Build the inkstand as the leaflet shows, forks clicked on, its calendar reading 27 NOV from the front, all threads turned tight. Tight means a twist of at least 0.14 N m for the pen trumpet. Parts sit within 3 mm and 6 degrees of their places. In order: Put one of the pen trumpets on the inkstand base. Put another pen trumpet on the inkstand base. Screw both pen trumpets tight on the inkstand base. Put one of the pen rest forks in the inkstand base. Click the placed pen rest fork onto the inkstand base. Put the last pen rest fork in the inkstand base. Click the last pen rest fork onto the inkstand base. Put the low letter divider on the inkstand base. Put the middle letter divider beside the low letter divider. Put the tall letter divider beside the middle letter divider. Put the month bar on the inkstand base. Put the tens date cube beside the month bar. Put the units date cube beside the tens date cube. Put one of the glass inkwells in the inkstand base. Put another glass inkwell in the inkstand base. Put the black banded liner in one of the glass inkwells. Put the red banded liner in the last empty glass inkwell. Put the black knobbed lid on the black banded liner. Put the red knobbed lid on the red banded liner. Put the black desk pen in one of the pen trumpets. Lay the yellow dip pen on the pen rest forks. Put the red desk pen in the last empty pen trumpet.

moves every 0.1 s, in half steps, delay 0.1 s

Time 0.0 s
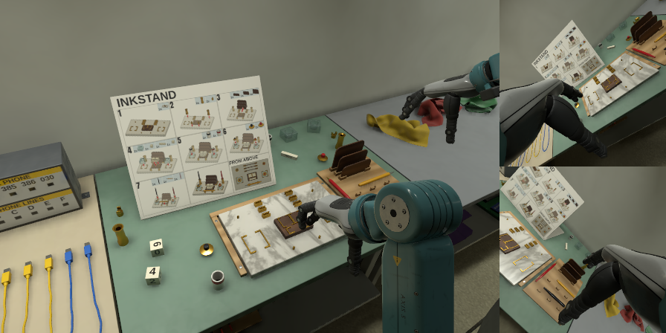C539 R603593405500600500446500584096t515488623i521606624m504606625e684571394 L537612336500600500554500416096t515512623i521394624m504394625e555615265

hold
R506498516500488500500 L480498501500504500500e475494494
R517496542500470500500 L450494501500510500500e440486487
R525506562500452500500 L420494502500514500500e429480486
R528526571500442500500 L400494503500518500500
R525536565500446500500 L392496504500520500500
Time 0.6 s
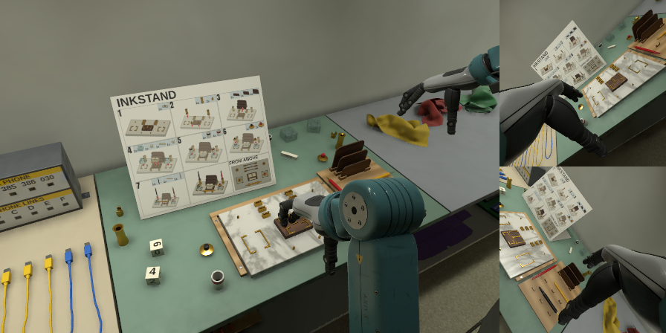C539 R607595416501600500423501563096t515488623i521606624m504606625e695567393 L522611337500600500546500411096t515512623i521394624m504394625e542611263

R520536548499458502500 L387500503500520500500
R510528527500474503500 L386504502502520501500
R505514511502488501500 L387506500502520501500
L388508502502520501500
L388512502500520500500
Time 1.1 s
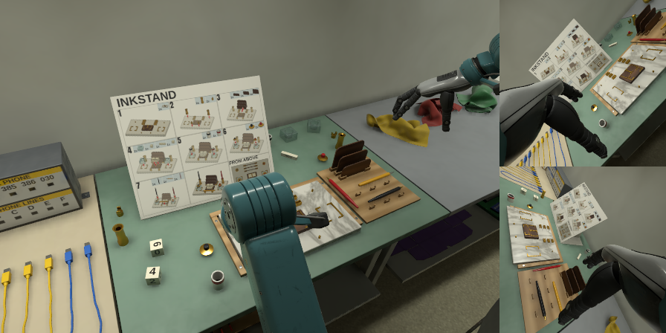C539 R610600423500600500411500545096t515488623i521606624m504606625e699567391 L493612337500600500528500404096t515512623i521394624m504394625e526603262

L390516503500520500500e451462517
L390518503502520501500e453460525
L396518502502518501500
L406520502500518503500
L424518503499514502500
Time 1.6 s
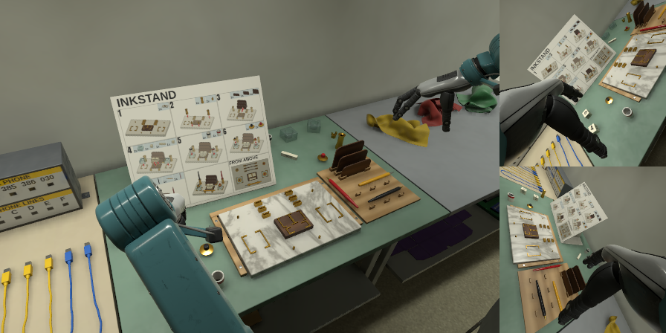C539 R610600423500600500411500545096t515488623i521606624m504606625e699567391 L465617338501600500510500401096t515512623i521394624m504394625e513592269

L442516503499510502500
L464510502500506503500
hold
hold
hold
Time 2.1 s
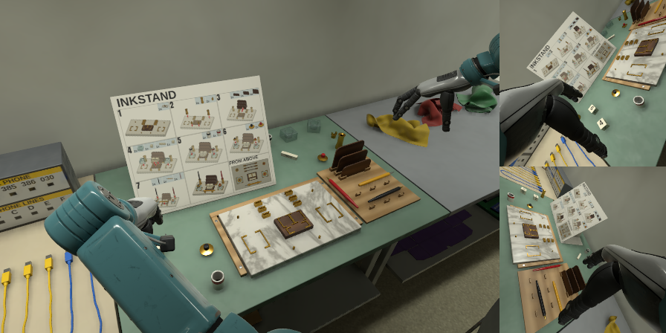C539 R610600423500600500411500545096t515488623i521606624m504606625e699567391 L456619339500600500505500400096t515512623i521394624m504394625e509586272

hold
Ri501500500
Ri502500500m501500500
Ri502500500m502500500
Rm502500500
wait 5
R500498500
hold
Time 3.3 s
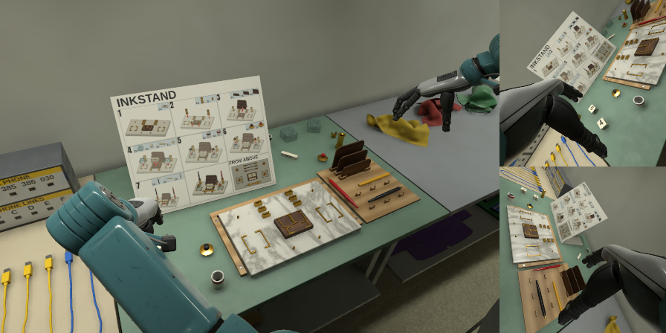C539 R610600423500600500411500545096t515488623i523606624m506606625e699567391 L456619339500600500505500400096t515512623i521394624m504394625e509586272

Re499506504 Le496508502
hold
Re498512506 Le495514504
Re498514506 L497496500e493514503
Re497516508 Le490518503
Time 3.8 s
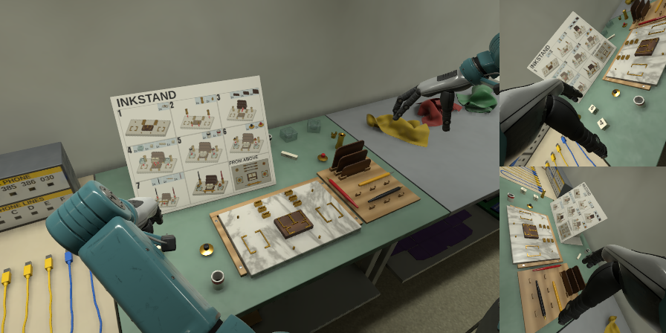C539 R610600423500600500411500545096t515488623i523606624m506606625e699569392 L456619339500600500505500400096t515512623i521394624m504394625e508589273

Re497516508 Le492518501
R500498500e497518508 Le492520501
R500498500e496518509 Le490524503
Re495520511 Le489526505
Re495522511 L500498500e488526504
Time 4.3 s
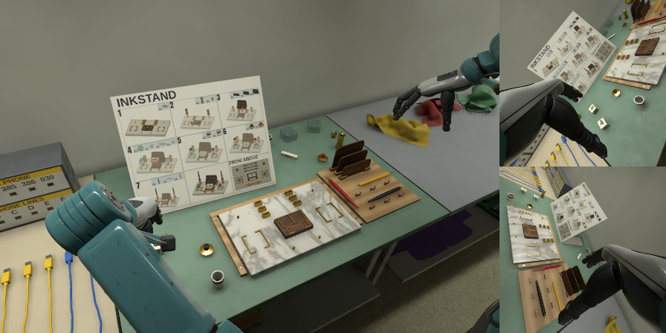C539 R610600423500600500411500546096t515488623i523606624m506606625e698574394 L456619339500600500505500400096t515512623i521394624m504394625e506595273

Re494524513 Le487526505
R500498500e494526513 Le487528505
Re492528514 Le485530507
Re491528516 Le484530508
Re488528516 Le484530508
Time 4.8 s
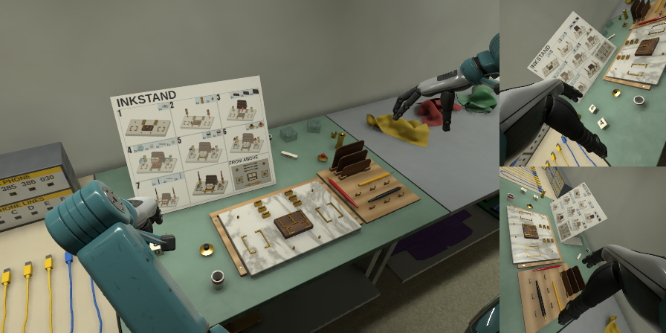C539 R610600423500600500411500546096t515488623i523606624m506606625e696581398 L456618339500600500505500400096t515512623i521394624m504394625e503603275

Re488528516 Le484528508
Re488528516 Le484528508
Re488528516 Le483528510
Re486528517 Le482528512
Re484528518 Le482526512
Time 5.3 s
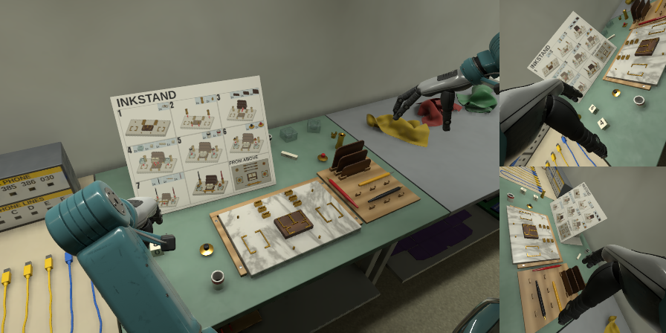C539 R610600423500600500411500546096t515488623i523606624m506606625e693588402 L456618339500600500505500400096t515512623i521394624m504394625e498611277

Re484528518 Le482526512
Re484526518 Le482526514
Re483526520 Le482524514
Re482526519 Le482524514
Re482526519 Le482522514
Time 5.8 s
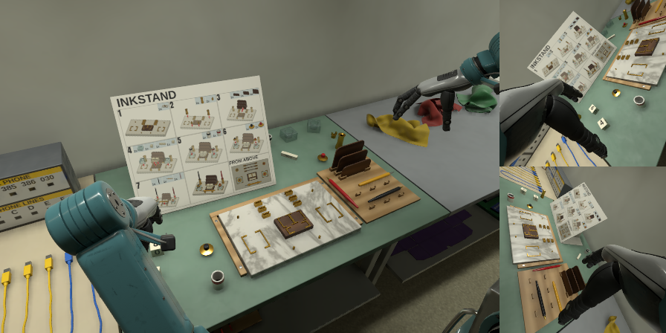C539 R610600423500600500411500546096t515488623i523606624m506606625e689595407 L456618339499600500505500400096t515512623i521394624m504394625e494617280

Re482524519 Le482522514
Re481524520 Le482522514
Re479524519 Le481522516
Re479522519 Le482518512
Re479520519 Le481514506
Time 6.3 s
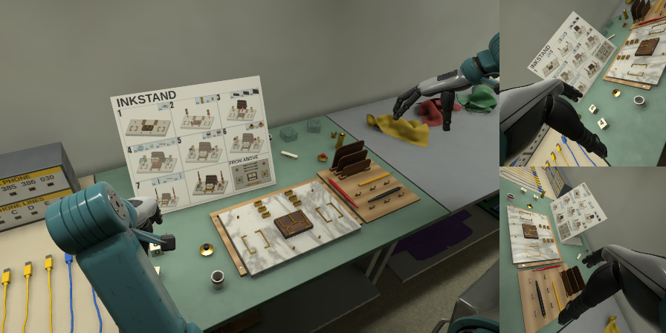C539 R610600423500600500411500546096t515488623i523606624m506606625e684601412 L456618339500600500505500400096t515512623i521394624m504394625e489623284

Re479520519 Le480512498
Re477520518 Le479512495
Re477520518 L502502501e479510495
Re477518518 Le481510496
R500502500e477518518 Le481510499
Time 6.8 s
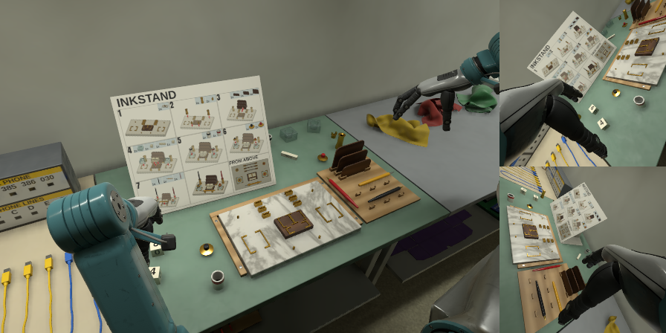C539 R610600423500600500411500546096t515488623i523606624m506606625e678606417 L456618339499600500505500400096t515512623i521394624m504394625e484626283

Re477516518 Le482510502
Re480514515 Le484508501
Re482510512 Le488504499
Re486508510 Le492502497
R500502500e487508508 L500502500e492504497
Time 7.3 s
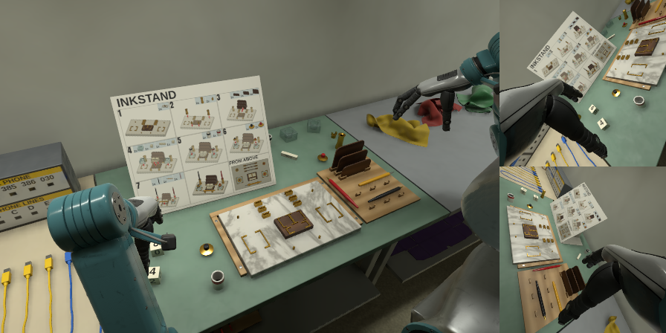C539 R610600423500600500411500546096t515488623i523606624m506606625e673610421 L456618339499600500505500400096t515512623i521394624m504394625e480628283

Re490508507 Le493504500
hold
R500502500e498502503 L498502499e496502499
Re500504503
hold
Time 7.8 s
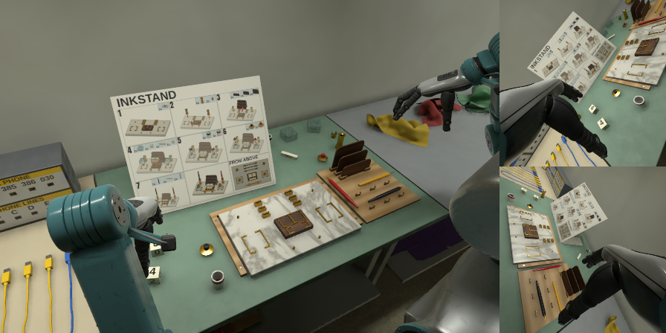C539 R610600423500600500411500545096t515488623i523606624m506606625e671611422 L456619339500600500505500400096t515512623i521394624m504394625e479629283

hold
hold
hold
hold
hold
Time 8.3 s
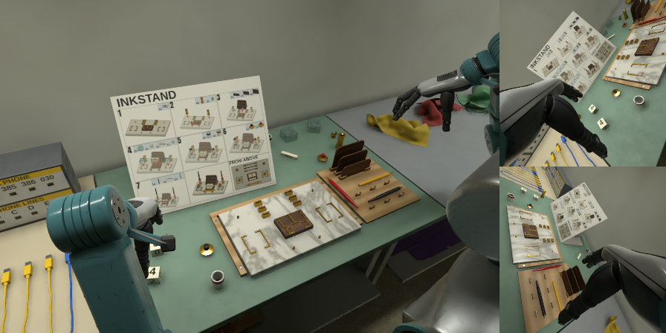C539 R610600423500600500411500545096t515488623i523606624m506606625e671611422 L456619339500600500505500400096t515512623i521394624m504394625e479629283

R490496527500504500500t500501500i500497501m500499500e504488498
R478494555500510500500t500506501i500490501m500493500e509474494
R470494577500514500500t500511501i500486501m500488500e505468493
R465496588500516500500t500515501i501488500m500488500e497466493
R463500597500516500500t500513500i501490500m500488500e486468495
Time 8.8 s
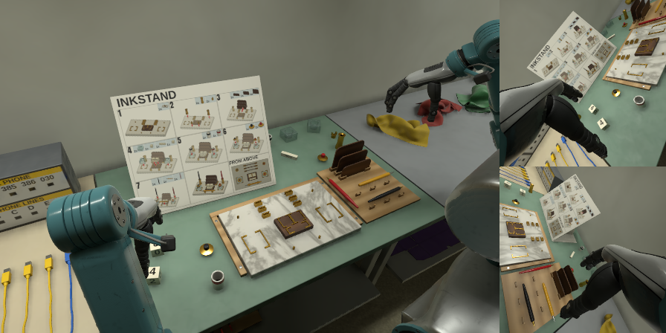C539 R604599438500600499415501553079t515499624i523591626m506595625e672605421 L456619339500600500505500400096t515512623i521394624m504394625e479629283

R461506600502516501500t500512500i500489500m500488500e470482501
R462512598502516501500t500513500i500489500m500488500e458492504
R460522597502518501500t500512500i500489500m500488500e455496505
R462530595503518500500t500510500i500495500m500489500
R464540592503518500500t500502500i500495500m500495500
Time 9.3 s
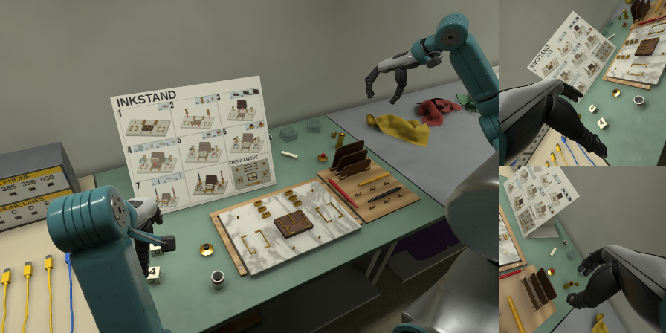C539 R595603463500600499425501566043t515518624i524576626m506576625e661601422 L456619339500600500505500400096t515512623i521394624m504394625e479629284

R466552586503516500500t500502500m500497500
R469564578502516501500
R471576568502516501500t500509499i499495499m500495499
R475586559503518500500t500501500i500499500m500499500
R480594545503518500500i500501500
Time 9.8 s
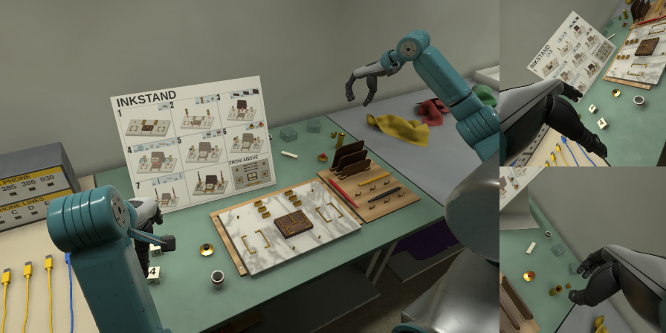C539 R588620483500600499435501576032t515523624i523570625m506571625e650606423 L456619339500600500505500400096t515512623i521394624m504394625e479629284

R487598532502516501500t500497500
R492590519502514501500
R495576511502512501500
R497560505500508500500
R499546502500504500500
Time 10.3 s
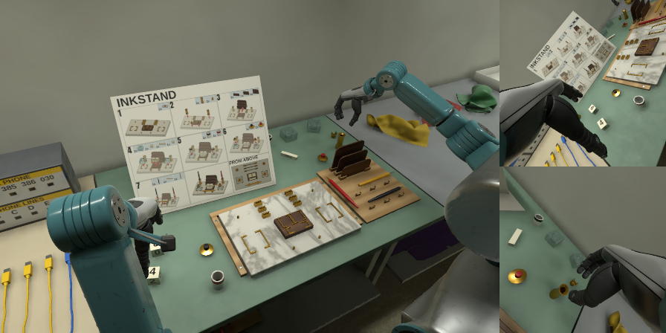C539 R585641488500600500445500583037t515521624i524573625m506572625e651618425 L456619339500600500505500400096t515512623i521394624m504394625e479629284

R500526500
R501510498
hold
hold
R498522499
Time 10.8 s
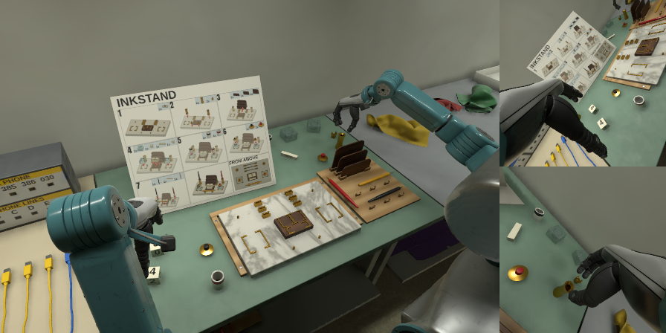C539 R585645488500600500446500584037t515521624i524573625m506572625e653620425 L456619339500600500505500400096t515512623i521394624m504394625e479629284

R498544499
R500546500
R502534501
R501526498
R500522500
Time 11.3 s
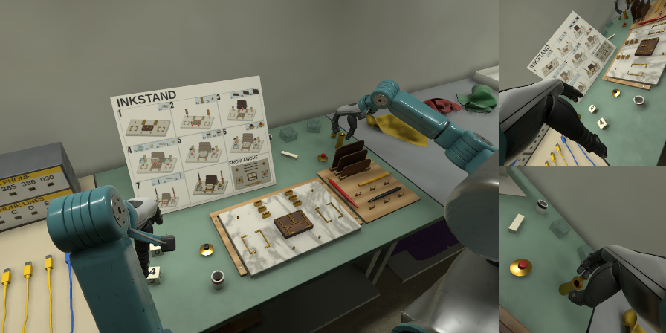C539 R585654487500600500445500584037t515521624i524573625m506572625e654625425 L456619339500600500505500400096t515512623i521394624m504394625e479629284

R500514500
hold
hold
Rt500503500i500497500m500497500
Rt500505500i500495500m500495500
Ri500495500m500495500
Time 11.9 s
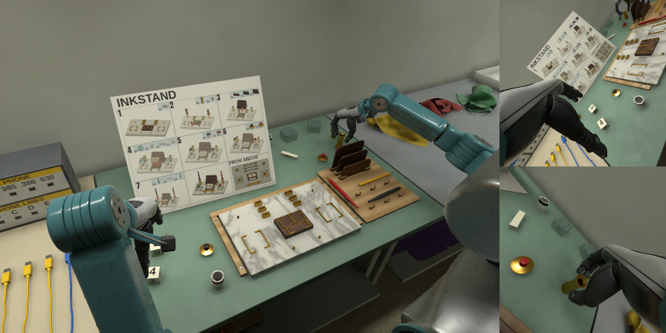C539 R585656487500600500445500584034t515522624i524571625m506571625e655626425 L456619339500600500505500400096t515512623i521394624m504394625e479629284

Rt500504500i500495500m500495500
Rt500503500i500495500m500495500
Rt500503500i500495500m500495500
Rt500504500i500495500m500495500
Rt500504500i500495500m500495500
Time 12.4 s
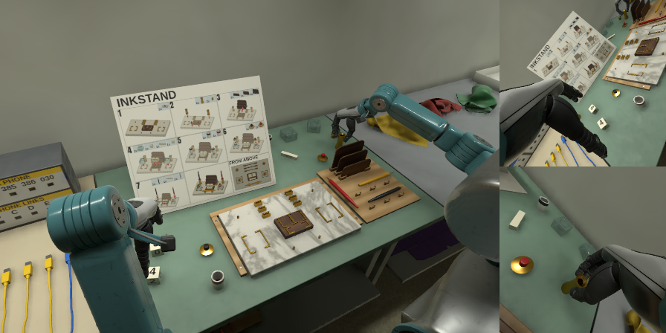C539 R585656487500600500445500584020t515528624i524563626m506563625e655626425 L456619339500600500505500400096t515512623i521394624m504394625e479629284

Rt500504500i500494500m500495500
Rt499500500i500499500m500499500
Rt500505499i499498499m500498499
Rt501510497i499496498m500497498
Rt501512496i499495498m500495497
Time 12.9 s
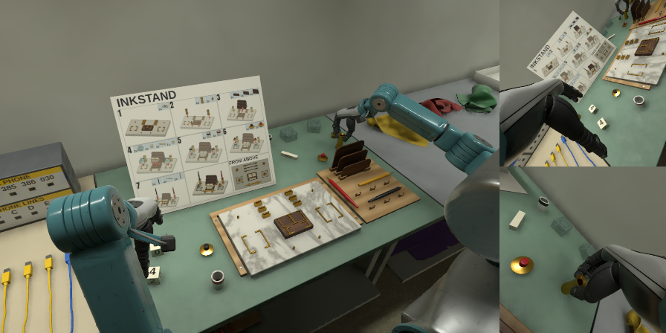C539 R585656487500600500445500584015t515529624i524560626m506560626e655626425 L456619339500600500505500400096t515512623i521394624m504394625e479629284

Rt501511497
Ri499493498m500494498
hold
hold
R492476497500502500500t501511497
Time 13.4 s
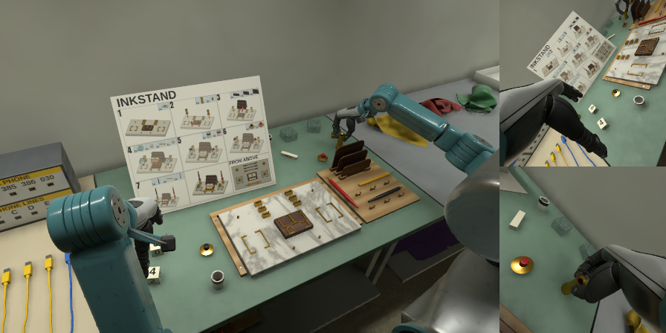C539 R585656487500600500445500584013t515531624i524559625m507559625e655626425 L456619339500600500505500400096t515512623i521394624m504394625e479629284

R481452492
R454446475502502501500
R431460459502504501500e456474496
R420474443e453478494
R420478433502504501500
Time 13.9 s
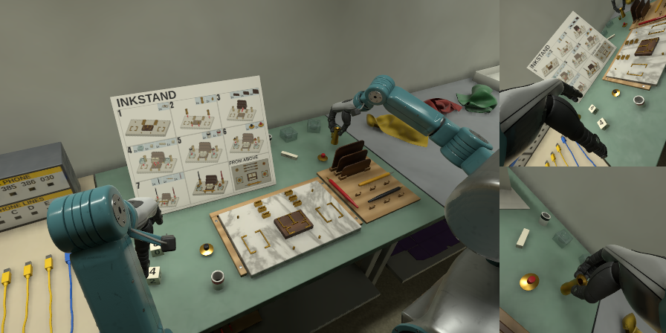C539 R574646481499600501448499585013t515531624i524559625m507559625e646620424 L456619339500600500505500400096t515512623i521394624m504394625e479629283

R426486425
R432488420502504501500
R442492412
R448494407502504501500
R457496401500504500500e473496493
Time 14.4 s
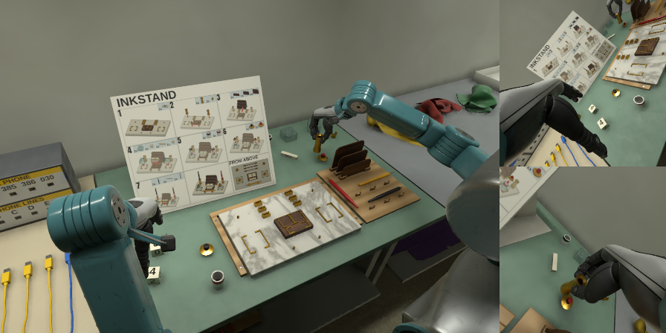C539 R556643460499600502450497587013t515531624i524559625m507559625e636620422 L456619339500600500505500400096t515512623i521394624m504394625e479629283

R466498400500504500500e477494494
R477500398499504502500e479498495
R485504396500504500500e479502492
R495506403500504500500e480504493
R501508415e485506494
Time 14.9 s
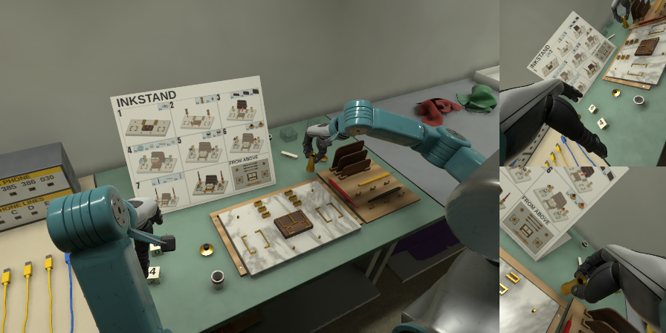C539 R550643434498600504454496589013t515531624i524559625m507559625e631619421 L456619339500600500505500400096t515512623i521394624m504394625e479629283

R505520445500502500500e492512497
R503528472
R503522490
hold
hold
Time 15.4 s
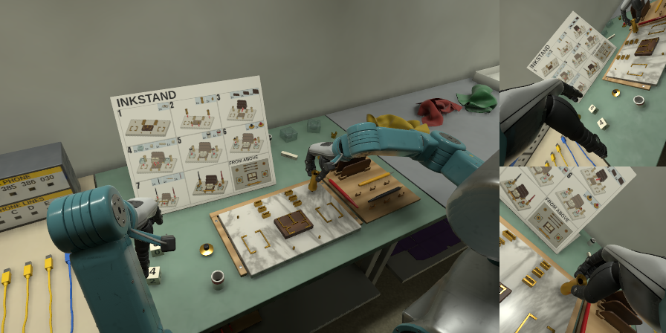C539 R550648423497600504455495589013t515531624i524559625m507559625e630622420 L456619339500600500505500400096t515512623i521394624m504394625e479629283

hold
R499504502501500498500
R500508500502500497500t502511497m499494497
R500510500
R500508500
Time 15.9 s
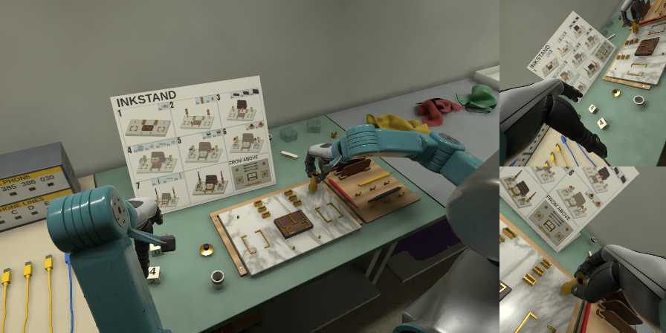C539 R550649423499600505455495589013t516531624i524559625m506559625e629623420 L456619339500600500505500400096t515512623i521394624m504394625e479629283

R500508500
R500508500
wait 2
Rt501506499i499497499m500497499
Rt500499500i500499500m500499500
Ri500501500m500501500
Rt500499500i500502500m500502500
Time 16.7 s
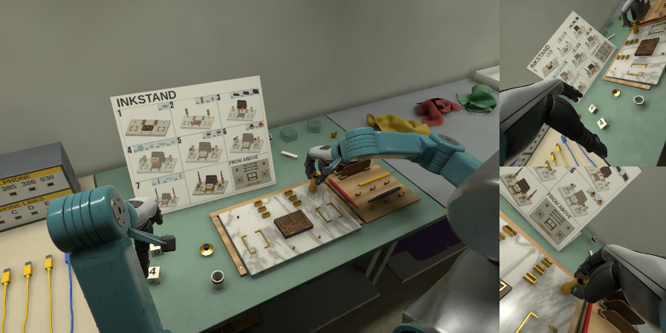C539 R550650423499600505455495589016t516529624i524560626m506559625e629623420 L456619339500600500505500400096t515512623i521394624m504394625e479629283

Rt500499500i500503500m500503500
Rt500498500i500503500m500503500
Rt500493500i500509500m500509500
Rt500494500
Rt500498500
hold
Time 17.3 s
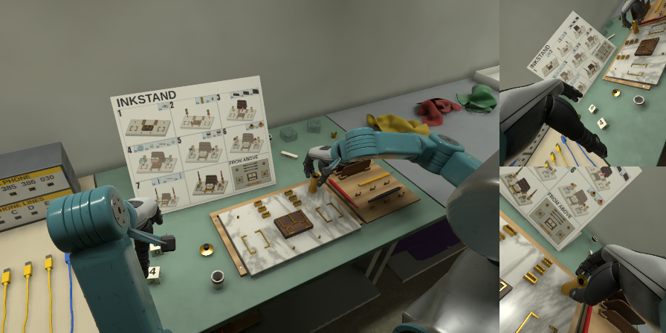C539 R550650423499600505455495589031t515523624i524569626m506569625e629623420 L456619339500600500505500400096t515512623i521394624m504394625e479629283

hold
Rm501500500
hold
hold
hold
Li501500500
Li502500500m501500500
Li502500500m502500500
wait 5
R500472500500498500500 L481496520500488500500t500495501i500509501m500506500e498482503
R503440500500494500500 L459492544500472500500t500490501i500514501m500511500e496466512
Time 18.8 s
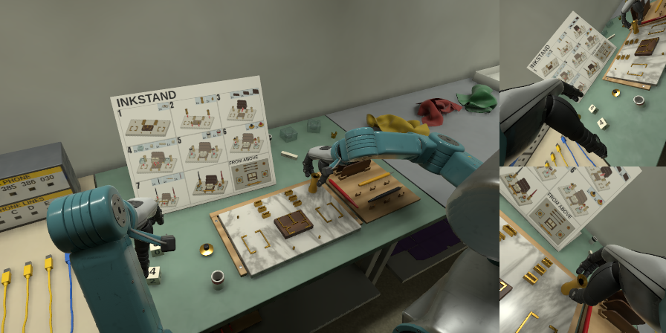C539 R550650423499600505455495589031t515524624i524570626m507570625e629623420 L456619339500600500506500400096t515512623i523395624m506394625e479628283

R514412500500486500500 L440490563500460500500t500488501i501513500m500512500e497454525
R529404501498478499500e527448507 L431494573500454500500t500487500i501511500m500512500e501456540
R550408502498474499500e556438511 L424502579500450500500t500488500i500512500m500512500e505464558
R570420501497472500500e574452513 L422512579502448501500t500488500i500513500m500512500
R586436503497474500500e584474513 L424524579500448503500t500488500i500512500m500512500
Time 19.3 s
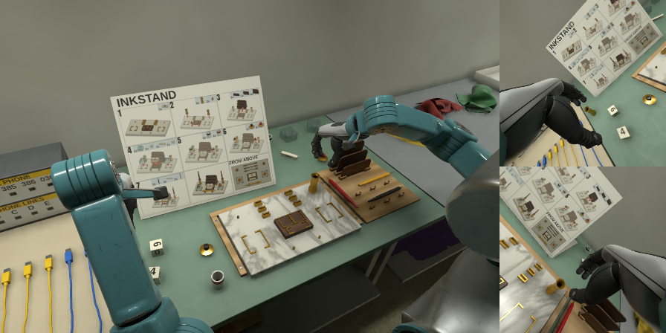C539 R558627423499600504441496580031t515524624i524570626m507570625e640609422 L439618357501600499543499410062t515493624i524417625m506414625e480617296

R596452502497474498500e588492511 L428536577500448503500t500489500i500505500m500512500
R605466501497474498500e597506508 L434554568500448503500t500492500i500504500m500505500
R609478502497472498500e604514503 L444570558500450503500t500498500m500504500
R611490503497472498500e607518495 L460582543499454504500t500502500i500501500m500501500
R609498502497474498500 L475584529500458503500t500496499i500503499m500504499
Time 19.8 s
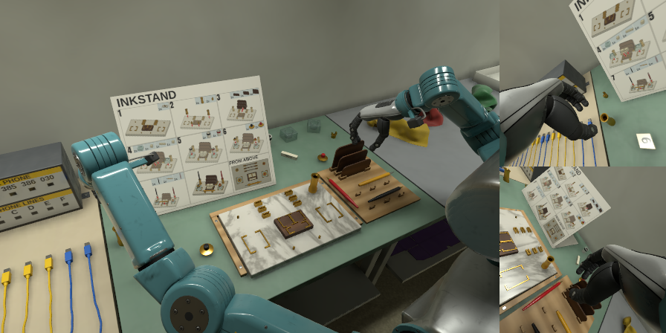C539 R585617423498600502423497563031t515524624i524570626m507570625e666611423 L423631374502600500578499438039t515481625i524427625m506426625e484615313

R600504500497476498500 L486572512500470503500t500498500i500501500m500501500
R590508501497478498500 L495552504500482503500t500496500i500502500m500502500
R570508501498484496500 L497530500t500500501i500499500m500499500
R550508502500488497500 Li500499500
R526506501 Lt500501500
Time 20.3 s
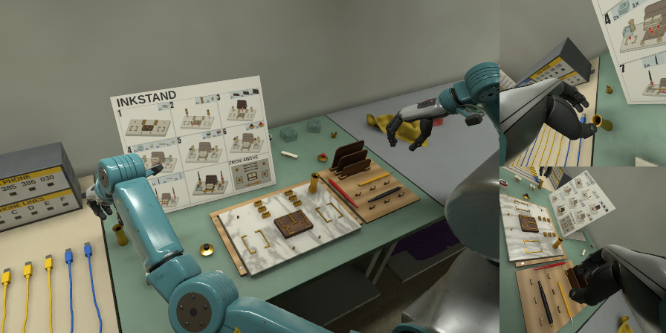C539 R608618423500600501412499548031t515524624i524570626m507570625e686616418 L420645377500600500589500454035t515479625i524428625m506428625e484623313

R510502500498498499500
hold
hold
L501522498
L500544497
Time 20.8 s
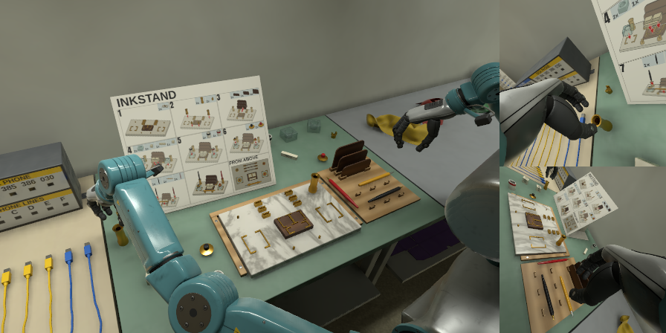C539 R610619423500600500411500546031t515524624i524570626m507570625e687616417 L420645377500600500589500454037t515479625i524428625m506427625e484624312

L498546496
L498532499
L500524500
L500522500
L500514500
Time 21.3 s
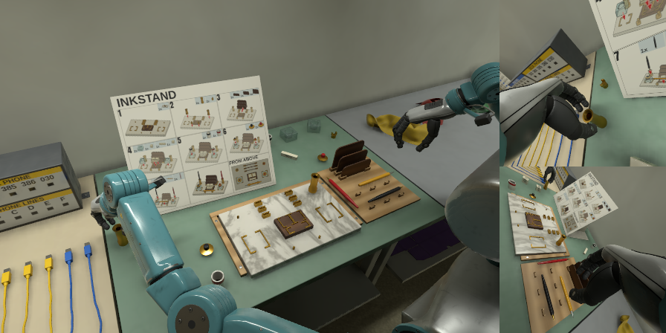C539 R610619423500600500411500546031t515524624i524570626m507570625e687616417 L420655376500600500589500454037t515479625i524428625m506427625e483629310

hold
hold
hold
Lt500494500i500504500m500504500
hold
Lt500495500i500504500m500504500
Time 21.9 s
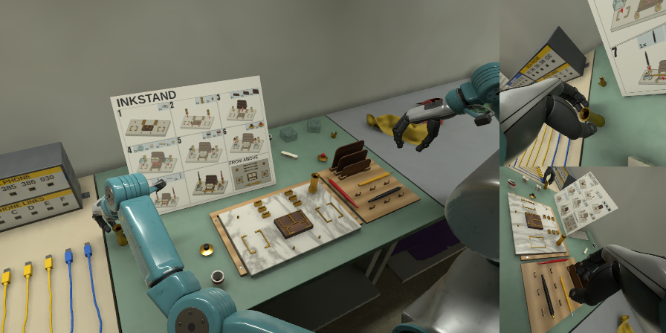C539 R610619423500600500411500546031t515524624i524570626m507570625e687616417 L420656376500600500589500454030t515475625i524431625m506430625e483630310

Lt500495500i500504500m500504500
Lt500495500i500504500m500504500
Lt500495500i500504500m500504500
Lt500496500i500504500m500504500
Lt500495500i500504500m500504500
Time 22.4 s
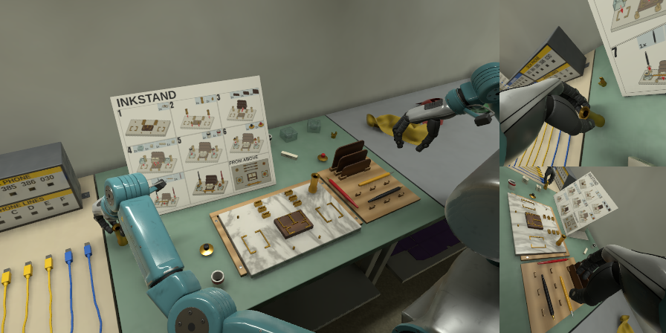C539 R610619423500600500411500546031t515524624i524570626m507570625e687616417 L420656376500600500589500454018t516469625i524436625m506436625e483630310

Lt499500500i500499500m500504500
Li500499500m500504501
Lm500504500
Lt500497499i500501500m501500500
Lt501492498i499503499m500501498
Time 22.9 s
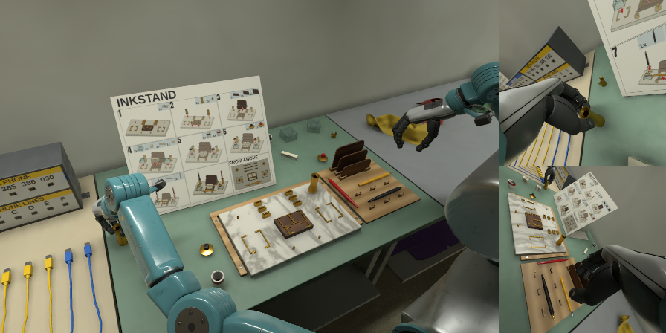C539 R610619423500600500411500546031t515524624i524570626m507570625e687616417 L420656376500600500589500454016t515469625i524436626m506441626e483630310

Lm500501499
Li499504499m500502499
Lt500494498m500503499
Lt500493498i499505499
Lt500492498
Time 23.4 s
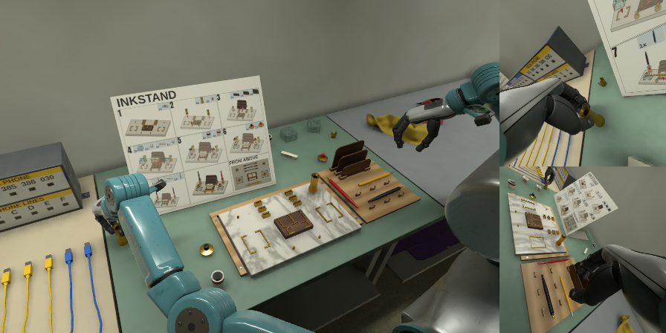C539 R610619423500600500411500546031t515524624i524570626m507570625e687616417 L420656376500600500589500454013t515466624i524436625m506441625e483630310

hold
L504486501t501492498m500503499
L509462501i500506499
L531448508500498500500
L563452515502496501500i499506498m500504498
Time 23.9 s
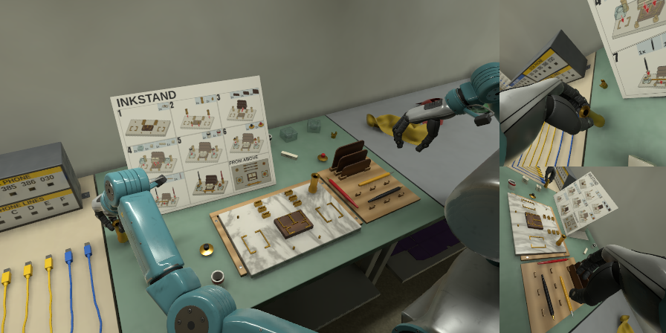C539 R610619423500600500411500546031t515524624i524570626m507570625e687616417 L423649377500600500589500455013t515466624i524436626m506441625e483628310

L588466521502494501500t501491497
L597478522502494501500t502490497
L603484524502494501500t502489497i499506498
L603488524500494500500
L603492524501494498500
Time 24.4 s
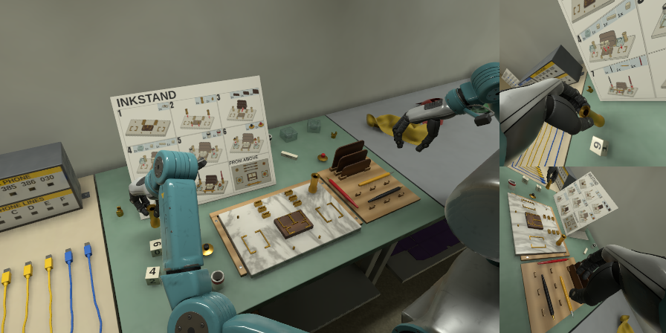C539 R610619423500600500411500546031t515524624i524570626m507570625e687616417 L448643383497600502591503460012t515466624i524436625m507441624e484633310

L605494525501494498500t501490497
L605496525502494501500
L605498525502494501500e518506537
L605500525500494500500e511482530
L606500527500494500500e504450522
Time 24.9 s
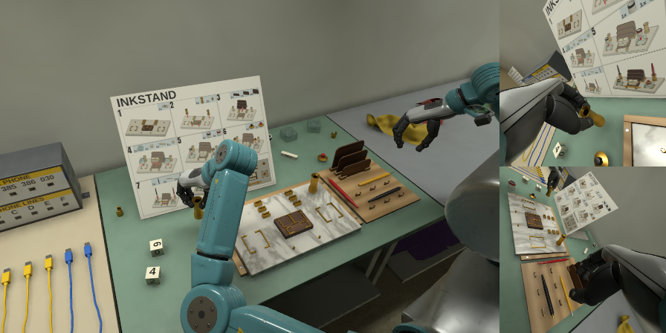C539 R610619423500600500411500546031t515524624i524570626m507570625e687616417 L475642389496600504593505465012t515466624i524436625m507441624e487634318

R500500500 L600504525500494500500e502436518
L589506519502496501500e506442519
L566516515501496498500e507458517
L540526509e504476508
L517526504e500492500
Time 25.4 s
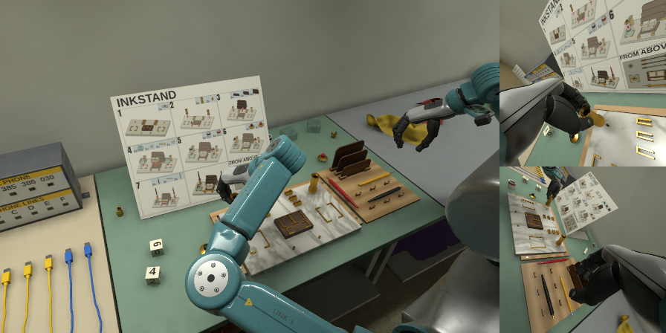C539 R610619423500600500411500546031t515524624i524570626m507570625e687616417 L495646394495600504595506469012t515466624i524436625m507441624e489622322

L504512501500500500500e500498497
hold
hold
hold
L497506500501500498500
L497512498502500497500e494498491
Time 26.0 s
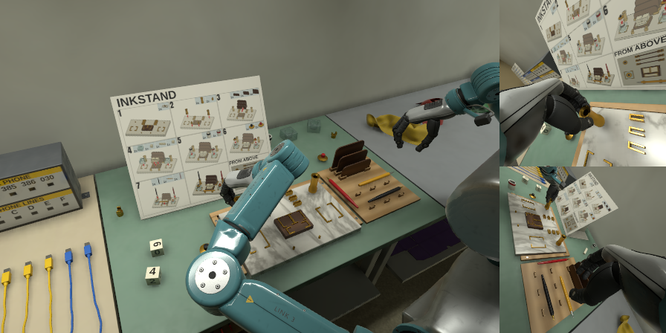C539 R610619423500600500411500546031t515524624i524570626m507570625e687616417 L495648394495600504595506469012t515466624i524436625m507441624e489622321

L497512498e492492487
L498508499e496488492
L500508500e498490496
L500506500e498492496
Le498496496
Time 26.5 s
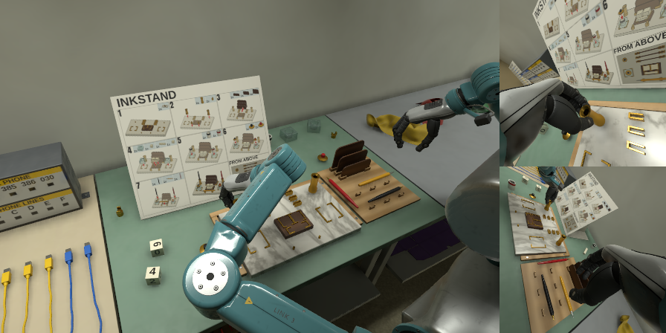C539 R610619423500600500411500546031t515524624i524570626m507570625e687616417 L495650394496600505595505469011t515465624i524436625m507442624e487619320

L500504500
Li499508498m499502500
hold
Lt501493498i499506499m500501500
Lt500498499i499502499
Lt500501500i500499500m501499500
Lt500501500i500499500m500498500
Lt500502500i500498500m500497500
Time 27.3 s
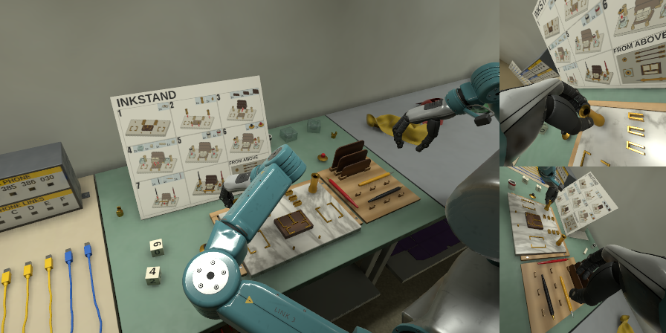C539 R610619423500600500411500546031t515524624i524570626m507570625e687616417 L495651394496600505595505469013t515467624i524435625m506441625e487619320

Lt500502500i500498500m500497500
Lt500507500i500494500m500493500
Lt500508500m500492500
Li499498500
Lm500497501
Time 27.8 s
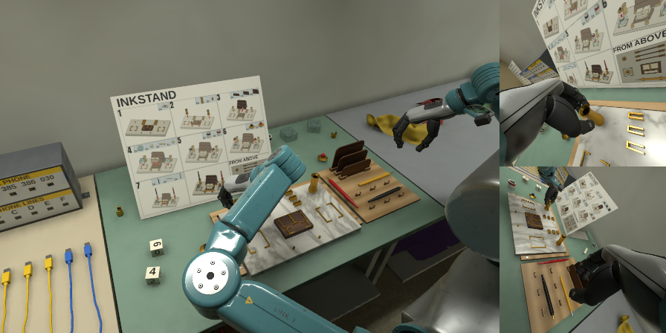C539 R610619423500600500411500546031t515524624i524570626m507570625e687616417 L495651394496600505595505469028t515474624i524429626m506433625e487619320

hold
Li500501500
Lm500499500
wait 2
L500478500e500478497
L500452500e502454497
L500436500e505438496
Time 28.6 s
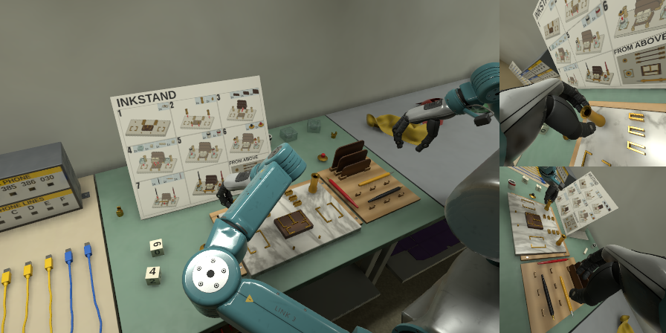C539 R610619423500600500411500546031t515524624i524570626m507570625e687616417 L495646394496600505595505469031t515476624i524430625m506430625e488615319

L500438500e508436496
L500462500e506454495
Le503474495
hold
hold
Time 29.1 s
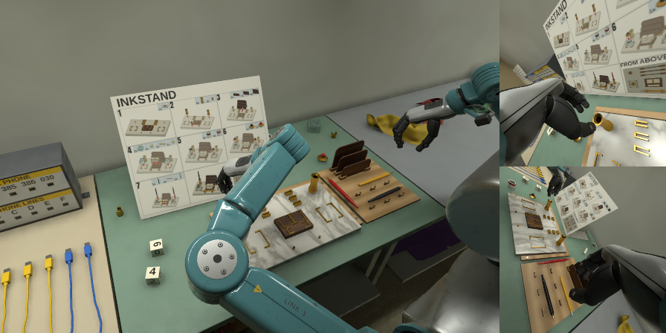C539 R610619423500600500411500546031t515524624i524570626m507570625e687616417 L495638394496600505595505469031t515476624i524430625m506430625e489605318

hold
hold
B503497504
B512490517
B523480535
B534472550
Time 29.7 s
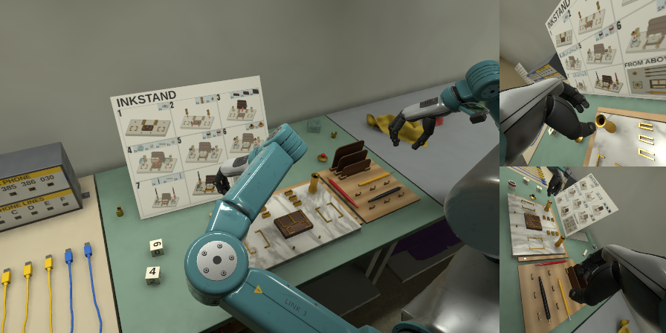C539 R604618428500600500409500541031t515524624i524570626m507570625e681616427 L490638393496600505596505474031t515476624i524430625m506430625e488605318

B541467558
B542466560
B538469556
B531475545
L500498497 B520484529
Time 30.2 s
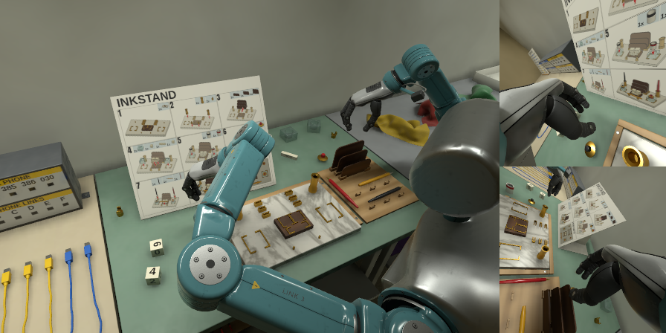C539 R575619448500600500402500521031t515524624i524570626m507570625e652616462 L472638390495600504600505494031t515476624i524430625m506430625e486605315

B507494512
hold
hold
hold
hold
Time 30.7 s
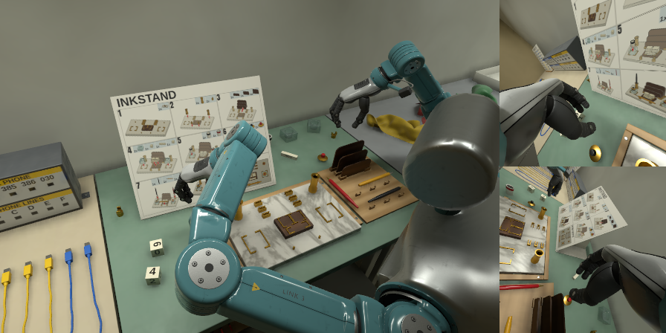C539 R573619449500600500402500519031t515524624i524570626m507570625e649616464 L470638388495600504600505496031t515476624i524430625m506430625e485605314

hold
R498498496500494500500t500499500m500501500 L504498501500496500500t500501501i500499500
R484496481500468500500t500497500i500503500m500503500 L526494509498470499500t500503501i500497500m500497500e516472536
R468492465500438500500 L551488514498442496500e536442570
R462492456500422500500 L568486519498426496500e553430587
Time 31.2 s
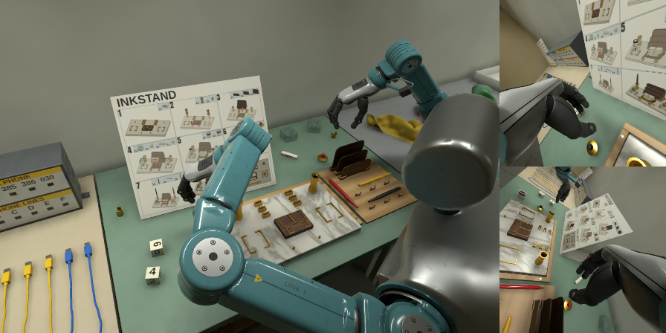C539 R569618445500600500400500497035t515522624i524572626m507572625e644617465 L476637390496600502598503517035t515478625i524428626m506428625e489599322

R460496452500418500500e460504504 L572492519498418496500e569428589
R459502451500418500500e421510498 L572504519499416494500e581436587
R460506452500420500500 L568518519501420496500e574458579
R459520454498418499500 L547544514501434496500e554486563
R461524458500418500500 L525558506500452497500e533502543
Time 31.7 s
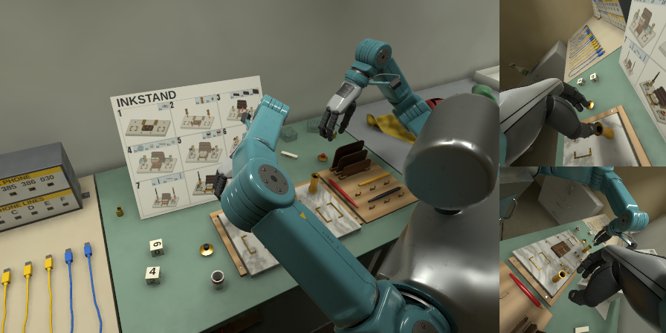C539 R559619433501600500429500430037t515521624i524573626m507573625e623620465 L493641394499600500564501577036t515478625i524427626m506427625e506586342

R466532458502418501500e428504481 L512554501501474498500e515504523
R469542464500418500500e445494481 L503548500e503510510
R476550471500420500500e454490482 L500528500
R480554476500420500500e457484481
R486558485499418502500e461476482
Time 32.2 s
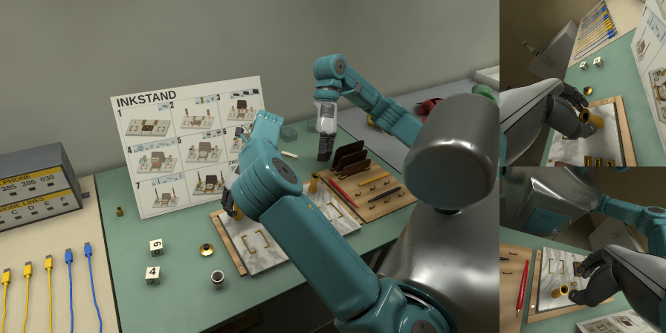C539 R551630424501600500496500400037t515521624i524573626m507573625e607619460 L494650395500600500555500584036t515478625i524427626m506427625e508588346

R490560490499420502500e466474483
R496564495500436500500e475482487 L500502500
R498564499502456501500e484500491
R500558500502476501500e492516497
R500548500e503522502
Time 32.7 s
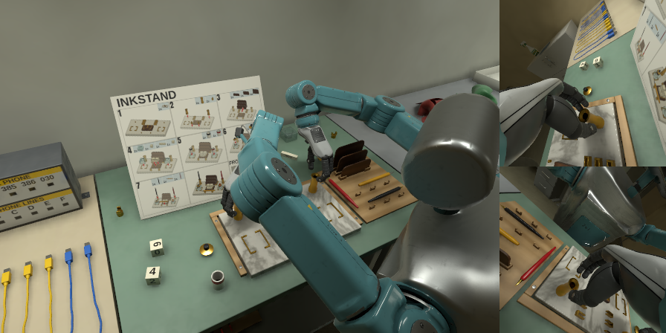C539 R550647422500600500545500411037t515521624i524573626m507573625e601617457 L494650394500600500555500584036t515478625i524427626m506427625e508588346

R500528500
L500498500
hold
hold
Rt500503500i500497500m500497500 Lt501495500i500503500m500503500
Rt500505500i500494500m500495500 Lt501493500i500505500m500505500
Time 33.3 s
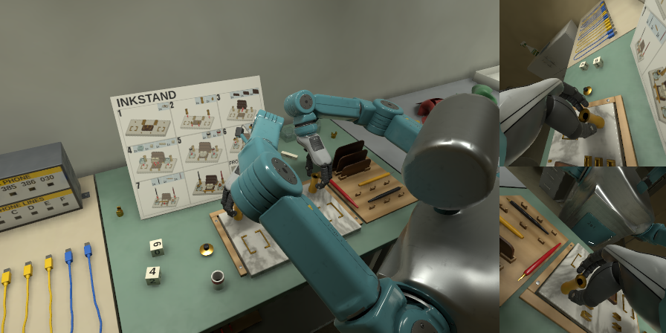C539 R550650422500600500545500411037t515521624i524573626m507572625e602618457 L494650394500600500555500584036t515478625i524427626m506427625e508588345

Rt500505500m500495500 Lt500493500i500505500m500505500
Rt500504500i500494500m500495500 Lt500494500i500506500m500505500
Rt500504500i500494500m500495500 Lt500499500i500506500m500505500
Ri500494500m500495500 Lt500500499i500506500m500505500
Rt500504500i500494500m500495500 Li500506500m500505500
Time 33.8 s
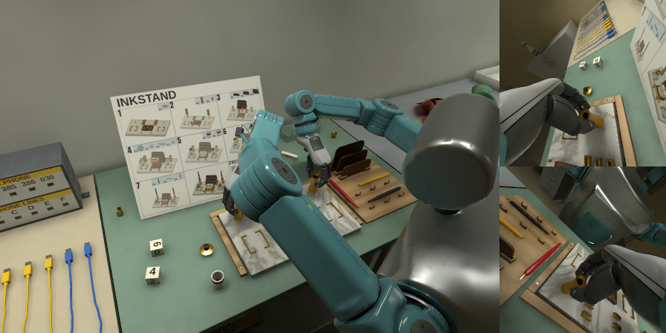C539 R550650422500600500545500411021t516528624i524563626m507564625e602618457 L494650395500600500555500584021t515472625i524436626m506435625e508588346

Rt500499500i500494500m500495500 Li500506500m500505500
Ri500494500m500495500 Li500506500m500505500
Ri500499499m500495500 Li500506500m500505500
Rm500495500 Li500501499m500506500
Rt500503500i499496499m500499500 Li500502499m500501500
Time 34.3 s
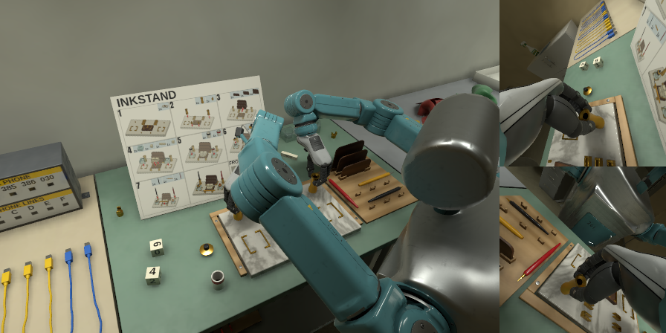C539 R550650422500600500545500411017t516526624i525559626m507557626e602618457 L494650394500600500555500584016t515474624i524443627m506442626e508588345

Rt500507499i499493499m499498498 Lt500493499i499505498m500502498
Rt500510498i499492498m499496497 Lt501489498i499507498m500503497
R499500502 Lt501490498m500504498
R499498504499500502500i498493498 L502500501
R501496506499508502500t500510497m500496498 L502500504500508500500
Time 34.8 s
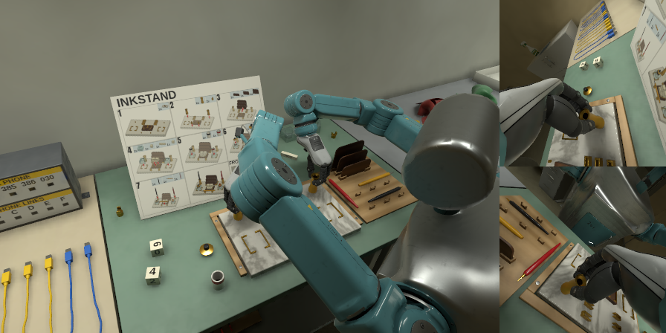C539 R550650422500600500545500411013t515529624i525558626m506557625e602618457 L494650394500600500555500584014t515472624i525444626m507443625e508588346

R501498506500544500500t501511497i497491497m500495498 L500500503500544500500
R499498504500582500500 L500500503500582500500
R500498503500602500500e589496534 L502500501500602500500t501490498i498508498m499505498e475466438
R500498503500608500500m499493497 L502500501500606500500t501489497i497508497m499506497
R502498504500608500500 L502500501500606500500i497509497
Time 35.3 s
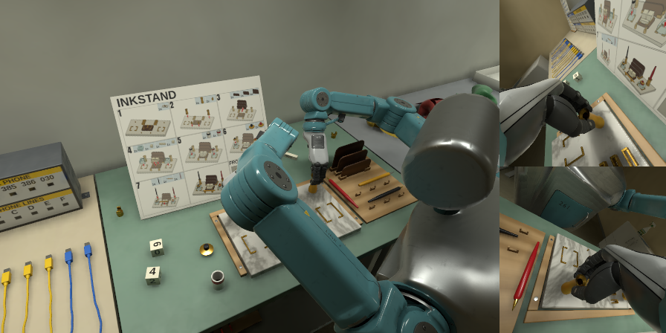C539 R550650423501600500479500402013t514530624i524558626m506558625e618618463 L494650395499600500595501530013t516471624i525443626m506443625e503582334

R502498504499608502500e590482515 L503500500501606498500t500489497e461494413
R502498504499608502500 L503500500500608497500
R503498502500608500500 L503500500498606499500
R503498502500606500500 L502500497500604500500e460530408
R503496502500604500500 L502500497501602498500
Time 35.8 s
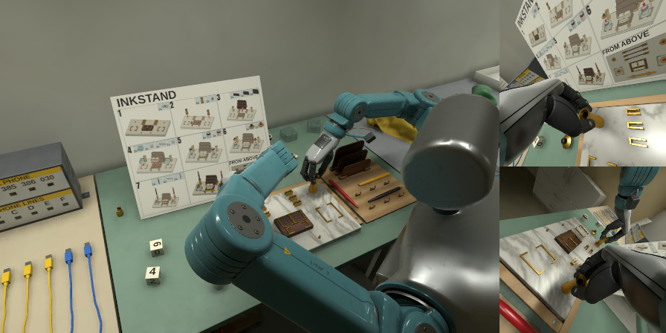C539 R550650423501600500408501462013t514530624i524558626m506558625e635612465 L494650395499600500579500438013t516470624i524443626m506443625e492585311

R503496500502600501500 L502500497500598497500
R503498500502596501500i498489496m500494497 L501500496500594497500e478542445
R503498500500594500500e451460490 L501500496500592500500
R503496500500592500500 L500500497500590500500t499491497i498511496e480554481
R504496498502592501500 L498500496500590497500
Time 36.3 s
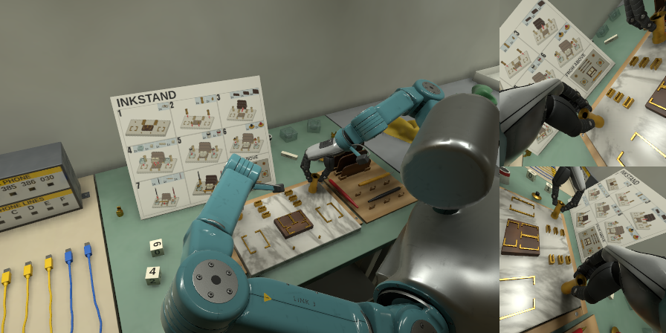C539 R550650423500600499411501546013t514530624i524558626m506558625e626604463 L495650395499600500504500400013t516470624i525443626m506442625e486596299

R502498497500594500500 L498500496498592496500
R502496497501598498500e408450457 L498500496498596499500
R501496496501602498500e416418435 L498500496498600499500
R501498496501606498500t504510498m500494498e429396417 L498500496498604499500
R500496497501608498500e438406412 L497500498498606499500
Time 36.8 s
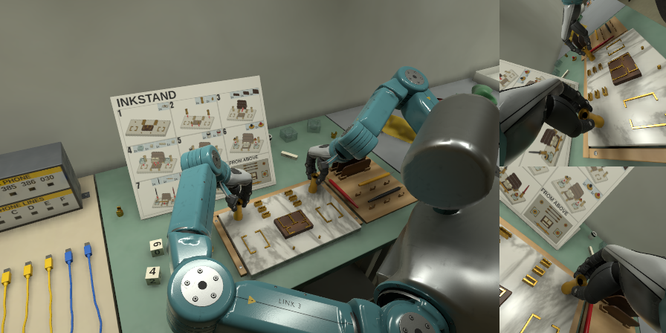C539 R550650423500600499480501598013t514530624i524557626m506558625e605587450 L495650395499600500425500434012t516470624i526443626m506442625e484609312

R500496497501608498500e445434419 L497500498498608499500
R500498497500608500500e451460431 L497500498498608499500
R500496497500602500500 L497500498498600499500
R497496498500564500500 L497498498497564500500
R497498498500526500500
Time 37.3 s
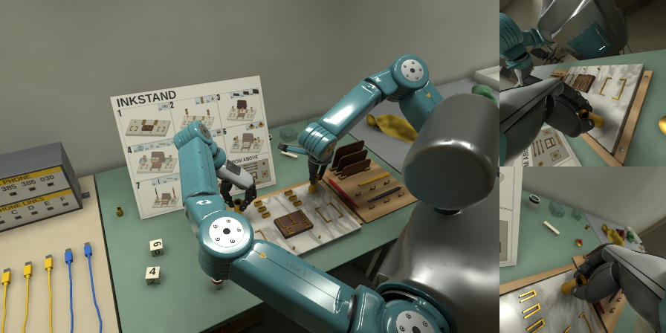C539 R551650423500600500560500580013t515529624i524557626m506557626e594579436 L495650395501600501401501513012t516470624i526443626m506442625e492611336

R497496498
hold
R497496498500498500500t502508498i498492497m500496498 Lt500493498i497508497m500505498
R497496498500496500500t501503499i499497499m500499499 L497498498500496500500t500498499i499503499m500502499
R497496498499492502500t500499500i500501500m500501500 L497500498500492500500t500501500i500499500m500499500
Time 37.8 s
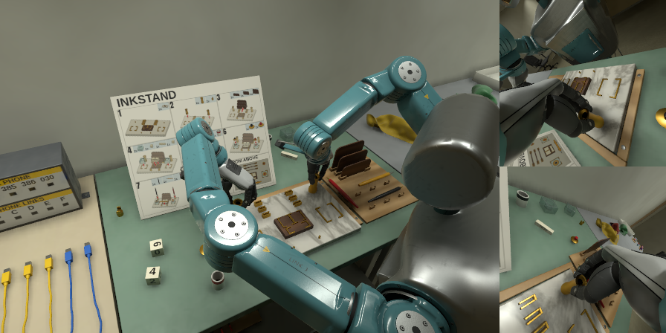C539 R551650423501600500561500579014t515529624i524558626m507558626e593579436 L495650395500600501401500514013t515471624i525443626m506442625e493611336

R498498499499490502500t500499500i500501500m500501500 L496500499498490499500t500501500i500499500m500499500
R498498499500484500500t500498500i500501500m500501500e508490499 L497500500497482500500t500502500i500499500m500499500
R497498500500452500500t500497500i500501500m500502500 L498500499497450500500t500503500i500499499m500498499
R498498499500416500500t500494500i500506499m500507499 L498500499500416500500t500506500i500493499m500493499e462494412
R500500500499398502500t500494500i499511499m500512499 L498500499501398498500t500507500i500488499m500490499
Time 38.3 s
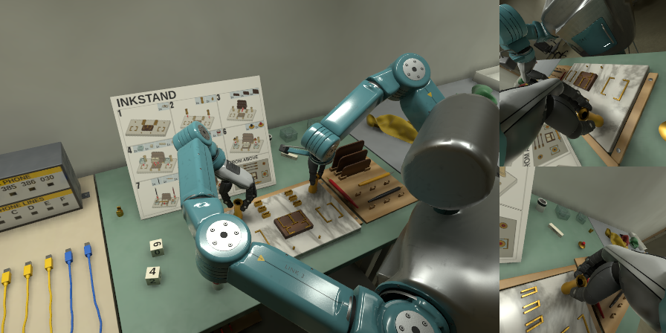C539 R550650423500600500530500596022t515525624i525562626m506563626e598577438 L494650395499600500402499479022t515474624i526439626m506436625e488611327

R500500500499396502500t500497500i499509499 L501498498501394498500t500504501i498488499m500491500
R500500500500396500500t500501500m500504500e573506549 L501500498500392497500t500500501i498495500m500497501e483480400
R500500500502398501500i500501500m500499500 L501500498501394498500t500498500i499500500
R503498500500402500500 L501498498501400498500t500498500
R503500500500406500500i500499500e586536551 L502498501501404498500e509446450
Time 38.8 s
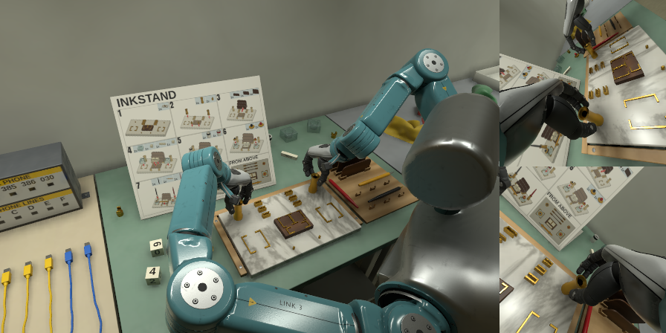C539 R550650423500600500440500580032t515523624i524570625m506570625e617581451 L494650395499600499459499409032t515477624i524429625m506430626e484605303

R502500501500410500500 L502500501501408498500e516432470
R502500501500412500500 L501498498503412500500
R499502502497412500500 L500500500501412498500
R499502502497412500500 L499502502501410498500
R500500503500410500500 L499500502500408500500
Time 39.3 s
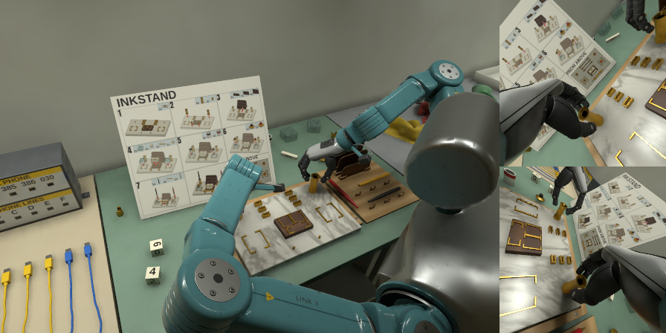C539 R550650423500600500401500512031t515524624i524570625m506570625e636592460 L495651395500600499539499408032t515476624i524430625m506430626e489590302

R500500500500410500500 L500498500500408500500
R499500502500412500500e500554517 L500498500500410500500e528464567
R499500502499408502500e477568518 L500500500500408500500
R499502502500400500500 L499500502500400500500
R500502500500396500500 L502500501500396500500e544480593
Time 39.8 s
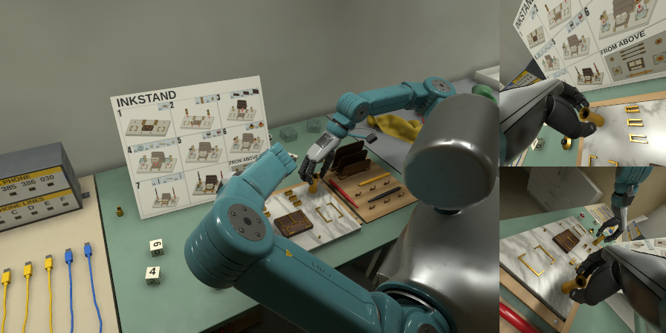C539 R550650423500600500425500434031t515524624i524570625m506570625e634607464 L494650395501600500595499468032t515476624i524430625m506430626e496582319

R501500498500394500500 L502498501499394502500
R501500498500394500500 L503498500499394502500
R498502499500394500500 L500504500498394499500e538516578
R497502500502394501500 L500502500498396499500
R500500500502394501500e409490465 L502500501500396500500
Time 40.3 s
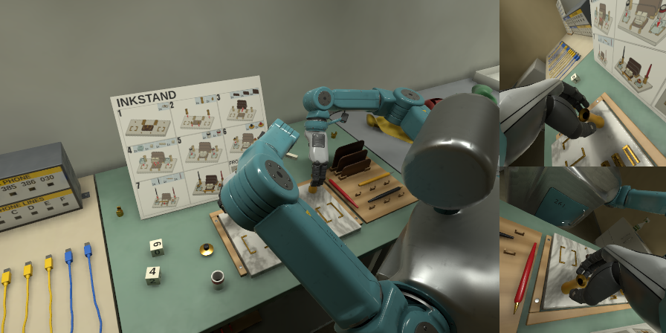C539 R550650423499600499511499401031t515524624i524570625m506570625e612612461 L494650395500600500580500560032t515476624i524430625m506430626e507583340

R500500500501422498500 L502500501500422500500
R498500499503462500500 L500500500500464500500
hold
R502500501
hold
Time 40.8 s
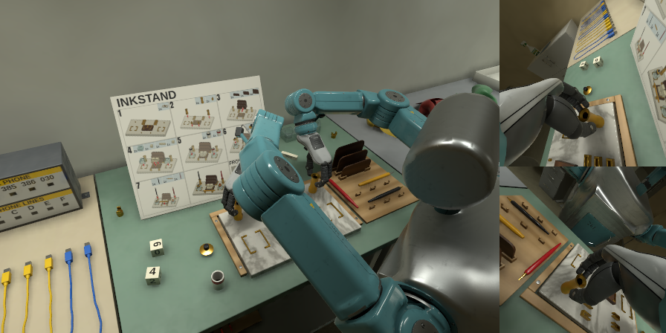C539 R550650423500600499545500411031t515524624i524570625m506570625e604611457 L495650395500600500555500584032t515476624i524430625m506430626e509587346

L500502500
Rt500504500i500497500m500497500 Lt500497500i499503500m500504499
Rt500505500i500495500m500495500 Lt500495500i499505500m500506499
Rt500505500m500495500 Li500505500
Rt500505500i500495500m500495500 Lt500496500i500505500m500505500
Rt500504500i500495500m500495500 Lt500496500i500505500m500504500
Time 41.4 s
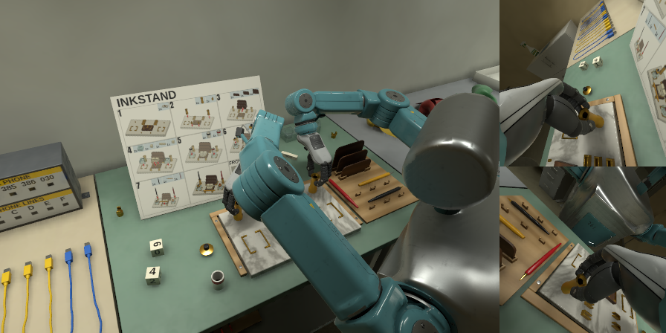C539 R550650423500600500545500411020t515529625i524564625m506564625e604611457 L495650395500600500555500583021t515471624i524435625m506436625e509587346

Rt500504500i500495500m500495500 Lt500496500i500505500m500504500
Rt500499500i500495500m500495500 Lt500501500i500505500m500504500
Rt500503499i500499499m500499499 Li500505500m500504500
Rt501509497i499498498m500498498 Lt500498500i500501500m501500500
Rt501514496i499496498m500496497 Lt500491498i499501499m500500499
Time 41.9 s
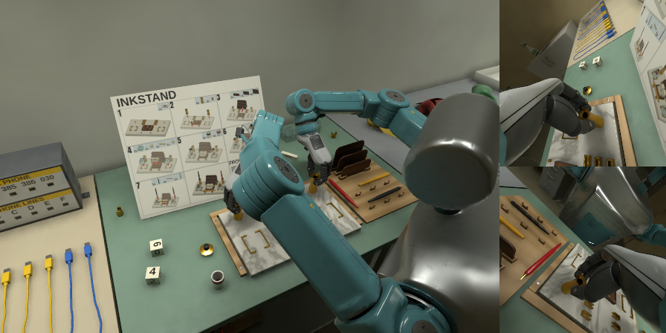C539 R550650423500600500545500411015t515531624i524561625m507561625e604611457 L494650395500600500555500583016t515472625i524441626m506441625e509587346

Ri499495499 Lt501487496i499503498m500502498
Rt501511497m499495498 Lt501486496i499505498m500505498
R501498498500510500500 L500498500500508500500t501488497i499506498m500505498
R501498498500548500500 L498498499500546500500
R500498500500584500500e571490528 L498498499500584500500
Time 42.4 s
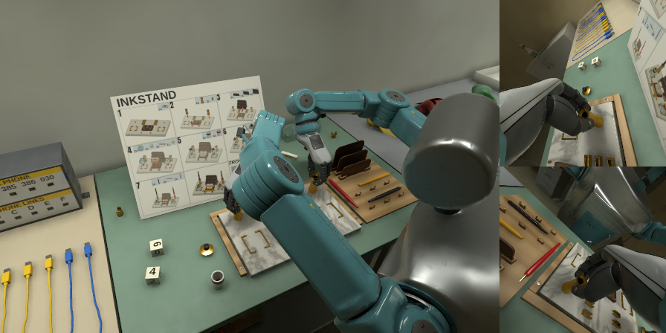C539 R550650423500600500532500405014t515532624i524560625m506561625e607611459 L495650395500600500566500575013t515469624i524440625m506440625e508586344

R500498500500602500500 L498498499502604501500
R500498500500606500500 L498498499500608500500e469472426
R500498500500608500500 L500498500500606500500
R500498500499608502500 L500498500500606500500e463492415
R498498499499606502500e578468501 L498498499501604498500
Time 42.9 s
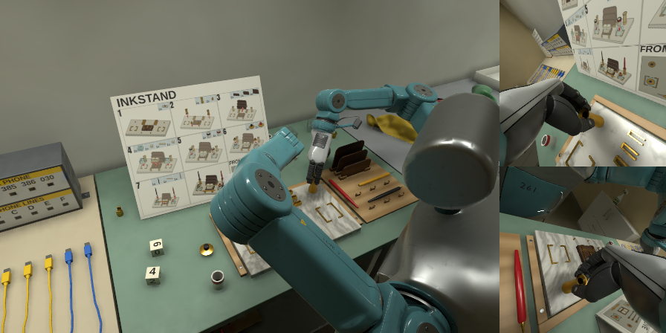C539 R551650423500600500441501419013t515532624i524561625m506561625e630607464 L495650395500600499599500490013t516469624i524440625m506441624e499581325

R500498500499602502500e556450491 L500498497501602498500
R498498499500596500500 L498498499501598498500
R498498499500592500500 L500498500501592498500
R500498500500590500500 L500498500501590498500e473536431
R500498500500592500500 L498498499501592498500
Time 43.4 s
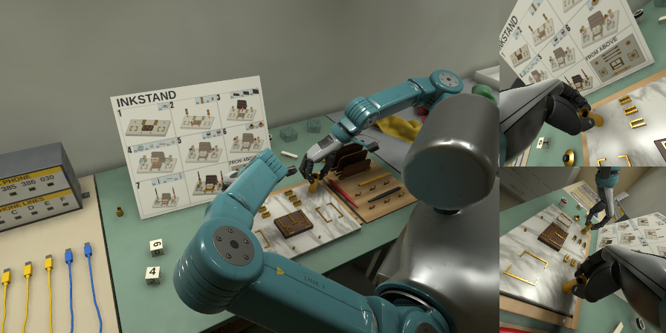C539 R551650423500600500400500493013t515532624i524561625m506560625e638595461 L495650395500600499556499417013t516468624i524440625m506440625e490588305

R499498502500592500500 L498498499501592498500
R497498500499590502500 L500498500501588498500
R497498500500588500500 L500498500500586500500t499490497
R499498502500590500500 L498498499500588500500
R499498502500592500500e414456451 L498498499501590498500
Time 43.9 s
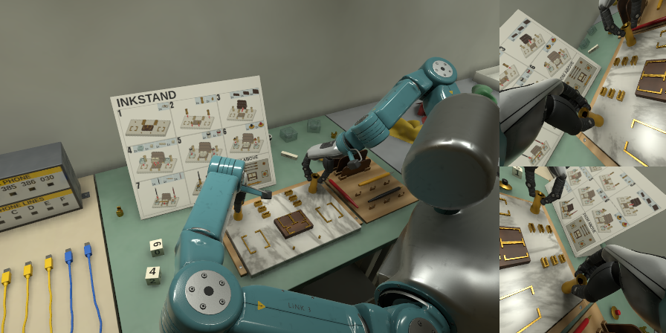C539 R551650423500600500426500567013t515532624i524560625m506560624e622585455 L495650395499600499479499402013t516468624i524439625m506440625e485601300

R499498502500596500500 L500500500501596498500
R499498502500602497500 L500500500500602500500
R499498502498608499500e419482445 L500500500499606502500e509524590
R500498500498608499500i499495498m500497499 L500498500499608502500
R500498500501608498500 L500498500499608502500
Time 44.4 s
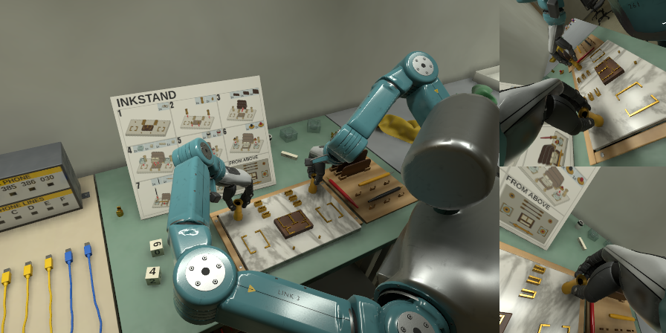C539 R550650423499600500509500600014t514531624i524560625m506560625e601579442 L494650395500600500409500458013t516468624i524439625m506440625e486610320

R500498500500608497500e448506463 L500500500500608500500e545500613
R500498500498586499500e466498468 L501498498500584500500
R500498500498544499500 L501498498499542502500
L501498498498512503500
hold
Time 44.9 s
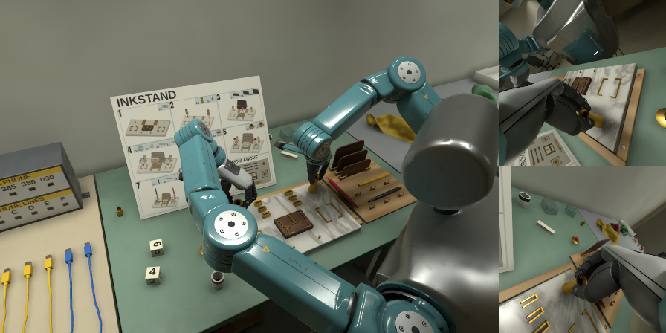C539 R550650423500600501562499579014t514531624i524560625m506560625e593579435 L495650395501600501401501515013t516468624i524440625m506440625e493611337

hold
R502496501499496502500t502506498i499498499m500498499 L500498497499496502500t500494498i500503499m500502499
R502498501499492502500t499500500i500499500m500499500 L498498499499492502500t500499500i500499500m500501500
R500498500498492499500t500499500i500501500m500501500 L498498499500490500500t500501500m500499500
R501498498498486499500t500499500i500502500m500502500 L498498499502482501500t500501500i500498500m500498500
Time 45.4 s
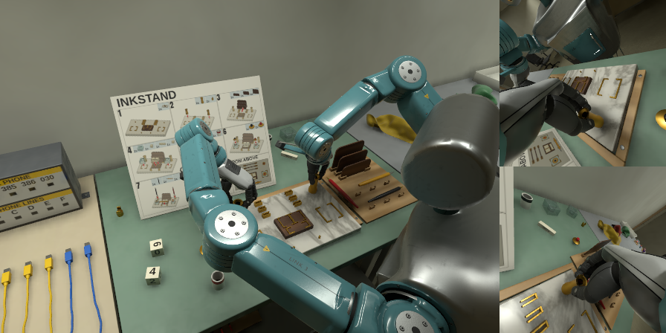C539 R550650423500600500558500581016t514529624i524560625m506561625e594579436 L495650395501600500401501510016t515470625i524439625m506439625e492610336

R501498498500452500500t500499500i500503500m500503500 L498500499500452503500t500502500i500498500m500498500
R500498500499416502500t500498500i500503500m500503500 L500500500499416502500t500503500i500497500m500498500e463498410
R500500500499398502500t501495499i500507500m500507500 L501500498500398500500t500506500i500493500m500493500
R501500498500396500500t501494499e564496541 L500500500501394498500m500492500e472488391
R501500498500396500500t501497500 L500500500501394498500m500495500
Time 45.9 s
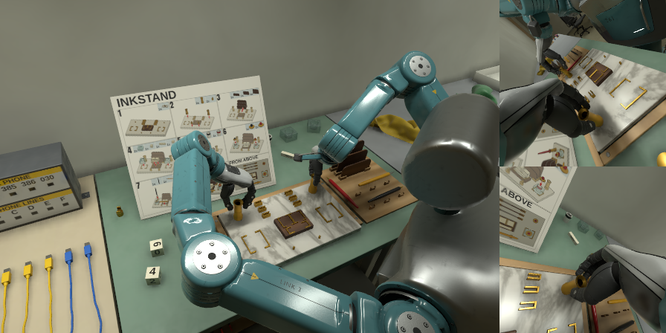C539 R550650423500600500492500600029t514524624i524567625m506568625e604578443 L495650395499600499417499444029t515475625i524432625m506431625e485609316

R500500500500396500500i500502500 L498498499503394500500
R502500501500402500500e587528554 L500498500503400500500e505460427
R502500501500406500500m501501500 L502498501503406500500e513440448
R500500500500410500500 L503498500503410500500
R502502501498412499500t500501500 L500500500501412498500e522436486
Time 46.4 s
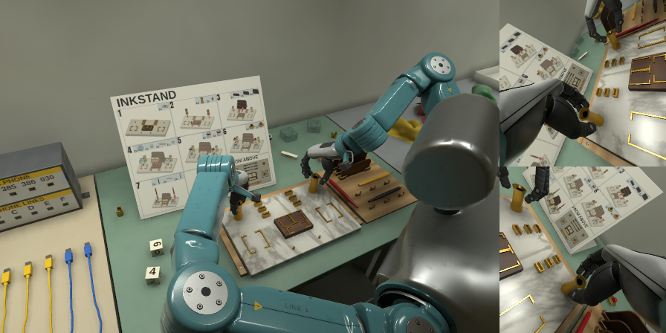C539 R550650423500600500417500556031t515523624i524569625m507570625e626586456 L495650395499600499492499400031t515476624i524431625m506430625e486597299

R500500500498412499500 L500500500501412498500
R500500500499412502500e558542522 L502498501500410500500e520454527
R500500503499410502500 L502498501500408500500
R500500503500410500500 L499500502502408501500
R499500502500412500500e499556519 L499500502502410501500e528464567
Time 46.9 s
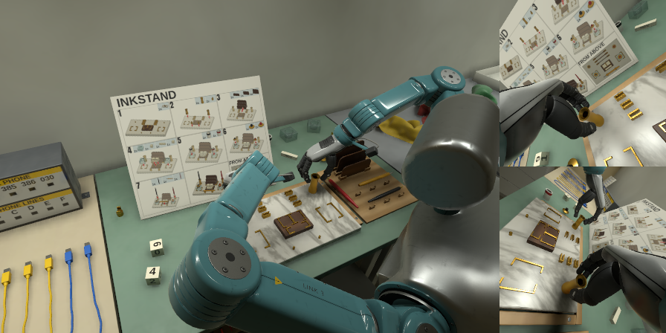C539 R551650423500600500402500479031t515524624i524569625m507570625e639597462 L495650395500600500567500426031t515476624i524431625m506430625e492585307

R497500500500408500500e476570520 L500500500500408500500
R500502500500400500500 L500500500500400500500
R500502500500396500500 L500502500500396500500e544482593
R500500500499394502500 L502500501500394500500
R500500500500394500500 L502498501500394500500
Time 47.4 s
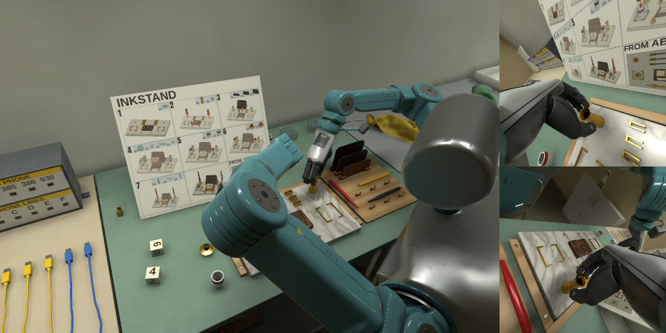C539 R551650423500600500455500411031t515524624i524569625m507570625e626610464 L494650395500600501600500506031t515476624i524431625m506430625e502580329

R500502500500394500500e408512481 L502502501498394499500
R498500499502394501500 L500502500498396499500
R498500499502394501500e409492465 L501500498500396500500
R498500499503422500500 L503500500500422500500
R500500500503462500500 L502502501500464500500
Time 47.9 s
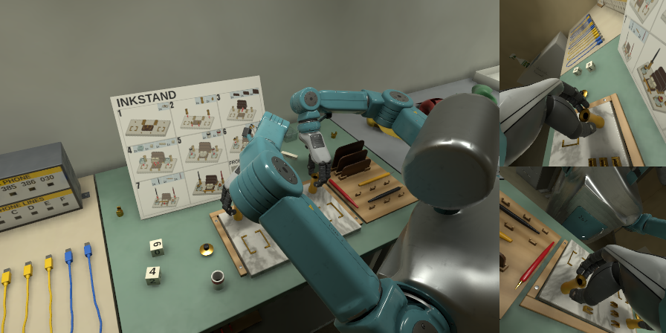C539 R550650423499600498541499409031t515524624i524569625m507570625e605611458 L495650395500600500558500582031t515476624i524431625m506430625e508587345

hold
L500500500
Ri500501500 Lt500499500i500501500m500501500
Rt500505500i500497500m500496500 Lt500494500i500505500m500505500
Li500505500
Rm500496500 Lt500495500i500505500m500505500
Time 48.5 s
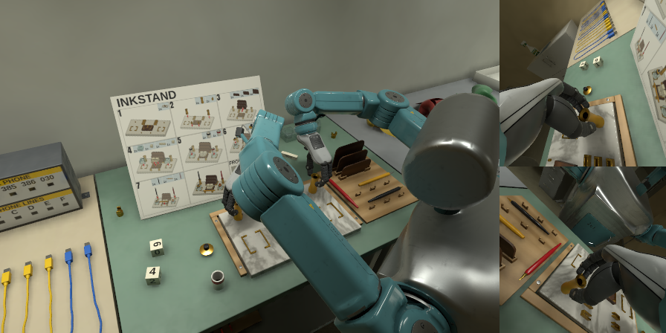C539 R550650423500600499545500411027t515526624i524568625m507568625e604611457 L495650395500600500555500584025t515473625i524434626m506433625e509588346

Rt500504500i500497500m500496500 Lt500495500i500505500m500505500
Rt500504500i500497500m500496500 Lt500501500i500505500m500505500
Rt500501500i500497500m500496500 Lt500501500i500506500m500505500
Rt500499500i500497501m500496501 Li500506500m500505500
Ri500497501m500498501 Li500501500m500503500
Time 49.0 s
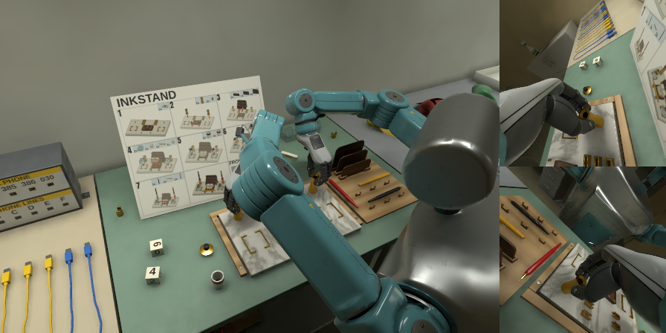C539 R550650423500600499545500411018t515529625i524564625m507562625e604611457 L495650395500600500555500584017t515472625i524441626m506440626e509588346

Rt500499500i500495500m500501500 Lt501493499i499502499m500501499
Ri500494500 Lt501488497i499504498m500503498
Rt500503499i500498499m500497499 Lt501488497i499505498m500504498
Rt501508498i499496498m499494498 Lt501491497
Rt501507499 Lt500492498
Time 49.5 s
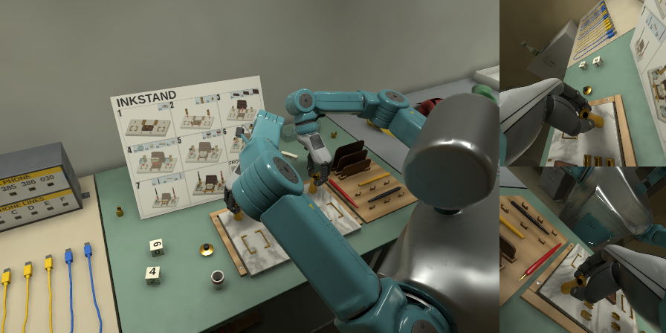C539 R550650423500600499545500411017t515529624i524561626m507561625e604611457 L495650395500600500555500584014t515470624i524441626m507441625e509588346

hold
R500500500500528500500t500507499i499495499 L500500500500526500500
R500500500501568498500t500508498m500495499e557494523 L500500500500568500500
R500498500500596500500 L500498500500598500500
R500498500500606500500t501509497i499495498m500495498e595488528 L500498500500606500500
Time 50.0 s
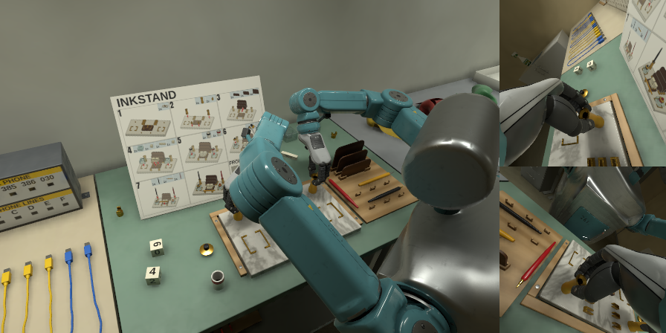C539 R551650423500600500515500401014t514531624i524560626m506560626e613611461 L494650395500600500578500562014t515470624i524441625m507441625e506584339

R500500500500608500500t502510497i499494498m500494497 L500500500500606500500t501490497m499504498
R499500502500608500500t502511497 L500498500501606498500t501489497i498506498e463488417
R499498502499606502500 L500498500501604498500t500488497m500505498
R502498501499604502500e568464497 L501498498500602500500
R500498500499600502500e551446490 L501500498500598500500
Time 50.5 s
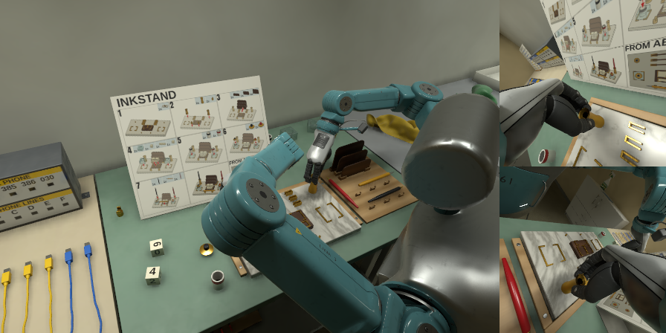C539 R550650423500600500427501431014t515531624i524560625m506560625e635605464 L495650395500600500596500471013t516469624i524441626m506441625e496582318

R500498500499596502500 L500498497501594498500t499489497
R500498500500592500500 L498498499500590497500
R500498500500590500500 L498500499500590497500e476540441
R500498500500592500500 L498500499500592497500
R500498500500592500500 L498500499501590498500
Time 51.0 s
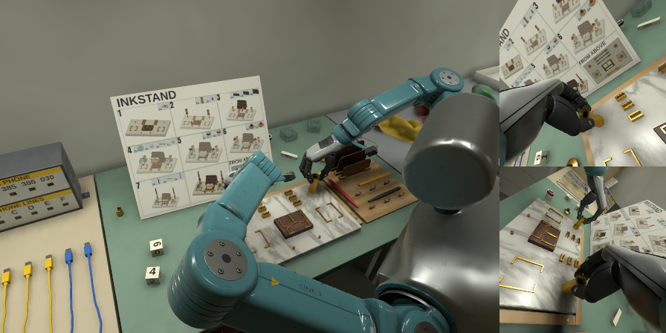C539 R550650423500600500400500509014t515531624i524560625m506560625e635593460 L495650395499600500541500409013t516469624i524440626m507440626e488592301

R500498500500592500500 L498498499501588498500
R500498500500592500500 L498498499498590499500
R500498500500594500500 L498500499498592499500
R500498500500598500500e409460448 L498500499500596497500
R500498500500602500500 L498500499498602496500
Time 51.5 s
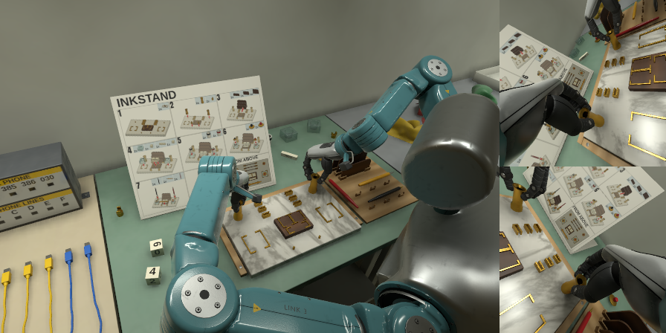C539 R551650423500600499441500580014t515531624i524560625m506560625e615582451 L495650395499600500460500408013t516468624i524440626m507440626e484606304

R500498500500606500500e417476444 L498500499497606498500
R500498500500606500500 L500500500498608499500t499491497i499509497m499507497
R500498500501606498500e437488448 L500500497498608499500e528508609
R500498500500606497500e449484447 L498500499497606500500
R500498500500594500500 L500498500497594500500
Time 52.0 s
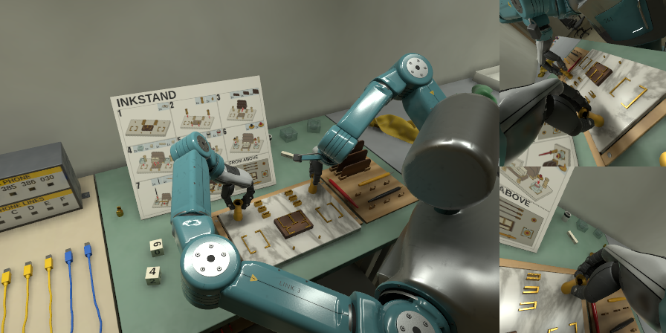C539 R551650423500600500532500595014t515530624i524559625m506559625e596578437 L495650395500600501402500480013t515468624i524440626m506440625e489611329

R500498500500554500500 L501498498497554500500
R500498500500518500500 L501498498497518500500
Rt501510497i499496498 Lt499492498i499506498m500505498
Rt500508498i499497499m500496499 Lt500490497m500506497
L498498499500500500500
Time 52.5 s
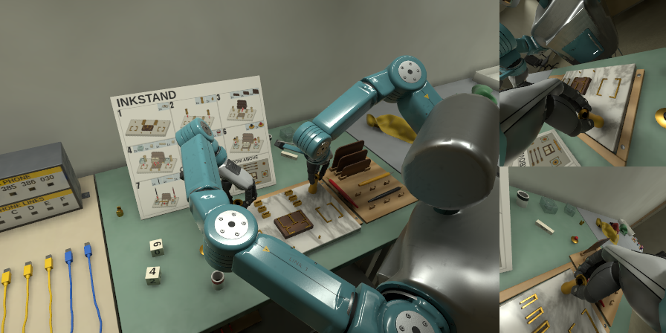C539 R550650423500600500562500578014t514530624i524559625m506559625e593579435 L495650395500600500401500514013t514469624i525441625m506441625e493611337

Rt501508498 Li498506498
R500496500
hold
hold
R501496498500496500500 L500498500499496502500t501491498m500506498
R501496498500492500500t500504499i500498499m500498499 L500498500499492502500t500496499i500503499m500503499
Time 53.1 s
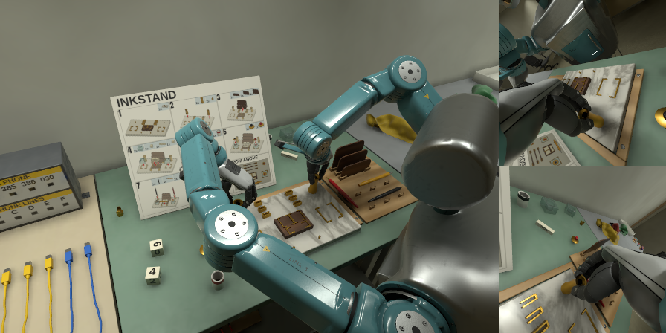C539 R551650423500600500561500579015t514530624i524560625m507560626e594579435 L495650395500600500401500514013t514469624i524441625m506440625e493611337

R500496500499490502500t500499500i500501500m500501500 L498498499500488500500t500501500i500499500m500499500
R500496500499484502500 L498498499500482500500
R500498500500452500500t500499500i500502500m500502500 L498498499500450500500t500502500i500498500m500499500
R500498500500418500500t500498500i500502500m500502500e538486519 L500500500500416500500t500502500i500498500m500499500e462496412
R500498497500400500500t499497500i500504500m500504500 L500500500500398500500t500504500i500497500m500497500
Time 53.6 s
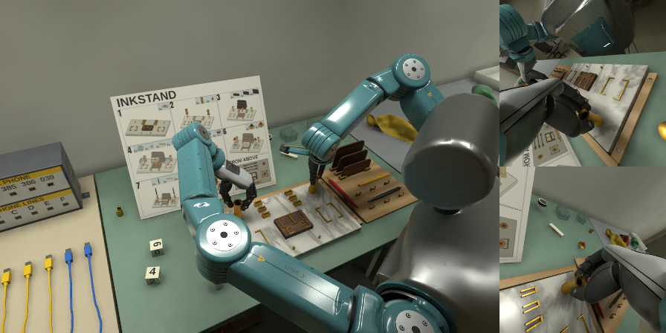C539 R550650423500600500530500596020t515527625i524563626m507562626e598577438 L494650395499600500402499479019t514471624i525438626m506437626e488611326

R501500498500396500500t500493500i500507500m500508500 L500498500501392498500t501506500i500491499m500492499
R500502500499396502500t500496500e573510552 L500500500501392498500t501504500i499491499m500492499e483480397
R500500500499396502500t501499500 L503500500502394497500i499495500m500496500
R503498500500400500500 L504498501502398497500
R502500501500406500500e584538550 L503498500502404497500i500501500e509444450
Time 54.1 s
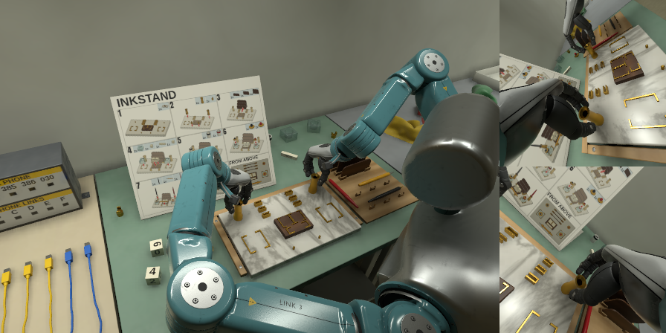C539 R551649423500600500440500580032t515523625i524570626m507570626e617581451 L494650395499600499460499408032t515476624i524429625m506429625e484605303

R499500502500410500500 L502498501501408498500
R502500501500412500500 L503498500503412500500
R502502501500412500500e570546530 L503500500503412500500
R500502500499412502500 L500500500501410498500
R500500500497410500500 L500500500500408500500
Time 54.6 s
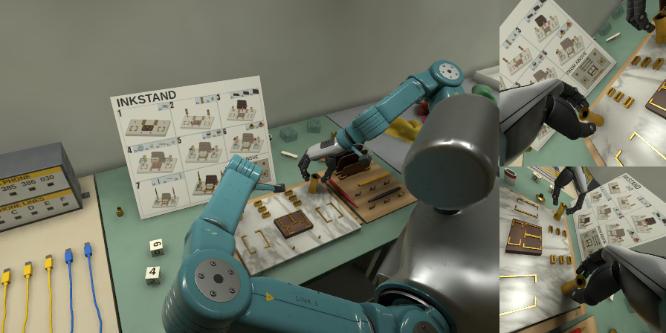C539 R551649423500600500401500511032t515523625i524570626m507570626e636592460 L495650394500600500539500408031t515476624i524430625m506430626e489590301

R500500503500412500500 L500500503500410500500
R499498502500412500500e497554518 L500500503500410500500e527464566
R499500502500408500500e474568519 L499498502500406500500
R499502502500400500500 L500500500500400500500
R500502500500396500500 L500500500500396500500e544480590
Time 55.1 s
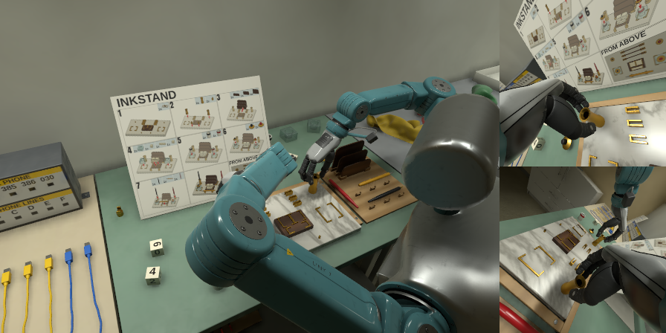C539 R551650423500600500425500434032t515523625i524570626m507570626e634607464 L494650395500600500595500468031t515476624i524430625m506430626e497582319

R498500499500394500500 L500500500500394500500
R501500498499394502500 L503500500500394500500
R500502500500394500500e408514481 L502504501498396499500e536518580
R498502499502394501500 L502502501498396499500
R498500499502394501500e407492466 L503500500500396500500
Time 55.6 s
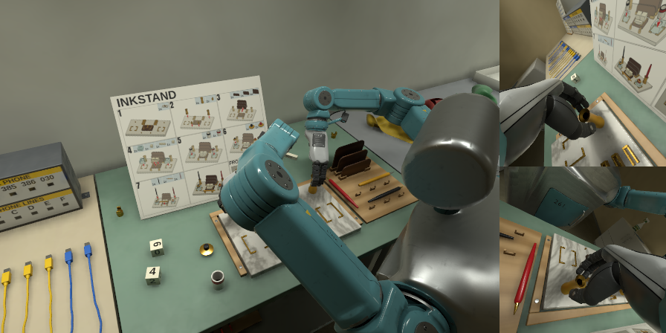C539 R551649423499600499511499401032t515523625i524570626m507570626e612612461 L494650395500600500580500560031t515476624i524430625m506430626e507583340

R500500500503420500500 L502500501500422500500
R500500500503462500500 L500500500499464502500
hold
hold
hold
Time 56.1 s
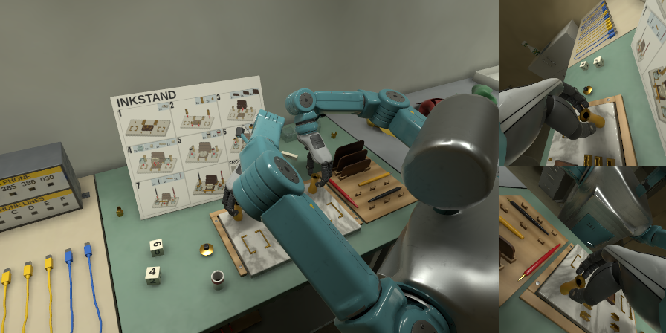C539 R551649423499600499545499411032t515523625i524570626m507570626e604611457 L495650395500600500555500584031t515476624i524430625m506430626e509588346

hold
hold
R499502502
hold
hold
hold
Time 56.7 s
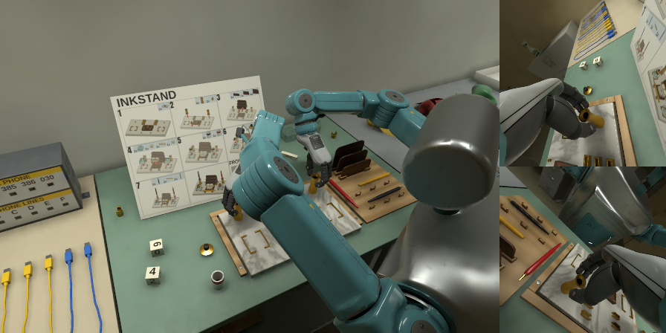C539 R550650423500600499545500411032t515523625i524570626m507570626e604611457 L495650395500600500555500584031t515476624i524430625m506430626e509588346

Rt500505500i500496500m500495500 Lt500498500i500502500m500504499
Rt500506500i500494500m500494500 Lt500496500i500504500m500505499
Rt500506500i500494500m500494500 Lm500505500
Rt500505500i500494500m500494500 Lt500496500i500504500m500504500
Rt500502500i500494500m500494500 Lt500497500i500504500m500504500
Rt500499500i500494500m500493500 Lt500497500i500504500m500505500
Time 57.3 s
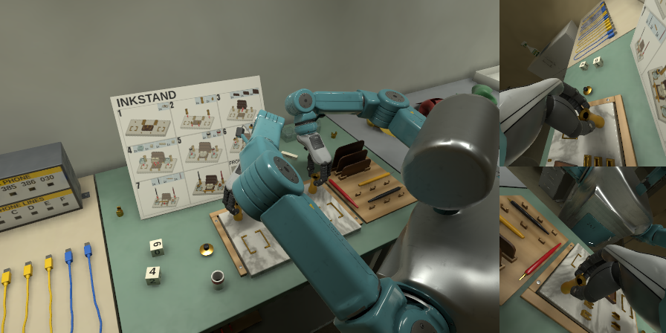C539 R550650423500600499545500411017t515529625i524562626m507561626e604611457 L495650395500600500555500584021t515472624i524436625m506437625e509588346

Rt500503499i499498499m500498499 Lt500502500i500504500m500504500
Rt500509498i499497499m500497498 Lt500502500i500504500m500504500
Rt501513497i499495498m499496497 Li500504500m500505500
Rt501514496i499494498m499494497 Li500505500m500499500
Lt501497500i500501500m500501500
Ri498493498 Lt501492499i499502499m500503499
Rm500494498 Lt501491498i499503498m500504498
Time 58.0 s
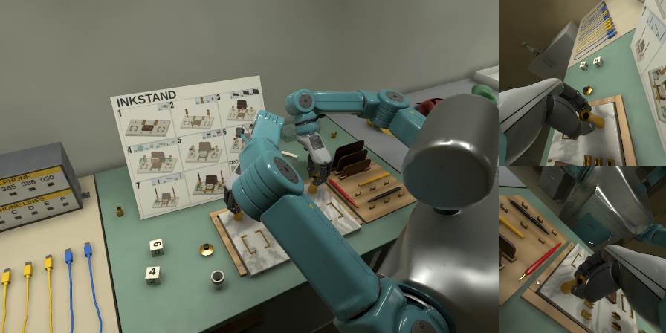C539 R550650423500600499545499411014t515531624i524560626m506560625e604611457 L495650395500600500555500584015t515471624i524440625m506441626e509588346

hold
R500498500500510500500 L500500500500510500500t500492498i499505499m500506498
R500498500501546498500e540494516 L499500502501546498500
R500498500503584500500 L499498502501584498500e485464452
R502498501502604501500 L500498500500604500500
R502498501499608502500 L500498500500606500500t500491498
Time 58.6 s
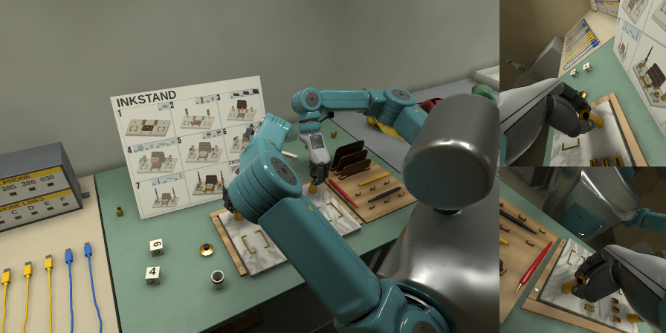C539 R550650423500600501506501400014t515531624i524560626m506560626e616610462 L494650395500600500584500554014t515471624i524441626m507442626e506582338

R500498500499608502500e593484517 L500500500500606500500t500490498i499506498e464484420
R500498500500606500500 L502500501501606498500t500488497m499506497
R500498500500606500500 L503498500501604498500
R500498500499602502500e559454493 L501498498501600498500e459518409
R500498500499596502500 L501498498500596500500t499489497
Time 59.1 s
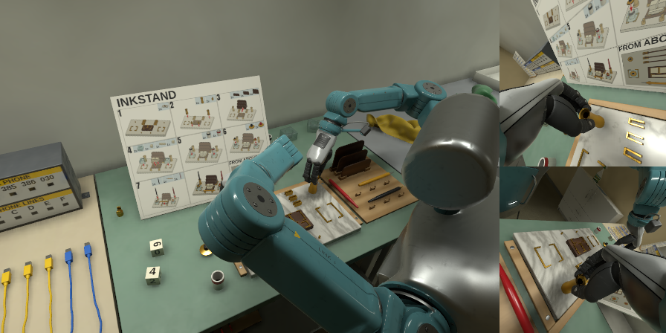C539 R550650423501600500421501439014t515531624i524560626m506560626e636603463 L494650395500600500593500462013t516470624i524441626m506442625e495582316

R500498500499592502500 L501500498500592500500
R500498500500592500500 L501500498500590497500e473536434
R500498500500592500500 L501498498500590497500
R500498500500592500500 L500500497500590497500
R500498500500590500500 L498500499500588497500
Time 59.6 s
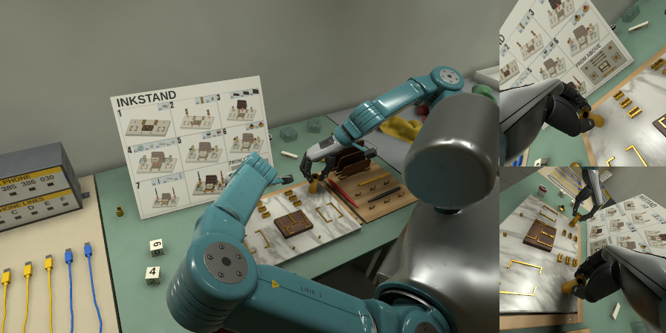C539 R550650423500600500402500517014t515531624i524560626m506560626e634592460 L495650395499600500533500406013t515469624i524440626m506441626e488592300

R500498500500588500500 L498498499500586497500
R500498500500590500500e422452462 L500500497498586499500
R500498500500592500500 L500500497498590499500
R500498500498596499500 L500500497498596499500t499491498m500508497
R500498500498602499500e415472444 L498500499497602498500
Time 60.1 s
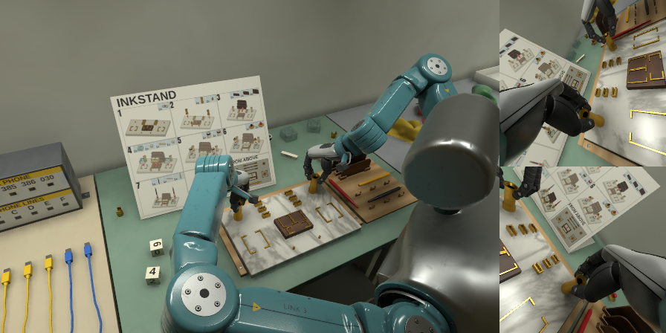C539 R550650423500600500446500584014t515531624i524560626m506560626e613582450 L495650395499600500455500411013t516469624i524440626m506441626e484606305

R500498500501606498500 L500500497497606498500
R500498500501606498500 L500500497497606498500e520516603
R500498500500606500500 L500500497497606498500
R500498500500606500500e453504466 L500500497497608500500
R500498500500582500500e469494468 L500500497498584499500
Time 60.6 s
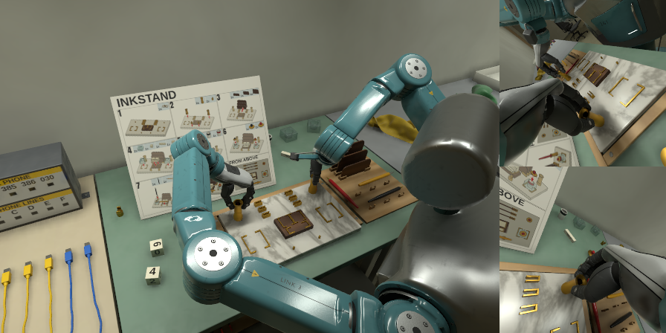C539 R550650423500600500538500593014t515531624i524560626m506559626e595580438 L495650395500600501401500485013t515469624i524440626m506441626e490611331

R500496500500542500500 L500498497496542499500
hold
L500498497497502500500
hold
hold
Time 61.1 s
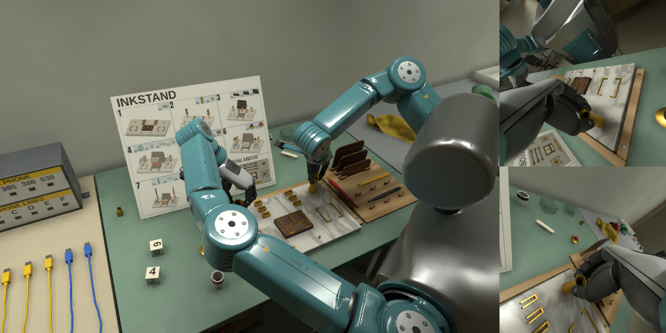C539 R550650423500600500562500578014t515531624i524560626m506560626e593579436 L495650395500600501401500515013t515469624i524440626m506441626e493611337

hold
hold
R500494500
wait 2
R500494500500496500500t502510498i499495498m500495498 L500498497497496500500t499493498i499506498m500506497
R500494500500492500500t501503499i500498499m500498499 L500498497497492500500t500498499i500502499m500502499
R501494498500490500500t500499500i500501500m500501500 L500498497500490500500t500501500i500499500m500499500
R500496500500484500500i500501500m500502500 L500498497500482500500t500501500i500498500m500499500
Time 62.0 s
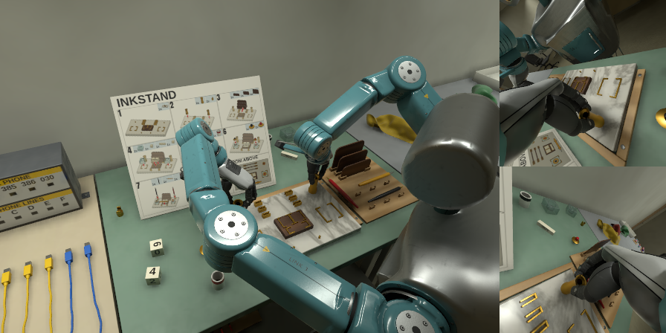C539 R551650423500600500559500581016t515529625i524560626m506560626e594579436 L495650395500600500401500511015t515470624i524440626m507440626e492611336

R500496500499452502500t500499500i500502500m500502500 L500500497498450499500t500502500i500498500m500498500
R500498500499418502500t500499500i500502500m500502500 L498500499498416499500t500502500i500498500m500498500e464496416
R500498497500400500500t500496499i500507499m500507499 L500500497498398499500t500505500i500493500m500494499
R501500498500396500500t500493499i499508499m500510499e563498540 L501498498500392497500t500506500i499491499m500491499e473484393
R500500500500394500500t500496500i500506500m500507499 L503500500501392496500t500503500i499494499
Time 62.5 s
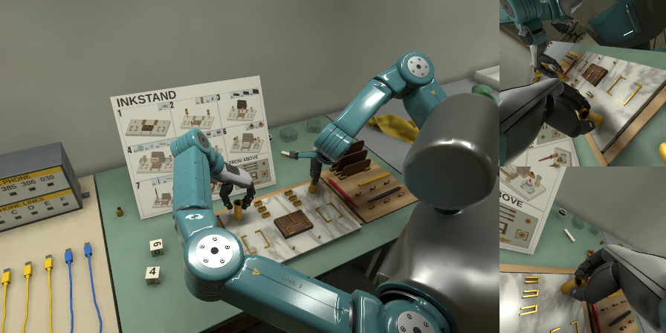C539 R550649423500600500502500600026t515525624i524566625m506566626e604578443 L494650395498600500412498452025t515474624i524433626m507434626e485609315

R500500500500396500500t500499500i500502500m500502500 L503498500501394496500i500498500m500497500
R500500500499402502500t500502500e585530553 L503498500501398496500m500501500e504460432
R503500500499406502500 L503500500501404498500i500501500e513438450
R503500500500410500500m500499500 L503500500501410498500i500501500
R502502501500412500500 L503498500501412498500
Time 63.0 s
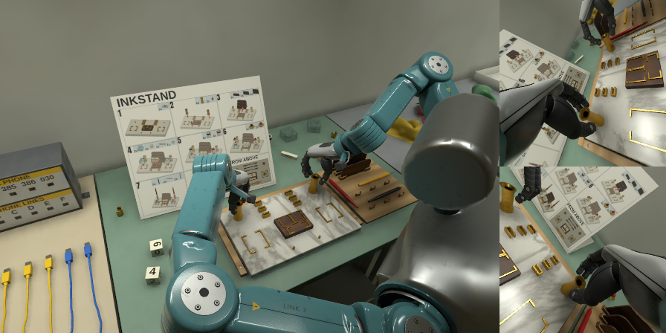C539 R551649423500600500422500563032t515523624i524570625m506570625e626586456 L494650395499600499484499401031t515476624i524430625m507430625e486597299

R499502502500412500500e570546530 L500500500501412498500
R500500503500412500500 L500500500500410500500e514466522
R499498502499410502500 L499498502500408500500
R499500502497410500500 L499498502501408498500
R499502502500412500500e499560519 L499500502500410500500
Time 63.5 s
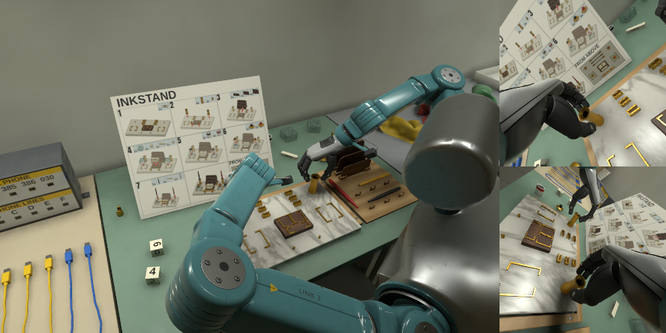C539 R550649423500600500401500487031t515524624i524570625m506570625e639597462 L495650395500600500560500420031t515476624i524430625m507430625e490587307

R500500500500408500500e474570519 L499500502500406500500
R502502501500400500500 L499500502500400500500
R500500500500396500500 L500500500499396502500
R498500499500394500500 L501502498497394500500e543494595
R498500499500394500500 L502502501498394499500
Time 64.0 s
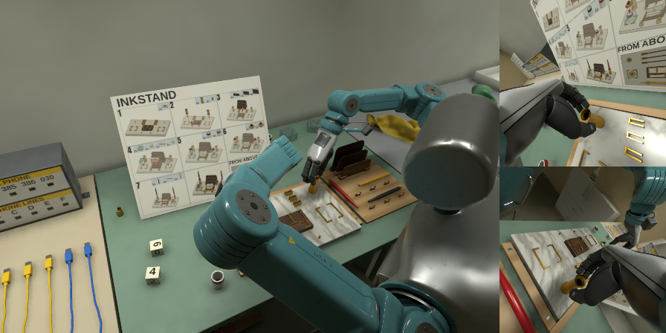C539 R551649423500600500446500416031t515524624i524570625m506570625e626610464 L494650395500600500600500496031t515476624i524430625m507430625e500583328

R500500500502394501500 L503500500500394500500e540510578
R500502500502394501500e406504473 L503500500500396500500e539516572
R500502500503394500500e409490465 L500500500500396500500
R501500498503420500500 L502500501500422500500
R498500499501462498500 L500502500498464499500
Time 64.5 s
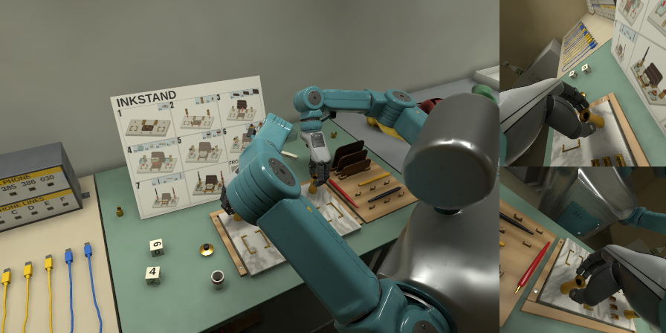C539 R551649423499600499537499407031t515524624i524570625m506570625e605612458 L494650395500600500561500579031t515476624i524430625m507430625e508588345

hold
R502500501503500500500
hold
R500500500i500501500 Lt500499500i500501500m500501500
Rt500504500i500496500m500495500 Lt500495500i500505500m500505500
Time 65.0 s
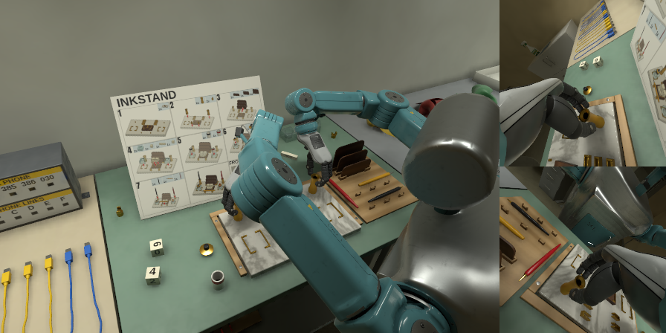C539 R551649423500600500545500411031t515524624i524570625m506570625e603611457 L495650395500600500555500584031t515476624i524430625m507430625e508588346

Li500505500m500505500
Rt500504500m500495500 Lt500495500i500505500m500505500
Rt500504500i500496500m500495500 Lt500495500i500505500m500505500
Rt500499500i500496500m500495500 Lt500501500i500505500m500505500
Ri500496500m500499500 Lt500501500i500506500m500505500
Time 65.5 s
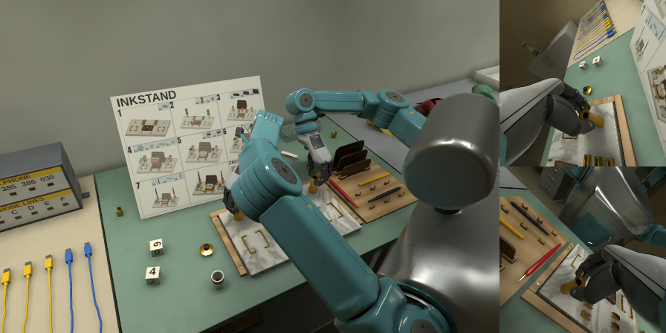C539 R550649423500600500545500411021t515527624i524564625m506563626e603611457 L495650395501600500555500584018t515471625i524439626m507439626e508588346

Ri500496500m500501499 Li500506500m500506500
Rt500504500i499500500m500498499 Lt500497499i500501499m500501499
Rt500508498i499498499m500495498 L502500501t501492498i499502498m500502498
Rt500509498i499497499m500494499 Lt501487497i499503498m499503498
Lt501487497i499505499m499505498
Ri500496499 Li499506498
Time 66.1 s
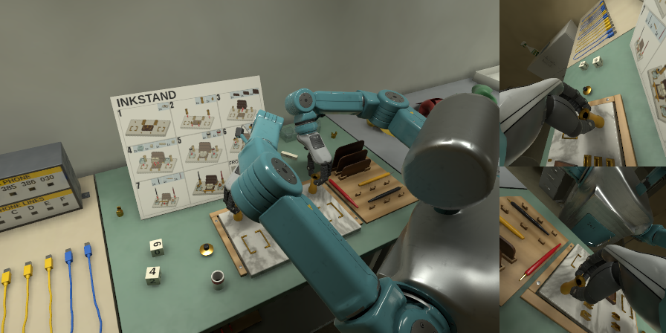C539 R550649423500600500545500411019t515529624i523562625m507562625e603611457 L495650395500600500555500583014t515470624i524441625m506440625e508588346

R500498500500526500500t500508498m499495498 L500498500500526500500m500506497
R500498500500568500500i500496499e559494525 L498498499502568501500
R500498500500598500500m500495498 L501498498502596501500m500505498e478462441
R500498500500606500500t502509499i499496499 L501498498500606500500
R500498500499608502500t502510498i499495499m500494498e595486521 L500498500500606500500
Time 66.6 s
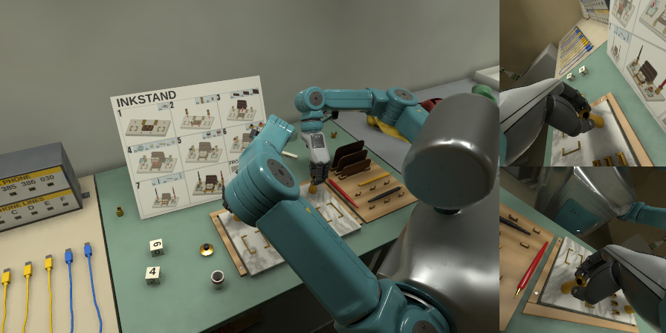C539 R550650423500600501496501400017t514529624i524562625m506561625e618610463 L495650395500600500589500546014t516470624i524441625m506441625e504582336

R500498500499608502500i499495498m499494497 L500498500501606498500
R501496498499606502500t502510497 L501498498501606498500e459500409
R500496500499604502500m500494497 L500498500500604500500
R500496500499598502500e549450490 L501498498500598500500
R501496498497594500500 L500498497501592498500
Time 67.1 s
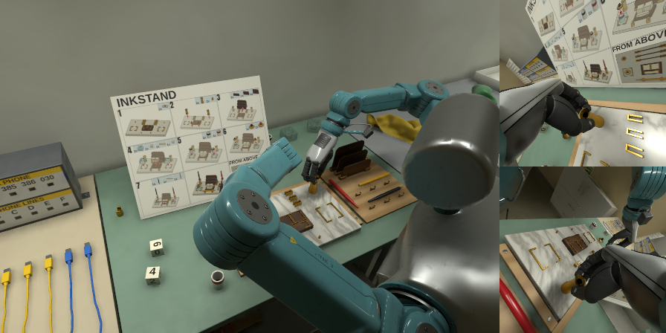C539 R550650423500600501416500446015t515530624i524561625m506560625e637602463 L495651395499600499589500454013t516469624i524441625m506441625e494584314

R501496498497592500500 L500498497501590498500t499490497e470536425
R501496498500592500500 L498498499501592498500
R501496498500592500500 L498498499500592497500
R498496499500592500500e447450477 L498498499500590497500
R498496499500592500500 L498498499501588498500
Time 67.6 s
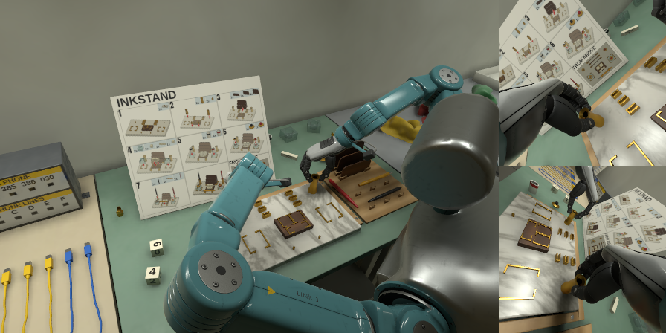C539 R551650423500600499403500526016t515530624i524561625m507560625e632591459 L495651395500600499525499403013t516469624i524440625m506440625e487594300

R498496499501592498500 L498498499501590498500
R500496500501592498500e415452454 L498498499500592497500
R500496500501594498500 L498498499498594499500t498491497
R500496500503600500500 L498498499498598499500
R498496499501606498500e414474441 L498498499498604499500
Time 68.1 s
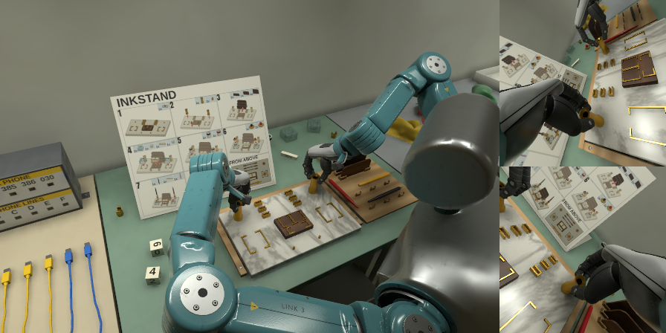C539 R551650423500600499454501589016t515530624i524561625m507560625e611580448 L495650395499600500445499416014t515469624i524440625m506440625e484608307

R498496499501608498500e423472433 L498498499500606497500
R500494500501608498500 L498498499498608499500
R500494500501608498500 L500498500498608499500e541502615
R500496500501598498500 L501498498497598500500
R501496498501560498500 L501496498497560500500
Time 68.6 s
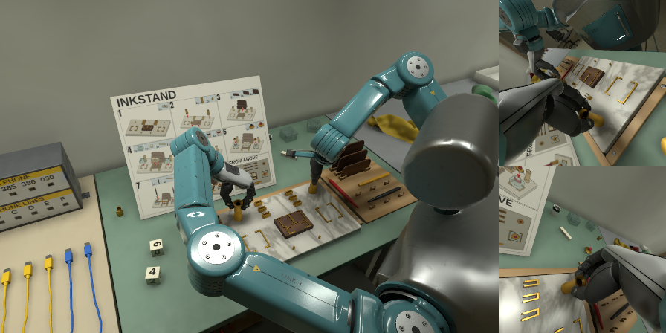C539 R550650423499600500547501588016t514530624i524561624m507560625e595578436 L495651395500600501400501497014t515469624i524440625m506440625e491611334

R501494498500524497500
hold
hold
R500496500500496500500t502508498i499497499m500495498 L500498500500496500500t500494499i499505499m500505498
R500496500500492500500t501502500i500499500m500499500 L498498499500492500500t500498500i500501500m500501500
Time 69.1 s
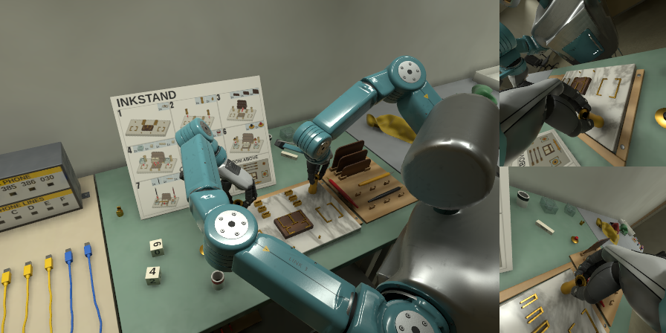C539 R550650423500600500562500579016t514530624i524561625m507560625e594579436 L495651395500600500401501514014t514469624i524441625m506440625e493611337

R500494500500490500500t500499500i500501500m500501500 L498498499502490501500t500501500i500499500m500499500
R500496500500484500500t500499500i500501500m500501500 L500498500499484502500i500499500m500499500
R500496500500452500500t500499500i500502500m500502500e521488508 L500498500499452502500t500502500i500498500m500498500
R500498500500416500500t500498500i500502500m500502500 L500500500500416500500t500502500i500498500m500498500e462496412
R501498498500398500500t500496500i500505500m500507499 L500498497503398500500t500506500i500492500m500492500
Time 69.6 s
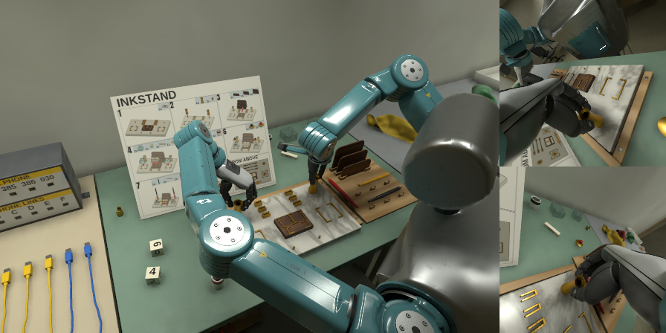C539 R550649423500600500538500592022t515526624i524564625m507563626e598577438 L494650395499600499401499487019t514472624i525438626m506437626e488611327

R501500498500396500500t500496500i500505500m500508499 L501498498501394498500t501505500i500491499m500493499e470490393
R500500500500396500500t500498500m500505500 L500500500501394498500t501503500i499494499
R500500500500396500500e582518554 L500500500501396498500i499499500e494468412
R501500498500402500500t500501500i500501500 L501500498503400500500
R503500500500406500500m500499500 L503500500503406500500e512444449
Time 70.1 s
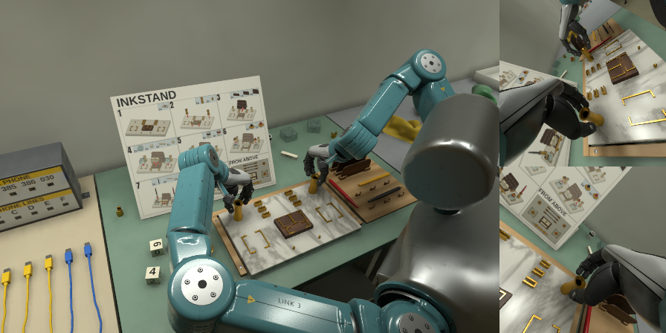C539 R550649423500600500447500585032t515523624i524569625m507571626e617581451 L494650395499600499452499412031t515476624i524430625m506430625e484604303

R502502501498410499500 L502500501501410498500
R502500501499412502500e579546537 L502498501501412498500
R500500500499412502500 L503500500501410498500
R500500500500412500500 L501500498501410498500
R500502503498410499500 L499500502500408500500
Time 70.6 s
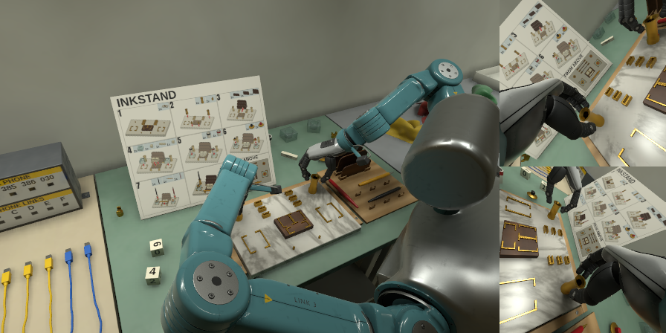C539 R551649423500600500402500519031t515524624i524569625m507570625e636593460 L495650394500600499532499405031t515476624i524431625m506430625e489589301

R499500502500410500500 L499498502500410500500
R499500502499412502500e501550516 L502498501502410501500
R499500502500408500500e477566518 L500500500500406500500
R500502503500400500500 L499500502500400500500
R500502500500396500500 L500500503500396500500e543482592
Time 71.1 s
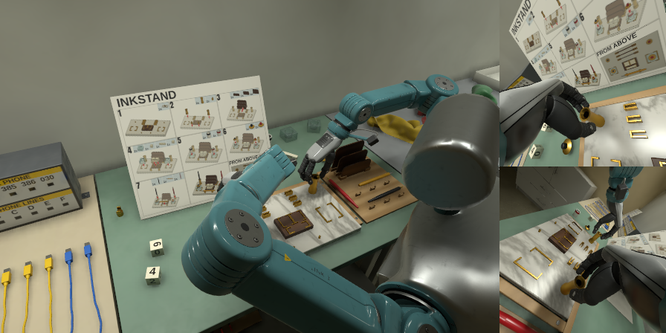C539 R551649423500600500419500441031t515524624i524569625m507570625e634607464 L494650395500600500592500460031t515476624i524431625m506430625e497581319

R498500499500394500500 L502500501500394500500
R498500499500394500500 L501500498498394499500
R500500500500394500500e408514481 L501502498498396499500e536518580
R500500500502394501500 L502502501498396499500
R501500498502394501500e411490466 L502500501500396500500
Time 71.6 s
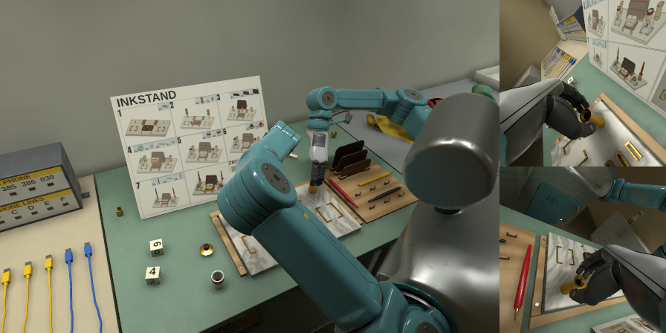C539 R550649423500600499501499400031t515524624i524569625m507570625e612612461 L494650395500600500586500552031t515476624i524431625m506430625e506584340

R498502499503422500500 L502500501500422500500
R498500499503462500500 L500500500499464502500
hold
R502500501
L500502500
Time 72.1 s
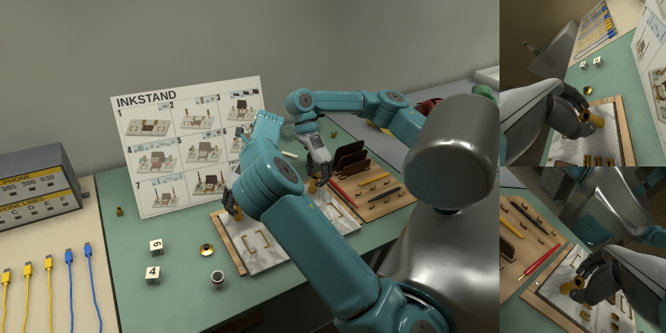C539 R550649423500600499545499411031t515524624i524569625m507570625e603611457 L495650395500600500554500584031t515476624i524431625m506430625e509588346

hold
hold
R502502501
hold
R500502500
hold
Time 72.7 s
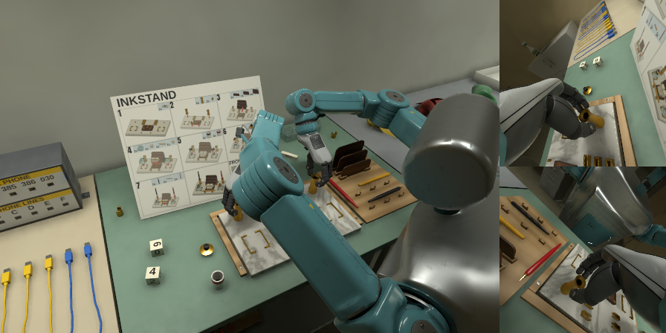C539 R551650423500600500545500411031t515524624i524569625m507570625e604611457 L495650395500600500555500584031t515476624i524431625m506430625e509588346

hold
Rt500504500i500498500m500496500 Lt500497500i500503500m500503500
Rt500505500i500496501m500495500 Lt500495500i500505500m500504500
Rt500505500m500494500 Li500505500m500504500
Rt500505500i500495500m500494500 Lt500496500i500505500m500504500
Rt500499500i500493500m500494500 Lt500501500i500505500m500504500
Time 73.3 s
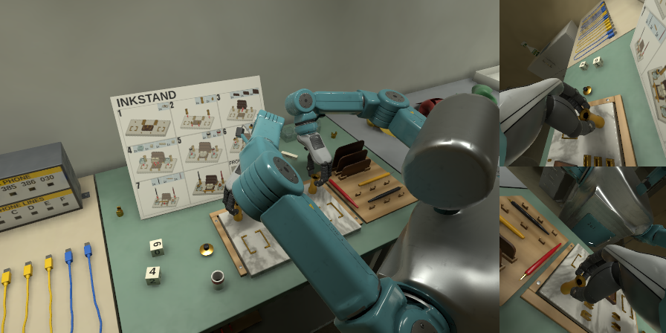C539 R550650423500600500545500411021t515528625i524565626m507563626e604611457 L495650395500600500555500584022t515472624i524436625m506435625e509588346

R500500500t500499500i500493500m500499500 Li500505500m500504500
Ri500494499 Li500505500m500504500
Rt501505499i499498499m500497499 Li500501500m500504500
Rt501509498i499496498m499494498 Lm500504500
Rt501510498 Lm500505500
Ri499495498 Lt501496499i500504499m500501499
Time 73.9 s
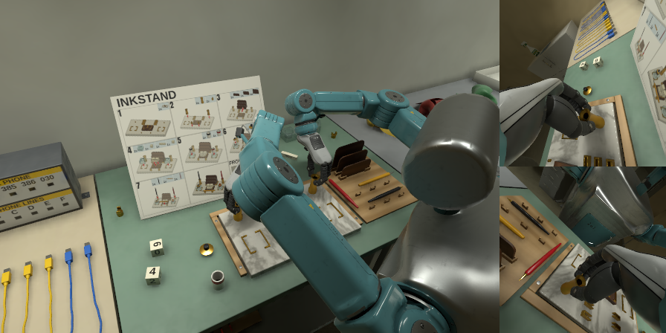C539 R550650423500600500545500411016t515529624i524560625m506560626e604611457 L494650395500600500555500584018t515474624i524440626m506441626e509588346

Lt501492498i499506498m500502498
Lt501488497i499507498m500504497
Rt500508498 Lt501493499i499505499m500503499
R500498500500510500500 L500498500500510500500
R500498500500548500500 L500498500500546500500e496476478
R500498500500584500500e571494528 L500498500501584498500
R502498501500602500500 L500498500500604500500t500494499
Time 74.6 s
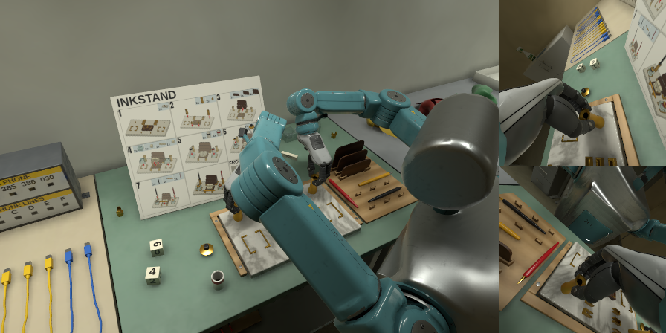C539 R550650423500600500524500403015t514530624i524560625m506560626e611611461 L494650395500600500572500570015t516471624i524441626m507441625e507584341

R500498500500608500500t501509498i499495499m500495498e597488525 L500498500500606500500t499493498i499506498m500503498
R500498500500608500500t502510497i499494498m500494497 L502498501500606500500t499491498
R500498500499608502500t502511497i498493498m500493497e587476508 L501498498501606498500t499490497i499506497m500504498e459494412
R499498502499606502500 L501498498501604498500
R500496500499602502500e559454493 L501498498500600500500
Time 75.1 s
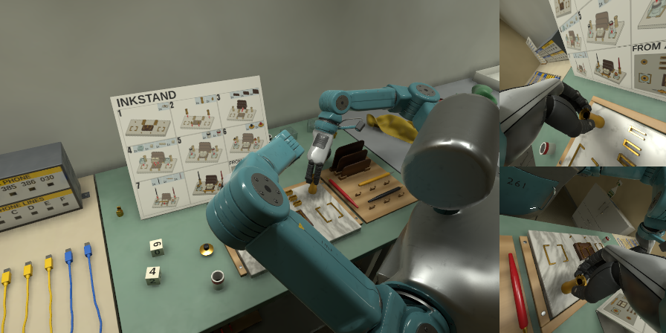C539 R550650423500600501434501425014t514530624i524560625m506560625e633606464 L494650395500600500598500480014t516470624i524441625m507441624e497581320

R500498500499596502500 L500498500500596500500t499492498i498508498
R502496501499592502500 L501498498501592498500e468532421
R502496501500590500500e499452484 L500498497501590498500
R500498500500592500500 L500498497500590497500
R500498500500592500500 L498498499500590497500
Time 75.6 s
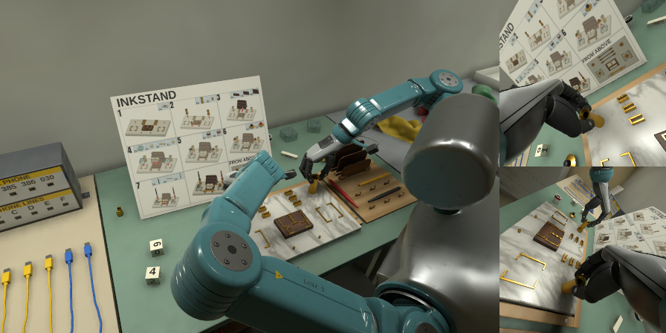C539 R551650423500600500400500500015t515530624i524560625m506560625e636594460 L495651395499600500548500412014t516470624i524440626m507440625e489590302

R500496500500590500500 L498498499501588498500
R500496500500588500500 L498498499501586498500
R500496500500590500500 L498498499498586499500
R500496500500592500500 L498498499498590499500
R500496500500596500500e414466451 L498498499498594499500
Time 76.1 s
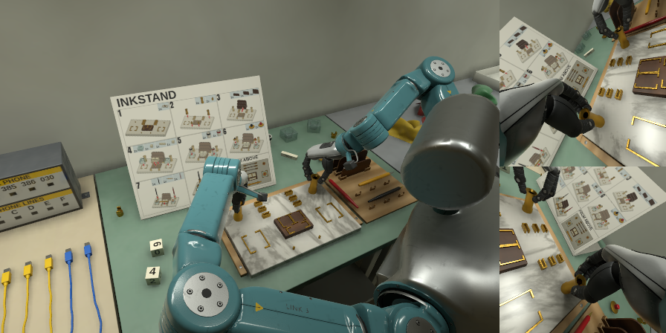C539 R550650423500600499432501573015t515530624i524560625m506560625e618584453 L495650395499600500471499404014t515470624i524441626m507440625e484604302

R500496500500602500500 L500498497500600497500
R500496500500606500500e421480446 L500498497500606497500
R500498500501606498500 L498498499497608498500
R501498498501606498500e442482444 L498498499497608500500e532506614
R500496500501606498500e455482449 L498500499498606499500
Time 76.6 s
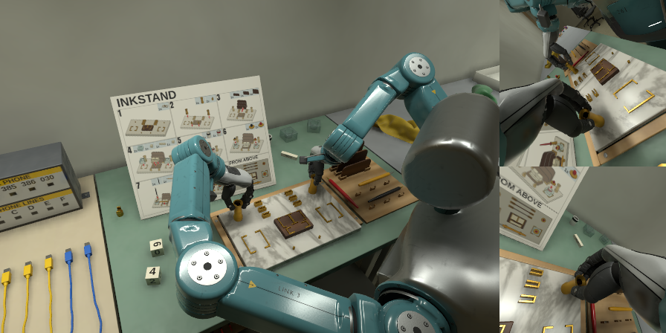C539 R550650423500600499519501598015t514530624i524560625m506559625e598579439 L495650395499600501406500467014t516470624i524440626m507440625e487611325

R500496500500584500500 L500498497498584499500
R501496498500542500500 L500498497496542499500
Ri499495498 Lt497493498i498510496m500503499
R501496498 L499496494497502500500
hold
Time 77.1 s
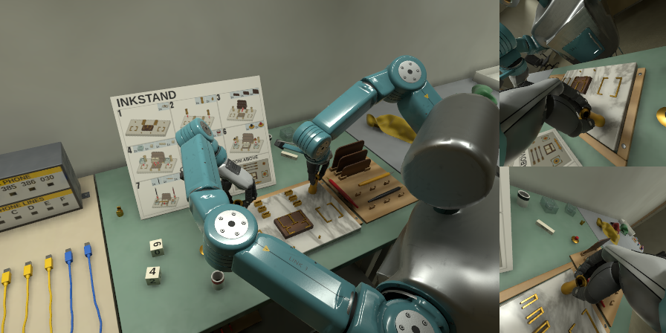C539 R550650423500600499562500578015t511530624i524559625m506560625e593579435 L495651395500600501401500514014t516470624i524440626m506442624e493611337

hold
R501496498502496501500t502506499i500498500m500497499 L499496494497496500500t499496499i499505499m500501500
R501496498502492501500t500501500i500500501m500499500 L499496494497492500500t501500500i500500501m500499500
R501496498500492500500t500499500i500501500m500501500 L498496496498490499500t500501500i500499500
R500498500500486500500t500499499i499501499m500502499 L498498496498484499500t500501500i500499500m500499500
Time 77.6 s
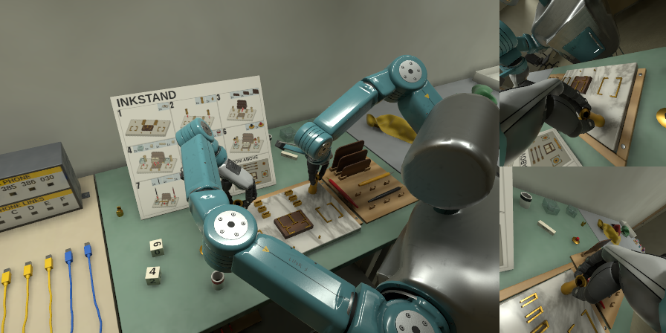C539 R550650423500600500559500581017t511529624i524560626m506561626e594578435 L495650395500600501401500511016t515471624i525438627m506441625e492611336

R500504500500462500500t500498499i499502499m500502499 L501504496498460499500t500502500i500498499m500498499
R501510498500434500500t500498500i500503500m500503500 L501510496498434499500t500503500i500498499m500498499e468502428
R501516498500420500500t502492500i500510500m500510500 L500516497498418499500t500508500i499490499m500489500e467500412
R500520500500418500500t503493500i500510500m500510500 L500520500500416497500m500486500e472502411
R500522500500418500500t503496500 L501524498500416497500t500504500m500489500e478500413
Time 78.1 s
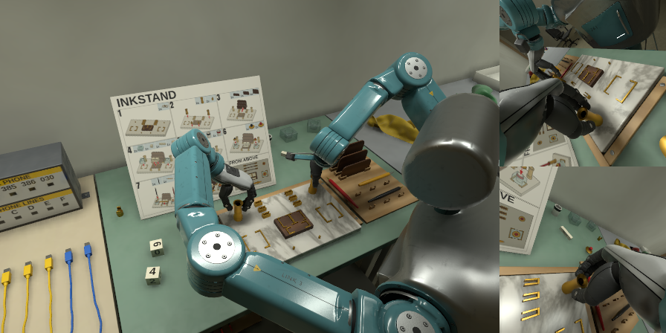C539 R551652423500600500513500599030t512523624i524568625m506569625e600578441 L494653395499600500407499463030t515477624i524431625m506432625e485611319

R500524500499418502500 L501524498500416497500m500497500
R500526500499420502500e553516543 L501524498500414497500m500501501
R500526500500420500500e558520543 L502524501500416497500m500502501
R501520498500418500500e565526544 L501522498501416498500
R502516501500424500500e568532543 L500518500501422498500
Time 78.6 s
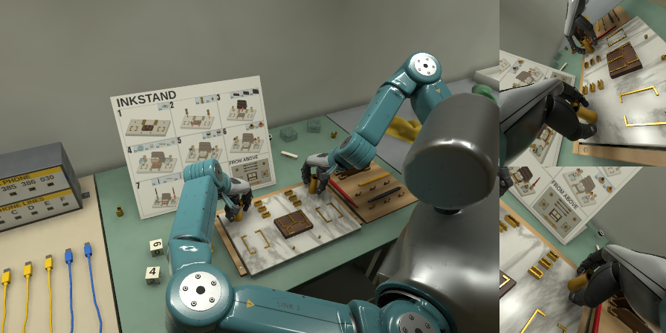C539 R550659423500600500442500582037t514520624i524572625m506573625e615583452 L494659395499600499458499409037t515479624i524427625m506427625e483607302

R502508501500452500500e546522528 L502506501502452497500
R500504500500482500500e521506512 L502502501501482498500
hold
R500498500
Rt501503500i500498500m500497500 L501500498500500500500t500498500i500502500m500503500
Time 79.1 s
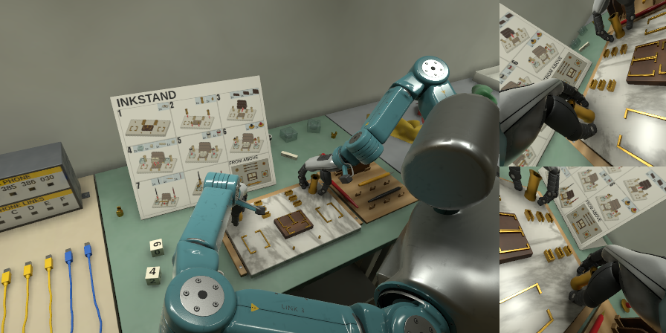C539 R550660423500600500421500561037t514520624i524572625m506573625e620586455 L495661395500600500486500401037t515479624i524427625m506427625e484604300

Rt501505500i500496500m500495500 Lt500496500i500505500m500505500
Ri500496500m500495500 Lm500505500
Rt500503500i500496500m500495500 Lt500497500i500505500m500505500
Rt500503500i500496500m500495500 Lt500497500i500505500m500505500
Ri500496500m500495500 Lt500497500i500505500m500505500
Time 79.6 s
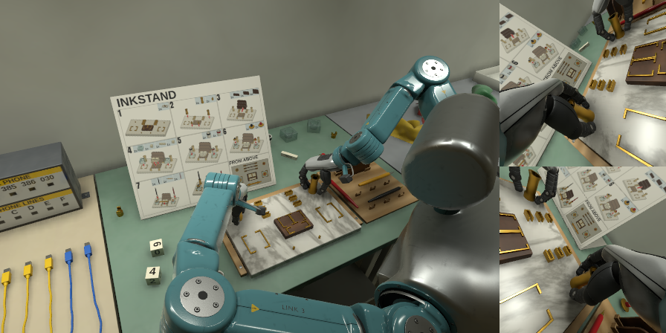C539 R550660423500600500421500562026t515525624i524567625m506567625e620586455 L495661395500600500486500401026t515475624i524433625m506434626e484604300

Rt500503500i500496500m500495500 Lt500497500i500505500m500505500
Rt500503500i500496500m500495500 Lt500497500i500501500m500500499
Rt500501500i500496500m500500499 Lt500497500i500499500
Rt500502500i500499500m500498499 Lt500501500i500501499m500502499
Rt501509498i499497499m500495498 Lt500495499i499506499m500506499
Rt501515496i499494498m499491497 Lt501488497i499509498m500509498
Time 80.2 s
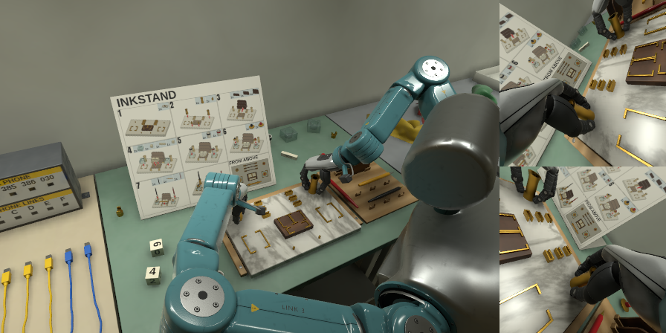C539 R550660423500600500421500562019t515528624i524563625m507562625e620586455 L495661395500600500486500401020t515471624i524437625m506436625e484604300

R500500500500506500500t501512497i499495498m499493498 L500500500500506500500t501483495i499510497m500511496
R500500500500534500500t501512497i499494498m500492497 L498500499500534500500
R500502500500566500500 L498502499500566500500t501483495i498510497
R500502500500584500500e422480457 L498502499500582500500m499510496
R501502498500586500500t503514497m499491497 L501500498500588500500t497484495
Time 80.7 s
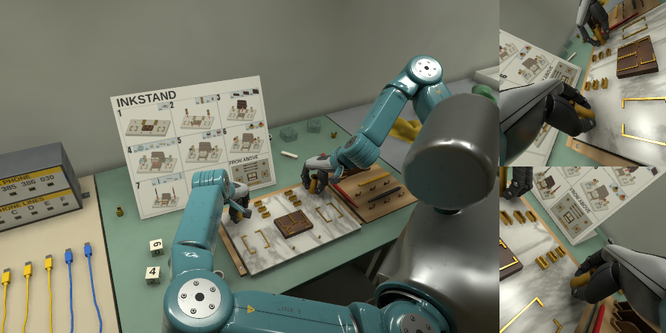C539 R550660423500600500451500587017t512529624i524561625m507562626e610583450 L494661395500600500449500414017t520470624i524437626m506439625e483610304

R503502500500588500500t505515496i499495499m499489496 L501502498500588500500t495484495m500508497
R503502500500588497500t507517495i499493498e437500460 L502502497497588500500e512516577
R498500499500586500500t508517495 L503502495497588500500i498514496m500505498
R497500498500586500500t510517495 L503502495497590500500
R497500498500588500500t512516495 L505502493497590500500e534502590
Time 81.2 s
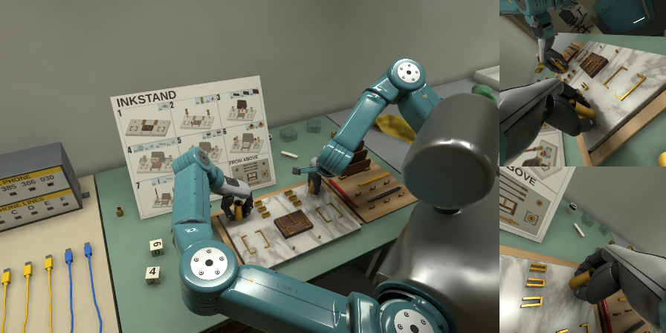C539 R551660423500600500527500596014t508531623i525561625m507559625e595584441 L494661396500600501403501475015t520469624i524436626m505442624e487616325

R496500499500582500500 L503502492497582500500t493485495e537496583
R496502499500552500500t514516495i497492497 L501502491496554502500t490484495i499512496m502501499
R494502501502522501500t514517496i497489497 Lt496484494i499513495
Rt515516496 L498502489496506502500m501497501
R493502503 Lt501484495i499511497m500501499
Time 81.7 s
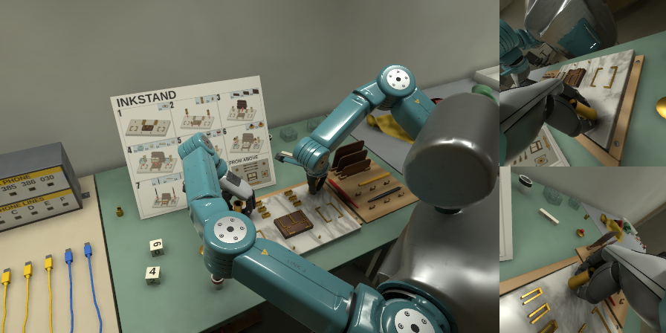C539 R552660423501600500562500579011t508533623i524561625m507557624e590585438 L495661396501600501401501514013t515470624i524437626m505446623e492615337

Rt511512496i498492497m499495498 L498500489t501488497i499508498
R493502503499496502500t504504499i499497499m500499499 L498500489497498500500t500496499i500503499
R493502503499492502500t500499500i500501500m500501500 L498502489497494500500t499500500i500499500m500499500
R493502503500490503500t501499500i500501500m501502500 L497502490496490502500t499501500m500498500
R494502501502486501500t502498500i500502500m500502500 L497500490496486502500t500501500i500498500m501497501
R494502501500462500500t502498500i500502500m500503500 L497500490499462502500t500502500i500497500m501496501
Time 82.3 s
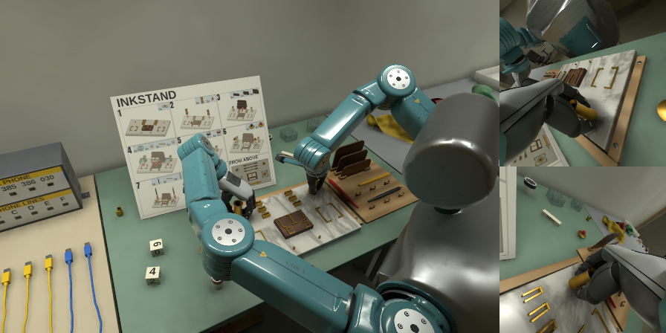C539 R551660423500600500557500582015t506531623i524563626m507559624e591585438 L495661396501600501400501508016t515472624i524436626m505446622e491615335

R496500499499436502500t504494501i500506500m500507501e527486514 L497502490497434500500t500505500i500494500m501490501
R498500499499422502500t507489502i500509500m500514501 L497502490497420500500t500509500i500492500m501483502e467494412
R500500500500418500500t509488501m500514500 L499502492497418500500t500505500m502480502e473488410
R500500500500418500500t505495501m500507500 L500500497500418500500i500494500m501486502
R500498500500418500500t502500500m500501500 L500500500500418500500m500497501
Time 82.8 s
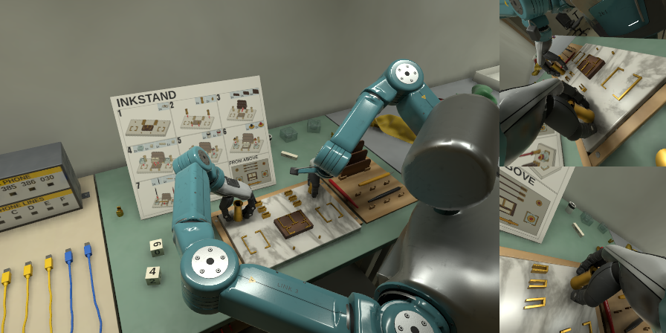C539 R550661423500600500499500600039t514519624i524572625m506574625e600583444 L494661394500600500413499450037t515480624i524428625m507426624e484614314

R500500500499420502500m500498500e562500537 L500500500500418500500m500503500e494474429
R500500500499426502500 L500500500503424500500m500504500
R500500500500452500500 L500500500503452500500
L500500500501482498500i500501500
R500500500500498500500
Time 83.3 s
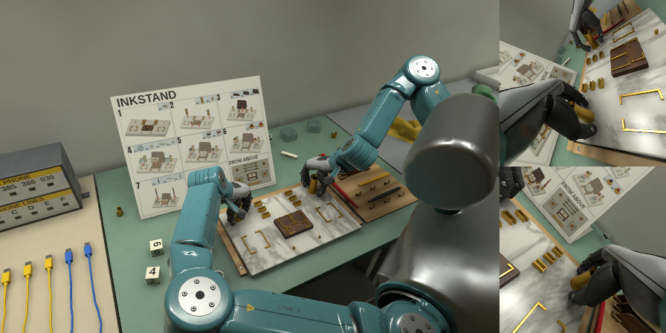C539 R550660423500600500444500583037t515520624i524573626m506573625e611584451 L495661395500600500456500410038t515479624i524425625m507427625e483609303

Li500502500
Rt500502500i500497500m500498500 Lt500498500i500503500m500503500
Rt500504500i500495500m500496500 Lt500496500i500505500m500505500
Rt500504500i500495500m500496500 Lt500496500i500505500m500505500
Rt500504500i500495500m500496500 Lt500496500i500505500m500505500
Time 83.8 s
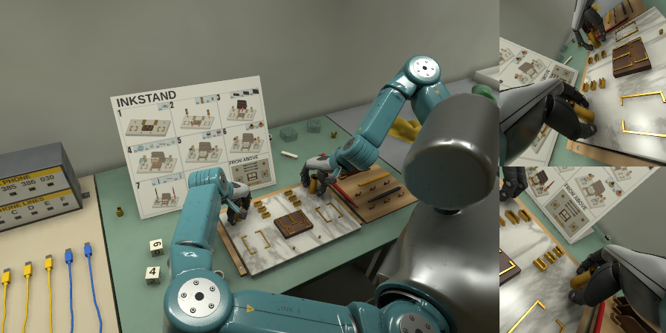C539 R550660423500600500444500583032t515523624i524569626m506570625e612584451 L495661395500600500456500410031t515477624i524430625m507431625e483609303

Rt500504500i500495500m500496500 Lt500496500i500505500m500505500
Rt500504500i500494500m500496500 Lt500496500i500505500m500505500
Rt500504500i500494500m500496500 Lt500496500i500505500m500505500
Rt500504500i500499499m500496500 Lt500496500i500505500m499500500
Rt500501500i500500499m500496500 Lt500498499i500502499m500502499
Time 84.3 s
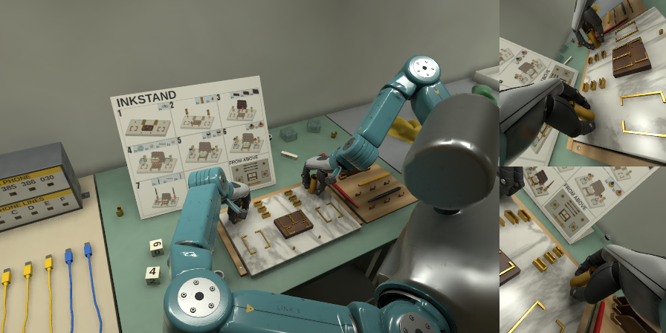C539 R550660423500600500444500583021t515528624i524563626m506564625e612584451 L495661395500600500456500410020t515472624i524437626m507437626e483609303

Ri500497499m500501500 Lt501491498i499504499m500505498
Rt500507498i499493499m500498499 Lt501487497i499506498m500507498
Rt501513496i498490498m500495497 L500500500t501488497
R500502500500504500500m500494498 L500500500500504500500t500488497i499507498m500508498
R500502500500528500500 L500500500500528500500m500508497
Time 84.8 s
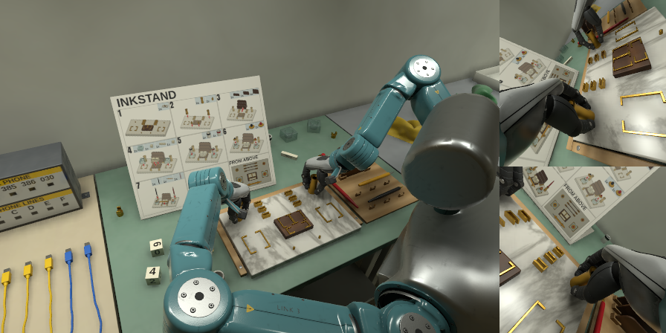C539 R550660423500600500445500584017t515530624i524562626m507563624e611584451 L495661395500600500455500411018t516471624i524438625m507438626e483609303

R500500500500556500500e454490472 L500500500500556500500
R500502500500570500500t502513496i499491497m499494497 L500502500500570500500m499507497
R502500501500568500500t504515496i498490497m499493497 L500500500500568500500e507514556
R503500500501542498500t507517495m499492497 L501500498498544499500t499486496i498510497
R503500500501516498500m500493498 Lt499484495i498511496
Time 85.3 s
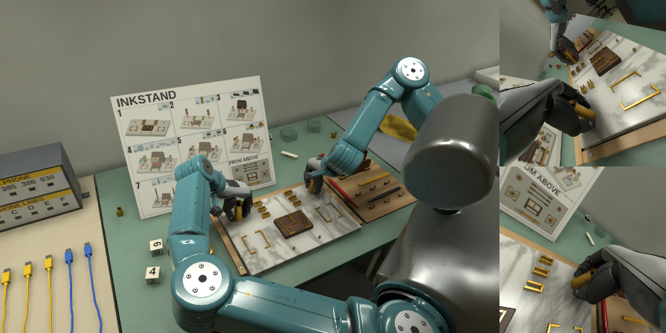C539 R550660423500600500492500600015t511531623i524561626m506560624e600583444 L494661395501600500418501443016t517470624i524437626m506441625e484614315

Rt509517495i498489496m500496499 L502500497t499483494i498512496m500505498
hold
Lt498483495
hold
R500500500499516502500 L502500497499514502500
R500500500499542502500t510517495 L502500497499540502500
R498502499500560500500e468504480 L502500497500560500500
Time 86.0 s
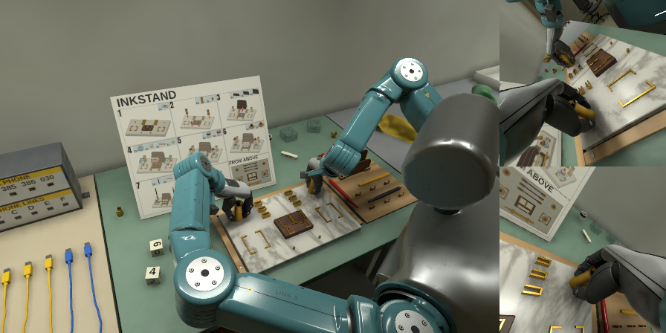C539 R551660423499600500501500600015t511531623i525561626m506561624e598583443 L494661395500600500413500450016t517470624i524437626m505441625e485615318

R498502499501566498500 L502502497500568500500t496484494
R500502500500568500500t512517495m500495498 L502500497497570500500
R500502500500568500500 L502500494496570502500t492484494i498513496e532496572
R500502500500554500500t514517495i496489496 L503500492497554500500t489484495i498512497m502502499
R500502500500528500500 L501500491499528502500t495484495i498513496m501499500
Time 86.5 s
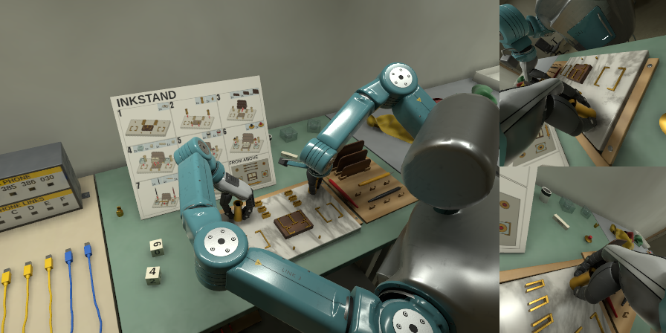C539 R550660423500600500555500583014t510531623i525560625m506561624e591585438 L495661396501600501400501507013t515469624i524436626m505445623e491615335

Lt502484495i499512496m501502498
Lt507483495i499513496m500503498
R503504500500502497500 L495500489496502502500
hold
Lt510485495m500503499
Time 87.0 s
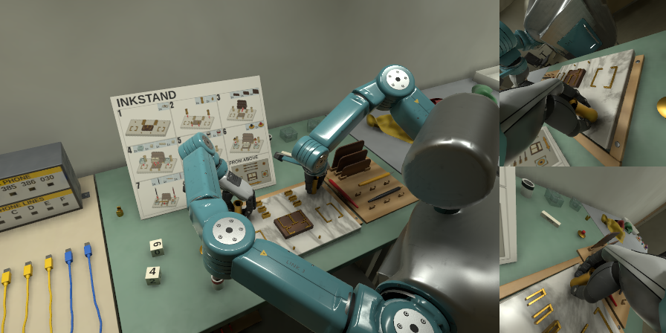C539 R550660423499600500561500579015t515530624i524560625m506562625e590586438 L495661396501600501401501515009t510466623i524438626m505446622e492615337

Rt508518494i498491497m500493497
L495502489496496502500t505492498i499506498m500501499
L495502489496492502500t499500500i499500500m500499500
L495502489499490502500t500501500i500499500
L495502489499490502500t501501500i500498500m500498500
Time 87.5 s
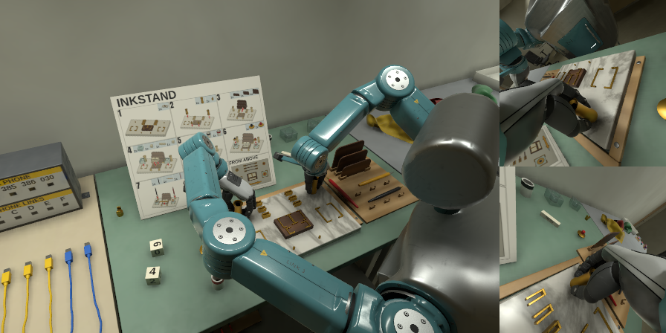C539 R550660423500600500561500579015t516530624i524560625m506562625e590586438 L495661396501600501401500511012t508468623i524437626m505446622e492616336

L495502489497474500500t501502500i500498500m500497500
L495502489497446500500t501503500i500497500m500496500e471496440
L497502490497424500500t504509501i500491500m501486502e466492417
L499502492497416500500t506512501i500490500m501481503e469490412
L499502494498416499500t505507501m502481503
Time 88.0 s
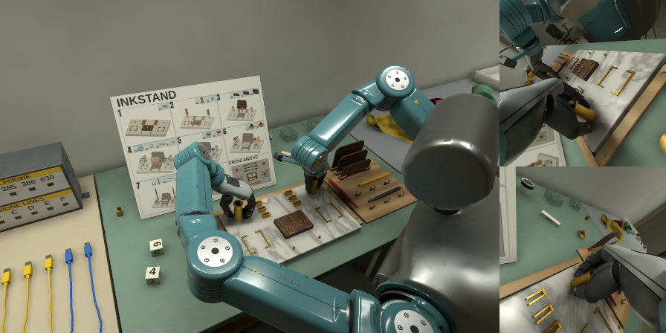C539 R550660423500600500561500579015t516531624i524560625m506562625e590586438 L495661395500600500407500463031t512477624i524430625m505432624e485614321

L498500499500416500500i500494499m501493501
L499500502500416500500m501501500
L500500500503418500500i500499500m500504500e496470436
L500500500503418500500i500502500m500503500
L500500500501418498500
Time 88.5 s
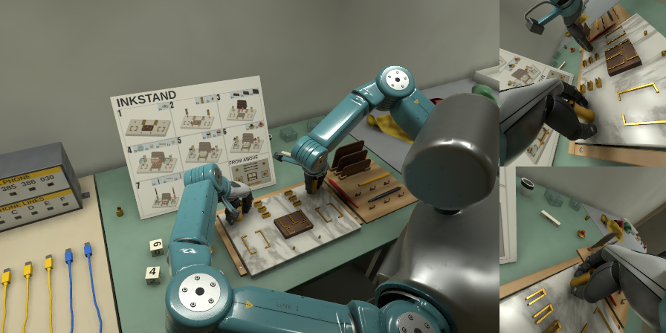C539 R550660423500600500561500579015t516531624i524560625m506562625e590586438 L494661395499600500458499409038t514480624i524425625m507427625e483608303

L502500501501436498500i500502500
L503500500501468498500t501500500
L500500500
L500500500500498500500
Lt501500500
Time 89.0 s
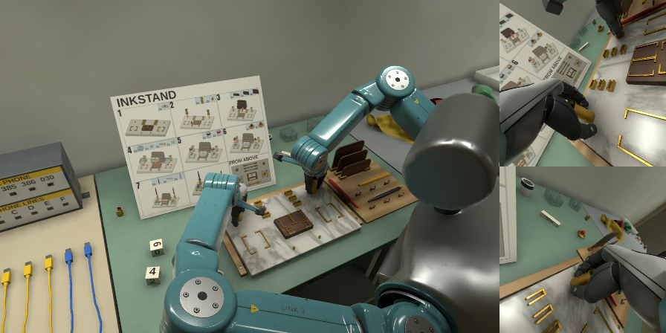C539 R550660423500600500561500579015t516531624i524560625m506562625e590586438 L495661395500600500486500401037t515479624i524427625m507427625e484604300

hold
hold
Lt500495500i500504500m500505500
hold
Li500504500m500505500
Lt500496500i500504500m500505500
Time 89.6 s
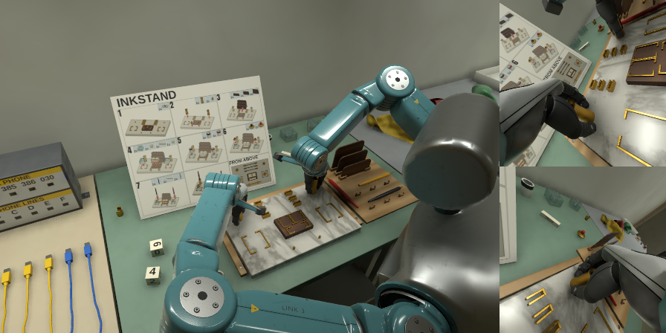C539 R550660423500600500561500579015t516531624i524560625m506562625e590586438 L495661395500600500486500401028t515475624i524431625m507432625e484604300

Lt500496500m500505500
Lt500496500i500504500m500505500
Lt500496500i500504500m500502500
Lt500496500i500504500m500499500
Lt500501500i500501501
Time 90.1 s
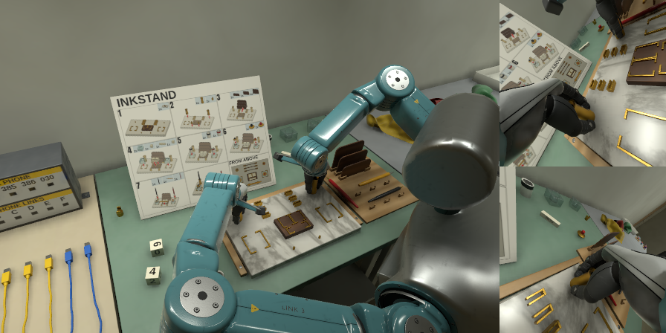C539 R550660423500600500561500579015t516531624i524560625m506562625e590586438 L495661395500600500486500401021t515471625i524436626m507435626e484604300

Lt500494498i499502499m500505498
Lt501488496i499504498m499508497
Lt501489497m499507498
L500500500500516500500t501488497i499505499
L499500502500544500500
L499500502500564500500e494530525
L500500500500570500500t499489497
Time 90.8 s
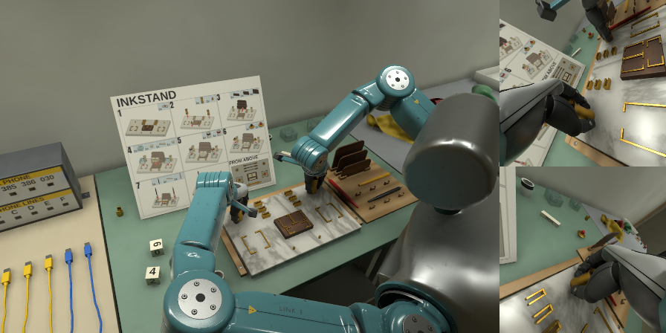C539 R550660423500600500561500579015t516531624i524560625m506562625e590586438 L494661395500600500461500408017t518469624i523436625m505438625e483608302

L502500501500556500500t496489497i499506498
L502500501500530500500t495488496m501506497
Lt494486495i500506498m501507497
Lt494484495i500506498m500508497
hold
L499500502500516500500t493484495
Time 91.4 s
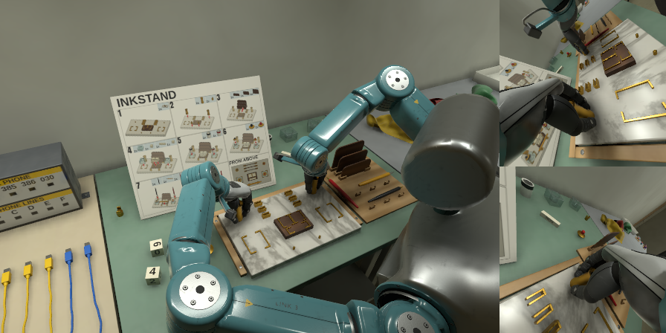C539 R550660423500600500561500579015t516531624i524560625m506562625e590586438 L495661395500600500438500421016t520469624i524438625m506438625e483611307

L499500502500544500500m500507497
L499500502500564500500e508512555
L499500502500572500500t490485495i499507498
L499500502500574500500
L503500500500574500500
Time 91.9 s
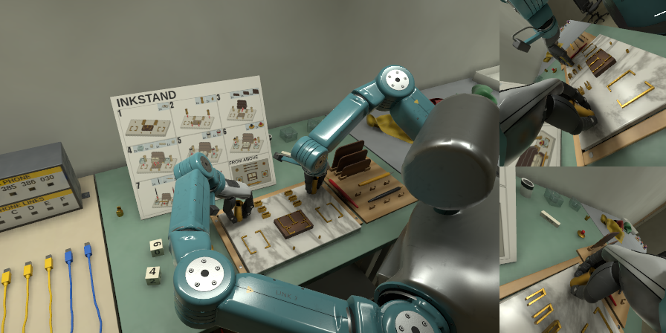C539 R550660423500600500561500579015t516531624i524560625m506562625e590586438 L494661395500600500410500456016t518468624i524436625m505438625e485615321

L504500498499574502500e527500576
L505500496499576502500
L503500492497560500500t501485495i498511497m501505498
L501500491497532500500
Lt507487497i499511497
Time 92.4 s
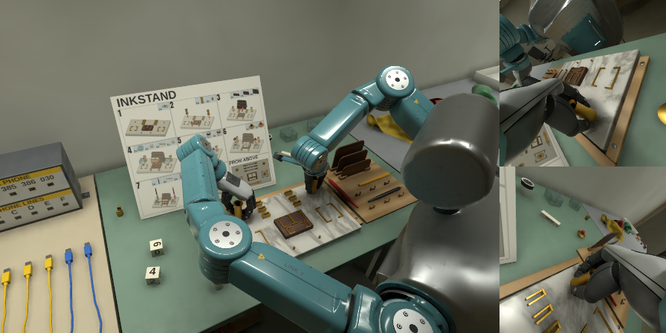C539 R550660423500600500561500579015t516530624i524560625m506562625e590586438 L495661396501600501401501513010t507465622i523437625m506443623e492615336

hold
Lt509487497m500502500
Rt503509498i499496499m500496499 Lt504493499i499505499m500501500
Rt500501500i500499500m500499500 Lt499500500i499500500m500500499
Rt500499500i500501500m500501500 Lt500501500i499499500m500499500
Rt501499500i500502500m500502500 Lt500501500i500498500m500498500
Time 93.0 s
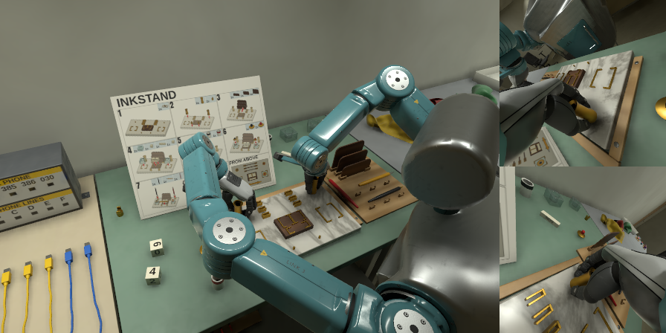C539 R550660423500600500562500579018t515529624i525561625m506562625e590586438 L495661396501600501401500514013t506467623i523436626m506442624e492615336

Rt501498500i499502500m500503500 Lt501502500m500498500
Rt501498500i499502500m500503500 Lt502502500i500497500m500498500
Rt500492500i500511500m500508500 Lt506510500i500492499m500488500
Rt500492499i500512499 Lt509512501i500492500m500485501
Rt500496500i500507500 Lt510512501i500496500m500487501
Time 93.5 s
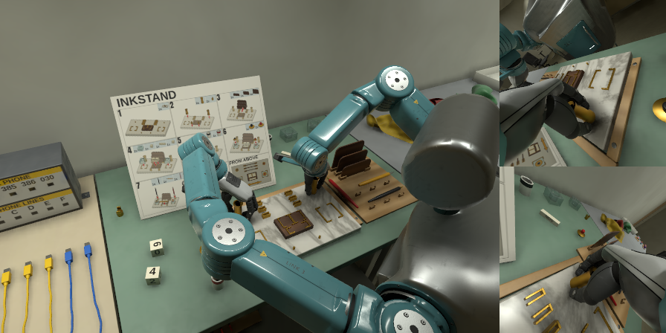C539 R550660423500600500562500579034t515521624i525572625m506570625e590586438 L495661395500600500401500514032t511476623i524428625m506430624e492615336

Rt500499500m500502500 Lt504504501m500496501
Lt501500500m500501500
Lm500502500
hold
Li500499500
hold
R500484500 L500484500
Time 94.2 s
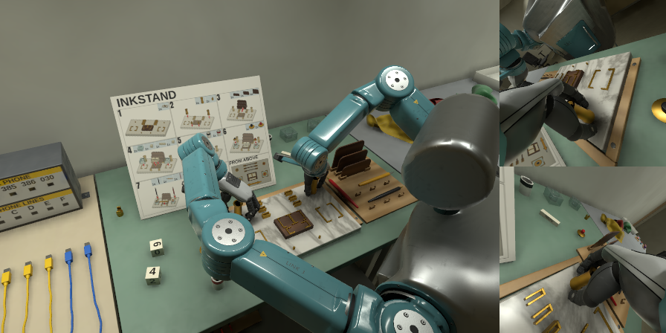C539 R550660423500600500562500579037t515520624i524573626m506572625e590586438 L495661395500600500401500514038t515480624i524427625m506427625e492615336

R500454500e517466490 L500452500
R500432500e522446476 L500422500500494500500
R501424498e526444474 L501404498500484500500
R500442500 L494400491500468500500
R500472500 L485400477500446500500e482448438
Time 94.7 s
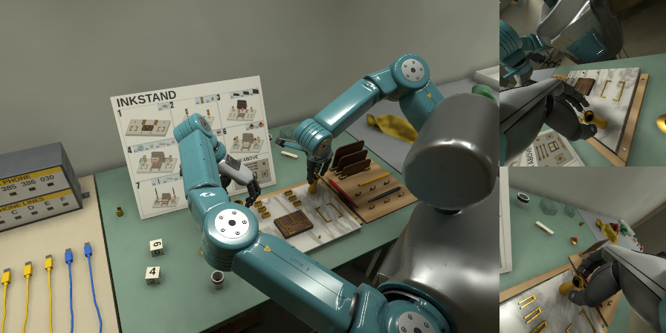C539 R551645423500600500562500579037t515520624i524573626m506572625e595576434 L494641394500600500400500502038t515480624i524427625m506427625e492606334

L473408459500430500500e473452407
L464422440500424500500e472462384
L456438427501424498500e476474375
L449452420501426498500e486484372
L447464413500426497500e495494376
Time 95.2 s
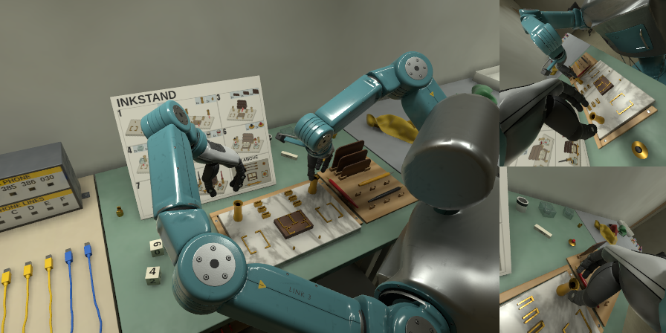C539 R551645423500600500562500579037t515520624i524573626m506572625e595576434 L484622378499600500420500440038t515480624i524427625m506427625e486597305

L446474410498426499500e505498379
L444482409500426500500
L443488411500426500500
L442494409500424500500
L444500409500424500500
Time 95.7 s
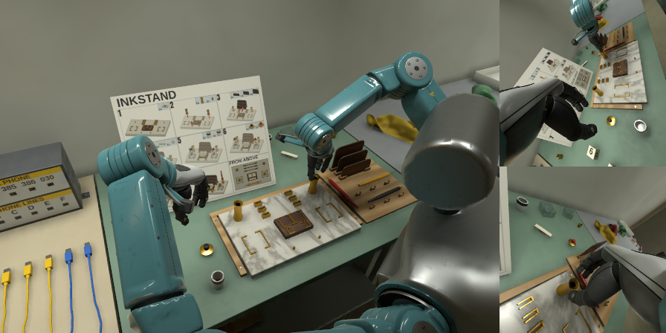C539 R551645423500600500562500579037t515520624i524573626m506572625e595576434 L469618355500600500476500403038t515480624i524427625m506427625e490599275

L448504414500430500500
L454506423500438500500
L461506438498450499500
L470506452498462499500
L480504469500474500500
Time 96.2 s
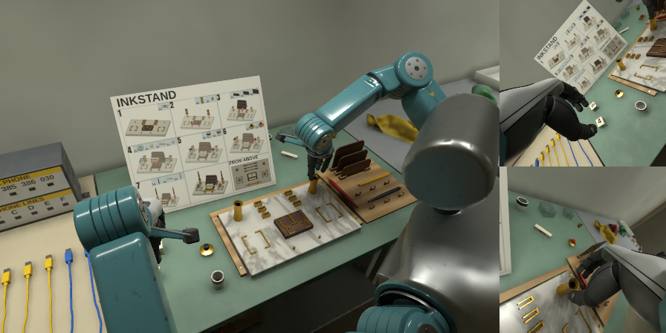C539 R551645423500600500562500579037t515520624i524573626m506572625e595576434 L458619336500600500528500404038t515480624i524427625m506427625e495606260

hold
hold
hold
Ri499501500
Rt499493502i498509502m499492496
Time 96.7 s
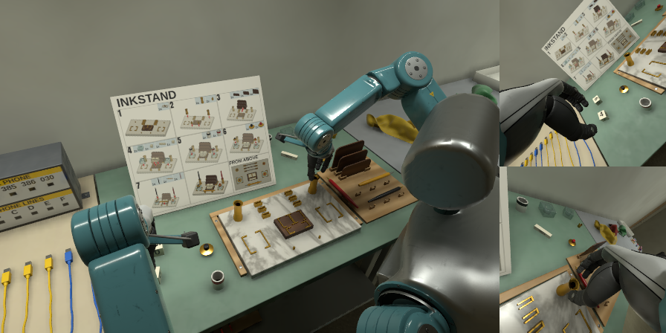C539 R551645423500600500562500579037t515520624i524573626m506572625e595576434 L457619334500600500533500406038t515480624i524427625m506427625e495607259

Rt499481502i496521502m498478480
Rt500474499i494524499m499472460
Rt500476497i494521496m501482461
Ri495511496m501494476
Rt500493498m501500488
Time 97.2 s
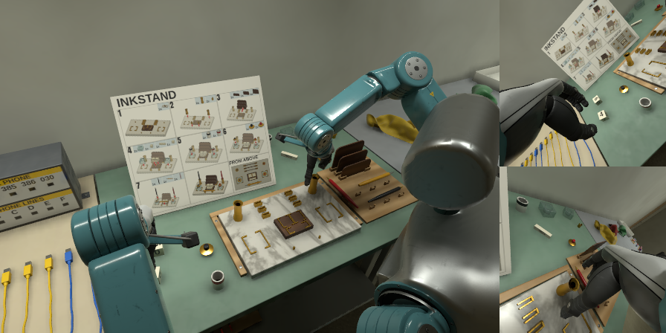C539 R551645423500600500562500579068t515490624i516602625m506543580e595576434 L457619334500600500533500406038t515480624i524427625m506427625e495607259

hold
hold
hold
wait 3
R510488527500478500500t501511501i500496500
R521476554500452500500t501516501i500490500
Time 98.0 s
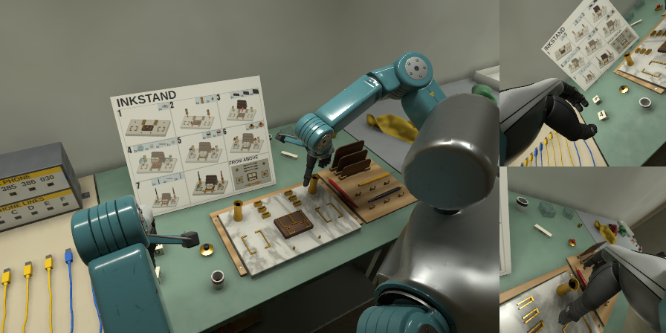C539 R551645423500600500560500580069t515488623i515601625m506544575e597575435 L457619334500600500533500406038t515480624i524427625m506427625e495607259

R532468576499434502500t500516501i500491500
R535468586500426500500t500514501i500494499
R537474593502422501500t500513500i500493499e631514564
R538478595502420501500t500511500i500490500e641544568
R538482595500420500500t500510500i500489500e641578568
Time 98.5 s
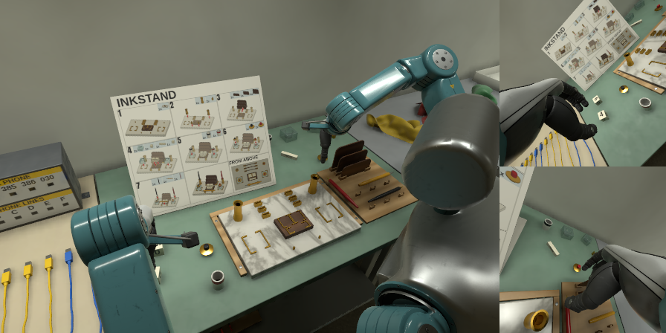C539 R559637445500600500501500600037t515513624i515586625m506544575e628579452 L457619334500600500533500405038t515480624i524427625m506427625e496607259

R539488597500420500500t500509500i500488500e635598555
R541490598500420500500t500503500i500492500
R541492598503420500500t500503499i500495499m500500499
R538500598503420500500t500499500i500498500
R538506598502420501500i500498500
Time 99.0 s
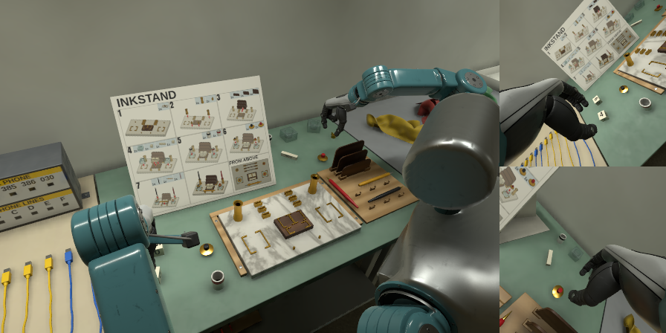C539 R569634470500600500434500576021t515522624i515572625m506544574e659601459 L457619334500600500533500405038t515480624i524427625m506427625e496606259

R539510597502422501500t500506499i500492499m500500499
R539514594502422501500t500501500i500498500m500500501
R536524592500422500500t500503500i500497500m500500501
R535534589502422501500t500508498i501492498m500500498
R528548574503426500500t500500501i500501500m499500500e451502517
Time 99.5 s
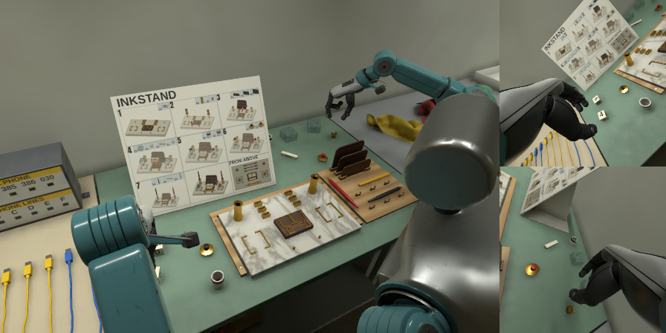C539 R579638495500600499401500515016t515524624i515568625m507543574e662609460 L457619334500600500533500406038t515480624i524427625m506427625e496606259

R521558557503432500500t500498501m500500501e437504519
R513556534503450500500e451510514
R507548515502470501500e471512509
R502528504
hold
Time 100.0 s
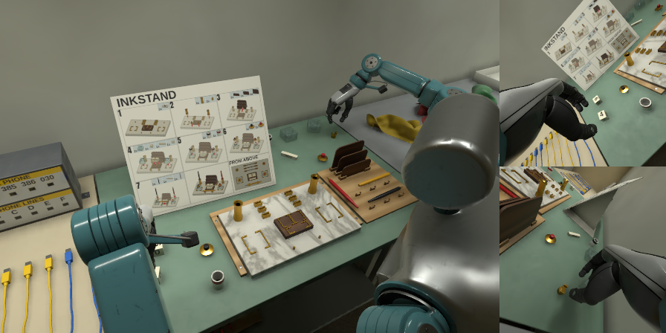C539 R584651505499600499405499470017t515524625i516569625m507543574e652611463 L457619334500600500533500406038t515480624i524427625m506427625e496606259

R500502500501500498500
hold
R501502498
R501520498
R502540497500498500500
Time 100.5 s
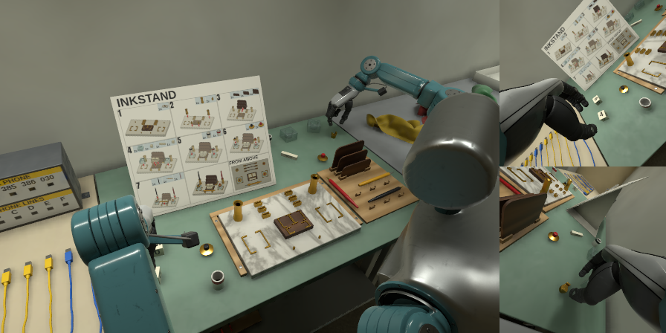C539 R584653505500600500405500470017t515524625i515569625m507543574e652612463 L457619334500600500533500405038t515480624i524427625m506427625e496606259

R502542497
R501534498
R500526500
R500522500
R500514500
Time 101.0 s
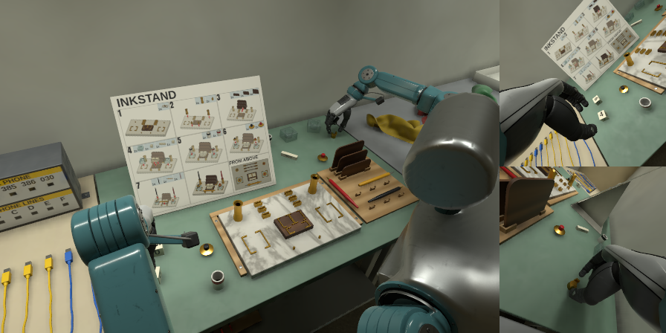C539 R584662505500600500405500469017t515524625i515569625m507543574e653615464 L457619334500600500533500406038t515480624i524427625m506427625e496606259

hold
hold
Rt500503500i500499500
Rt500506500i500496500
Rt500506500
Rt500505500i500496500
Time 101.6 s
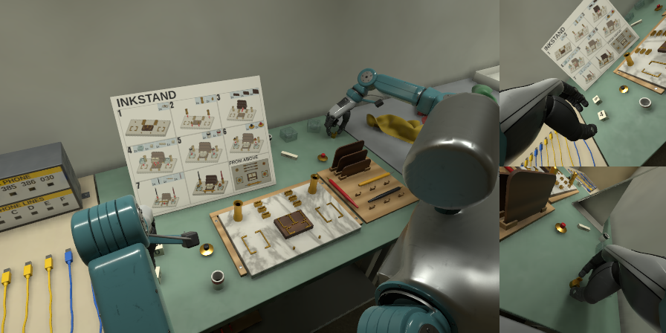C539 R584663505500600500405500469011t515529625i516566625m507543574e653615464 L457619334500600500533500406038t515480624i524427625m506427625e496606259

Rt500505500i500496500
Rt500505500i500496500
Rt500502499i500498499
Rt500506498i500494498m500500498
Rt500511496i501490497m500500497
Rt501512496i502489497m500500497
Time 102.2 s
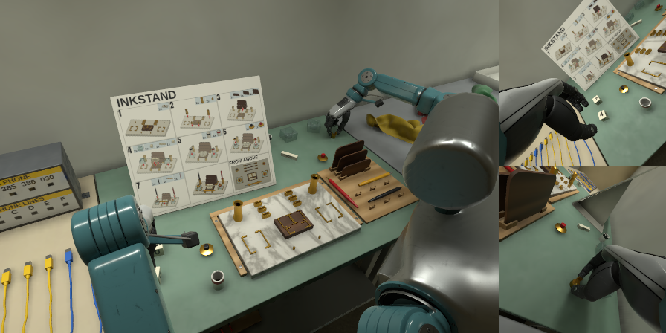C539 R584663505500600500405500469007t515532624i515564625m507544573e653615464 L457619334500600500533500406038t515480624i524427625m506427625e496606259

Ri502489497m500500497
Rm500500497
Rm500500497
Rm500500497
hold
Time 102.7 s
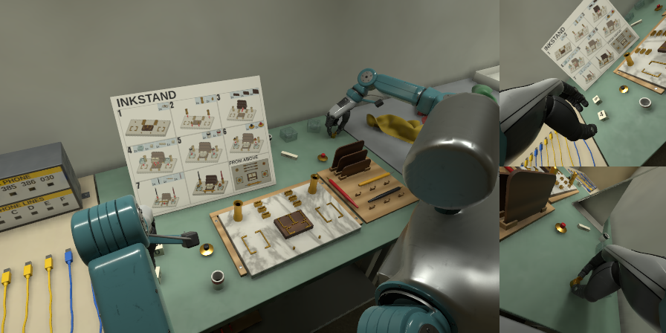C539 R584663505500600500405500469006t515533624i516564625m507544568e653615464 L457619334500600500533500406038t515480624i524427625m506427625e496606259

R500496500m500500497
R500474500
R500444500m500500497
R498416499
R500402500e487462498
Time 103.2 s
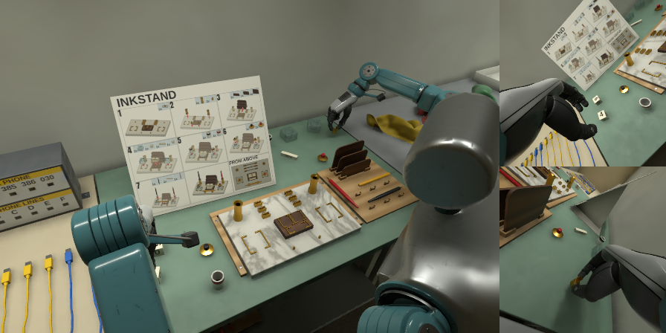C539 R584653505500600500405500469006t515533624i516564625m507544564e653612463 L457619334500600500533500406038t515480624i524427625m506427625e496606259

R500402500m500501499e478458499
R500410500e477464498
R500436500e482472497
R500466500
R499488502
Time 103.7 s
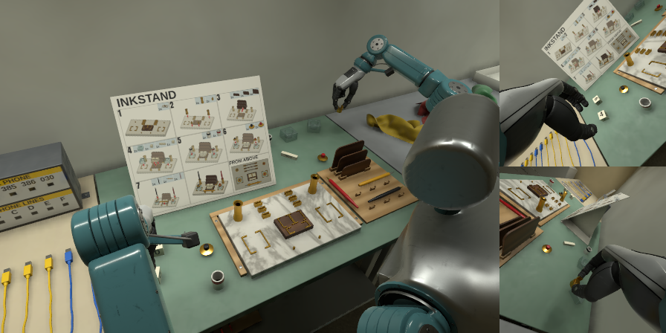C539 R584633505500600500405500469006t515533624i516564625m507545563e648604463 L457619334500600500533500406038t515480624i524427625m506427625e495607259

hold
hold
hold
B499503498
B498510493
B497521485
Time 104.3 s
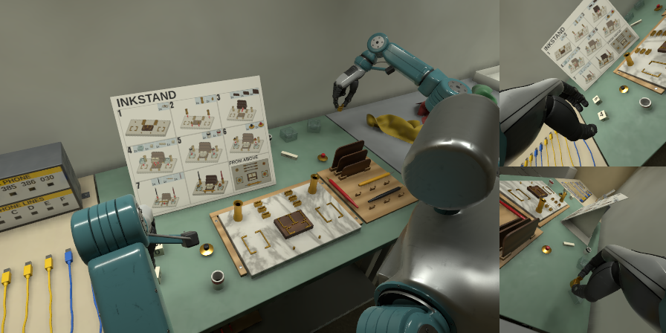C539 R585633504500600500405500470006t515533624i516564625m507545563e648604461 L456619335500600500532500405038t515480624i524427625m506427625e494607258

R500498497 B495533476
B494543468
B493552462
B492558458
B492563455
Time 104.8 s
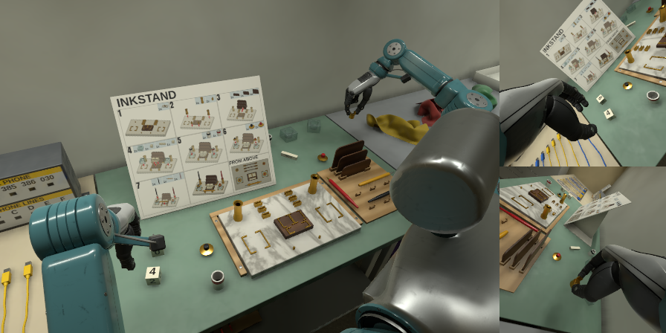C539 R594633487500600500402500482006t515533624i516564625m507545563e652604437 L445619335500600500520500402038t515480624i524427625m506427625e474607255

B492565453
B492564453
B492561454
B493557458
B494550463
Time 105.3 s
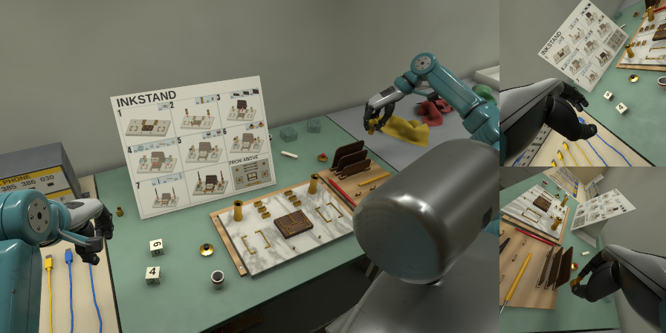C539 R603633462500600500400500499006t515533624i516564625m507545563e652604403 L430619338500600500503500400038t515480624i524427625m506427625e444606255

B495541470
B495531477
B497520485
B499508493
hold
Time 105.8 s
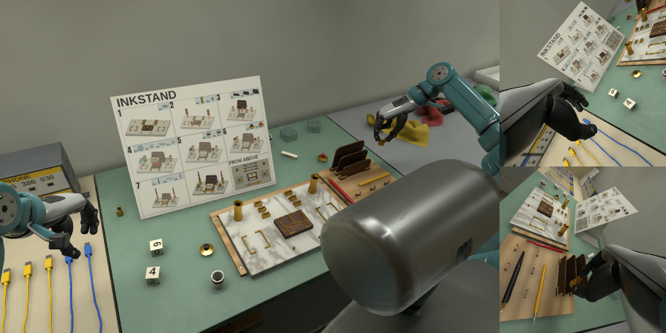C539 R605633451500600500400500507006t515533624i516564625m507545563e649604389 L424619341500600500495500400038t515480624i524427625m506427625e431607257

hold
hold
hold
hold
hold
R480496476500482500500
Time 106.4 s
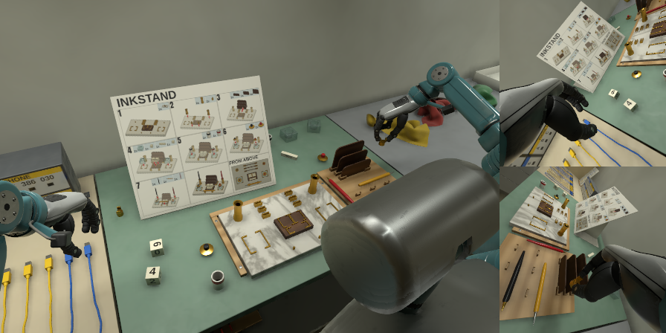C539 R606633452500600500400500507006t515533624i516564625m507545563e650604389 L424619341500600500495500400038t515480624i524427625m506427625e432607257

R460494449500462500500
R445492429500446500500
R438492422499438502500t502510498i501488497
R433494415499434502500e483490510
R432498412499432502500
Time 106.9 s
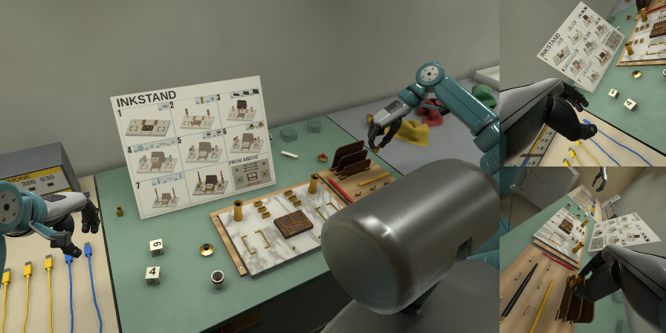C539 R593631436499600500406500466007t516532624i515563625m507545563e648604390 L424619341500600500495500400038t515480624i524427625m506427625e432607257

R432498412498432499500
R433502415498434499500
R431504414497434500500
R432508412497434500500e451492517
R433512415497434500500e440490519
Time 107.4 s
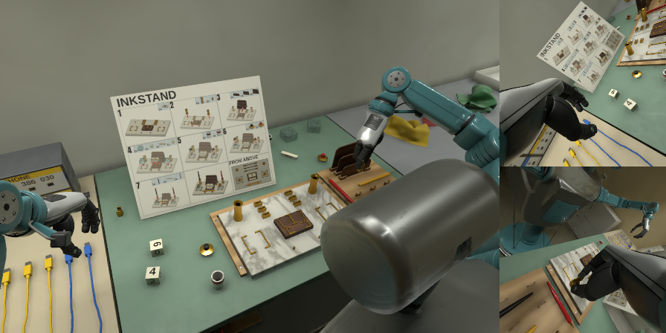C539 R575632414500600500443500418007t516532625i515563625m507545563e637602394 L424619341500600500495500400038t515480624i524427625m506427625e432607257

R433514415499434502500e433492518
R433520415499434502500e426498518
R434526416499434502500e421500515
R438538422498434499500e415510513
R442548427498434499500e410516509
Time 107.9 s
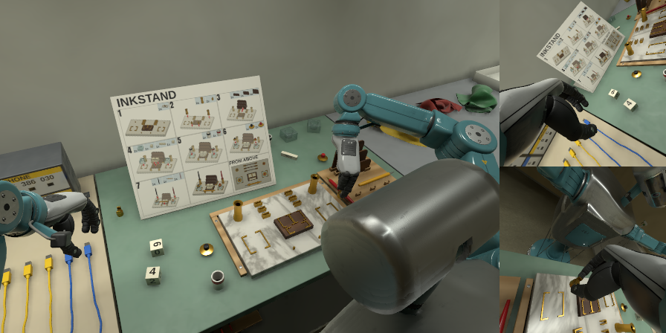C539 R558637391500600499500499400007t516532625i515563625m507545563e617602398 L424619341500600500495500400038t515480624i524427625m506427625e432606257

R454560440497440500500t500511496e422522506
R467566460499448502500e436528504
R483562478500464500500e462526502
R493548493500480500500
R500528500
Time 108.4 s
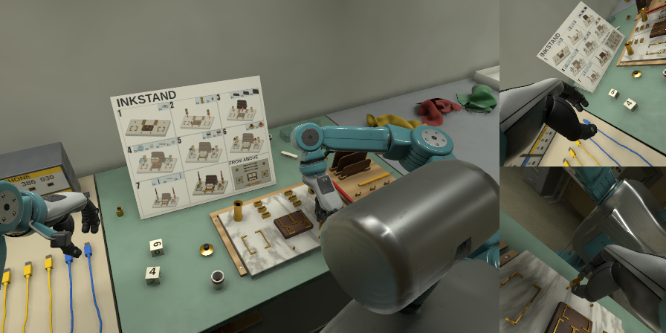C539 R549653380501600499544498410007t515532624i515563625m507545563e603608400 L424619341500600500495500400038t515480624i524427625m506427625e432607257

hold
hold
hold
R498500499498498499500
R498502499
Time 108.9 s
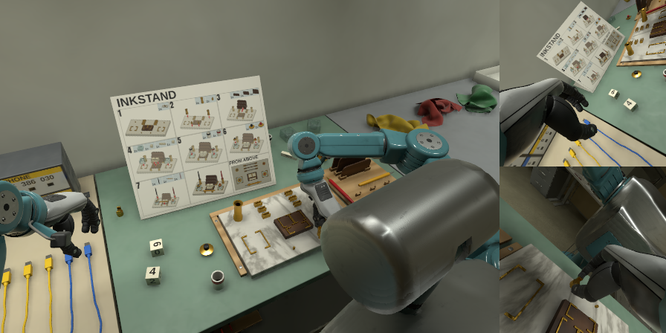C539 R549655380501600498546498411007t515532624i515563625m507545563e603609400 L424619341500600500495500400038t515480624i524427625m506427625e432607257

R498506499500498497500
R500508500
R500510500
R502510501
hold
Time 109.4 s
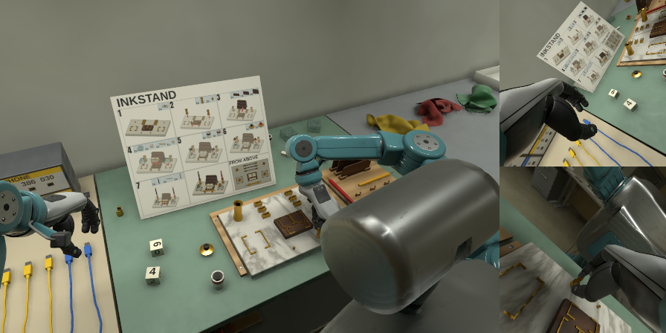C539 R549657380503600498547497412006t515532624i515563625m507545563e602610400 L424619341500600500495500400038t515480624i524427625m506427625e432607257

R499502502
hold
hold
Rt500508498i501491497
Rt500503499i500497499
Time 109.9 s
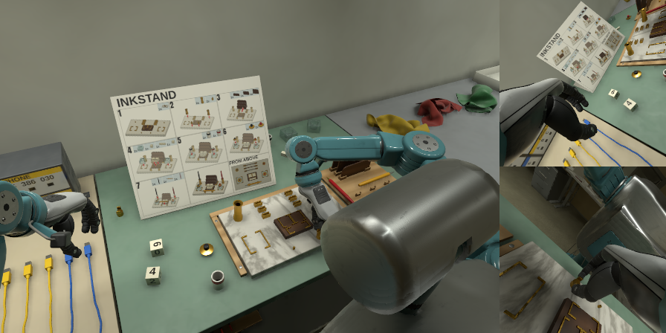C539 R549657380503600498547497412007t515533624i515564625m507545563e602610400 L424619341500600500495500400038t515480624i524427625m506427625e432607257

Rt500499500i500501500
Rt500499500i500501500
Rt500498500i500501500
Rt500498500i500502500
Rt500497500i500503500
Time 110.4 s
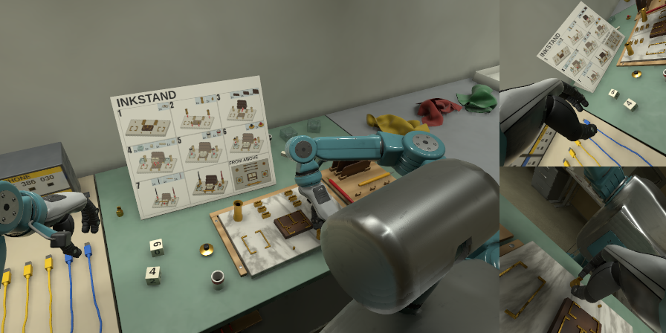C539 R548657380502600498546497412010t515530624i515566625m507545563e602610400 L424619341500600500495500400038t515480624i524427625m506427625e432607257

Ri500502500
Rt500498500m500500502
Rt500498500m500499506
R501498498
R502484497m499501504
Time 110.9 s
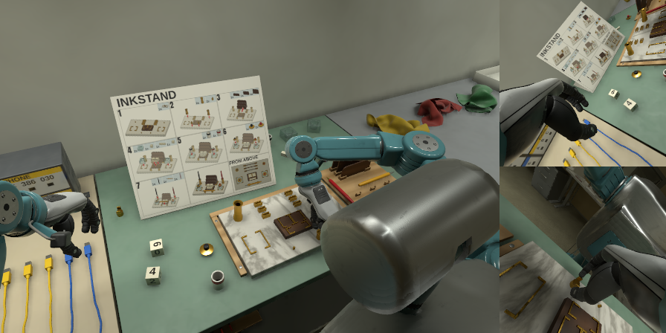C539 R549657380502600498547497412014t515527624i515568625m507544568e602610400 L424619341500600500495500400038t515480624i524427625m506427625e432607257

R501470496m499501504
R500476497
Ri500499500
R500500500m500500502
hold
Rt500502500i500497500m500499502
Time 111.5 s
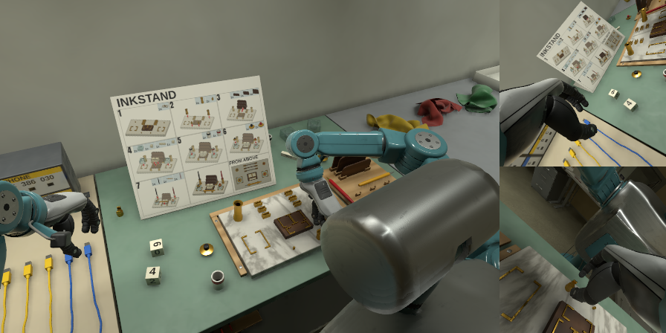C539 R549653379502600498547497412015t515527624i515568626m506544573e602608399 L424619341500600500495500400038t515480624i524427625m506427625e432607257

R500502500502502504500t500504500i500494500
R500504500504502505500
Rt500504500i500494500
R501502498502500501500t500503500i500494500
Rt501503500i501494500
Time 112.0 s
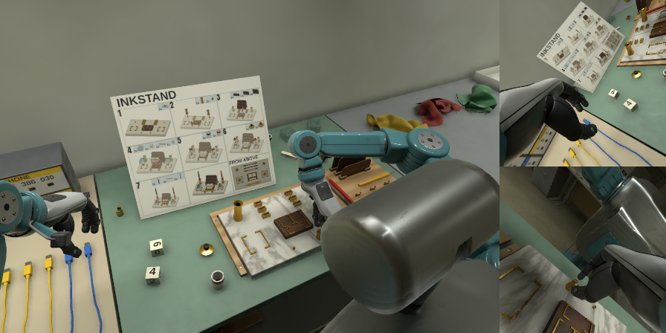C539 R549654379500600500546500411005t515532624i515560626m506543574e603608400 L424619341500600500495500400038t515480624i524427625m506427625e432607257

Rt500504500
Rt500504500
R500502500t500504500
R500504500t500501500i500497499
R500508500t501505498i501492497m500500498e503498500
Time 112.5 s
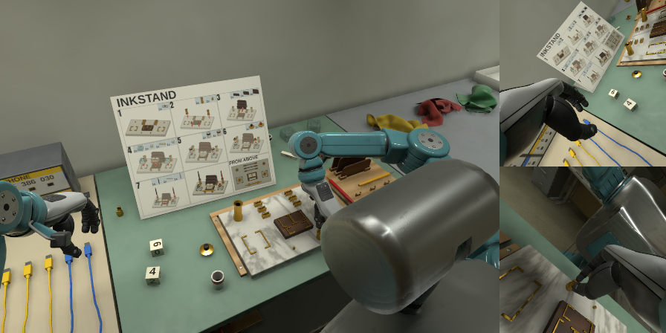C539 R549654379500600500546500411000t515537624i516556626m506543574e603609400 L424619341500600500495500400038t515480624i524427625m506427625e432607257

R500512500t500501500i500499500m500500501e500498500
R500512500t500504499i500498499m500500499
R500514500t500504499i500497499m500500498
R502516501t500505499m500500497
Rt501506499i501496499m500500497
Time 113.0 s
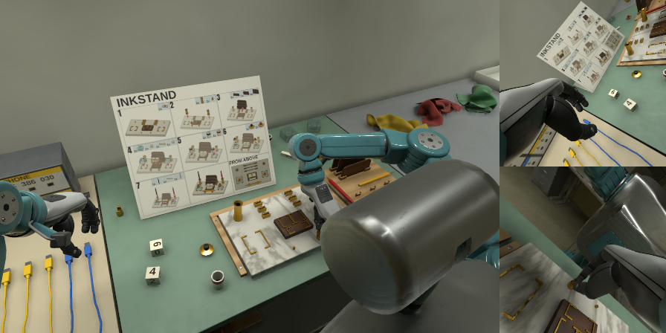C539 R549655380499600500546501411000t515539623i517551624m506543571e603608400 L424619341500600500495500400038t515480624i524427625m506427625e432607257

R501516498t501507498i501495498m500500497
R501514498t501506498i501495498m500500497
Rt500498501i499505501m500500505
R501512498t500494502i499509502
R501498498t500487501i498513501
R501486498t500482501i498519501
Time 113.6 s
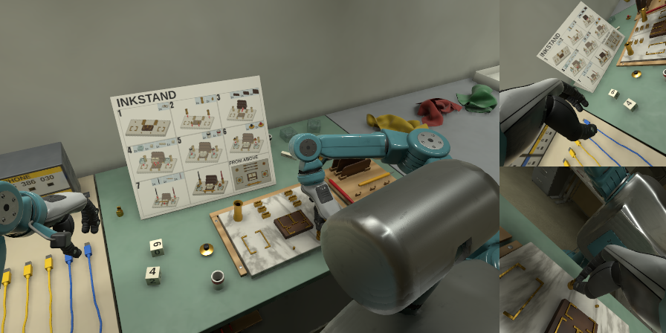C539 R549656380499600501546501411000t515539624i517552624m506543574e603609400 L424619341500600500495500400038t515480624i524427625m506427625e432607257

R501486498t500483500i498521501
Rt500495500i499509501
Rt500502500i500500501
Ri500496500
hold
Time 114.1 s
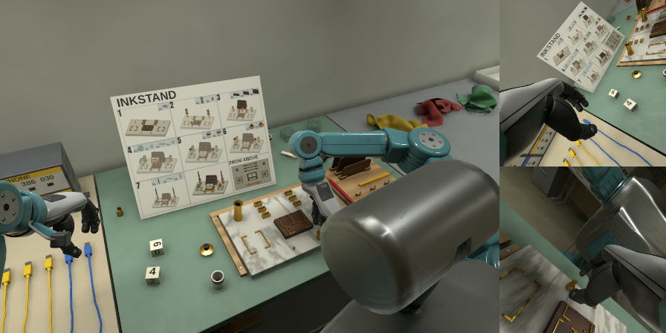C539 R549654379500600500546500411018t515524624i515570626m506543574e603608400 L424619341500600500495500400038t515480624i524427625m506427625e432607257

hold
R500508500i500499500
R500516500
R500520500
R500520500
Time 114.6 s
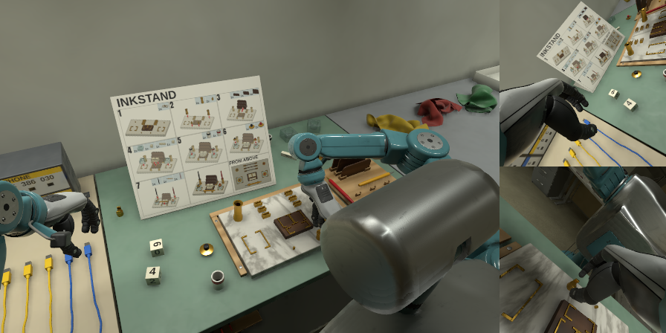C539 R549656379500600500546500411015t515525624i515568625m506543574e603609400 L424619341500600500495500400038t515480624i524427625m506427625e432607257

R500514500
hold
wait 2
Rt500505500i500496500
hold
Rt500505500i500495500
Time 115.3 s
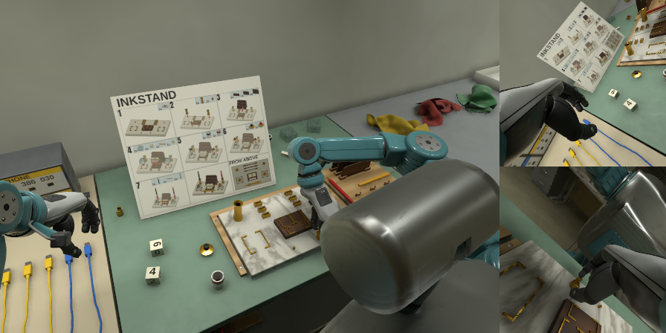C539 R549658379500600500546500411012t515528625i515566625m506543574e603610400 L424619341500600500495500400038t515480624i524427625m506427625e432607257

Rt500505500i500495500
Rt500499500i500495500
Rt500504499i500496499
Rt501511496i502490496m500500497
Rt502519494i503484494
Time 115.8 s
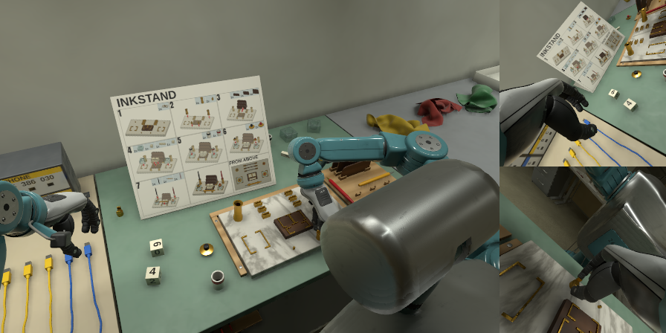C539 R549658379500600500546500411007t515530624i515562625m506544574e603610400 L424619341500600500495500400038t515480624i524427625m506427625e432607257

Rt502519494i503483494m500500497
R500496500m500500497
Rm500500497
R500496500m500500497
Rm500500497
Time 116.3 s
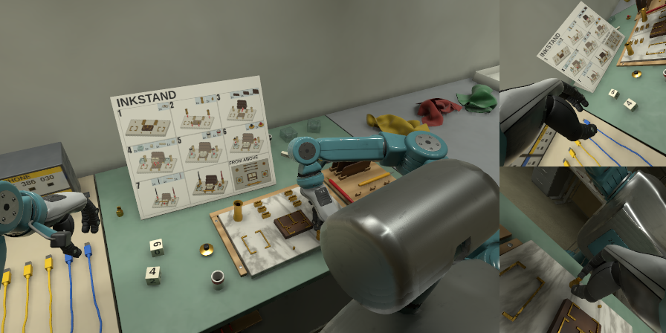C539 R549658379500600500546500411006t515532624i516562625m506544569e603610400 L424619341500600500495500400038t515480624i524427625m506427625e432607257

hold
Rm500500497
Rt501509497i501491497m500500499
Rt500499500i500499500m500500501
Ri500501500m500500502
Rt500499500i500502500
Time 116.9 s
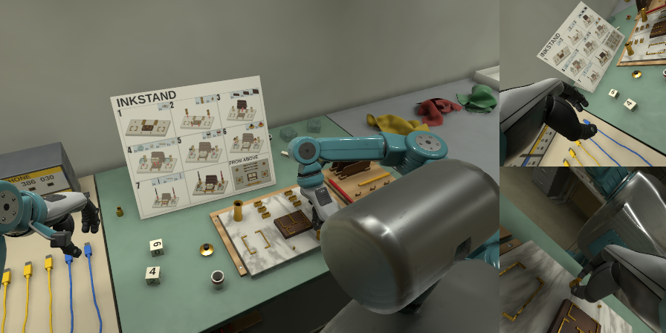C539 R549657379500600500546500411009t515530624i516563626m506544567e603610400 L424619341500600500495500400038t515480624i524427625m506427625e432607257

Rt500499500i500502500
Rt500498500i500502500
Rt500497500i500502500
Rt500497500m500500501
Ri500501500m500500502
Ri499501500m500500502
Rm500500502
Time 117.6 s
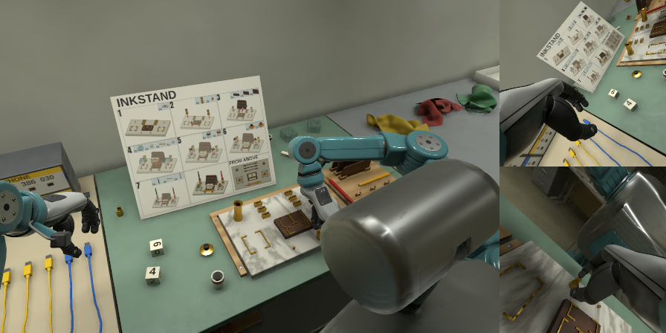C539 R549657379500600500546500411014t515526624i515567626m506544570e603610400 L424619341500600500495500400038t515480624i524427625m506427625e432607257

Rm500500502
Rm500500502
Rm500500502
Rm500500502
Rm500500502 Lt500500501i500499501m500501500
Rm500500502 Lt500507502i499491502m500509496
Lt500519502i496481502m499522480
Lt500525499i495473498m500527461
Lt500524497i494478496m501518457
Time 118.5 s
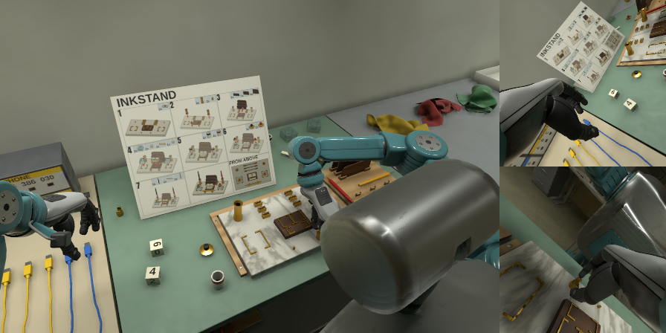C539 R549657379500600500546500411014t515526624i515567626m507543574e603610400 L424619341500600500495500400050t515493626i521411628m505445611e432607257

Li495488497m501506473
Lm500502491
Lm500500497
hold
hold
R502472501500510500500e507482497 L494496530500496500500t500495501i500506501
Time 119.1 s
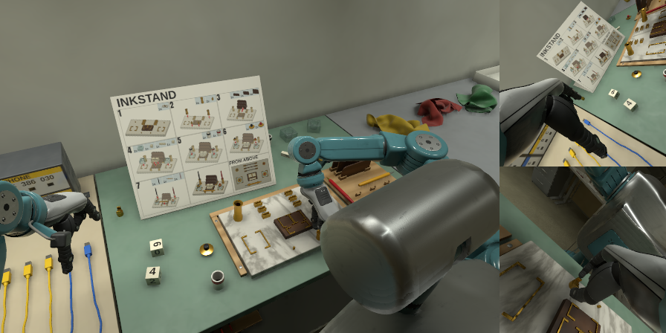C539 R549657379500600500546500411014t515526624i515567626m507543574e603610400 L424619341500600500495500400070t515512623i515397624m506457575e432607257

R503442502500522500500e518466496 L486492561500492500500t500490501i500512501
R510418510500544500500e541458495 L480492587500488500500t500487501i500511500
R517408517500562500500e562458492 L475496600500486500500t500487500i500507499
R531406529500574500500e580456488 L473500606500484500500t500488500i500507499
R545414540500576500500e592468484 L474508609500484503500t500488500i500511500
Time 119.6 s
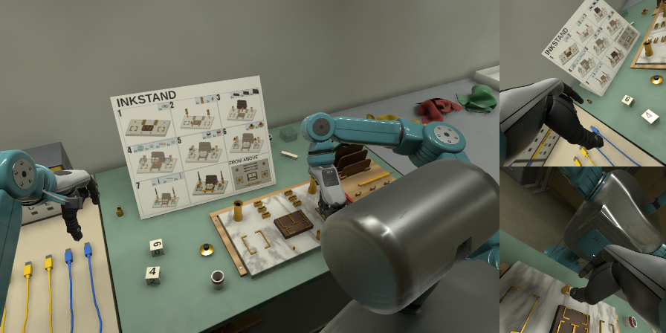C539 R551639382500600501511501401014t515526624i515567626m507543574e616600398 L420618361501600500504500400047t515496624i515411626m506457574e433598276

R556430552500576500500e600480480 L472518608500484503500t500488500i500511500
R563440560499576502500e598490476 L473526606502486501500t500489500i500512500
R568452563499576502500e597498471 L475542600502486501500t500491500i500507500
R573462567500576500500e590498466 L477556594502484501500t500493500i500505500
R576470569498576499500 L480574579502484501500t500498500i500504500
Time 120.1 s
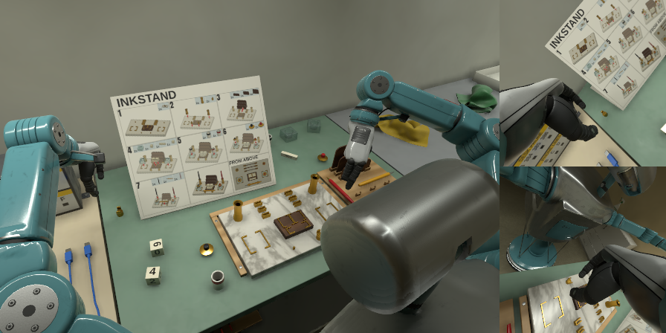C539 R567623396499600500444500417014t515526624i515567626m507543574e641597391 L413625388501600499517499402023t515480624i515427626m506457574e440598303

R576476569498576499500 L484584564502484504500t500501500i500501500
R578484570501576498500 L487592542500486503500t500496499i500506499m500500499
R577488572501576498500 L491586526502488501500t500498500i500501500m500499500
R578492570500576500500 L495570511502492501500t500496499i500504499m500500499
R578496570500576500500e546512466 L498552503502494501500t500500501i500499500m500500501
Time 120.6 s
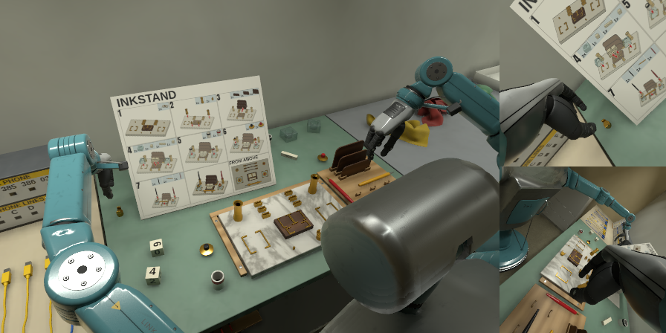C539 R588618415500600499404500473014t515526624i515567626m507543574e658602382 L410646400500600500529500404017t515476624i516431625m506456574e442608311

R579500571501576498500e541518470 L500528500
R578502570503574500500e532524479 L500510500t500501500
R570504564501566498500
R558506553501556498500
R543506540501544498500
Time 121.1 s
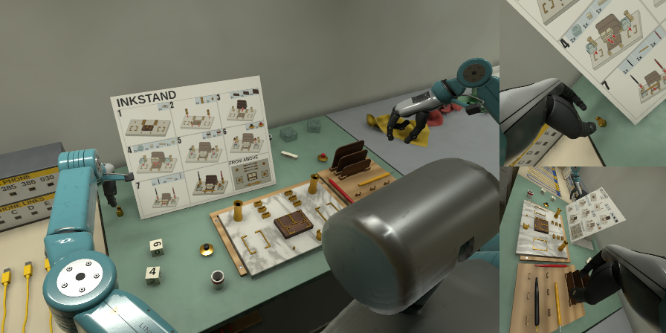C539 R608618433500600499407500537014t515526624i515567626m507543574e666606376 L410652401500600500531500405017t515476624i516430625m506457575e441609310

R531504529503532500500
R517502517503518500500
hold
hold
hold
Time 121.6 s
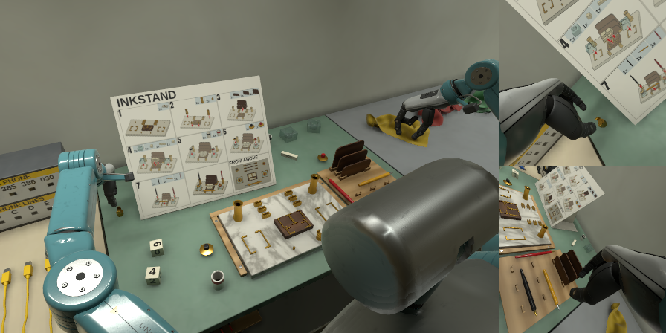C539 R613619438500600500416500555014t515526624i515567626m507543574e667607375 L410652401500600500531500405018t515476624i516430625m506457575e441609310

L501522498500502500500
L501544498
L500548500
L500534500
L500524500500502500500
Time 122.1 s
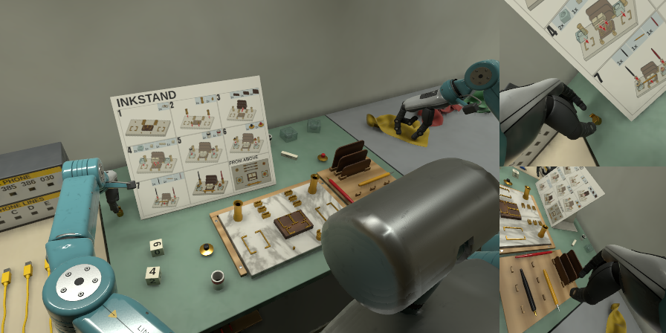C539 R613619438500600501416500555014t515526624i515567626m507543574e667607375 L410659400500600500530500405018t515476624i516430625m506457575e440613309

L500520500
L500514500e499498502
hold
hold
hold
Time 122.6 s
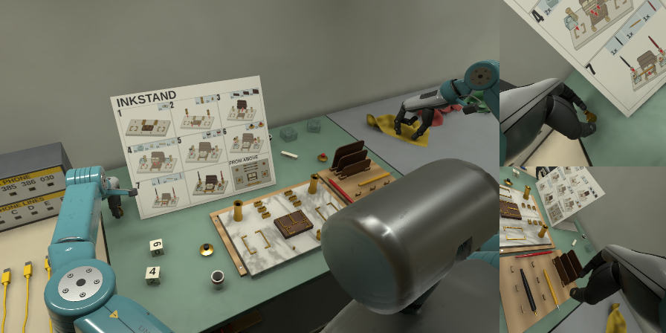C539 R613619438500600501416500555014t515526624i515567626m507543574e667608375 L410663400500600500529500404018t515476624i516430625m506457575e440613309

Lt500498500i499502500
Lt500495500i499504500
hold
Lt500496500i500505500
Lt500497500i501505500
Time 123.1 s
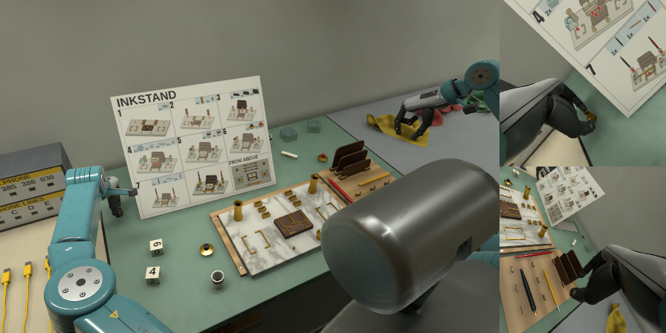C539 R613619438500600501416500555014t515526624i515567626m507543574e667608375 L410663400500600500530500404012t515472624i515434625m506457575e440613309

Lt500497500i501505500
Lt500497500i500503500
Li500503499m500500499
Lt501493498i501508497m500500497
Lt501489497i502511496
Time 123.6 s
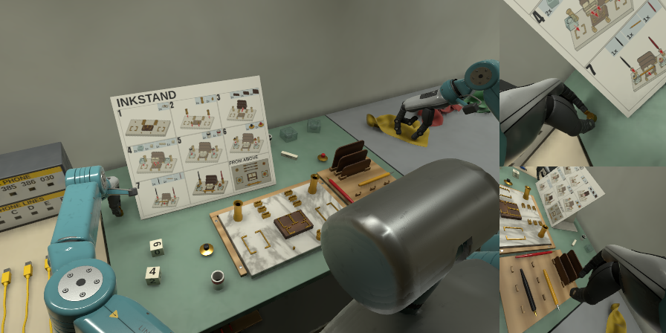C539 R613619438500600501416500555014t515526624i515567626m507543574e667608375 L410663400500600500530500404008t515470625i515437625m506456574e440613309

Lm500500497
Lt501488497i502510497m500500497
Li501510497m500500497
Lm500500497
hold
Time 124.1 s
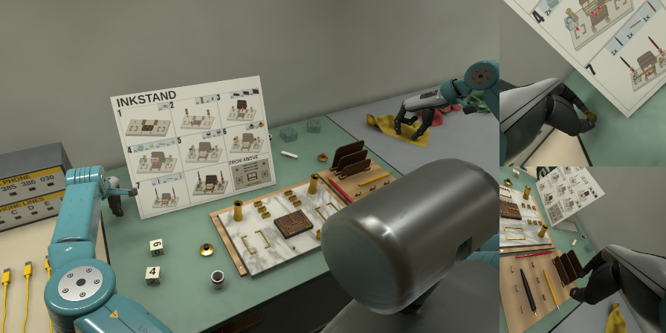C539 R613619438500600501416500555014t515526624i515567626m507543574e667608375 L410663400500600500530500404007t515469624i516438625m506456569e440613309

L503496500m500500497
L508476496
L518456486500498500500m500500497
L545454468500496500500
L569464451500496500500m500499497
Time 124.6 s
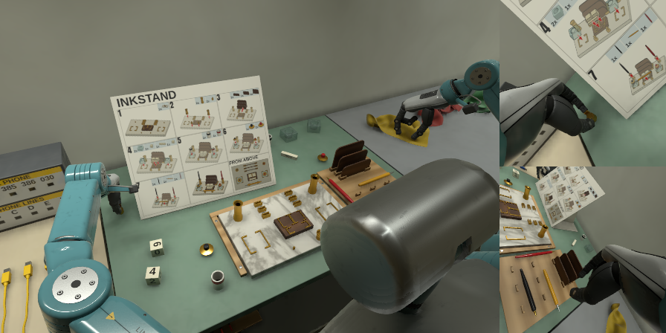C539 R613619438500600501416500555014t515526624i515567626m507543574e667608375 L413657398500600500531500405007t515469624i515438625m507456565e437609303

L587476444500496497500
L594482444500496497500e484474440
L598488449498496499500e492474450
L598490452498496499500e495480462
R500500500 L600490456498496499500e499482477
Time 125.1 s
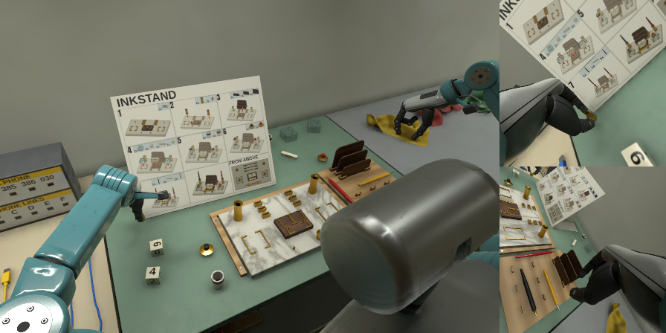C539 R613619438500600501416500555014t515526624i515567626m507543574e667608375 L436651384500600500534501406007t516469624i515438625m507455563e433602288

L602494460498494499500e502484487
L604494464e507478500
L605494467498496499500
L604496471498496499500
L606496475500496497500
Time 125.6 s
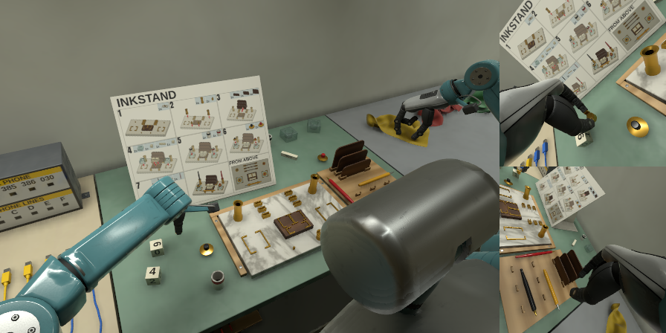C539 R613619438500600500416500555014t515526624i515567626m507543574e667608375 L463650374500600500538500408007t516469624i515438625m507455563e435597289

L607498478500496497500
L607498480498496499500e532466555
L609500484498496499500e544462566
L611500488498496499500e554462573
L609502492498494499500e563466577
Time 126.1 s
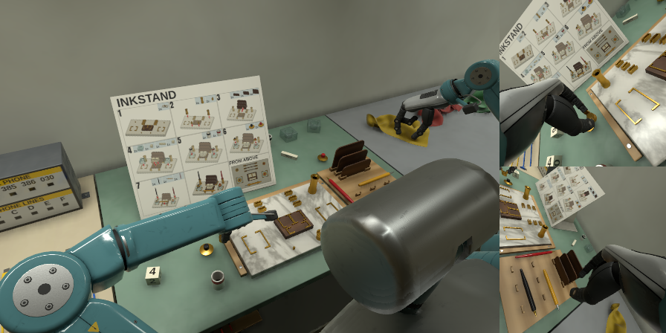C539 R613619438500600501416500555014t515526624i515567626m507543574e667608375 L492649369501600500542500409007t516469624i515438625m507455563e445588304

L608500496e573468577
L609502499500496500500e579474576
L607502505501496498500e587480571
L599506509500496497500e585488563
L586510510498496499500
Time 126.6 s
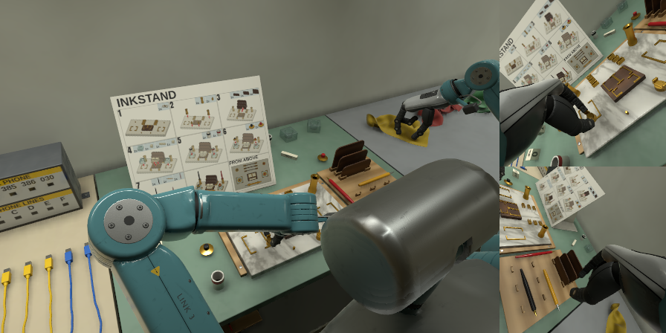C539 R613619438500600501416500555014t515526624i515567626m507543574e667608375 L520650368501600500546500411007t516469624i515438625m507455563e467582323

L559520507
L531526505
L509520504501500498500
hold
hold
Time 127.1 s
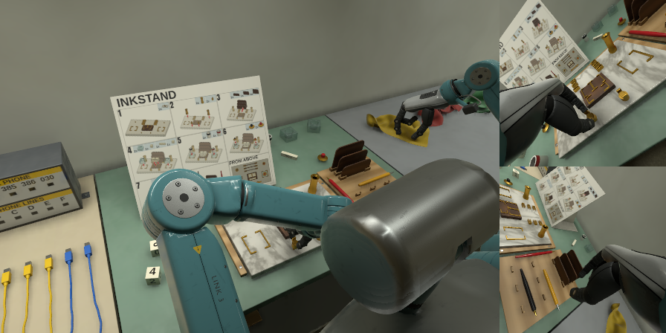C539 R613619438500600501416500554014t515526624i515567626m507543574e667608375 L531654370501600500547499412007t516469624i515438625m507455563e475584329

hold
L498504499
L497508500500500497500
L497508500
L497508500
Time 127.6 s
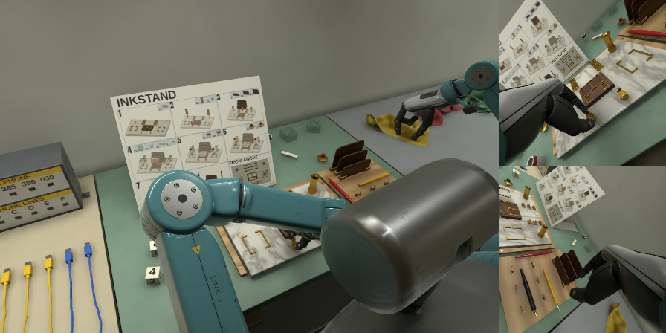C539 R613619438500600501416500555014t515526624i515567626m507543574e667608375 L530656370503600500547498412007t516469624i515438625m507455563e474584329

L500510500
L500510500
L500508500
hold
hold
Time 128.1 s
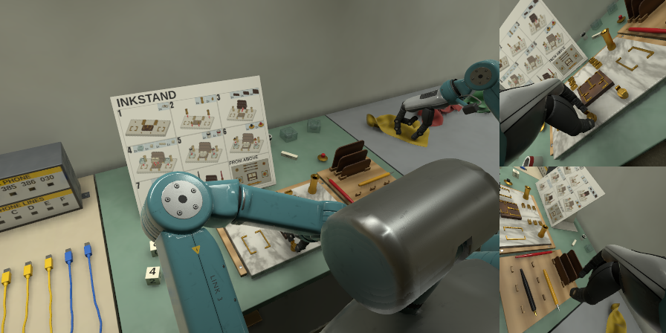C539 R613619438500600501416500555014t515526624i515567626m507543574e667608375 L530658370503600500547499412007t516469624i515438625m507455563e474585330

hold
Lt500494499i501505499
Lt500501500i500501500
Li500499500
Lt500502500i500499500
Lt500502500i500498500
Lt500503500i500497500
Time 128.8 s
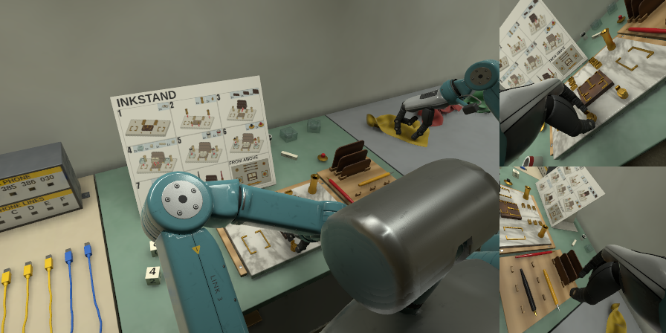C539 R613619438500600501416500555014t515526624i515567626m507543574e667608375 L530658370503600500547498412011t515471625i515436625m507455563e474585330

hold
Lm500501504
Li500499500m500502507
Li500499500m500502507
L500490500m500500506
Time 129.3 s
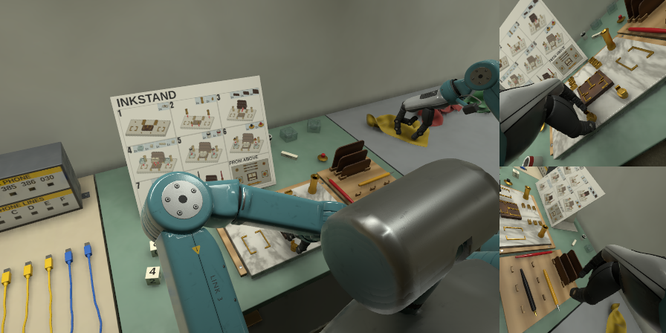C539 R613619438500600501416500555014t515526624i515567626m507543574e667608375 L530658370503600500547498412014t515474624i515433625m507457568e474585330

L502474501
L502472501m500499503
L499484502
Lm499500502
hold
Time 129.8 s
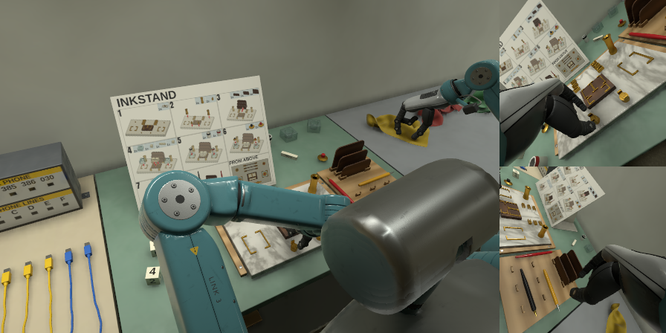C539 R613619438500600501416500555014t515526624i515567626m507543574e667608375 L530653370503600500547498412014t515474625i515432625m507457573e473584329

Lm500500501
L500500500500502503500t500494500i500505500
L502502501501504506500
L503504500t500495500i500505500
Lt500495500i500505500
L500502500500502500500t500495500i501505500
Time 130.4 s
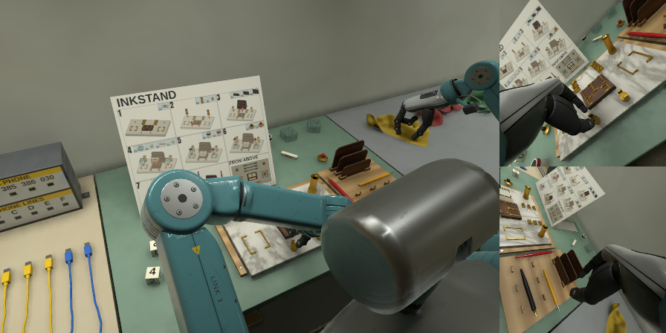C539 R613619438500600501416500555014t515526624i515567626m507543574e667608375 L531654370500600500546500411006t515468625i515438626m506457574e474583329

L500502500t500495500i501505500
Lt500496499i501504499
L500502500t501489496i502512496m500500497
L500502500t500498499i500502499m499500500
L500506500t500494498i500505498m500500498
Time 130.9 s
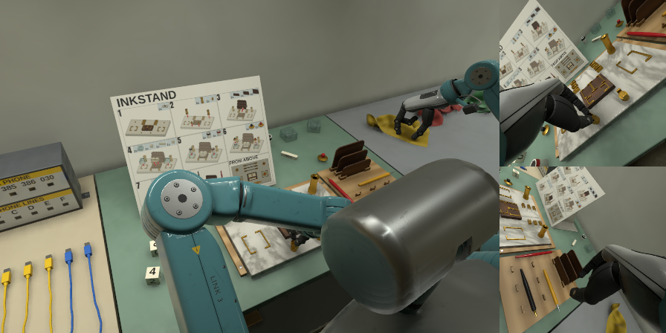C539 R613619438500600501416500555014t515526624i515567626m507543574e667608375 L531654370500600500545500411000t516459623i517448624m506457573e474584329

L500510500t499500500i499499500m500500497
L500512500t501494498i501505498e504498501
Re500498500 L500514500t501496499i501504499m500500497
L498518499t501490496i502510496m500500497
L497518500t501487495i502512495m500500497
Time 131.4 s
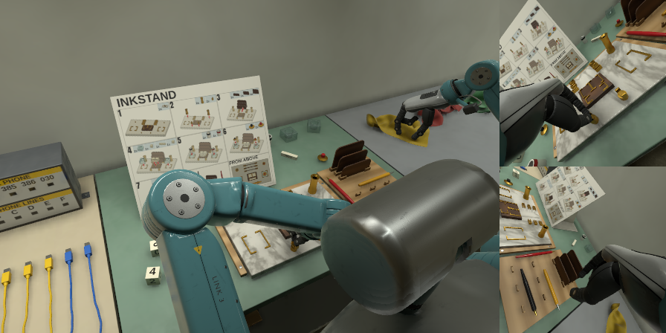C539 R613619438500600501416500555014t515526624i515567626m507543574e667607375 L531655370500600501545500411000t516459623i517448624m506456569e475583329

Lt502489496i502511495m500500497
Lm500500497
Li501510496m500500497
hold
L497510500t502492498i501508497
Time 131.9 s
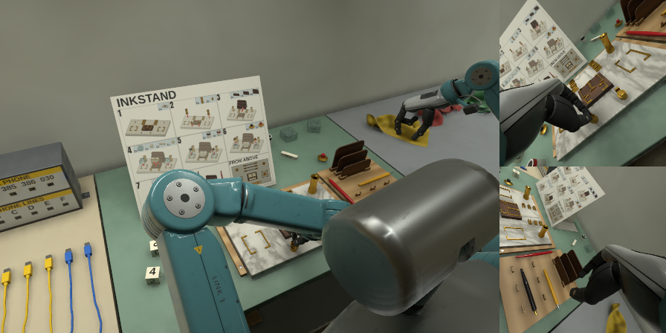C539 R613619438500600501416500555014t515526624i515567626m507543574e667607375 L531655370501600501545500411000t515458622i517448624m506456564e475583329

L497494500t501502500i500499499m500500502
L499488502t500513502i499488501m500500507
Lt499516502i498484502m500500506
L500496500i498487502m500500503
Lm500500502
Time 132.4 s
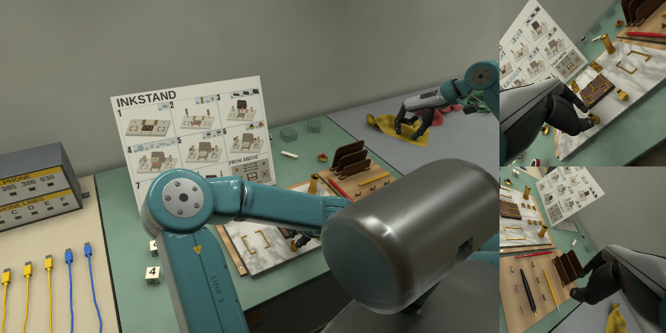C539 R613619438500600501416500555014t515526624i515567626m507543574e667607375 L531654370500600500545500411012t515472624i515433625m506456570e475583329

Lm500500502
Lm500500502
L500504500m500500502
L500510500m500500502
L500518500
L500522500
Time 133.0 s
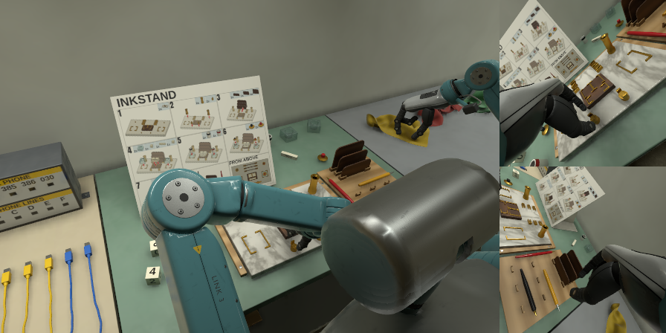C539 R613619438500600501416500555014t515526624i515567626m507543574e667607375 L531655370500600500545500411015t515474625i515432626m507457574e475584329

L500520500
hold
hold
hold
Lt500494500i500505500
hold
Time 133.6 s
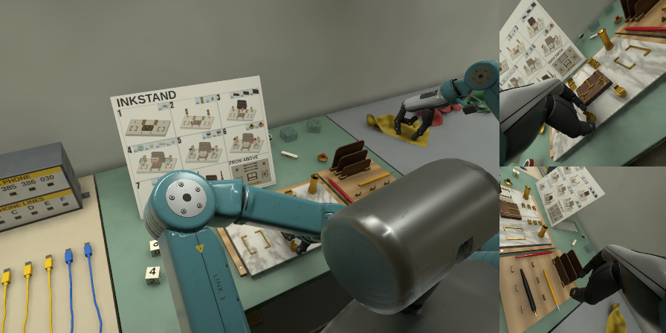C539 R613619438500600501416500555014t515526624i515567626m507543574e667607375 L531658370500600500545500411015t515474625i515432626m507457574e475585330

Lt500494500i500506500
Lt501499500i501506500
L500500500
Lt501491498i501507498m500500499
Lt501483495i502513495m500500497
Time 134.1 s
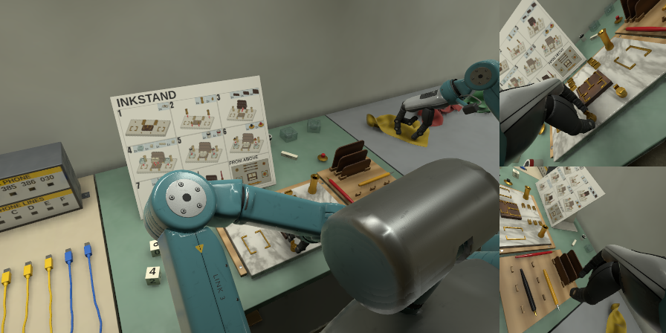C539 R613619438500600501416500555014t515526624i515567626m507543574e667607375 L530658370500600500545500411008t515470625i516438626m507457574e475585330

Lt502479493i503518493
Lm500500497
L500496500t502480493i503519493m500500497
Lm500500497
Lm500500497
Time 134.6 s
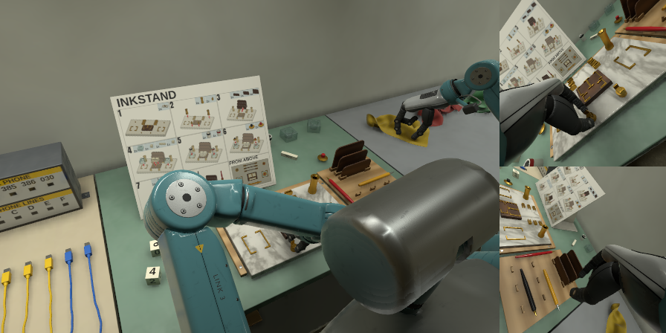C539 R613619438500600501416500555014t515526624i515567626m507543574e667607375 L531658370500600500545500411006t515468625i515438626m507456569e475585330

L500496500
Lm500500497
hold
Lt501490497i502510497m500500499
Lt500499500i500501500m500500502
Lt500501500i500499500
Lt500501500i500499500
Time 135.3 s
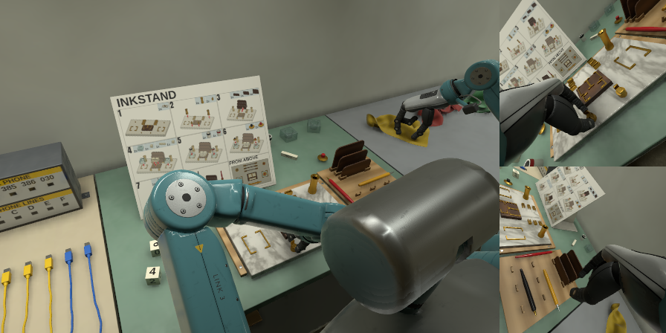C539 R613619438500600501416500555014t515526624i515567626m507543574e667607375 L531658370500600500545500411009t515470625i515437626m507456567e475585330

Lt500502500i500498500
Lt500502500i500498500
L500500500t500504499i500496499m500500502
hold
Lt500502500m499499503
Lm499500502
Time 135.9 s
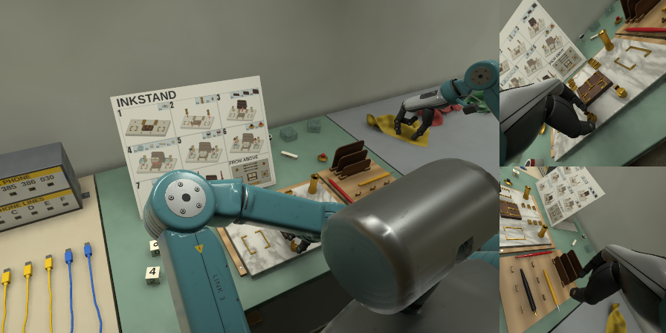C539 R613619438500600501416500555014t515526624i515567626m507543574e667607375 L530658370500600500545500411015t515474624i515432625m507456569e475585330

Lm500500502
Lm500500502
Lt500499500m500500502
Lm500500502
Lm500500502
Rt500499500i500502500m500500501
Rt500491502i500512502m499500509
Rt500478502i504525502m498513534
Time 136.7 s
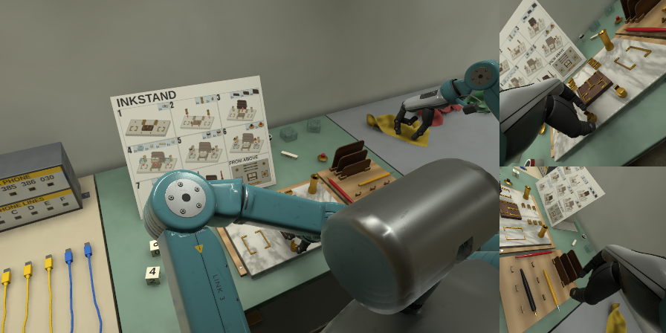C539 R613619438500600501416500555019t515524625i515572626m506543577e667607375 L530658370500600500545500411015t515474625i515431625m506456574e475585330

Rt500470500i508531499m498539547
Rt500472497i506523497m499558537
Ri505513497m502543516
Rm502524501
Rt500497499m501511499
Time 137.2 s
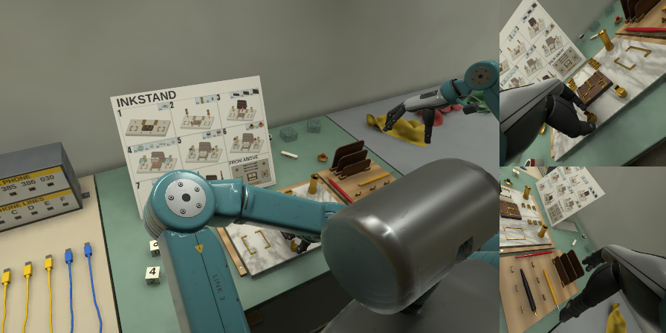C539 R613619438500600501416500555096t515489623i523605625m506599626e667607375 L531658370500600500545500411015t515474625i515432625m506456574e475585330

hold
hold
hold
hold
R476494510506510509500t500508501i500496501m500495500 L500472500
R449490520513522519500t500514501i500491501m500490500 L497442500500504500500
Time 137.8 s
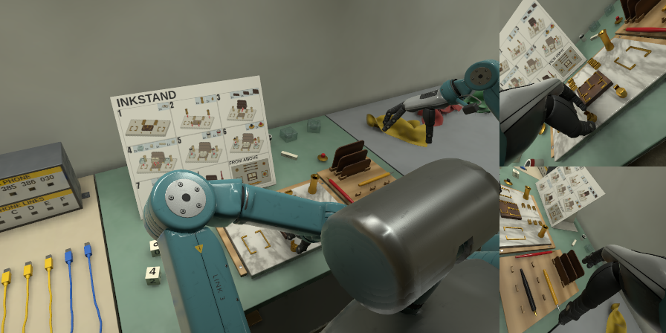C539 R611618439498600502418497557096t515490624i524604625m506605625e667608375 L531656370500600500545500411015t515474625i515432625m506456574e475584329

R427504527522530528500t500515501i500488501m500487500 L488418496500508500500
R419530528527536531500t500513500i500489500m500487500 L476408495500512500500
R429562523531538532500t500513500i500490500m500488500 L461410492500514500500e451470441
R445582515535538530500t500513500i500490500m500488500 L447418489500516500500
R467586506533532526500t500513500i500490500m500488500 L437432485499514502500
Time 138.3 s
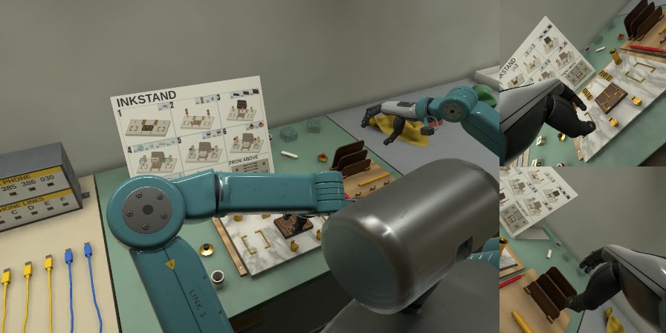C539 R593628446478593530444463574057t515513624i524586626m506584625e672615371 L523633369500600501535500406015t515474625i515432625m506456574e464577316

R481580499529526521500t500511500i500489500m500488500 L432446486499512502500
R491572496523520516500t500509500i500489500m500488500 L424456485500512500500
R493560495516514512500t500509500i500488500m501488500 L414462483500514500500
R497542498511508505500t500509500i500487500m501488500 L405466479500514500500e435530422
R500520500t501500500i500498500m500499500 L400472478499514502500e442534422
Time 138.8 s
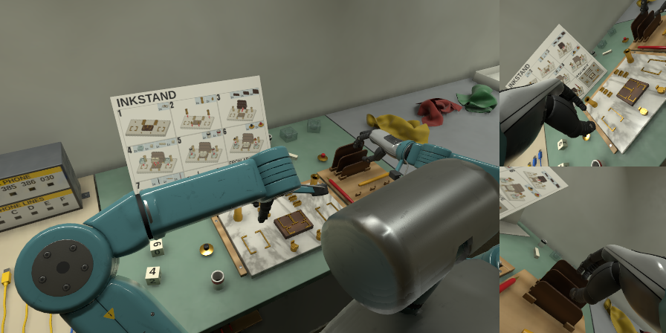C539 R590645447474582551462443573023t515528625i524567626m507565625e675621367 L501621364500600501523500403015t515474625i515432625m506456574e446582299

Rt501507498i500495499m499497499 L400478478499516502500e447542423
R500500500t500503500i500494500m500497500 L397486479500516500500e456544424
Ri500494500 L396490480500514500500
Rt500499501i500499500m500500501 L397494479499514502500
Rt500507499i500496499m500496499 L397498479499516502500
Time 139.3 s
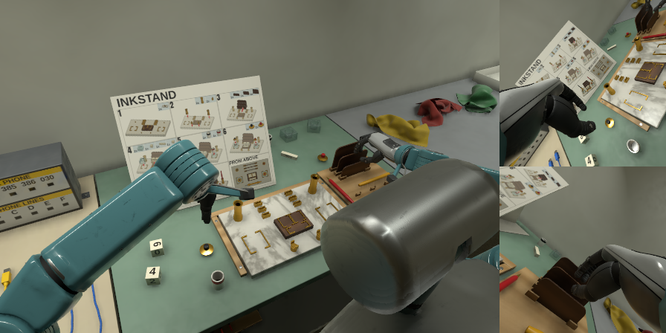C539 R590646447474582551463442573014t515532625i524561626m507561625e675621367 L475618359500600500510500400015t515474625i515432625m506456574e435594279

Rt500502500i500499500m500499500 L396502477500516500500
L402504479500514500500
Ri500501500 L415506481499512502500
L432506486499510502500
Rt500499500 L447506489499508502500
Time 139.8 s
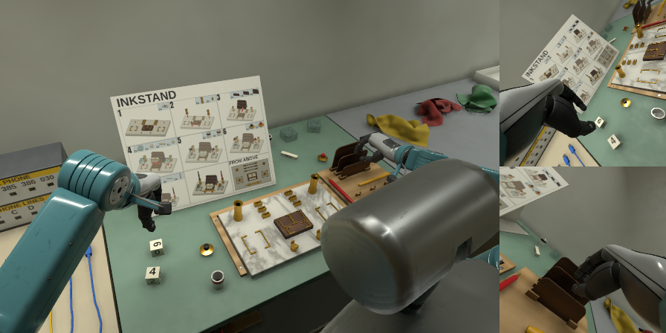C539 R590646447474582551463443573011t515534624i524560625m507560625e675621367 L451619354501600500497500400015t515474625i515432625m506456574e431603268

L464504492
L483502496500502500500
hold
hold
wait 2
R502524501
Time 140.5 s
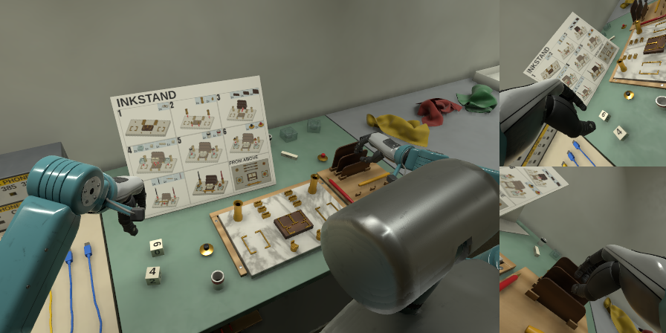C539 R590646447474582551463443573012t515533624i524560625m507560625e675621367 L446619353500600500495500400015t515474625i515432625m506456574e431605266

R502544501
R502544501
R502532501
R500526500499500502500
R500522500
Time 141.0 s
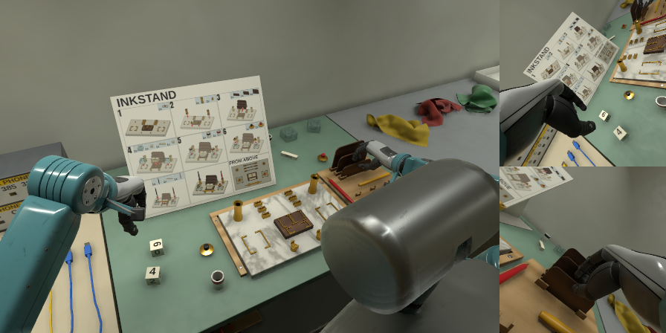C539 R590654447474582551463443573012t515533624i524560625m507560625e675622367 L446619353500600500495500400015t515474625i515432625m506456574e431605267

R500512500
R500504500
hold
hold
R499498504487500494500t500505500i500495500m500495500
R499494504478500487500
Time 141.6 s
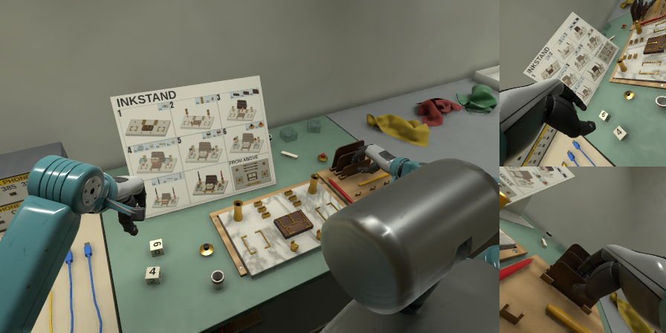C539 R590657447474583550463444574012t515533624i524560625m507560625e674622368 L446619353500600500495500400015t515474625i515432625m506456574e431605267

R497492505472500485500t500505500i500495500m500495500
R498494503470500484500t500505500i500495500m500494500
R498492503470500484500t500501500i500497500m500499500
R498494503472500485500t500505498i499498499m500498498
R497496500481500492500t501508497
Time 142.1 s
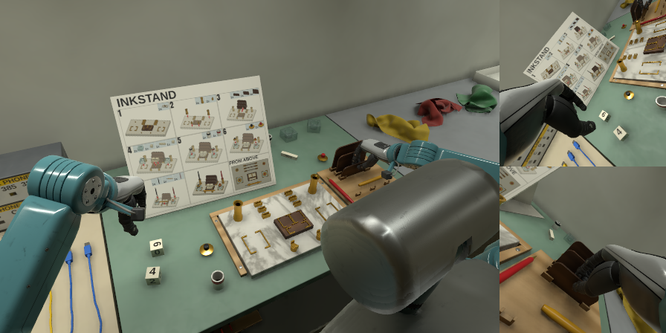C539 R590656447487595527457470585002t515537625i524554626m507554626e669618375 L446619353500600500495500400015t515474625i515432625m506456574e431605267

hold
Rt501508498i499496499m499496499
R502500501
hold
hold
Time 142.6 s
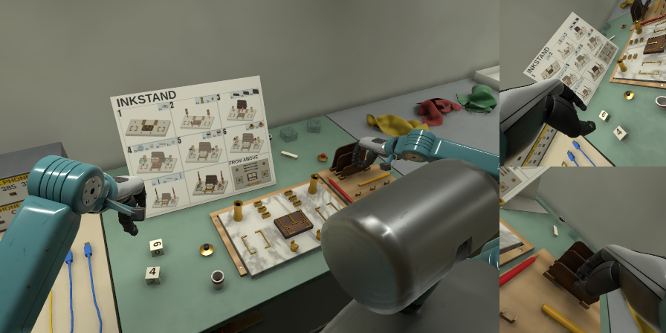C539 R590655447489597521456476586000t515539625i523554626m506554625e668617376 L446619353500600500495500400015t515474625i515432625m506456574e431605267

R500492500
R501484498
R500486500
hold
hold
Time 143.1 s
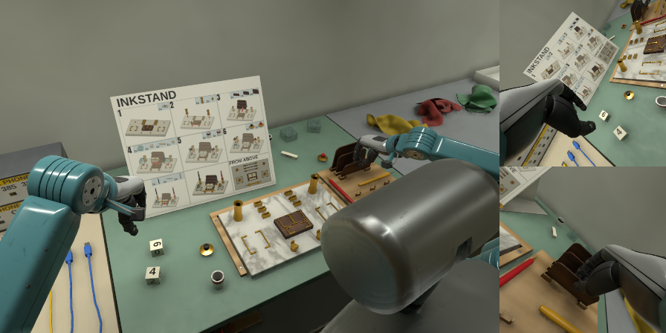C539 R590653447489597521456476586000t515539625i523554626m506554625e668617376 L446619353500600500495500400015t515474625i515432625m506456574e431605267

hold
R496478488498500499500
R488458472495500497500
R472458446492500494500
R456472424489500492500
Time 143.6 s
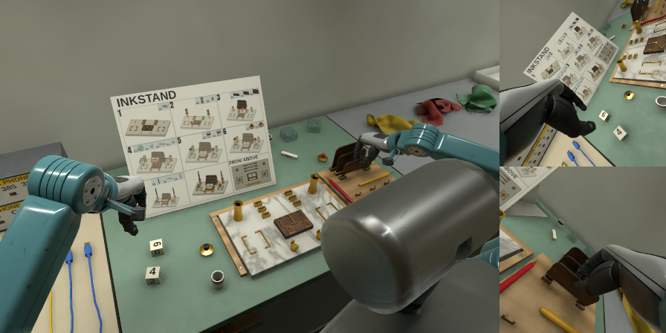C539 R589648443490598519456478587000t515539625i523554626m506554625e667615377 L446619353500600500495500400015t515474625i515432625m506456574e431605267

R440482415487500491500e470468528
R431486417487500491500e456460535
R425490422488500489500e440458543
R418492429487500491500e424458549
R412496437487500491500e409456546
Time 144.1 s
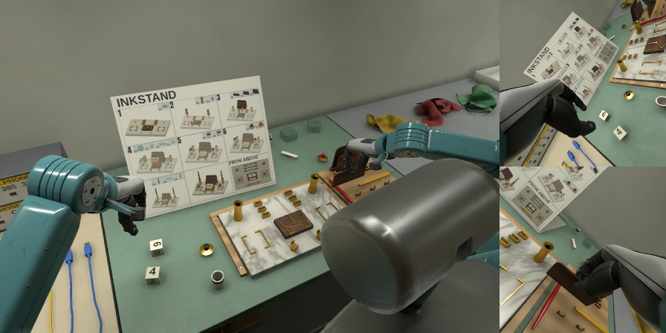C539 R572644422499600509455491589000t515539625i523554626m506554625e654606386 L446619352500600500495500400015t515474625i515432625m506456574e431605267

R407496444487500491500e399452541
R402498452487500491500
R397500461487500491500
R396502470487500491500
R396504477489500492500
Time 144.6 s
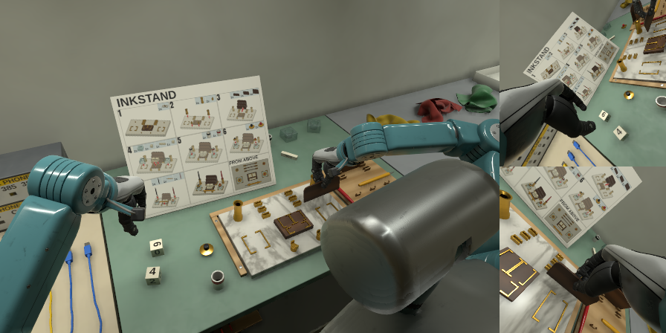C539 R547643408507600497455506589000t515539625i523554626m506554625e625596396 L446619353500600500495500400015t515474625i515432625m506456574e431605267

R399506487490500493500t500507498m500497499e389488504
R412510496490500493500e404494498
R441520500492500497500e438502498
R470530501e467512501
R489522502500500500500 L502500501
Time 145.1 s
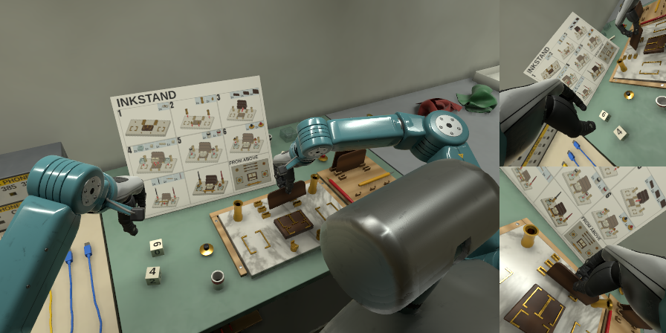C539 R526646406513598488456517588000t515539625i523554626m506554626e603595396 L446619353500600500495500400015t515474625i515432625m506456574e431605267

hold
hold
hold
hold
hold
R502504501498502499500
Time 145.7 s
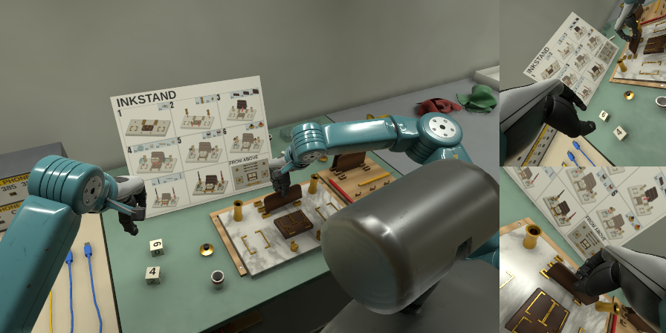C539 R525648406514598488456516588000t515539625i523554626m506554626e603596396 L446619353500600500495500400015t515474625i515432625m506456574e431605267

R502506501496502495500
R502508501
R500506500
R500504500502502501500
R502502501503506502500
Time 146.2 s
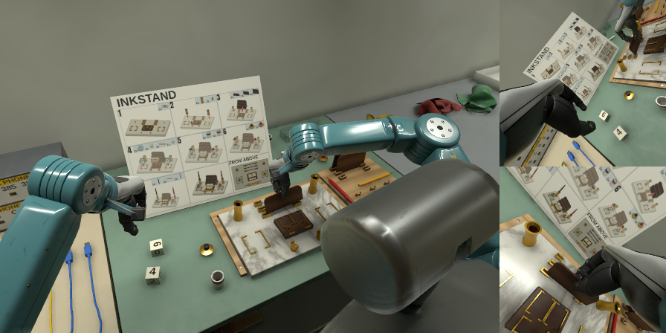C539 R525650406515598487457519589000t515539625i523554626m506554626e602597396 L446619353500600500495500400015t515474625i515432625m506456574e431605267

R502500501507508505500
R503500500508506506500
R506502492512500511500
R508502489515496513500
R509504491510496514500
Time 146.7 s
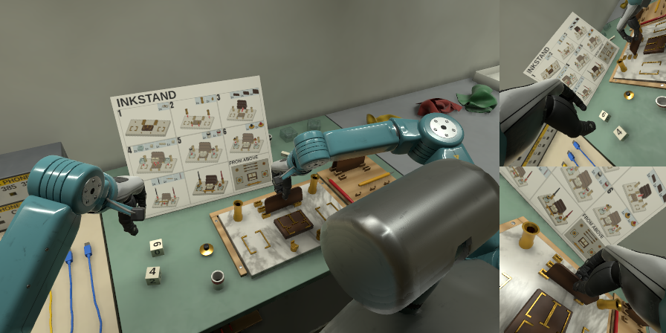C539 R526650405508600496458507591000t515538625i523553626m506554626e605596397 L446619353500600500495500400015t515474625i515432625m506456574e431605267

R505504496504496512500
R503504500502496511500
R499500502503496510500
R496502502504494508500
R496502502507492507500
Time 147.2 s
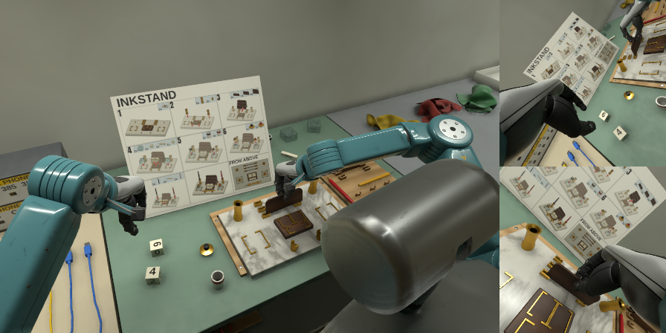C539 R526651405498600500454499589000t515539625i523554626m506554626e611598398 L446619353500600500495500400015t515474625i515432625m506456574e431605267

R498502496513496506500
R501502488517500504500
R500504486513502502500
R499504487509504501500
R500502493
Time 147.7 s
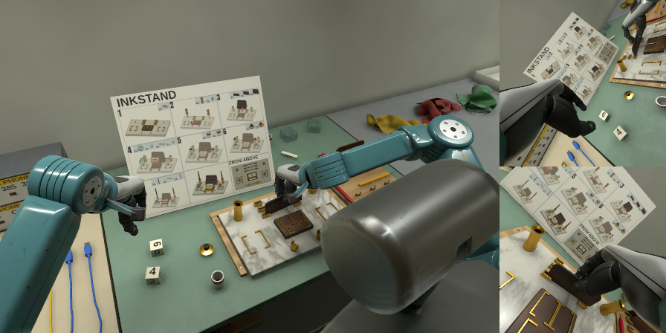C539 R526651403494599510454488588000t514539625i523554626m506554626e610598398 L446619353500600500495500400015t515474625i515432625m506456574e431605267

hold
hold
hold
R500494503494502498500
R502490504489504495500e498488496
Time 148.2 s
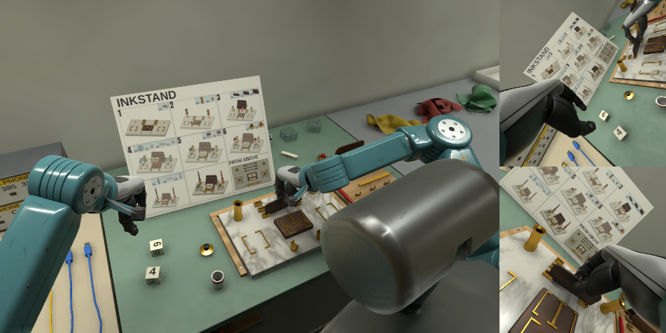C539 R526651403495599509455489589000t514539625i523554626m506554626e610598398 L446619353500600500495500400015t515474625i515432625m506456574e431605267

R502492504492504497500
hold
hold
hold
R500502507486504495500
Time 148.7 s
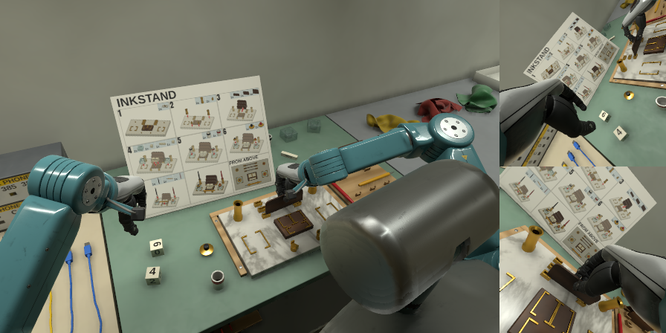C539 R526650403496600506456493590000t514539625i523554626m506554626e610597397 L446619353500600500495500400015t515474625i515432625m506456574e431605267

R500504514473506493500
R502504511478502499500
R505504503490500507500
R503502500499498512500
R499502502503496510500
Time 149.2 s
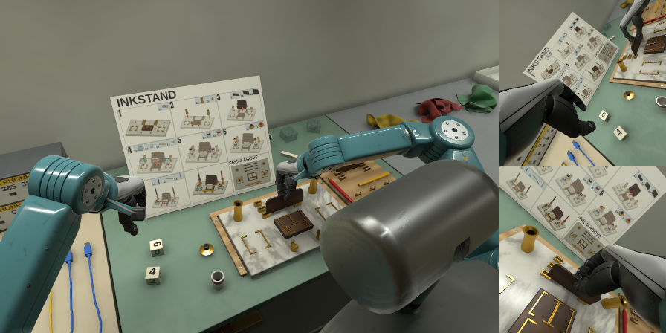C539 R527651405494600493458504591000t514539625i523554626m506554626e613599398 L446619353500600500495500400015t515474625i515432625m506456574e431605267

R496502502507492507500
R494502501509492509500
R498500496513496506500
R501502488515500506500
R500502486515502503500
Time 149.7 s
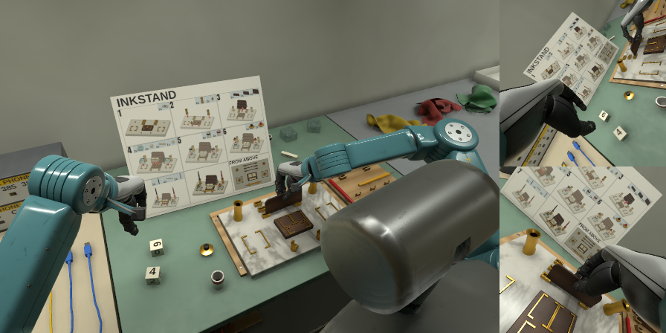C539 R526651404488599502454493589000t514539625i523554626m506554626e615600398 L446619353500600500495500400015t515474625i515432625m506456574e431605267

R501502488509504501500
R500500493
hold
hold
Rt502508497
hold
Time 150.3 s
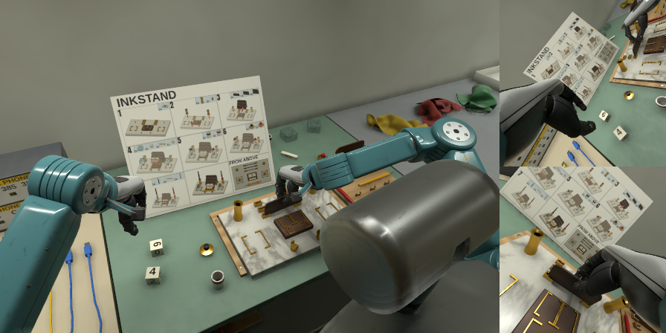C539 R526651403488599506456489589000t514539625i523554626m506554626e613600398 L446619353500600500495500400015t515474625i515432625m506456574e431605267

R497500498497500505500e506498499
R495502497495498511500
R498504499492498514500
R503508502492500514500
R506510502494500513500
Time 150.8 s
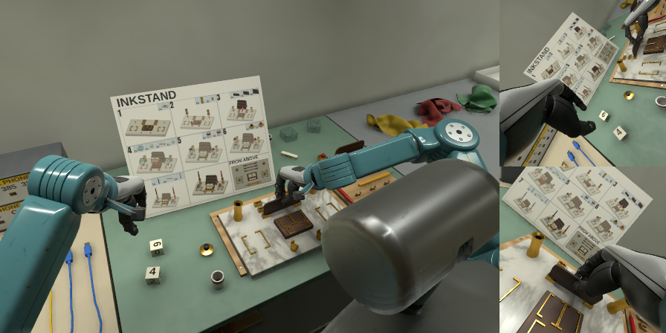C539 R525652403481598502456490589000t515539624i523554626m506554626e618602399 L446619353500600500495500400015t515474625i515432625m506456574e431605267

R506510502495500511500
R503506502
hold
hold
Rt501505499i500497499
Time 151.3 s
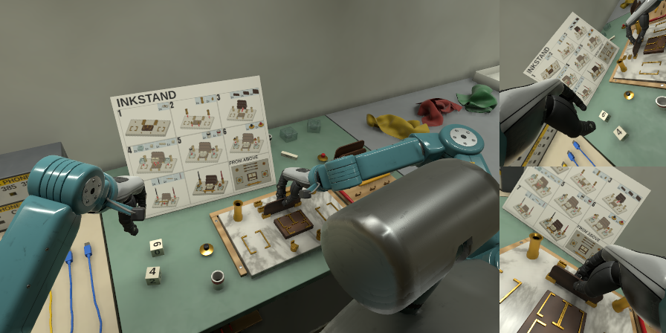C539 R526653403475597499457489589000t515539624i523554626m506554626e620605399 L446619353500600500495500400015t515474625i515432625m506456574e431605267

Rt500502500i500499500m500499500
Rt500499500i500501500m500501500
Ri499501500m500502500
Rt500498500i500502500m500502500
Rt500498500i500503500m500503500
Rt500496500i500506500m500505500
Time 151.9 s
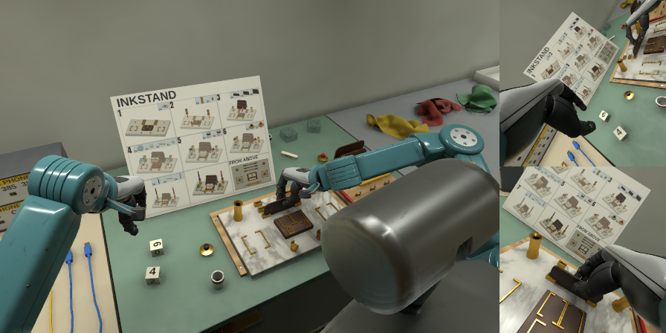C539 R526653403475597499457489589004t515537625i523556626m506556626e620605399 L446619353500600500495500400015t515474625i515432625m506456574e431605267

Ri500504500
hold
hold
hold
Ri500500499m500500499
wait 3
R503474502502500501500
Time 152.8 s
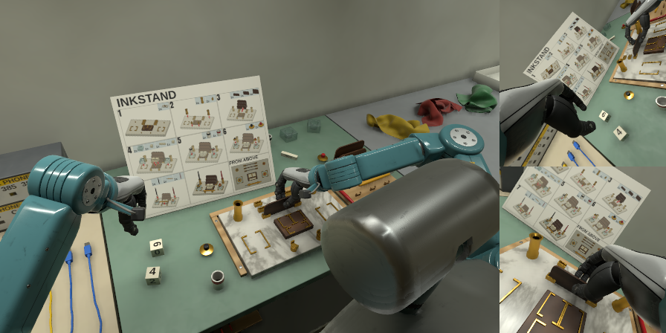C539 R526653403475597499457489589012t515533625i523560625m506561625e620605399 L446619353500600500495500400015t515474625i515432625m506456574e431605267

R511446508504500501500
R534438524512502501500e539470486
R558446543517502500500
R574460558520502499500
R581470562520502499500
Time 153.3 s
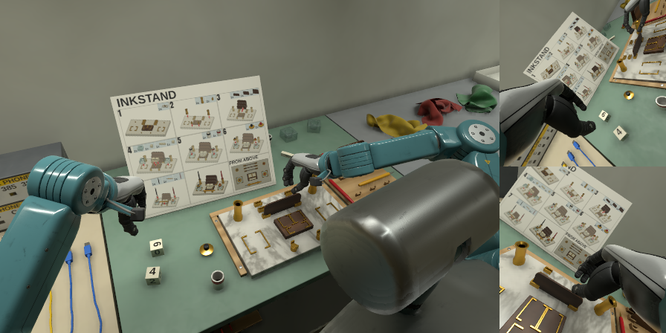C539 R535641410474596509458481589012t515533625i523560625m506561625e633601395 L446619353500600500495500400015t515474625i515432625m506456574e431605267

R582480564522502501500e584516471
R582486564520502502500
R584490565520502502500
R584494565520504499500
R584496565520504499500
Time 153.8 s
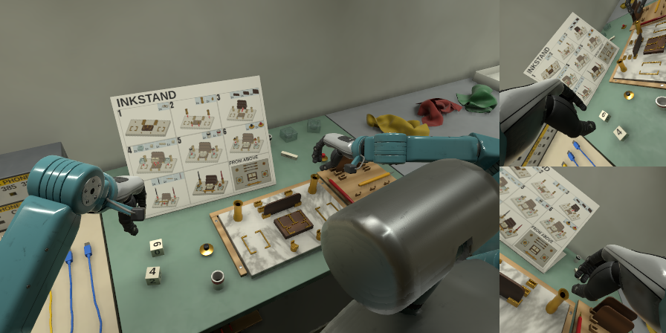C539 R557636427473593527459464584012t515533625i523560625m506561625e655608386 L446619353500600500495500400015t515474625i515432625m506456574e431605267

R584496565522502501500
R586500566520502502500
R584504565520502502500
R578506560519502501500
R568510553517502500500
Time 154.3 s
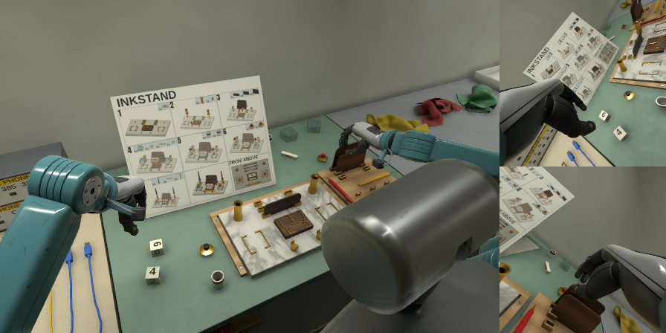C539 R579636445473586544462449577012t515533625i523560625m506561625e669617375 L446619353500600500495500400015t515474625i515432625m506456574e431605267

R546520535512502501500
R526526519507502500500
R510520507
hold
hold
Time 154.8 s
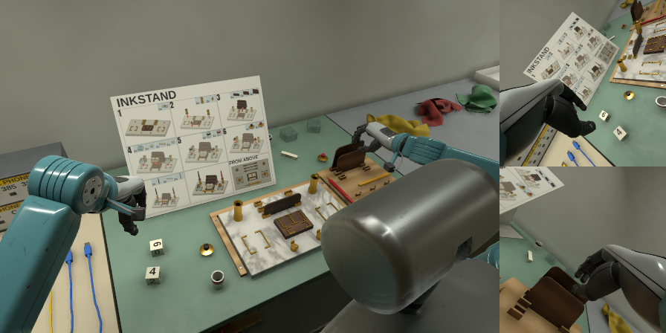C539 R588640452474582551462443573012t515533625i523560625m506561625e672619371 L446619353500600500495500400015t515474625i515432625m506456574e431605267

hold
R497522508
R492542514
R494544513
R495530507
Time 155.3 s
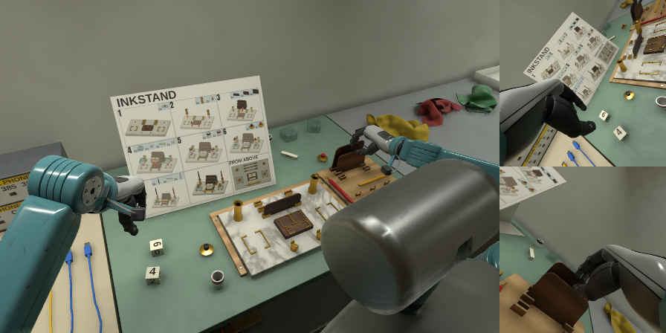C539 R587646453474582551462443573012t515533625i523560625m506561625e671620373 L446619353500600500495500400015t515474625i515432625m506456574e431605267

R499524502
R500522500
R500514500
hold
hold
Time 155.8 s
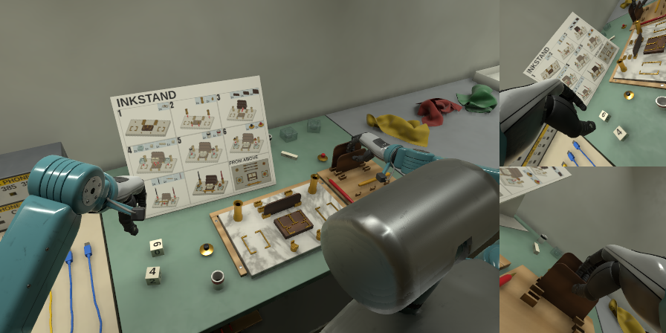C539 R587651454474582551463443573012t515533625i523560625m506561625e671621373 L446619353500600500495500400015t515474625i515432625m506456574e431605267

hold
R503496500489500495500t501506500i500496500m500496500e498484506
R503494500476500488500
R501490498470500486500t500506500i500496500m500495500
R501494496469500485500t500500499i500496500m500495500
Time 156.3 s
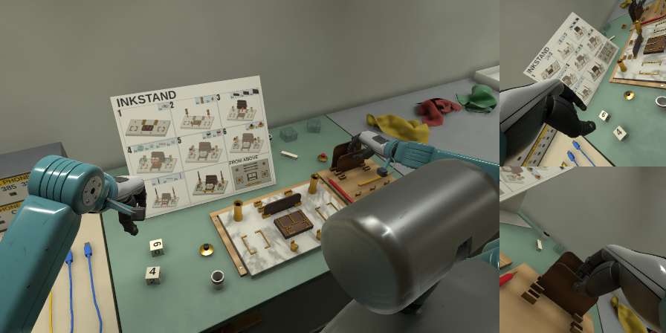C539 R587650453480590539459456580004t515538625i524557625m506557625e669617375 L446619353500600500495500400015t515474625i515432625m506456574e431605267

R500492497470500484500i500495500m500499500
R500494497472500485500i500495500m500501500
R500496497483500490500t500503499i500500499m500499499
Rt501507499i499499499m500496499
Rt501508498
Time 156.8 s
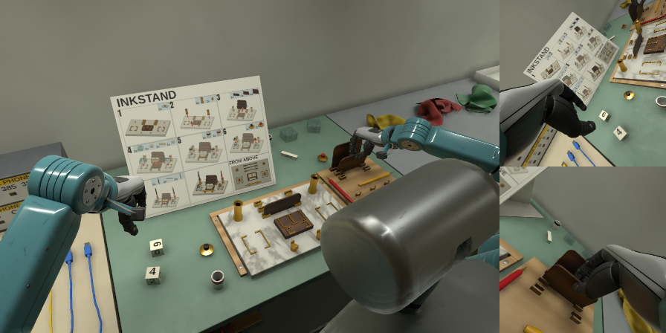C539 R588649452489597522456476586002t515538624i524554625m507555625e664613379 L446619353500600500495500400015t515474625i515432625m506456574e431605267

hold
Ri500497499
Rt500505499m499496498
hold
R500492500
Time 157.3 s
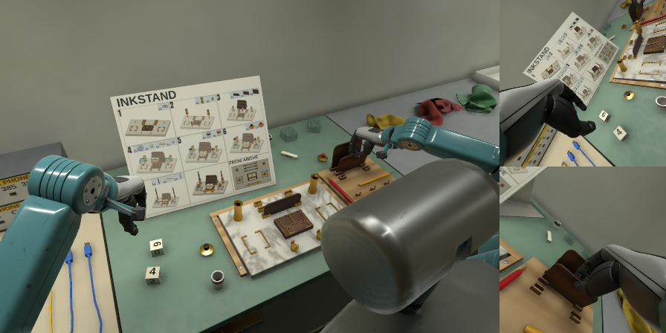C539 R588649452489597522456476586001t515539624i524554625m506554625e664613379 L446619353500600500495500400015t515474625i515432625m506456574e431605267

R501484498
hold
R500494500
hold
hold
R498472499498500499500
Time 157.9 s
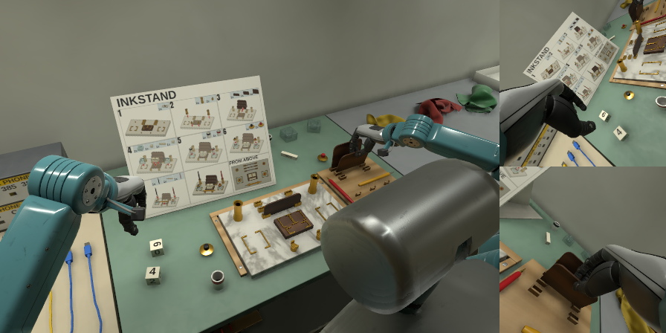C539 R588647452489597522456476586001t515539624i524554625m506554625e664613379 L446619353500600500495500400015t515474625i515432625m506456574e431605267

R493444495497500498500
R474424484493500495500
R454422475490500493500
R435432464489500492500
R421446456488500489500e435442530
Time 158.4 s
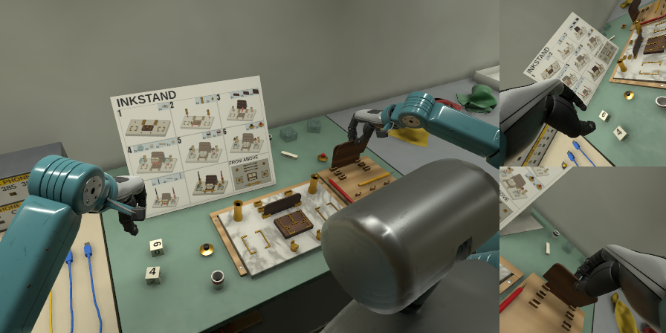C539 R579630447493599515455483588000t515538624i524554625m506554625e656604384 L446619353500600500495500400015t515474625i515432625m506456574e431605267

R414460451488500489500
R411470449490500490500
R408482449489500492500
R407488448489500492500e417458517
R407496448489500492500e410460512
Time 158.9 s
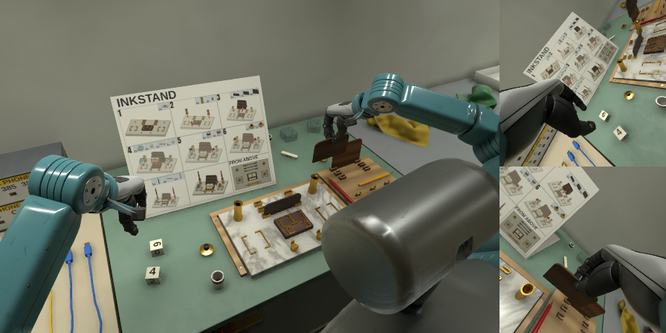C539 R556623433502600505454497589000t515538624i524554625m506554625e636592391 L446619353500600500495500400015t515474625i515432625m506456574e431605267

R408502447491502491500e408466508
R407510448490500493500e407478507
R408518447489500492500e404484503
R411530449489500492500e407492500
R418542454490500493500e412502499
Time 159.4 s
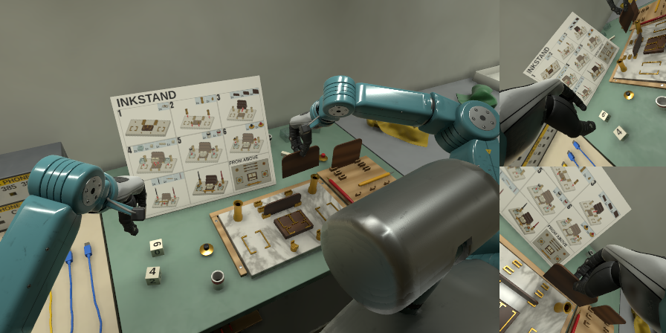C539 R532626419510599495455509589000t515538624i524554625m506554625e611586392 L446619353500600500495500400015t515474625i515432625m506456574e431605267

R435554464490500493500e427510499
R451562475492500494500
R473556486495500497500
R491548496497500498500
R500528500
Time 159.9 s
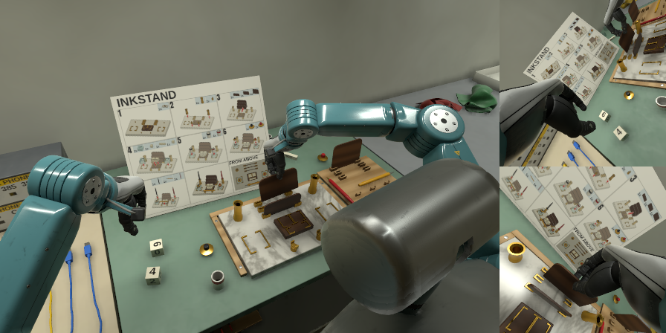C539 R521641413515598489456517588000t515538624i524554625m506554625e598590393 L446619353500600500495500400015t515474625i515432625m506456574e431605267

hold
hold
hold
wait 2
R499502502491500496500
R498504503481498492500
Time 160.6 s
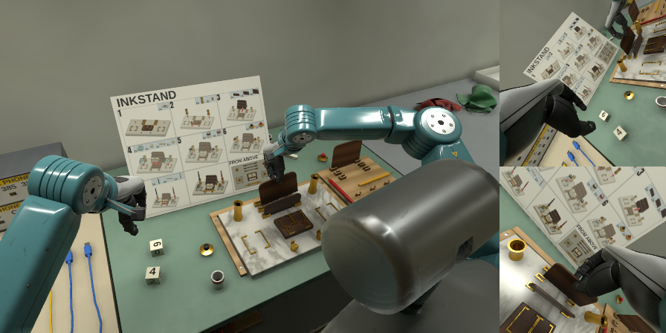C539 R521642413516598486456520588000t515538624i524554625m506554625e598591394 L446619353500600500495500400015t515474625i515432625m506456574e431605267

R497504500486498492500
hold
hold
hold
R499504502
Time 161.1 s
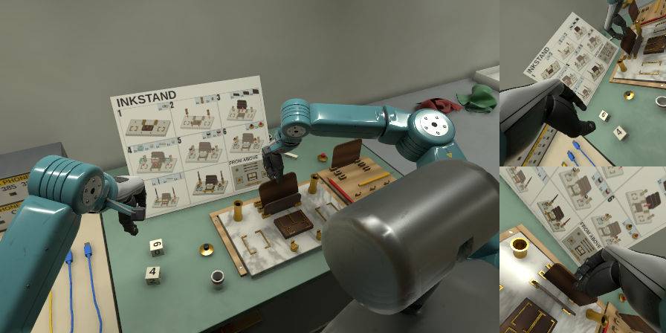C539 R521642413519596480456526586000t515538624i524554625m506554625e596592394 L446619353500600500495500400015t515474625i515432625m506456574e431605267

R500508503498500499500
R500508500
R500506500
R500504500502504501500
R502502501502506504500
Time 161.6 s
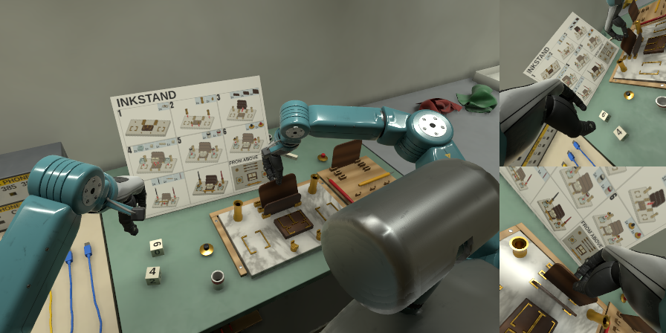C539 R521644413519596480457527586000t515538624i524554625m506554625e595593394 L446619353500600500495500400015t515474625i515432625m506456574e431605267

R502500501505506506500
R504500501508506506500
R509502491513502509500
R510502485516496512500
R511502488510494514500
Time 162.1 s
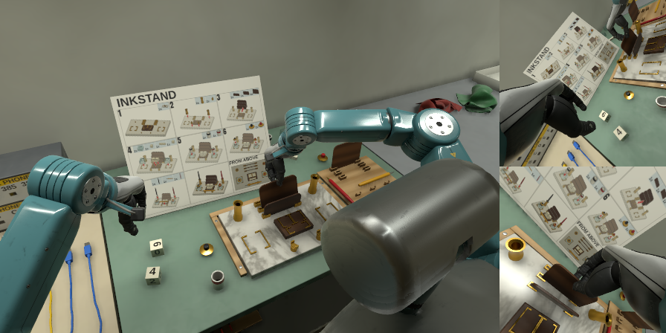C539 R522644412512599488457516589000t515538624i524554625m506554625e601592395 L446619353500600500495500400015t515474625i515432625m506456574e431605267

R509502494502496514500e533498506
R503502500500498510500
R500500500503496507500
R496502502506494509500
R494502501509492509500
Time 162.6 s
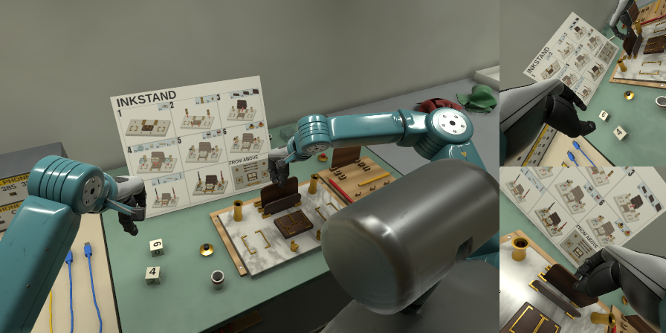C539 R522645411502600492452508587000t515538624i524554625m506554625e607592395 L446619353500600500495500400015t515474625i515432625m506456574e431605267

R497500493513496506500
R502500484515500506500
R504502481512502504500
R503502485509504501500
R501500491
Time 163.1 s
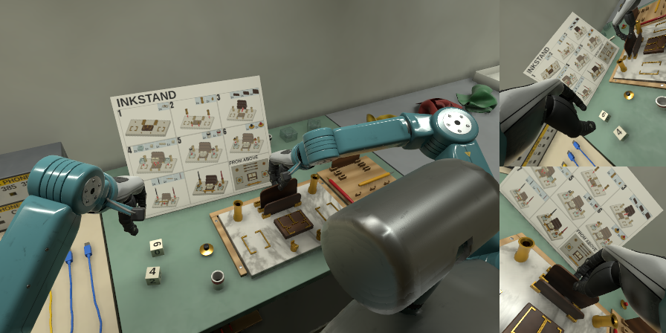C539 R522645409498600503452496588000t515538624i524554625m506553625e608591395 L446619353500600500495500400015t515474625i515432625m506456574e431605267

hold
R500500500
hold
hold
R497500498498500506500
R493500495496500509500
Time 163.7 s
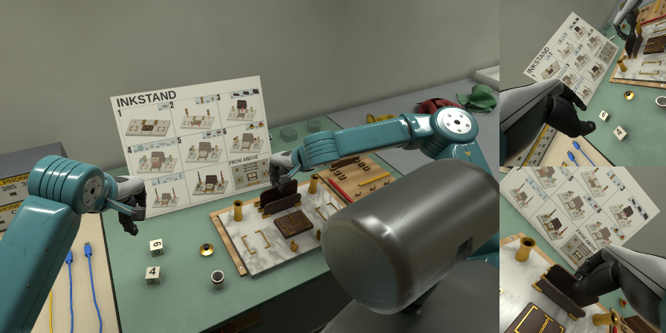C539 R522645408498600503452496588000t515538624i524554625m506553625e609592395 L446619353500600500495500400015t515474625i515432625m506456574e431605267

R498504499494498513500
R504508501492500514500
R509510504494500513500
R509508504496500509500
R505506503498500506500
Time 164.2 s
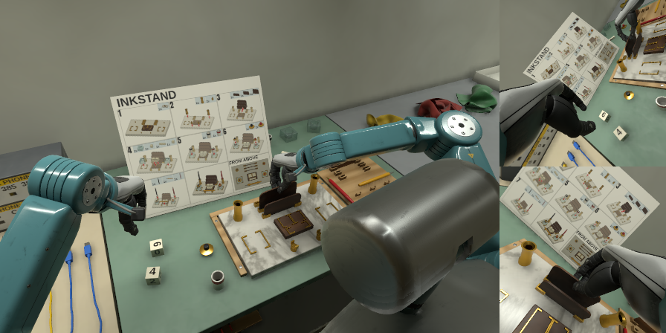C539 R523646408487599498452495588000t515538624i524554625m506553625e614595397 L446619353500600500495500400015t515474625i515432625m506456574e431605267

R502502501
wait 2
Rt500503499i499498499m500499499
Rt499500500i500499500m500499500
Rt500499500i500501500m500501500
Rt500498500i500502500m500502500
Rt500498500i500503500m500503500
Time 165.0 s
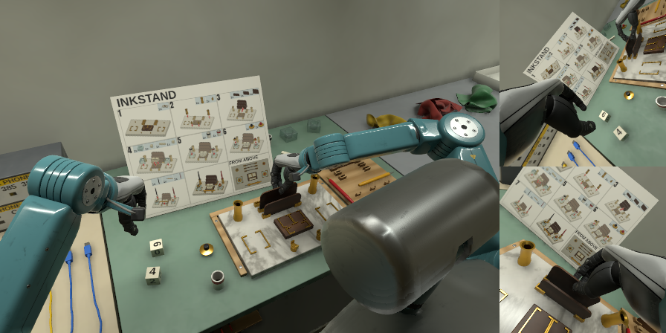C539 R523647408485599498453495588003t515536625i524555625m506555625e615596397 L446619353500600500495500400015t515474625i515432625m506456574e431605267

Rt500497500i500503500m500503500
Ri500504500m500504500
hold
hold
Rm500501501
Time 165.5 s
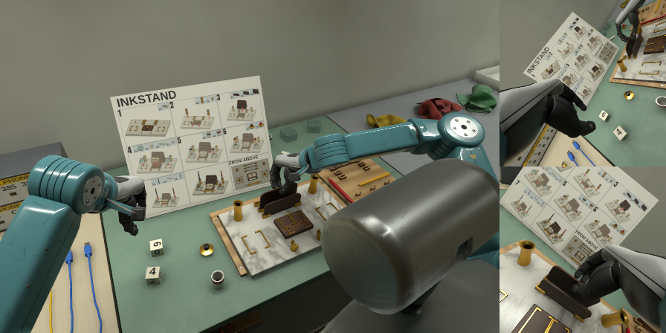C539 R523647408485599498453495588011t514534625i524560625m506559625e615596397 L446619353500600500495500400015t515474625i515432625m506456574e431605267

hold
Rm500501500
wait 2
R503474502e503484495
R510448510501500498500e513474489
R534438529501500496500e533478489
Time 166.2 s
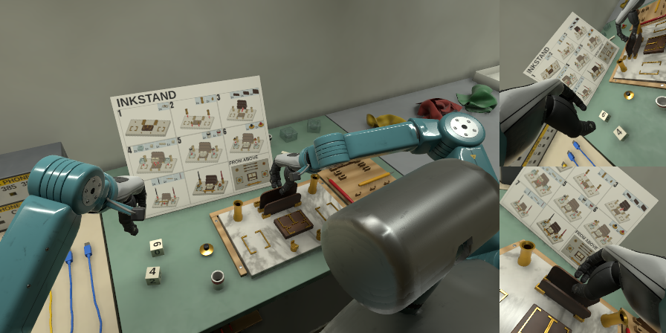C539 R523643409485599498453495588012t515534625i524560625m506560625e616593396 L446619353500600500495500400015t515474625i515432625m506456574e431605267

R558448546e553486488
R573462559501502496500
R580470564502502494500
R583480566500500493500
R583486569500500493500
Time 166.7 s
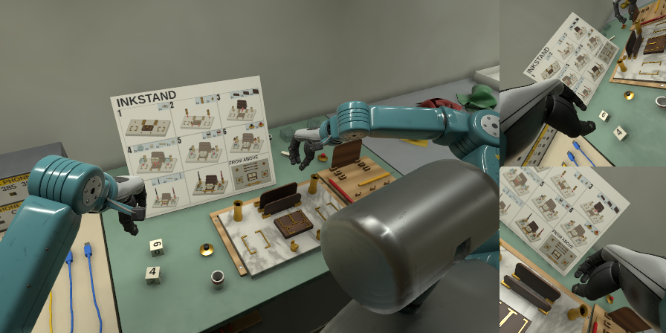C539 R540632422490599499453496588012t515534625i524560625m506561625e632594393 L446619353500600500495500400015t515474625i515432625m506456574e431605267

R583490569e549516490
R582492568501502496500e546510486
R583494566502502494500
R583498569502502494500
R583500569502502494500
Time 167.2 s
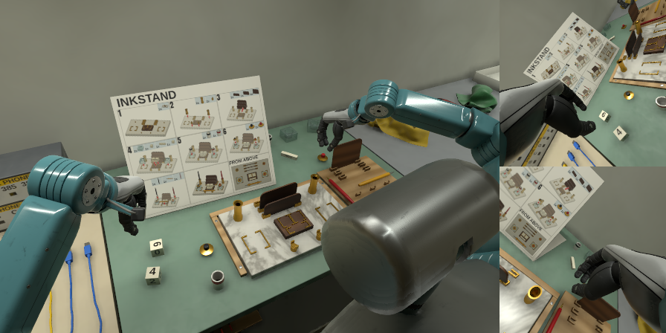C539 R563630440495600499453498588012t515534625i524560625m506561625e643598390 L446619353500600500495500400015t515474625i515432625m506456574e431605267

R583502566500502493500
R576504562
R565508554501500496500e512510496
R545518537e510506497
R527524521502502497500
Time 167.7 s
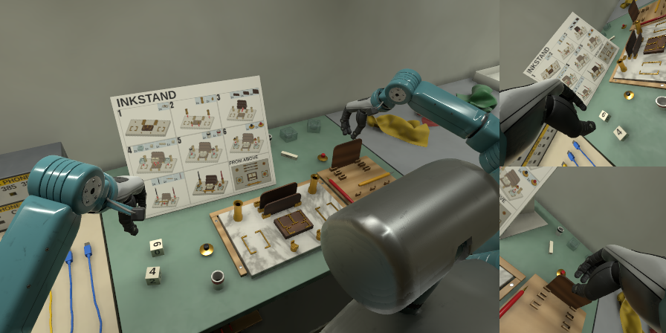C539 R582631456499600499454500589012t515534625i524560625m506561625e648601389 L446619353500600500495500400015t515474625i515432625m506456574e431605267

R510520510
hold
hold
hold
R493482510
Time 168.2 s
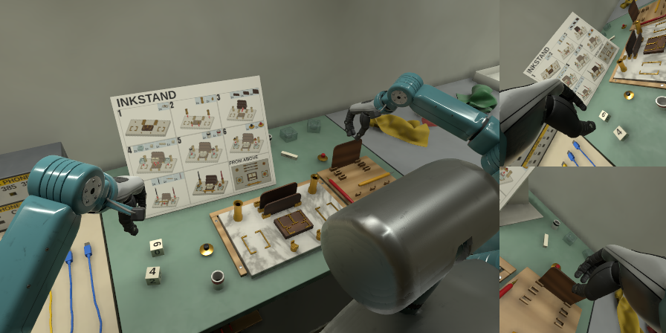C539 R585634458500600500455500589012t515534625i524560625m506561625e648602389 L446619353500600500495500400015t515474625i515432625m506456574e431605267

R488470521
R489490519
R496520509
R500524503
hold
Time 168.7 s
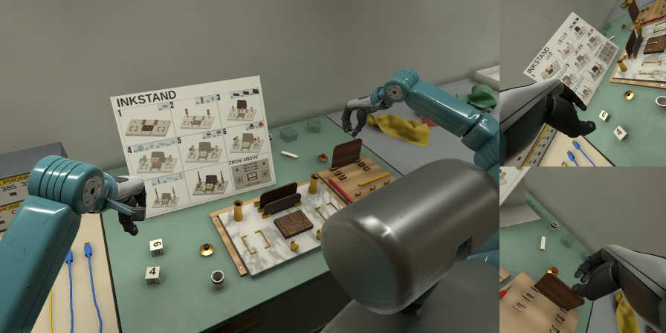C539 R583634461500600500455500589012t515534625i524560625m506561625e645602391 L446619353500600500495500400015t515474625i515432625m506456574e431605267

hold
hold
R500524503
R500544503
R502546501
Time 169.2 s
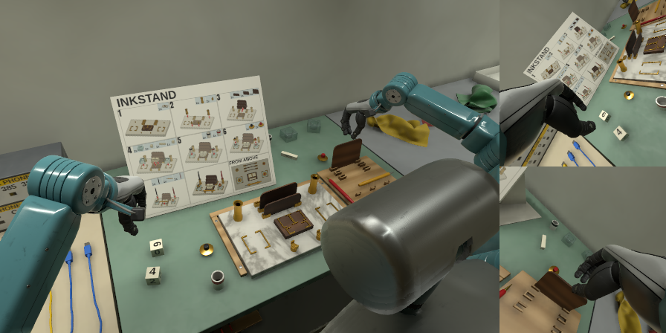C539 R583639461500600500455500589012t515534625i524560625m506561625e646604391 L446619353500600500495500400015t515474625i515432625m506456574e431605267

R500534500
R500526500500498500500
R500522500
hold
R500504500
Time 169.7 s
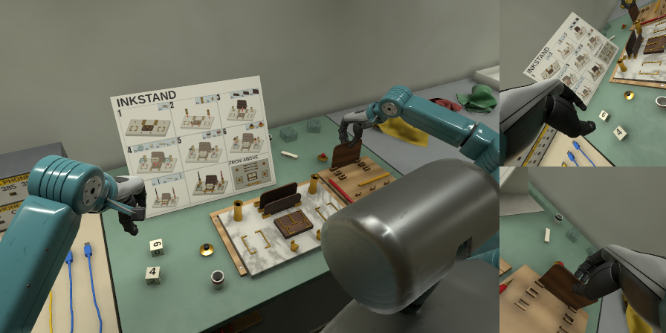C539 R583645461500600500454500589012t515534625i524560625m506561625e647607391 L446619353500600500495500400015t515474625i515432625m506456574e431605267

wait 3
R502500494t500504500i500497500m500498500
R505500489t500506500i500495500m500495500e509492494
R508498486i500495500
R506498487t500506500i500495500m500495500
R505500493t500504500i500495500m500495500
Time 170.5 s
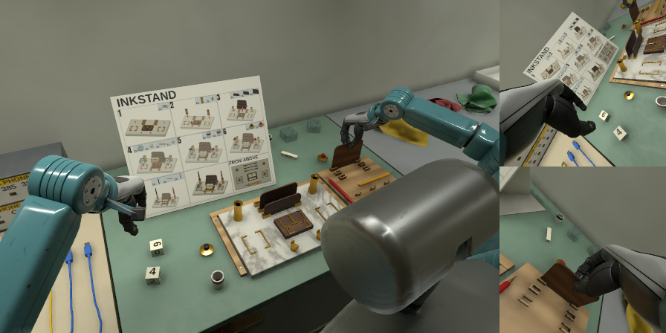C539 R584645459500600500454500589002t515538625i524556626m506556625e649606389 L446619353500600500495500400015t515474625i515432625m506456574e431605267

Rt501503499i500499500m500499500
Rt501507497i499498498m500499498
R500502500t501510496i499497498m500498498
Rt501509497
Ri499495499
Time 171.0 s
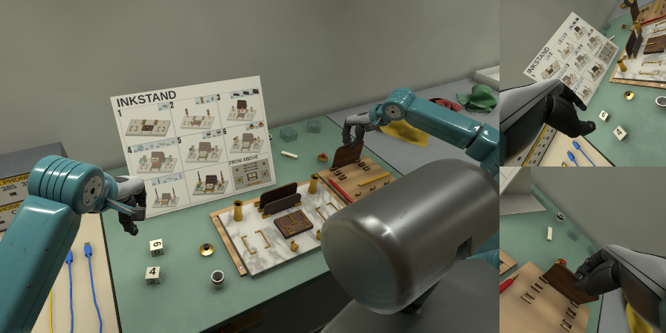C539 R584645459500600500454500589000t515540624i524555626m506556625e650606389 L446619353500600500495500400015t515474625i515432625m506456574e431605267

Rm500496499
R500492500
R500484500
R500486500
hold
hold
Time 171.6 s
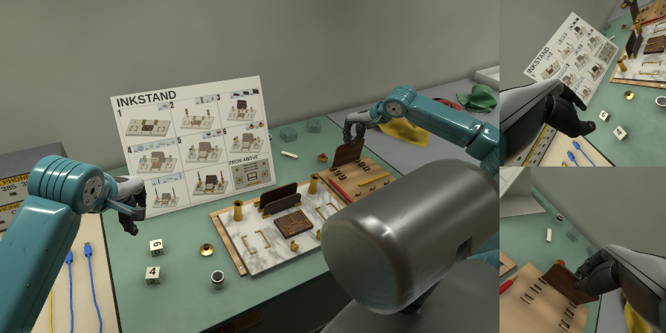C539 R584643459500600500454500589000t515540625i524554626m507555625e649605389 L446619353500600500495500400015t515474625i515432625m506456574e431605267

hold
hold
R492476494
R479456488
R454456472
R430470457
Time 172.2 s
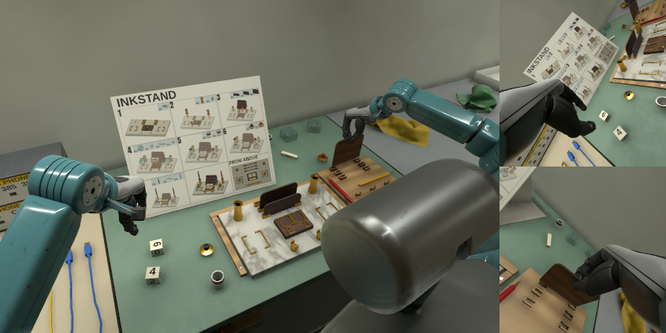C539 R580636456500600500454500589000t515540625i524554626m507555626e647603390 L446619353500600500495500400015t515474625i515432625m506456574e431605267

R416480450e461472509
R411484446
R411490446497500498500
R409492448495502497500
R409496448491502491500e419472514
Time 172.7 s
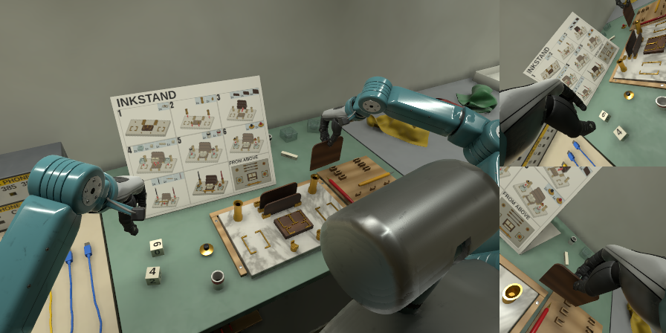C539 R557632442502600498455502589000t515540625i524554626m507555626e634596393 L446619353500600500495500400015t515474625i515432625m506456574e431605267

R409496448488502489500e411468508
R408498447486502488500e399470504
R407500448486502488500e395478499
R408502449486502488500e393482492
R411504449488502486500
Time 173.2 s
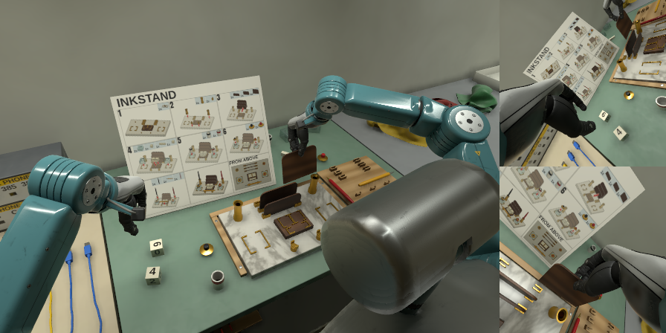C539 R533632428513598486458518589000t515540625i524554626m507555626e608589394 L446619353500600500495500400015t515474625i515432625m506456574e431605267

R419506452489502487500
R429512459490502490500
R453522474493500495500
R476528488497500498500
R492520497
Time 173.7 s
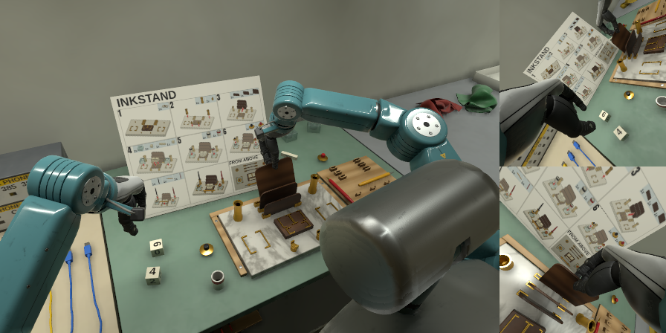C539 R518636419520596479460528587000t515540625i524554626m507555626e589591391 L446619353500600500495500400015t515474625i515432625m506456574e431605267

hold
hold
hold
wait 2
R500504500504502498500
R500508500507504497500
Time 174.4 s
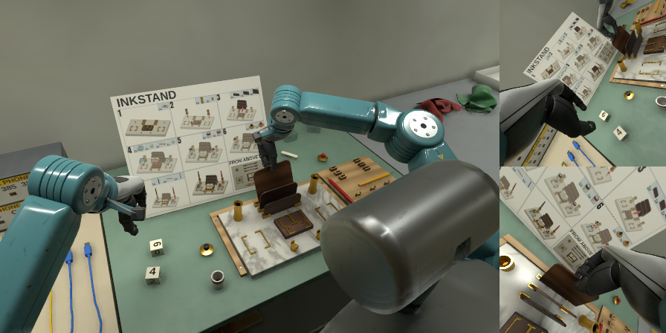C539 R517637419520596479461527588000t515540625i524554626m507555626e589591391 L446619353500600500495500400015t515474625i515432625m506456574e431605267

R498508499506502499500
R500506500
R500504503502504501500
R500502503503506502500
R503502500507506505500
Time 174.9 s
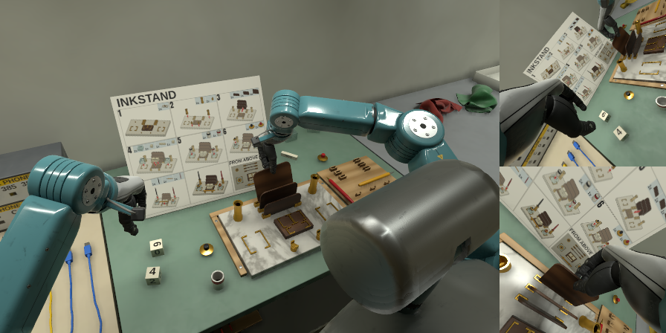C539 R517639420519596482463524590000t515540625i524554626m507555626e589591391 L446619353500600500495500400015t515474625i515432625m506456574e431605267

R505500496508506506500
R510500490513500509500t501507498i499497498m499496497
R513500482515496513500e544482504
R513500485510496514500
R510502493502498514500
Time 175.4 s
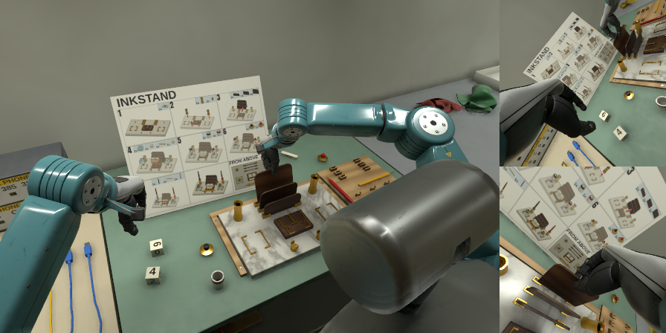C539 R519639417511599492462512592000t515540625i524554625m506555625e597588392 L446619353500600500495500400015t515474625i515432625m506456574e431605267

R504504501500496510500
R499502502501494508500
R496500502506494509500
R496500499509492509500
R499500492513496506500
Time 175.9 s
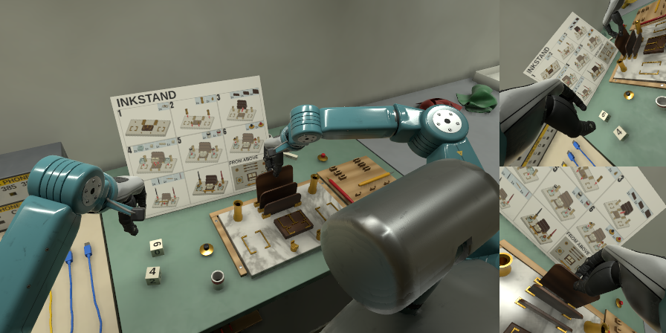C539 R519640417502600496458505590000t515540625i524555625m506555625e603590394 L446619353500600500495500400015t515474625i515432625m506456574e431605267

R503500482517500504500
R503500478515504503500
R504502481
R503502490503502500500
hold
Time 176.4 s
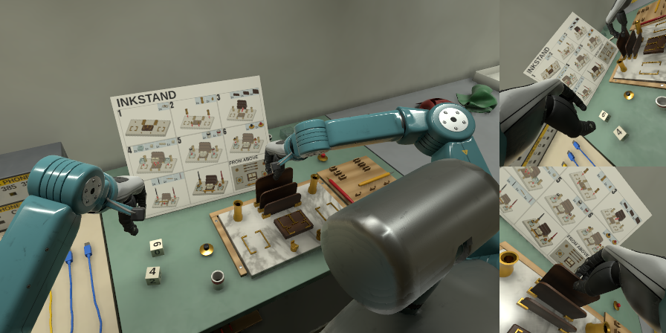C539 R519640413499600506458494591000t515540625i524555625m506555625e604588393 L446619353500600500495500400015t515474625i515432625m506456574e431605267

hold
R495500497499500504500
R495502494499500509500
R500506497496500512500
R506508502494500513500
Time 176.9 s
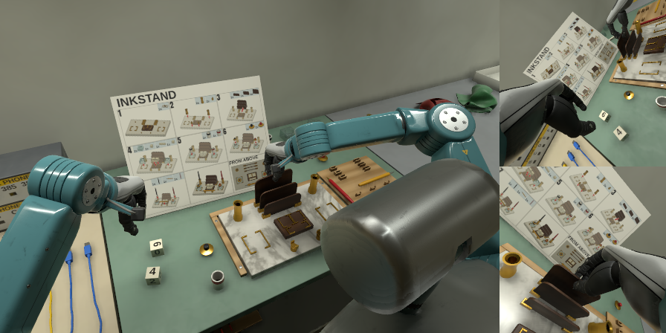C539 R519640413495600506458493591000t515540625i524555625m506555624e605589394 L446619353500600500495500400015t515474625i515432625m506456574e431605267

R511510505494500513500
R511508505495498511500
R505506503
R502502501499500502500
hold
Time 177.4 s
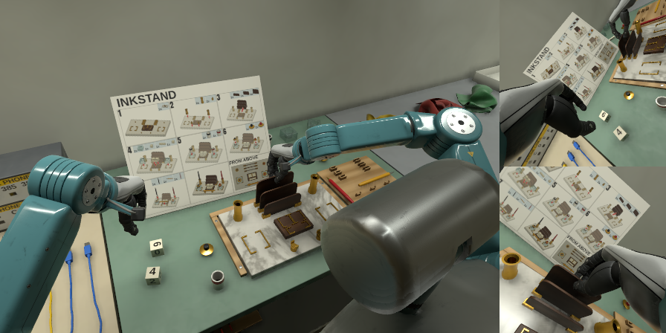C539 R520642413487599501458493591000t515540625i524554625m506555624e611592395 L446619353500600500495500400015t515474625i515432625m506456574e431605267

hold
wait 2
R499502502
hold
hold
Rt501508498m500497499
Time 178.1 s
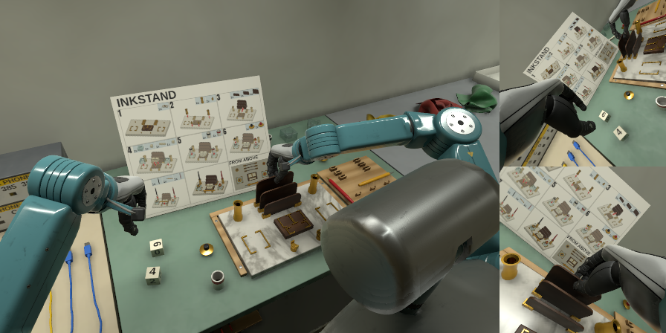C539 R520642414487599501459493591000t515540625i524555625m506555625e610592395 L446619353500600500495500400015t515474625i515432625m506456574e431605267

hold
R502502501
Rt500504499i500498500m500498500
Rt500499500i500499500m500499500
Ri500501500m500501500
Rt500498499i500502499m500502499
Rt500498499i500503499m500503499
Rt500497500i500503500m500503500
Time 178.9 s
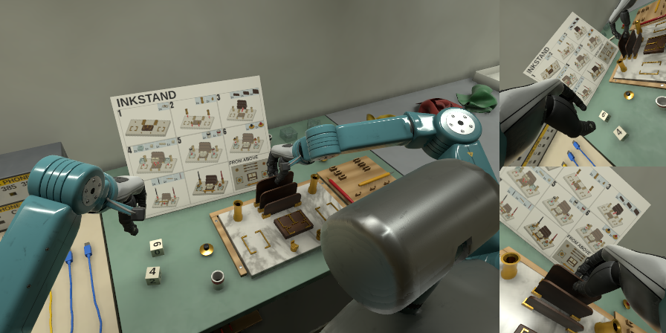C539 R520643414487599501459493591004t515537624i524557625m506557624e611592395 L446619353500600500495500400015t515474625i515432625m506456574e431605267

Rt500495500i500503500m500503500
hold
Rt500498500i500501501m500501501
hold
hold
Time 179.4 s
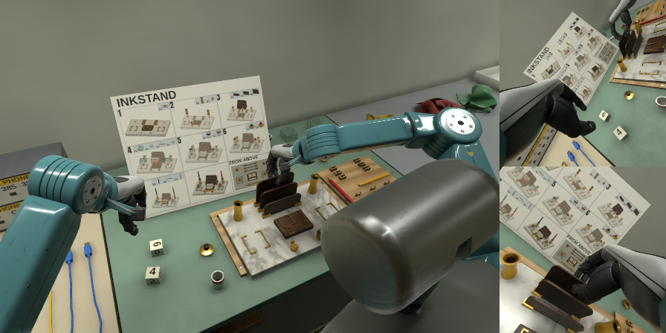C539 R520642414487599501459493591012t515533624i524560626m506560625e611592395 L446619353500600500495500400015t515474625i515432625m506456574e431605267

Ri499500500
hold
hold
R500478500e500484493
R500456500e501474488
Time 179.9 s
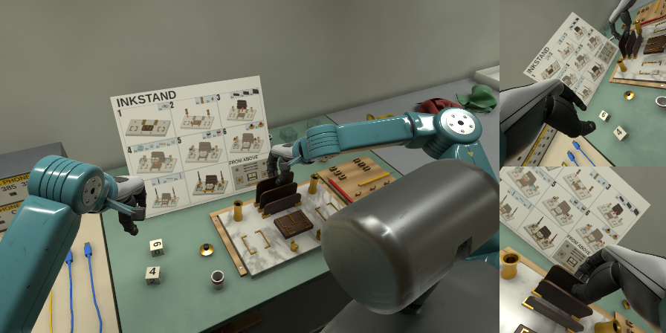C539 R520641414487599501459493591012t515533624i523560626m506560626e611591395 L446619353500600500495500400015t515474625i515432625m506456574e431605267

R498442499
R498444499
R500466500
hold
hold
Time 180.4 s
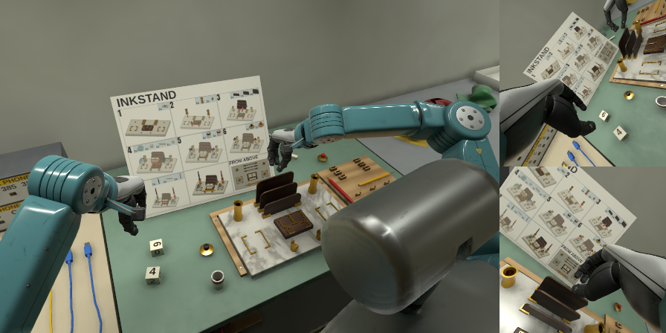C539 R520630414487599501459493591012t515533624i523560626m506560626e611586393 L446619353500600500495500400015t515474625i515432625m506456574e431605267

B501499501
B504496509
B511490524
B519484541
B526478554
B530475563
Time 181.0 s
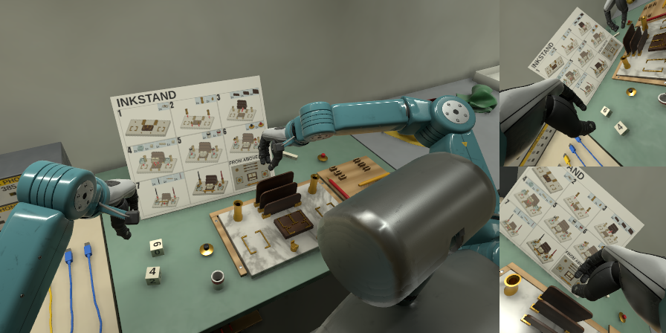C539 R509631416487599500451493587012t515533624i523560626m506560626e598587406 L441619348500600500504500400015t515474625i515432625m506456574e434605260

B532474567
B531475566
B528477560
B523481549
B516486534
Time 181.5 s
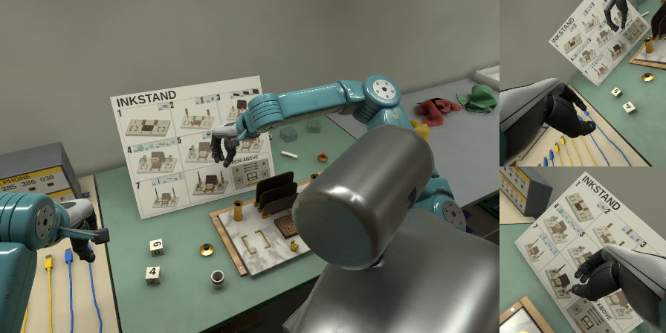C539 R478631416488599497432494573012t515533624i523560626m506560626e568586427 L428619335500600500527500404015t515474625i515432625m506456574e442605248

R500500500 B508493518
hold
hold
hold
hold
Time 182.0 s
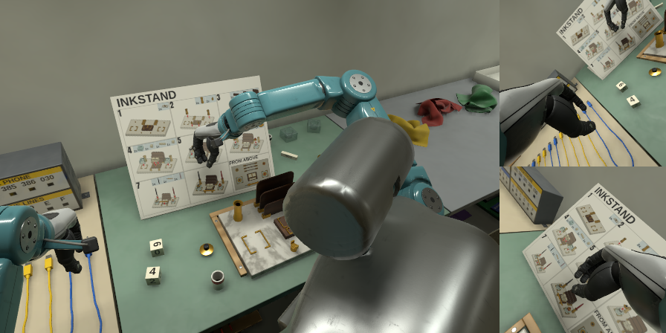C539 R472631416487599497428493569012t515533624i523560626m506560626e564587429 L426619332500600500532500405015t515474625i515432625m506456574e443605246

hold
hold
R526496516501484498500t500498500i500503500m500503500
R553494533501466498500t500494500i500506500m500506500
R579492544500452497500
R591494545501446496500
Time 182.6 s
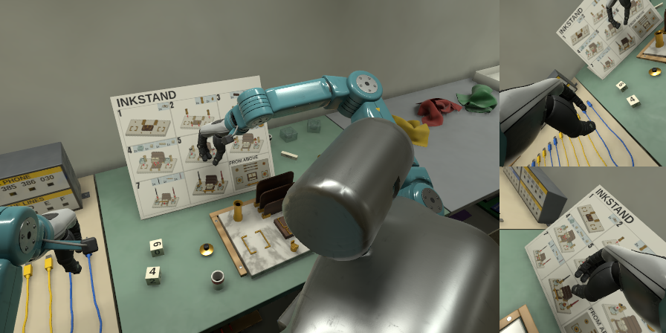C539 R480630420489599495418494557020t515529624i523564626m506564625e577591435 L426619332500600500532500405015t515474625i515432625m506456574e443605246

R596494544502442497500e612540526
R599496544502440497500
R598498545502440497500
R596504548502440497500
R594506554502440497500
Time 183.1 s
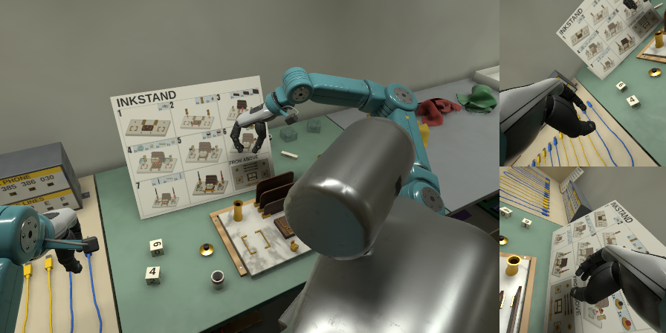C539 R505629431495600494400495508024t514527624i523566626m506566626e603603439 L426619332500600500532500405015t515474625i515432625m506456574e443605246

R590508559502440497500
R585514567504440498500
R575518573504440498500e506514502
R567526582504440498500e487508505
R556532587504440498500e464502509
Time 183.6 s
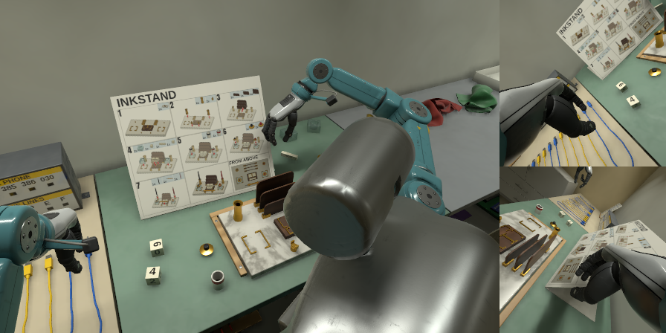C539 R528632449498600496411496455024t514527624i523566626m506566626e609610439 L426619332500600500532500405015t515474625i515432625m506456574e443605246

R543544587505440496500
R533552585505442496500
R519562570504446498500
R509566553503452500500
R504562530503466500500
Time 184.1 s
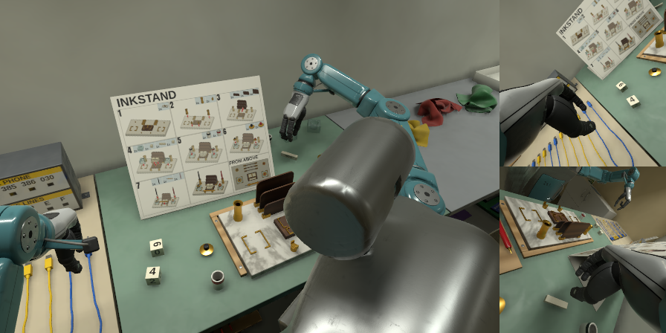C539 R537646469499600498444498417024t514527624i523566626m506566626e592612442 L426619332500600500532500405015t515474625i515432625m506456574e443605246

R500550510504480498500
R499528502
hold
R500502500
hold
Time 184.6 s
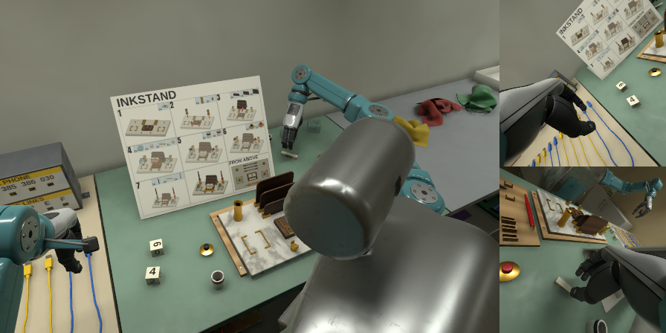C539 R537654472500600500455500410024t514527624i523566626m506566626e589615443 L426619332500600500532500405015t515474625i515432625m506456574e443604246

hold
hold
R498500499500498500500
R500498497
hold
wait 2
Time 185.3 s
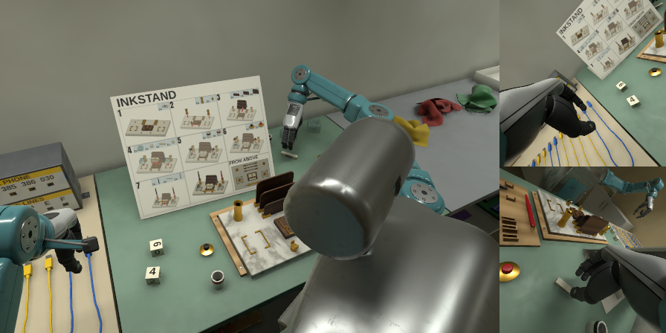C539 R537654472500600500456500410024t514527624i523566626m506566626e589615443 L426619332500600500532500405015t515474625i515432625m506456574e443605246

R502524501
R503546500
R503546500
R501532498
R500526500e502504501
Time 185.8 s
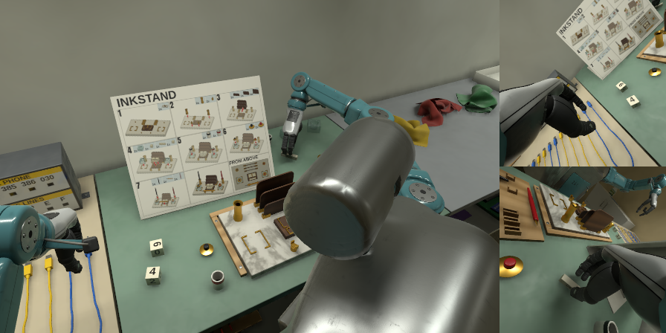C539 R538661472500600500456500410024t514527624i523566626m506566626e590618443 L426619332500600500532500405015t515474625i515432625m506456574e443605246

R500522500
R500512500
hold
R500500500
hold
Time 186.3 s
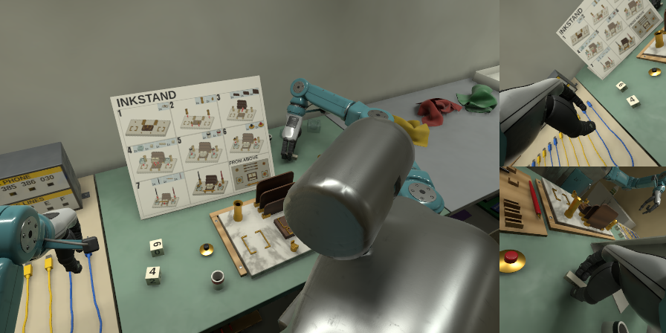C539 R538665472500600500456500410024t514527624i523566626m506566626e591619443 L426619332500600500532500405015t515474625i515432625m506456574e443605246

Rt501504500i500496500m500497500
Rt501506500i500494500m500494500
Rt500506500i500494500
Rt500505500i500494500m500494500
Rt500505500i500494500m500494500
Rt500501499i500498499m500499499
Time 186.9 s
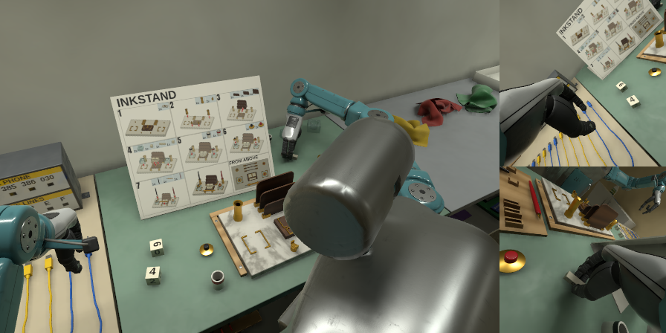C539 R538665472500600500456500410011t515533625i524558626m507559626e591619443 L426619332500600500532500405015t515474625i515432625m506456574e443605246

Rt501505498i500497498m500498498
Rt501510497i499496498m500497498
Rt501512496i499495498m500495498
hold
Rm499495498
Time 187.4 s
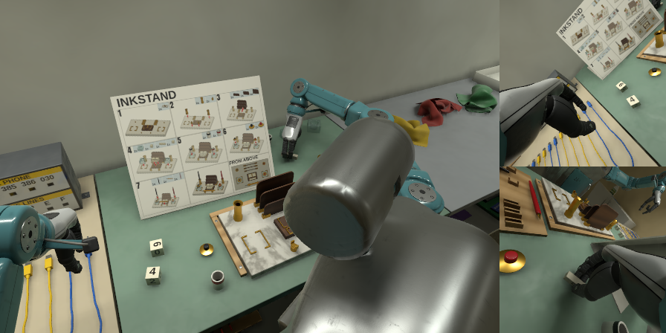C539 R538665472500600500456500410009t515534624i524558625m507559625e591619443 L426619332500600500532500405015t515474625i515432625m506456574e443605246

Rt501510497i499494498
hold
R500496500
R501474498500496500500
R505448493500492500500
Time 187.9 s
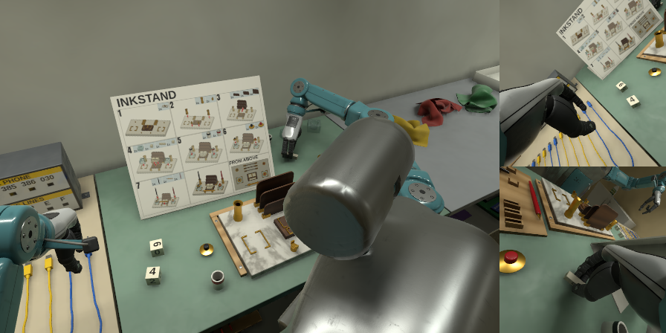C539 R538663471500600500457500410009t515534624i524558625m506559625e590618443 L426619332500600500532500405015t515474625i515432625m506456574e443605246

R515432472503486500500
R527430448504480501500
R534438428504476501500
R534450414503474500500e563484491
R531464404503472500500e560488488
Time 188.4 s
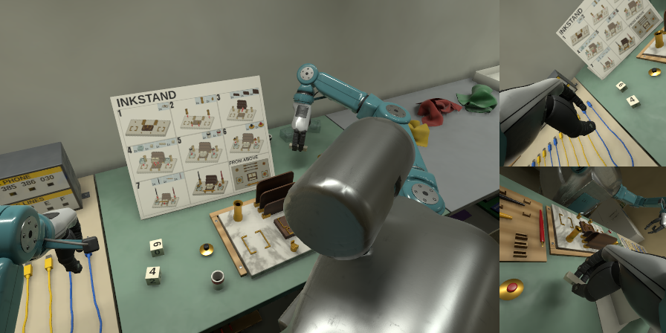C539 R544647457499600504474504404009t515534624i524558625m506559625e603613441 L426619332500600500532500405015t515474625i515432625m506456574e443605246

R525472400503474500500
R519478398503474500500
R514484394502474501500
R507488394502474501500
R500492392502474501500
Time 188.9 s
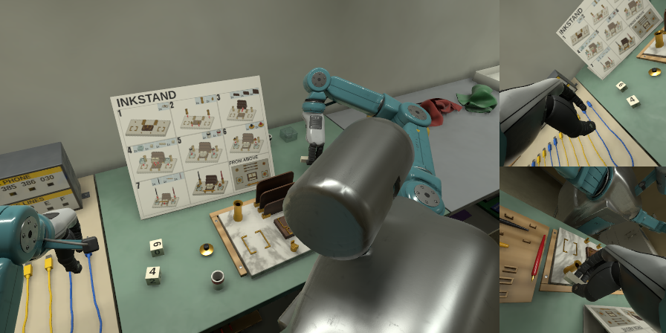C539 R549641431497600509497508400009t515534624i524558625m506559625e612612439 L426619332500600500532500405015t515474625i515432625m506456574e443605246

R492496391502472501500
R485502394502472501500e474484506
R478506396502474501500e458478507
R473510397500474503500e443480508
R466516400500474503500e424480507
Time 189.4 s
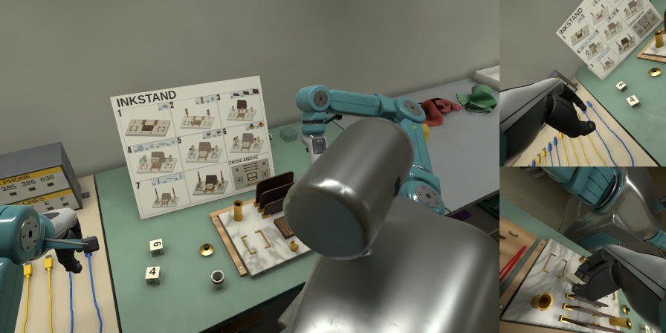C539 R544642404494599511521512403009t515534624i524558625m506559625e603608441 L426619332500600500532500405015t515474625i515432625m506456574e443605246

R460524405502474504500
R460534418502476504500
R465540436500480503500
R476544461499486502500
R488542482499492502500
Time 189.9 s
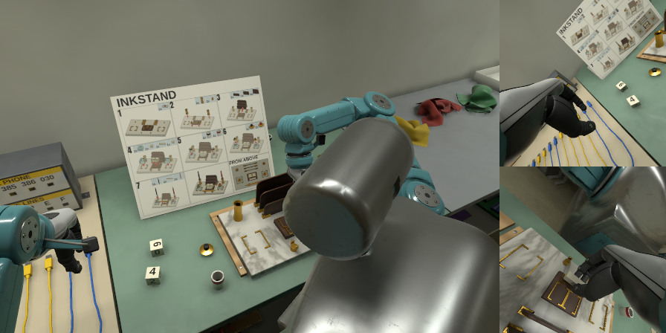C539 R535651385490599512539515409009t515534624i524558625m506559625e583607441 L426619332500600500532500405015t515474625i515432625m506456574e443605246

R496526495
R501510498
hold
R500500500
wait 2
R500508500
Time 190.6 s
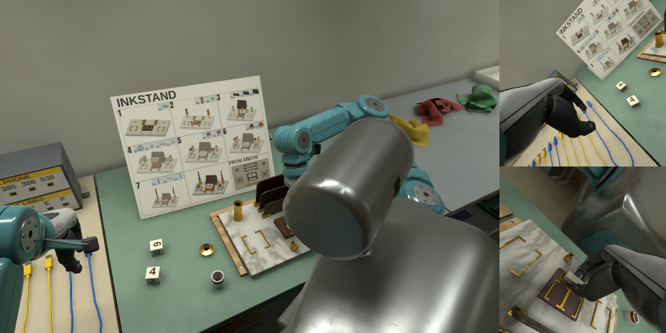C539 R535654384489599512540515410009t515534624i524558625m506559625e583609442 L426619332500600500532500405015t515474625i515432625m506456574e443605246

R502514501499498502500
R503510502e509500501
R506504502500500500500
R504500501502500494500
R500502497504500491500
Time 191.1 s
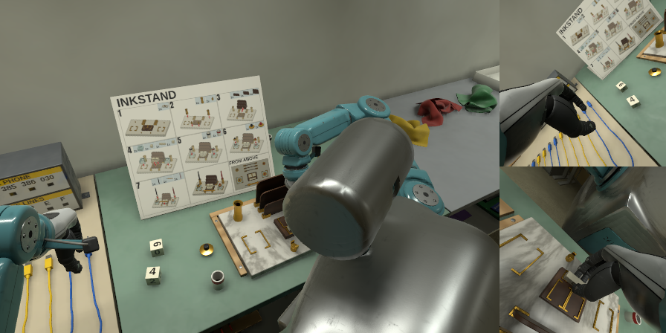C539 R535656385489599511541515410009t515534624i524558625m506559625e583609442 L426619332500600500532500405015t515474625i515432625m506456574e443605246

R499502494
R501502496
R500500497495500497500
R497502500491500496500
R498502503491500496500
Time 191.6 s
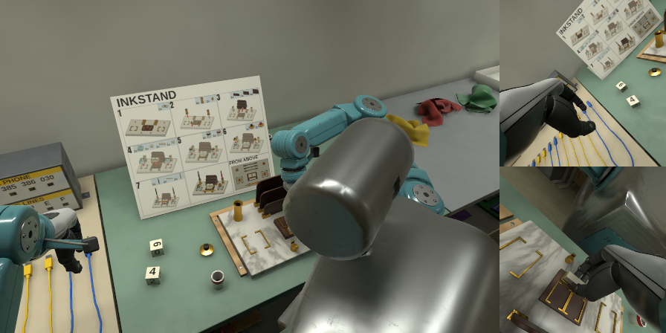C539 R535656384494599511541512410009t515534624i524558625m506559625e581610442 L426619332500600500532500405015t515474625i515432625m506456574e443605246

R499502504
R499500502498500499500
hold
R500500500
hold
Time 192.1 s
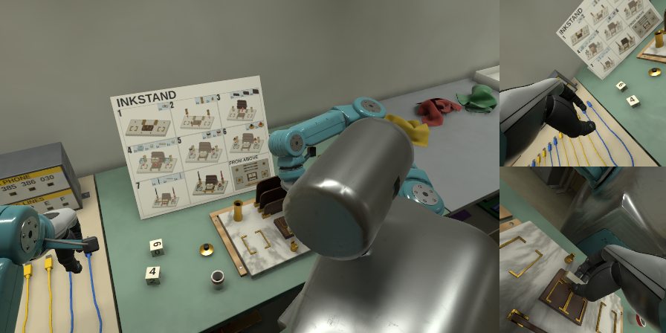C539 R535656384495600507542509409009t515534624i524558625m506559625e581610442 L426619332500600500532500405015t515474625i515432625m506456574e443605246

Rt502508498i499495498m500496498
Rt501503500i500498500m500499500
Rt500499500i500501500m500501500
Ri500502500m500502500
Rt500499500i500502500m500502500
Rt500498500i500502500m500502500
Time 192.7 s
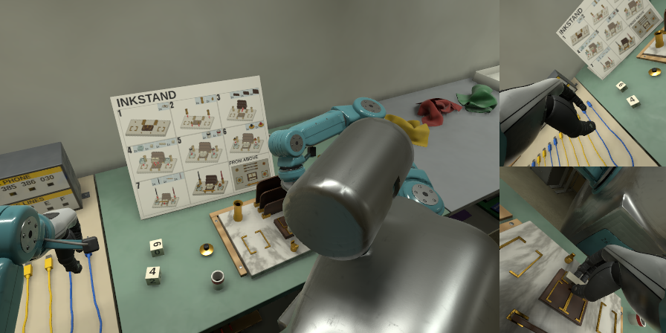C539 R535657384495600507542509409013t515532624i524560625m506561625e581611442 L426619332500600500532500405015t515474625i515432625m506456574e443605246

Rt500497500i500503500m500503500
Rt500498500i500504500
hold
Rm500501500
hold
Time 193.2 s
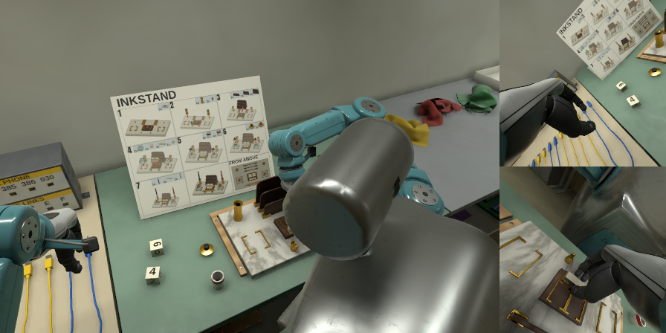C539 R535657384495600507542509409020t515530624i524564626m506564625e581610442 L426619332500600500532500405015t515474625i515432625m506456574e443605246

hold
Lt500501500i500499501m500500501
Lt500509501i500489502m499500511
Lt500522502i501478502m498486535
Lt500529500i504470499m499463546
Lt500528497i507476497m499443536
Li507486497m502458515
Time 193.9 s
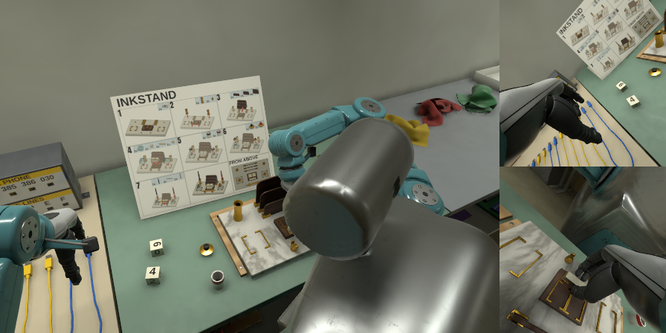C539 R535657384495600507542509409020t515530624i524564626m506564625e581610442 L426619332500600500532500405078t515503625i519400626m504421623e443605246

Lm502475501
Lm501488499
hold
Lm500497500
hold
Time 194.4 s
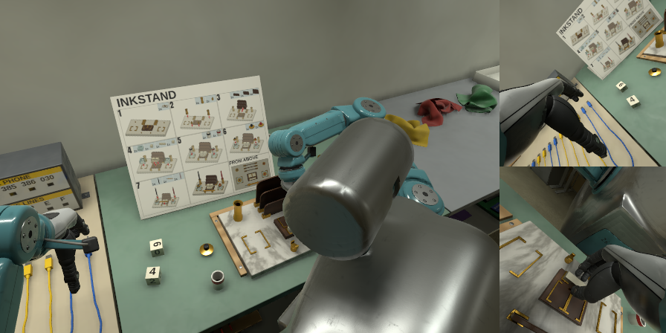C539 R535657384495600507542509409020t515530624i524564626m506564625e581610442 L426619332500600500532500405096t515512623i524394624m506394625e443605246

R500486500500506500500 L510496510500516500500t500491501i500505501m500506500
R500458500500514500500 L529490528500542500500t500485501i500511501m500512500
R505430506498530499500e534468497 L544492541500564500500t500486500i500512500m500512500
R515410513498552499500e563458494 L552502547500576500500t500489500i500511500m500512500
R527406524498568499500 L553514550500580500500t500488500i500512500m500512500
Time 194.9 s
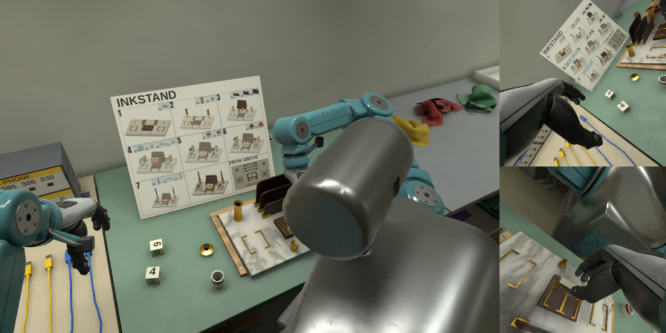C539 R537643386497600508520508402020t515530624i524564626m506564625e589605441 L434618339500600500491500400072t515495624i524408625m506408625e440603254

R543412536497574500500 L550530548500580500500t500486500i500513500m500512500
R555426547496574499500 L543546540500580500500t500489500i500512500m500512500
R565436554496574499500 L534558532500580500500t500497500i500505500m500506500e484524560
R571448558497574500500 L527566524500580500500t500498500i500505500m500505500e486526564
R577460564498574499500 L519572518500580500500t501500500i500501500m500501500e489528563
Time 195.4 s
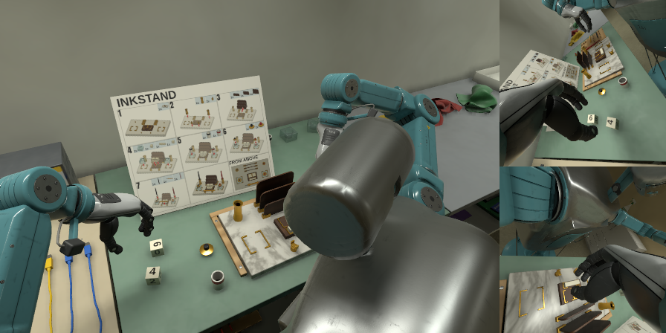C539 R552624398501600505454505411020t515530624i524564626m506564625e620607435 L444630349500600500427500432045t515483624i524423625m506423625e436608270

R580468567498574499500 L514572512500578500500t501493499i500504499m500504499e492530566
R580474567497574500500 L507574507500578500500t500499500i500501500m500501500e496530564
R582480568499572502500 L505566503500566500500t500494499i500504499m500504499
R583488569500572500500 L503556502500544500500t499502500i500500501m500500501
R583492569500574500500 L500538500500522500500
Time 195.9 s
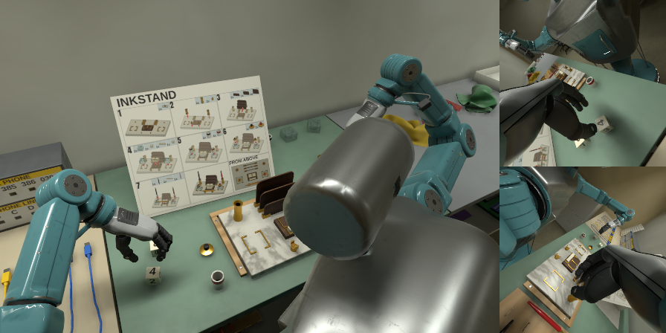C539 R573618415502600501409502459020t515530624i524564626m506564625e641620422 L447648351501600500401501486036t515478624i524427625m506426625e435616284

R583494569500574500500e548534450 Le500508503
R583498569500574500500e544524445
R583502569500574500500e546514439 L500500500500500503500
R577504564500570500500e544502435
R568506556503562500500e541494436 L500500500500500500500
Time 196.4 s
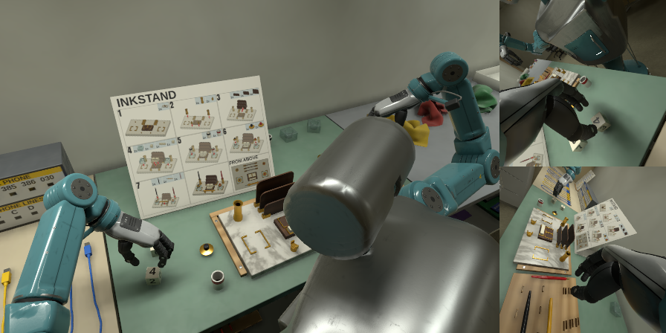C539 R595618432500600498403500525020t515530624i524564626m506564625e654627407 L447650351500600500400500490040t515481624i524426626m506425626e435617285

R554506548504548498500e532488444
R542504537503536500500e525484454
R527504524501524498500e517484466
R509502511e507490483
Re502496494
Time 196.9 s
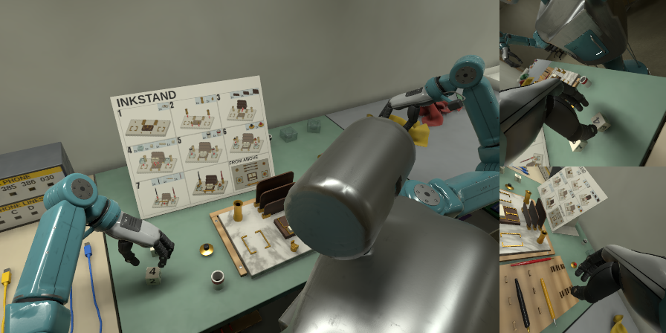C539 R605619440500600499415501552020t515530624i524564626m506564625e659623397 L446650351500600500401500490040t515481624i524426626m506425626e435617285

hold
hold
L502522501500498500500
L504544501
L503546500500498500500
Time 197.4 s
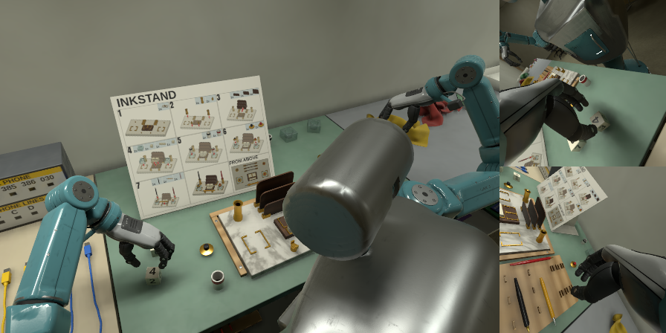C539 R605619440500600500414500552020t515530624i524564626m506564625e660623396 L447655351500600500401500489040t515481624i524426626m506425626e435619284

L503534500e500508493
L502526501
L500522500
hold
R500500500 L500504500
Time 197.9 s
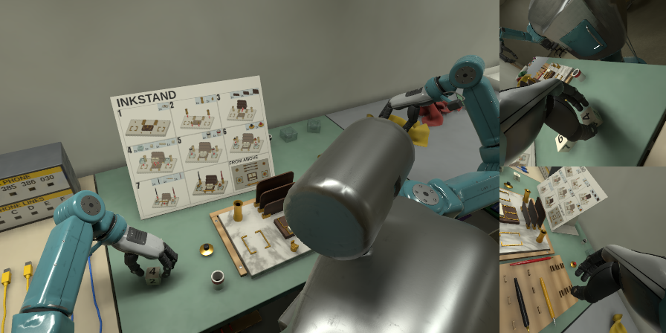C539 R605619440500600500414500552020t515530624i524564626m506564625e660623396 L447661351500600500401500488040t515481624i524426626m506425626e435622283

hold
L500500500
Lt500498501i500505500m500504500
Lt500496501i500507500m500506500
Lt500495500i500507499
Lt500494500i500507500m500506500
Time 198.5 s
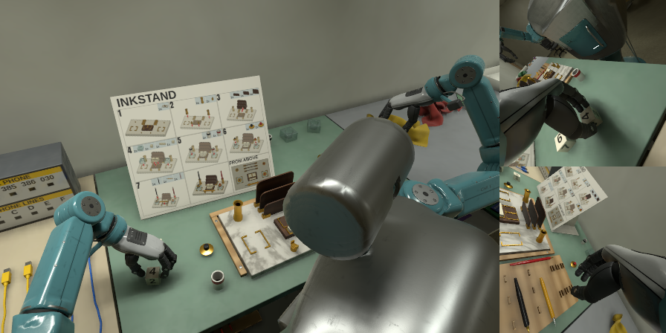C539 R605619440500600500414500552020t515530624i524564626m506564625e660623396 L447661351500600500401500488031t515478625i524432626m506430626e435622283

Lt500495500i500506500m500506500
Lt500500499i500501500m500506500
Lt500496499i500503499m500501499
Lt501491498i499504498m500502498
Lt501487498i499506499m500503498
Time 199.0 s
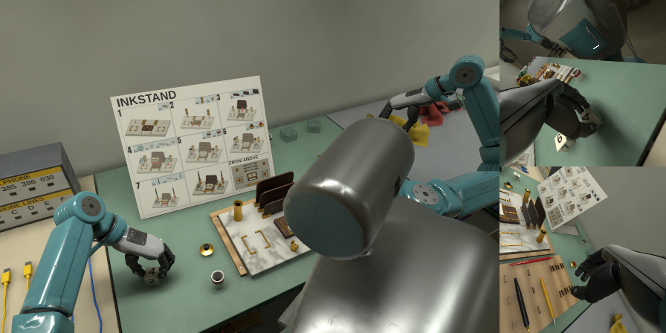C539 R605619440500600500414500552020t515530624i524564626m506564625e660623396 L447661351500600500401500488027t515476624i524435626m506434625e435622283

Lt501487497m500504498
Li499506498
hold
Lt501489498i499507498m500505499
hold
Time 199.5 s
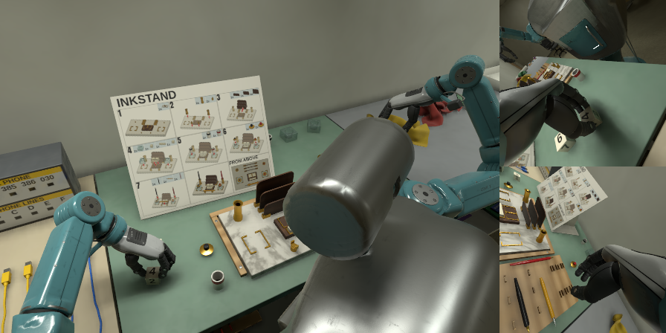C539 R605619440500600500414500552020t515530624i524564626m506564625e660623396 L447661351500600500401500488025t515475624i524435625m506434625e435622283

hold
L505474503500498500500
L514450508500496500500
L542442520501492498500
L568452531502490497500
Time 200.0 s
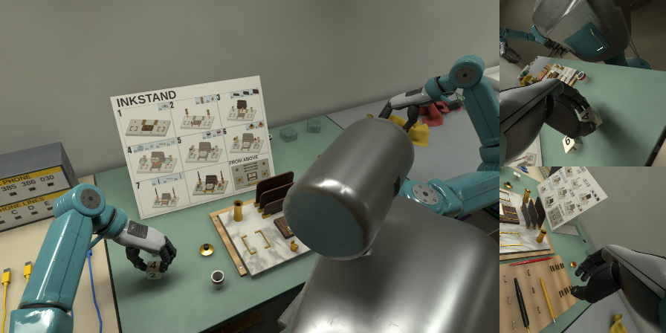C539 R605619440500600500414500552020t515530624i524564626m506564625e660623396 L451653353500600500401500485025t515475625i524435626m506434626e435619285

L586464541502488497500e504480522
L591474545503488495500e504482525
L594482547505488496500e505486531
L594486547505486496500
L595488546505486496500
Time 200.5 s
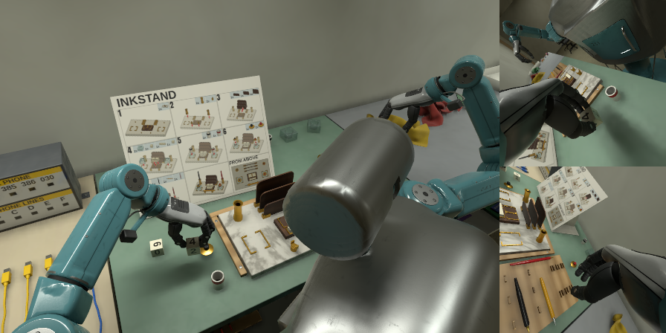C539 R605619440500600500414500552020t515530624i524564626m506564625e660623396 L475647364503600503403503474025t515475625i524435626m506434626e436615292

L595490546503486495500
L594494547503488495500e515486548
L596496548505488496500e518482550
L597498547504486498500e524480556
L597500547504486498500e529478560
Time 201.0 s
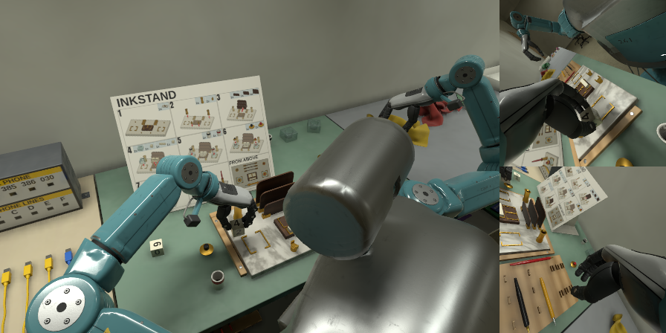C539 R605619440500600500414500552020t515530624i524564626m506564625e660623396 L500645376504600507407507463025t515475625i524435626m506434626e441610306

L594502547505488496500e533478560
L592502546507488497500
L588506543507488497500
L577510537504490498500
L550520526504492498500
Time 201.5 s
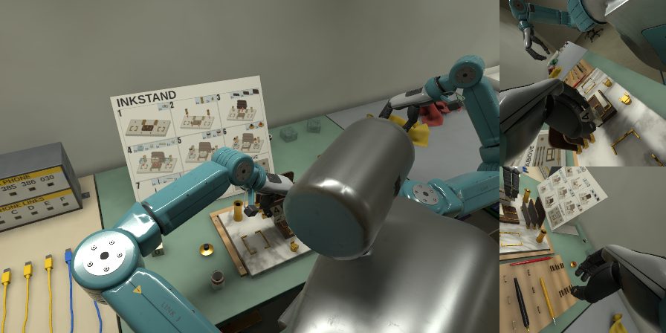C539 R605619440500600500414500552020t515530624i524564626m506564625e660623396 L524646388505599510412510454025t515475625i524435626m506434626e451605321

L524528515
L507522505
L502508501
hold
hold
L500508500e498496496
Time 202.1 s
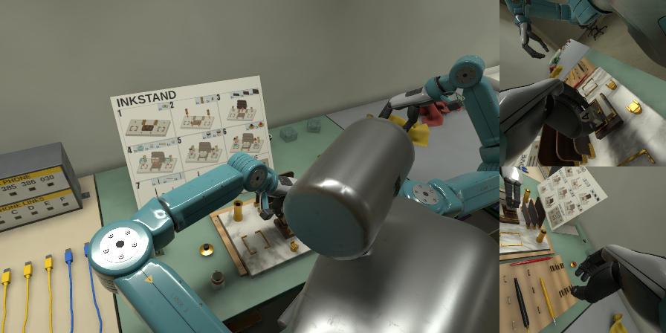C539 R605619440500600500414500552020t515530624i524564626m506564625e660623396 L527650390506599512413511452025t515475625i524435626m506434626e452606323

L500514500503500500500
L497512498
L494504498
L500502500496498509500
L507502500492498519500
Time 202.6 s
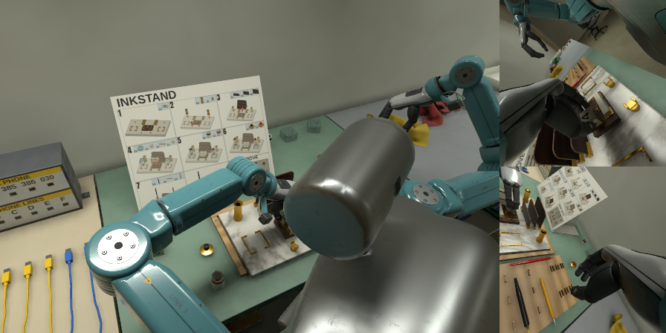C539 R605619440500600500414500552020t515530624i524564626m506564625e660623396 L527652389506599513413511452025t515475625i524435626m506434626e452605323

L508502499491500516500
L507502497
L502502501492500497500
L499502504487500494500
L498504506487500494500
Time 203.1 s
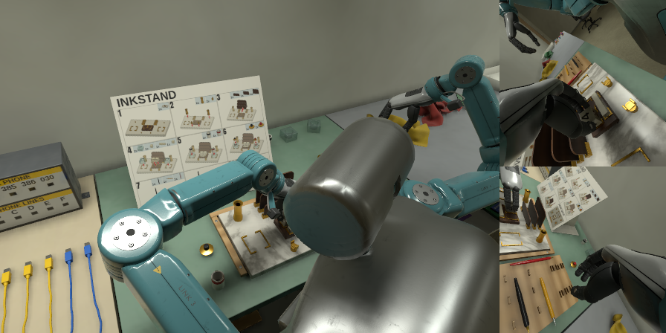C539 R605619440500600500414500552020t515530624i524564626m506564625e660623396 L528653389499600505413501451025t515475625i524435626m506434626e456604327

L498504506492500494500
L498502503495500497500
hold
hold
Lt501491498i500505499m500504498
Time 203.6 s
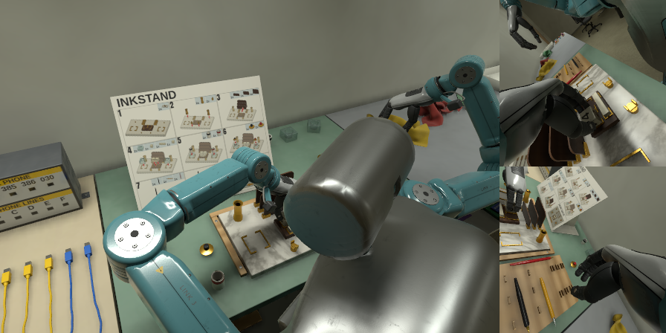C539 R605619440500600500414500552020t515530624i524564626m506564625e660623396 L527653390502600500413501452026t515475625i524435626m507434625e456606328

Lt500497500i500502500m500501500
Lt500501500i500499500m500499500
Lt500501500m500499500
L500502500t500502500i500498500m500498500
Lt500502500i500498500m500498500
Lt500504500i500494500m500495500
Lt500502500m500496500
Lt501500500
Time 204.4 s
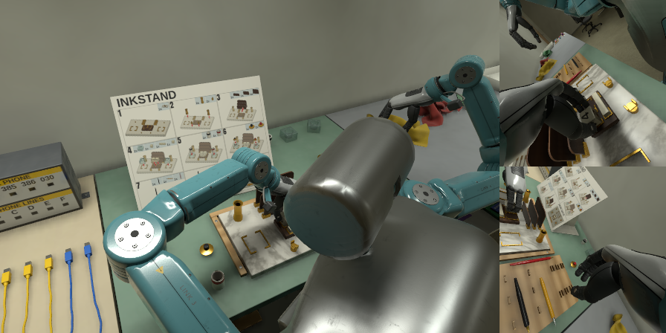C539 R605619440500600500414500552020t515530624i524564626m506564625e660623396 L527653390502600500413501451036t515480625i524428626m507428626e456606328

Lt500499500i500500499
hold
hold
Lm500501499
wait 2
L490478497t500502499i500497500m500497500
L473458493500502500500
L440462487500504500500t500502500e474490467
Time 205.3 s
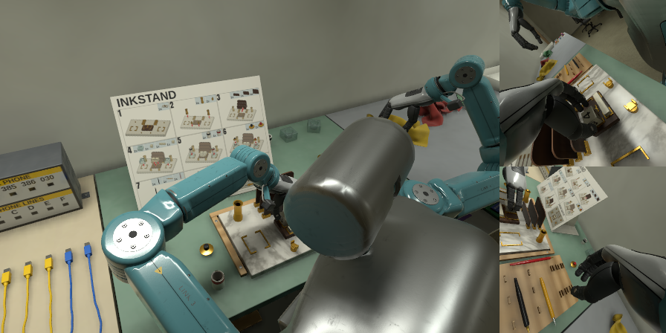C539 R605619440500600500414500552020t515530624i524564626m506564625e660623396 L525649389502600500412501452039t515480624i524426625m507426625e455605326

L409478479500506500500
L394490473500506500500
L392494472499506502500
L392496472499508502500e467516450
L391498474499508502500e472512450
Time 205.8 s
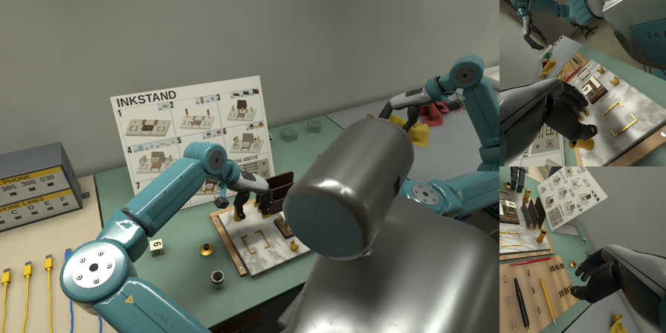C539 R605619440500600500414500552020t515530624i524564626m506564625e660623396 L499645383501600500410501457040t515481624i524426625m507426625e444609312

L391500474499506502500e476514454
Re498504503 L391500474499506502500e482512460
L391500474499508502500e485508462
L391502474499508502500
L391502474499508502500
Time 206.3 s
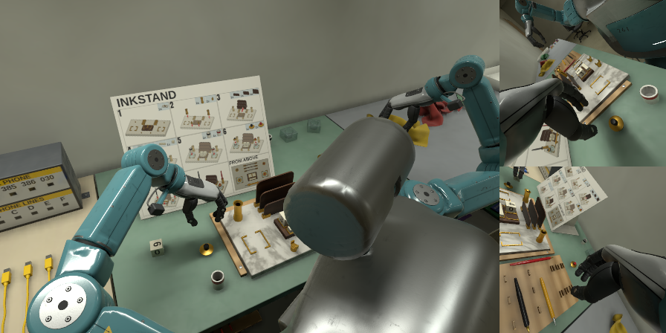C539 R605619440500600500414500552020t515530624i524564626m506564625e659623397 L470645376501600500407501463040t515481624i524426625m507426625e439612302

L394504473500506503500
L400508475500506503500
L412512479499506502500
L439518486
L466526493499502502500
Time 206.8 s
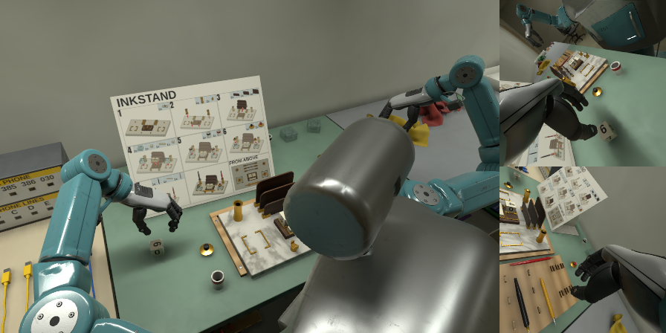C539 R605619440500600500414500552020t515530624i524564626m506564625e659623397 L446648370501600500405501468040t515481624i524426625m507426625e438615300

L485520497e499500502
hold
hold
hold
hold
L502522501
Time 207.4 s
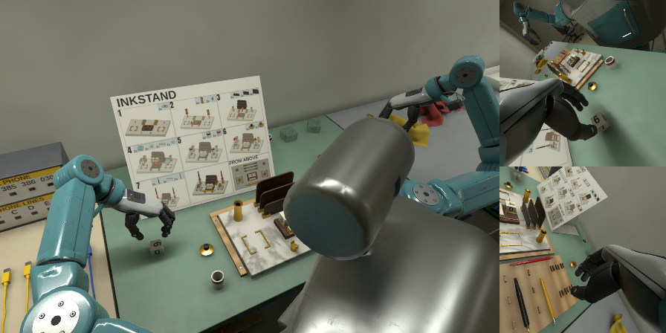C539 R605619440500600500414500552020t515530624i524564626m506564625e659623397 L444651370500600500405500469040t515481625i524426625m507426625e438615300

L503544502
L502546504
L500532503
L500526500
L500522500
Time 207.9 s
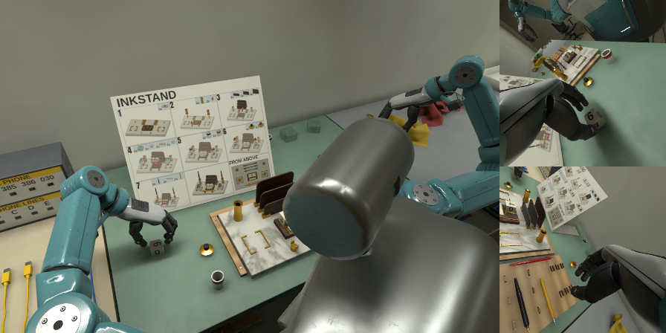C539 R605619440500600500414500552020t515530624i524564626m506564625e659623397 L444659370500600500405500469040t515481625i524426625m507426625e438620299

L500514500
hold
hold
hold
Lt500494500i500504500m500505500
hold
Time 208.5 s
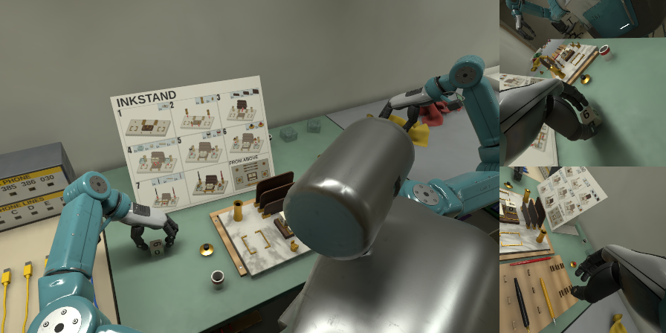C539 R605619440500600500414500552020t515530624i524564626m506564625e659623397 L444662370500600500405500469038t515480625i524427625m507427625e438621299

Lt500494500i500504500m500505500
Lt500495500i500504500m500505500
Lt500495500i500504500m500505500
Lt500501500i500504500m500499500
Lt500498499i500499500m500501499
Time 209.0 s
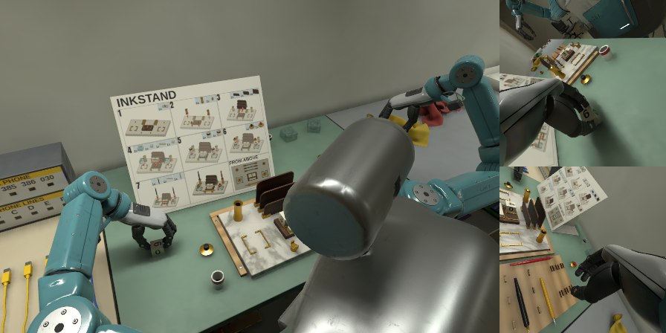C539 R605619440500600500414500552020t515530624i524564626m506564625e659623397 L444662370500600500405500469028t515475625i524432625m507432626e438621299

Lt501493498i499501500m500503499
Lt501488497i499502499m500505498
Lt501489498i499505499m499506499
hold
hold
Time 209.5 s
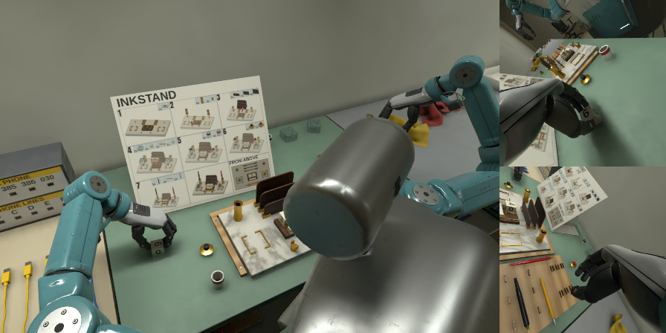C539 R605619440500600500414500552020t515530624i524564626m506564625e659623397 L444662370500600500405500469026t515473624i523432625m506432625e438621299

hold
Lm500505498
hold
L500490500
L500468500
L500450500
L500442500e504466505
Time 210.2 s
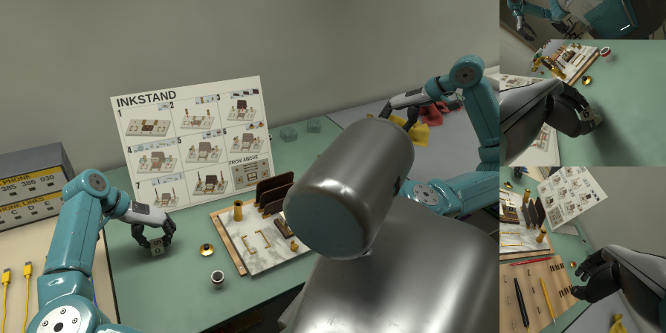C539 R605619440500600500414500552020t515530624i524564626m506564625e659623397 L444657370500600500405500469026t515473624i523432625m506433625e438618299

L500456500
Lt499490497
hold
hold
B497498500
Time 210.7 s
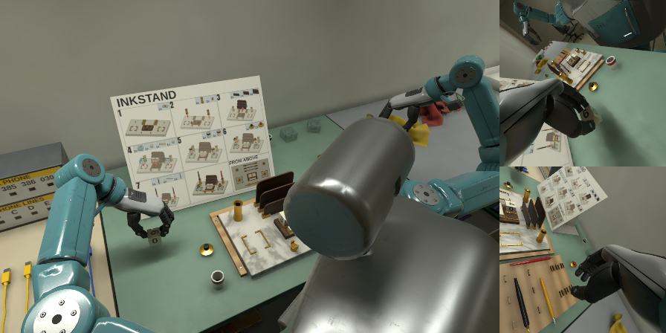C539 R605619440500600500414500552020t515530624i524564626m506564625e659623397 L444650370500600500405500469026t514473624i523432625m506432625e438615300

B489490500
B478479500
B469469500
B463463500
B461461500
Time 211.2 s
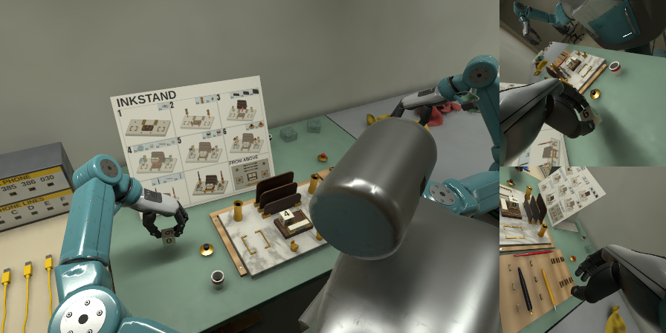C539 R619619441500600500414500552020t515530624i524564626m506564625e677623397 L459650371500600500405500469026t514473624i523432625m506432625e456615301

B462463500
B468468500
B477477500
B489488500
hold
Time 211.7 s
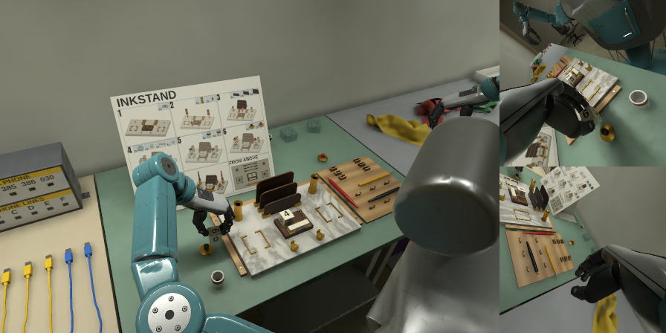C539 R644619443500600500414500552020t515530624i524564626m506564625e698623399 L483650373500600500405500469026t514473624i523432625m506432625e477615302

hold
hold
hold
hold
hold
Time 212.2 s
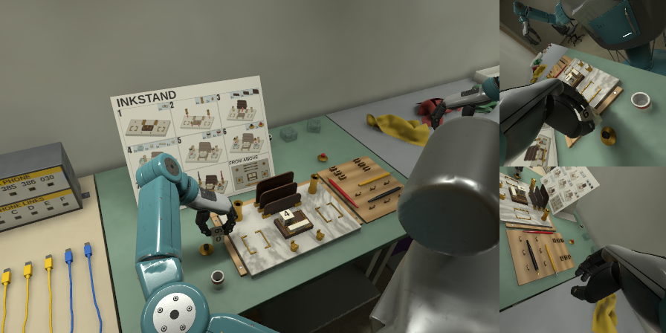C539 R643619443500600500414500552020t515530624i524564626m506564625e698623399 L482650373500600500405500469026t514473624i523432625m506432625e476615302

L519476508
L538450515500496500500
L554436521503478500500
L561436524504454498500t501491498m500506498
L566440525507434497500e493464458
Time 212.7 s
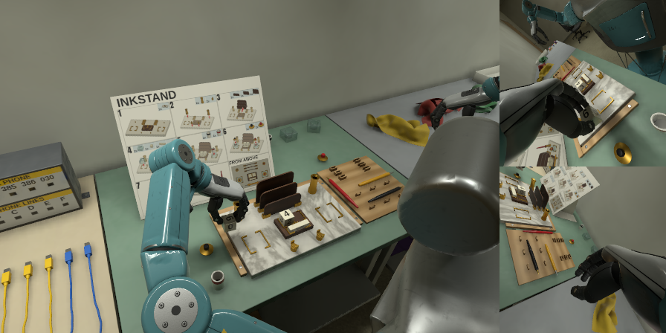C539 R643619443500600500414500552020t515530624i524564626m506564625e698623399 L493639377500600501411501454026t514473624i523432625m506432625e477610301

L572448527507424497500e496456453
L576456527508418499500e504442456
L580464530508418499500
L581474531508420499500
L581484531509422501500
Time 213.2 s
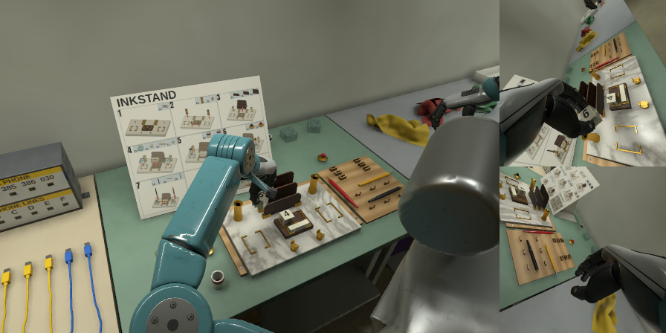C539 R643619443500600500414500552020t515530624i524564626m506564625e698623399 L513628384497600506463505407026t515473624i523432625m506432625e479594293

L578498531508422503500
L578512531508424503500e570412560
L572534529507424505500
L563556525507424505500e579462600
L548570519505444503500e554500593
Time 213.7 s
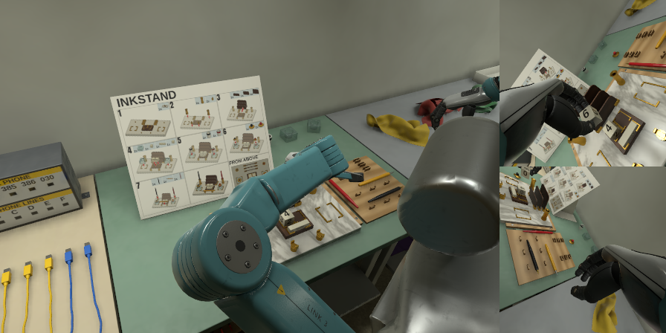C539 R643619443500600500414500552020t515530624i524564626m506564625e698623399 L531634392488599506531510405026t515473624i523432625m506432625e497575311

L531578512e525528569
L514572505500494500500e505530541
L506558502e500524524
L502536501
hold
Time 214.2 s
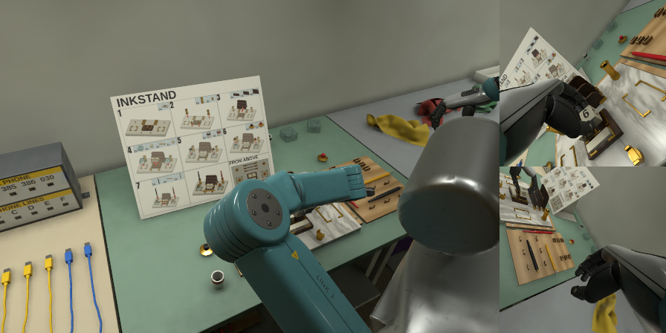C539 R643619443500600500414500552020t515530624i524564626m506564625e698624399 L536650393487599506541511410026t515473624i523432625m506432625e500581322

hold
L501500498
hold
L498502499502498501500
L497504500503496502500
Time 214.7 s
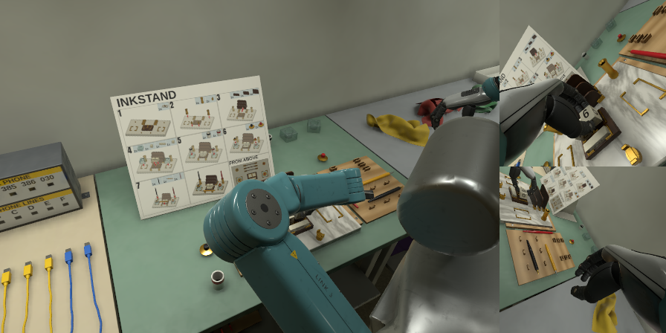C539 R643619443500600500414500552020t515530624i524564626m506564625e698623399 L536651393487599506542511410026t515473624i523432625m506432625e500581322

L497508500502496501500
L500510500
L502506501
L506502502
L503502500505500493500
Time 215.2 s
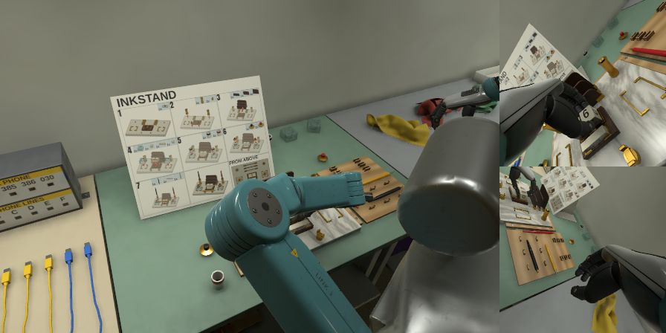C539 R643619443500600500414500552020t515530624i524564626m506564625e698623399 L536652393486599507543512411026t515473624i523432625m506432625e500582323

L496502495509500484500
L495502494509500484500
L497502493504500491500
L500502497496500495500
L498502503487500494500
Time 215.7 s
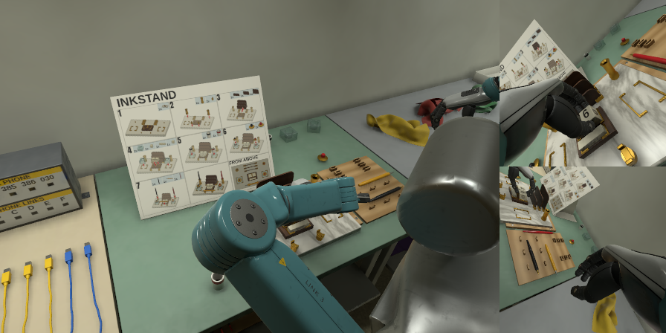C539 R643619443500600500414500552020t515530624i524564626m506564625e698624399 L535653393496599511545512411026t515473624i523432625m506432625e495585319

L497504505486500492500
L497504505489500495500
Le503498502
hold
L500500500
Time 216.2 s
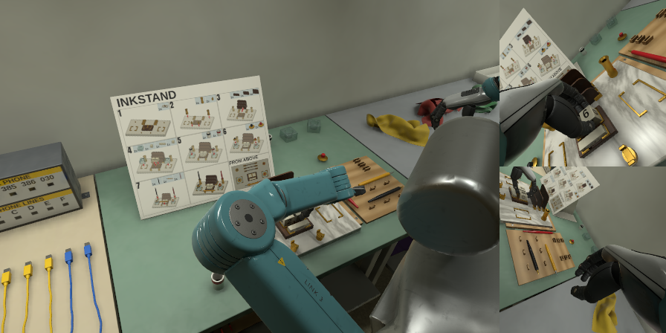C539 R643619443500600500414500552020t515530624i524564626m506564625e698623399 L535653393499600503545503411026t515473624i523432625m506432625e496585320

hold
hold
hold
Lt500494499i500503499m500504498
Lt500499500i500501500m500501500
Lt500501500i500499500m500499500
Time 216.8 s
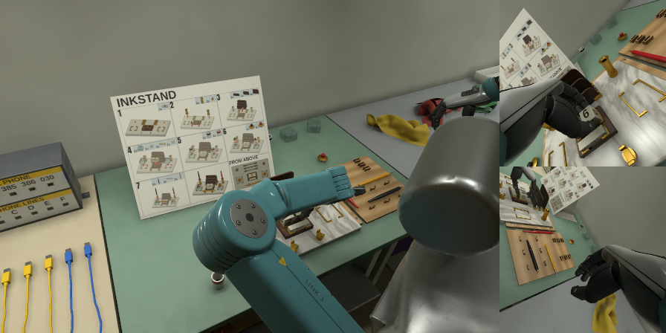C539 R643619443500600500414500552020t515530624i524564626m506564625e698623399 L535653393499600503545503411026t514473624i523432625m506432625e496585320

Lt500501500i500498500m500498500
Lt500502500i500498500m500498500
Lt500502500i500497500m500497500
Li500498500m500498500
Lt500502500i500499500
Lt501502500
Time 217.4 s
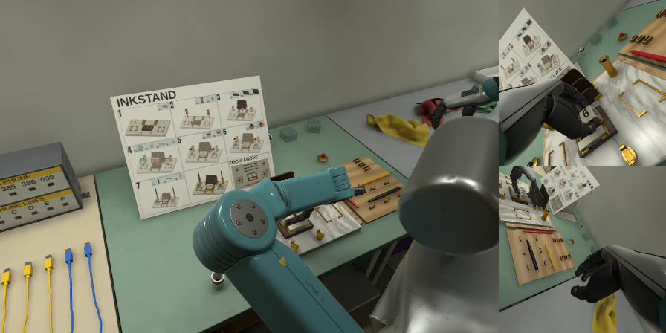C539 R643619443500600500414500552020t515530624i524564626m506564625e698623399 L535653393499600503545503411034t515478624i524428625m506428625e496585320

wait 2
R478498521500508500500t500499500m500501500 L500472500500502500500
R453494545500518500500t500493500i499506500m500506500 L497442498
R436494562500524500500t500488500i499512500m500512500 L485418490498502499500e498466462
R427494571500528500500t500484500i500516500m500516500 L473410479498504499500e492464445
R422496575502530501500t500486500i500514500m500514500 L458410465
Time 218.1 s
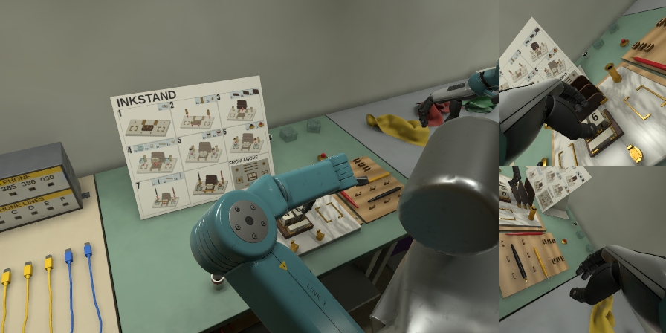C539 R633618452500600499422501563037t515521624i524573626m506573626e692618410 L533640392500600503544502410035t515478624i524428625m506428625e495579312

R419498575503530500500 L445424453500504500500
R421500574503530500500 L433438442497504500500
R422500575502530501500 L426450438497504500500
R421504576502530501500 L423462436498504499500e469514409
R421506576501530498500 L420470433498504499500e473520410
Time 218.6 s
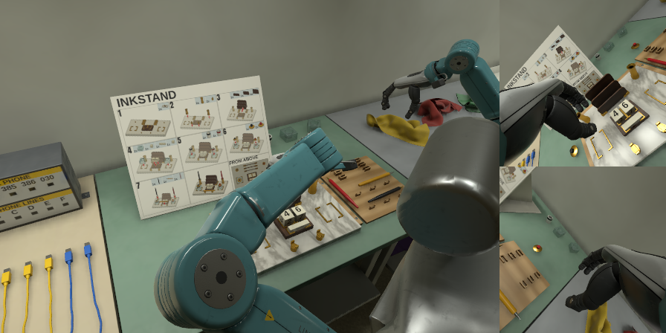C539 R613618472500600499442501581060t515510624i524584626m506584625e673616430 L517623378500600502540502408035t515478624i524428625m506428625e486579290

R421508574501530498500e409500556 L418478432497504500500e474528408
R422512575503530500500 L418484432499504502500e480534414
R422514575503530500500 L419488430499504502500e486536416
R422520575503530500500 L418490429498504499500
R422526575503530500500 L415496430498504499500
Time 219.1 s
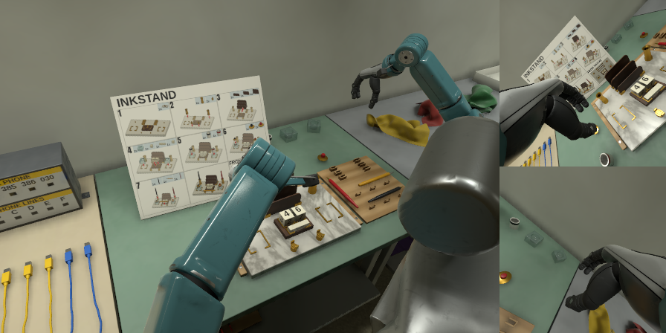C539 R592621492500600498465501594060t515509624i524584626m506584625e648616442 L495618360500600502536502407035t515478624i524428625m506428625e481589267

R426530573503530500500 L415498430
R429538569503530500500 L417502431497504500500
R430548568503530500500 L420504433e508532444
R436562562503530500500 L428506439497504500500
R446570555503528500500 L439504447
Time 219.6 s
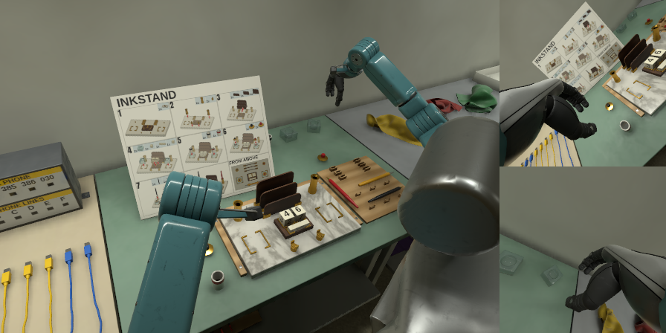C539 R573631510500600498492502600060t515509624i524584626m506584625e623616445 L474618342500600501533501406035t515478624i524428625m506428625e482599251

R462576539503526500500 L453506459
R477576525503524500500 L464504472
R491564513503516500500 L482502484500502500500
R497548505503510500500
R499528502 L500500500
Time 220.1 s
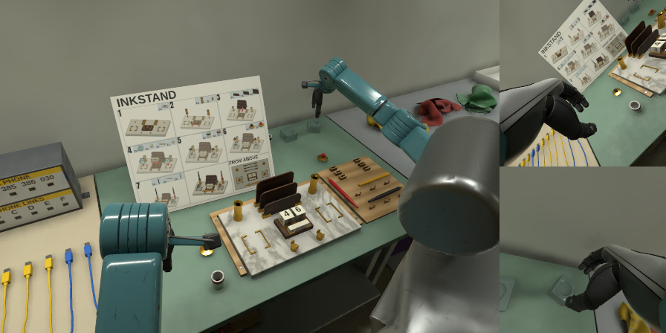C539 R566649518500600499511501599060t515509624i524584626m506584625e613621444 L464619334500600500531500405035t515478624i524428625m506428625e482602247

hold
hold
hold
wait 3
R499498502
hold
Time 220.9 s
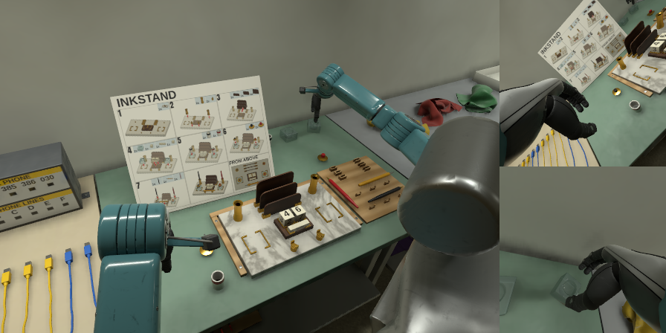C539 R566651518500600500513500599060t515509624i524584626m506584625e613622444 L464619334500600500531500405035t515478624i524428625m506428625e482602247

hold
hold
R501524498
R502546497
R504546498499502502500e518520503
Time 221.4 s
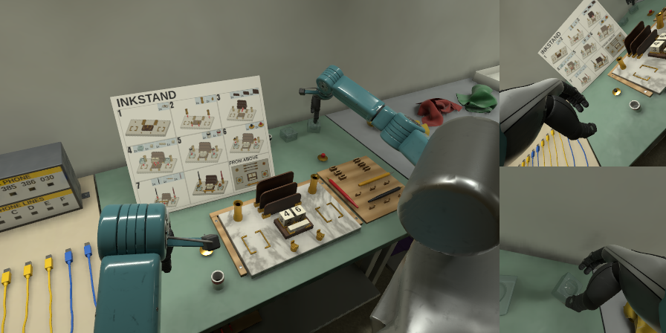C539 R566656518501600500512500599060t515509624i524584626m506584625e614624444 L464619334500600500531500405035t515478624i524428625m506428625e482602247

R503532500e513510502
R501526498
R501524498
R500514500
hold
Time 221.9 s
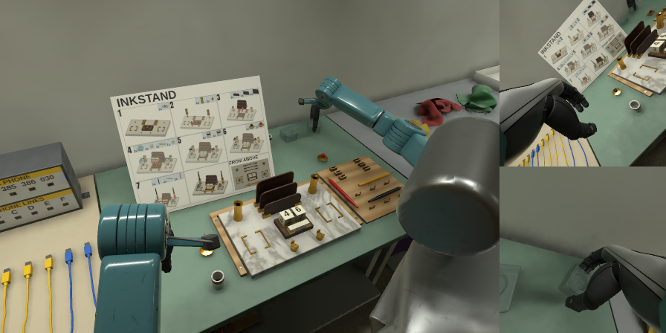C539 R566662518500600500513500599060t515509624i524584626m506584625e616627444 L464619334500600500531500405035t515478624i524428625m506428625e482603247

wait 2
Rt501506500i500496500m500495500
hold
Rt500505500i500495500m500495500
Rt500504500i500495500m500495500
Rt500504500i500495500m500495500
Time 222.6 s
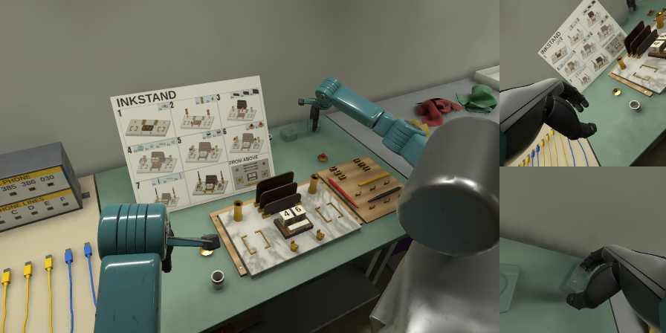C539 R566663518500600500513500599049t515515624i524579626m506579626e616627444 L464619334500600500531500405035t515478624i524428625m506428625e482603247

Rt500499500i500495500m500500499
Rt500505499i500498499m500498499
Rt501512498i500496499m500495498
Rt501517497i499494499m500492498
Ri499493499
Rt501516498i499491499m500491499
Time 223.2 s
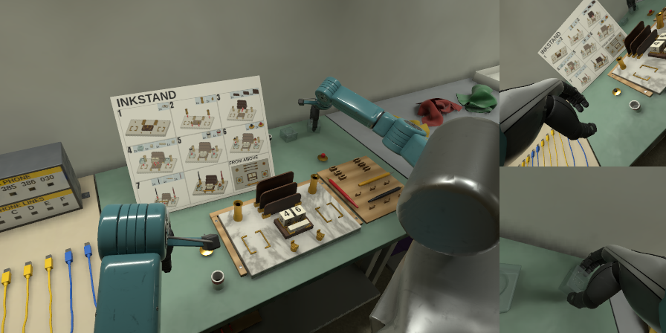C539 R566663518500600500513500599045t515517624i524577625m507577625e616627444 L464619334500600500531500405035t515478624i524428625m506428625e482603247

hold
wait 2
R501470498500498500500
R500440493501496498500
R499418470501494498500
R497416446501492498500
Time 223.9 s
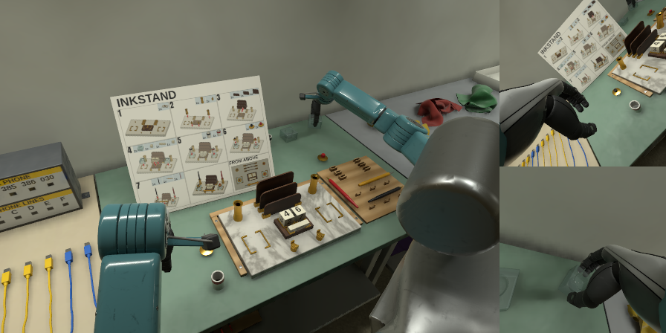C539 R566653515501600500511500599045t515516624i524576625m507577626e617624444 L464619334500600500531500405035t515478624i524428625m506428625e482603247

R493424427500490500500
R491438413498490499500
R488450403498490499500e526488501
R484458398500488497500
R481464396500490497500
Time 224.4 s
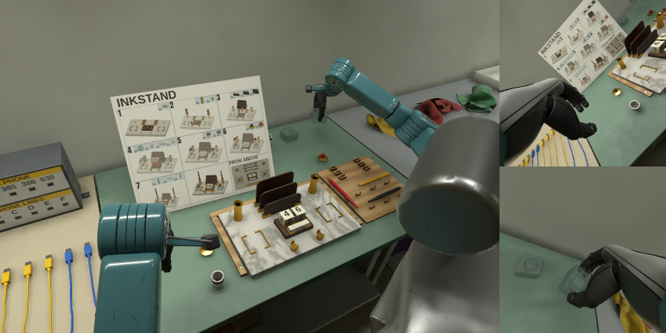C539 R563637493501600501501499600045t515516624i524576625m507576625e625621445 L464619334500600500531500405035t515478624i524428625m506428625e482602247

R477470395498490499500e497488500
R472476394498490499500e496470499
R472478394498490499500e494460498
R469482392498488499500e486452495
R466486392500488497500e483446493
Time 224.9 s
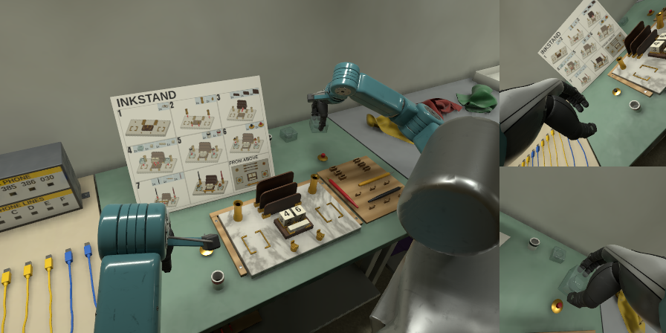C539 R556631465502600502492498600045t515516624i524576625m507576625e624613445 L464619334500600500531500405035t515478624i524428625m506428625e482602247

R465488394500490497500e474442489
R464490396498490499500e464442484
R460494398498490499500e457446481
R457498398498490499500e449452478
R455498397500488500500e446444472
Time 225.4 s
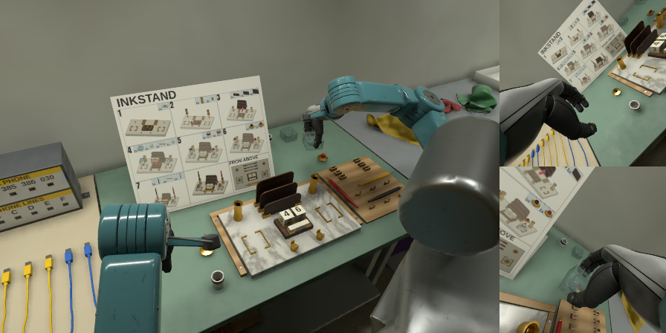C539 R546629438503600503482498598045t515516624i524576625m507576626e614599440 L464619334500600500531500405035t515478624i524428625m506428625e482602247

R454500399500488500500e446432459
R452502402501490498500e446428452
R449504402498490499500e441430441
R448508404498490499500e442434434
R447510406500490500500e438448432
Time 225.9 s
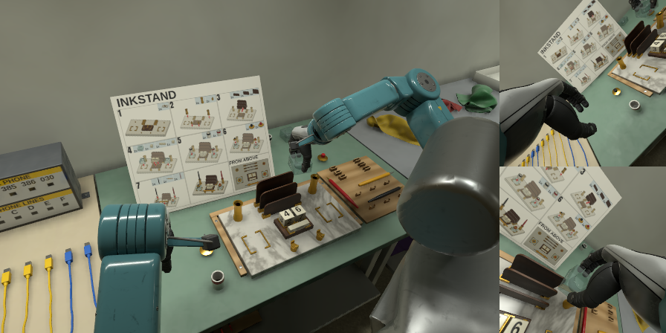C539 R533630412504600504473497596045t515516624i524576625m507576625e599581427 L464619334500600500532500405035t515478624i524428625m506428625e482602247

R446514407500490500500e430474436
R442522409500488500500e427496441
R441526411500488500500e427506441
R441530414500488500500e428512436
R440538418500490500500e428524436
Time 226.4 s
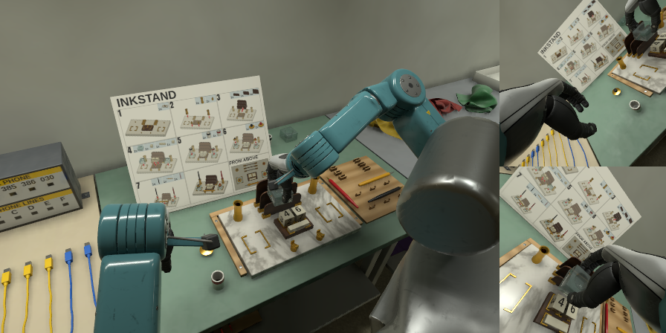C539 R518636388505600505463497593045t515516624i524576625m507576625e580579410 L464619334500600500532500405035t515478624i524428625m506428625e482602247

R442548427503490500500e426554449
R451556441502490501500e437566468
R465560460500492500500e454564482 Le499500502
R481556479500494500500e472556497
R493546493i500493499m499492497
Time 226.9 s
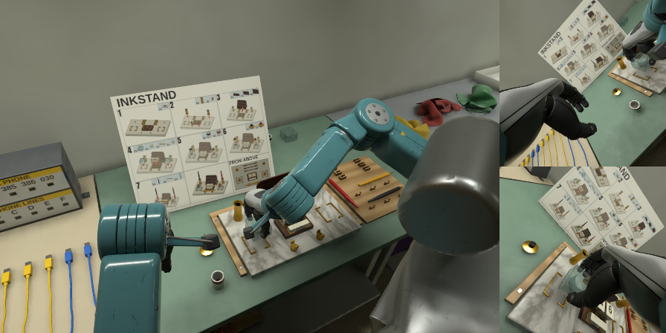C539 R507651375505600507457496590045t515516624i524576625m507576625e565594402 L464619334500600500531500405035t515478624i524428625m506428625e482603247

R498528499
hold
hold
hold
R500506500502498501500
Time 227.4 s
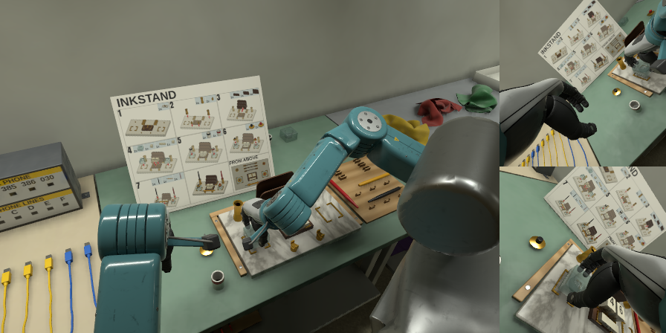C539 R506654375505600507456496590045t515516624i524576625m506576625e564597402 L464619334500600500531500405035t515478624i524428625m506428625e482603247

R500512500503496502500e497516505
R496510499e494526505
R494504498500498503500e495520504
R498500499497500508500
R506500499494500513500
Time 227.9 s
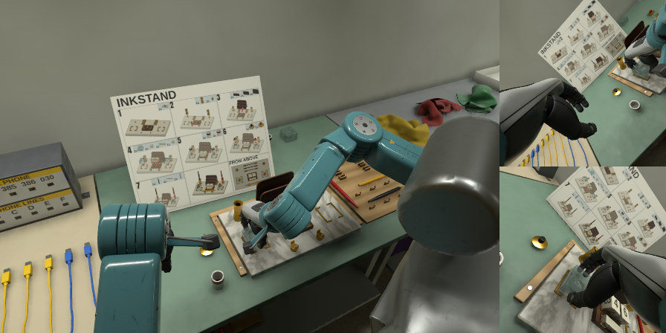C539 R506656375502600507455494589045t515516624i524576625m506576625e564601404 L464619334500600500531500405035t515478624i524428625m506428625e482603247

R507502497
R505502496
R501502498494500498500
R500502503491500496500
R499504504491500496500
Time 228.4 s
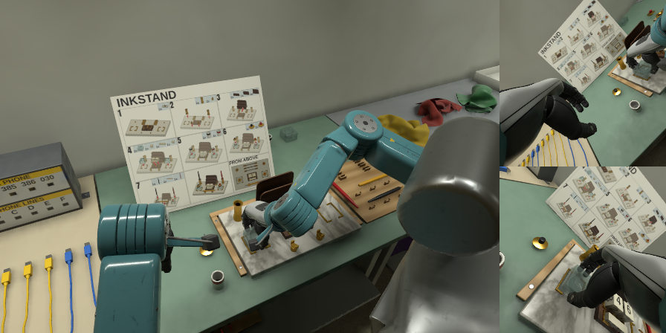C539 R507657375499600502455498589045t515517625i524576625m506576625e565602407 L464619334500600500531500405035t515478624i524428625m506428625e482603247

R498504503493500495500
hold
hold
hold
Rt500508499i499496500m500496499
Rt500501500i500500501m500499500
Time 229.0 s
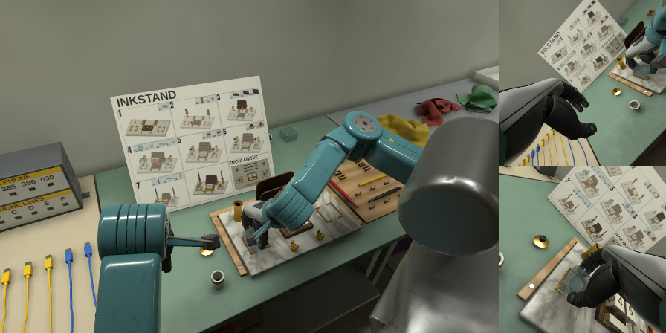C539 R506658375501600499455501589045t515516625i524576625m506576625e565603408 L464619334500600500531500405035t515478624i524428625m506428625e482603247

Rt500499500i500501500m500501500
Rt500499500i500502500m500502500
Rt500498500m500502500
Rt500498500i500503500m500503500
Rt500497500i500503500m500502500
hold
Rm500501500
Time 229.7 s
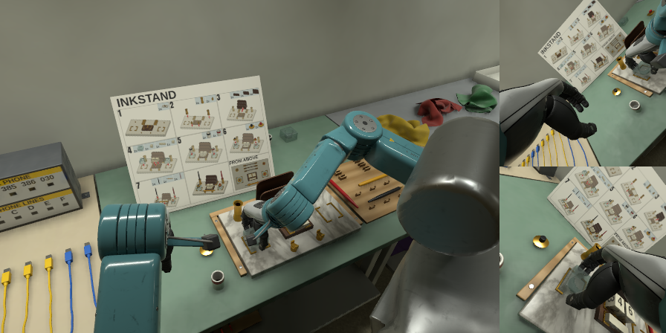C539 R506657375501600499455501589055t515511625i524581626m506581625e565602408 L464619334500600500531500405035t515478624i524428625m506428625e482603247

hold
Rt500501500
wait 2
R502472501t500498500i500503500m500503501
R504440505
R515420520m500502500e527444510
R528418540500498500500e552418520 Le500500500
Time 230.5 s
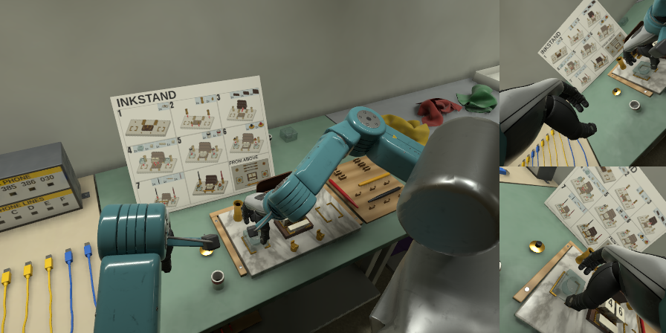C539 R508647377501600499455501589059t515510625i524584626m506584626e568596408 L464619334500600500531500405035t515478624i524428625m506428625e482603247

R541424559e568422536
R548438574500500500500e571450548
R549452584e573476559 Le503494500
R548460591e575490561
R549468594e577496557
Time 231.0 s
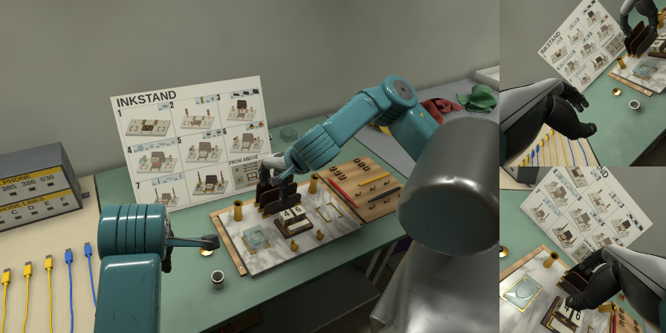C539 R520632396500600499454501589059t515510625i524584626m506584625e587584421 L464619334500600500531500405035t515478624i524428625m506428625e483602247

R546474597
R543480599
R539484601
R536488602
R533492605e568518531
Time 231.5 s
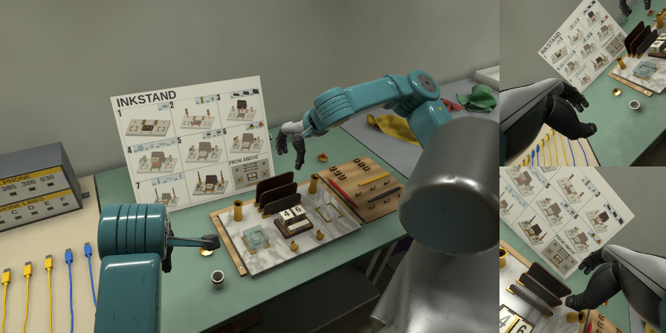C539 R531626422500600499454501589059t515510625i524584626m506584625e607588434 L464619334500600500531500405035t515478624i524428625m506428625e483602247

R530496607502498501500e563518525
R527498607e555522522
R524502608
R522504607
R517510608
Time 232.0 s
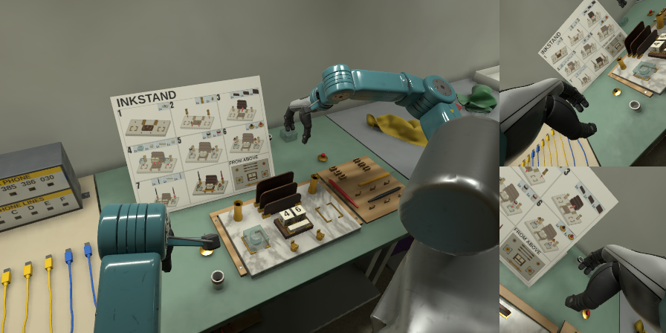C539 R538626450500600499453501588059t515510625i524584626m506584625e621594440 L464619334500600500531500405035t515478624i524428625m506428625e483602247

R514512608
R511516609
R508520606
R503526606
R499532605
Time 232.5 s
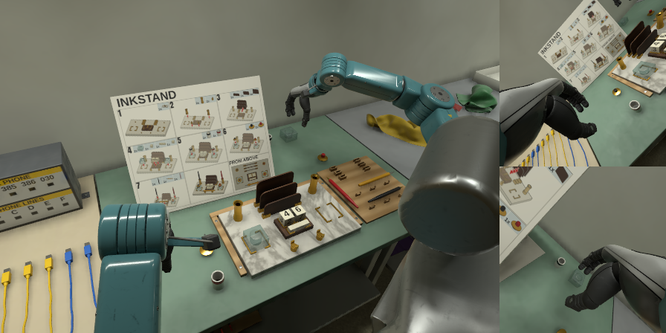C539 R541631479500600499453501588059t515510625i524584626m506584625e622600442 L464619334500600500531500405035t515478624i524428625m506428625e483602247

R495542600
R491552592
R489560573
R490564552
R492558529
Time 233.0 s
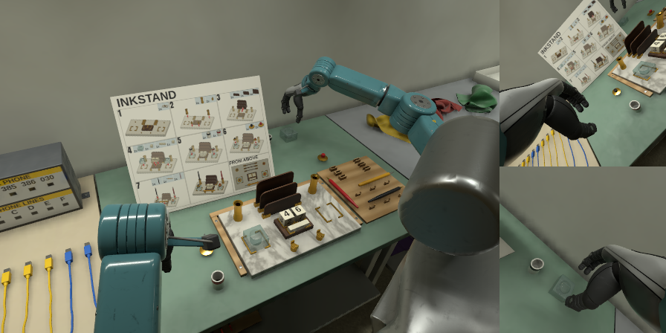C539 R540645501500600499453501588059t515510625i524584626m506584625e613608442 L464619334500600500532500405035t515478624i524428625m506428625e483602247

R495548511502498501500e500516503
R496526502
R498510499502500501500
hold
hold
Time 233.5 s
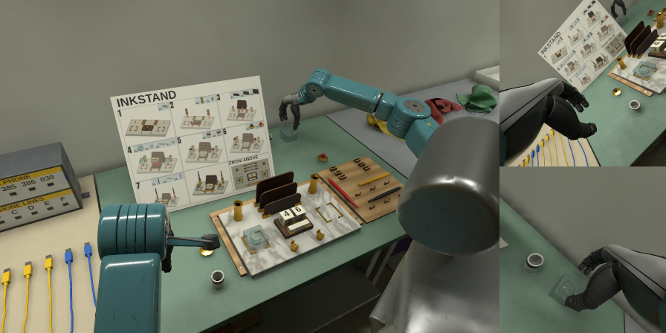C539 R539651502500600500453500588059t515510625i524584626m506584625e613610443 L464619334500600500531500405035t515478624i524428625m506428625e483602247

R501522498
R503544495
R502546497
R501532498
R500524500
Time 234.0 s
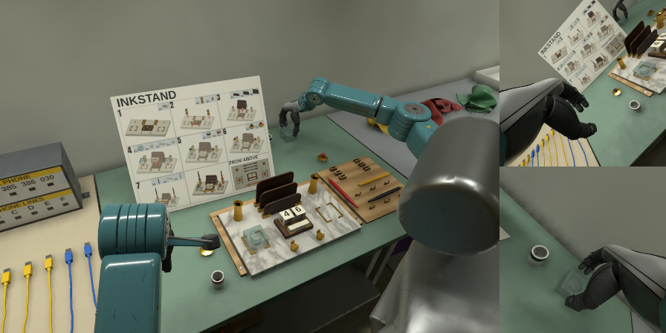C539 R539659502500600500453500588059t515510625i524584626m506584625e615614444 L464619334500600500531500405035t515478624i524428625m506428625e483602247

R500522500
R500514500
hold
hold
Rt500503500i500498500m500497500
Rt500505500i500496500m500495500
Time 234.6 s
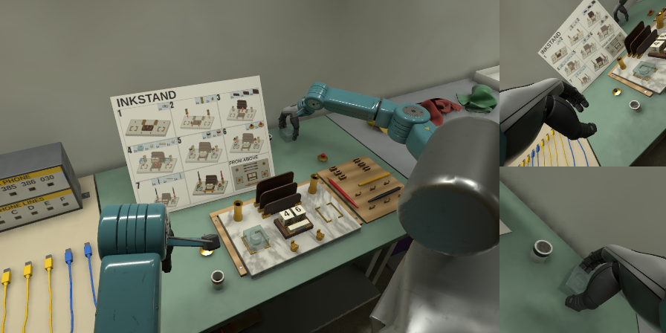C539 R539662501500600500453500588058t515510625i524584626m506583625e615615444 L464619334500600500531500405035t515478624i524428625m506428625e483602247

Rm500495500
Rt500504500i500496500m500495500
Rt500504500i500495500m500495500
Rt500504500i500494500m501500500
Rt500499500i500494500m500501500
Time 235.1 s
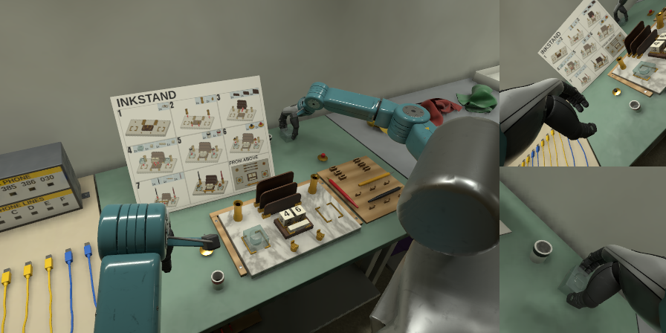C539 R539662502500600500453500588047t515515625i524577626m506578626e615615444 L464619334500600500531500405035t515478624i524428625m506428625e483602247

Rt500504499i500498499m500497499
Rt500511499i499496499m500494499
Rt501517497i499494498m500492498
Rt501517497i499493499
Rt501517497i499491499m500491498
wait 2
R501468498500494500500
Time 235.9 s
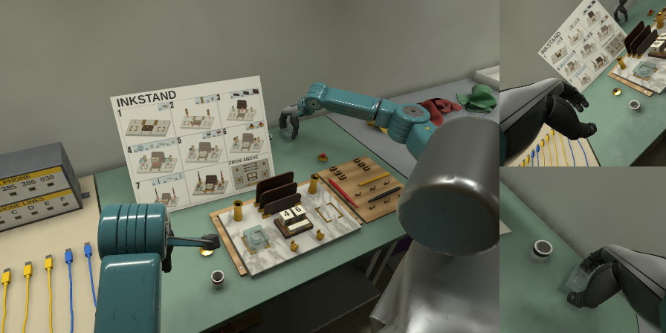C539 R539662502500600500453500588045t515517624i524576625m507577625e615615444 L464619334500600500531500405035t515478624i524428625m506428625e483602247

R501436491500486500500
R506410475503474500500
R510404455503466500500e540460499
R513412433503460500500
R518424417501458498500
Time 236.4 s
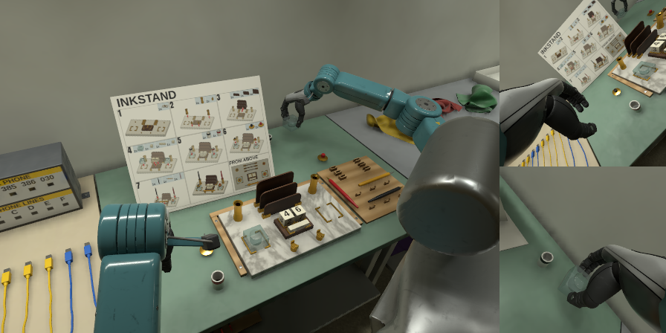C539 R541642493500600502433498574045t515517624i524576626m507577625e623607444 L464619334500600500531500405035t515478624i524428625m506428625e483602247

R520440406500458500500
R521452397502460501500
R522464390502460501500
R523472389500458500500e548494495
R523480389500458500500
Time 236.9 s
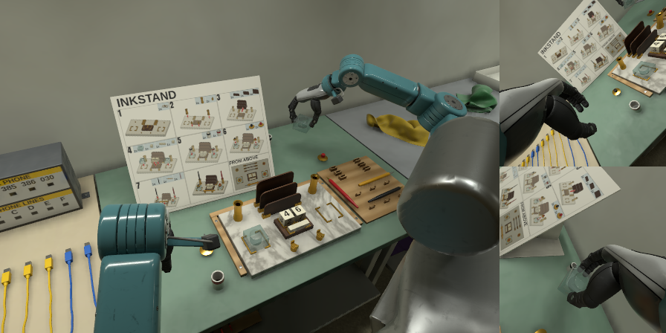C539 R546630466498600505410496544045t515517624i524576626m507577625e637605443 L464619334500600500531500405035t515478624i524428625m506428625e483602247

R522486386500458500500
R522494386500458500500
R522500386500458500500
R522508386499460502500
R524514387499460502500e522504496
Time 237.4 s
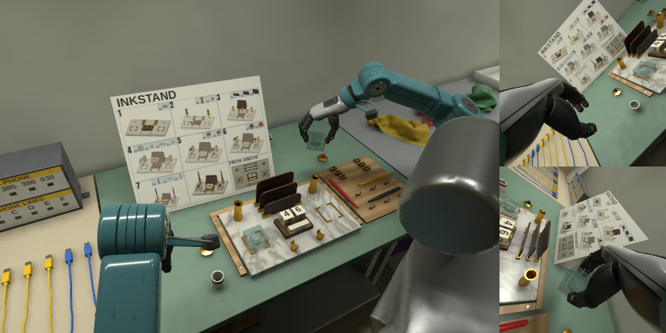C539 R552629436495600506400495508045t515517624i524576626m507577625e646607442 L464619334500600500531500405035t515478624i524428625m506428625e483602247

R523524389499458502500e518504496
R522532390499458502500e514506498
R520544396499458502500
R518556405499458502500
R516570426499462502500
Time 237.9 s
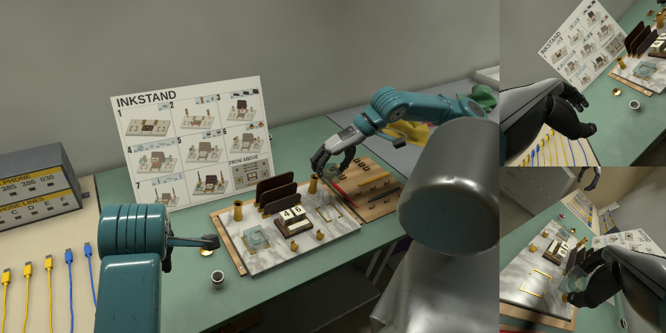C539 R558638409491600504405493471045t515517624i524576626m507576625e649609441 L464619334500600500531500405035t515478624i524428625m506428625e483602247

R511576447499468502500
R505568472499476502500
R503552490500486500500
R501530498
hold
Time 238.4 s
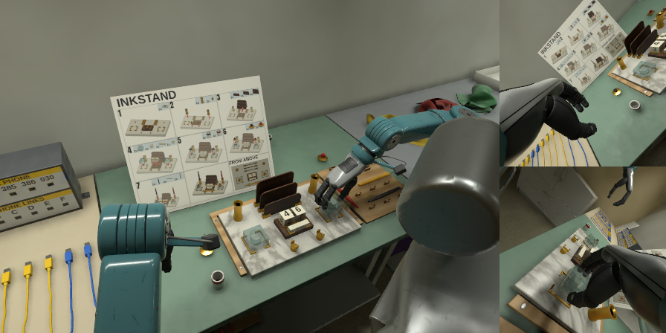C539 R559654402490599503411493454045t515517624i524576626m507576625e650615442 L464619334500600500531500405035t515478624i524428625m506428625e483602247

hold
hold
R500506497498502499500
R501514496
R504512498498502499500
R506504502
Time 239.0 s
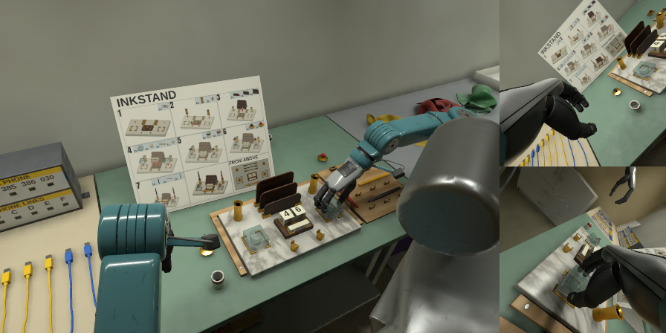C539 R559656401491600502411493455045t515517624i524576626m507576625e650616442 L464619334500600500531500405035t515478624i524428625m506428625e483602247

R502502501503500492500
R497502498506500487500
R496502495
R500500493501500496500
R500500497495500497500
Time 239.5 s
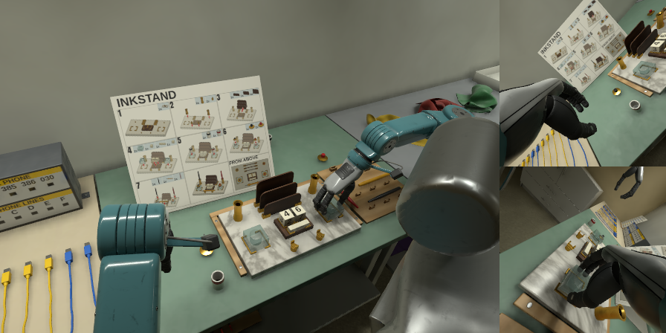C539 R559656401497600505411499455045t515517624i524576626m507577625e646615443 L464619334500600500531500405035t515478624i524428625m506428625e483602247

R499502502491500496500t502516497m499491498
R498504503491500496500
R499504502495500497500
hold
R500500500498500499500
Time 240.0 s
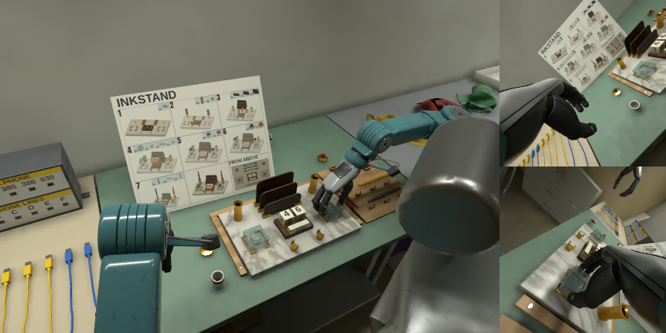C539 R559657401500600500410500455045t515516624i524576626m506576625e645616443 L464619334500600500531500405035t515478624i524428625m506428625e483602247

hold
hold
R500500500t502513498i500494499m500494498
Rt501504500i500498500m500498500
Rt500499500i500501500m500501500
Rt500499500i500501500m500501500
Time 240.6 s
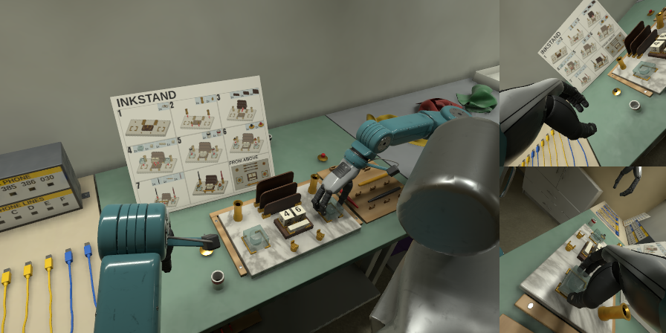C539 R559657401500600499410500455046t515515624i524577626m506577625e645616443 L464619334500600500531500405035t515478624i524428625m506428625e483602247

Rt500499500i500502500m500502500
Rt500498500i500502500m500502500
Rt500496500i500504500m500504500
Rt500497500m500503500
Rt500499500
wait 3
R500480500e503486500
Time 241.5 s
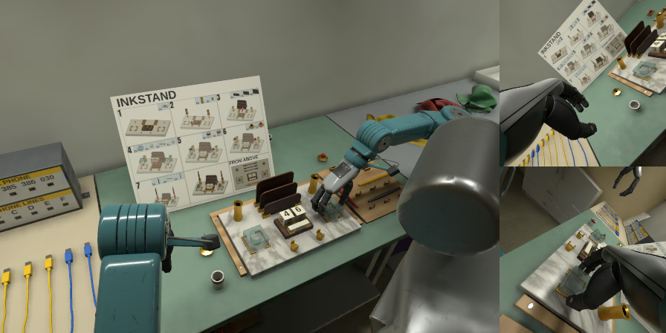C539 R559657401500600499410500456055t515511624i524582626m506582625e645616443 L464619334500600500531500405035t515478624i524428625m506428625e483602247

R500460500
R500450500
R500454500
hold
R500498500
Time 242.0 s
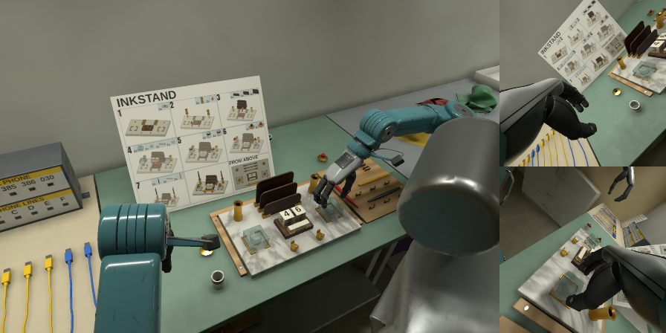C539 R559647401500600499410500456055t515511624i524582626m506582625e644612443 L464619334500600500531500405035t515478624i524428625m506428625e483602247

hold
hold
hold
R487494528t500503500i500497500m500497500
R474488557t500506500i500495500m500495500
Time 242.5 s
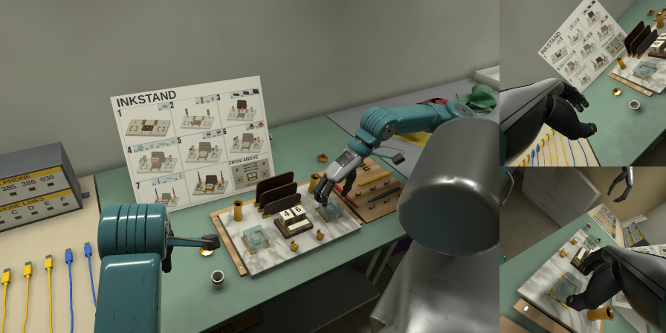C539 R559648402500600499410500455055t515511624i524582626m506582625e644612443 L464619334500600500531500405035t515478624i524428625m506428625e483602247

R463484579i500495500m500495500
R458484590t500505500i500495500m500495500e475496504
R456484596t501500500i500499500m500499500e468492504
R455484598t500504499i500497499m500498499
R455488598502506501500t500501500i500498500m500499500
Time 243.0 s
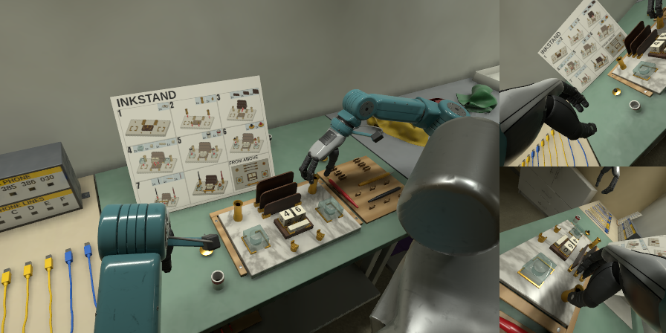C539 R549643424500600498411500455043t515517624i524575626m506575625e637612444 L464619334500600500532500405035t515478624i524428625m506428625e483602247

R454490600502514501500t500503500i500498500m500498500
R454492600503532500500t501508499i500495499m500496499
R455492598503552500500t500501500i500501500m501500500e470482498
R455492598503562500500i500502500
R455494598502564501500m500502501
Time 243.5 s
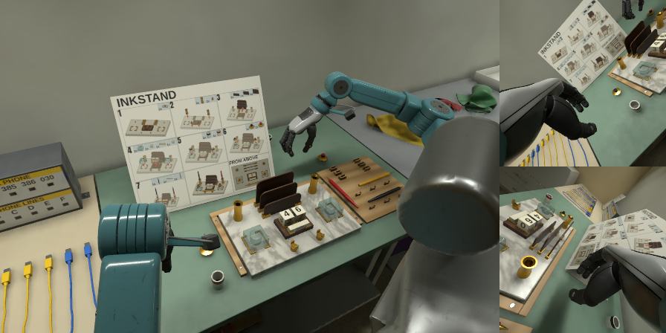C539 R537641450501600498402500481035t516522624i524572625m507573625e627609444 L464619334500600500531500405035t515478624i524428625m506428625e483602247

R454500600502564501500
R454500600504564501500
R452502598504564501500e435480488
R453506597503564500500
R457512592502560501500
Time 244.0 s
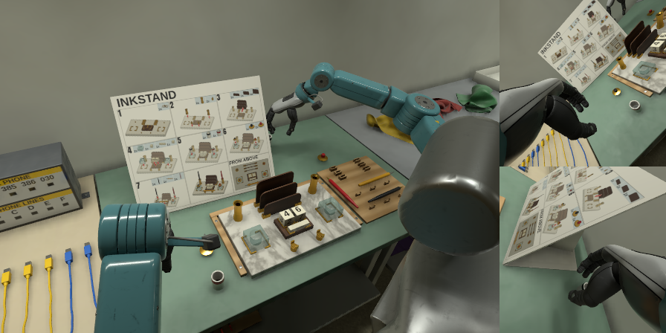C539 R525641476500600499407501537039t515520624i524574625m506574625e611606441 L464619334500600500532500405035t515478624i524428625m506428625e483602247

R462522578502552501500
R476530551504538501500
R487534525504522501500
R496524509502510501500
R496510502502504501500
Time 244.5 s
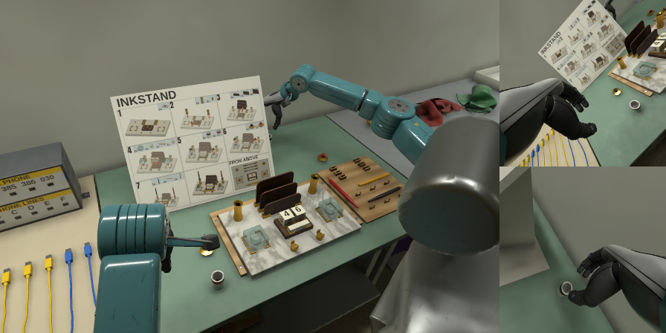C539 R519648491500600499425501566039t515520624i524574625m506574625e598608438 L464619334500600500531500405035t515478624i524428625m506428625e483602247

hold
R500500500
R502504501
R500522500
R501542498
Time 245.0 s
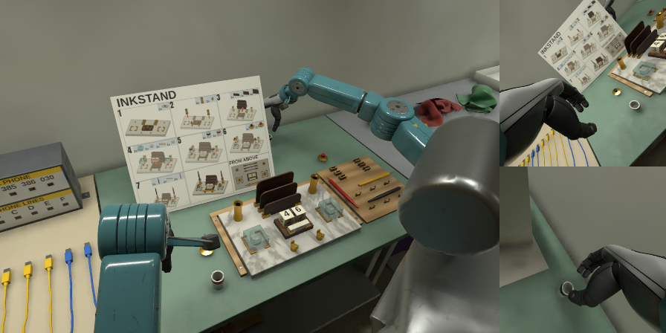C539 R519649491500600500426500567039t515520624i524574625m506574625e599609438 L464619334500600500531500405035t515478624i524428625m506428625e483602247

R501544498
R502532501
R500524500
R500520500
R500514500
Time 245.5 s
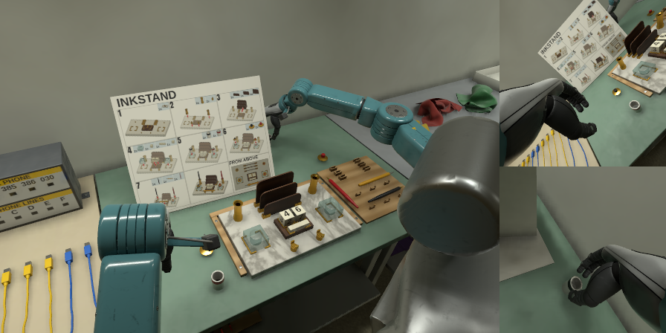C539 R519658490500600500426500567039t515520624i524574625m506574625e600613439 L464619334500600500531500405035t515478624i524428625m506428625e483602247

hold
hold
hold
Rt500505500i500496500m500495500
hold
Rt500505500i500496500m500495500
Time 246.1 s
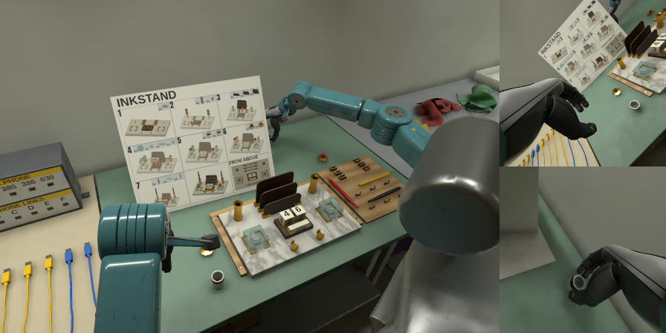C539 R519659491500600500426500567032t515524624i524571625m506570625e600614439 L464619334500600500531500405035t515478624i524428625m506428625e483602247

Rt500504500i500496500m500495500
Rt500504500i500496500m500495500
Rt500504500i500496500m500495500
Rt500499500i500496500m500500499
Ri500496500
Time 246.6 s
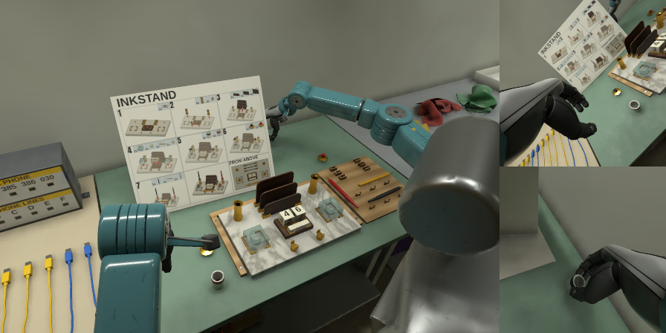C539 R519659491500600500426500567025t515526625i524566625m506566626e600614439 L464619334500600500531500405035t515478624i524428625m506428625e483602247

Rt500504499i499500500m500497499
Rt500510498i500499499m500495499
Rt500509498i500500499
Ri500498499
Ri499497500m500495499
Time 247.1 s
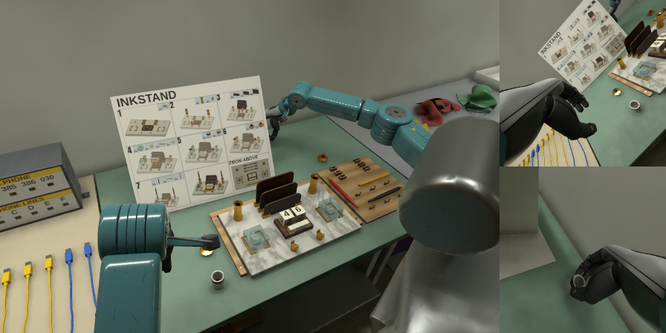C539 R519659491500600500426500567023t515528624i524566625m506566625e600614439 L464619334500600500531500405035t515478624i524428625m506428625e483602247

Rt501507499
Rt501508498
Ri500497499
hold
R501484498
R501454498t500509498m500494498e498472496
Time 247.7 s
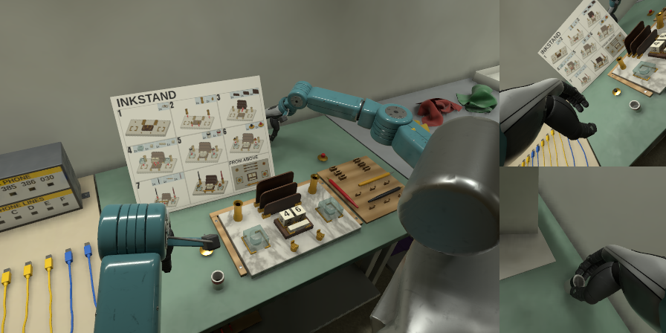C539 R519658490500600500426500567023t516528624i524565625m507565626e601613439 L464619334500600500531500405035t515478624i524428625m506428625e483602247

R504426488
R510408473
R516408453i499496499
R519414435t501510498
R521428419m499493497e549454500
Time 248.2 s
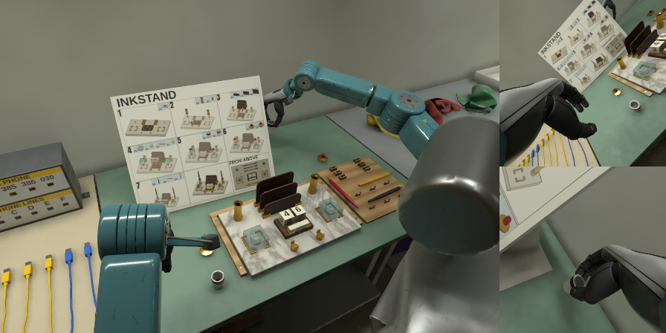C539 R522637481499600500426499567022t516528624i524565625m507565626e607602439 L464619334500600500531500405035t515478624i524428625m506428625e483602247

R519440411
R518450402
R514458397m500494498
R511464395498496499500
R507470394498488499500e514472490
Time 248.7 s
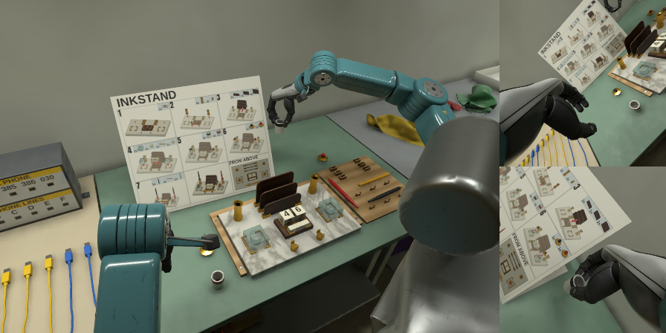C539 R526624456499600501425499566022t516528624i524565625m506565625e616593439 L464619334500600500531500405035t515478624i524428625m506428625e483602247

R502478391498476499500
R496484389498466499500
R493490389498458499500
R488494389498454499500
R484500388498454499500e480494493
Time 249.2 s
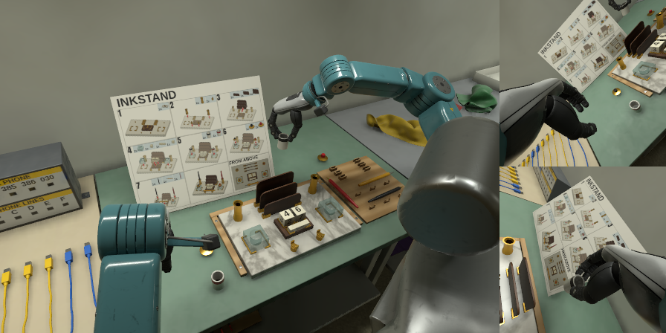C539 R525620427500600501409500540022t516528624i524565625m506565625e615590437 L464619334500600500531500405035t515478624i524428625m506428625e483602247

R480504390498454499500e473492490
R476508392498456499500e464496489
R472514394497456500500e453500486
R467522395499456502500
R464526398499454502500
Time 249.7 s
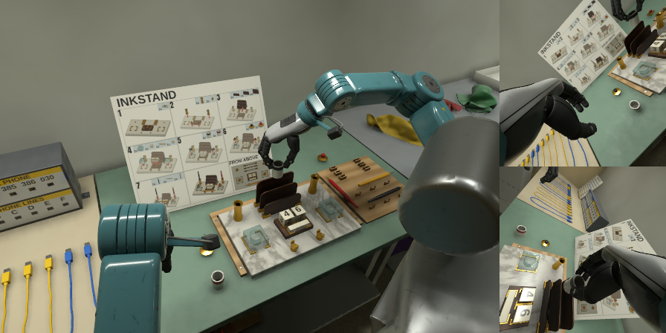C539 R518623398500600500400500501022t516528624i524565625m506565625e604589434 L464619334500600500531500405035t515478624i524428625m506428625e483602247

R461538403500454500500
R459548409500456500500
R463558425500458500500
R471566445497462500500e454542489
R480566466497470500500e471540496
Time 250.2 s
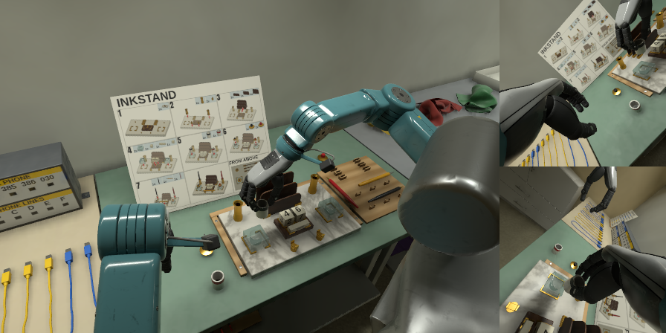C539 R508636377500600500407500462022t516528624i524565625m506565625e588597429 L464619334500600500532500405035t515478624i524428625m506428625e483602247

R490558486499482502500t499510497
R498538496499492502500
R502518501500498500500
hold
R500500500
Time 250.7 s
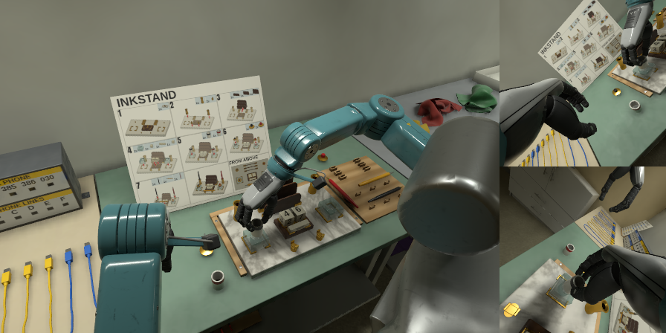C539 R507644375500600500411500454022t515528624i524565625m506565625e586602429 L464619334500600500531500405035t515478624i524428625m506428625e483602247

hold
R500502500499500502500
R500504500499500504500
R500508500501500506500
R500510500
R500514500
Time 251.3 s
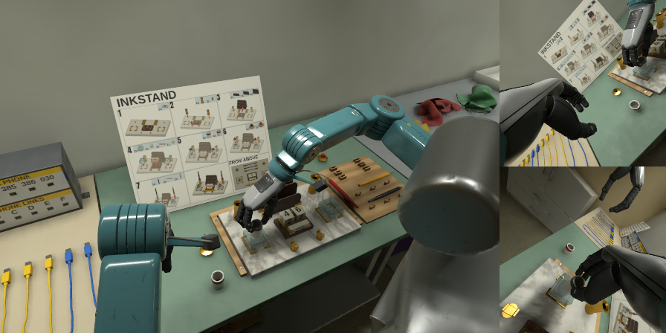C539 R507646375497600500411497454022t515528624i524565625m506565625e587603430 L464619334500600500531500405035t515478624i524428625m506428625e483602247

R500518500t501510498m500493497
R500520500
R500522500
R500520500
R500514500
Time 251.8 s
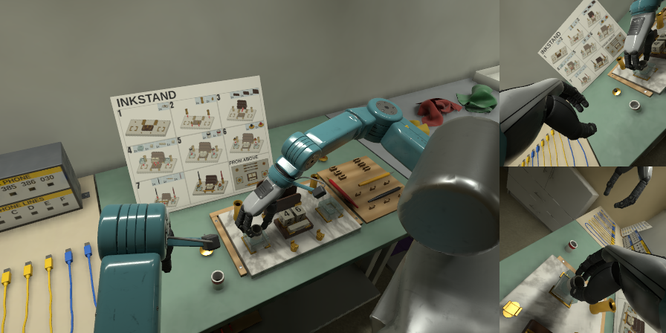C539 R507651375497600500411497454022t515528624i524565625m506565625e586606431 L464619334500600500531500405035t515478624i524428625m506428625e483602247

R500508500
hold
hold
Rt501508498i500498499m500495498
Rt500503500i500499500m500498500
Rt500499500i500501500m500501500
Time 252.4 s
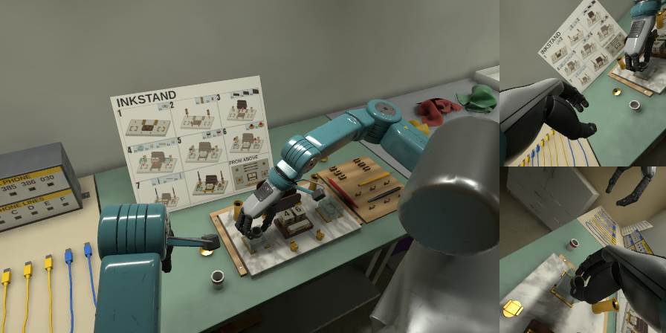C539 R507652375497600500411497454023t515527624i524565625m506565625e586606431 L464619334500600500531500405035t515478624i524428625m506428625e483602247

Rt500499500i500501500m500501500
Rt500498500i500502500m500502500
Rt500497500i500503500m500502500
Rt500494500i500506500m500506500
Rt500495500
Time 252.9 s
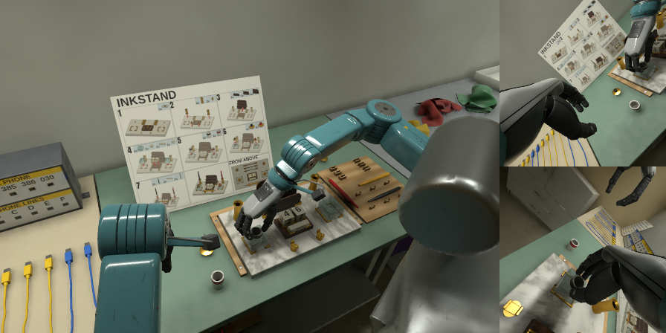C539 R507652375497600500411497454031t515523625i524570625m506569625e586606431 L464619334500600500531500405035t515478624i524428625m506428625e483602247

Rt500497500
hold
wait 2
R496476495i500501500m500501500
R489454485500498500500e487472484
R467454460498494499500e462472463
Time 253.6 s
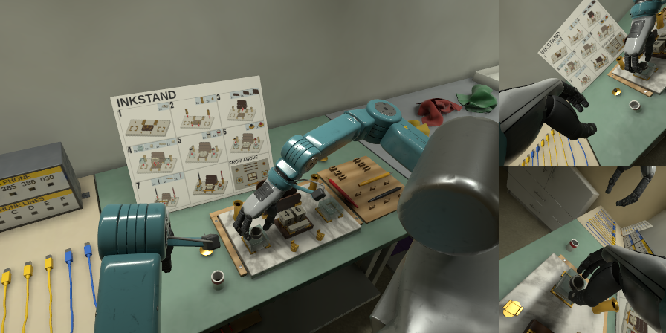C539 R506649374497600500411497454038t515520625i524573625m507573626e585604429 L464619334500600500531500405035t515478624i524428625m506428625e483602247

R446470435500492497500
R434484421500492497500
R433494418501492498500
R438504424501494498500
R444510433500494500500e447506426
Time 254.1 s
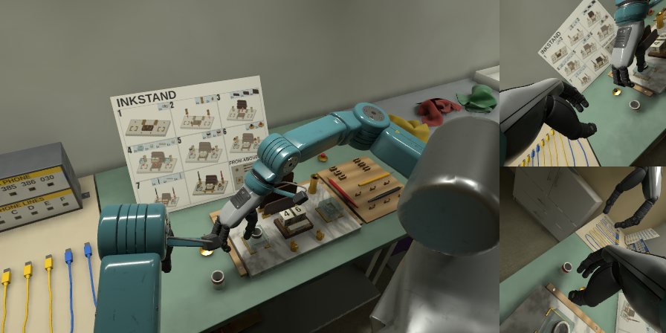C539 R492643356500600500415500448038t515520625i524574625m507574626e567603411 L464619334500600500532500405035t515478624i524428625m506428625e483602247

R461522455
R480528476499498502500
R491522491
hold
R500502500502500501500
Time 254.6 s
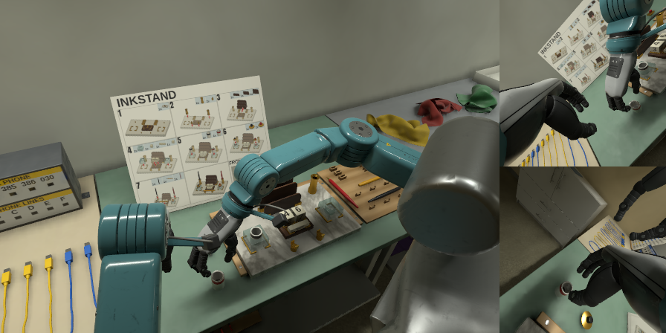C539 R484648348500600499416500446038t515520625i524574625m507574626e562605404 L464619334500600500531500405035t515478624i524428625m506428625e483602247

hold
R502504501
R502522501
R503542500
R501544498
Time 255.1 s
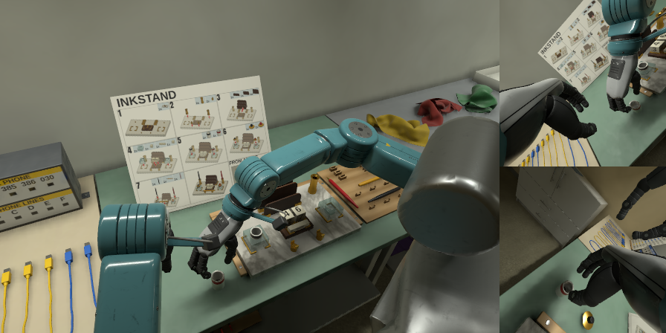C539 R485651348500600500416500446038t515520625i524574625m507574626e562607405 L464619334500600500531500405035t515478624i524428625m506428625e483602247

R501534498
R500526500
R500522500
R500514500
R500504500
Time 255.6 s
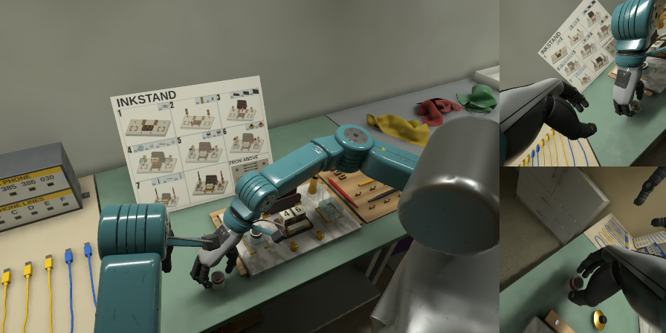C539 R485659348500600500416500446038t515520625i524574625m507574626e562611405 L464619334500600500531500405035t515478624i524428625m506428625e483602247

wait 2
Rt500506500i500496500m500494500
hold
Rt500505500i500496500m500494500
Rt500505500i500496500m500494500
Rt500504500i500496500m500494500
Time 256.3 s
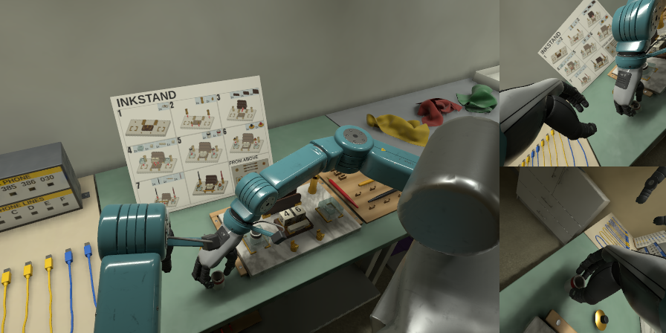C539 R485659348500600500416500446027t515526625i524569625m507567626e562611405 L464619334500600500531500405035t515478624i524428625m506428625e483602247

Rt500500499i500496500m500499499
Rt500499499i500495500m500500499
Ri500495500
Rt500501500i499500500m500499500
Rt500506499i499500499m500497499
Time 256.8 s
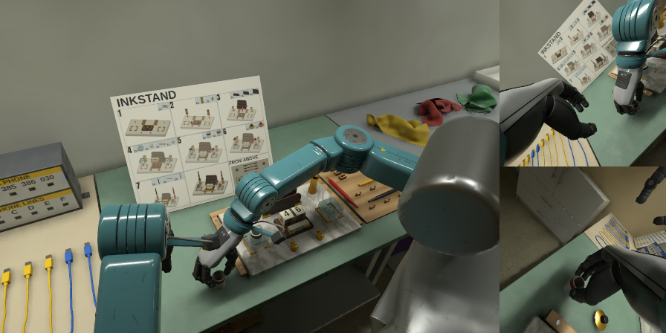C539 R485659348500600500416500446025t515524624i524563626m507566625e562611405 L464619334500600500531500405035t515478624i524428625m506428625e483602247

Rt501508499i499499499
Rt501505499
Rt500505499
Rt500506499i500497500m500497499
Rt500507499m500496499
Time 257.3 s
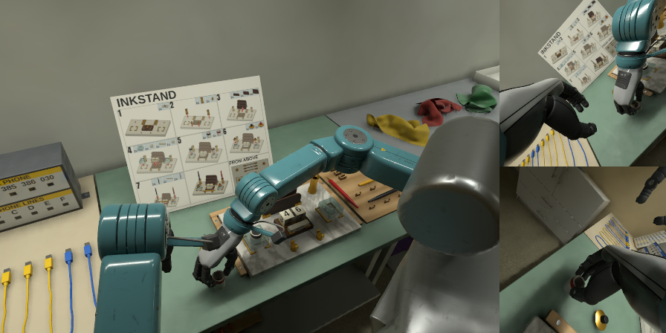C539 R485659348500600500416500446024t515526624i523565625m507565625e562611405 L464619334500600500531500405035t515478624i524428625m506428625e483602247

Ri500496499
Rt500508499m499495499
R500486500t500508498
R500460500t501509498e502476497
R505440489e503464492
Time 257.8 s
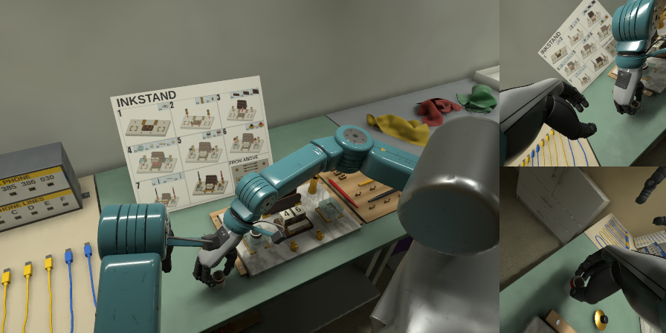C539 R485657348500600500416500446023t515527624i524564625m506565626e562609405 L464619334500600500531500405035t515478624i524428625m506428625e483602247

R515436472i499496499e502458487
R522456459
R522488459
R515508472
R508510486
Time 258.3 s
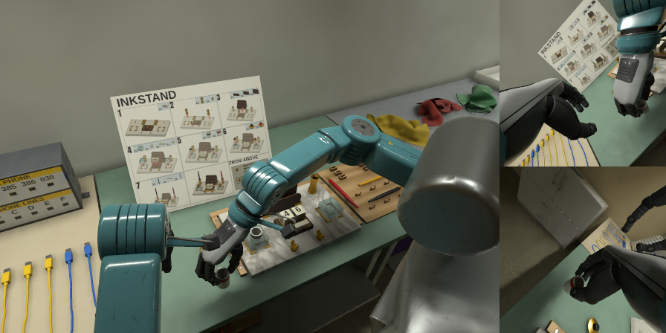C539 R489647340500600500416500446022t515527624i524564625m506565626e562603402 L464619334500600500531500405035t515478624i524428625m506428625e483602247

hold
hold
hold
B499502496
B494507484
B488513468
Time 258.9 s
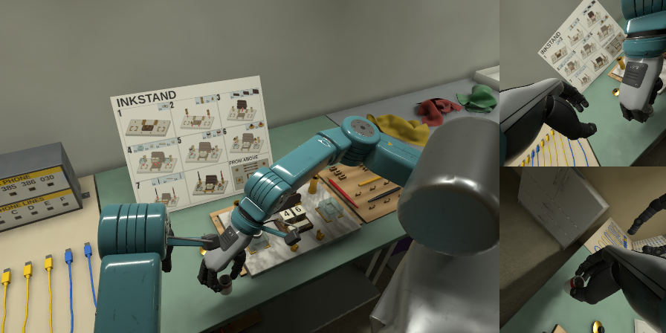C539 R490648340500600500415500447022t515527624i524564625m506565626e564603402 L464619335500600500531500405035t515478624i524428625m506428625e481602248

B482520453
B478525441
B476528434
B475528432
B476527436
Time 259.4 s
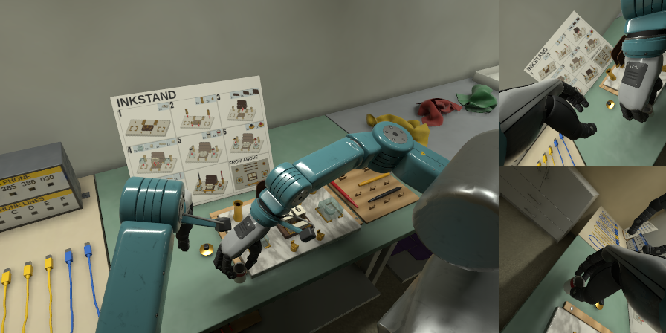C539 R500648348500600500406500465022t515527624i524564625m506565626e587603393 L474619348500600500511500401035t515478624i524428625m506428625e473602261

B479523444
B484518455
R499500502 B489512470
B495506487
hold
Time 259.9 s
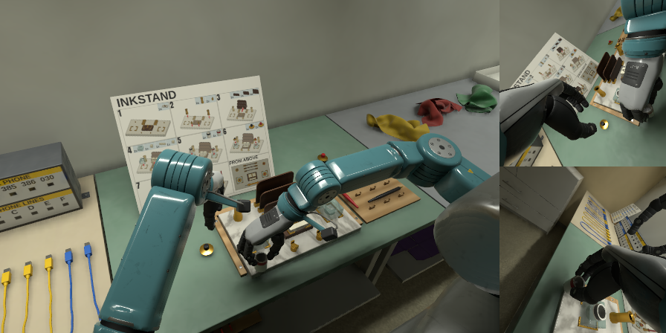C539 R510648354500600500402500481022t515527624i524564625m506565626e601603385 L484619358500600500494500400035t515478624i524428625m506428625e468602271

Rt500509498
hold
hold
hold
hold
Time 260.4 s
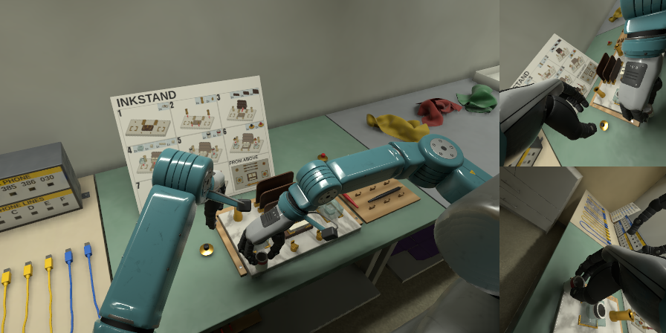C539 R509648353500600500402500481022t515527624i524564625m506565626e600603385 L484619358500600500494500400035t515478624i524428625m506428625e468602271

R524494522500496500500 L480494491
R548486546500492500500 L461488479
R566482566500490500500 L442486471
R575482573500488500500t500510498m500494498e579506551 L433490467
R581482580498486499500i499495499e584508547 L433498467
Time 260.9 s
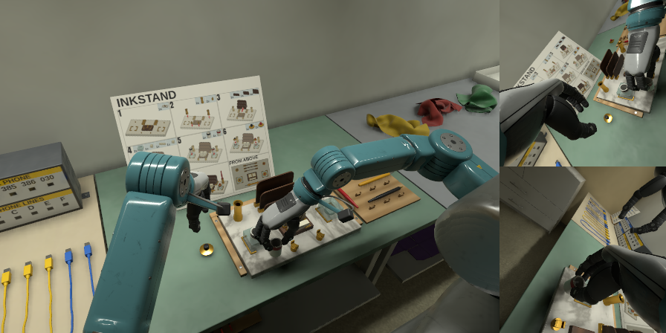C539 R522645366499600501403499475022t514527624i524564625m506565626e614604394 L473617353501600500494500400035t515478624i524428625m506428625e468604267

R582484581498486499500e583514542 L440504470
R582486581498486499500e581518535 L451510475
R582486581500486500500e578518528 L464512482
R584488582501486498500e575518522 L480508491
R582492581500486497500e570518515 L494504498
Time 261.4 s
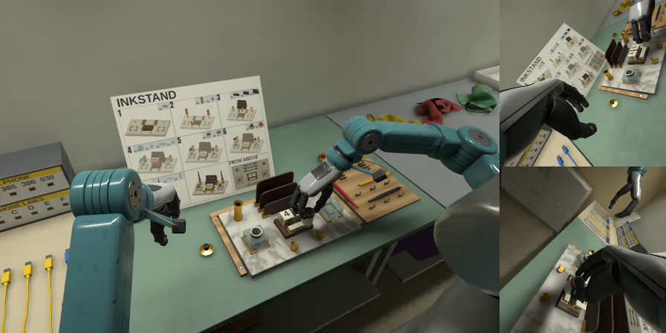C539 R544641387499600500407499463022t514527625i523564625m506565626e635608403 L461619347501600500494500400035t515478624i524428625m506428625e468607263

R578496577498488499500e561514511
R569500569498488499500t502511498
R548516546
R524528525501496498500
R510522510t501509498i500496499m500495498
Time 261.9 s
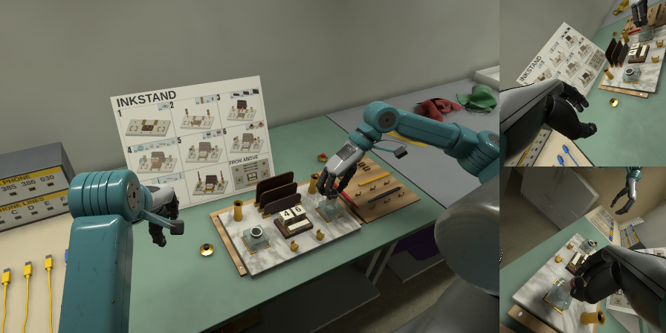C539 R559644401499600500411499455022t515527625i523564625m506565626e647613405 L461619347500600500494500400035t515478624i524428625m506428625e468607263

hold
hold
hold
R498502499500500497500
R498506499501500496500
R498508499502500497500
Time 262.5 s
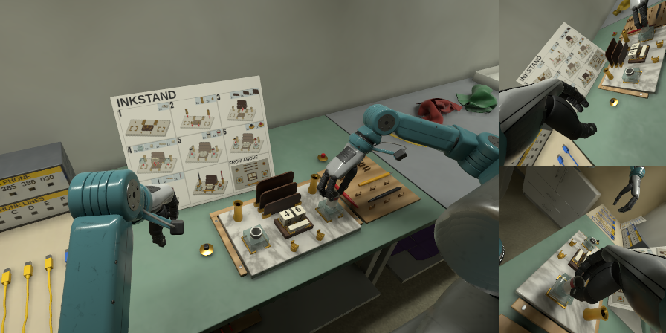C539 R559645401501600500411501455022t515527625i524564625m506565626e647614405 L461619347500600500494500400035t515478624i524428625m506428625e468607263

R498510499t501507498i499497499m500496498
R500516500
R500520500t501508498
R500522500
R500522500
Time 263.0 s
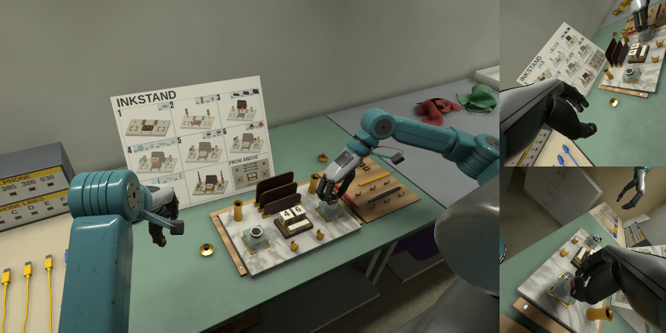C539 R559649401502600501411502455022t515527624i524564625m506564625e647615405 L461619347500600500494500400035t515478624i524428625m506428625e468607263

R500518500
R500512500
hold
hold
hold
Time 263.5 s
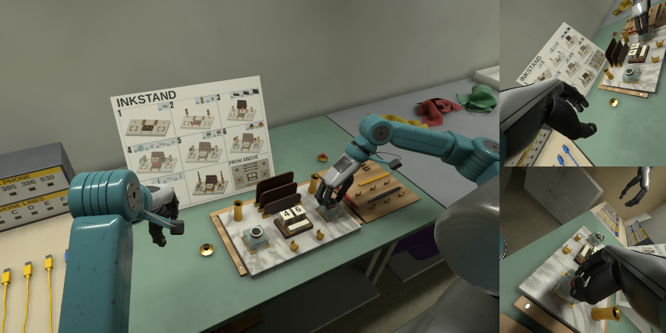C539 R559652401502600501411502455022t515527624i524564625m506564625e647617405 L461619347500600500494500400035t515478624i524428625m506428625e468607263

Rt500504499i500499499m500498499
Rt500501500i500499500m500499500
Rt500499500i500501500m500501500
Rt500498500i500502500m500502500
Rt500498500i500503500m500502500
Rt500497500i500503500m500503500
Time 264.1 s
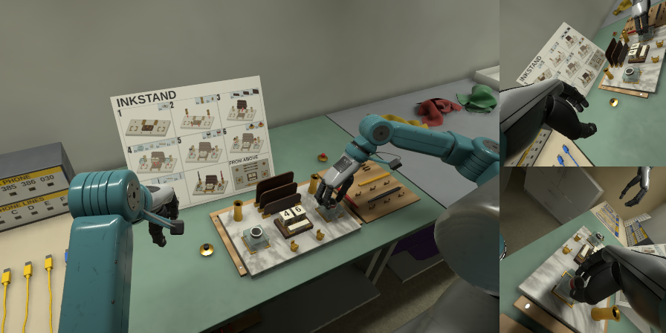C539 R559652401502600501411502455027t515524625i524566625m506566625e647617405 L461619347500600500494500400035t515478624i524428625m506428625e468607263

Rt500495500i500506500m500506500
Rt500497500
Ri500504500
hold
Rt501500500
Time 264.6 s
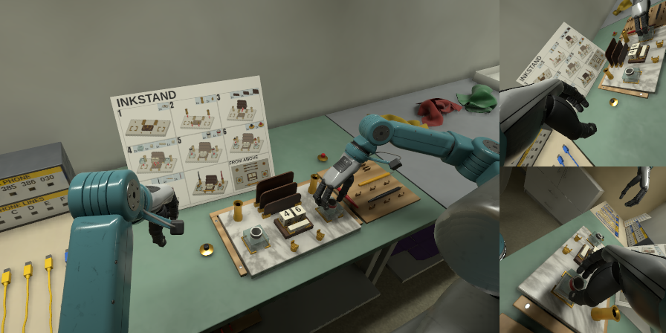C539 R559652401502600501411502455037t515520625i524573625m506573625e647617405 L461619347500600500494500400035t515478624i524428625m506428625e468607263

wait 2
R500474500500504500500 L514494522500498500500t500495500i500505500m500505500
R502444501500510500500 L528490547500496500500
R511420505500520500500e513450495 L538500567499494502500t500495500i500505500m500505500
R523412509500532500500e527444493 L543518577500494500500i500501500m500501500
R538410515499538502500e544448490 L541546573500494500500t500499500i500501500m500501500
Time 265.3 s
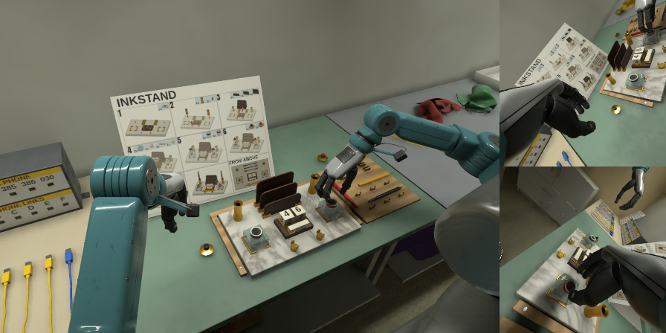C539 R560640402502600501407502464037t515520625i524573625m506573625e650608404 L467619358500600500497500400024t515473624i524434625m506434625e468603272

R553418523499540502500 L535570562502494501500t500498500i500501500m500502500
R568432529500540500500 L526588543502492501500t500499500m500501500
R580446532500538500500 L516596529500494500500e493522503
R587458537500538500500 L508592516501494498500t500501500m500499500e496522492
R591468538500538500500 L504580508
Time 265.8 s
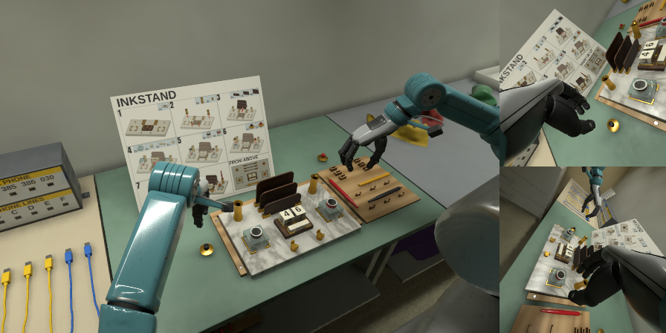C539 R577621409501600500400501500037t515520625i524573625m506573625e668601400 L475639370500600499503499400022t515472624i524435625m506435625e467607276

R593478539500540500500 L502564501502496501500
R594488540500540500500e576504473 L500548500
R594494540500538500500e571508469 L500526500
R594500537500538500500e569512465
R583504535500534500500
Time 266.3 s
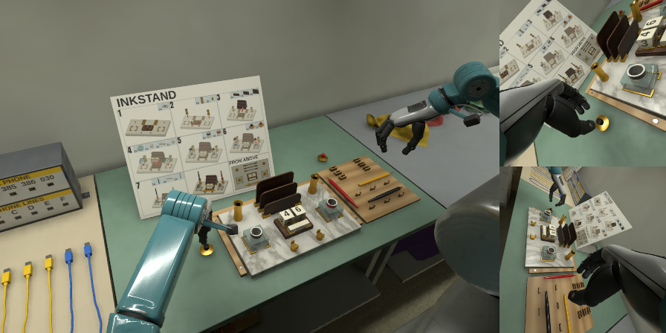C539 R602617419500600500406500535037t515520625i524573625m506573625e687603392 L475652371500600500505500400023t515472624i524435625m506434625e466611275

R571506531500528500500
R554506524501522498500
R542506517501518498500
R523504509
hold
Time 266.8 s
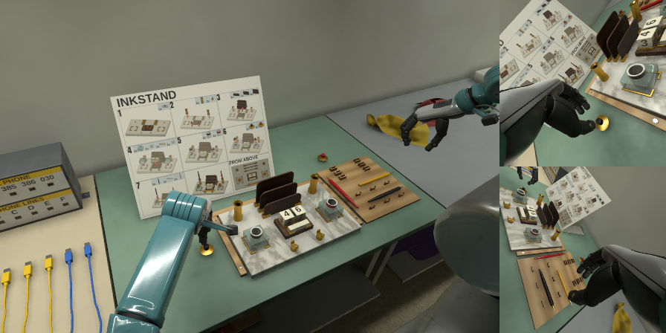C539 R617619425500600500416500555037t515520625i524573625m506573625e696606387 L475651371500600500505500400023t515472624i524435625m506434625e466611275

hold
hold
L502524501
L502546501498500499500
L500548500
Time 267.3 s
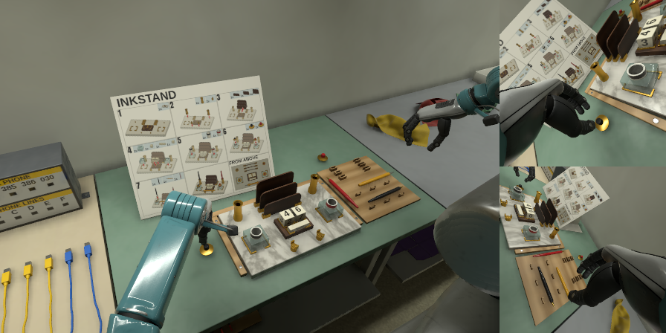C539 R618619425500600500416500555037t515520625i524573625m506573625e696606388 L475655371500600500505500400023t515472624i524435625m506434625e466612275

L500534500
L501524498
L500522500
L500514500
hold
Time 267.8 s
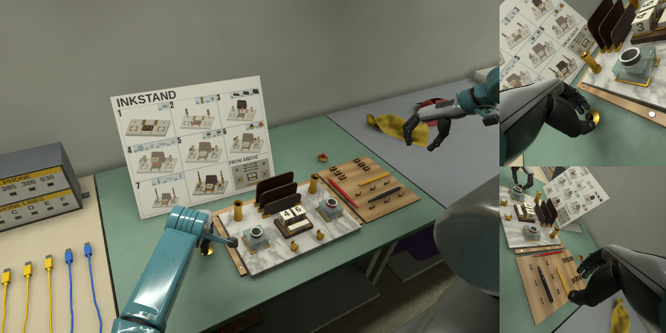C539 R618619425500600500416500555037t515520625i524573625m506573625e696606388 L475663371500600499505499400023t515472624i524435625m506434625e466614275

hold
hold
Lt500495500i500505500m500505500
hold
Lt500495500i500505500m500505500
Lt500496500i500505500m500505500
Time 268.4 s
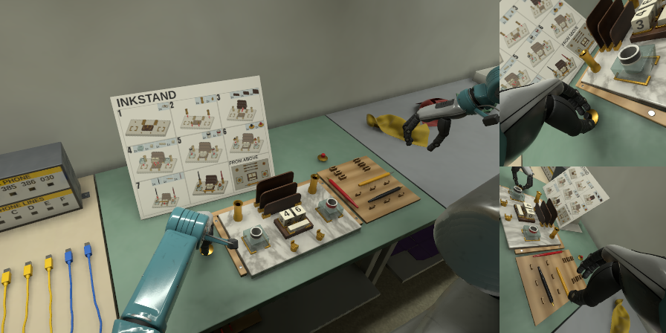C539 R618619425500600500416500555037t515520625i524573625m506573625e696606388 L475663371500600500505500400015t515468624i524439625m506438625e466614275

Lt500496500i500505500m500505500
Lt500496500i500505500m500505500
Lt499500500i500501500m500505500
Lm500506500
Lt500494498i500503499m500501499
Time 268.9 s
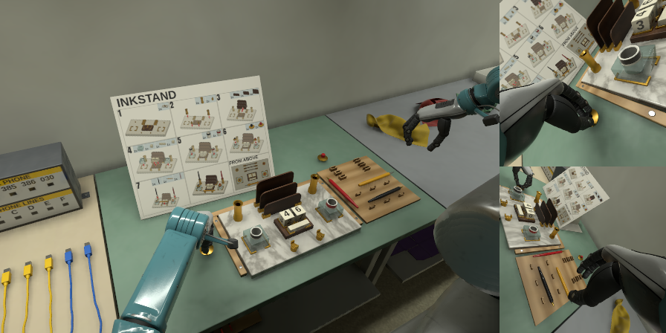C539 R618619425500600500416500555037t515520625i524573625m506573625e696606388 L475663371500600500505500400008t515467625i524443626m507445626e466614275

Lt501488497i499505499m500501498
Lt501485496i499506498m499503497
Lt501489497i499505498
Lt501491497i499506498
hold
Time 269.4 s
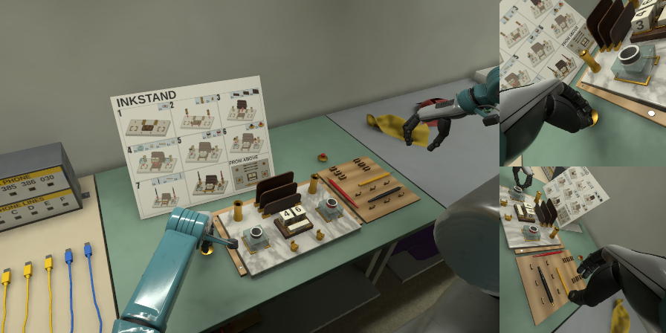C539 R618619425500600500416500555037t515520625i524573625m506573625e696606388 L475663371500600500505500400004t515464624i524444626m506445625e466614275

Lt501491497
hold
Lt501490497i498507497
L500488500e501490498
L500464500t502490497e502484501
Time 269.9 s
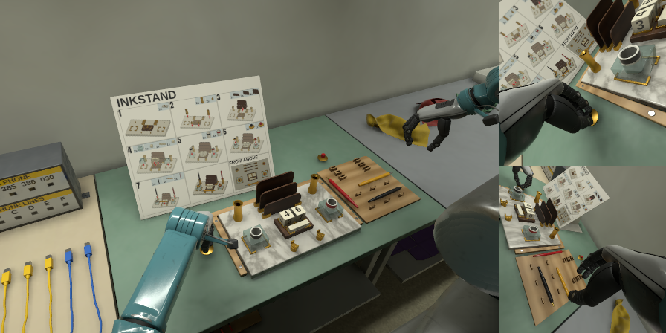C539 R618619425500600500416500555037t515520625i524573625m506573625e696606387 L475662371500600499505499400004t515464624i525444626m506445625e466614275

L509438501500502500500e502480504
L525426503500506500500e503476510
L545424505501506498500e504472515
L566434508501506498500e505470521
L579452510500506500500
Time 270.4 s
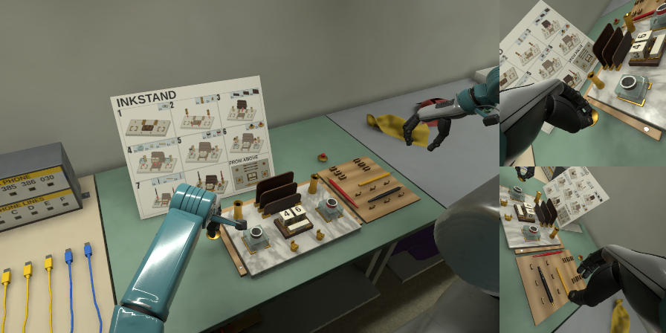C539 R618619425500600500416500555037t515520625i524573625m506573625e696606388 L484645372501600500501500400004t515464624i525444625m506445625e467607278

L589468509500508500500
L589484509500508497500
L582498509500506497500
L561512507
L535526503500502500500
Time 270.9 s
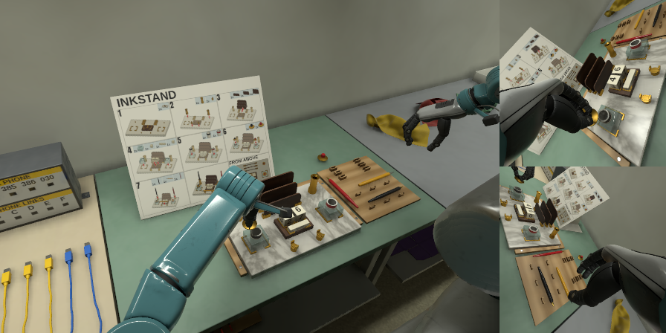C539 R618619425500600500416500555037t515520625i524573625m506573625e696606388 L505641374501600500496500400004t515464624i525444625m506445625e469603286

L512528501i498508497m501502499e499502502
hold
L500502500
hold
hold
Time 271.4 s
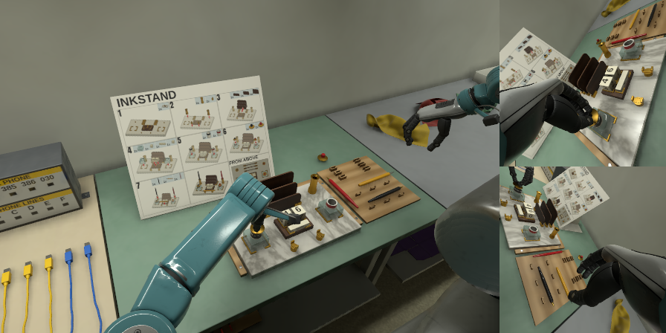C539 R618619425500600500416500555037t515520625i524573625m506573625e696606387 L507645374501600500495500400004t515464624i525444625m507445625e469603287

L497504500503500500500
L496510502504500501500
L498512503
L499510502
L500510500
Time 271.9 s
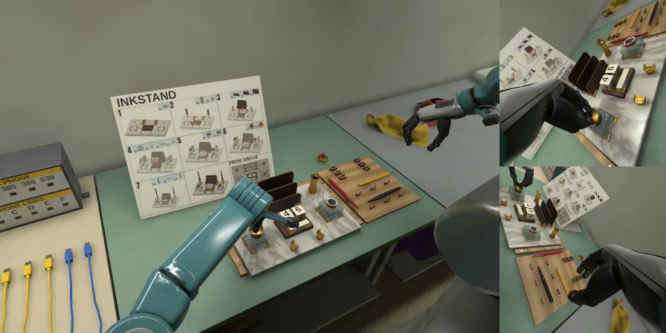C539 R618619425500600500416500555037t515520625i524573625m506573625e696606387 L506647375501600502495502400004t515464624i525444625m507445625e468605286

L501510498
hold
L500502500
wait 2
Lt501495499i498504499m500501500
Lt499500500i500501500m500500501
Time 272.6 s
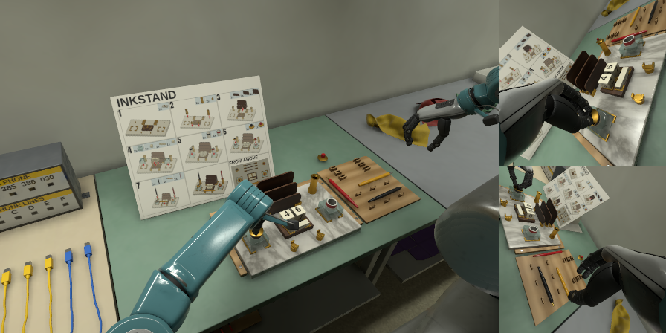C539 R618619425500600500416500555037t515520625i524573625m506573625e696606387 L506648374501600502495502400005t515464624i525444626m507445625e468605286

Lt500501500i500499500m500499500
Lt500501500i500498500m500498500
Lt500502500m500497500
Lt500503500i500498500m500496500
Lt500505499i500493499m500492500
Lt500504500i500492499m500492501
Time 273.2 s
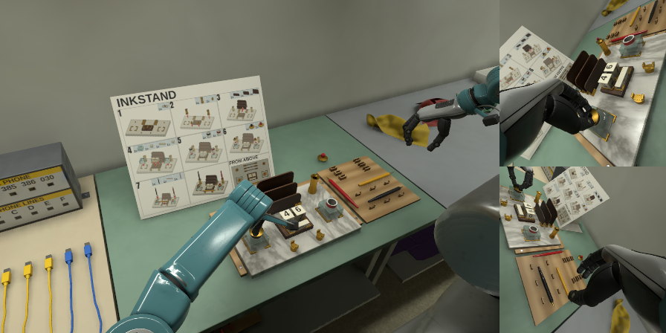C539 R618619425500600500416500555037t515520625i524573625m506573625e696606387 L506649374501600502495502400012t515468625i525441626m507441625e468605286

Lt500502500i499495500m500496501
Li499499500
Li499501500
hold
Li500501500
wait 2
R479496519500502500500t500506500i500495500m500495500 L500474500
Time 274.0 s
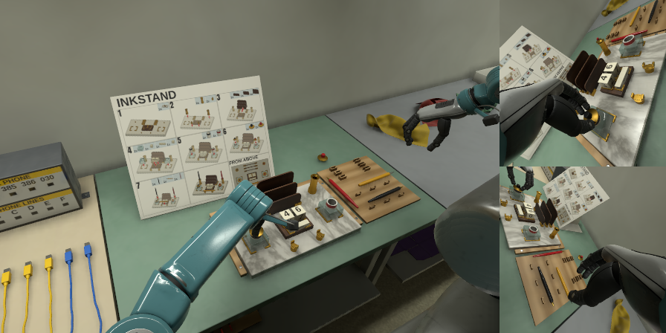C539 R618619425500600500416500555037t515520625i524573625m506573625e696606387 L506649375501600502495502400020t515471624i524436625m507436626e468605286

R455492539500504500500 L498446499
R435494554498504499500t500506500i500495500m500495500 L489424495
R426496563500506500500i500499500m500499500e426476535 L479414488e508470489
R421500566500506500500t500506498i499497499m500497499e420476534 L463414479e504474473
R420502568502506501500t500501500i500499500m500499500e415480530 L450422470
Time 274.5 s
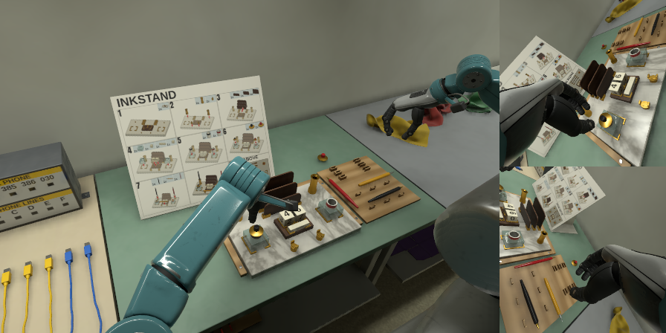C539 R602617439500600499419501558023t515528624i524567625m506567625e679600396 L502630372501600502495502400020t515471624i524436625m507436626e469599283

R420510568502506501500t500504499i500498500m500498499 L435438461497502500500
R420516568502506501500t500506499i500497500m500497499 L425454454
R421524566503506500500t500498500i500500501m501500500 L420468450
R422532565503506500500i500501500 L417478448
R429546562502506501500 L414488449
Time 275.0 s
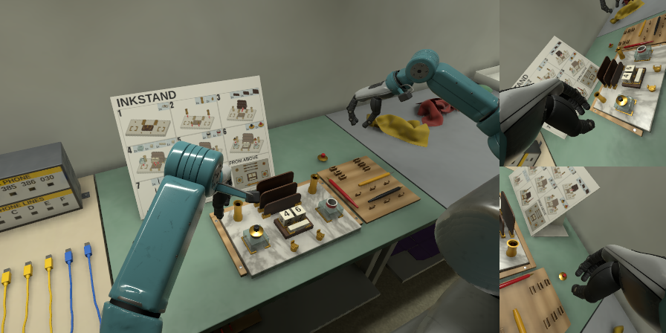C539 R581622457501600499422501562020t515530624i524565626m507565625e653599402 L482618360501600501494501400020t515471624i524436625m507436626e468602272

R434558558502506501500m500501501 L416496450
R444572548 L425504454497500500500
R455584539503504500500 L435508461
R471586526502506501500 L449508468
R484578516502506501500e494532505 L463506476499500502500
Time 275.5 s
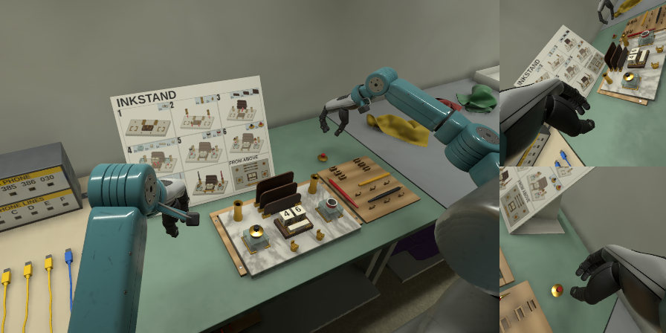C539 R568642468501600499425501566023t515528624i524566625m507566626e634608403 L464619349501600500494500400020t515471624i524436625m507436626e468607264

R493562507 L480504486
R498548503
R499526502
R502508501
R500500500
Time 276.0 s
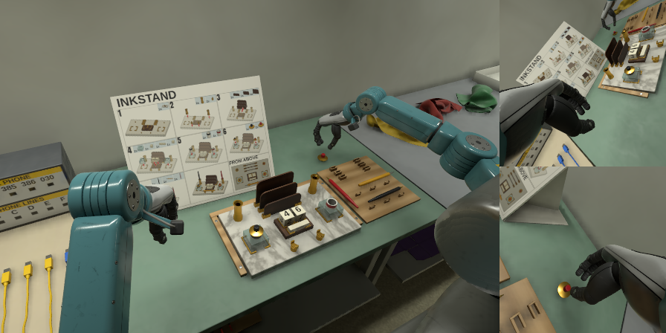C539 R567652469500600499426501567023t515528624i524566625m507566626e635613404 L461619347500600500494500400020t515471624i524436625m507436626e468608264

hold
hold
hold
R501522498
R501542498
R503544500
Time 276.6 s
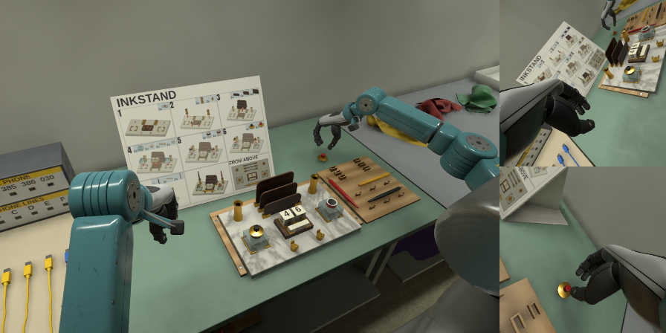C539 R567655469500600500426501567023t515528624i524566625m507566626e636615404 L461619347500600500494500400020t515471624i524436625m507436626e468608264

R502532501502502501500
R501524498
R500522500500500500500
R500514500
hold
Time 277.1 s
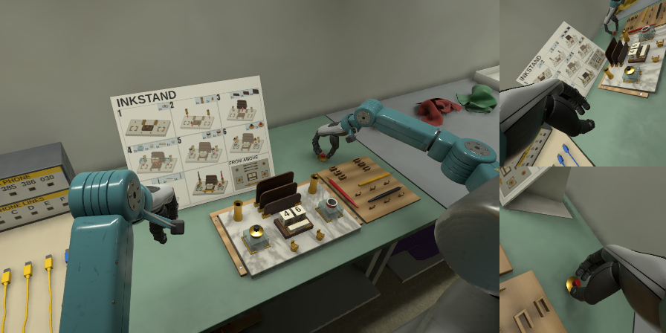C539 R567663469500600500426500567023t515528624i524566625m507566626e638618405 L461619347500600500494500400020t515471624i524436625m507436626e468608264

hold
hold
Rt500504501i500496501m500494500
hold
Rt500505500i500495500m500494500
Rt500506500i500493500m500494500
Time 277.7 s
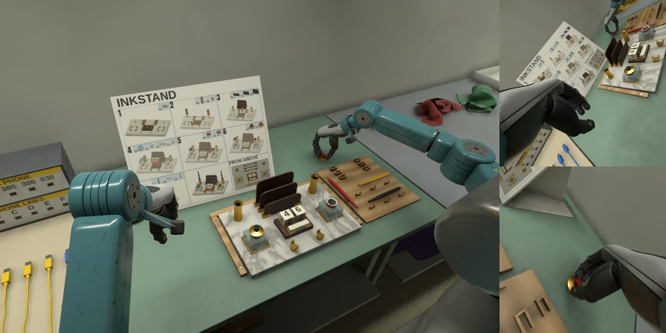C539 R567663469500600500426500567016t515531625i524562626m507561626e638618405 L461619347500600500494500400020t515471624i524436625m507436626e468608264

Rt500505500i500493500m500494500
Rt500503500i500493500m500494500
Ri500494499m500498499
Rt500507497i499497498m499498498
Rt501512496i499497498m499497497
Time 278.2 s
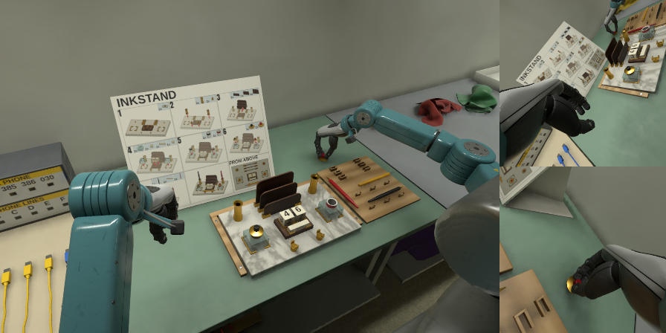C539 R567663469500600500426500567007t515533625i524555626m507556626e638618405 L461619347500600500494500400020t515471624i524436625m507436626e468608264

Rt501512496m500496498
Rt501508498
Ri499495498
hold
Rt500509498
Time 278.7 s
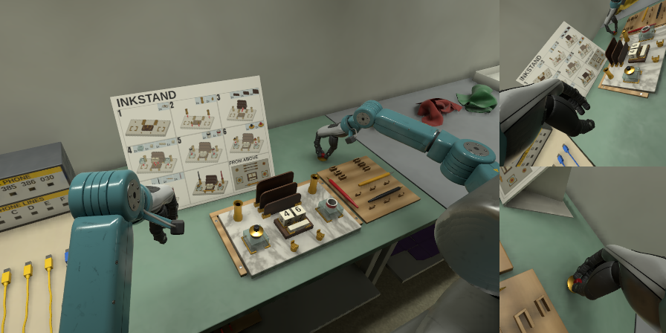C539 R567663469500600500426500567005t516535624i524556625m507555625e638618405 L461619347500600500494500400020t515471624i524436625m507436626e468608264

hold
R500484497
R499456494t501510497
R496434478500502500500
R494426449500504500500e534452500
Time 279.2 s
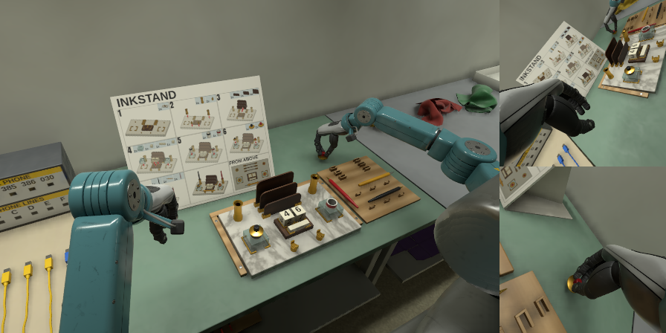C539 R567657468500600500426500567005t515536625i525556625m507556625e639615405 L461619347500600500494500400020t515471624i524436625m507436626e468608264

R492434421500504500500i498495498m499496498 Le503494495
R491450403500504500500t501511496i498494498m499495498
R489464394500504500500 L500498500
R489474391498506499500
R487480390
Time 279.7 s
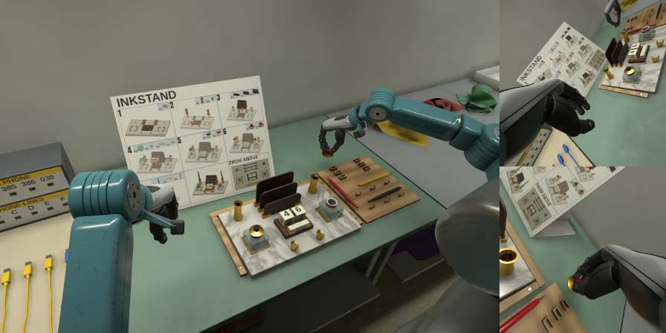C539 R564643445500600501429499570005t516536624i524556626m506556625e650605404 L461619347500600500494500400020t515471624i524436625m507436626e468607263

R487484387497504500500e512476494
R487490387497504500500e503470492
R488494389498504499500
R488500393498504499500
R489502399498504499500
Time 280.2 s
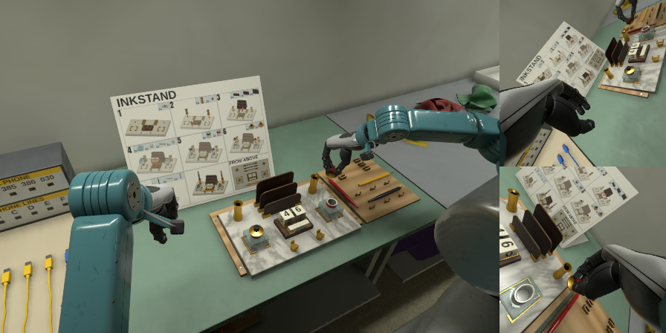C539 R561640416500600501432500573005t516536624i524556626m506556625e651598402 L461619347500600500494500400020t515471624i524436625m507436626e468607263

R491514423
R494526454500502500500
R498528479
R500516493
hold
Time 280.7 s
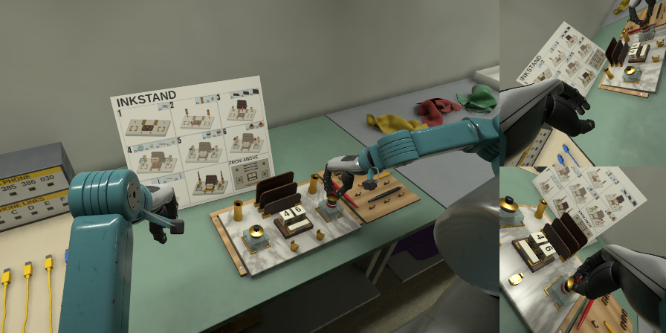C539 R559645402500600501434500575005t516536624i524556626m506556625e647598402 L461619347500600500494500400020t515471624i524436625m507436626e468607263

R500500500
hold
R500502500
R500506497503500502500
R500508497505500503500
R501508498
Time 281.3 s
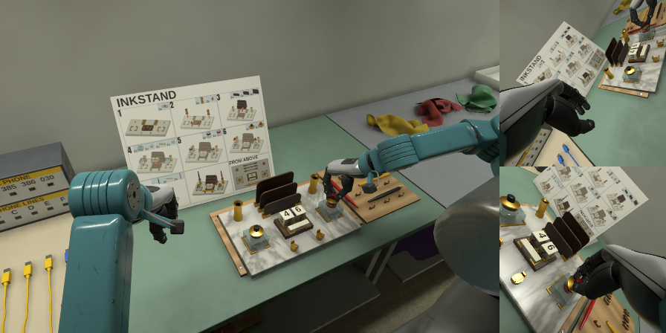C539 R559646401499600502433498575005t516536624i524556626m506556625e647599402 L461619347500600500494500400020t515471624i524436625m507436626e468607263

R502510501503500500500
R500510500
R500508500
hold
hold
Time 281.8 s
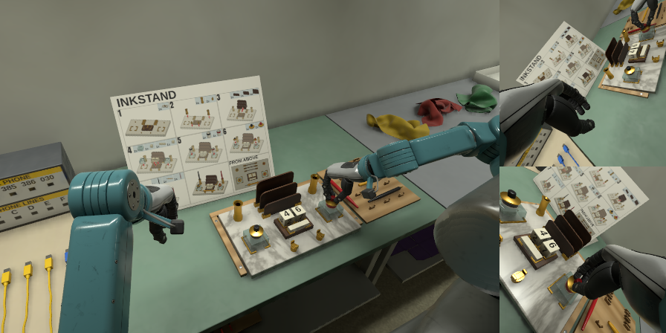C539 R559648401499600503433497575005t516536624i524556626m506556625e647600402 L461619347500600500494500400020t515471624i524436625m507436626e468607263

hold
Rt500505499i499496499m500498499
Rt500499500i500499500m500499500
Ri500501500m500501500
Rt500499500i500502500m500502500
Rt500499500i500503500m500503500
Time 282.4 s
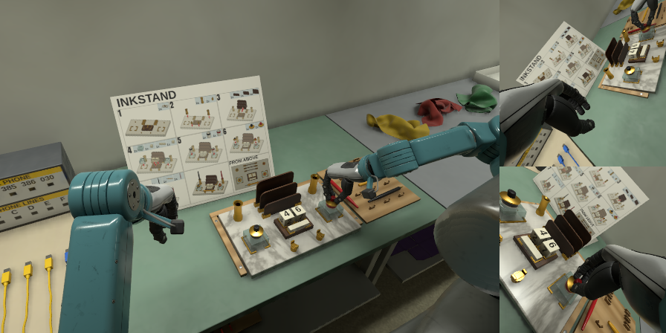C539 R559648401499600503433497575008t516534625i524557626m506556626e647600402 L461619347500600500494500400020t515471624i524436625m507436626e468607263

Rt500498500i500503500m500503500
Rt500494500i500506500m500507500
Rt500496500
Rm500504500
hold
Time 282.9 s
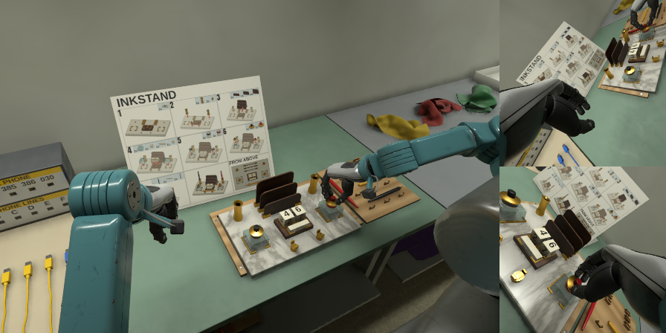C539 R559648401499600503433497575019t515529625i524564626m506564625e647600402 L461619347500600500494500400020t515471624i524436625m507436626e468607263

hold
hold
R498480499e503482495
R498462499
hold
R500496500
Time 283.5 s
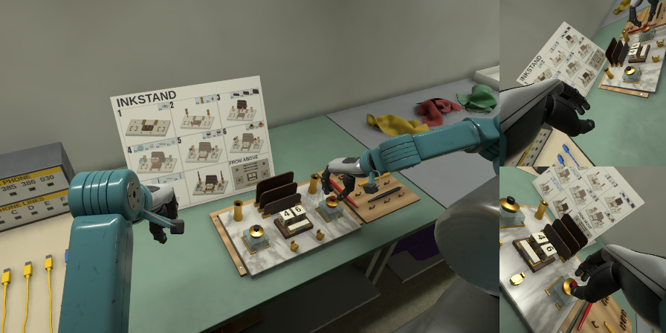C539 R559643401499600504433497575020t515529625i524564626m506565625e647596401 L461619347500600500494500400020t515471624i524436625m507436626e468607263

R502506501
hold
R500500500
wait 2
Rt499495501i499506501m500496497
Rt500483502i498520502m499485485
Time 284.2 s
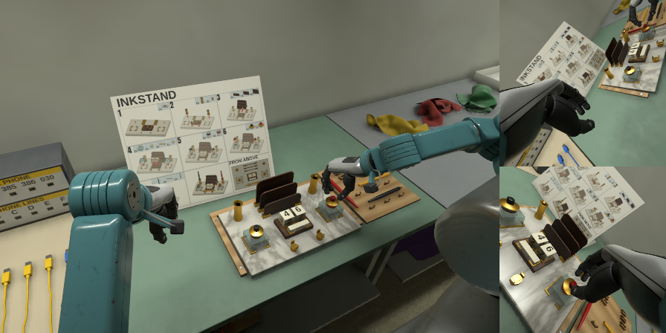C539 R559644401499600503433497575020t515529625i524565626m506564625e647597401 L461619347500600500494500400020t515471624i524436625m507436626e468607263

Rt500470501i495531500m499480468
Rt501469499i493532497m500487461
Rt500475496i494521496m501495467
Ri496510497m501500484
Rm500500493
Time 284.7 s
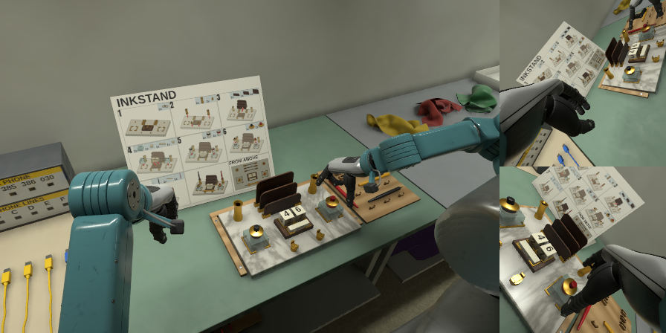C539 R559644401499600503433497575067t515492624i517604624m506544578e647597401 L461619347500600500494500400020t515471624i524436625m507436626e468607263

hold
R503500502t500507501i499497501
R525496513503504495500t500513502i499492502
R550492523507506490500t500514500i500489501
R572490534510508485500t500512494i500488500
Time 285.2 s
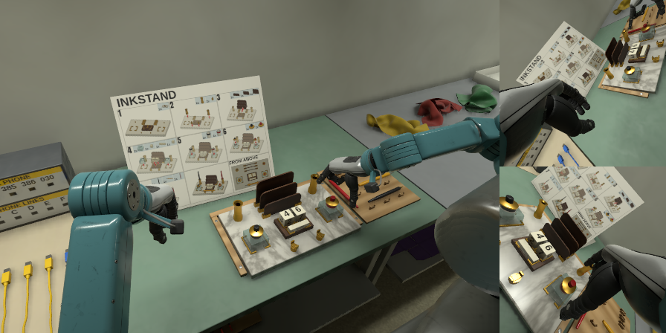C539 R563643403501600505435497576059t515498625i515599625m506544575e651596401 L461619347500600500494500400020t515471624i524436625m507436626e468607263

R587492540514510480500t500511488i500489494
R592496543515512479500t501511484i500488486e556490491
R594500544513512478500t501510488i501489484e555492488
R592504546512512479500t501512493i501490489e555498488
R591512545512512479500t501510497i501490495e553504488
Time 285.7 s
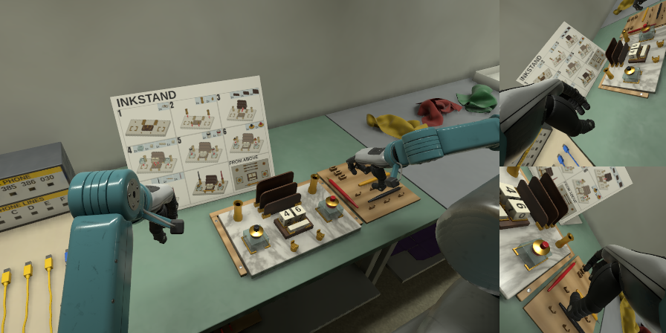C539 R587642414519597516442498581029t516517608i516578610m506544575e666595399 L461619347500600500494500400020t515471624i524436625m507436626e468607263

R591518545513512478500t501510499i501491499
R589526541512512476500i501495500
R575540536511510478500i501495500
R556552528508508481500t499493500i500498499
R533554516506506487500t500497499i501495498m501500497
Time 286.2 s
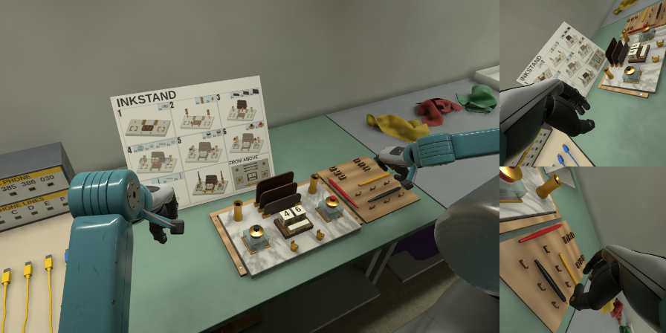C539 R609649425539589523450500586012t517528606i518567608m506544574e677600397 L461619347500600500494500400020t515471624i524436625m507436626e468607263

R513546506505504493500t500501500i500498500m501500500
R502528501502502497500t501503500m500500501
Rt500501500
R500500500t500501499i500497499m500500499
Rt500501500i500499500m500499500
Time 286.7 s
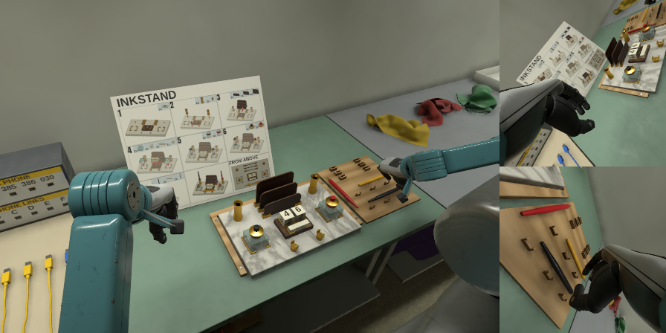C539 R612657427544587524452500588012t517527606i518565607m506544574e676603398 L461619347500600500494500400020t515471624i524436625m507436626e468607263

R500502500t500501500i500499500
R500522500t500501501i500501501m500500501e499502502
R501542498
R500544497i500501500
R500534497
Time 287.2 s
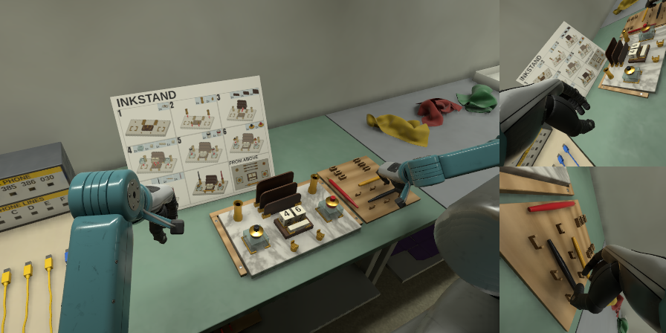C539 R613663426544587524452500588010t517529607i518565608m506543574e675605399 L461619347500600500494500400020t515471624i524436625m507436626e468607263

R500526500
R500520500
R500512500
hold
hold
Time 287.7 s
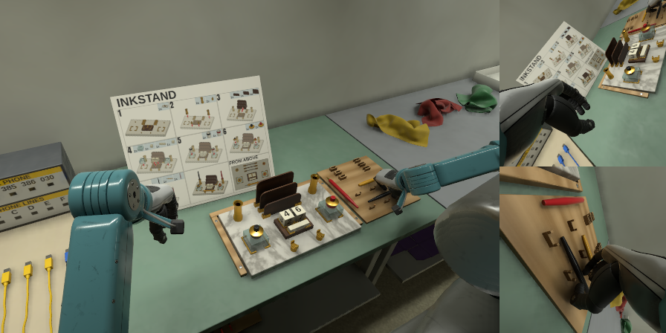C539 R613668426543587524452500588010t517529607i518565608m506543575e675607400 L461619347500600500494500400020t515471624i524436625m507436626e468607263

Rt500503500i500497500
Rt500505500i500495500
hold
Ri501495500
Ri501495500
Rt501502500i501495500
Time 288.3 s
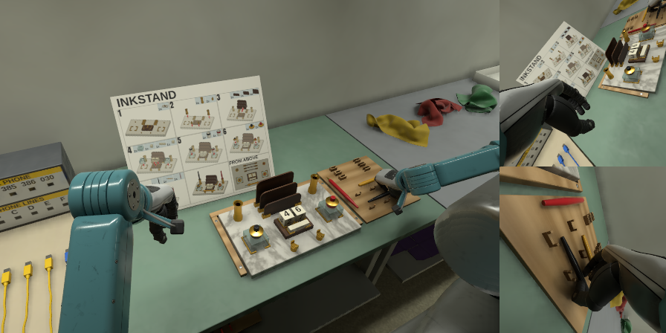C539 R612667426543587524452500588002t517534607i518559608m506543574e675607400 L461619347500600500494500400020t515471624i524436625m507436626e468607263

Ri500495500
Rt500499499i500499499
Rt500501498i500498498m500500498
Rm500500497
Rm500500497
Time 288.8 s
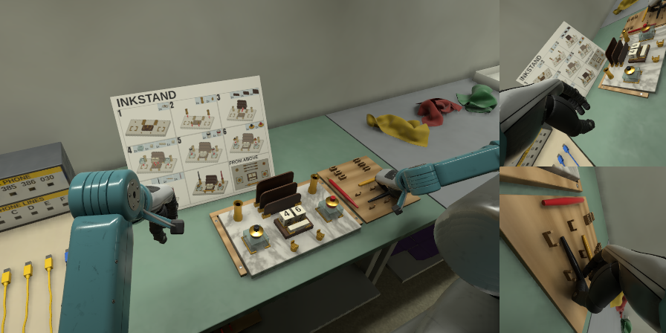C539 R613668426543587524452500588001t517534606i518557607m506543573e675607400 L461619347500600500494500400020t515471624i524436625m507436626e468607263

Ri500498500m500500497
Rm500500497
hold
hold
R497470500498502503500
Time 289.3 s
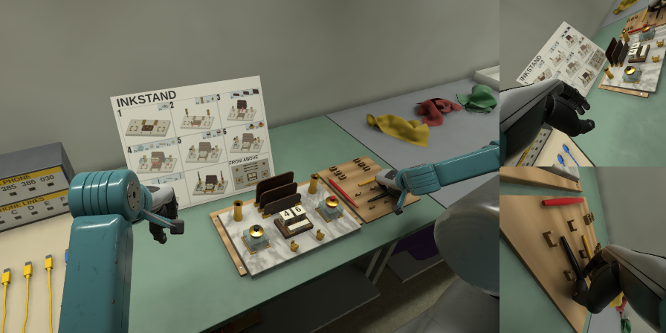C539 R613668426543587524452500588001t518534606i518557608m507544569e675607400 L461619347500600500494500400020t515471624i524436625m507436626e468607263

R493438500495504511500
R475414494491508520500e511462488
R454412489485512528500e490460493
R430418485484514533500e473464500
R418432481484512536500e458474507
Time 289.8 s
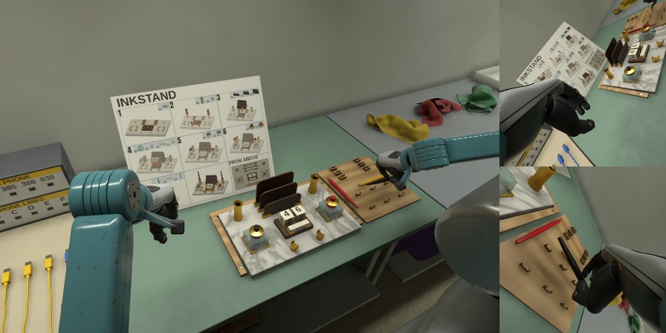C539 R603648424527596512459500591001t518534606i518557608m507543569e673599398 L461619347500600500494500400020t515471624i524436625m507436626e468607263

R409446477486512537500e449478506
R405456474487512535500e445482508
R403464475487514535500e443488508
R401468474489514536500e443492508
R398474474491512537500e445496505
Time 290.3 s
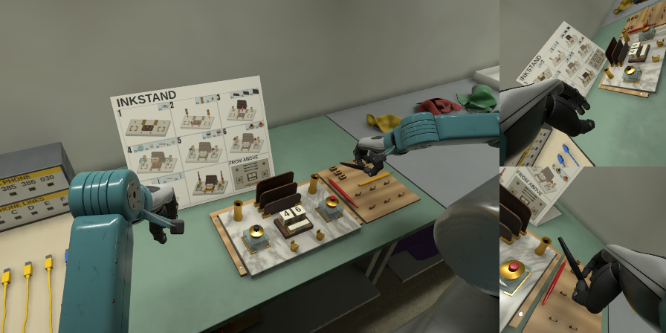C539 R576637417496600499471499596001t518534606i518557608m507543569e659595400 L461619347500600500494500400020t515471624i524436625m507436626e468607263

R396478473491512537500t500502500i501497499m500500499
R398482471491512537500i501496498
R398484471492512539500
R398488471494512540500e435506498
R396490470495512538500
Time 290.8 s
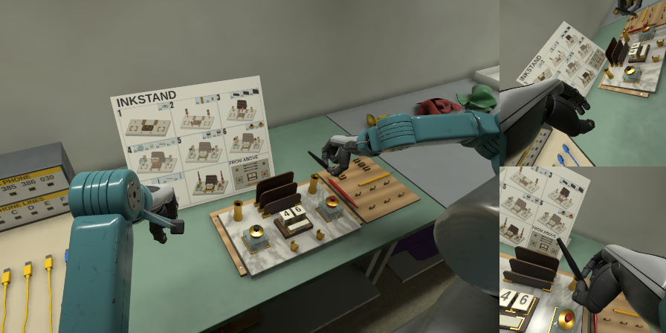C539 R548632409462592494482499598001t517534607i519556608m507543568e642596401 L461619347500600500494500400020t515471624i524436625m507436626e468607263

R396492470495514538500
R396494470495514538500
R396498470497512539500e426522487
R394500469498512540500e425522481
R394502469499514539500e420528475
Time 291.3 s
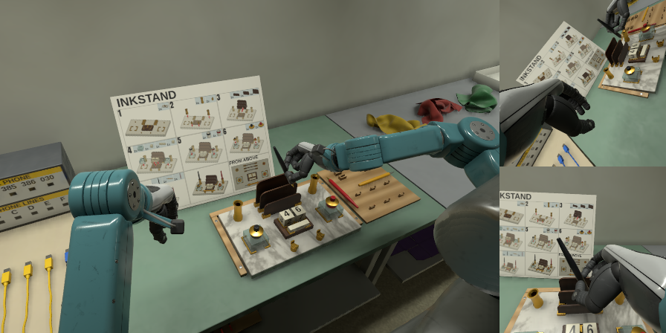C539 R519630402432574497494499600001t517534607i519556608m507543568e623601398 L461619347500600500494500400020t515471624i524436625m507436626e468607263

R396504470499514539500e414536469
R402508472502512536500e418540464
R414512476502510531500e431538463
R441522483503508524500e448548473
R468530490502504514500e472552487
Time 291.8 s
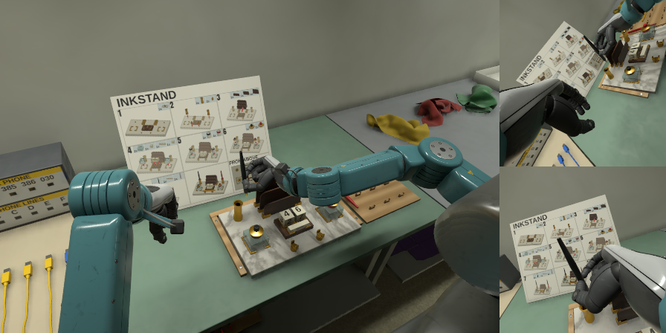C539 R494631395414552505504498600001t517534607i519556608m507543568e603611389 L461619347500600500494500400020t515471624i524436625m507436626e468607263

R488524496501502506500
R497508500
hold
hold
hold
hold
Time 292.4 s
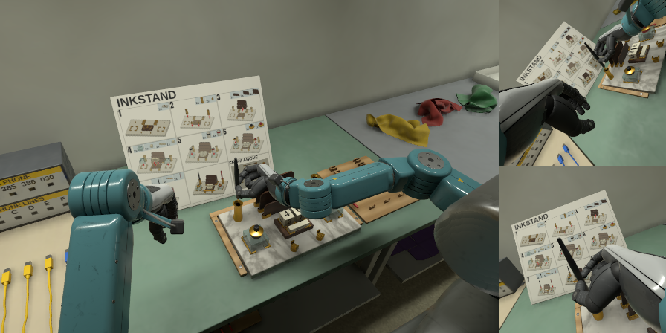C539 R493634395413549506505498600001t517534607i519556608m507543568e602615389 L461619347500600500494500400020t515471624i524436625m507436626e468607263

R500506507493500503500
R501514513488500504500
R500522510490500503500
R500524503
R500524500
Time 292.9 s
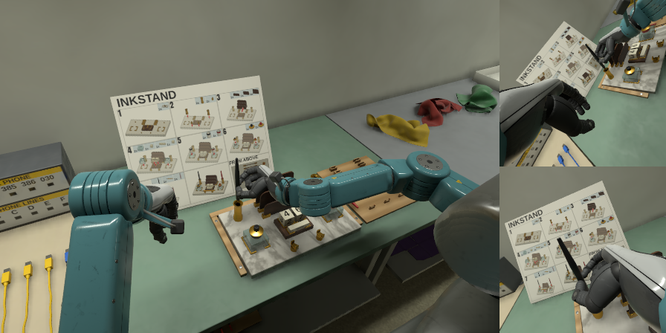C539 R493638396412548503505504600001t517534607i519556608m507543568e603618390 L461619347500600500494500400020t515471624i524436625m507436626e468607263

R500522500
R500524500
R500524500
R500526500e498528499
R500526500e500532497
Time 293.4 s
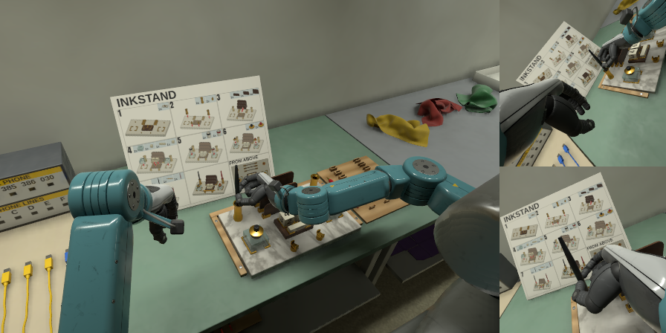C539 R493644396412548503505504600001t518533607i519556608m507543568e603623390 L461619347500600500494500400020t515471624i524436625m507436626e468607263

R500520500e500522497
R499512502
R499508502i500498500
hold
hold
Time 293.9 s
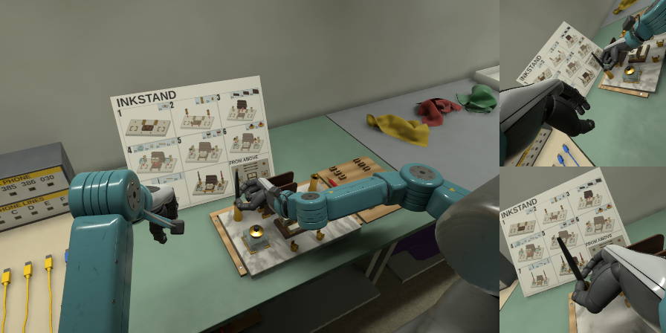C539 R493647396412548503505504600001t518533607i519556608m507543568e603626389 L461619347500600500494500400020t515471624i524436625m507436626e468607263

hold
Rt500502499i500499499
Rt500500499i500500499
Rt500499500i500501500
Rt500498500i500502500
Rt500497500i500503500
Rt500497500i500503500
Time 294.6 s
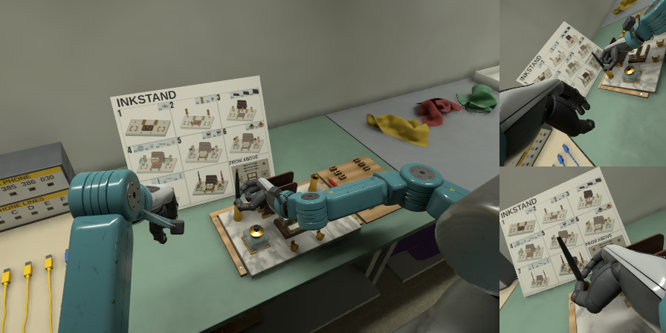C539 R493647396412548503505504600004t518531607i519557607m507543568e603626389 L461619347500600500494500400020t515471624i524436625m507436626e468607263

R499500502t499494501i499507500m500500502
Rt499496500m500500504
R500500500t499499499m500500505
Rt500503499
Rm500500502
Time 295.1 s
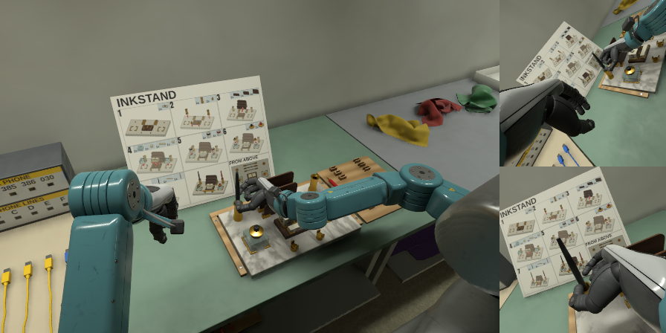C539 R493647396412548503505504600012t517526607i518565607m507543572e603626389 L461619347500600500494500400020t515471624i524436625m507436626e468607263

hold
hold
R526486499m500500501
R553470498500500497500
R572452499500494490500
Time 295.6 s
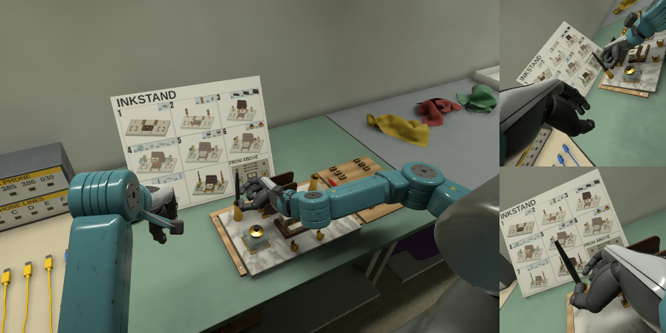C539 R498644396413548503505504600010t518529606i518565607m507543574e607625392 L461619347500600500494500400020t515471624i524436625m507436626e468607263

R580446501499488480500e563446540
R591454506500486473500e574442538
R601468510501486471500e583452535
R606478514503486472500e591462531
R605484518503486472500e593466524
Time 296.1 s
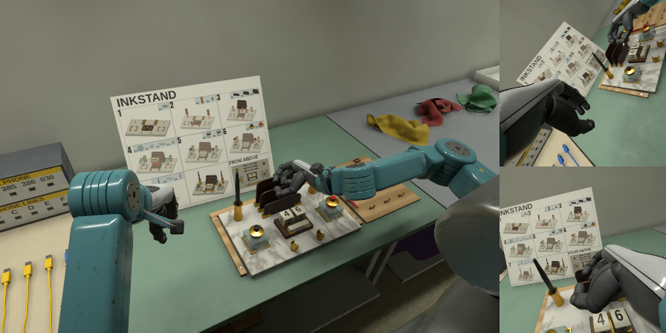C539 R523635397425565494495503600010t518529606i518565607m507543574e627613402 L461619347500600500494500400020t515471624i524436625m507436626e468607263

R606488524503486472500e593470517
R605492528504486471500e597476512
R603494534504486471500e594480506
R601496537504486471500e590486501
R599502541504486473500e587492495
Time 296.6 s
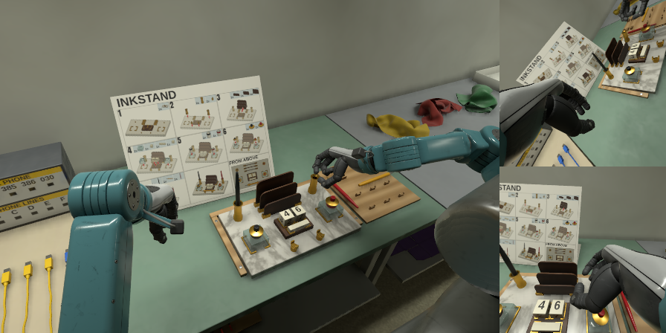C539 R551633405444582489484502599010t518529606i518565607m507543574e651608404 L461619347500600500494500400020t515471624i524436625m507436626e468607263

R596506544506486475500e585498491
R594508547507484473500e578496487
R592508551507486473500
R590514557507486473500
R588518560509486474500
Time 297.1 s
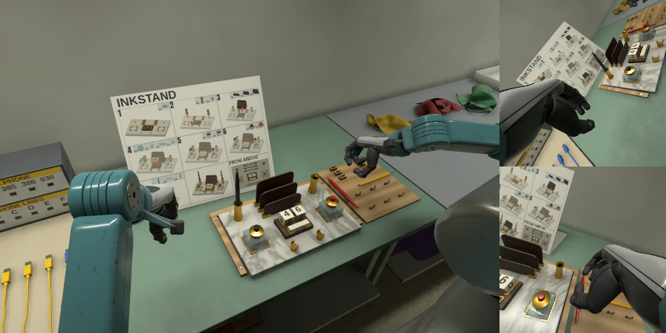C539 R576636418466593488471502596010t518529606i518565607m507543574e672608401 L461619347500600500494500400020t515471624i524436625m507436626e468607263

R584524562510486475500
R578528563511486474500
R574536565511486474500
R568544563512488476500e532508486
R554556555511488478500e521510491
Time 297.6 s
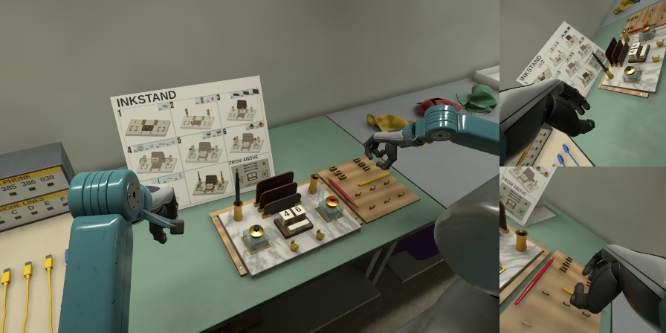C539 R598645434489599494460501592010t518529606i518565607m507543574e683612397 L461619347500600500494500400020t515471624i524436625m507436626e468607263

R537558541511490481500
R520558524508492486500
R507546510506496492500
R500528503
hold
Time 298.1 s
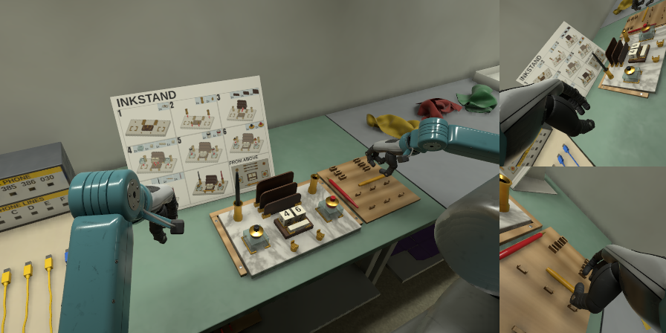C539 R603658441500600500454500589010t518529606i518565607m507543574e684616396 L461619347500600500494500400020t515471624i524436625m507436626e468607263

hold
hold
R502522497
R503544495
R502546497
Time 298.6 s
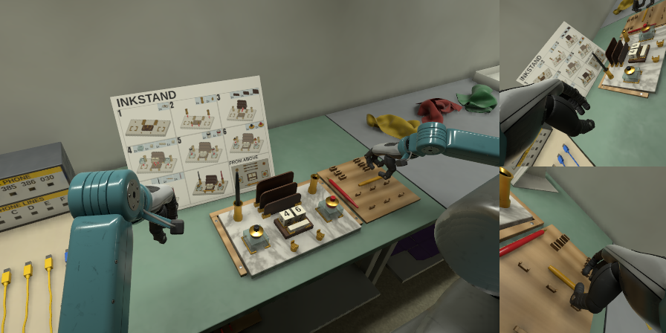C539 R604662440500600500455500589010t518529606i518565607m507543574e685618396 L461619347500600500494500400020t515471624i524436625m507436626e468607263

R500532500
R500524500
R500522500
R500514500
hold
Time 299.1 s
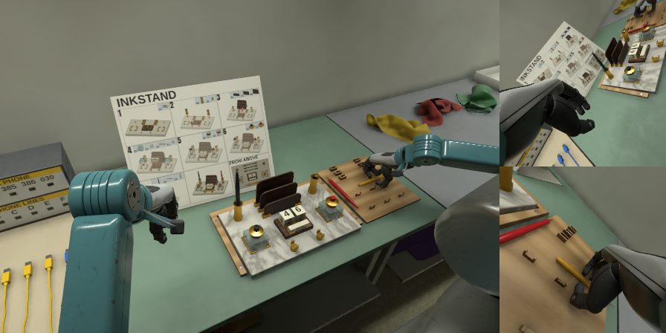C539 R604669440500600500455500589010t518529606i518565607m507543574e685620396 L461619347500600500494500400020t515471624i524436625m507436626e468607263

hold
Rt500505500i500496500
hold
Ri500496501
Ri500496501
Rt500501500i500495500
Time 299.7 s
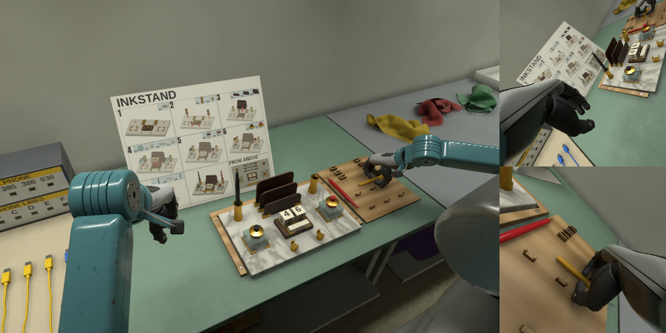C539 R604668440500600500455500589003t518534606i518561608m507543574e685620396 L461619347500600500494500400020t515471624i524436625m507436626e468607263

R501502498t500502500i501495500
Rt500501500i500499500
Rt500500499i500498499m500500499
Rm500500497
Rt501502499i501497499
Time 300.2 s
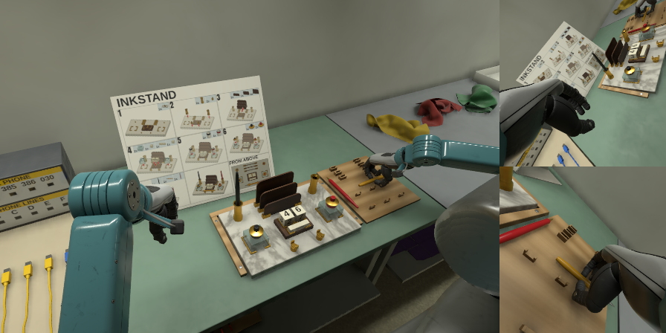C539 R604669440500600500455500589002t517534606i518558608m507543573e685620396 L461619347500600500494500400020t515471624i524436625m507436626e468607263

Rm500500497
Rt500502499m500500497
Rt500502499m500500497
hold
Rm500501498
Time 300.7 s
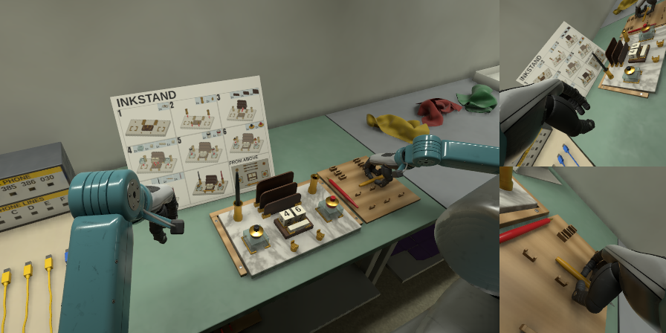C539 R604669440500600500455500589001t518534606i519558608m507543569e685620396 L461619347500600500494500400020t515471624i524436625m507436626e468607263

R498486499498492499500
R497458498497480498500
R487436491493462495500
R471430475490440493500
R456438461488424489500e468470514
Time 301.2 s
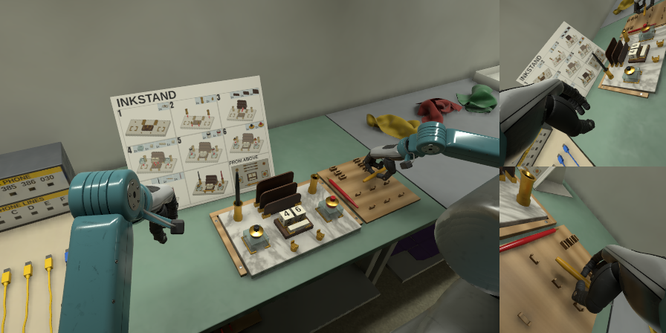C539 R601658437504600496433506574002t518534606i519558608m507544567e684616397 L461619347500600500494500400020t515471624i524436625m507436626e468607263

R447450450490418486500e452470520
R440462443493418485500
R438470439493418485500
R436476438496420485500
R435482436499420484500
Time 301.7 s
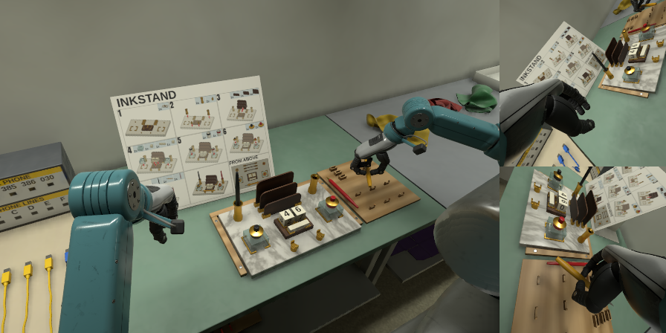C539 R586648422520598499402520509002t518534606i519558608m507544567e667611403 L461619347500600500494500400020t515471624i524436625m507436626e468607263

R436486435502420484500e406482512
R437490433504420483500e403480505
R437492433508420486500e401482498
R437496430509420487500
R438498432511420488500
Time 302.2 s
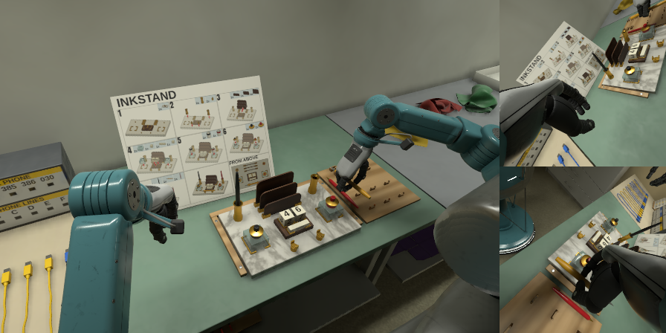C539 R570645406527594522425534443002t518534606i519558608m507544567e641607404 L461619347500600500494500400020t515471624i524436625m507436626e468607263

R440502433513420489500
R440506433513420492500
R441508431515420493500e416490470
R443512432515420496500e423490467
R446518435517420497500e431496466
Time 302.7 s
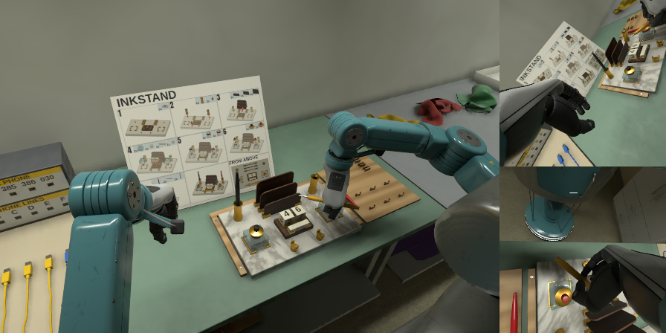C539 R553646389508588547484548414002t518534606i519558608m507544567e618605397 L461619347500600500494500400020t515471624i524436625m507436626e468607263

R450526440516420502500e440506470
R453536445515422503500e454508475
R465544460512438504500e471500482
R483546478508460503500e490500493
R497536493503480502500e503504502
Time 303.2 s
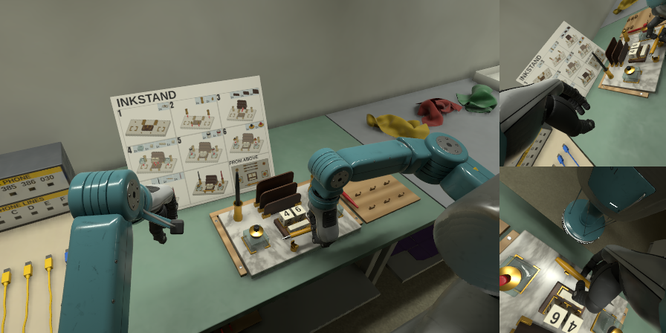C539 R541655377476581553533558425002t518534606i519558608m507544567e608606391 L461619347500600500494500400020t515471624i524436625m507436626e468607263

Re502508504
hold
R500500500
hold
R500500500500500500500
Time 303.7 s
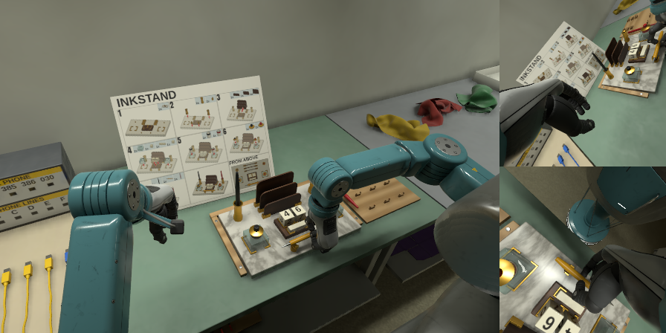C539 R541658377474581552535558427002t518534606i519558608m507544567e608607392 L461619347500600500494500400020t515471624i524436625m507436626e468607263

hold
R500504500498500503500
R499508502498500506500
R500512503
R499514502499500502500
R500514500
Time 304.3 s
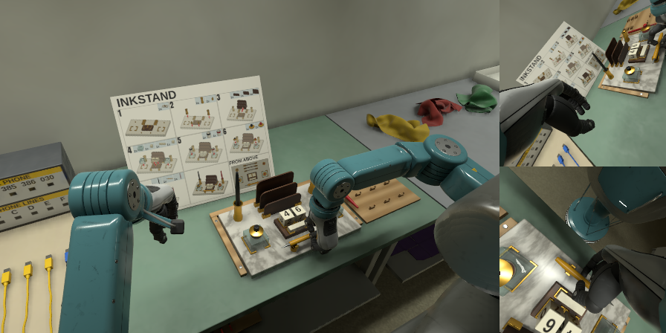C539 R541660377471581551533558426002t518534606i519558608m507544567e609608393 L461619347500600500494500400020t515471624i524436625m507436626e468607263

R500510500
hold
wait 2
Rt501501500i500499500
Rt500499500i500499500
Ri500501500
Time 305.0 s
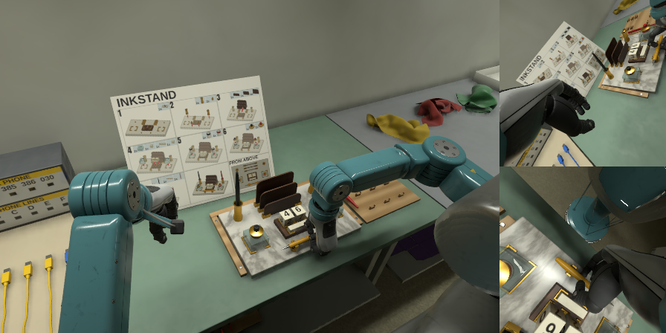C539 R541661377471581551533558426002t518534606i519558608m507544567e609609393 L461619347500600500494500400020t515471624i524436625m507436626e468607263

Rt500498500i500502500
Rt500498500i500503500
Rt500497500i500503500
Ri499504500m500500502
Rm500499505
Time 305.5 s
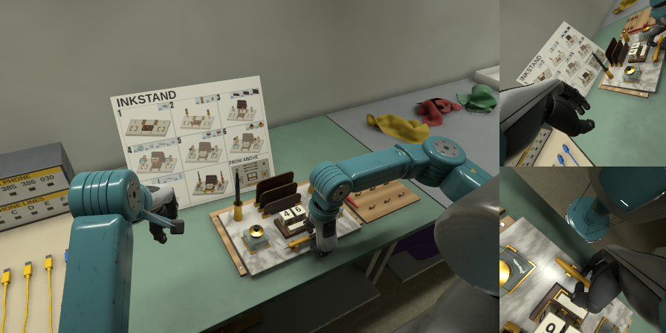C539 R541661377471581551533558426008t518530606i519562608m507544568e609609393 L461619347500600500494500400020t515471624i524436625m507436626e468607263

Rm500499505
Rm500500504
hold
hold
R500480500m500500501
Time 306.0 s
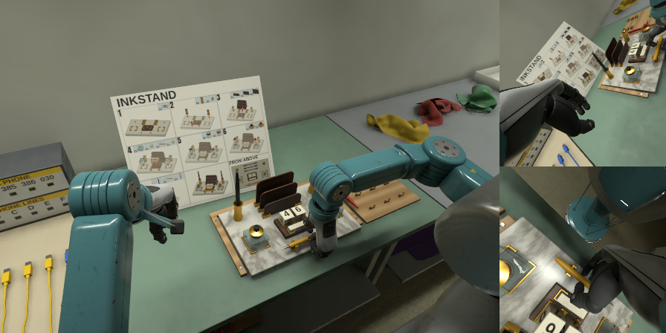C539 R541661377471581551533558426009t518530606i518564608m507544573e609609393 L461619347500600500494500400020t515471624i524436625m507436626e468607263

R500456500
R500442500
R500444500
R500466500
hold
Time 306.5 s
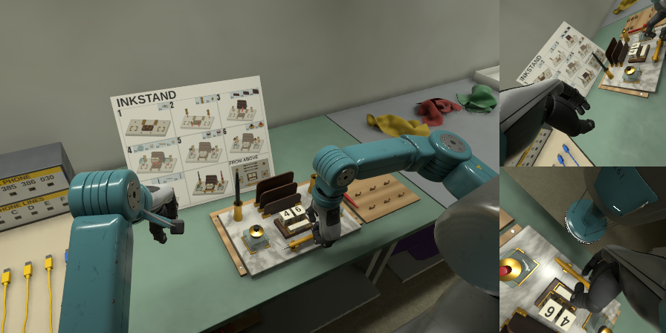C539 R541650377471581551533558426009t518530606i518564608m507544574e609604392 L461619347500600500494500400020t515471624i524436625m507436626e468607263

hold
R500502500
Re503492500
hold
hold
Ri500501500
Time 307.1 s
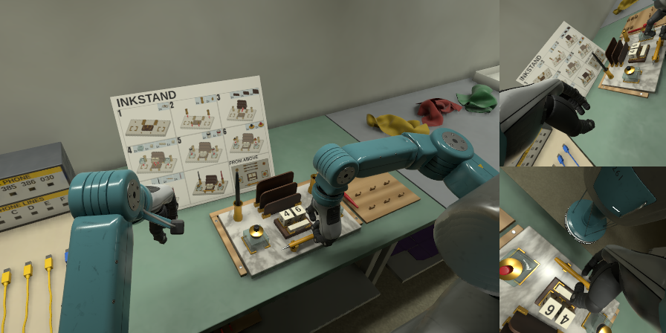C539 R541650377471581551533558426009t518530606i518564608m507544574e609603392 L461619347500600500494500400020t515471624i524436625m507436626e468607263

Rt500497504i499505505
Rt500486514i497517515
Rt501472518i497531516
Rt500465512i499534508
Rt499475503
Rt497487498i501509498
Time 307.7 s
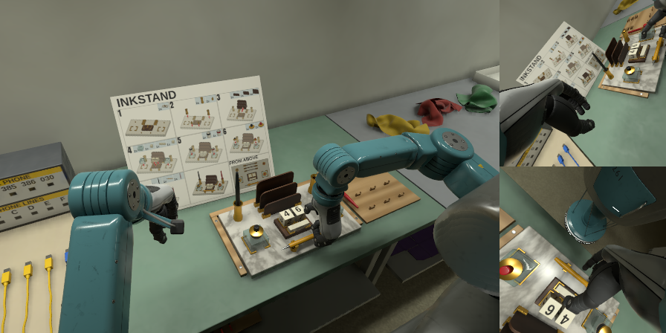C539 R541650377471581551533558426061t518497625i515601625m507544574e609603392 L461619347500600500494500400020t515471624i524436625m507436626e468607263

Rt497494498
hold
hold
hold
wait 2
R512482521490518500500t500505501i500496501
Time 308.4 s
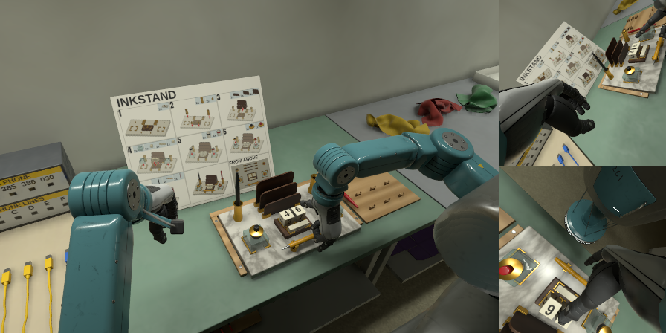C539 R541650377471581551533558426072t515488623i515605624m507544574e609603392 L461619347500600500494500400020t515471624i524436625m507436626e468607263

R528466544482538502500t500512502i500487502
R542458565472554505500t500516501i500482501
R550460578470562508500t500513500i500486500
R556466587469566512500t500511500i500488500e587506537
R559474589471568516500t500511500i500487500e596508534
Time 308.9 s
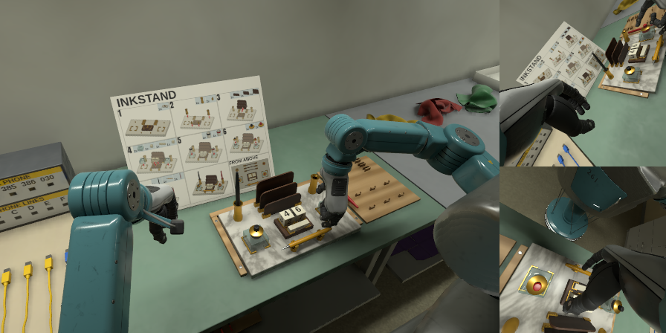C539 R551641391487590542496542409045t515505624i515586625m507544574e625604400 L461619347500600500494500400020t515471624i524436625m507436626e468607263

R562484588473568520500t500514500i500487500
R562496588475568524500t500511500i500488500
R562510588480568528500t500509500i500489500
R561522583485566528500t500509500i500496500
R553538570489562529500t500510500i500496500e611540496
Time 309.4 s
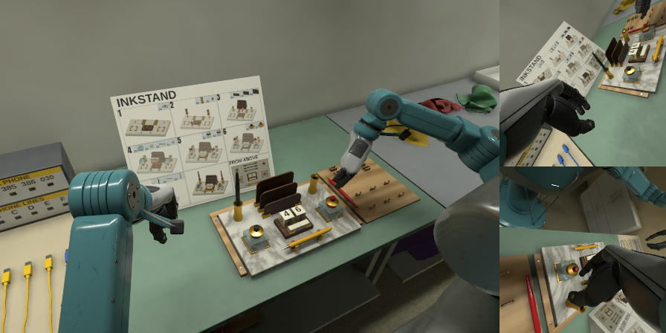C539 R568640414488595528435514425019t515521625i515567625m507544574e655612405 L461619347500600500494500400020t515471624i524436625m507436626e468607263

R541552553493554527500t500501500i500497500e596538490
R524554529496538519500t500502499i500493499m500500497
R509548511497522510500i499500500m499500500
R502528501498510506500t500505499i500498499m499500500
R500510500500502503500t500500501i500501501m500500502
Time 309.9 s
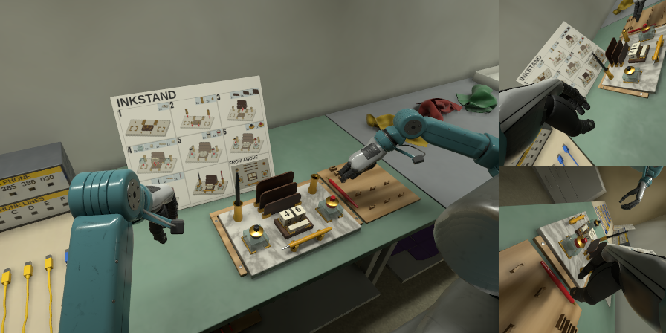C539 R575652423482594528412497453011t515528624i515563625m506544573e670620403 L461619347500600500494500400020t515471624i524436625m507436626e468607263

Rt500499500i500499500
Rt500502499i500496499m500500498
R500504500t500502500i500501500m500500501
R500524500i500502501m500500501
R499544502t500500501
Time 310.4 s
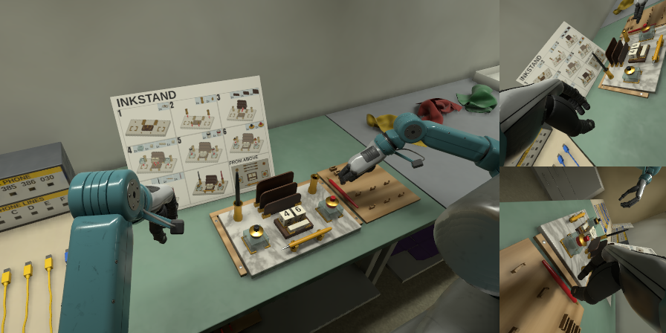C539 R575653423481594529412497453008t515530624i516562625m506543574e671621402 L461619347500600500494500400020t515471624i524436625m507436626e468607263

R499544502
R500534500
R500526500
R500522500
R500514500
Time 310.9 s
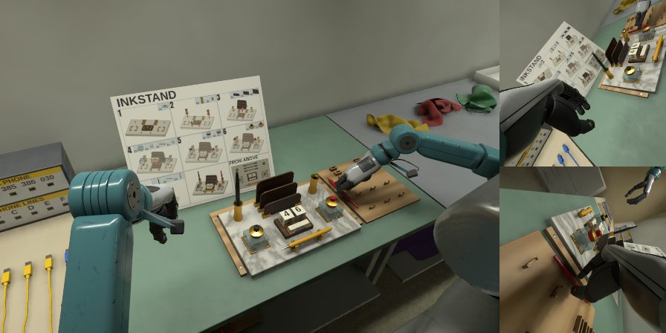C539 R575663424481594529412497453009t515530625i515564626m506543574e671625402 L461619347500600500494500400020t515471624i524436625m507436626e468607263

hold
hold
hold
Rt500506500i500494500
hold
Rt501506500i501493500
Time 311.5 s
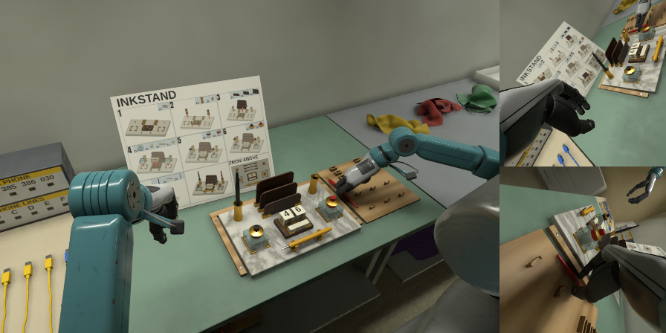C539 R575664424481594529412497453006t514531625i515561626m506544574e671625402 L461619347500600500494500400020t515471624i524436625m507436626e468607263

Rt501507499i501493499
Rt501507499i501493499
Rt501504499i500497499
Rt501507498i501495498m500500498
Rm500500497
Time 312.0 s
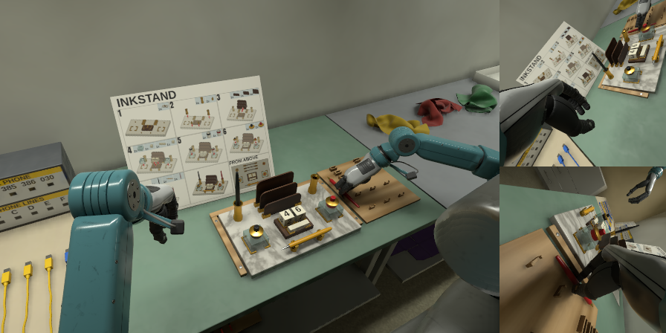C539 R575664424481594529412497453001t514533625i516556626m506544574e671625402 L461619347500600500494500400020t515471624i524436625m507436626e468607263

Rm500500497
Rm500500497
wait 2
R498500499i500496499m500500498
R498496499
R498492499
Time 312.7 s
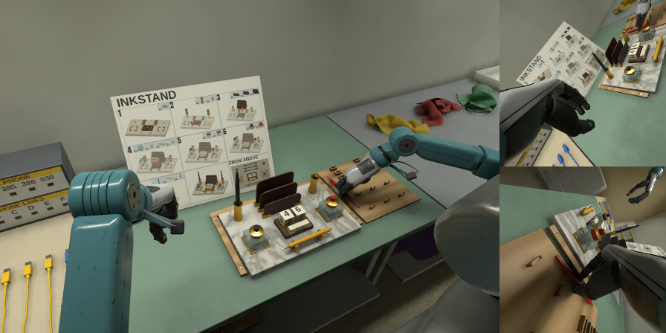C539 R575664424481594529412497453001t514534625i516556626m506544569e671625402 L461619347500600500494500400020t515471624i524436625m507436626e468607263

R500492500
R500494500
hold
hold
hold
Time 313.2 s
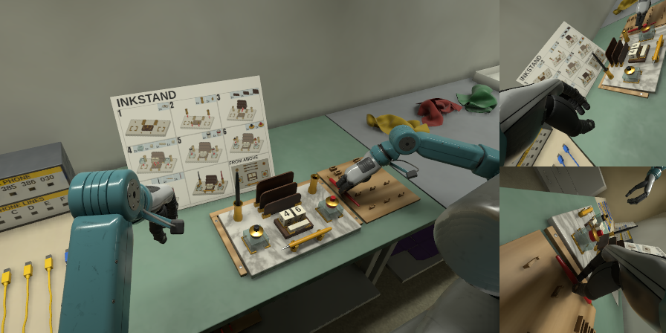C539 R575662424481594529412497453001t514534625i516556626m507544568e671625402 L461619347500600500494500400020t515471624i524436625m507436626e468607263

R499476502492508494500e490478503
R496450502481520492500e481464506
R494438505468536487500e471458506
R493440507454548485500
R491440509448554487500
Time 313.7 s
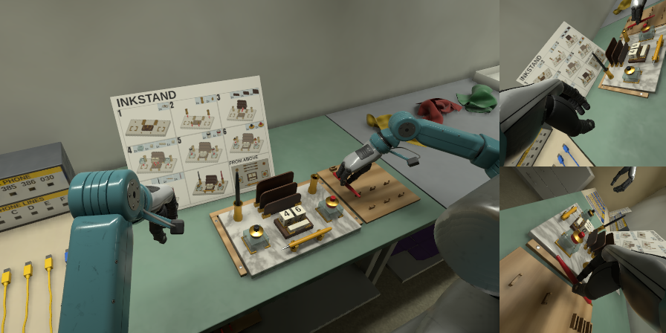C539 R574651424494599510403496476001t514534625i516556626m507544568e665617404 L461619347500600500494500400020t515471624i524436625m507436626e468607263

R490442507444556492500
R489442509444556499500
R486444510445556505500
R484448508446556511500e507488497
R481450506447556516500
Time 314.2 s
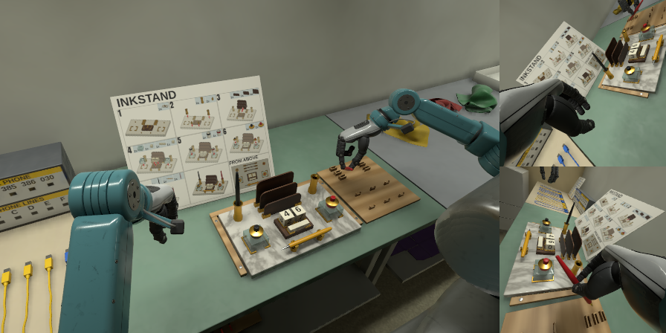C539 R570636424486592463404497528000t514534625i516556626m507544568e661612404 L461619347500600500494500400020t515471624i524436625m507436626e468607263

R477454505448556522500
R470458504451556527500
R466466503454556531500
R463476501457556536500e537508492
R460488501463552538500
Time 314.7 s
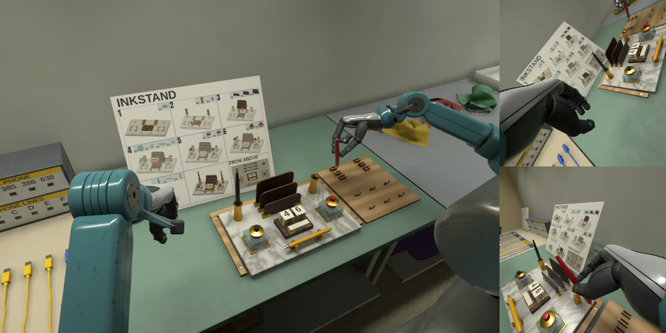C539 R561625425442562447431498572000t514535625i516556626m507544568e669614403 L461619347500600500494500400020t515471624i524436625m507436626e468607263

R460496498471548538500
R465510497477540533500
R478526497484528526500
R490528497491516516500
R497516498e504494498
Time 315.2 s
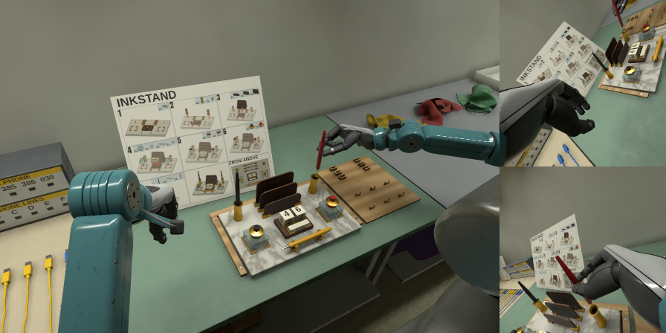C539 R552627425415535460457499590000t514535625i516556626m507544568e673613401 L461619347500600500494500400020t515471624i524436625m507436626e468607263

Re501492498
hold
hold
R502508501497500500500
R502514501
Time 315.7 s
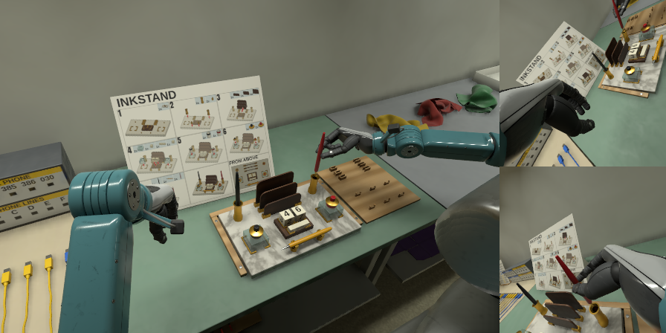C539 R552628424415534460457499590000t514535625i516556626m507544568e673612401 L461619347500600500494500400020t515471624i524436625m507436626e468607263

R502520501
R500522500
R500522500
R500524500
R500524500
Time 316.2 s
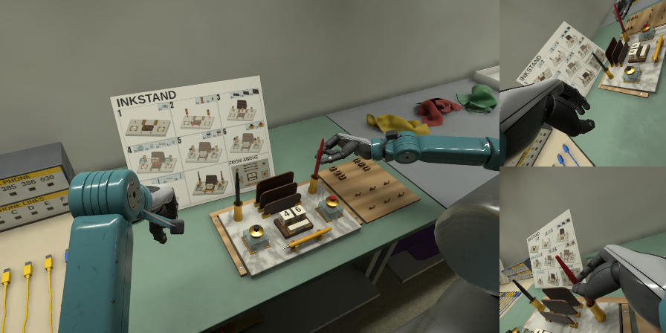C539 R552634425415533460457500590000t514535625i516556626m507544568e673615401 L461619347500600500494500400020t515471624i524436625m507436626e468607263

R500524500
R500524500
R500524500
R500520500
R500512500
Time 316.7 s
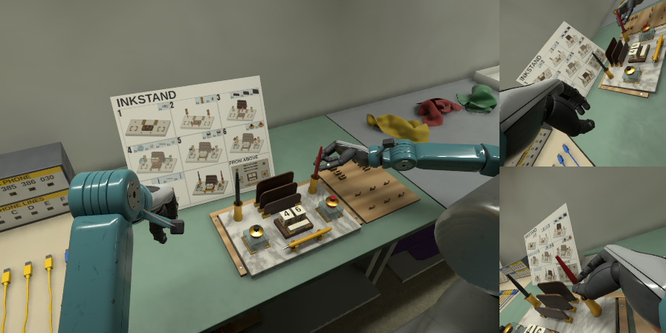C539 R552640425415534460457500590000t514535625i516556626m507544568e673620402 L461619347500600500494500400020t515471624i524436625m507436626e468607263

R500506500
hold
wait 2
Rt500502499i500497499
Rt499500500i500501500
Rt500499500
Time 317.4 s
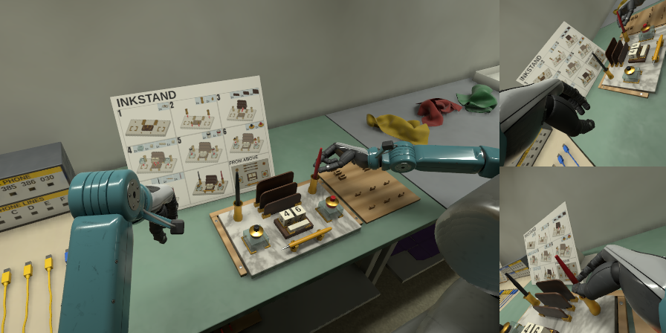C539 R552640424415533460457500590001t515534625i516556626m507544568e673620402 L461619347500600500494500400020t515471624i524436625m507436626e468607263

Rt500499500i500502500
Rt500498500i500502500
Rt500497500i499503500
Rt500495500i499507500m500500502
Rt500497500
Rt501499500m500500502
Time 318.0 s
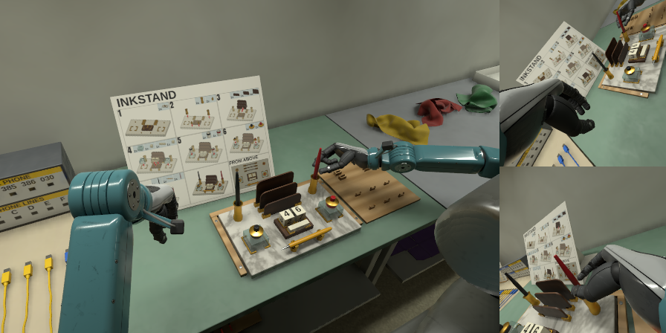C539 R552641425415533460457500590009t514529625i515563626m507544570e673620402 L461619347500600500494500400020t515471624i524436625m507436626e468607263

Ri500501500m500500502
Rm500500502
Rm500500502
Rm500500502
hold
Rm500500502
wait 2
R517494507t500496500i500504500
R534486517t500490500i500510500
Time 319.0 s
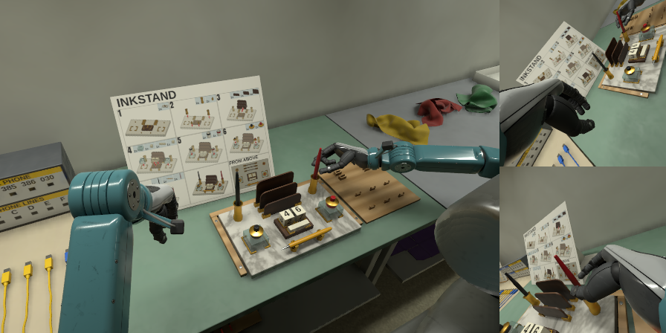C539 R553641425415533460457500590010t515529625i515564626m507544575e674619401 L461619347500600500494500400020t515471624i524436625m507436626e468607263

R543470523503498495500t500486500i500514500
R538440515512490476500
R538416502521480461500
R555410495528476454500
R575428495528474454500
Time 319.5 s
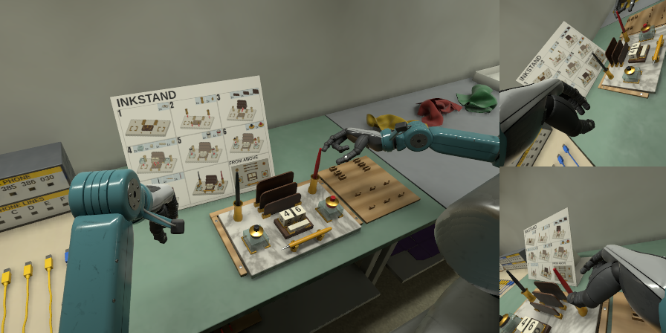C539 R564627428427553457449499586031t515515625i515579626m507544575e678610399 L461619347500600500494500400020t515471624i524436625m507436626e468607263

R591448496530474455500
R596464497534474456500e524460480
R599476495536476457500
R601484493537476458500
R602494494539476459500
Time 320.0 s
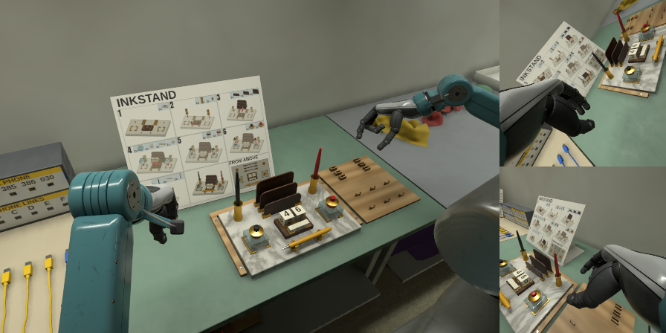C539 R589617426464587466431499573032t515515625i515579626m507544575e685602393 L461619347500600500494500400020t515471624i524436625m507436626e468607263

R598500494539476462500
R590504495538478468500
R577508496534482473500
R560510496527486480500
R541506497518490486500
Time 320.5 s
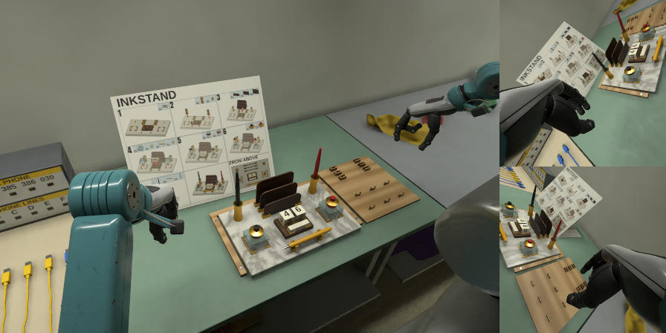C539 R614618426495600494419499558032t515515625i515579626m507544575e695603387 L461619347500600500494500400020t515471624i524436625m507436626e468607263

R520504499
R504502501502498497500
hold
hold
R500500500
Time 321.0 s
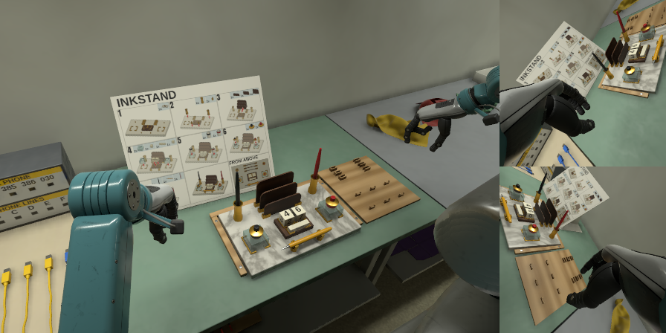C539 R618619426500600500416500555032t515515625i515579626m507544575e696603386 L461619347500600500494500400020t515471624i524436625m507436626e468607263

hold
hold
hold
hold
hold
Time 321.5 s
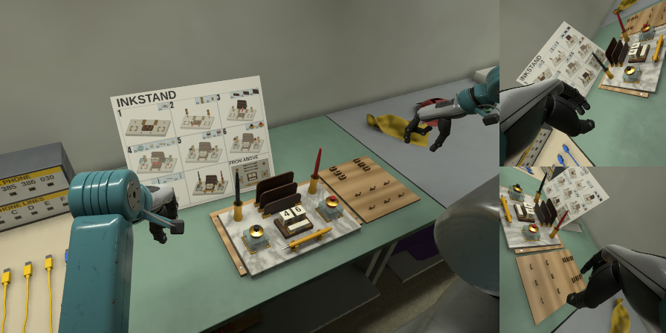C539 R618619426500600500416500555032t515515625i515579626m507544575e696603386 L461619347500600500494500400020t515471624i524436625m507436626e468607263

hold
hold
hold
hold
hold
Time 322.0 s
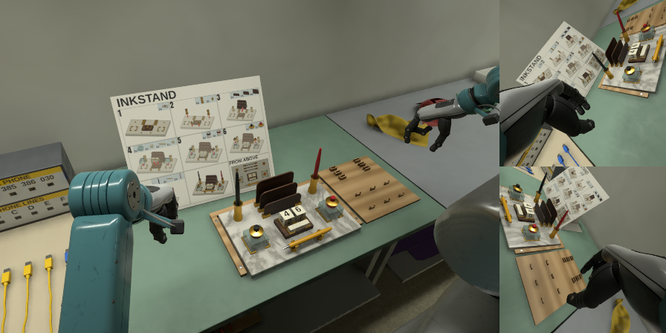C539 R618619426500600500416500555032t515515625i515579626m507544575e696603386 L461619347500600500494500400020t515471624i524436625m507436626e468607263

done
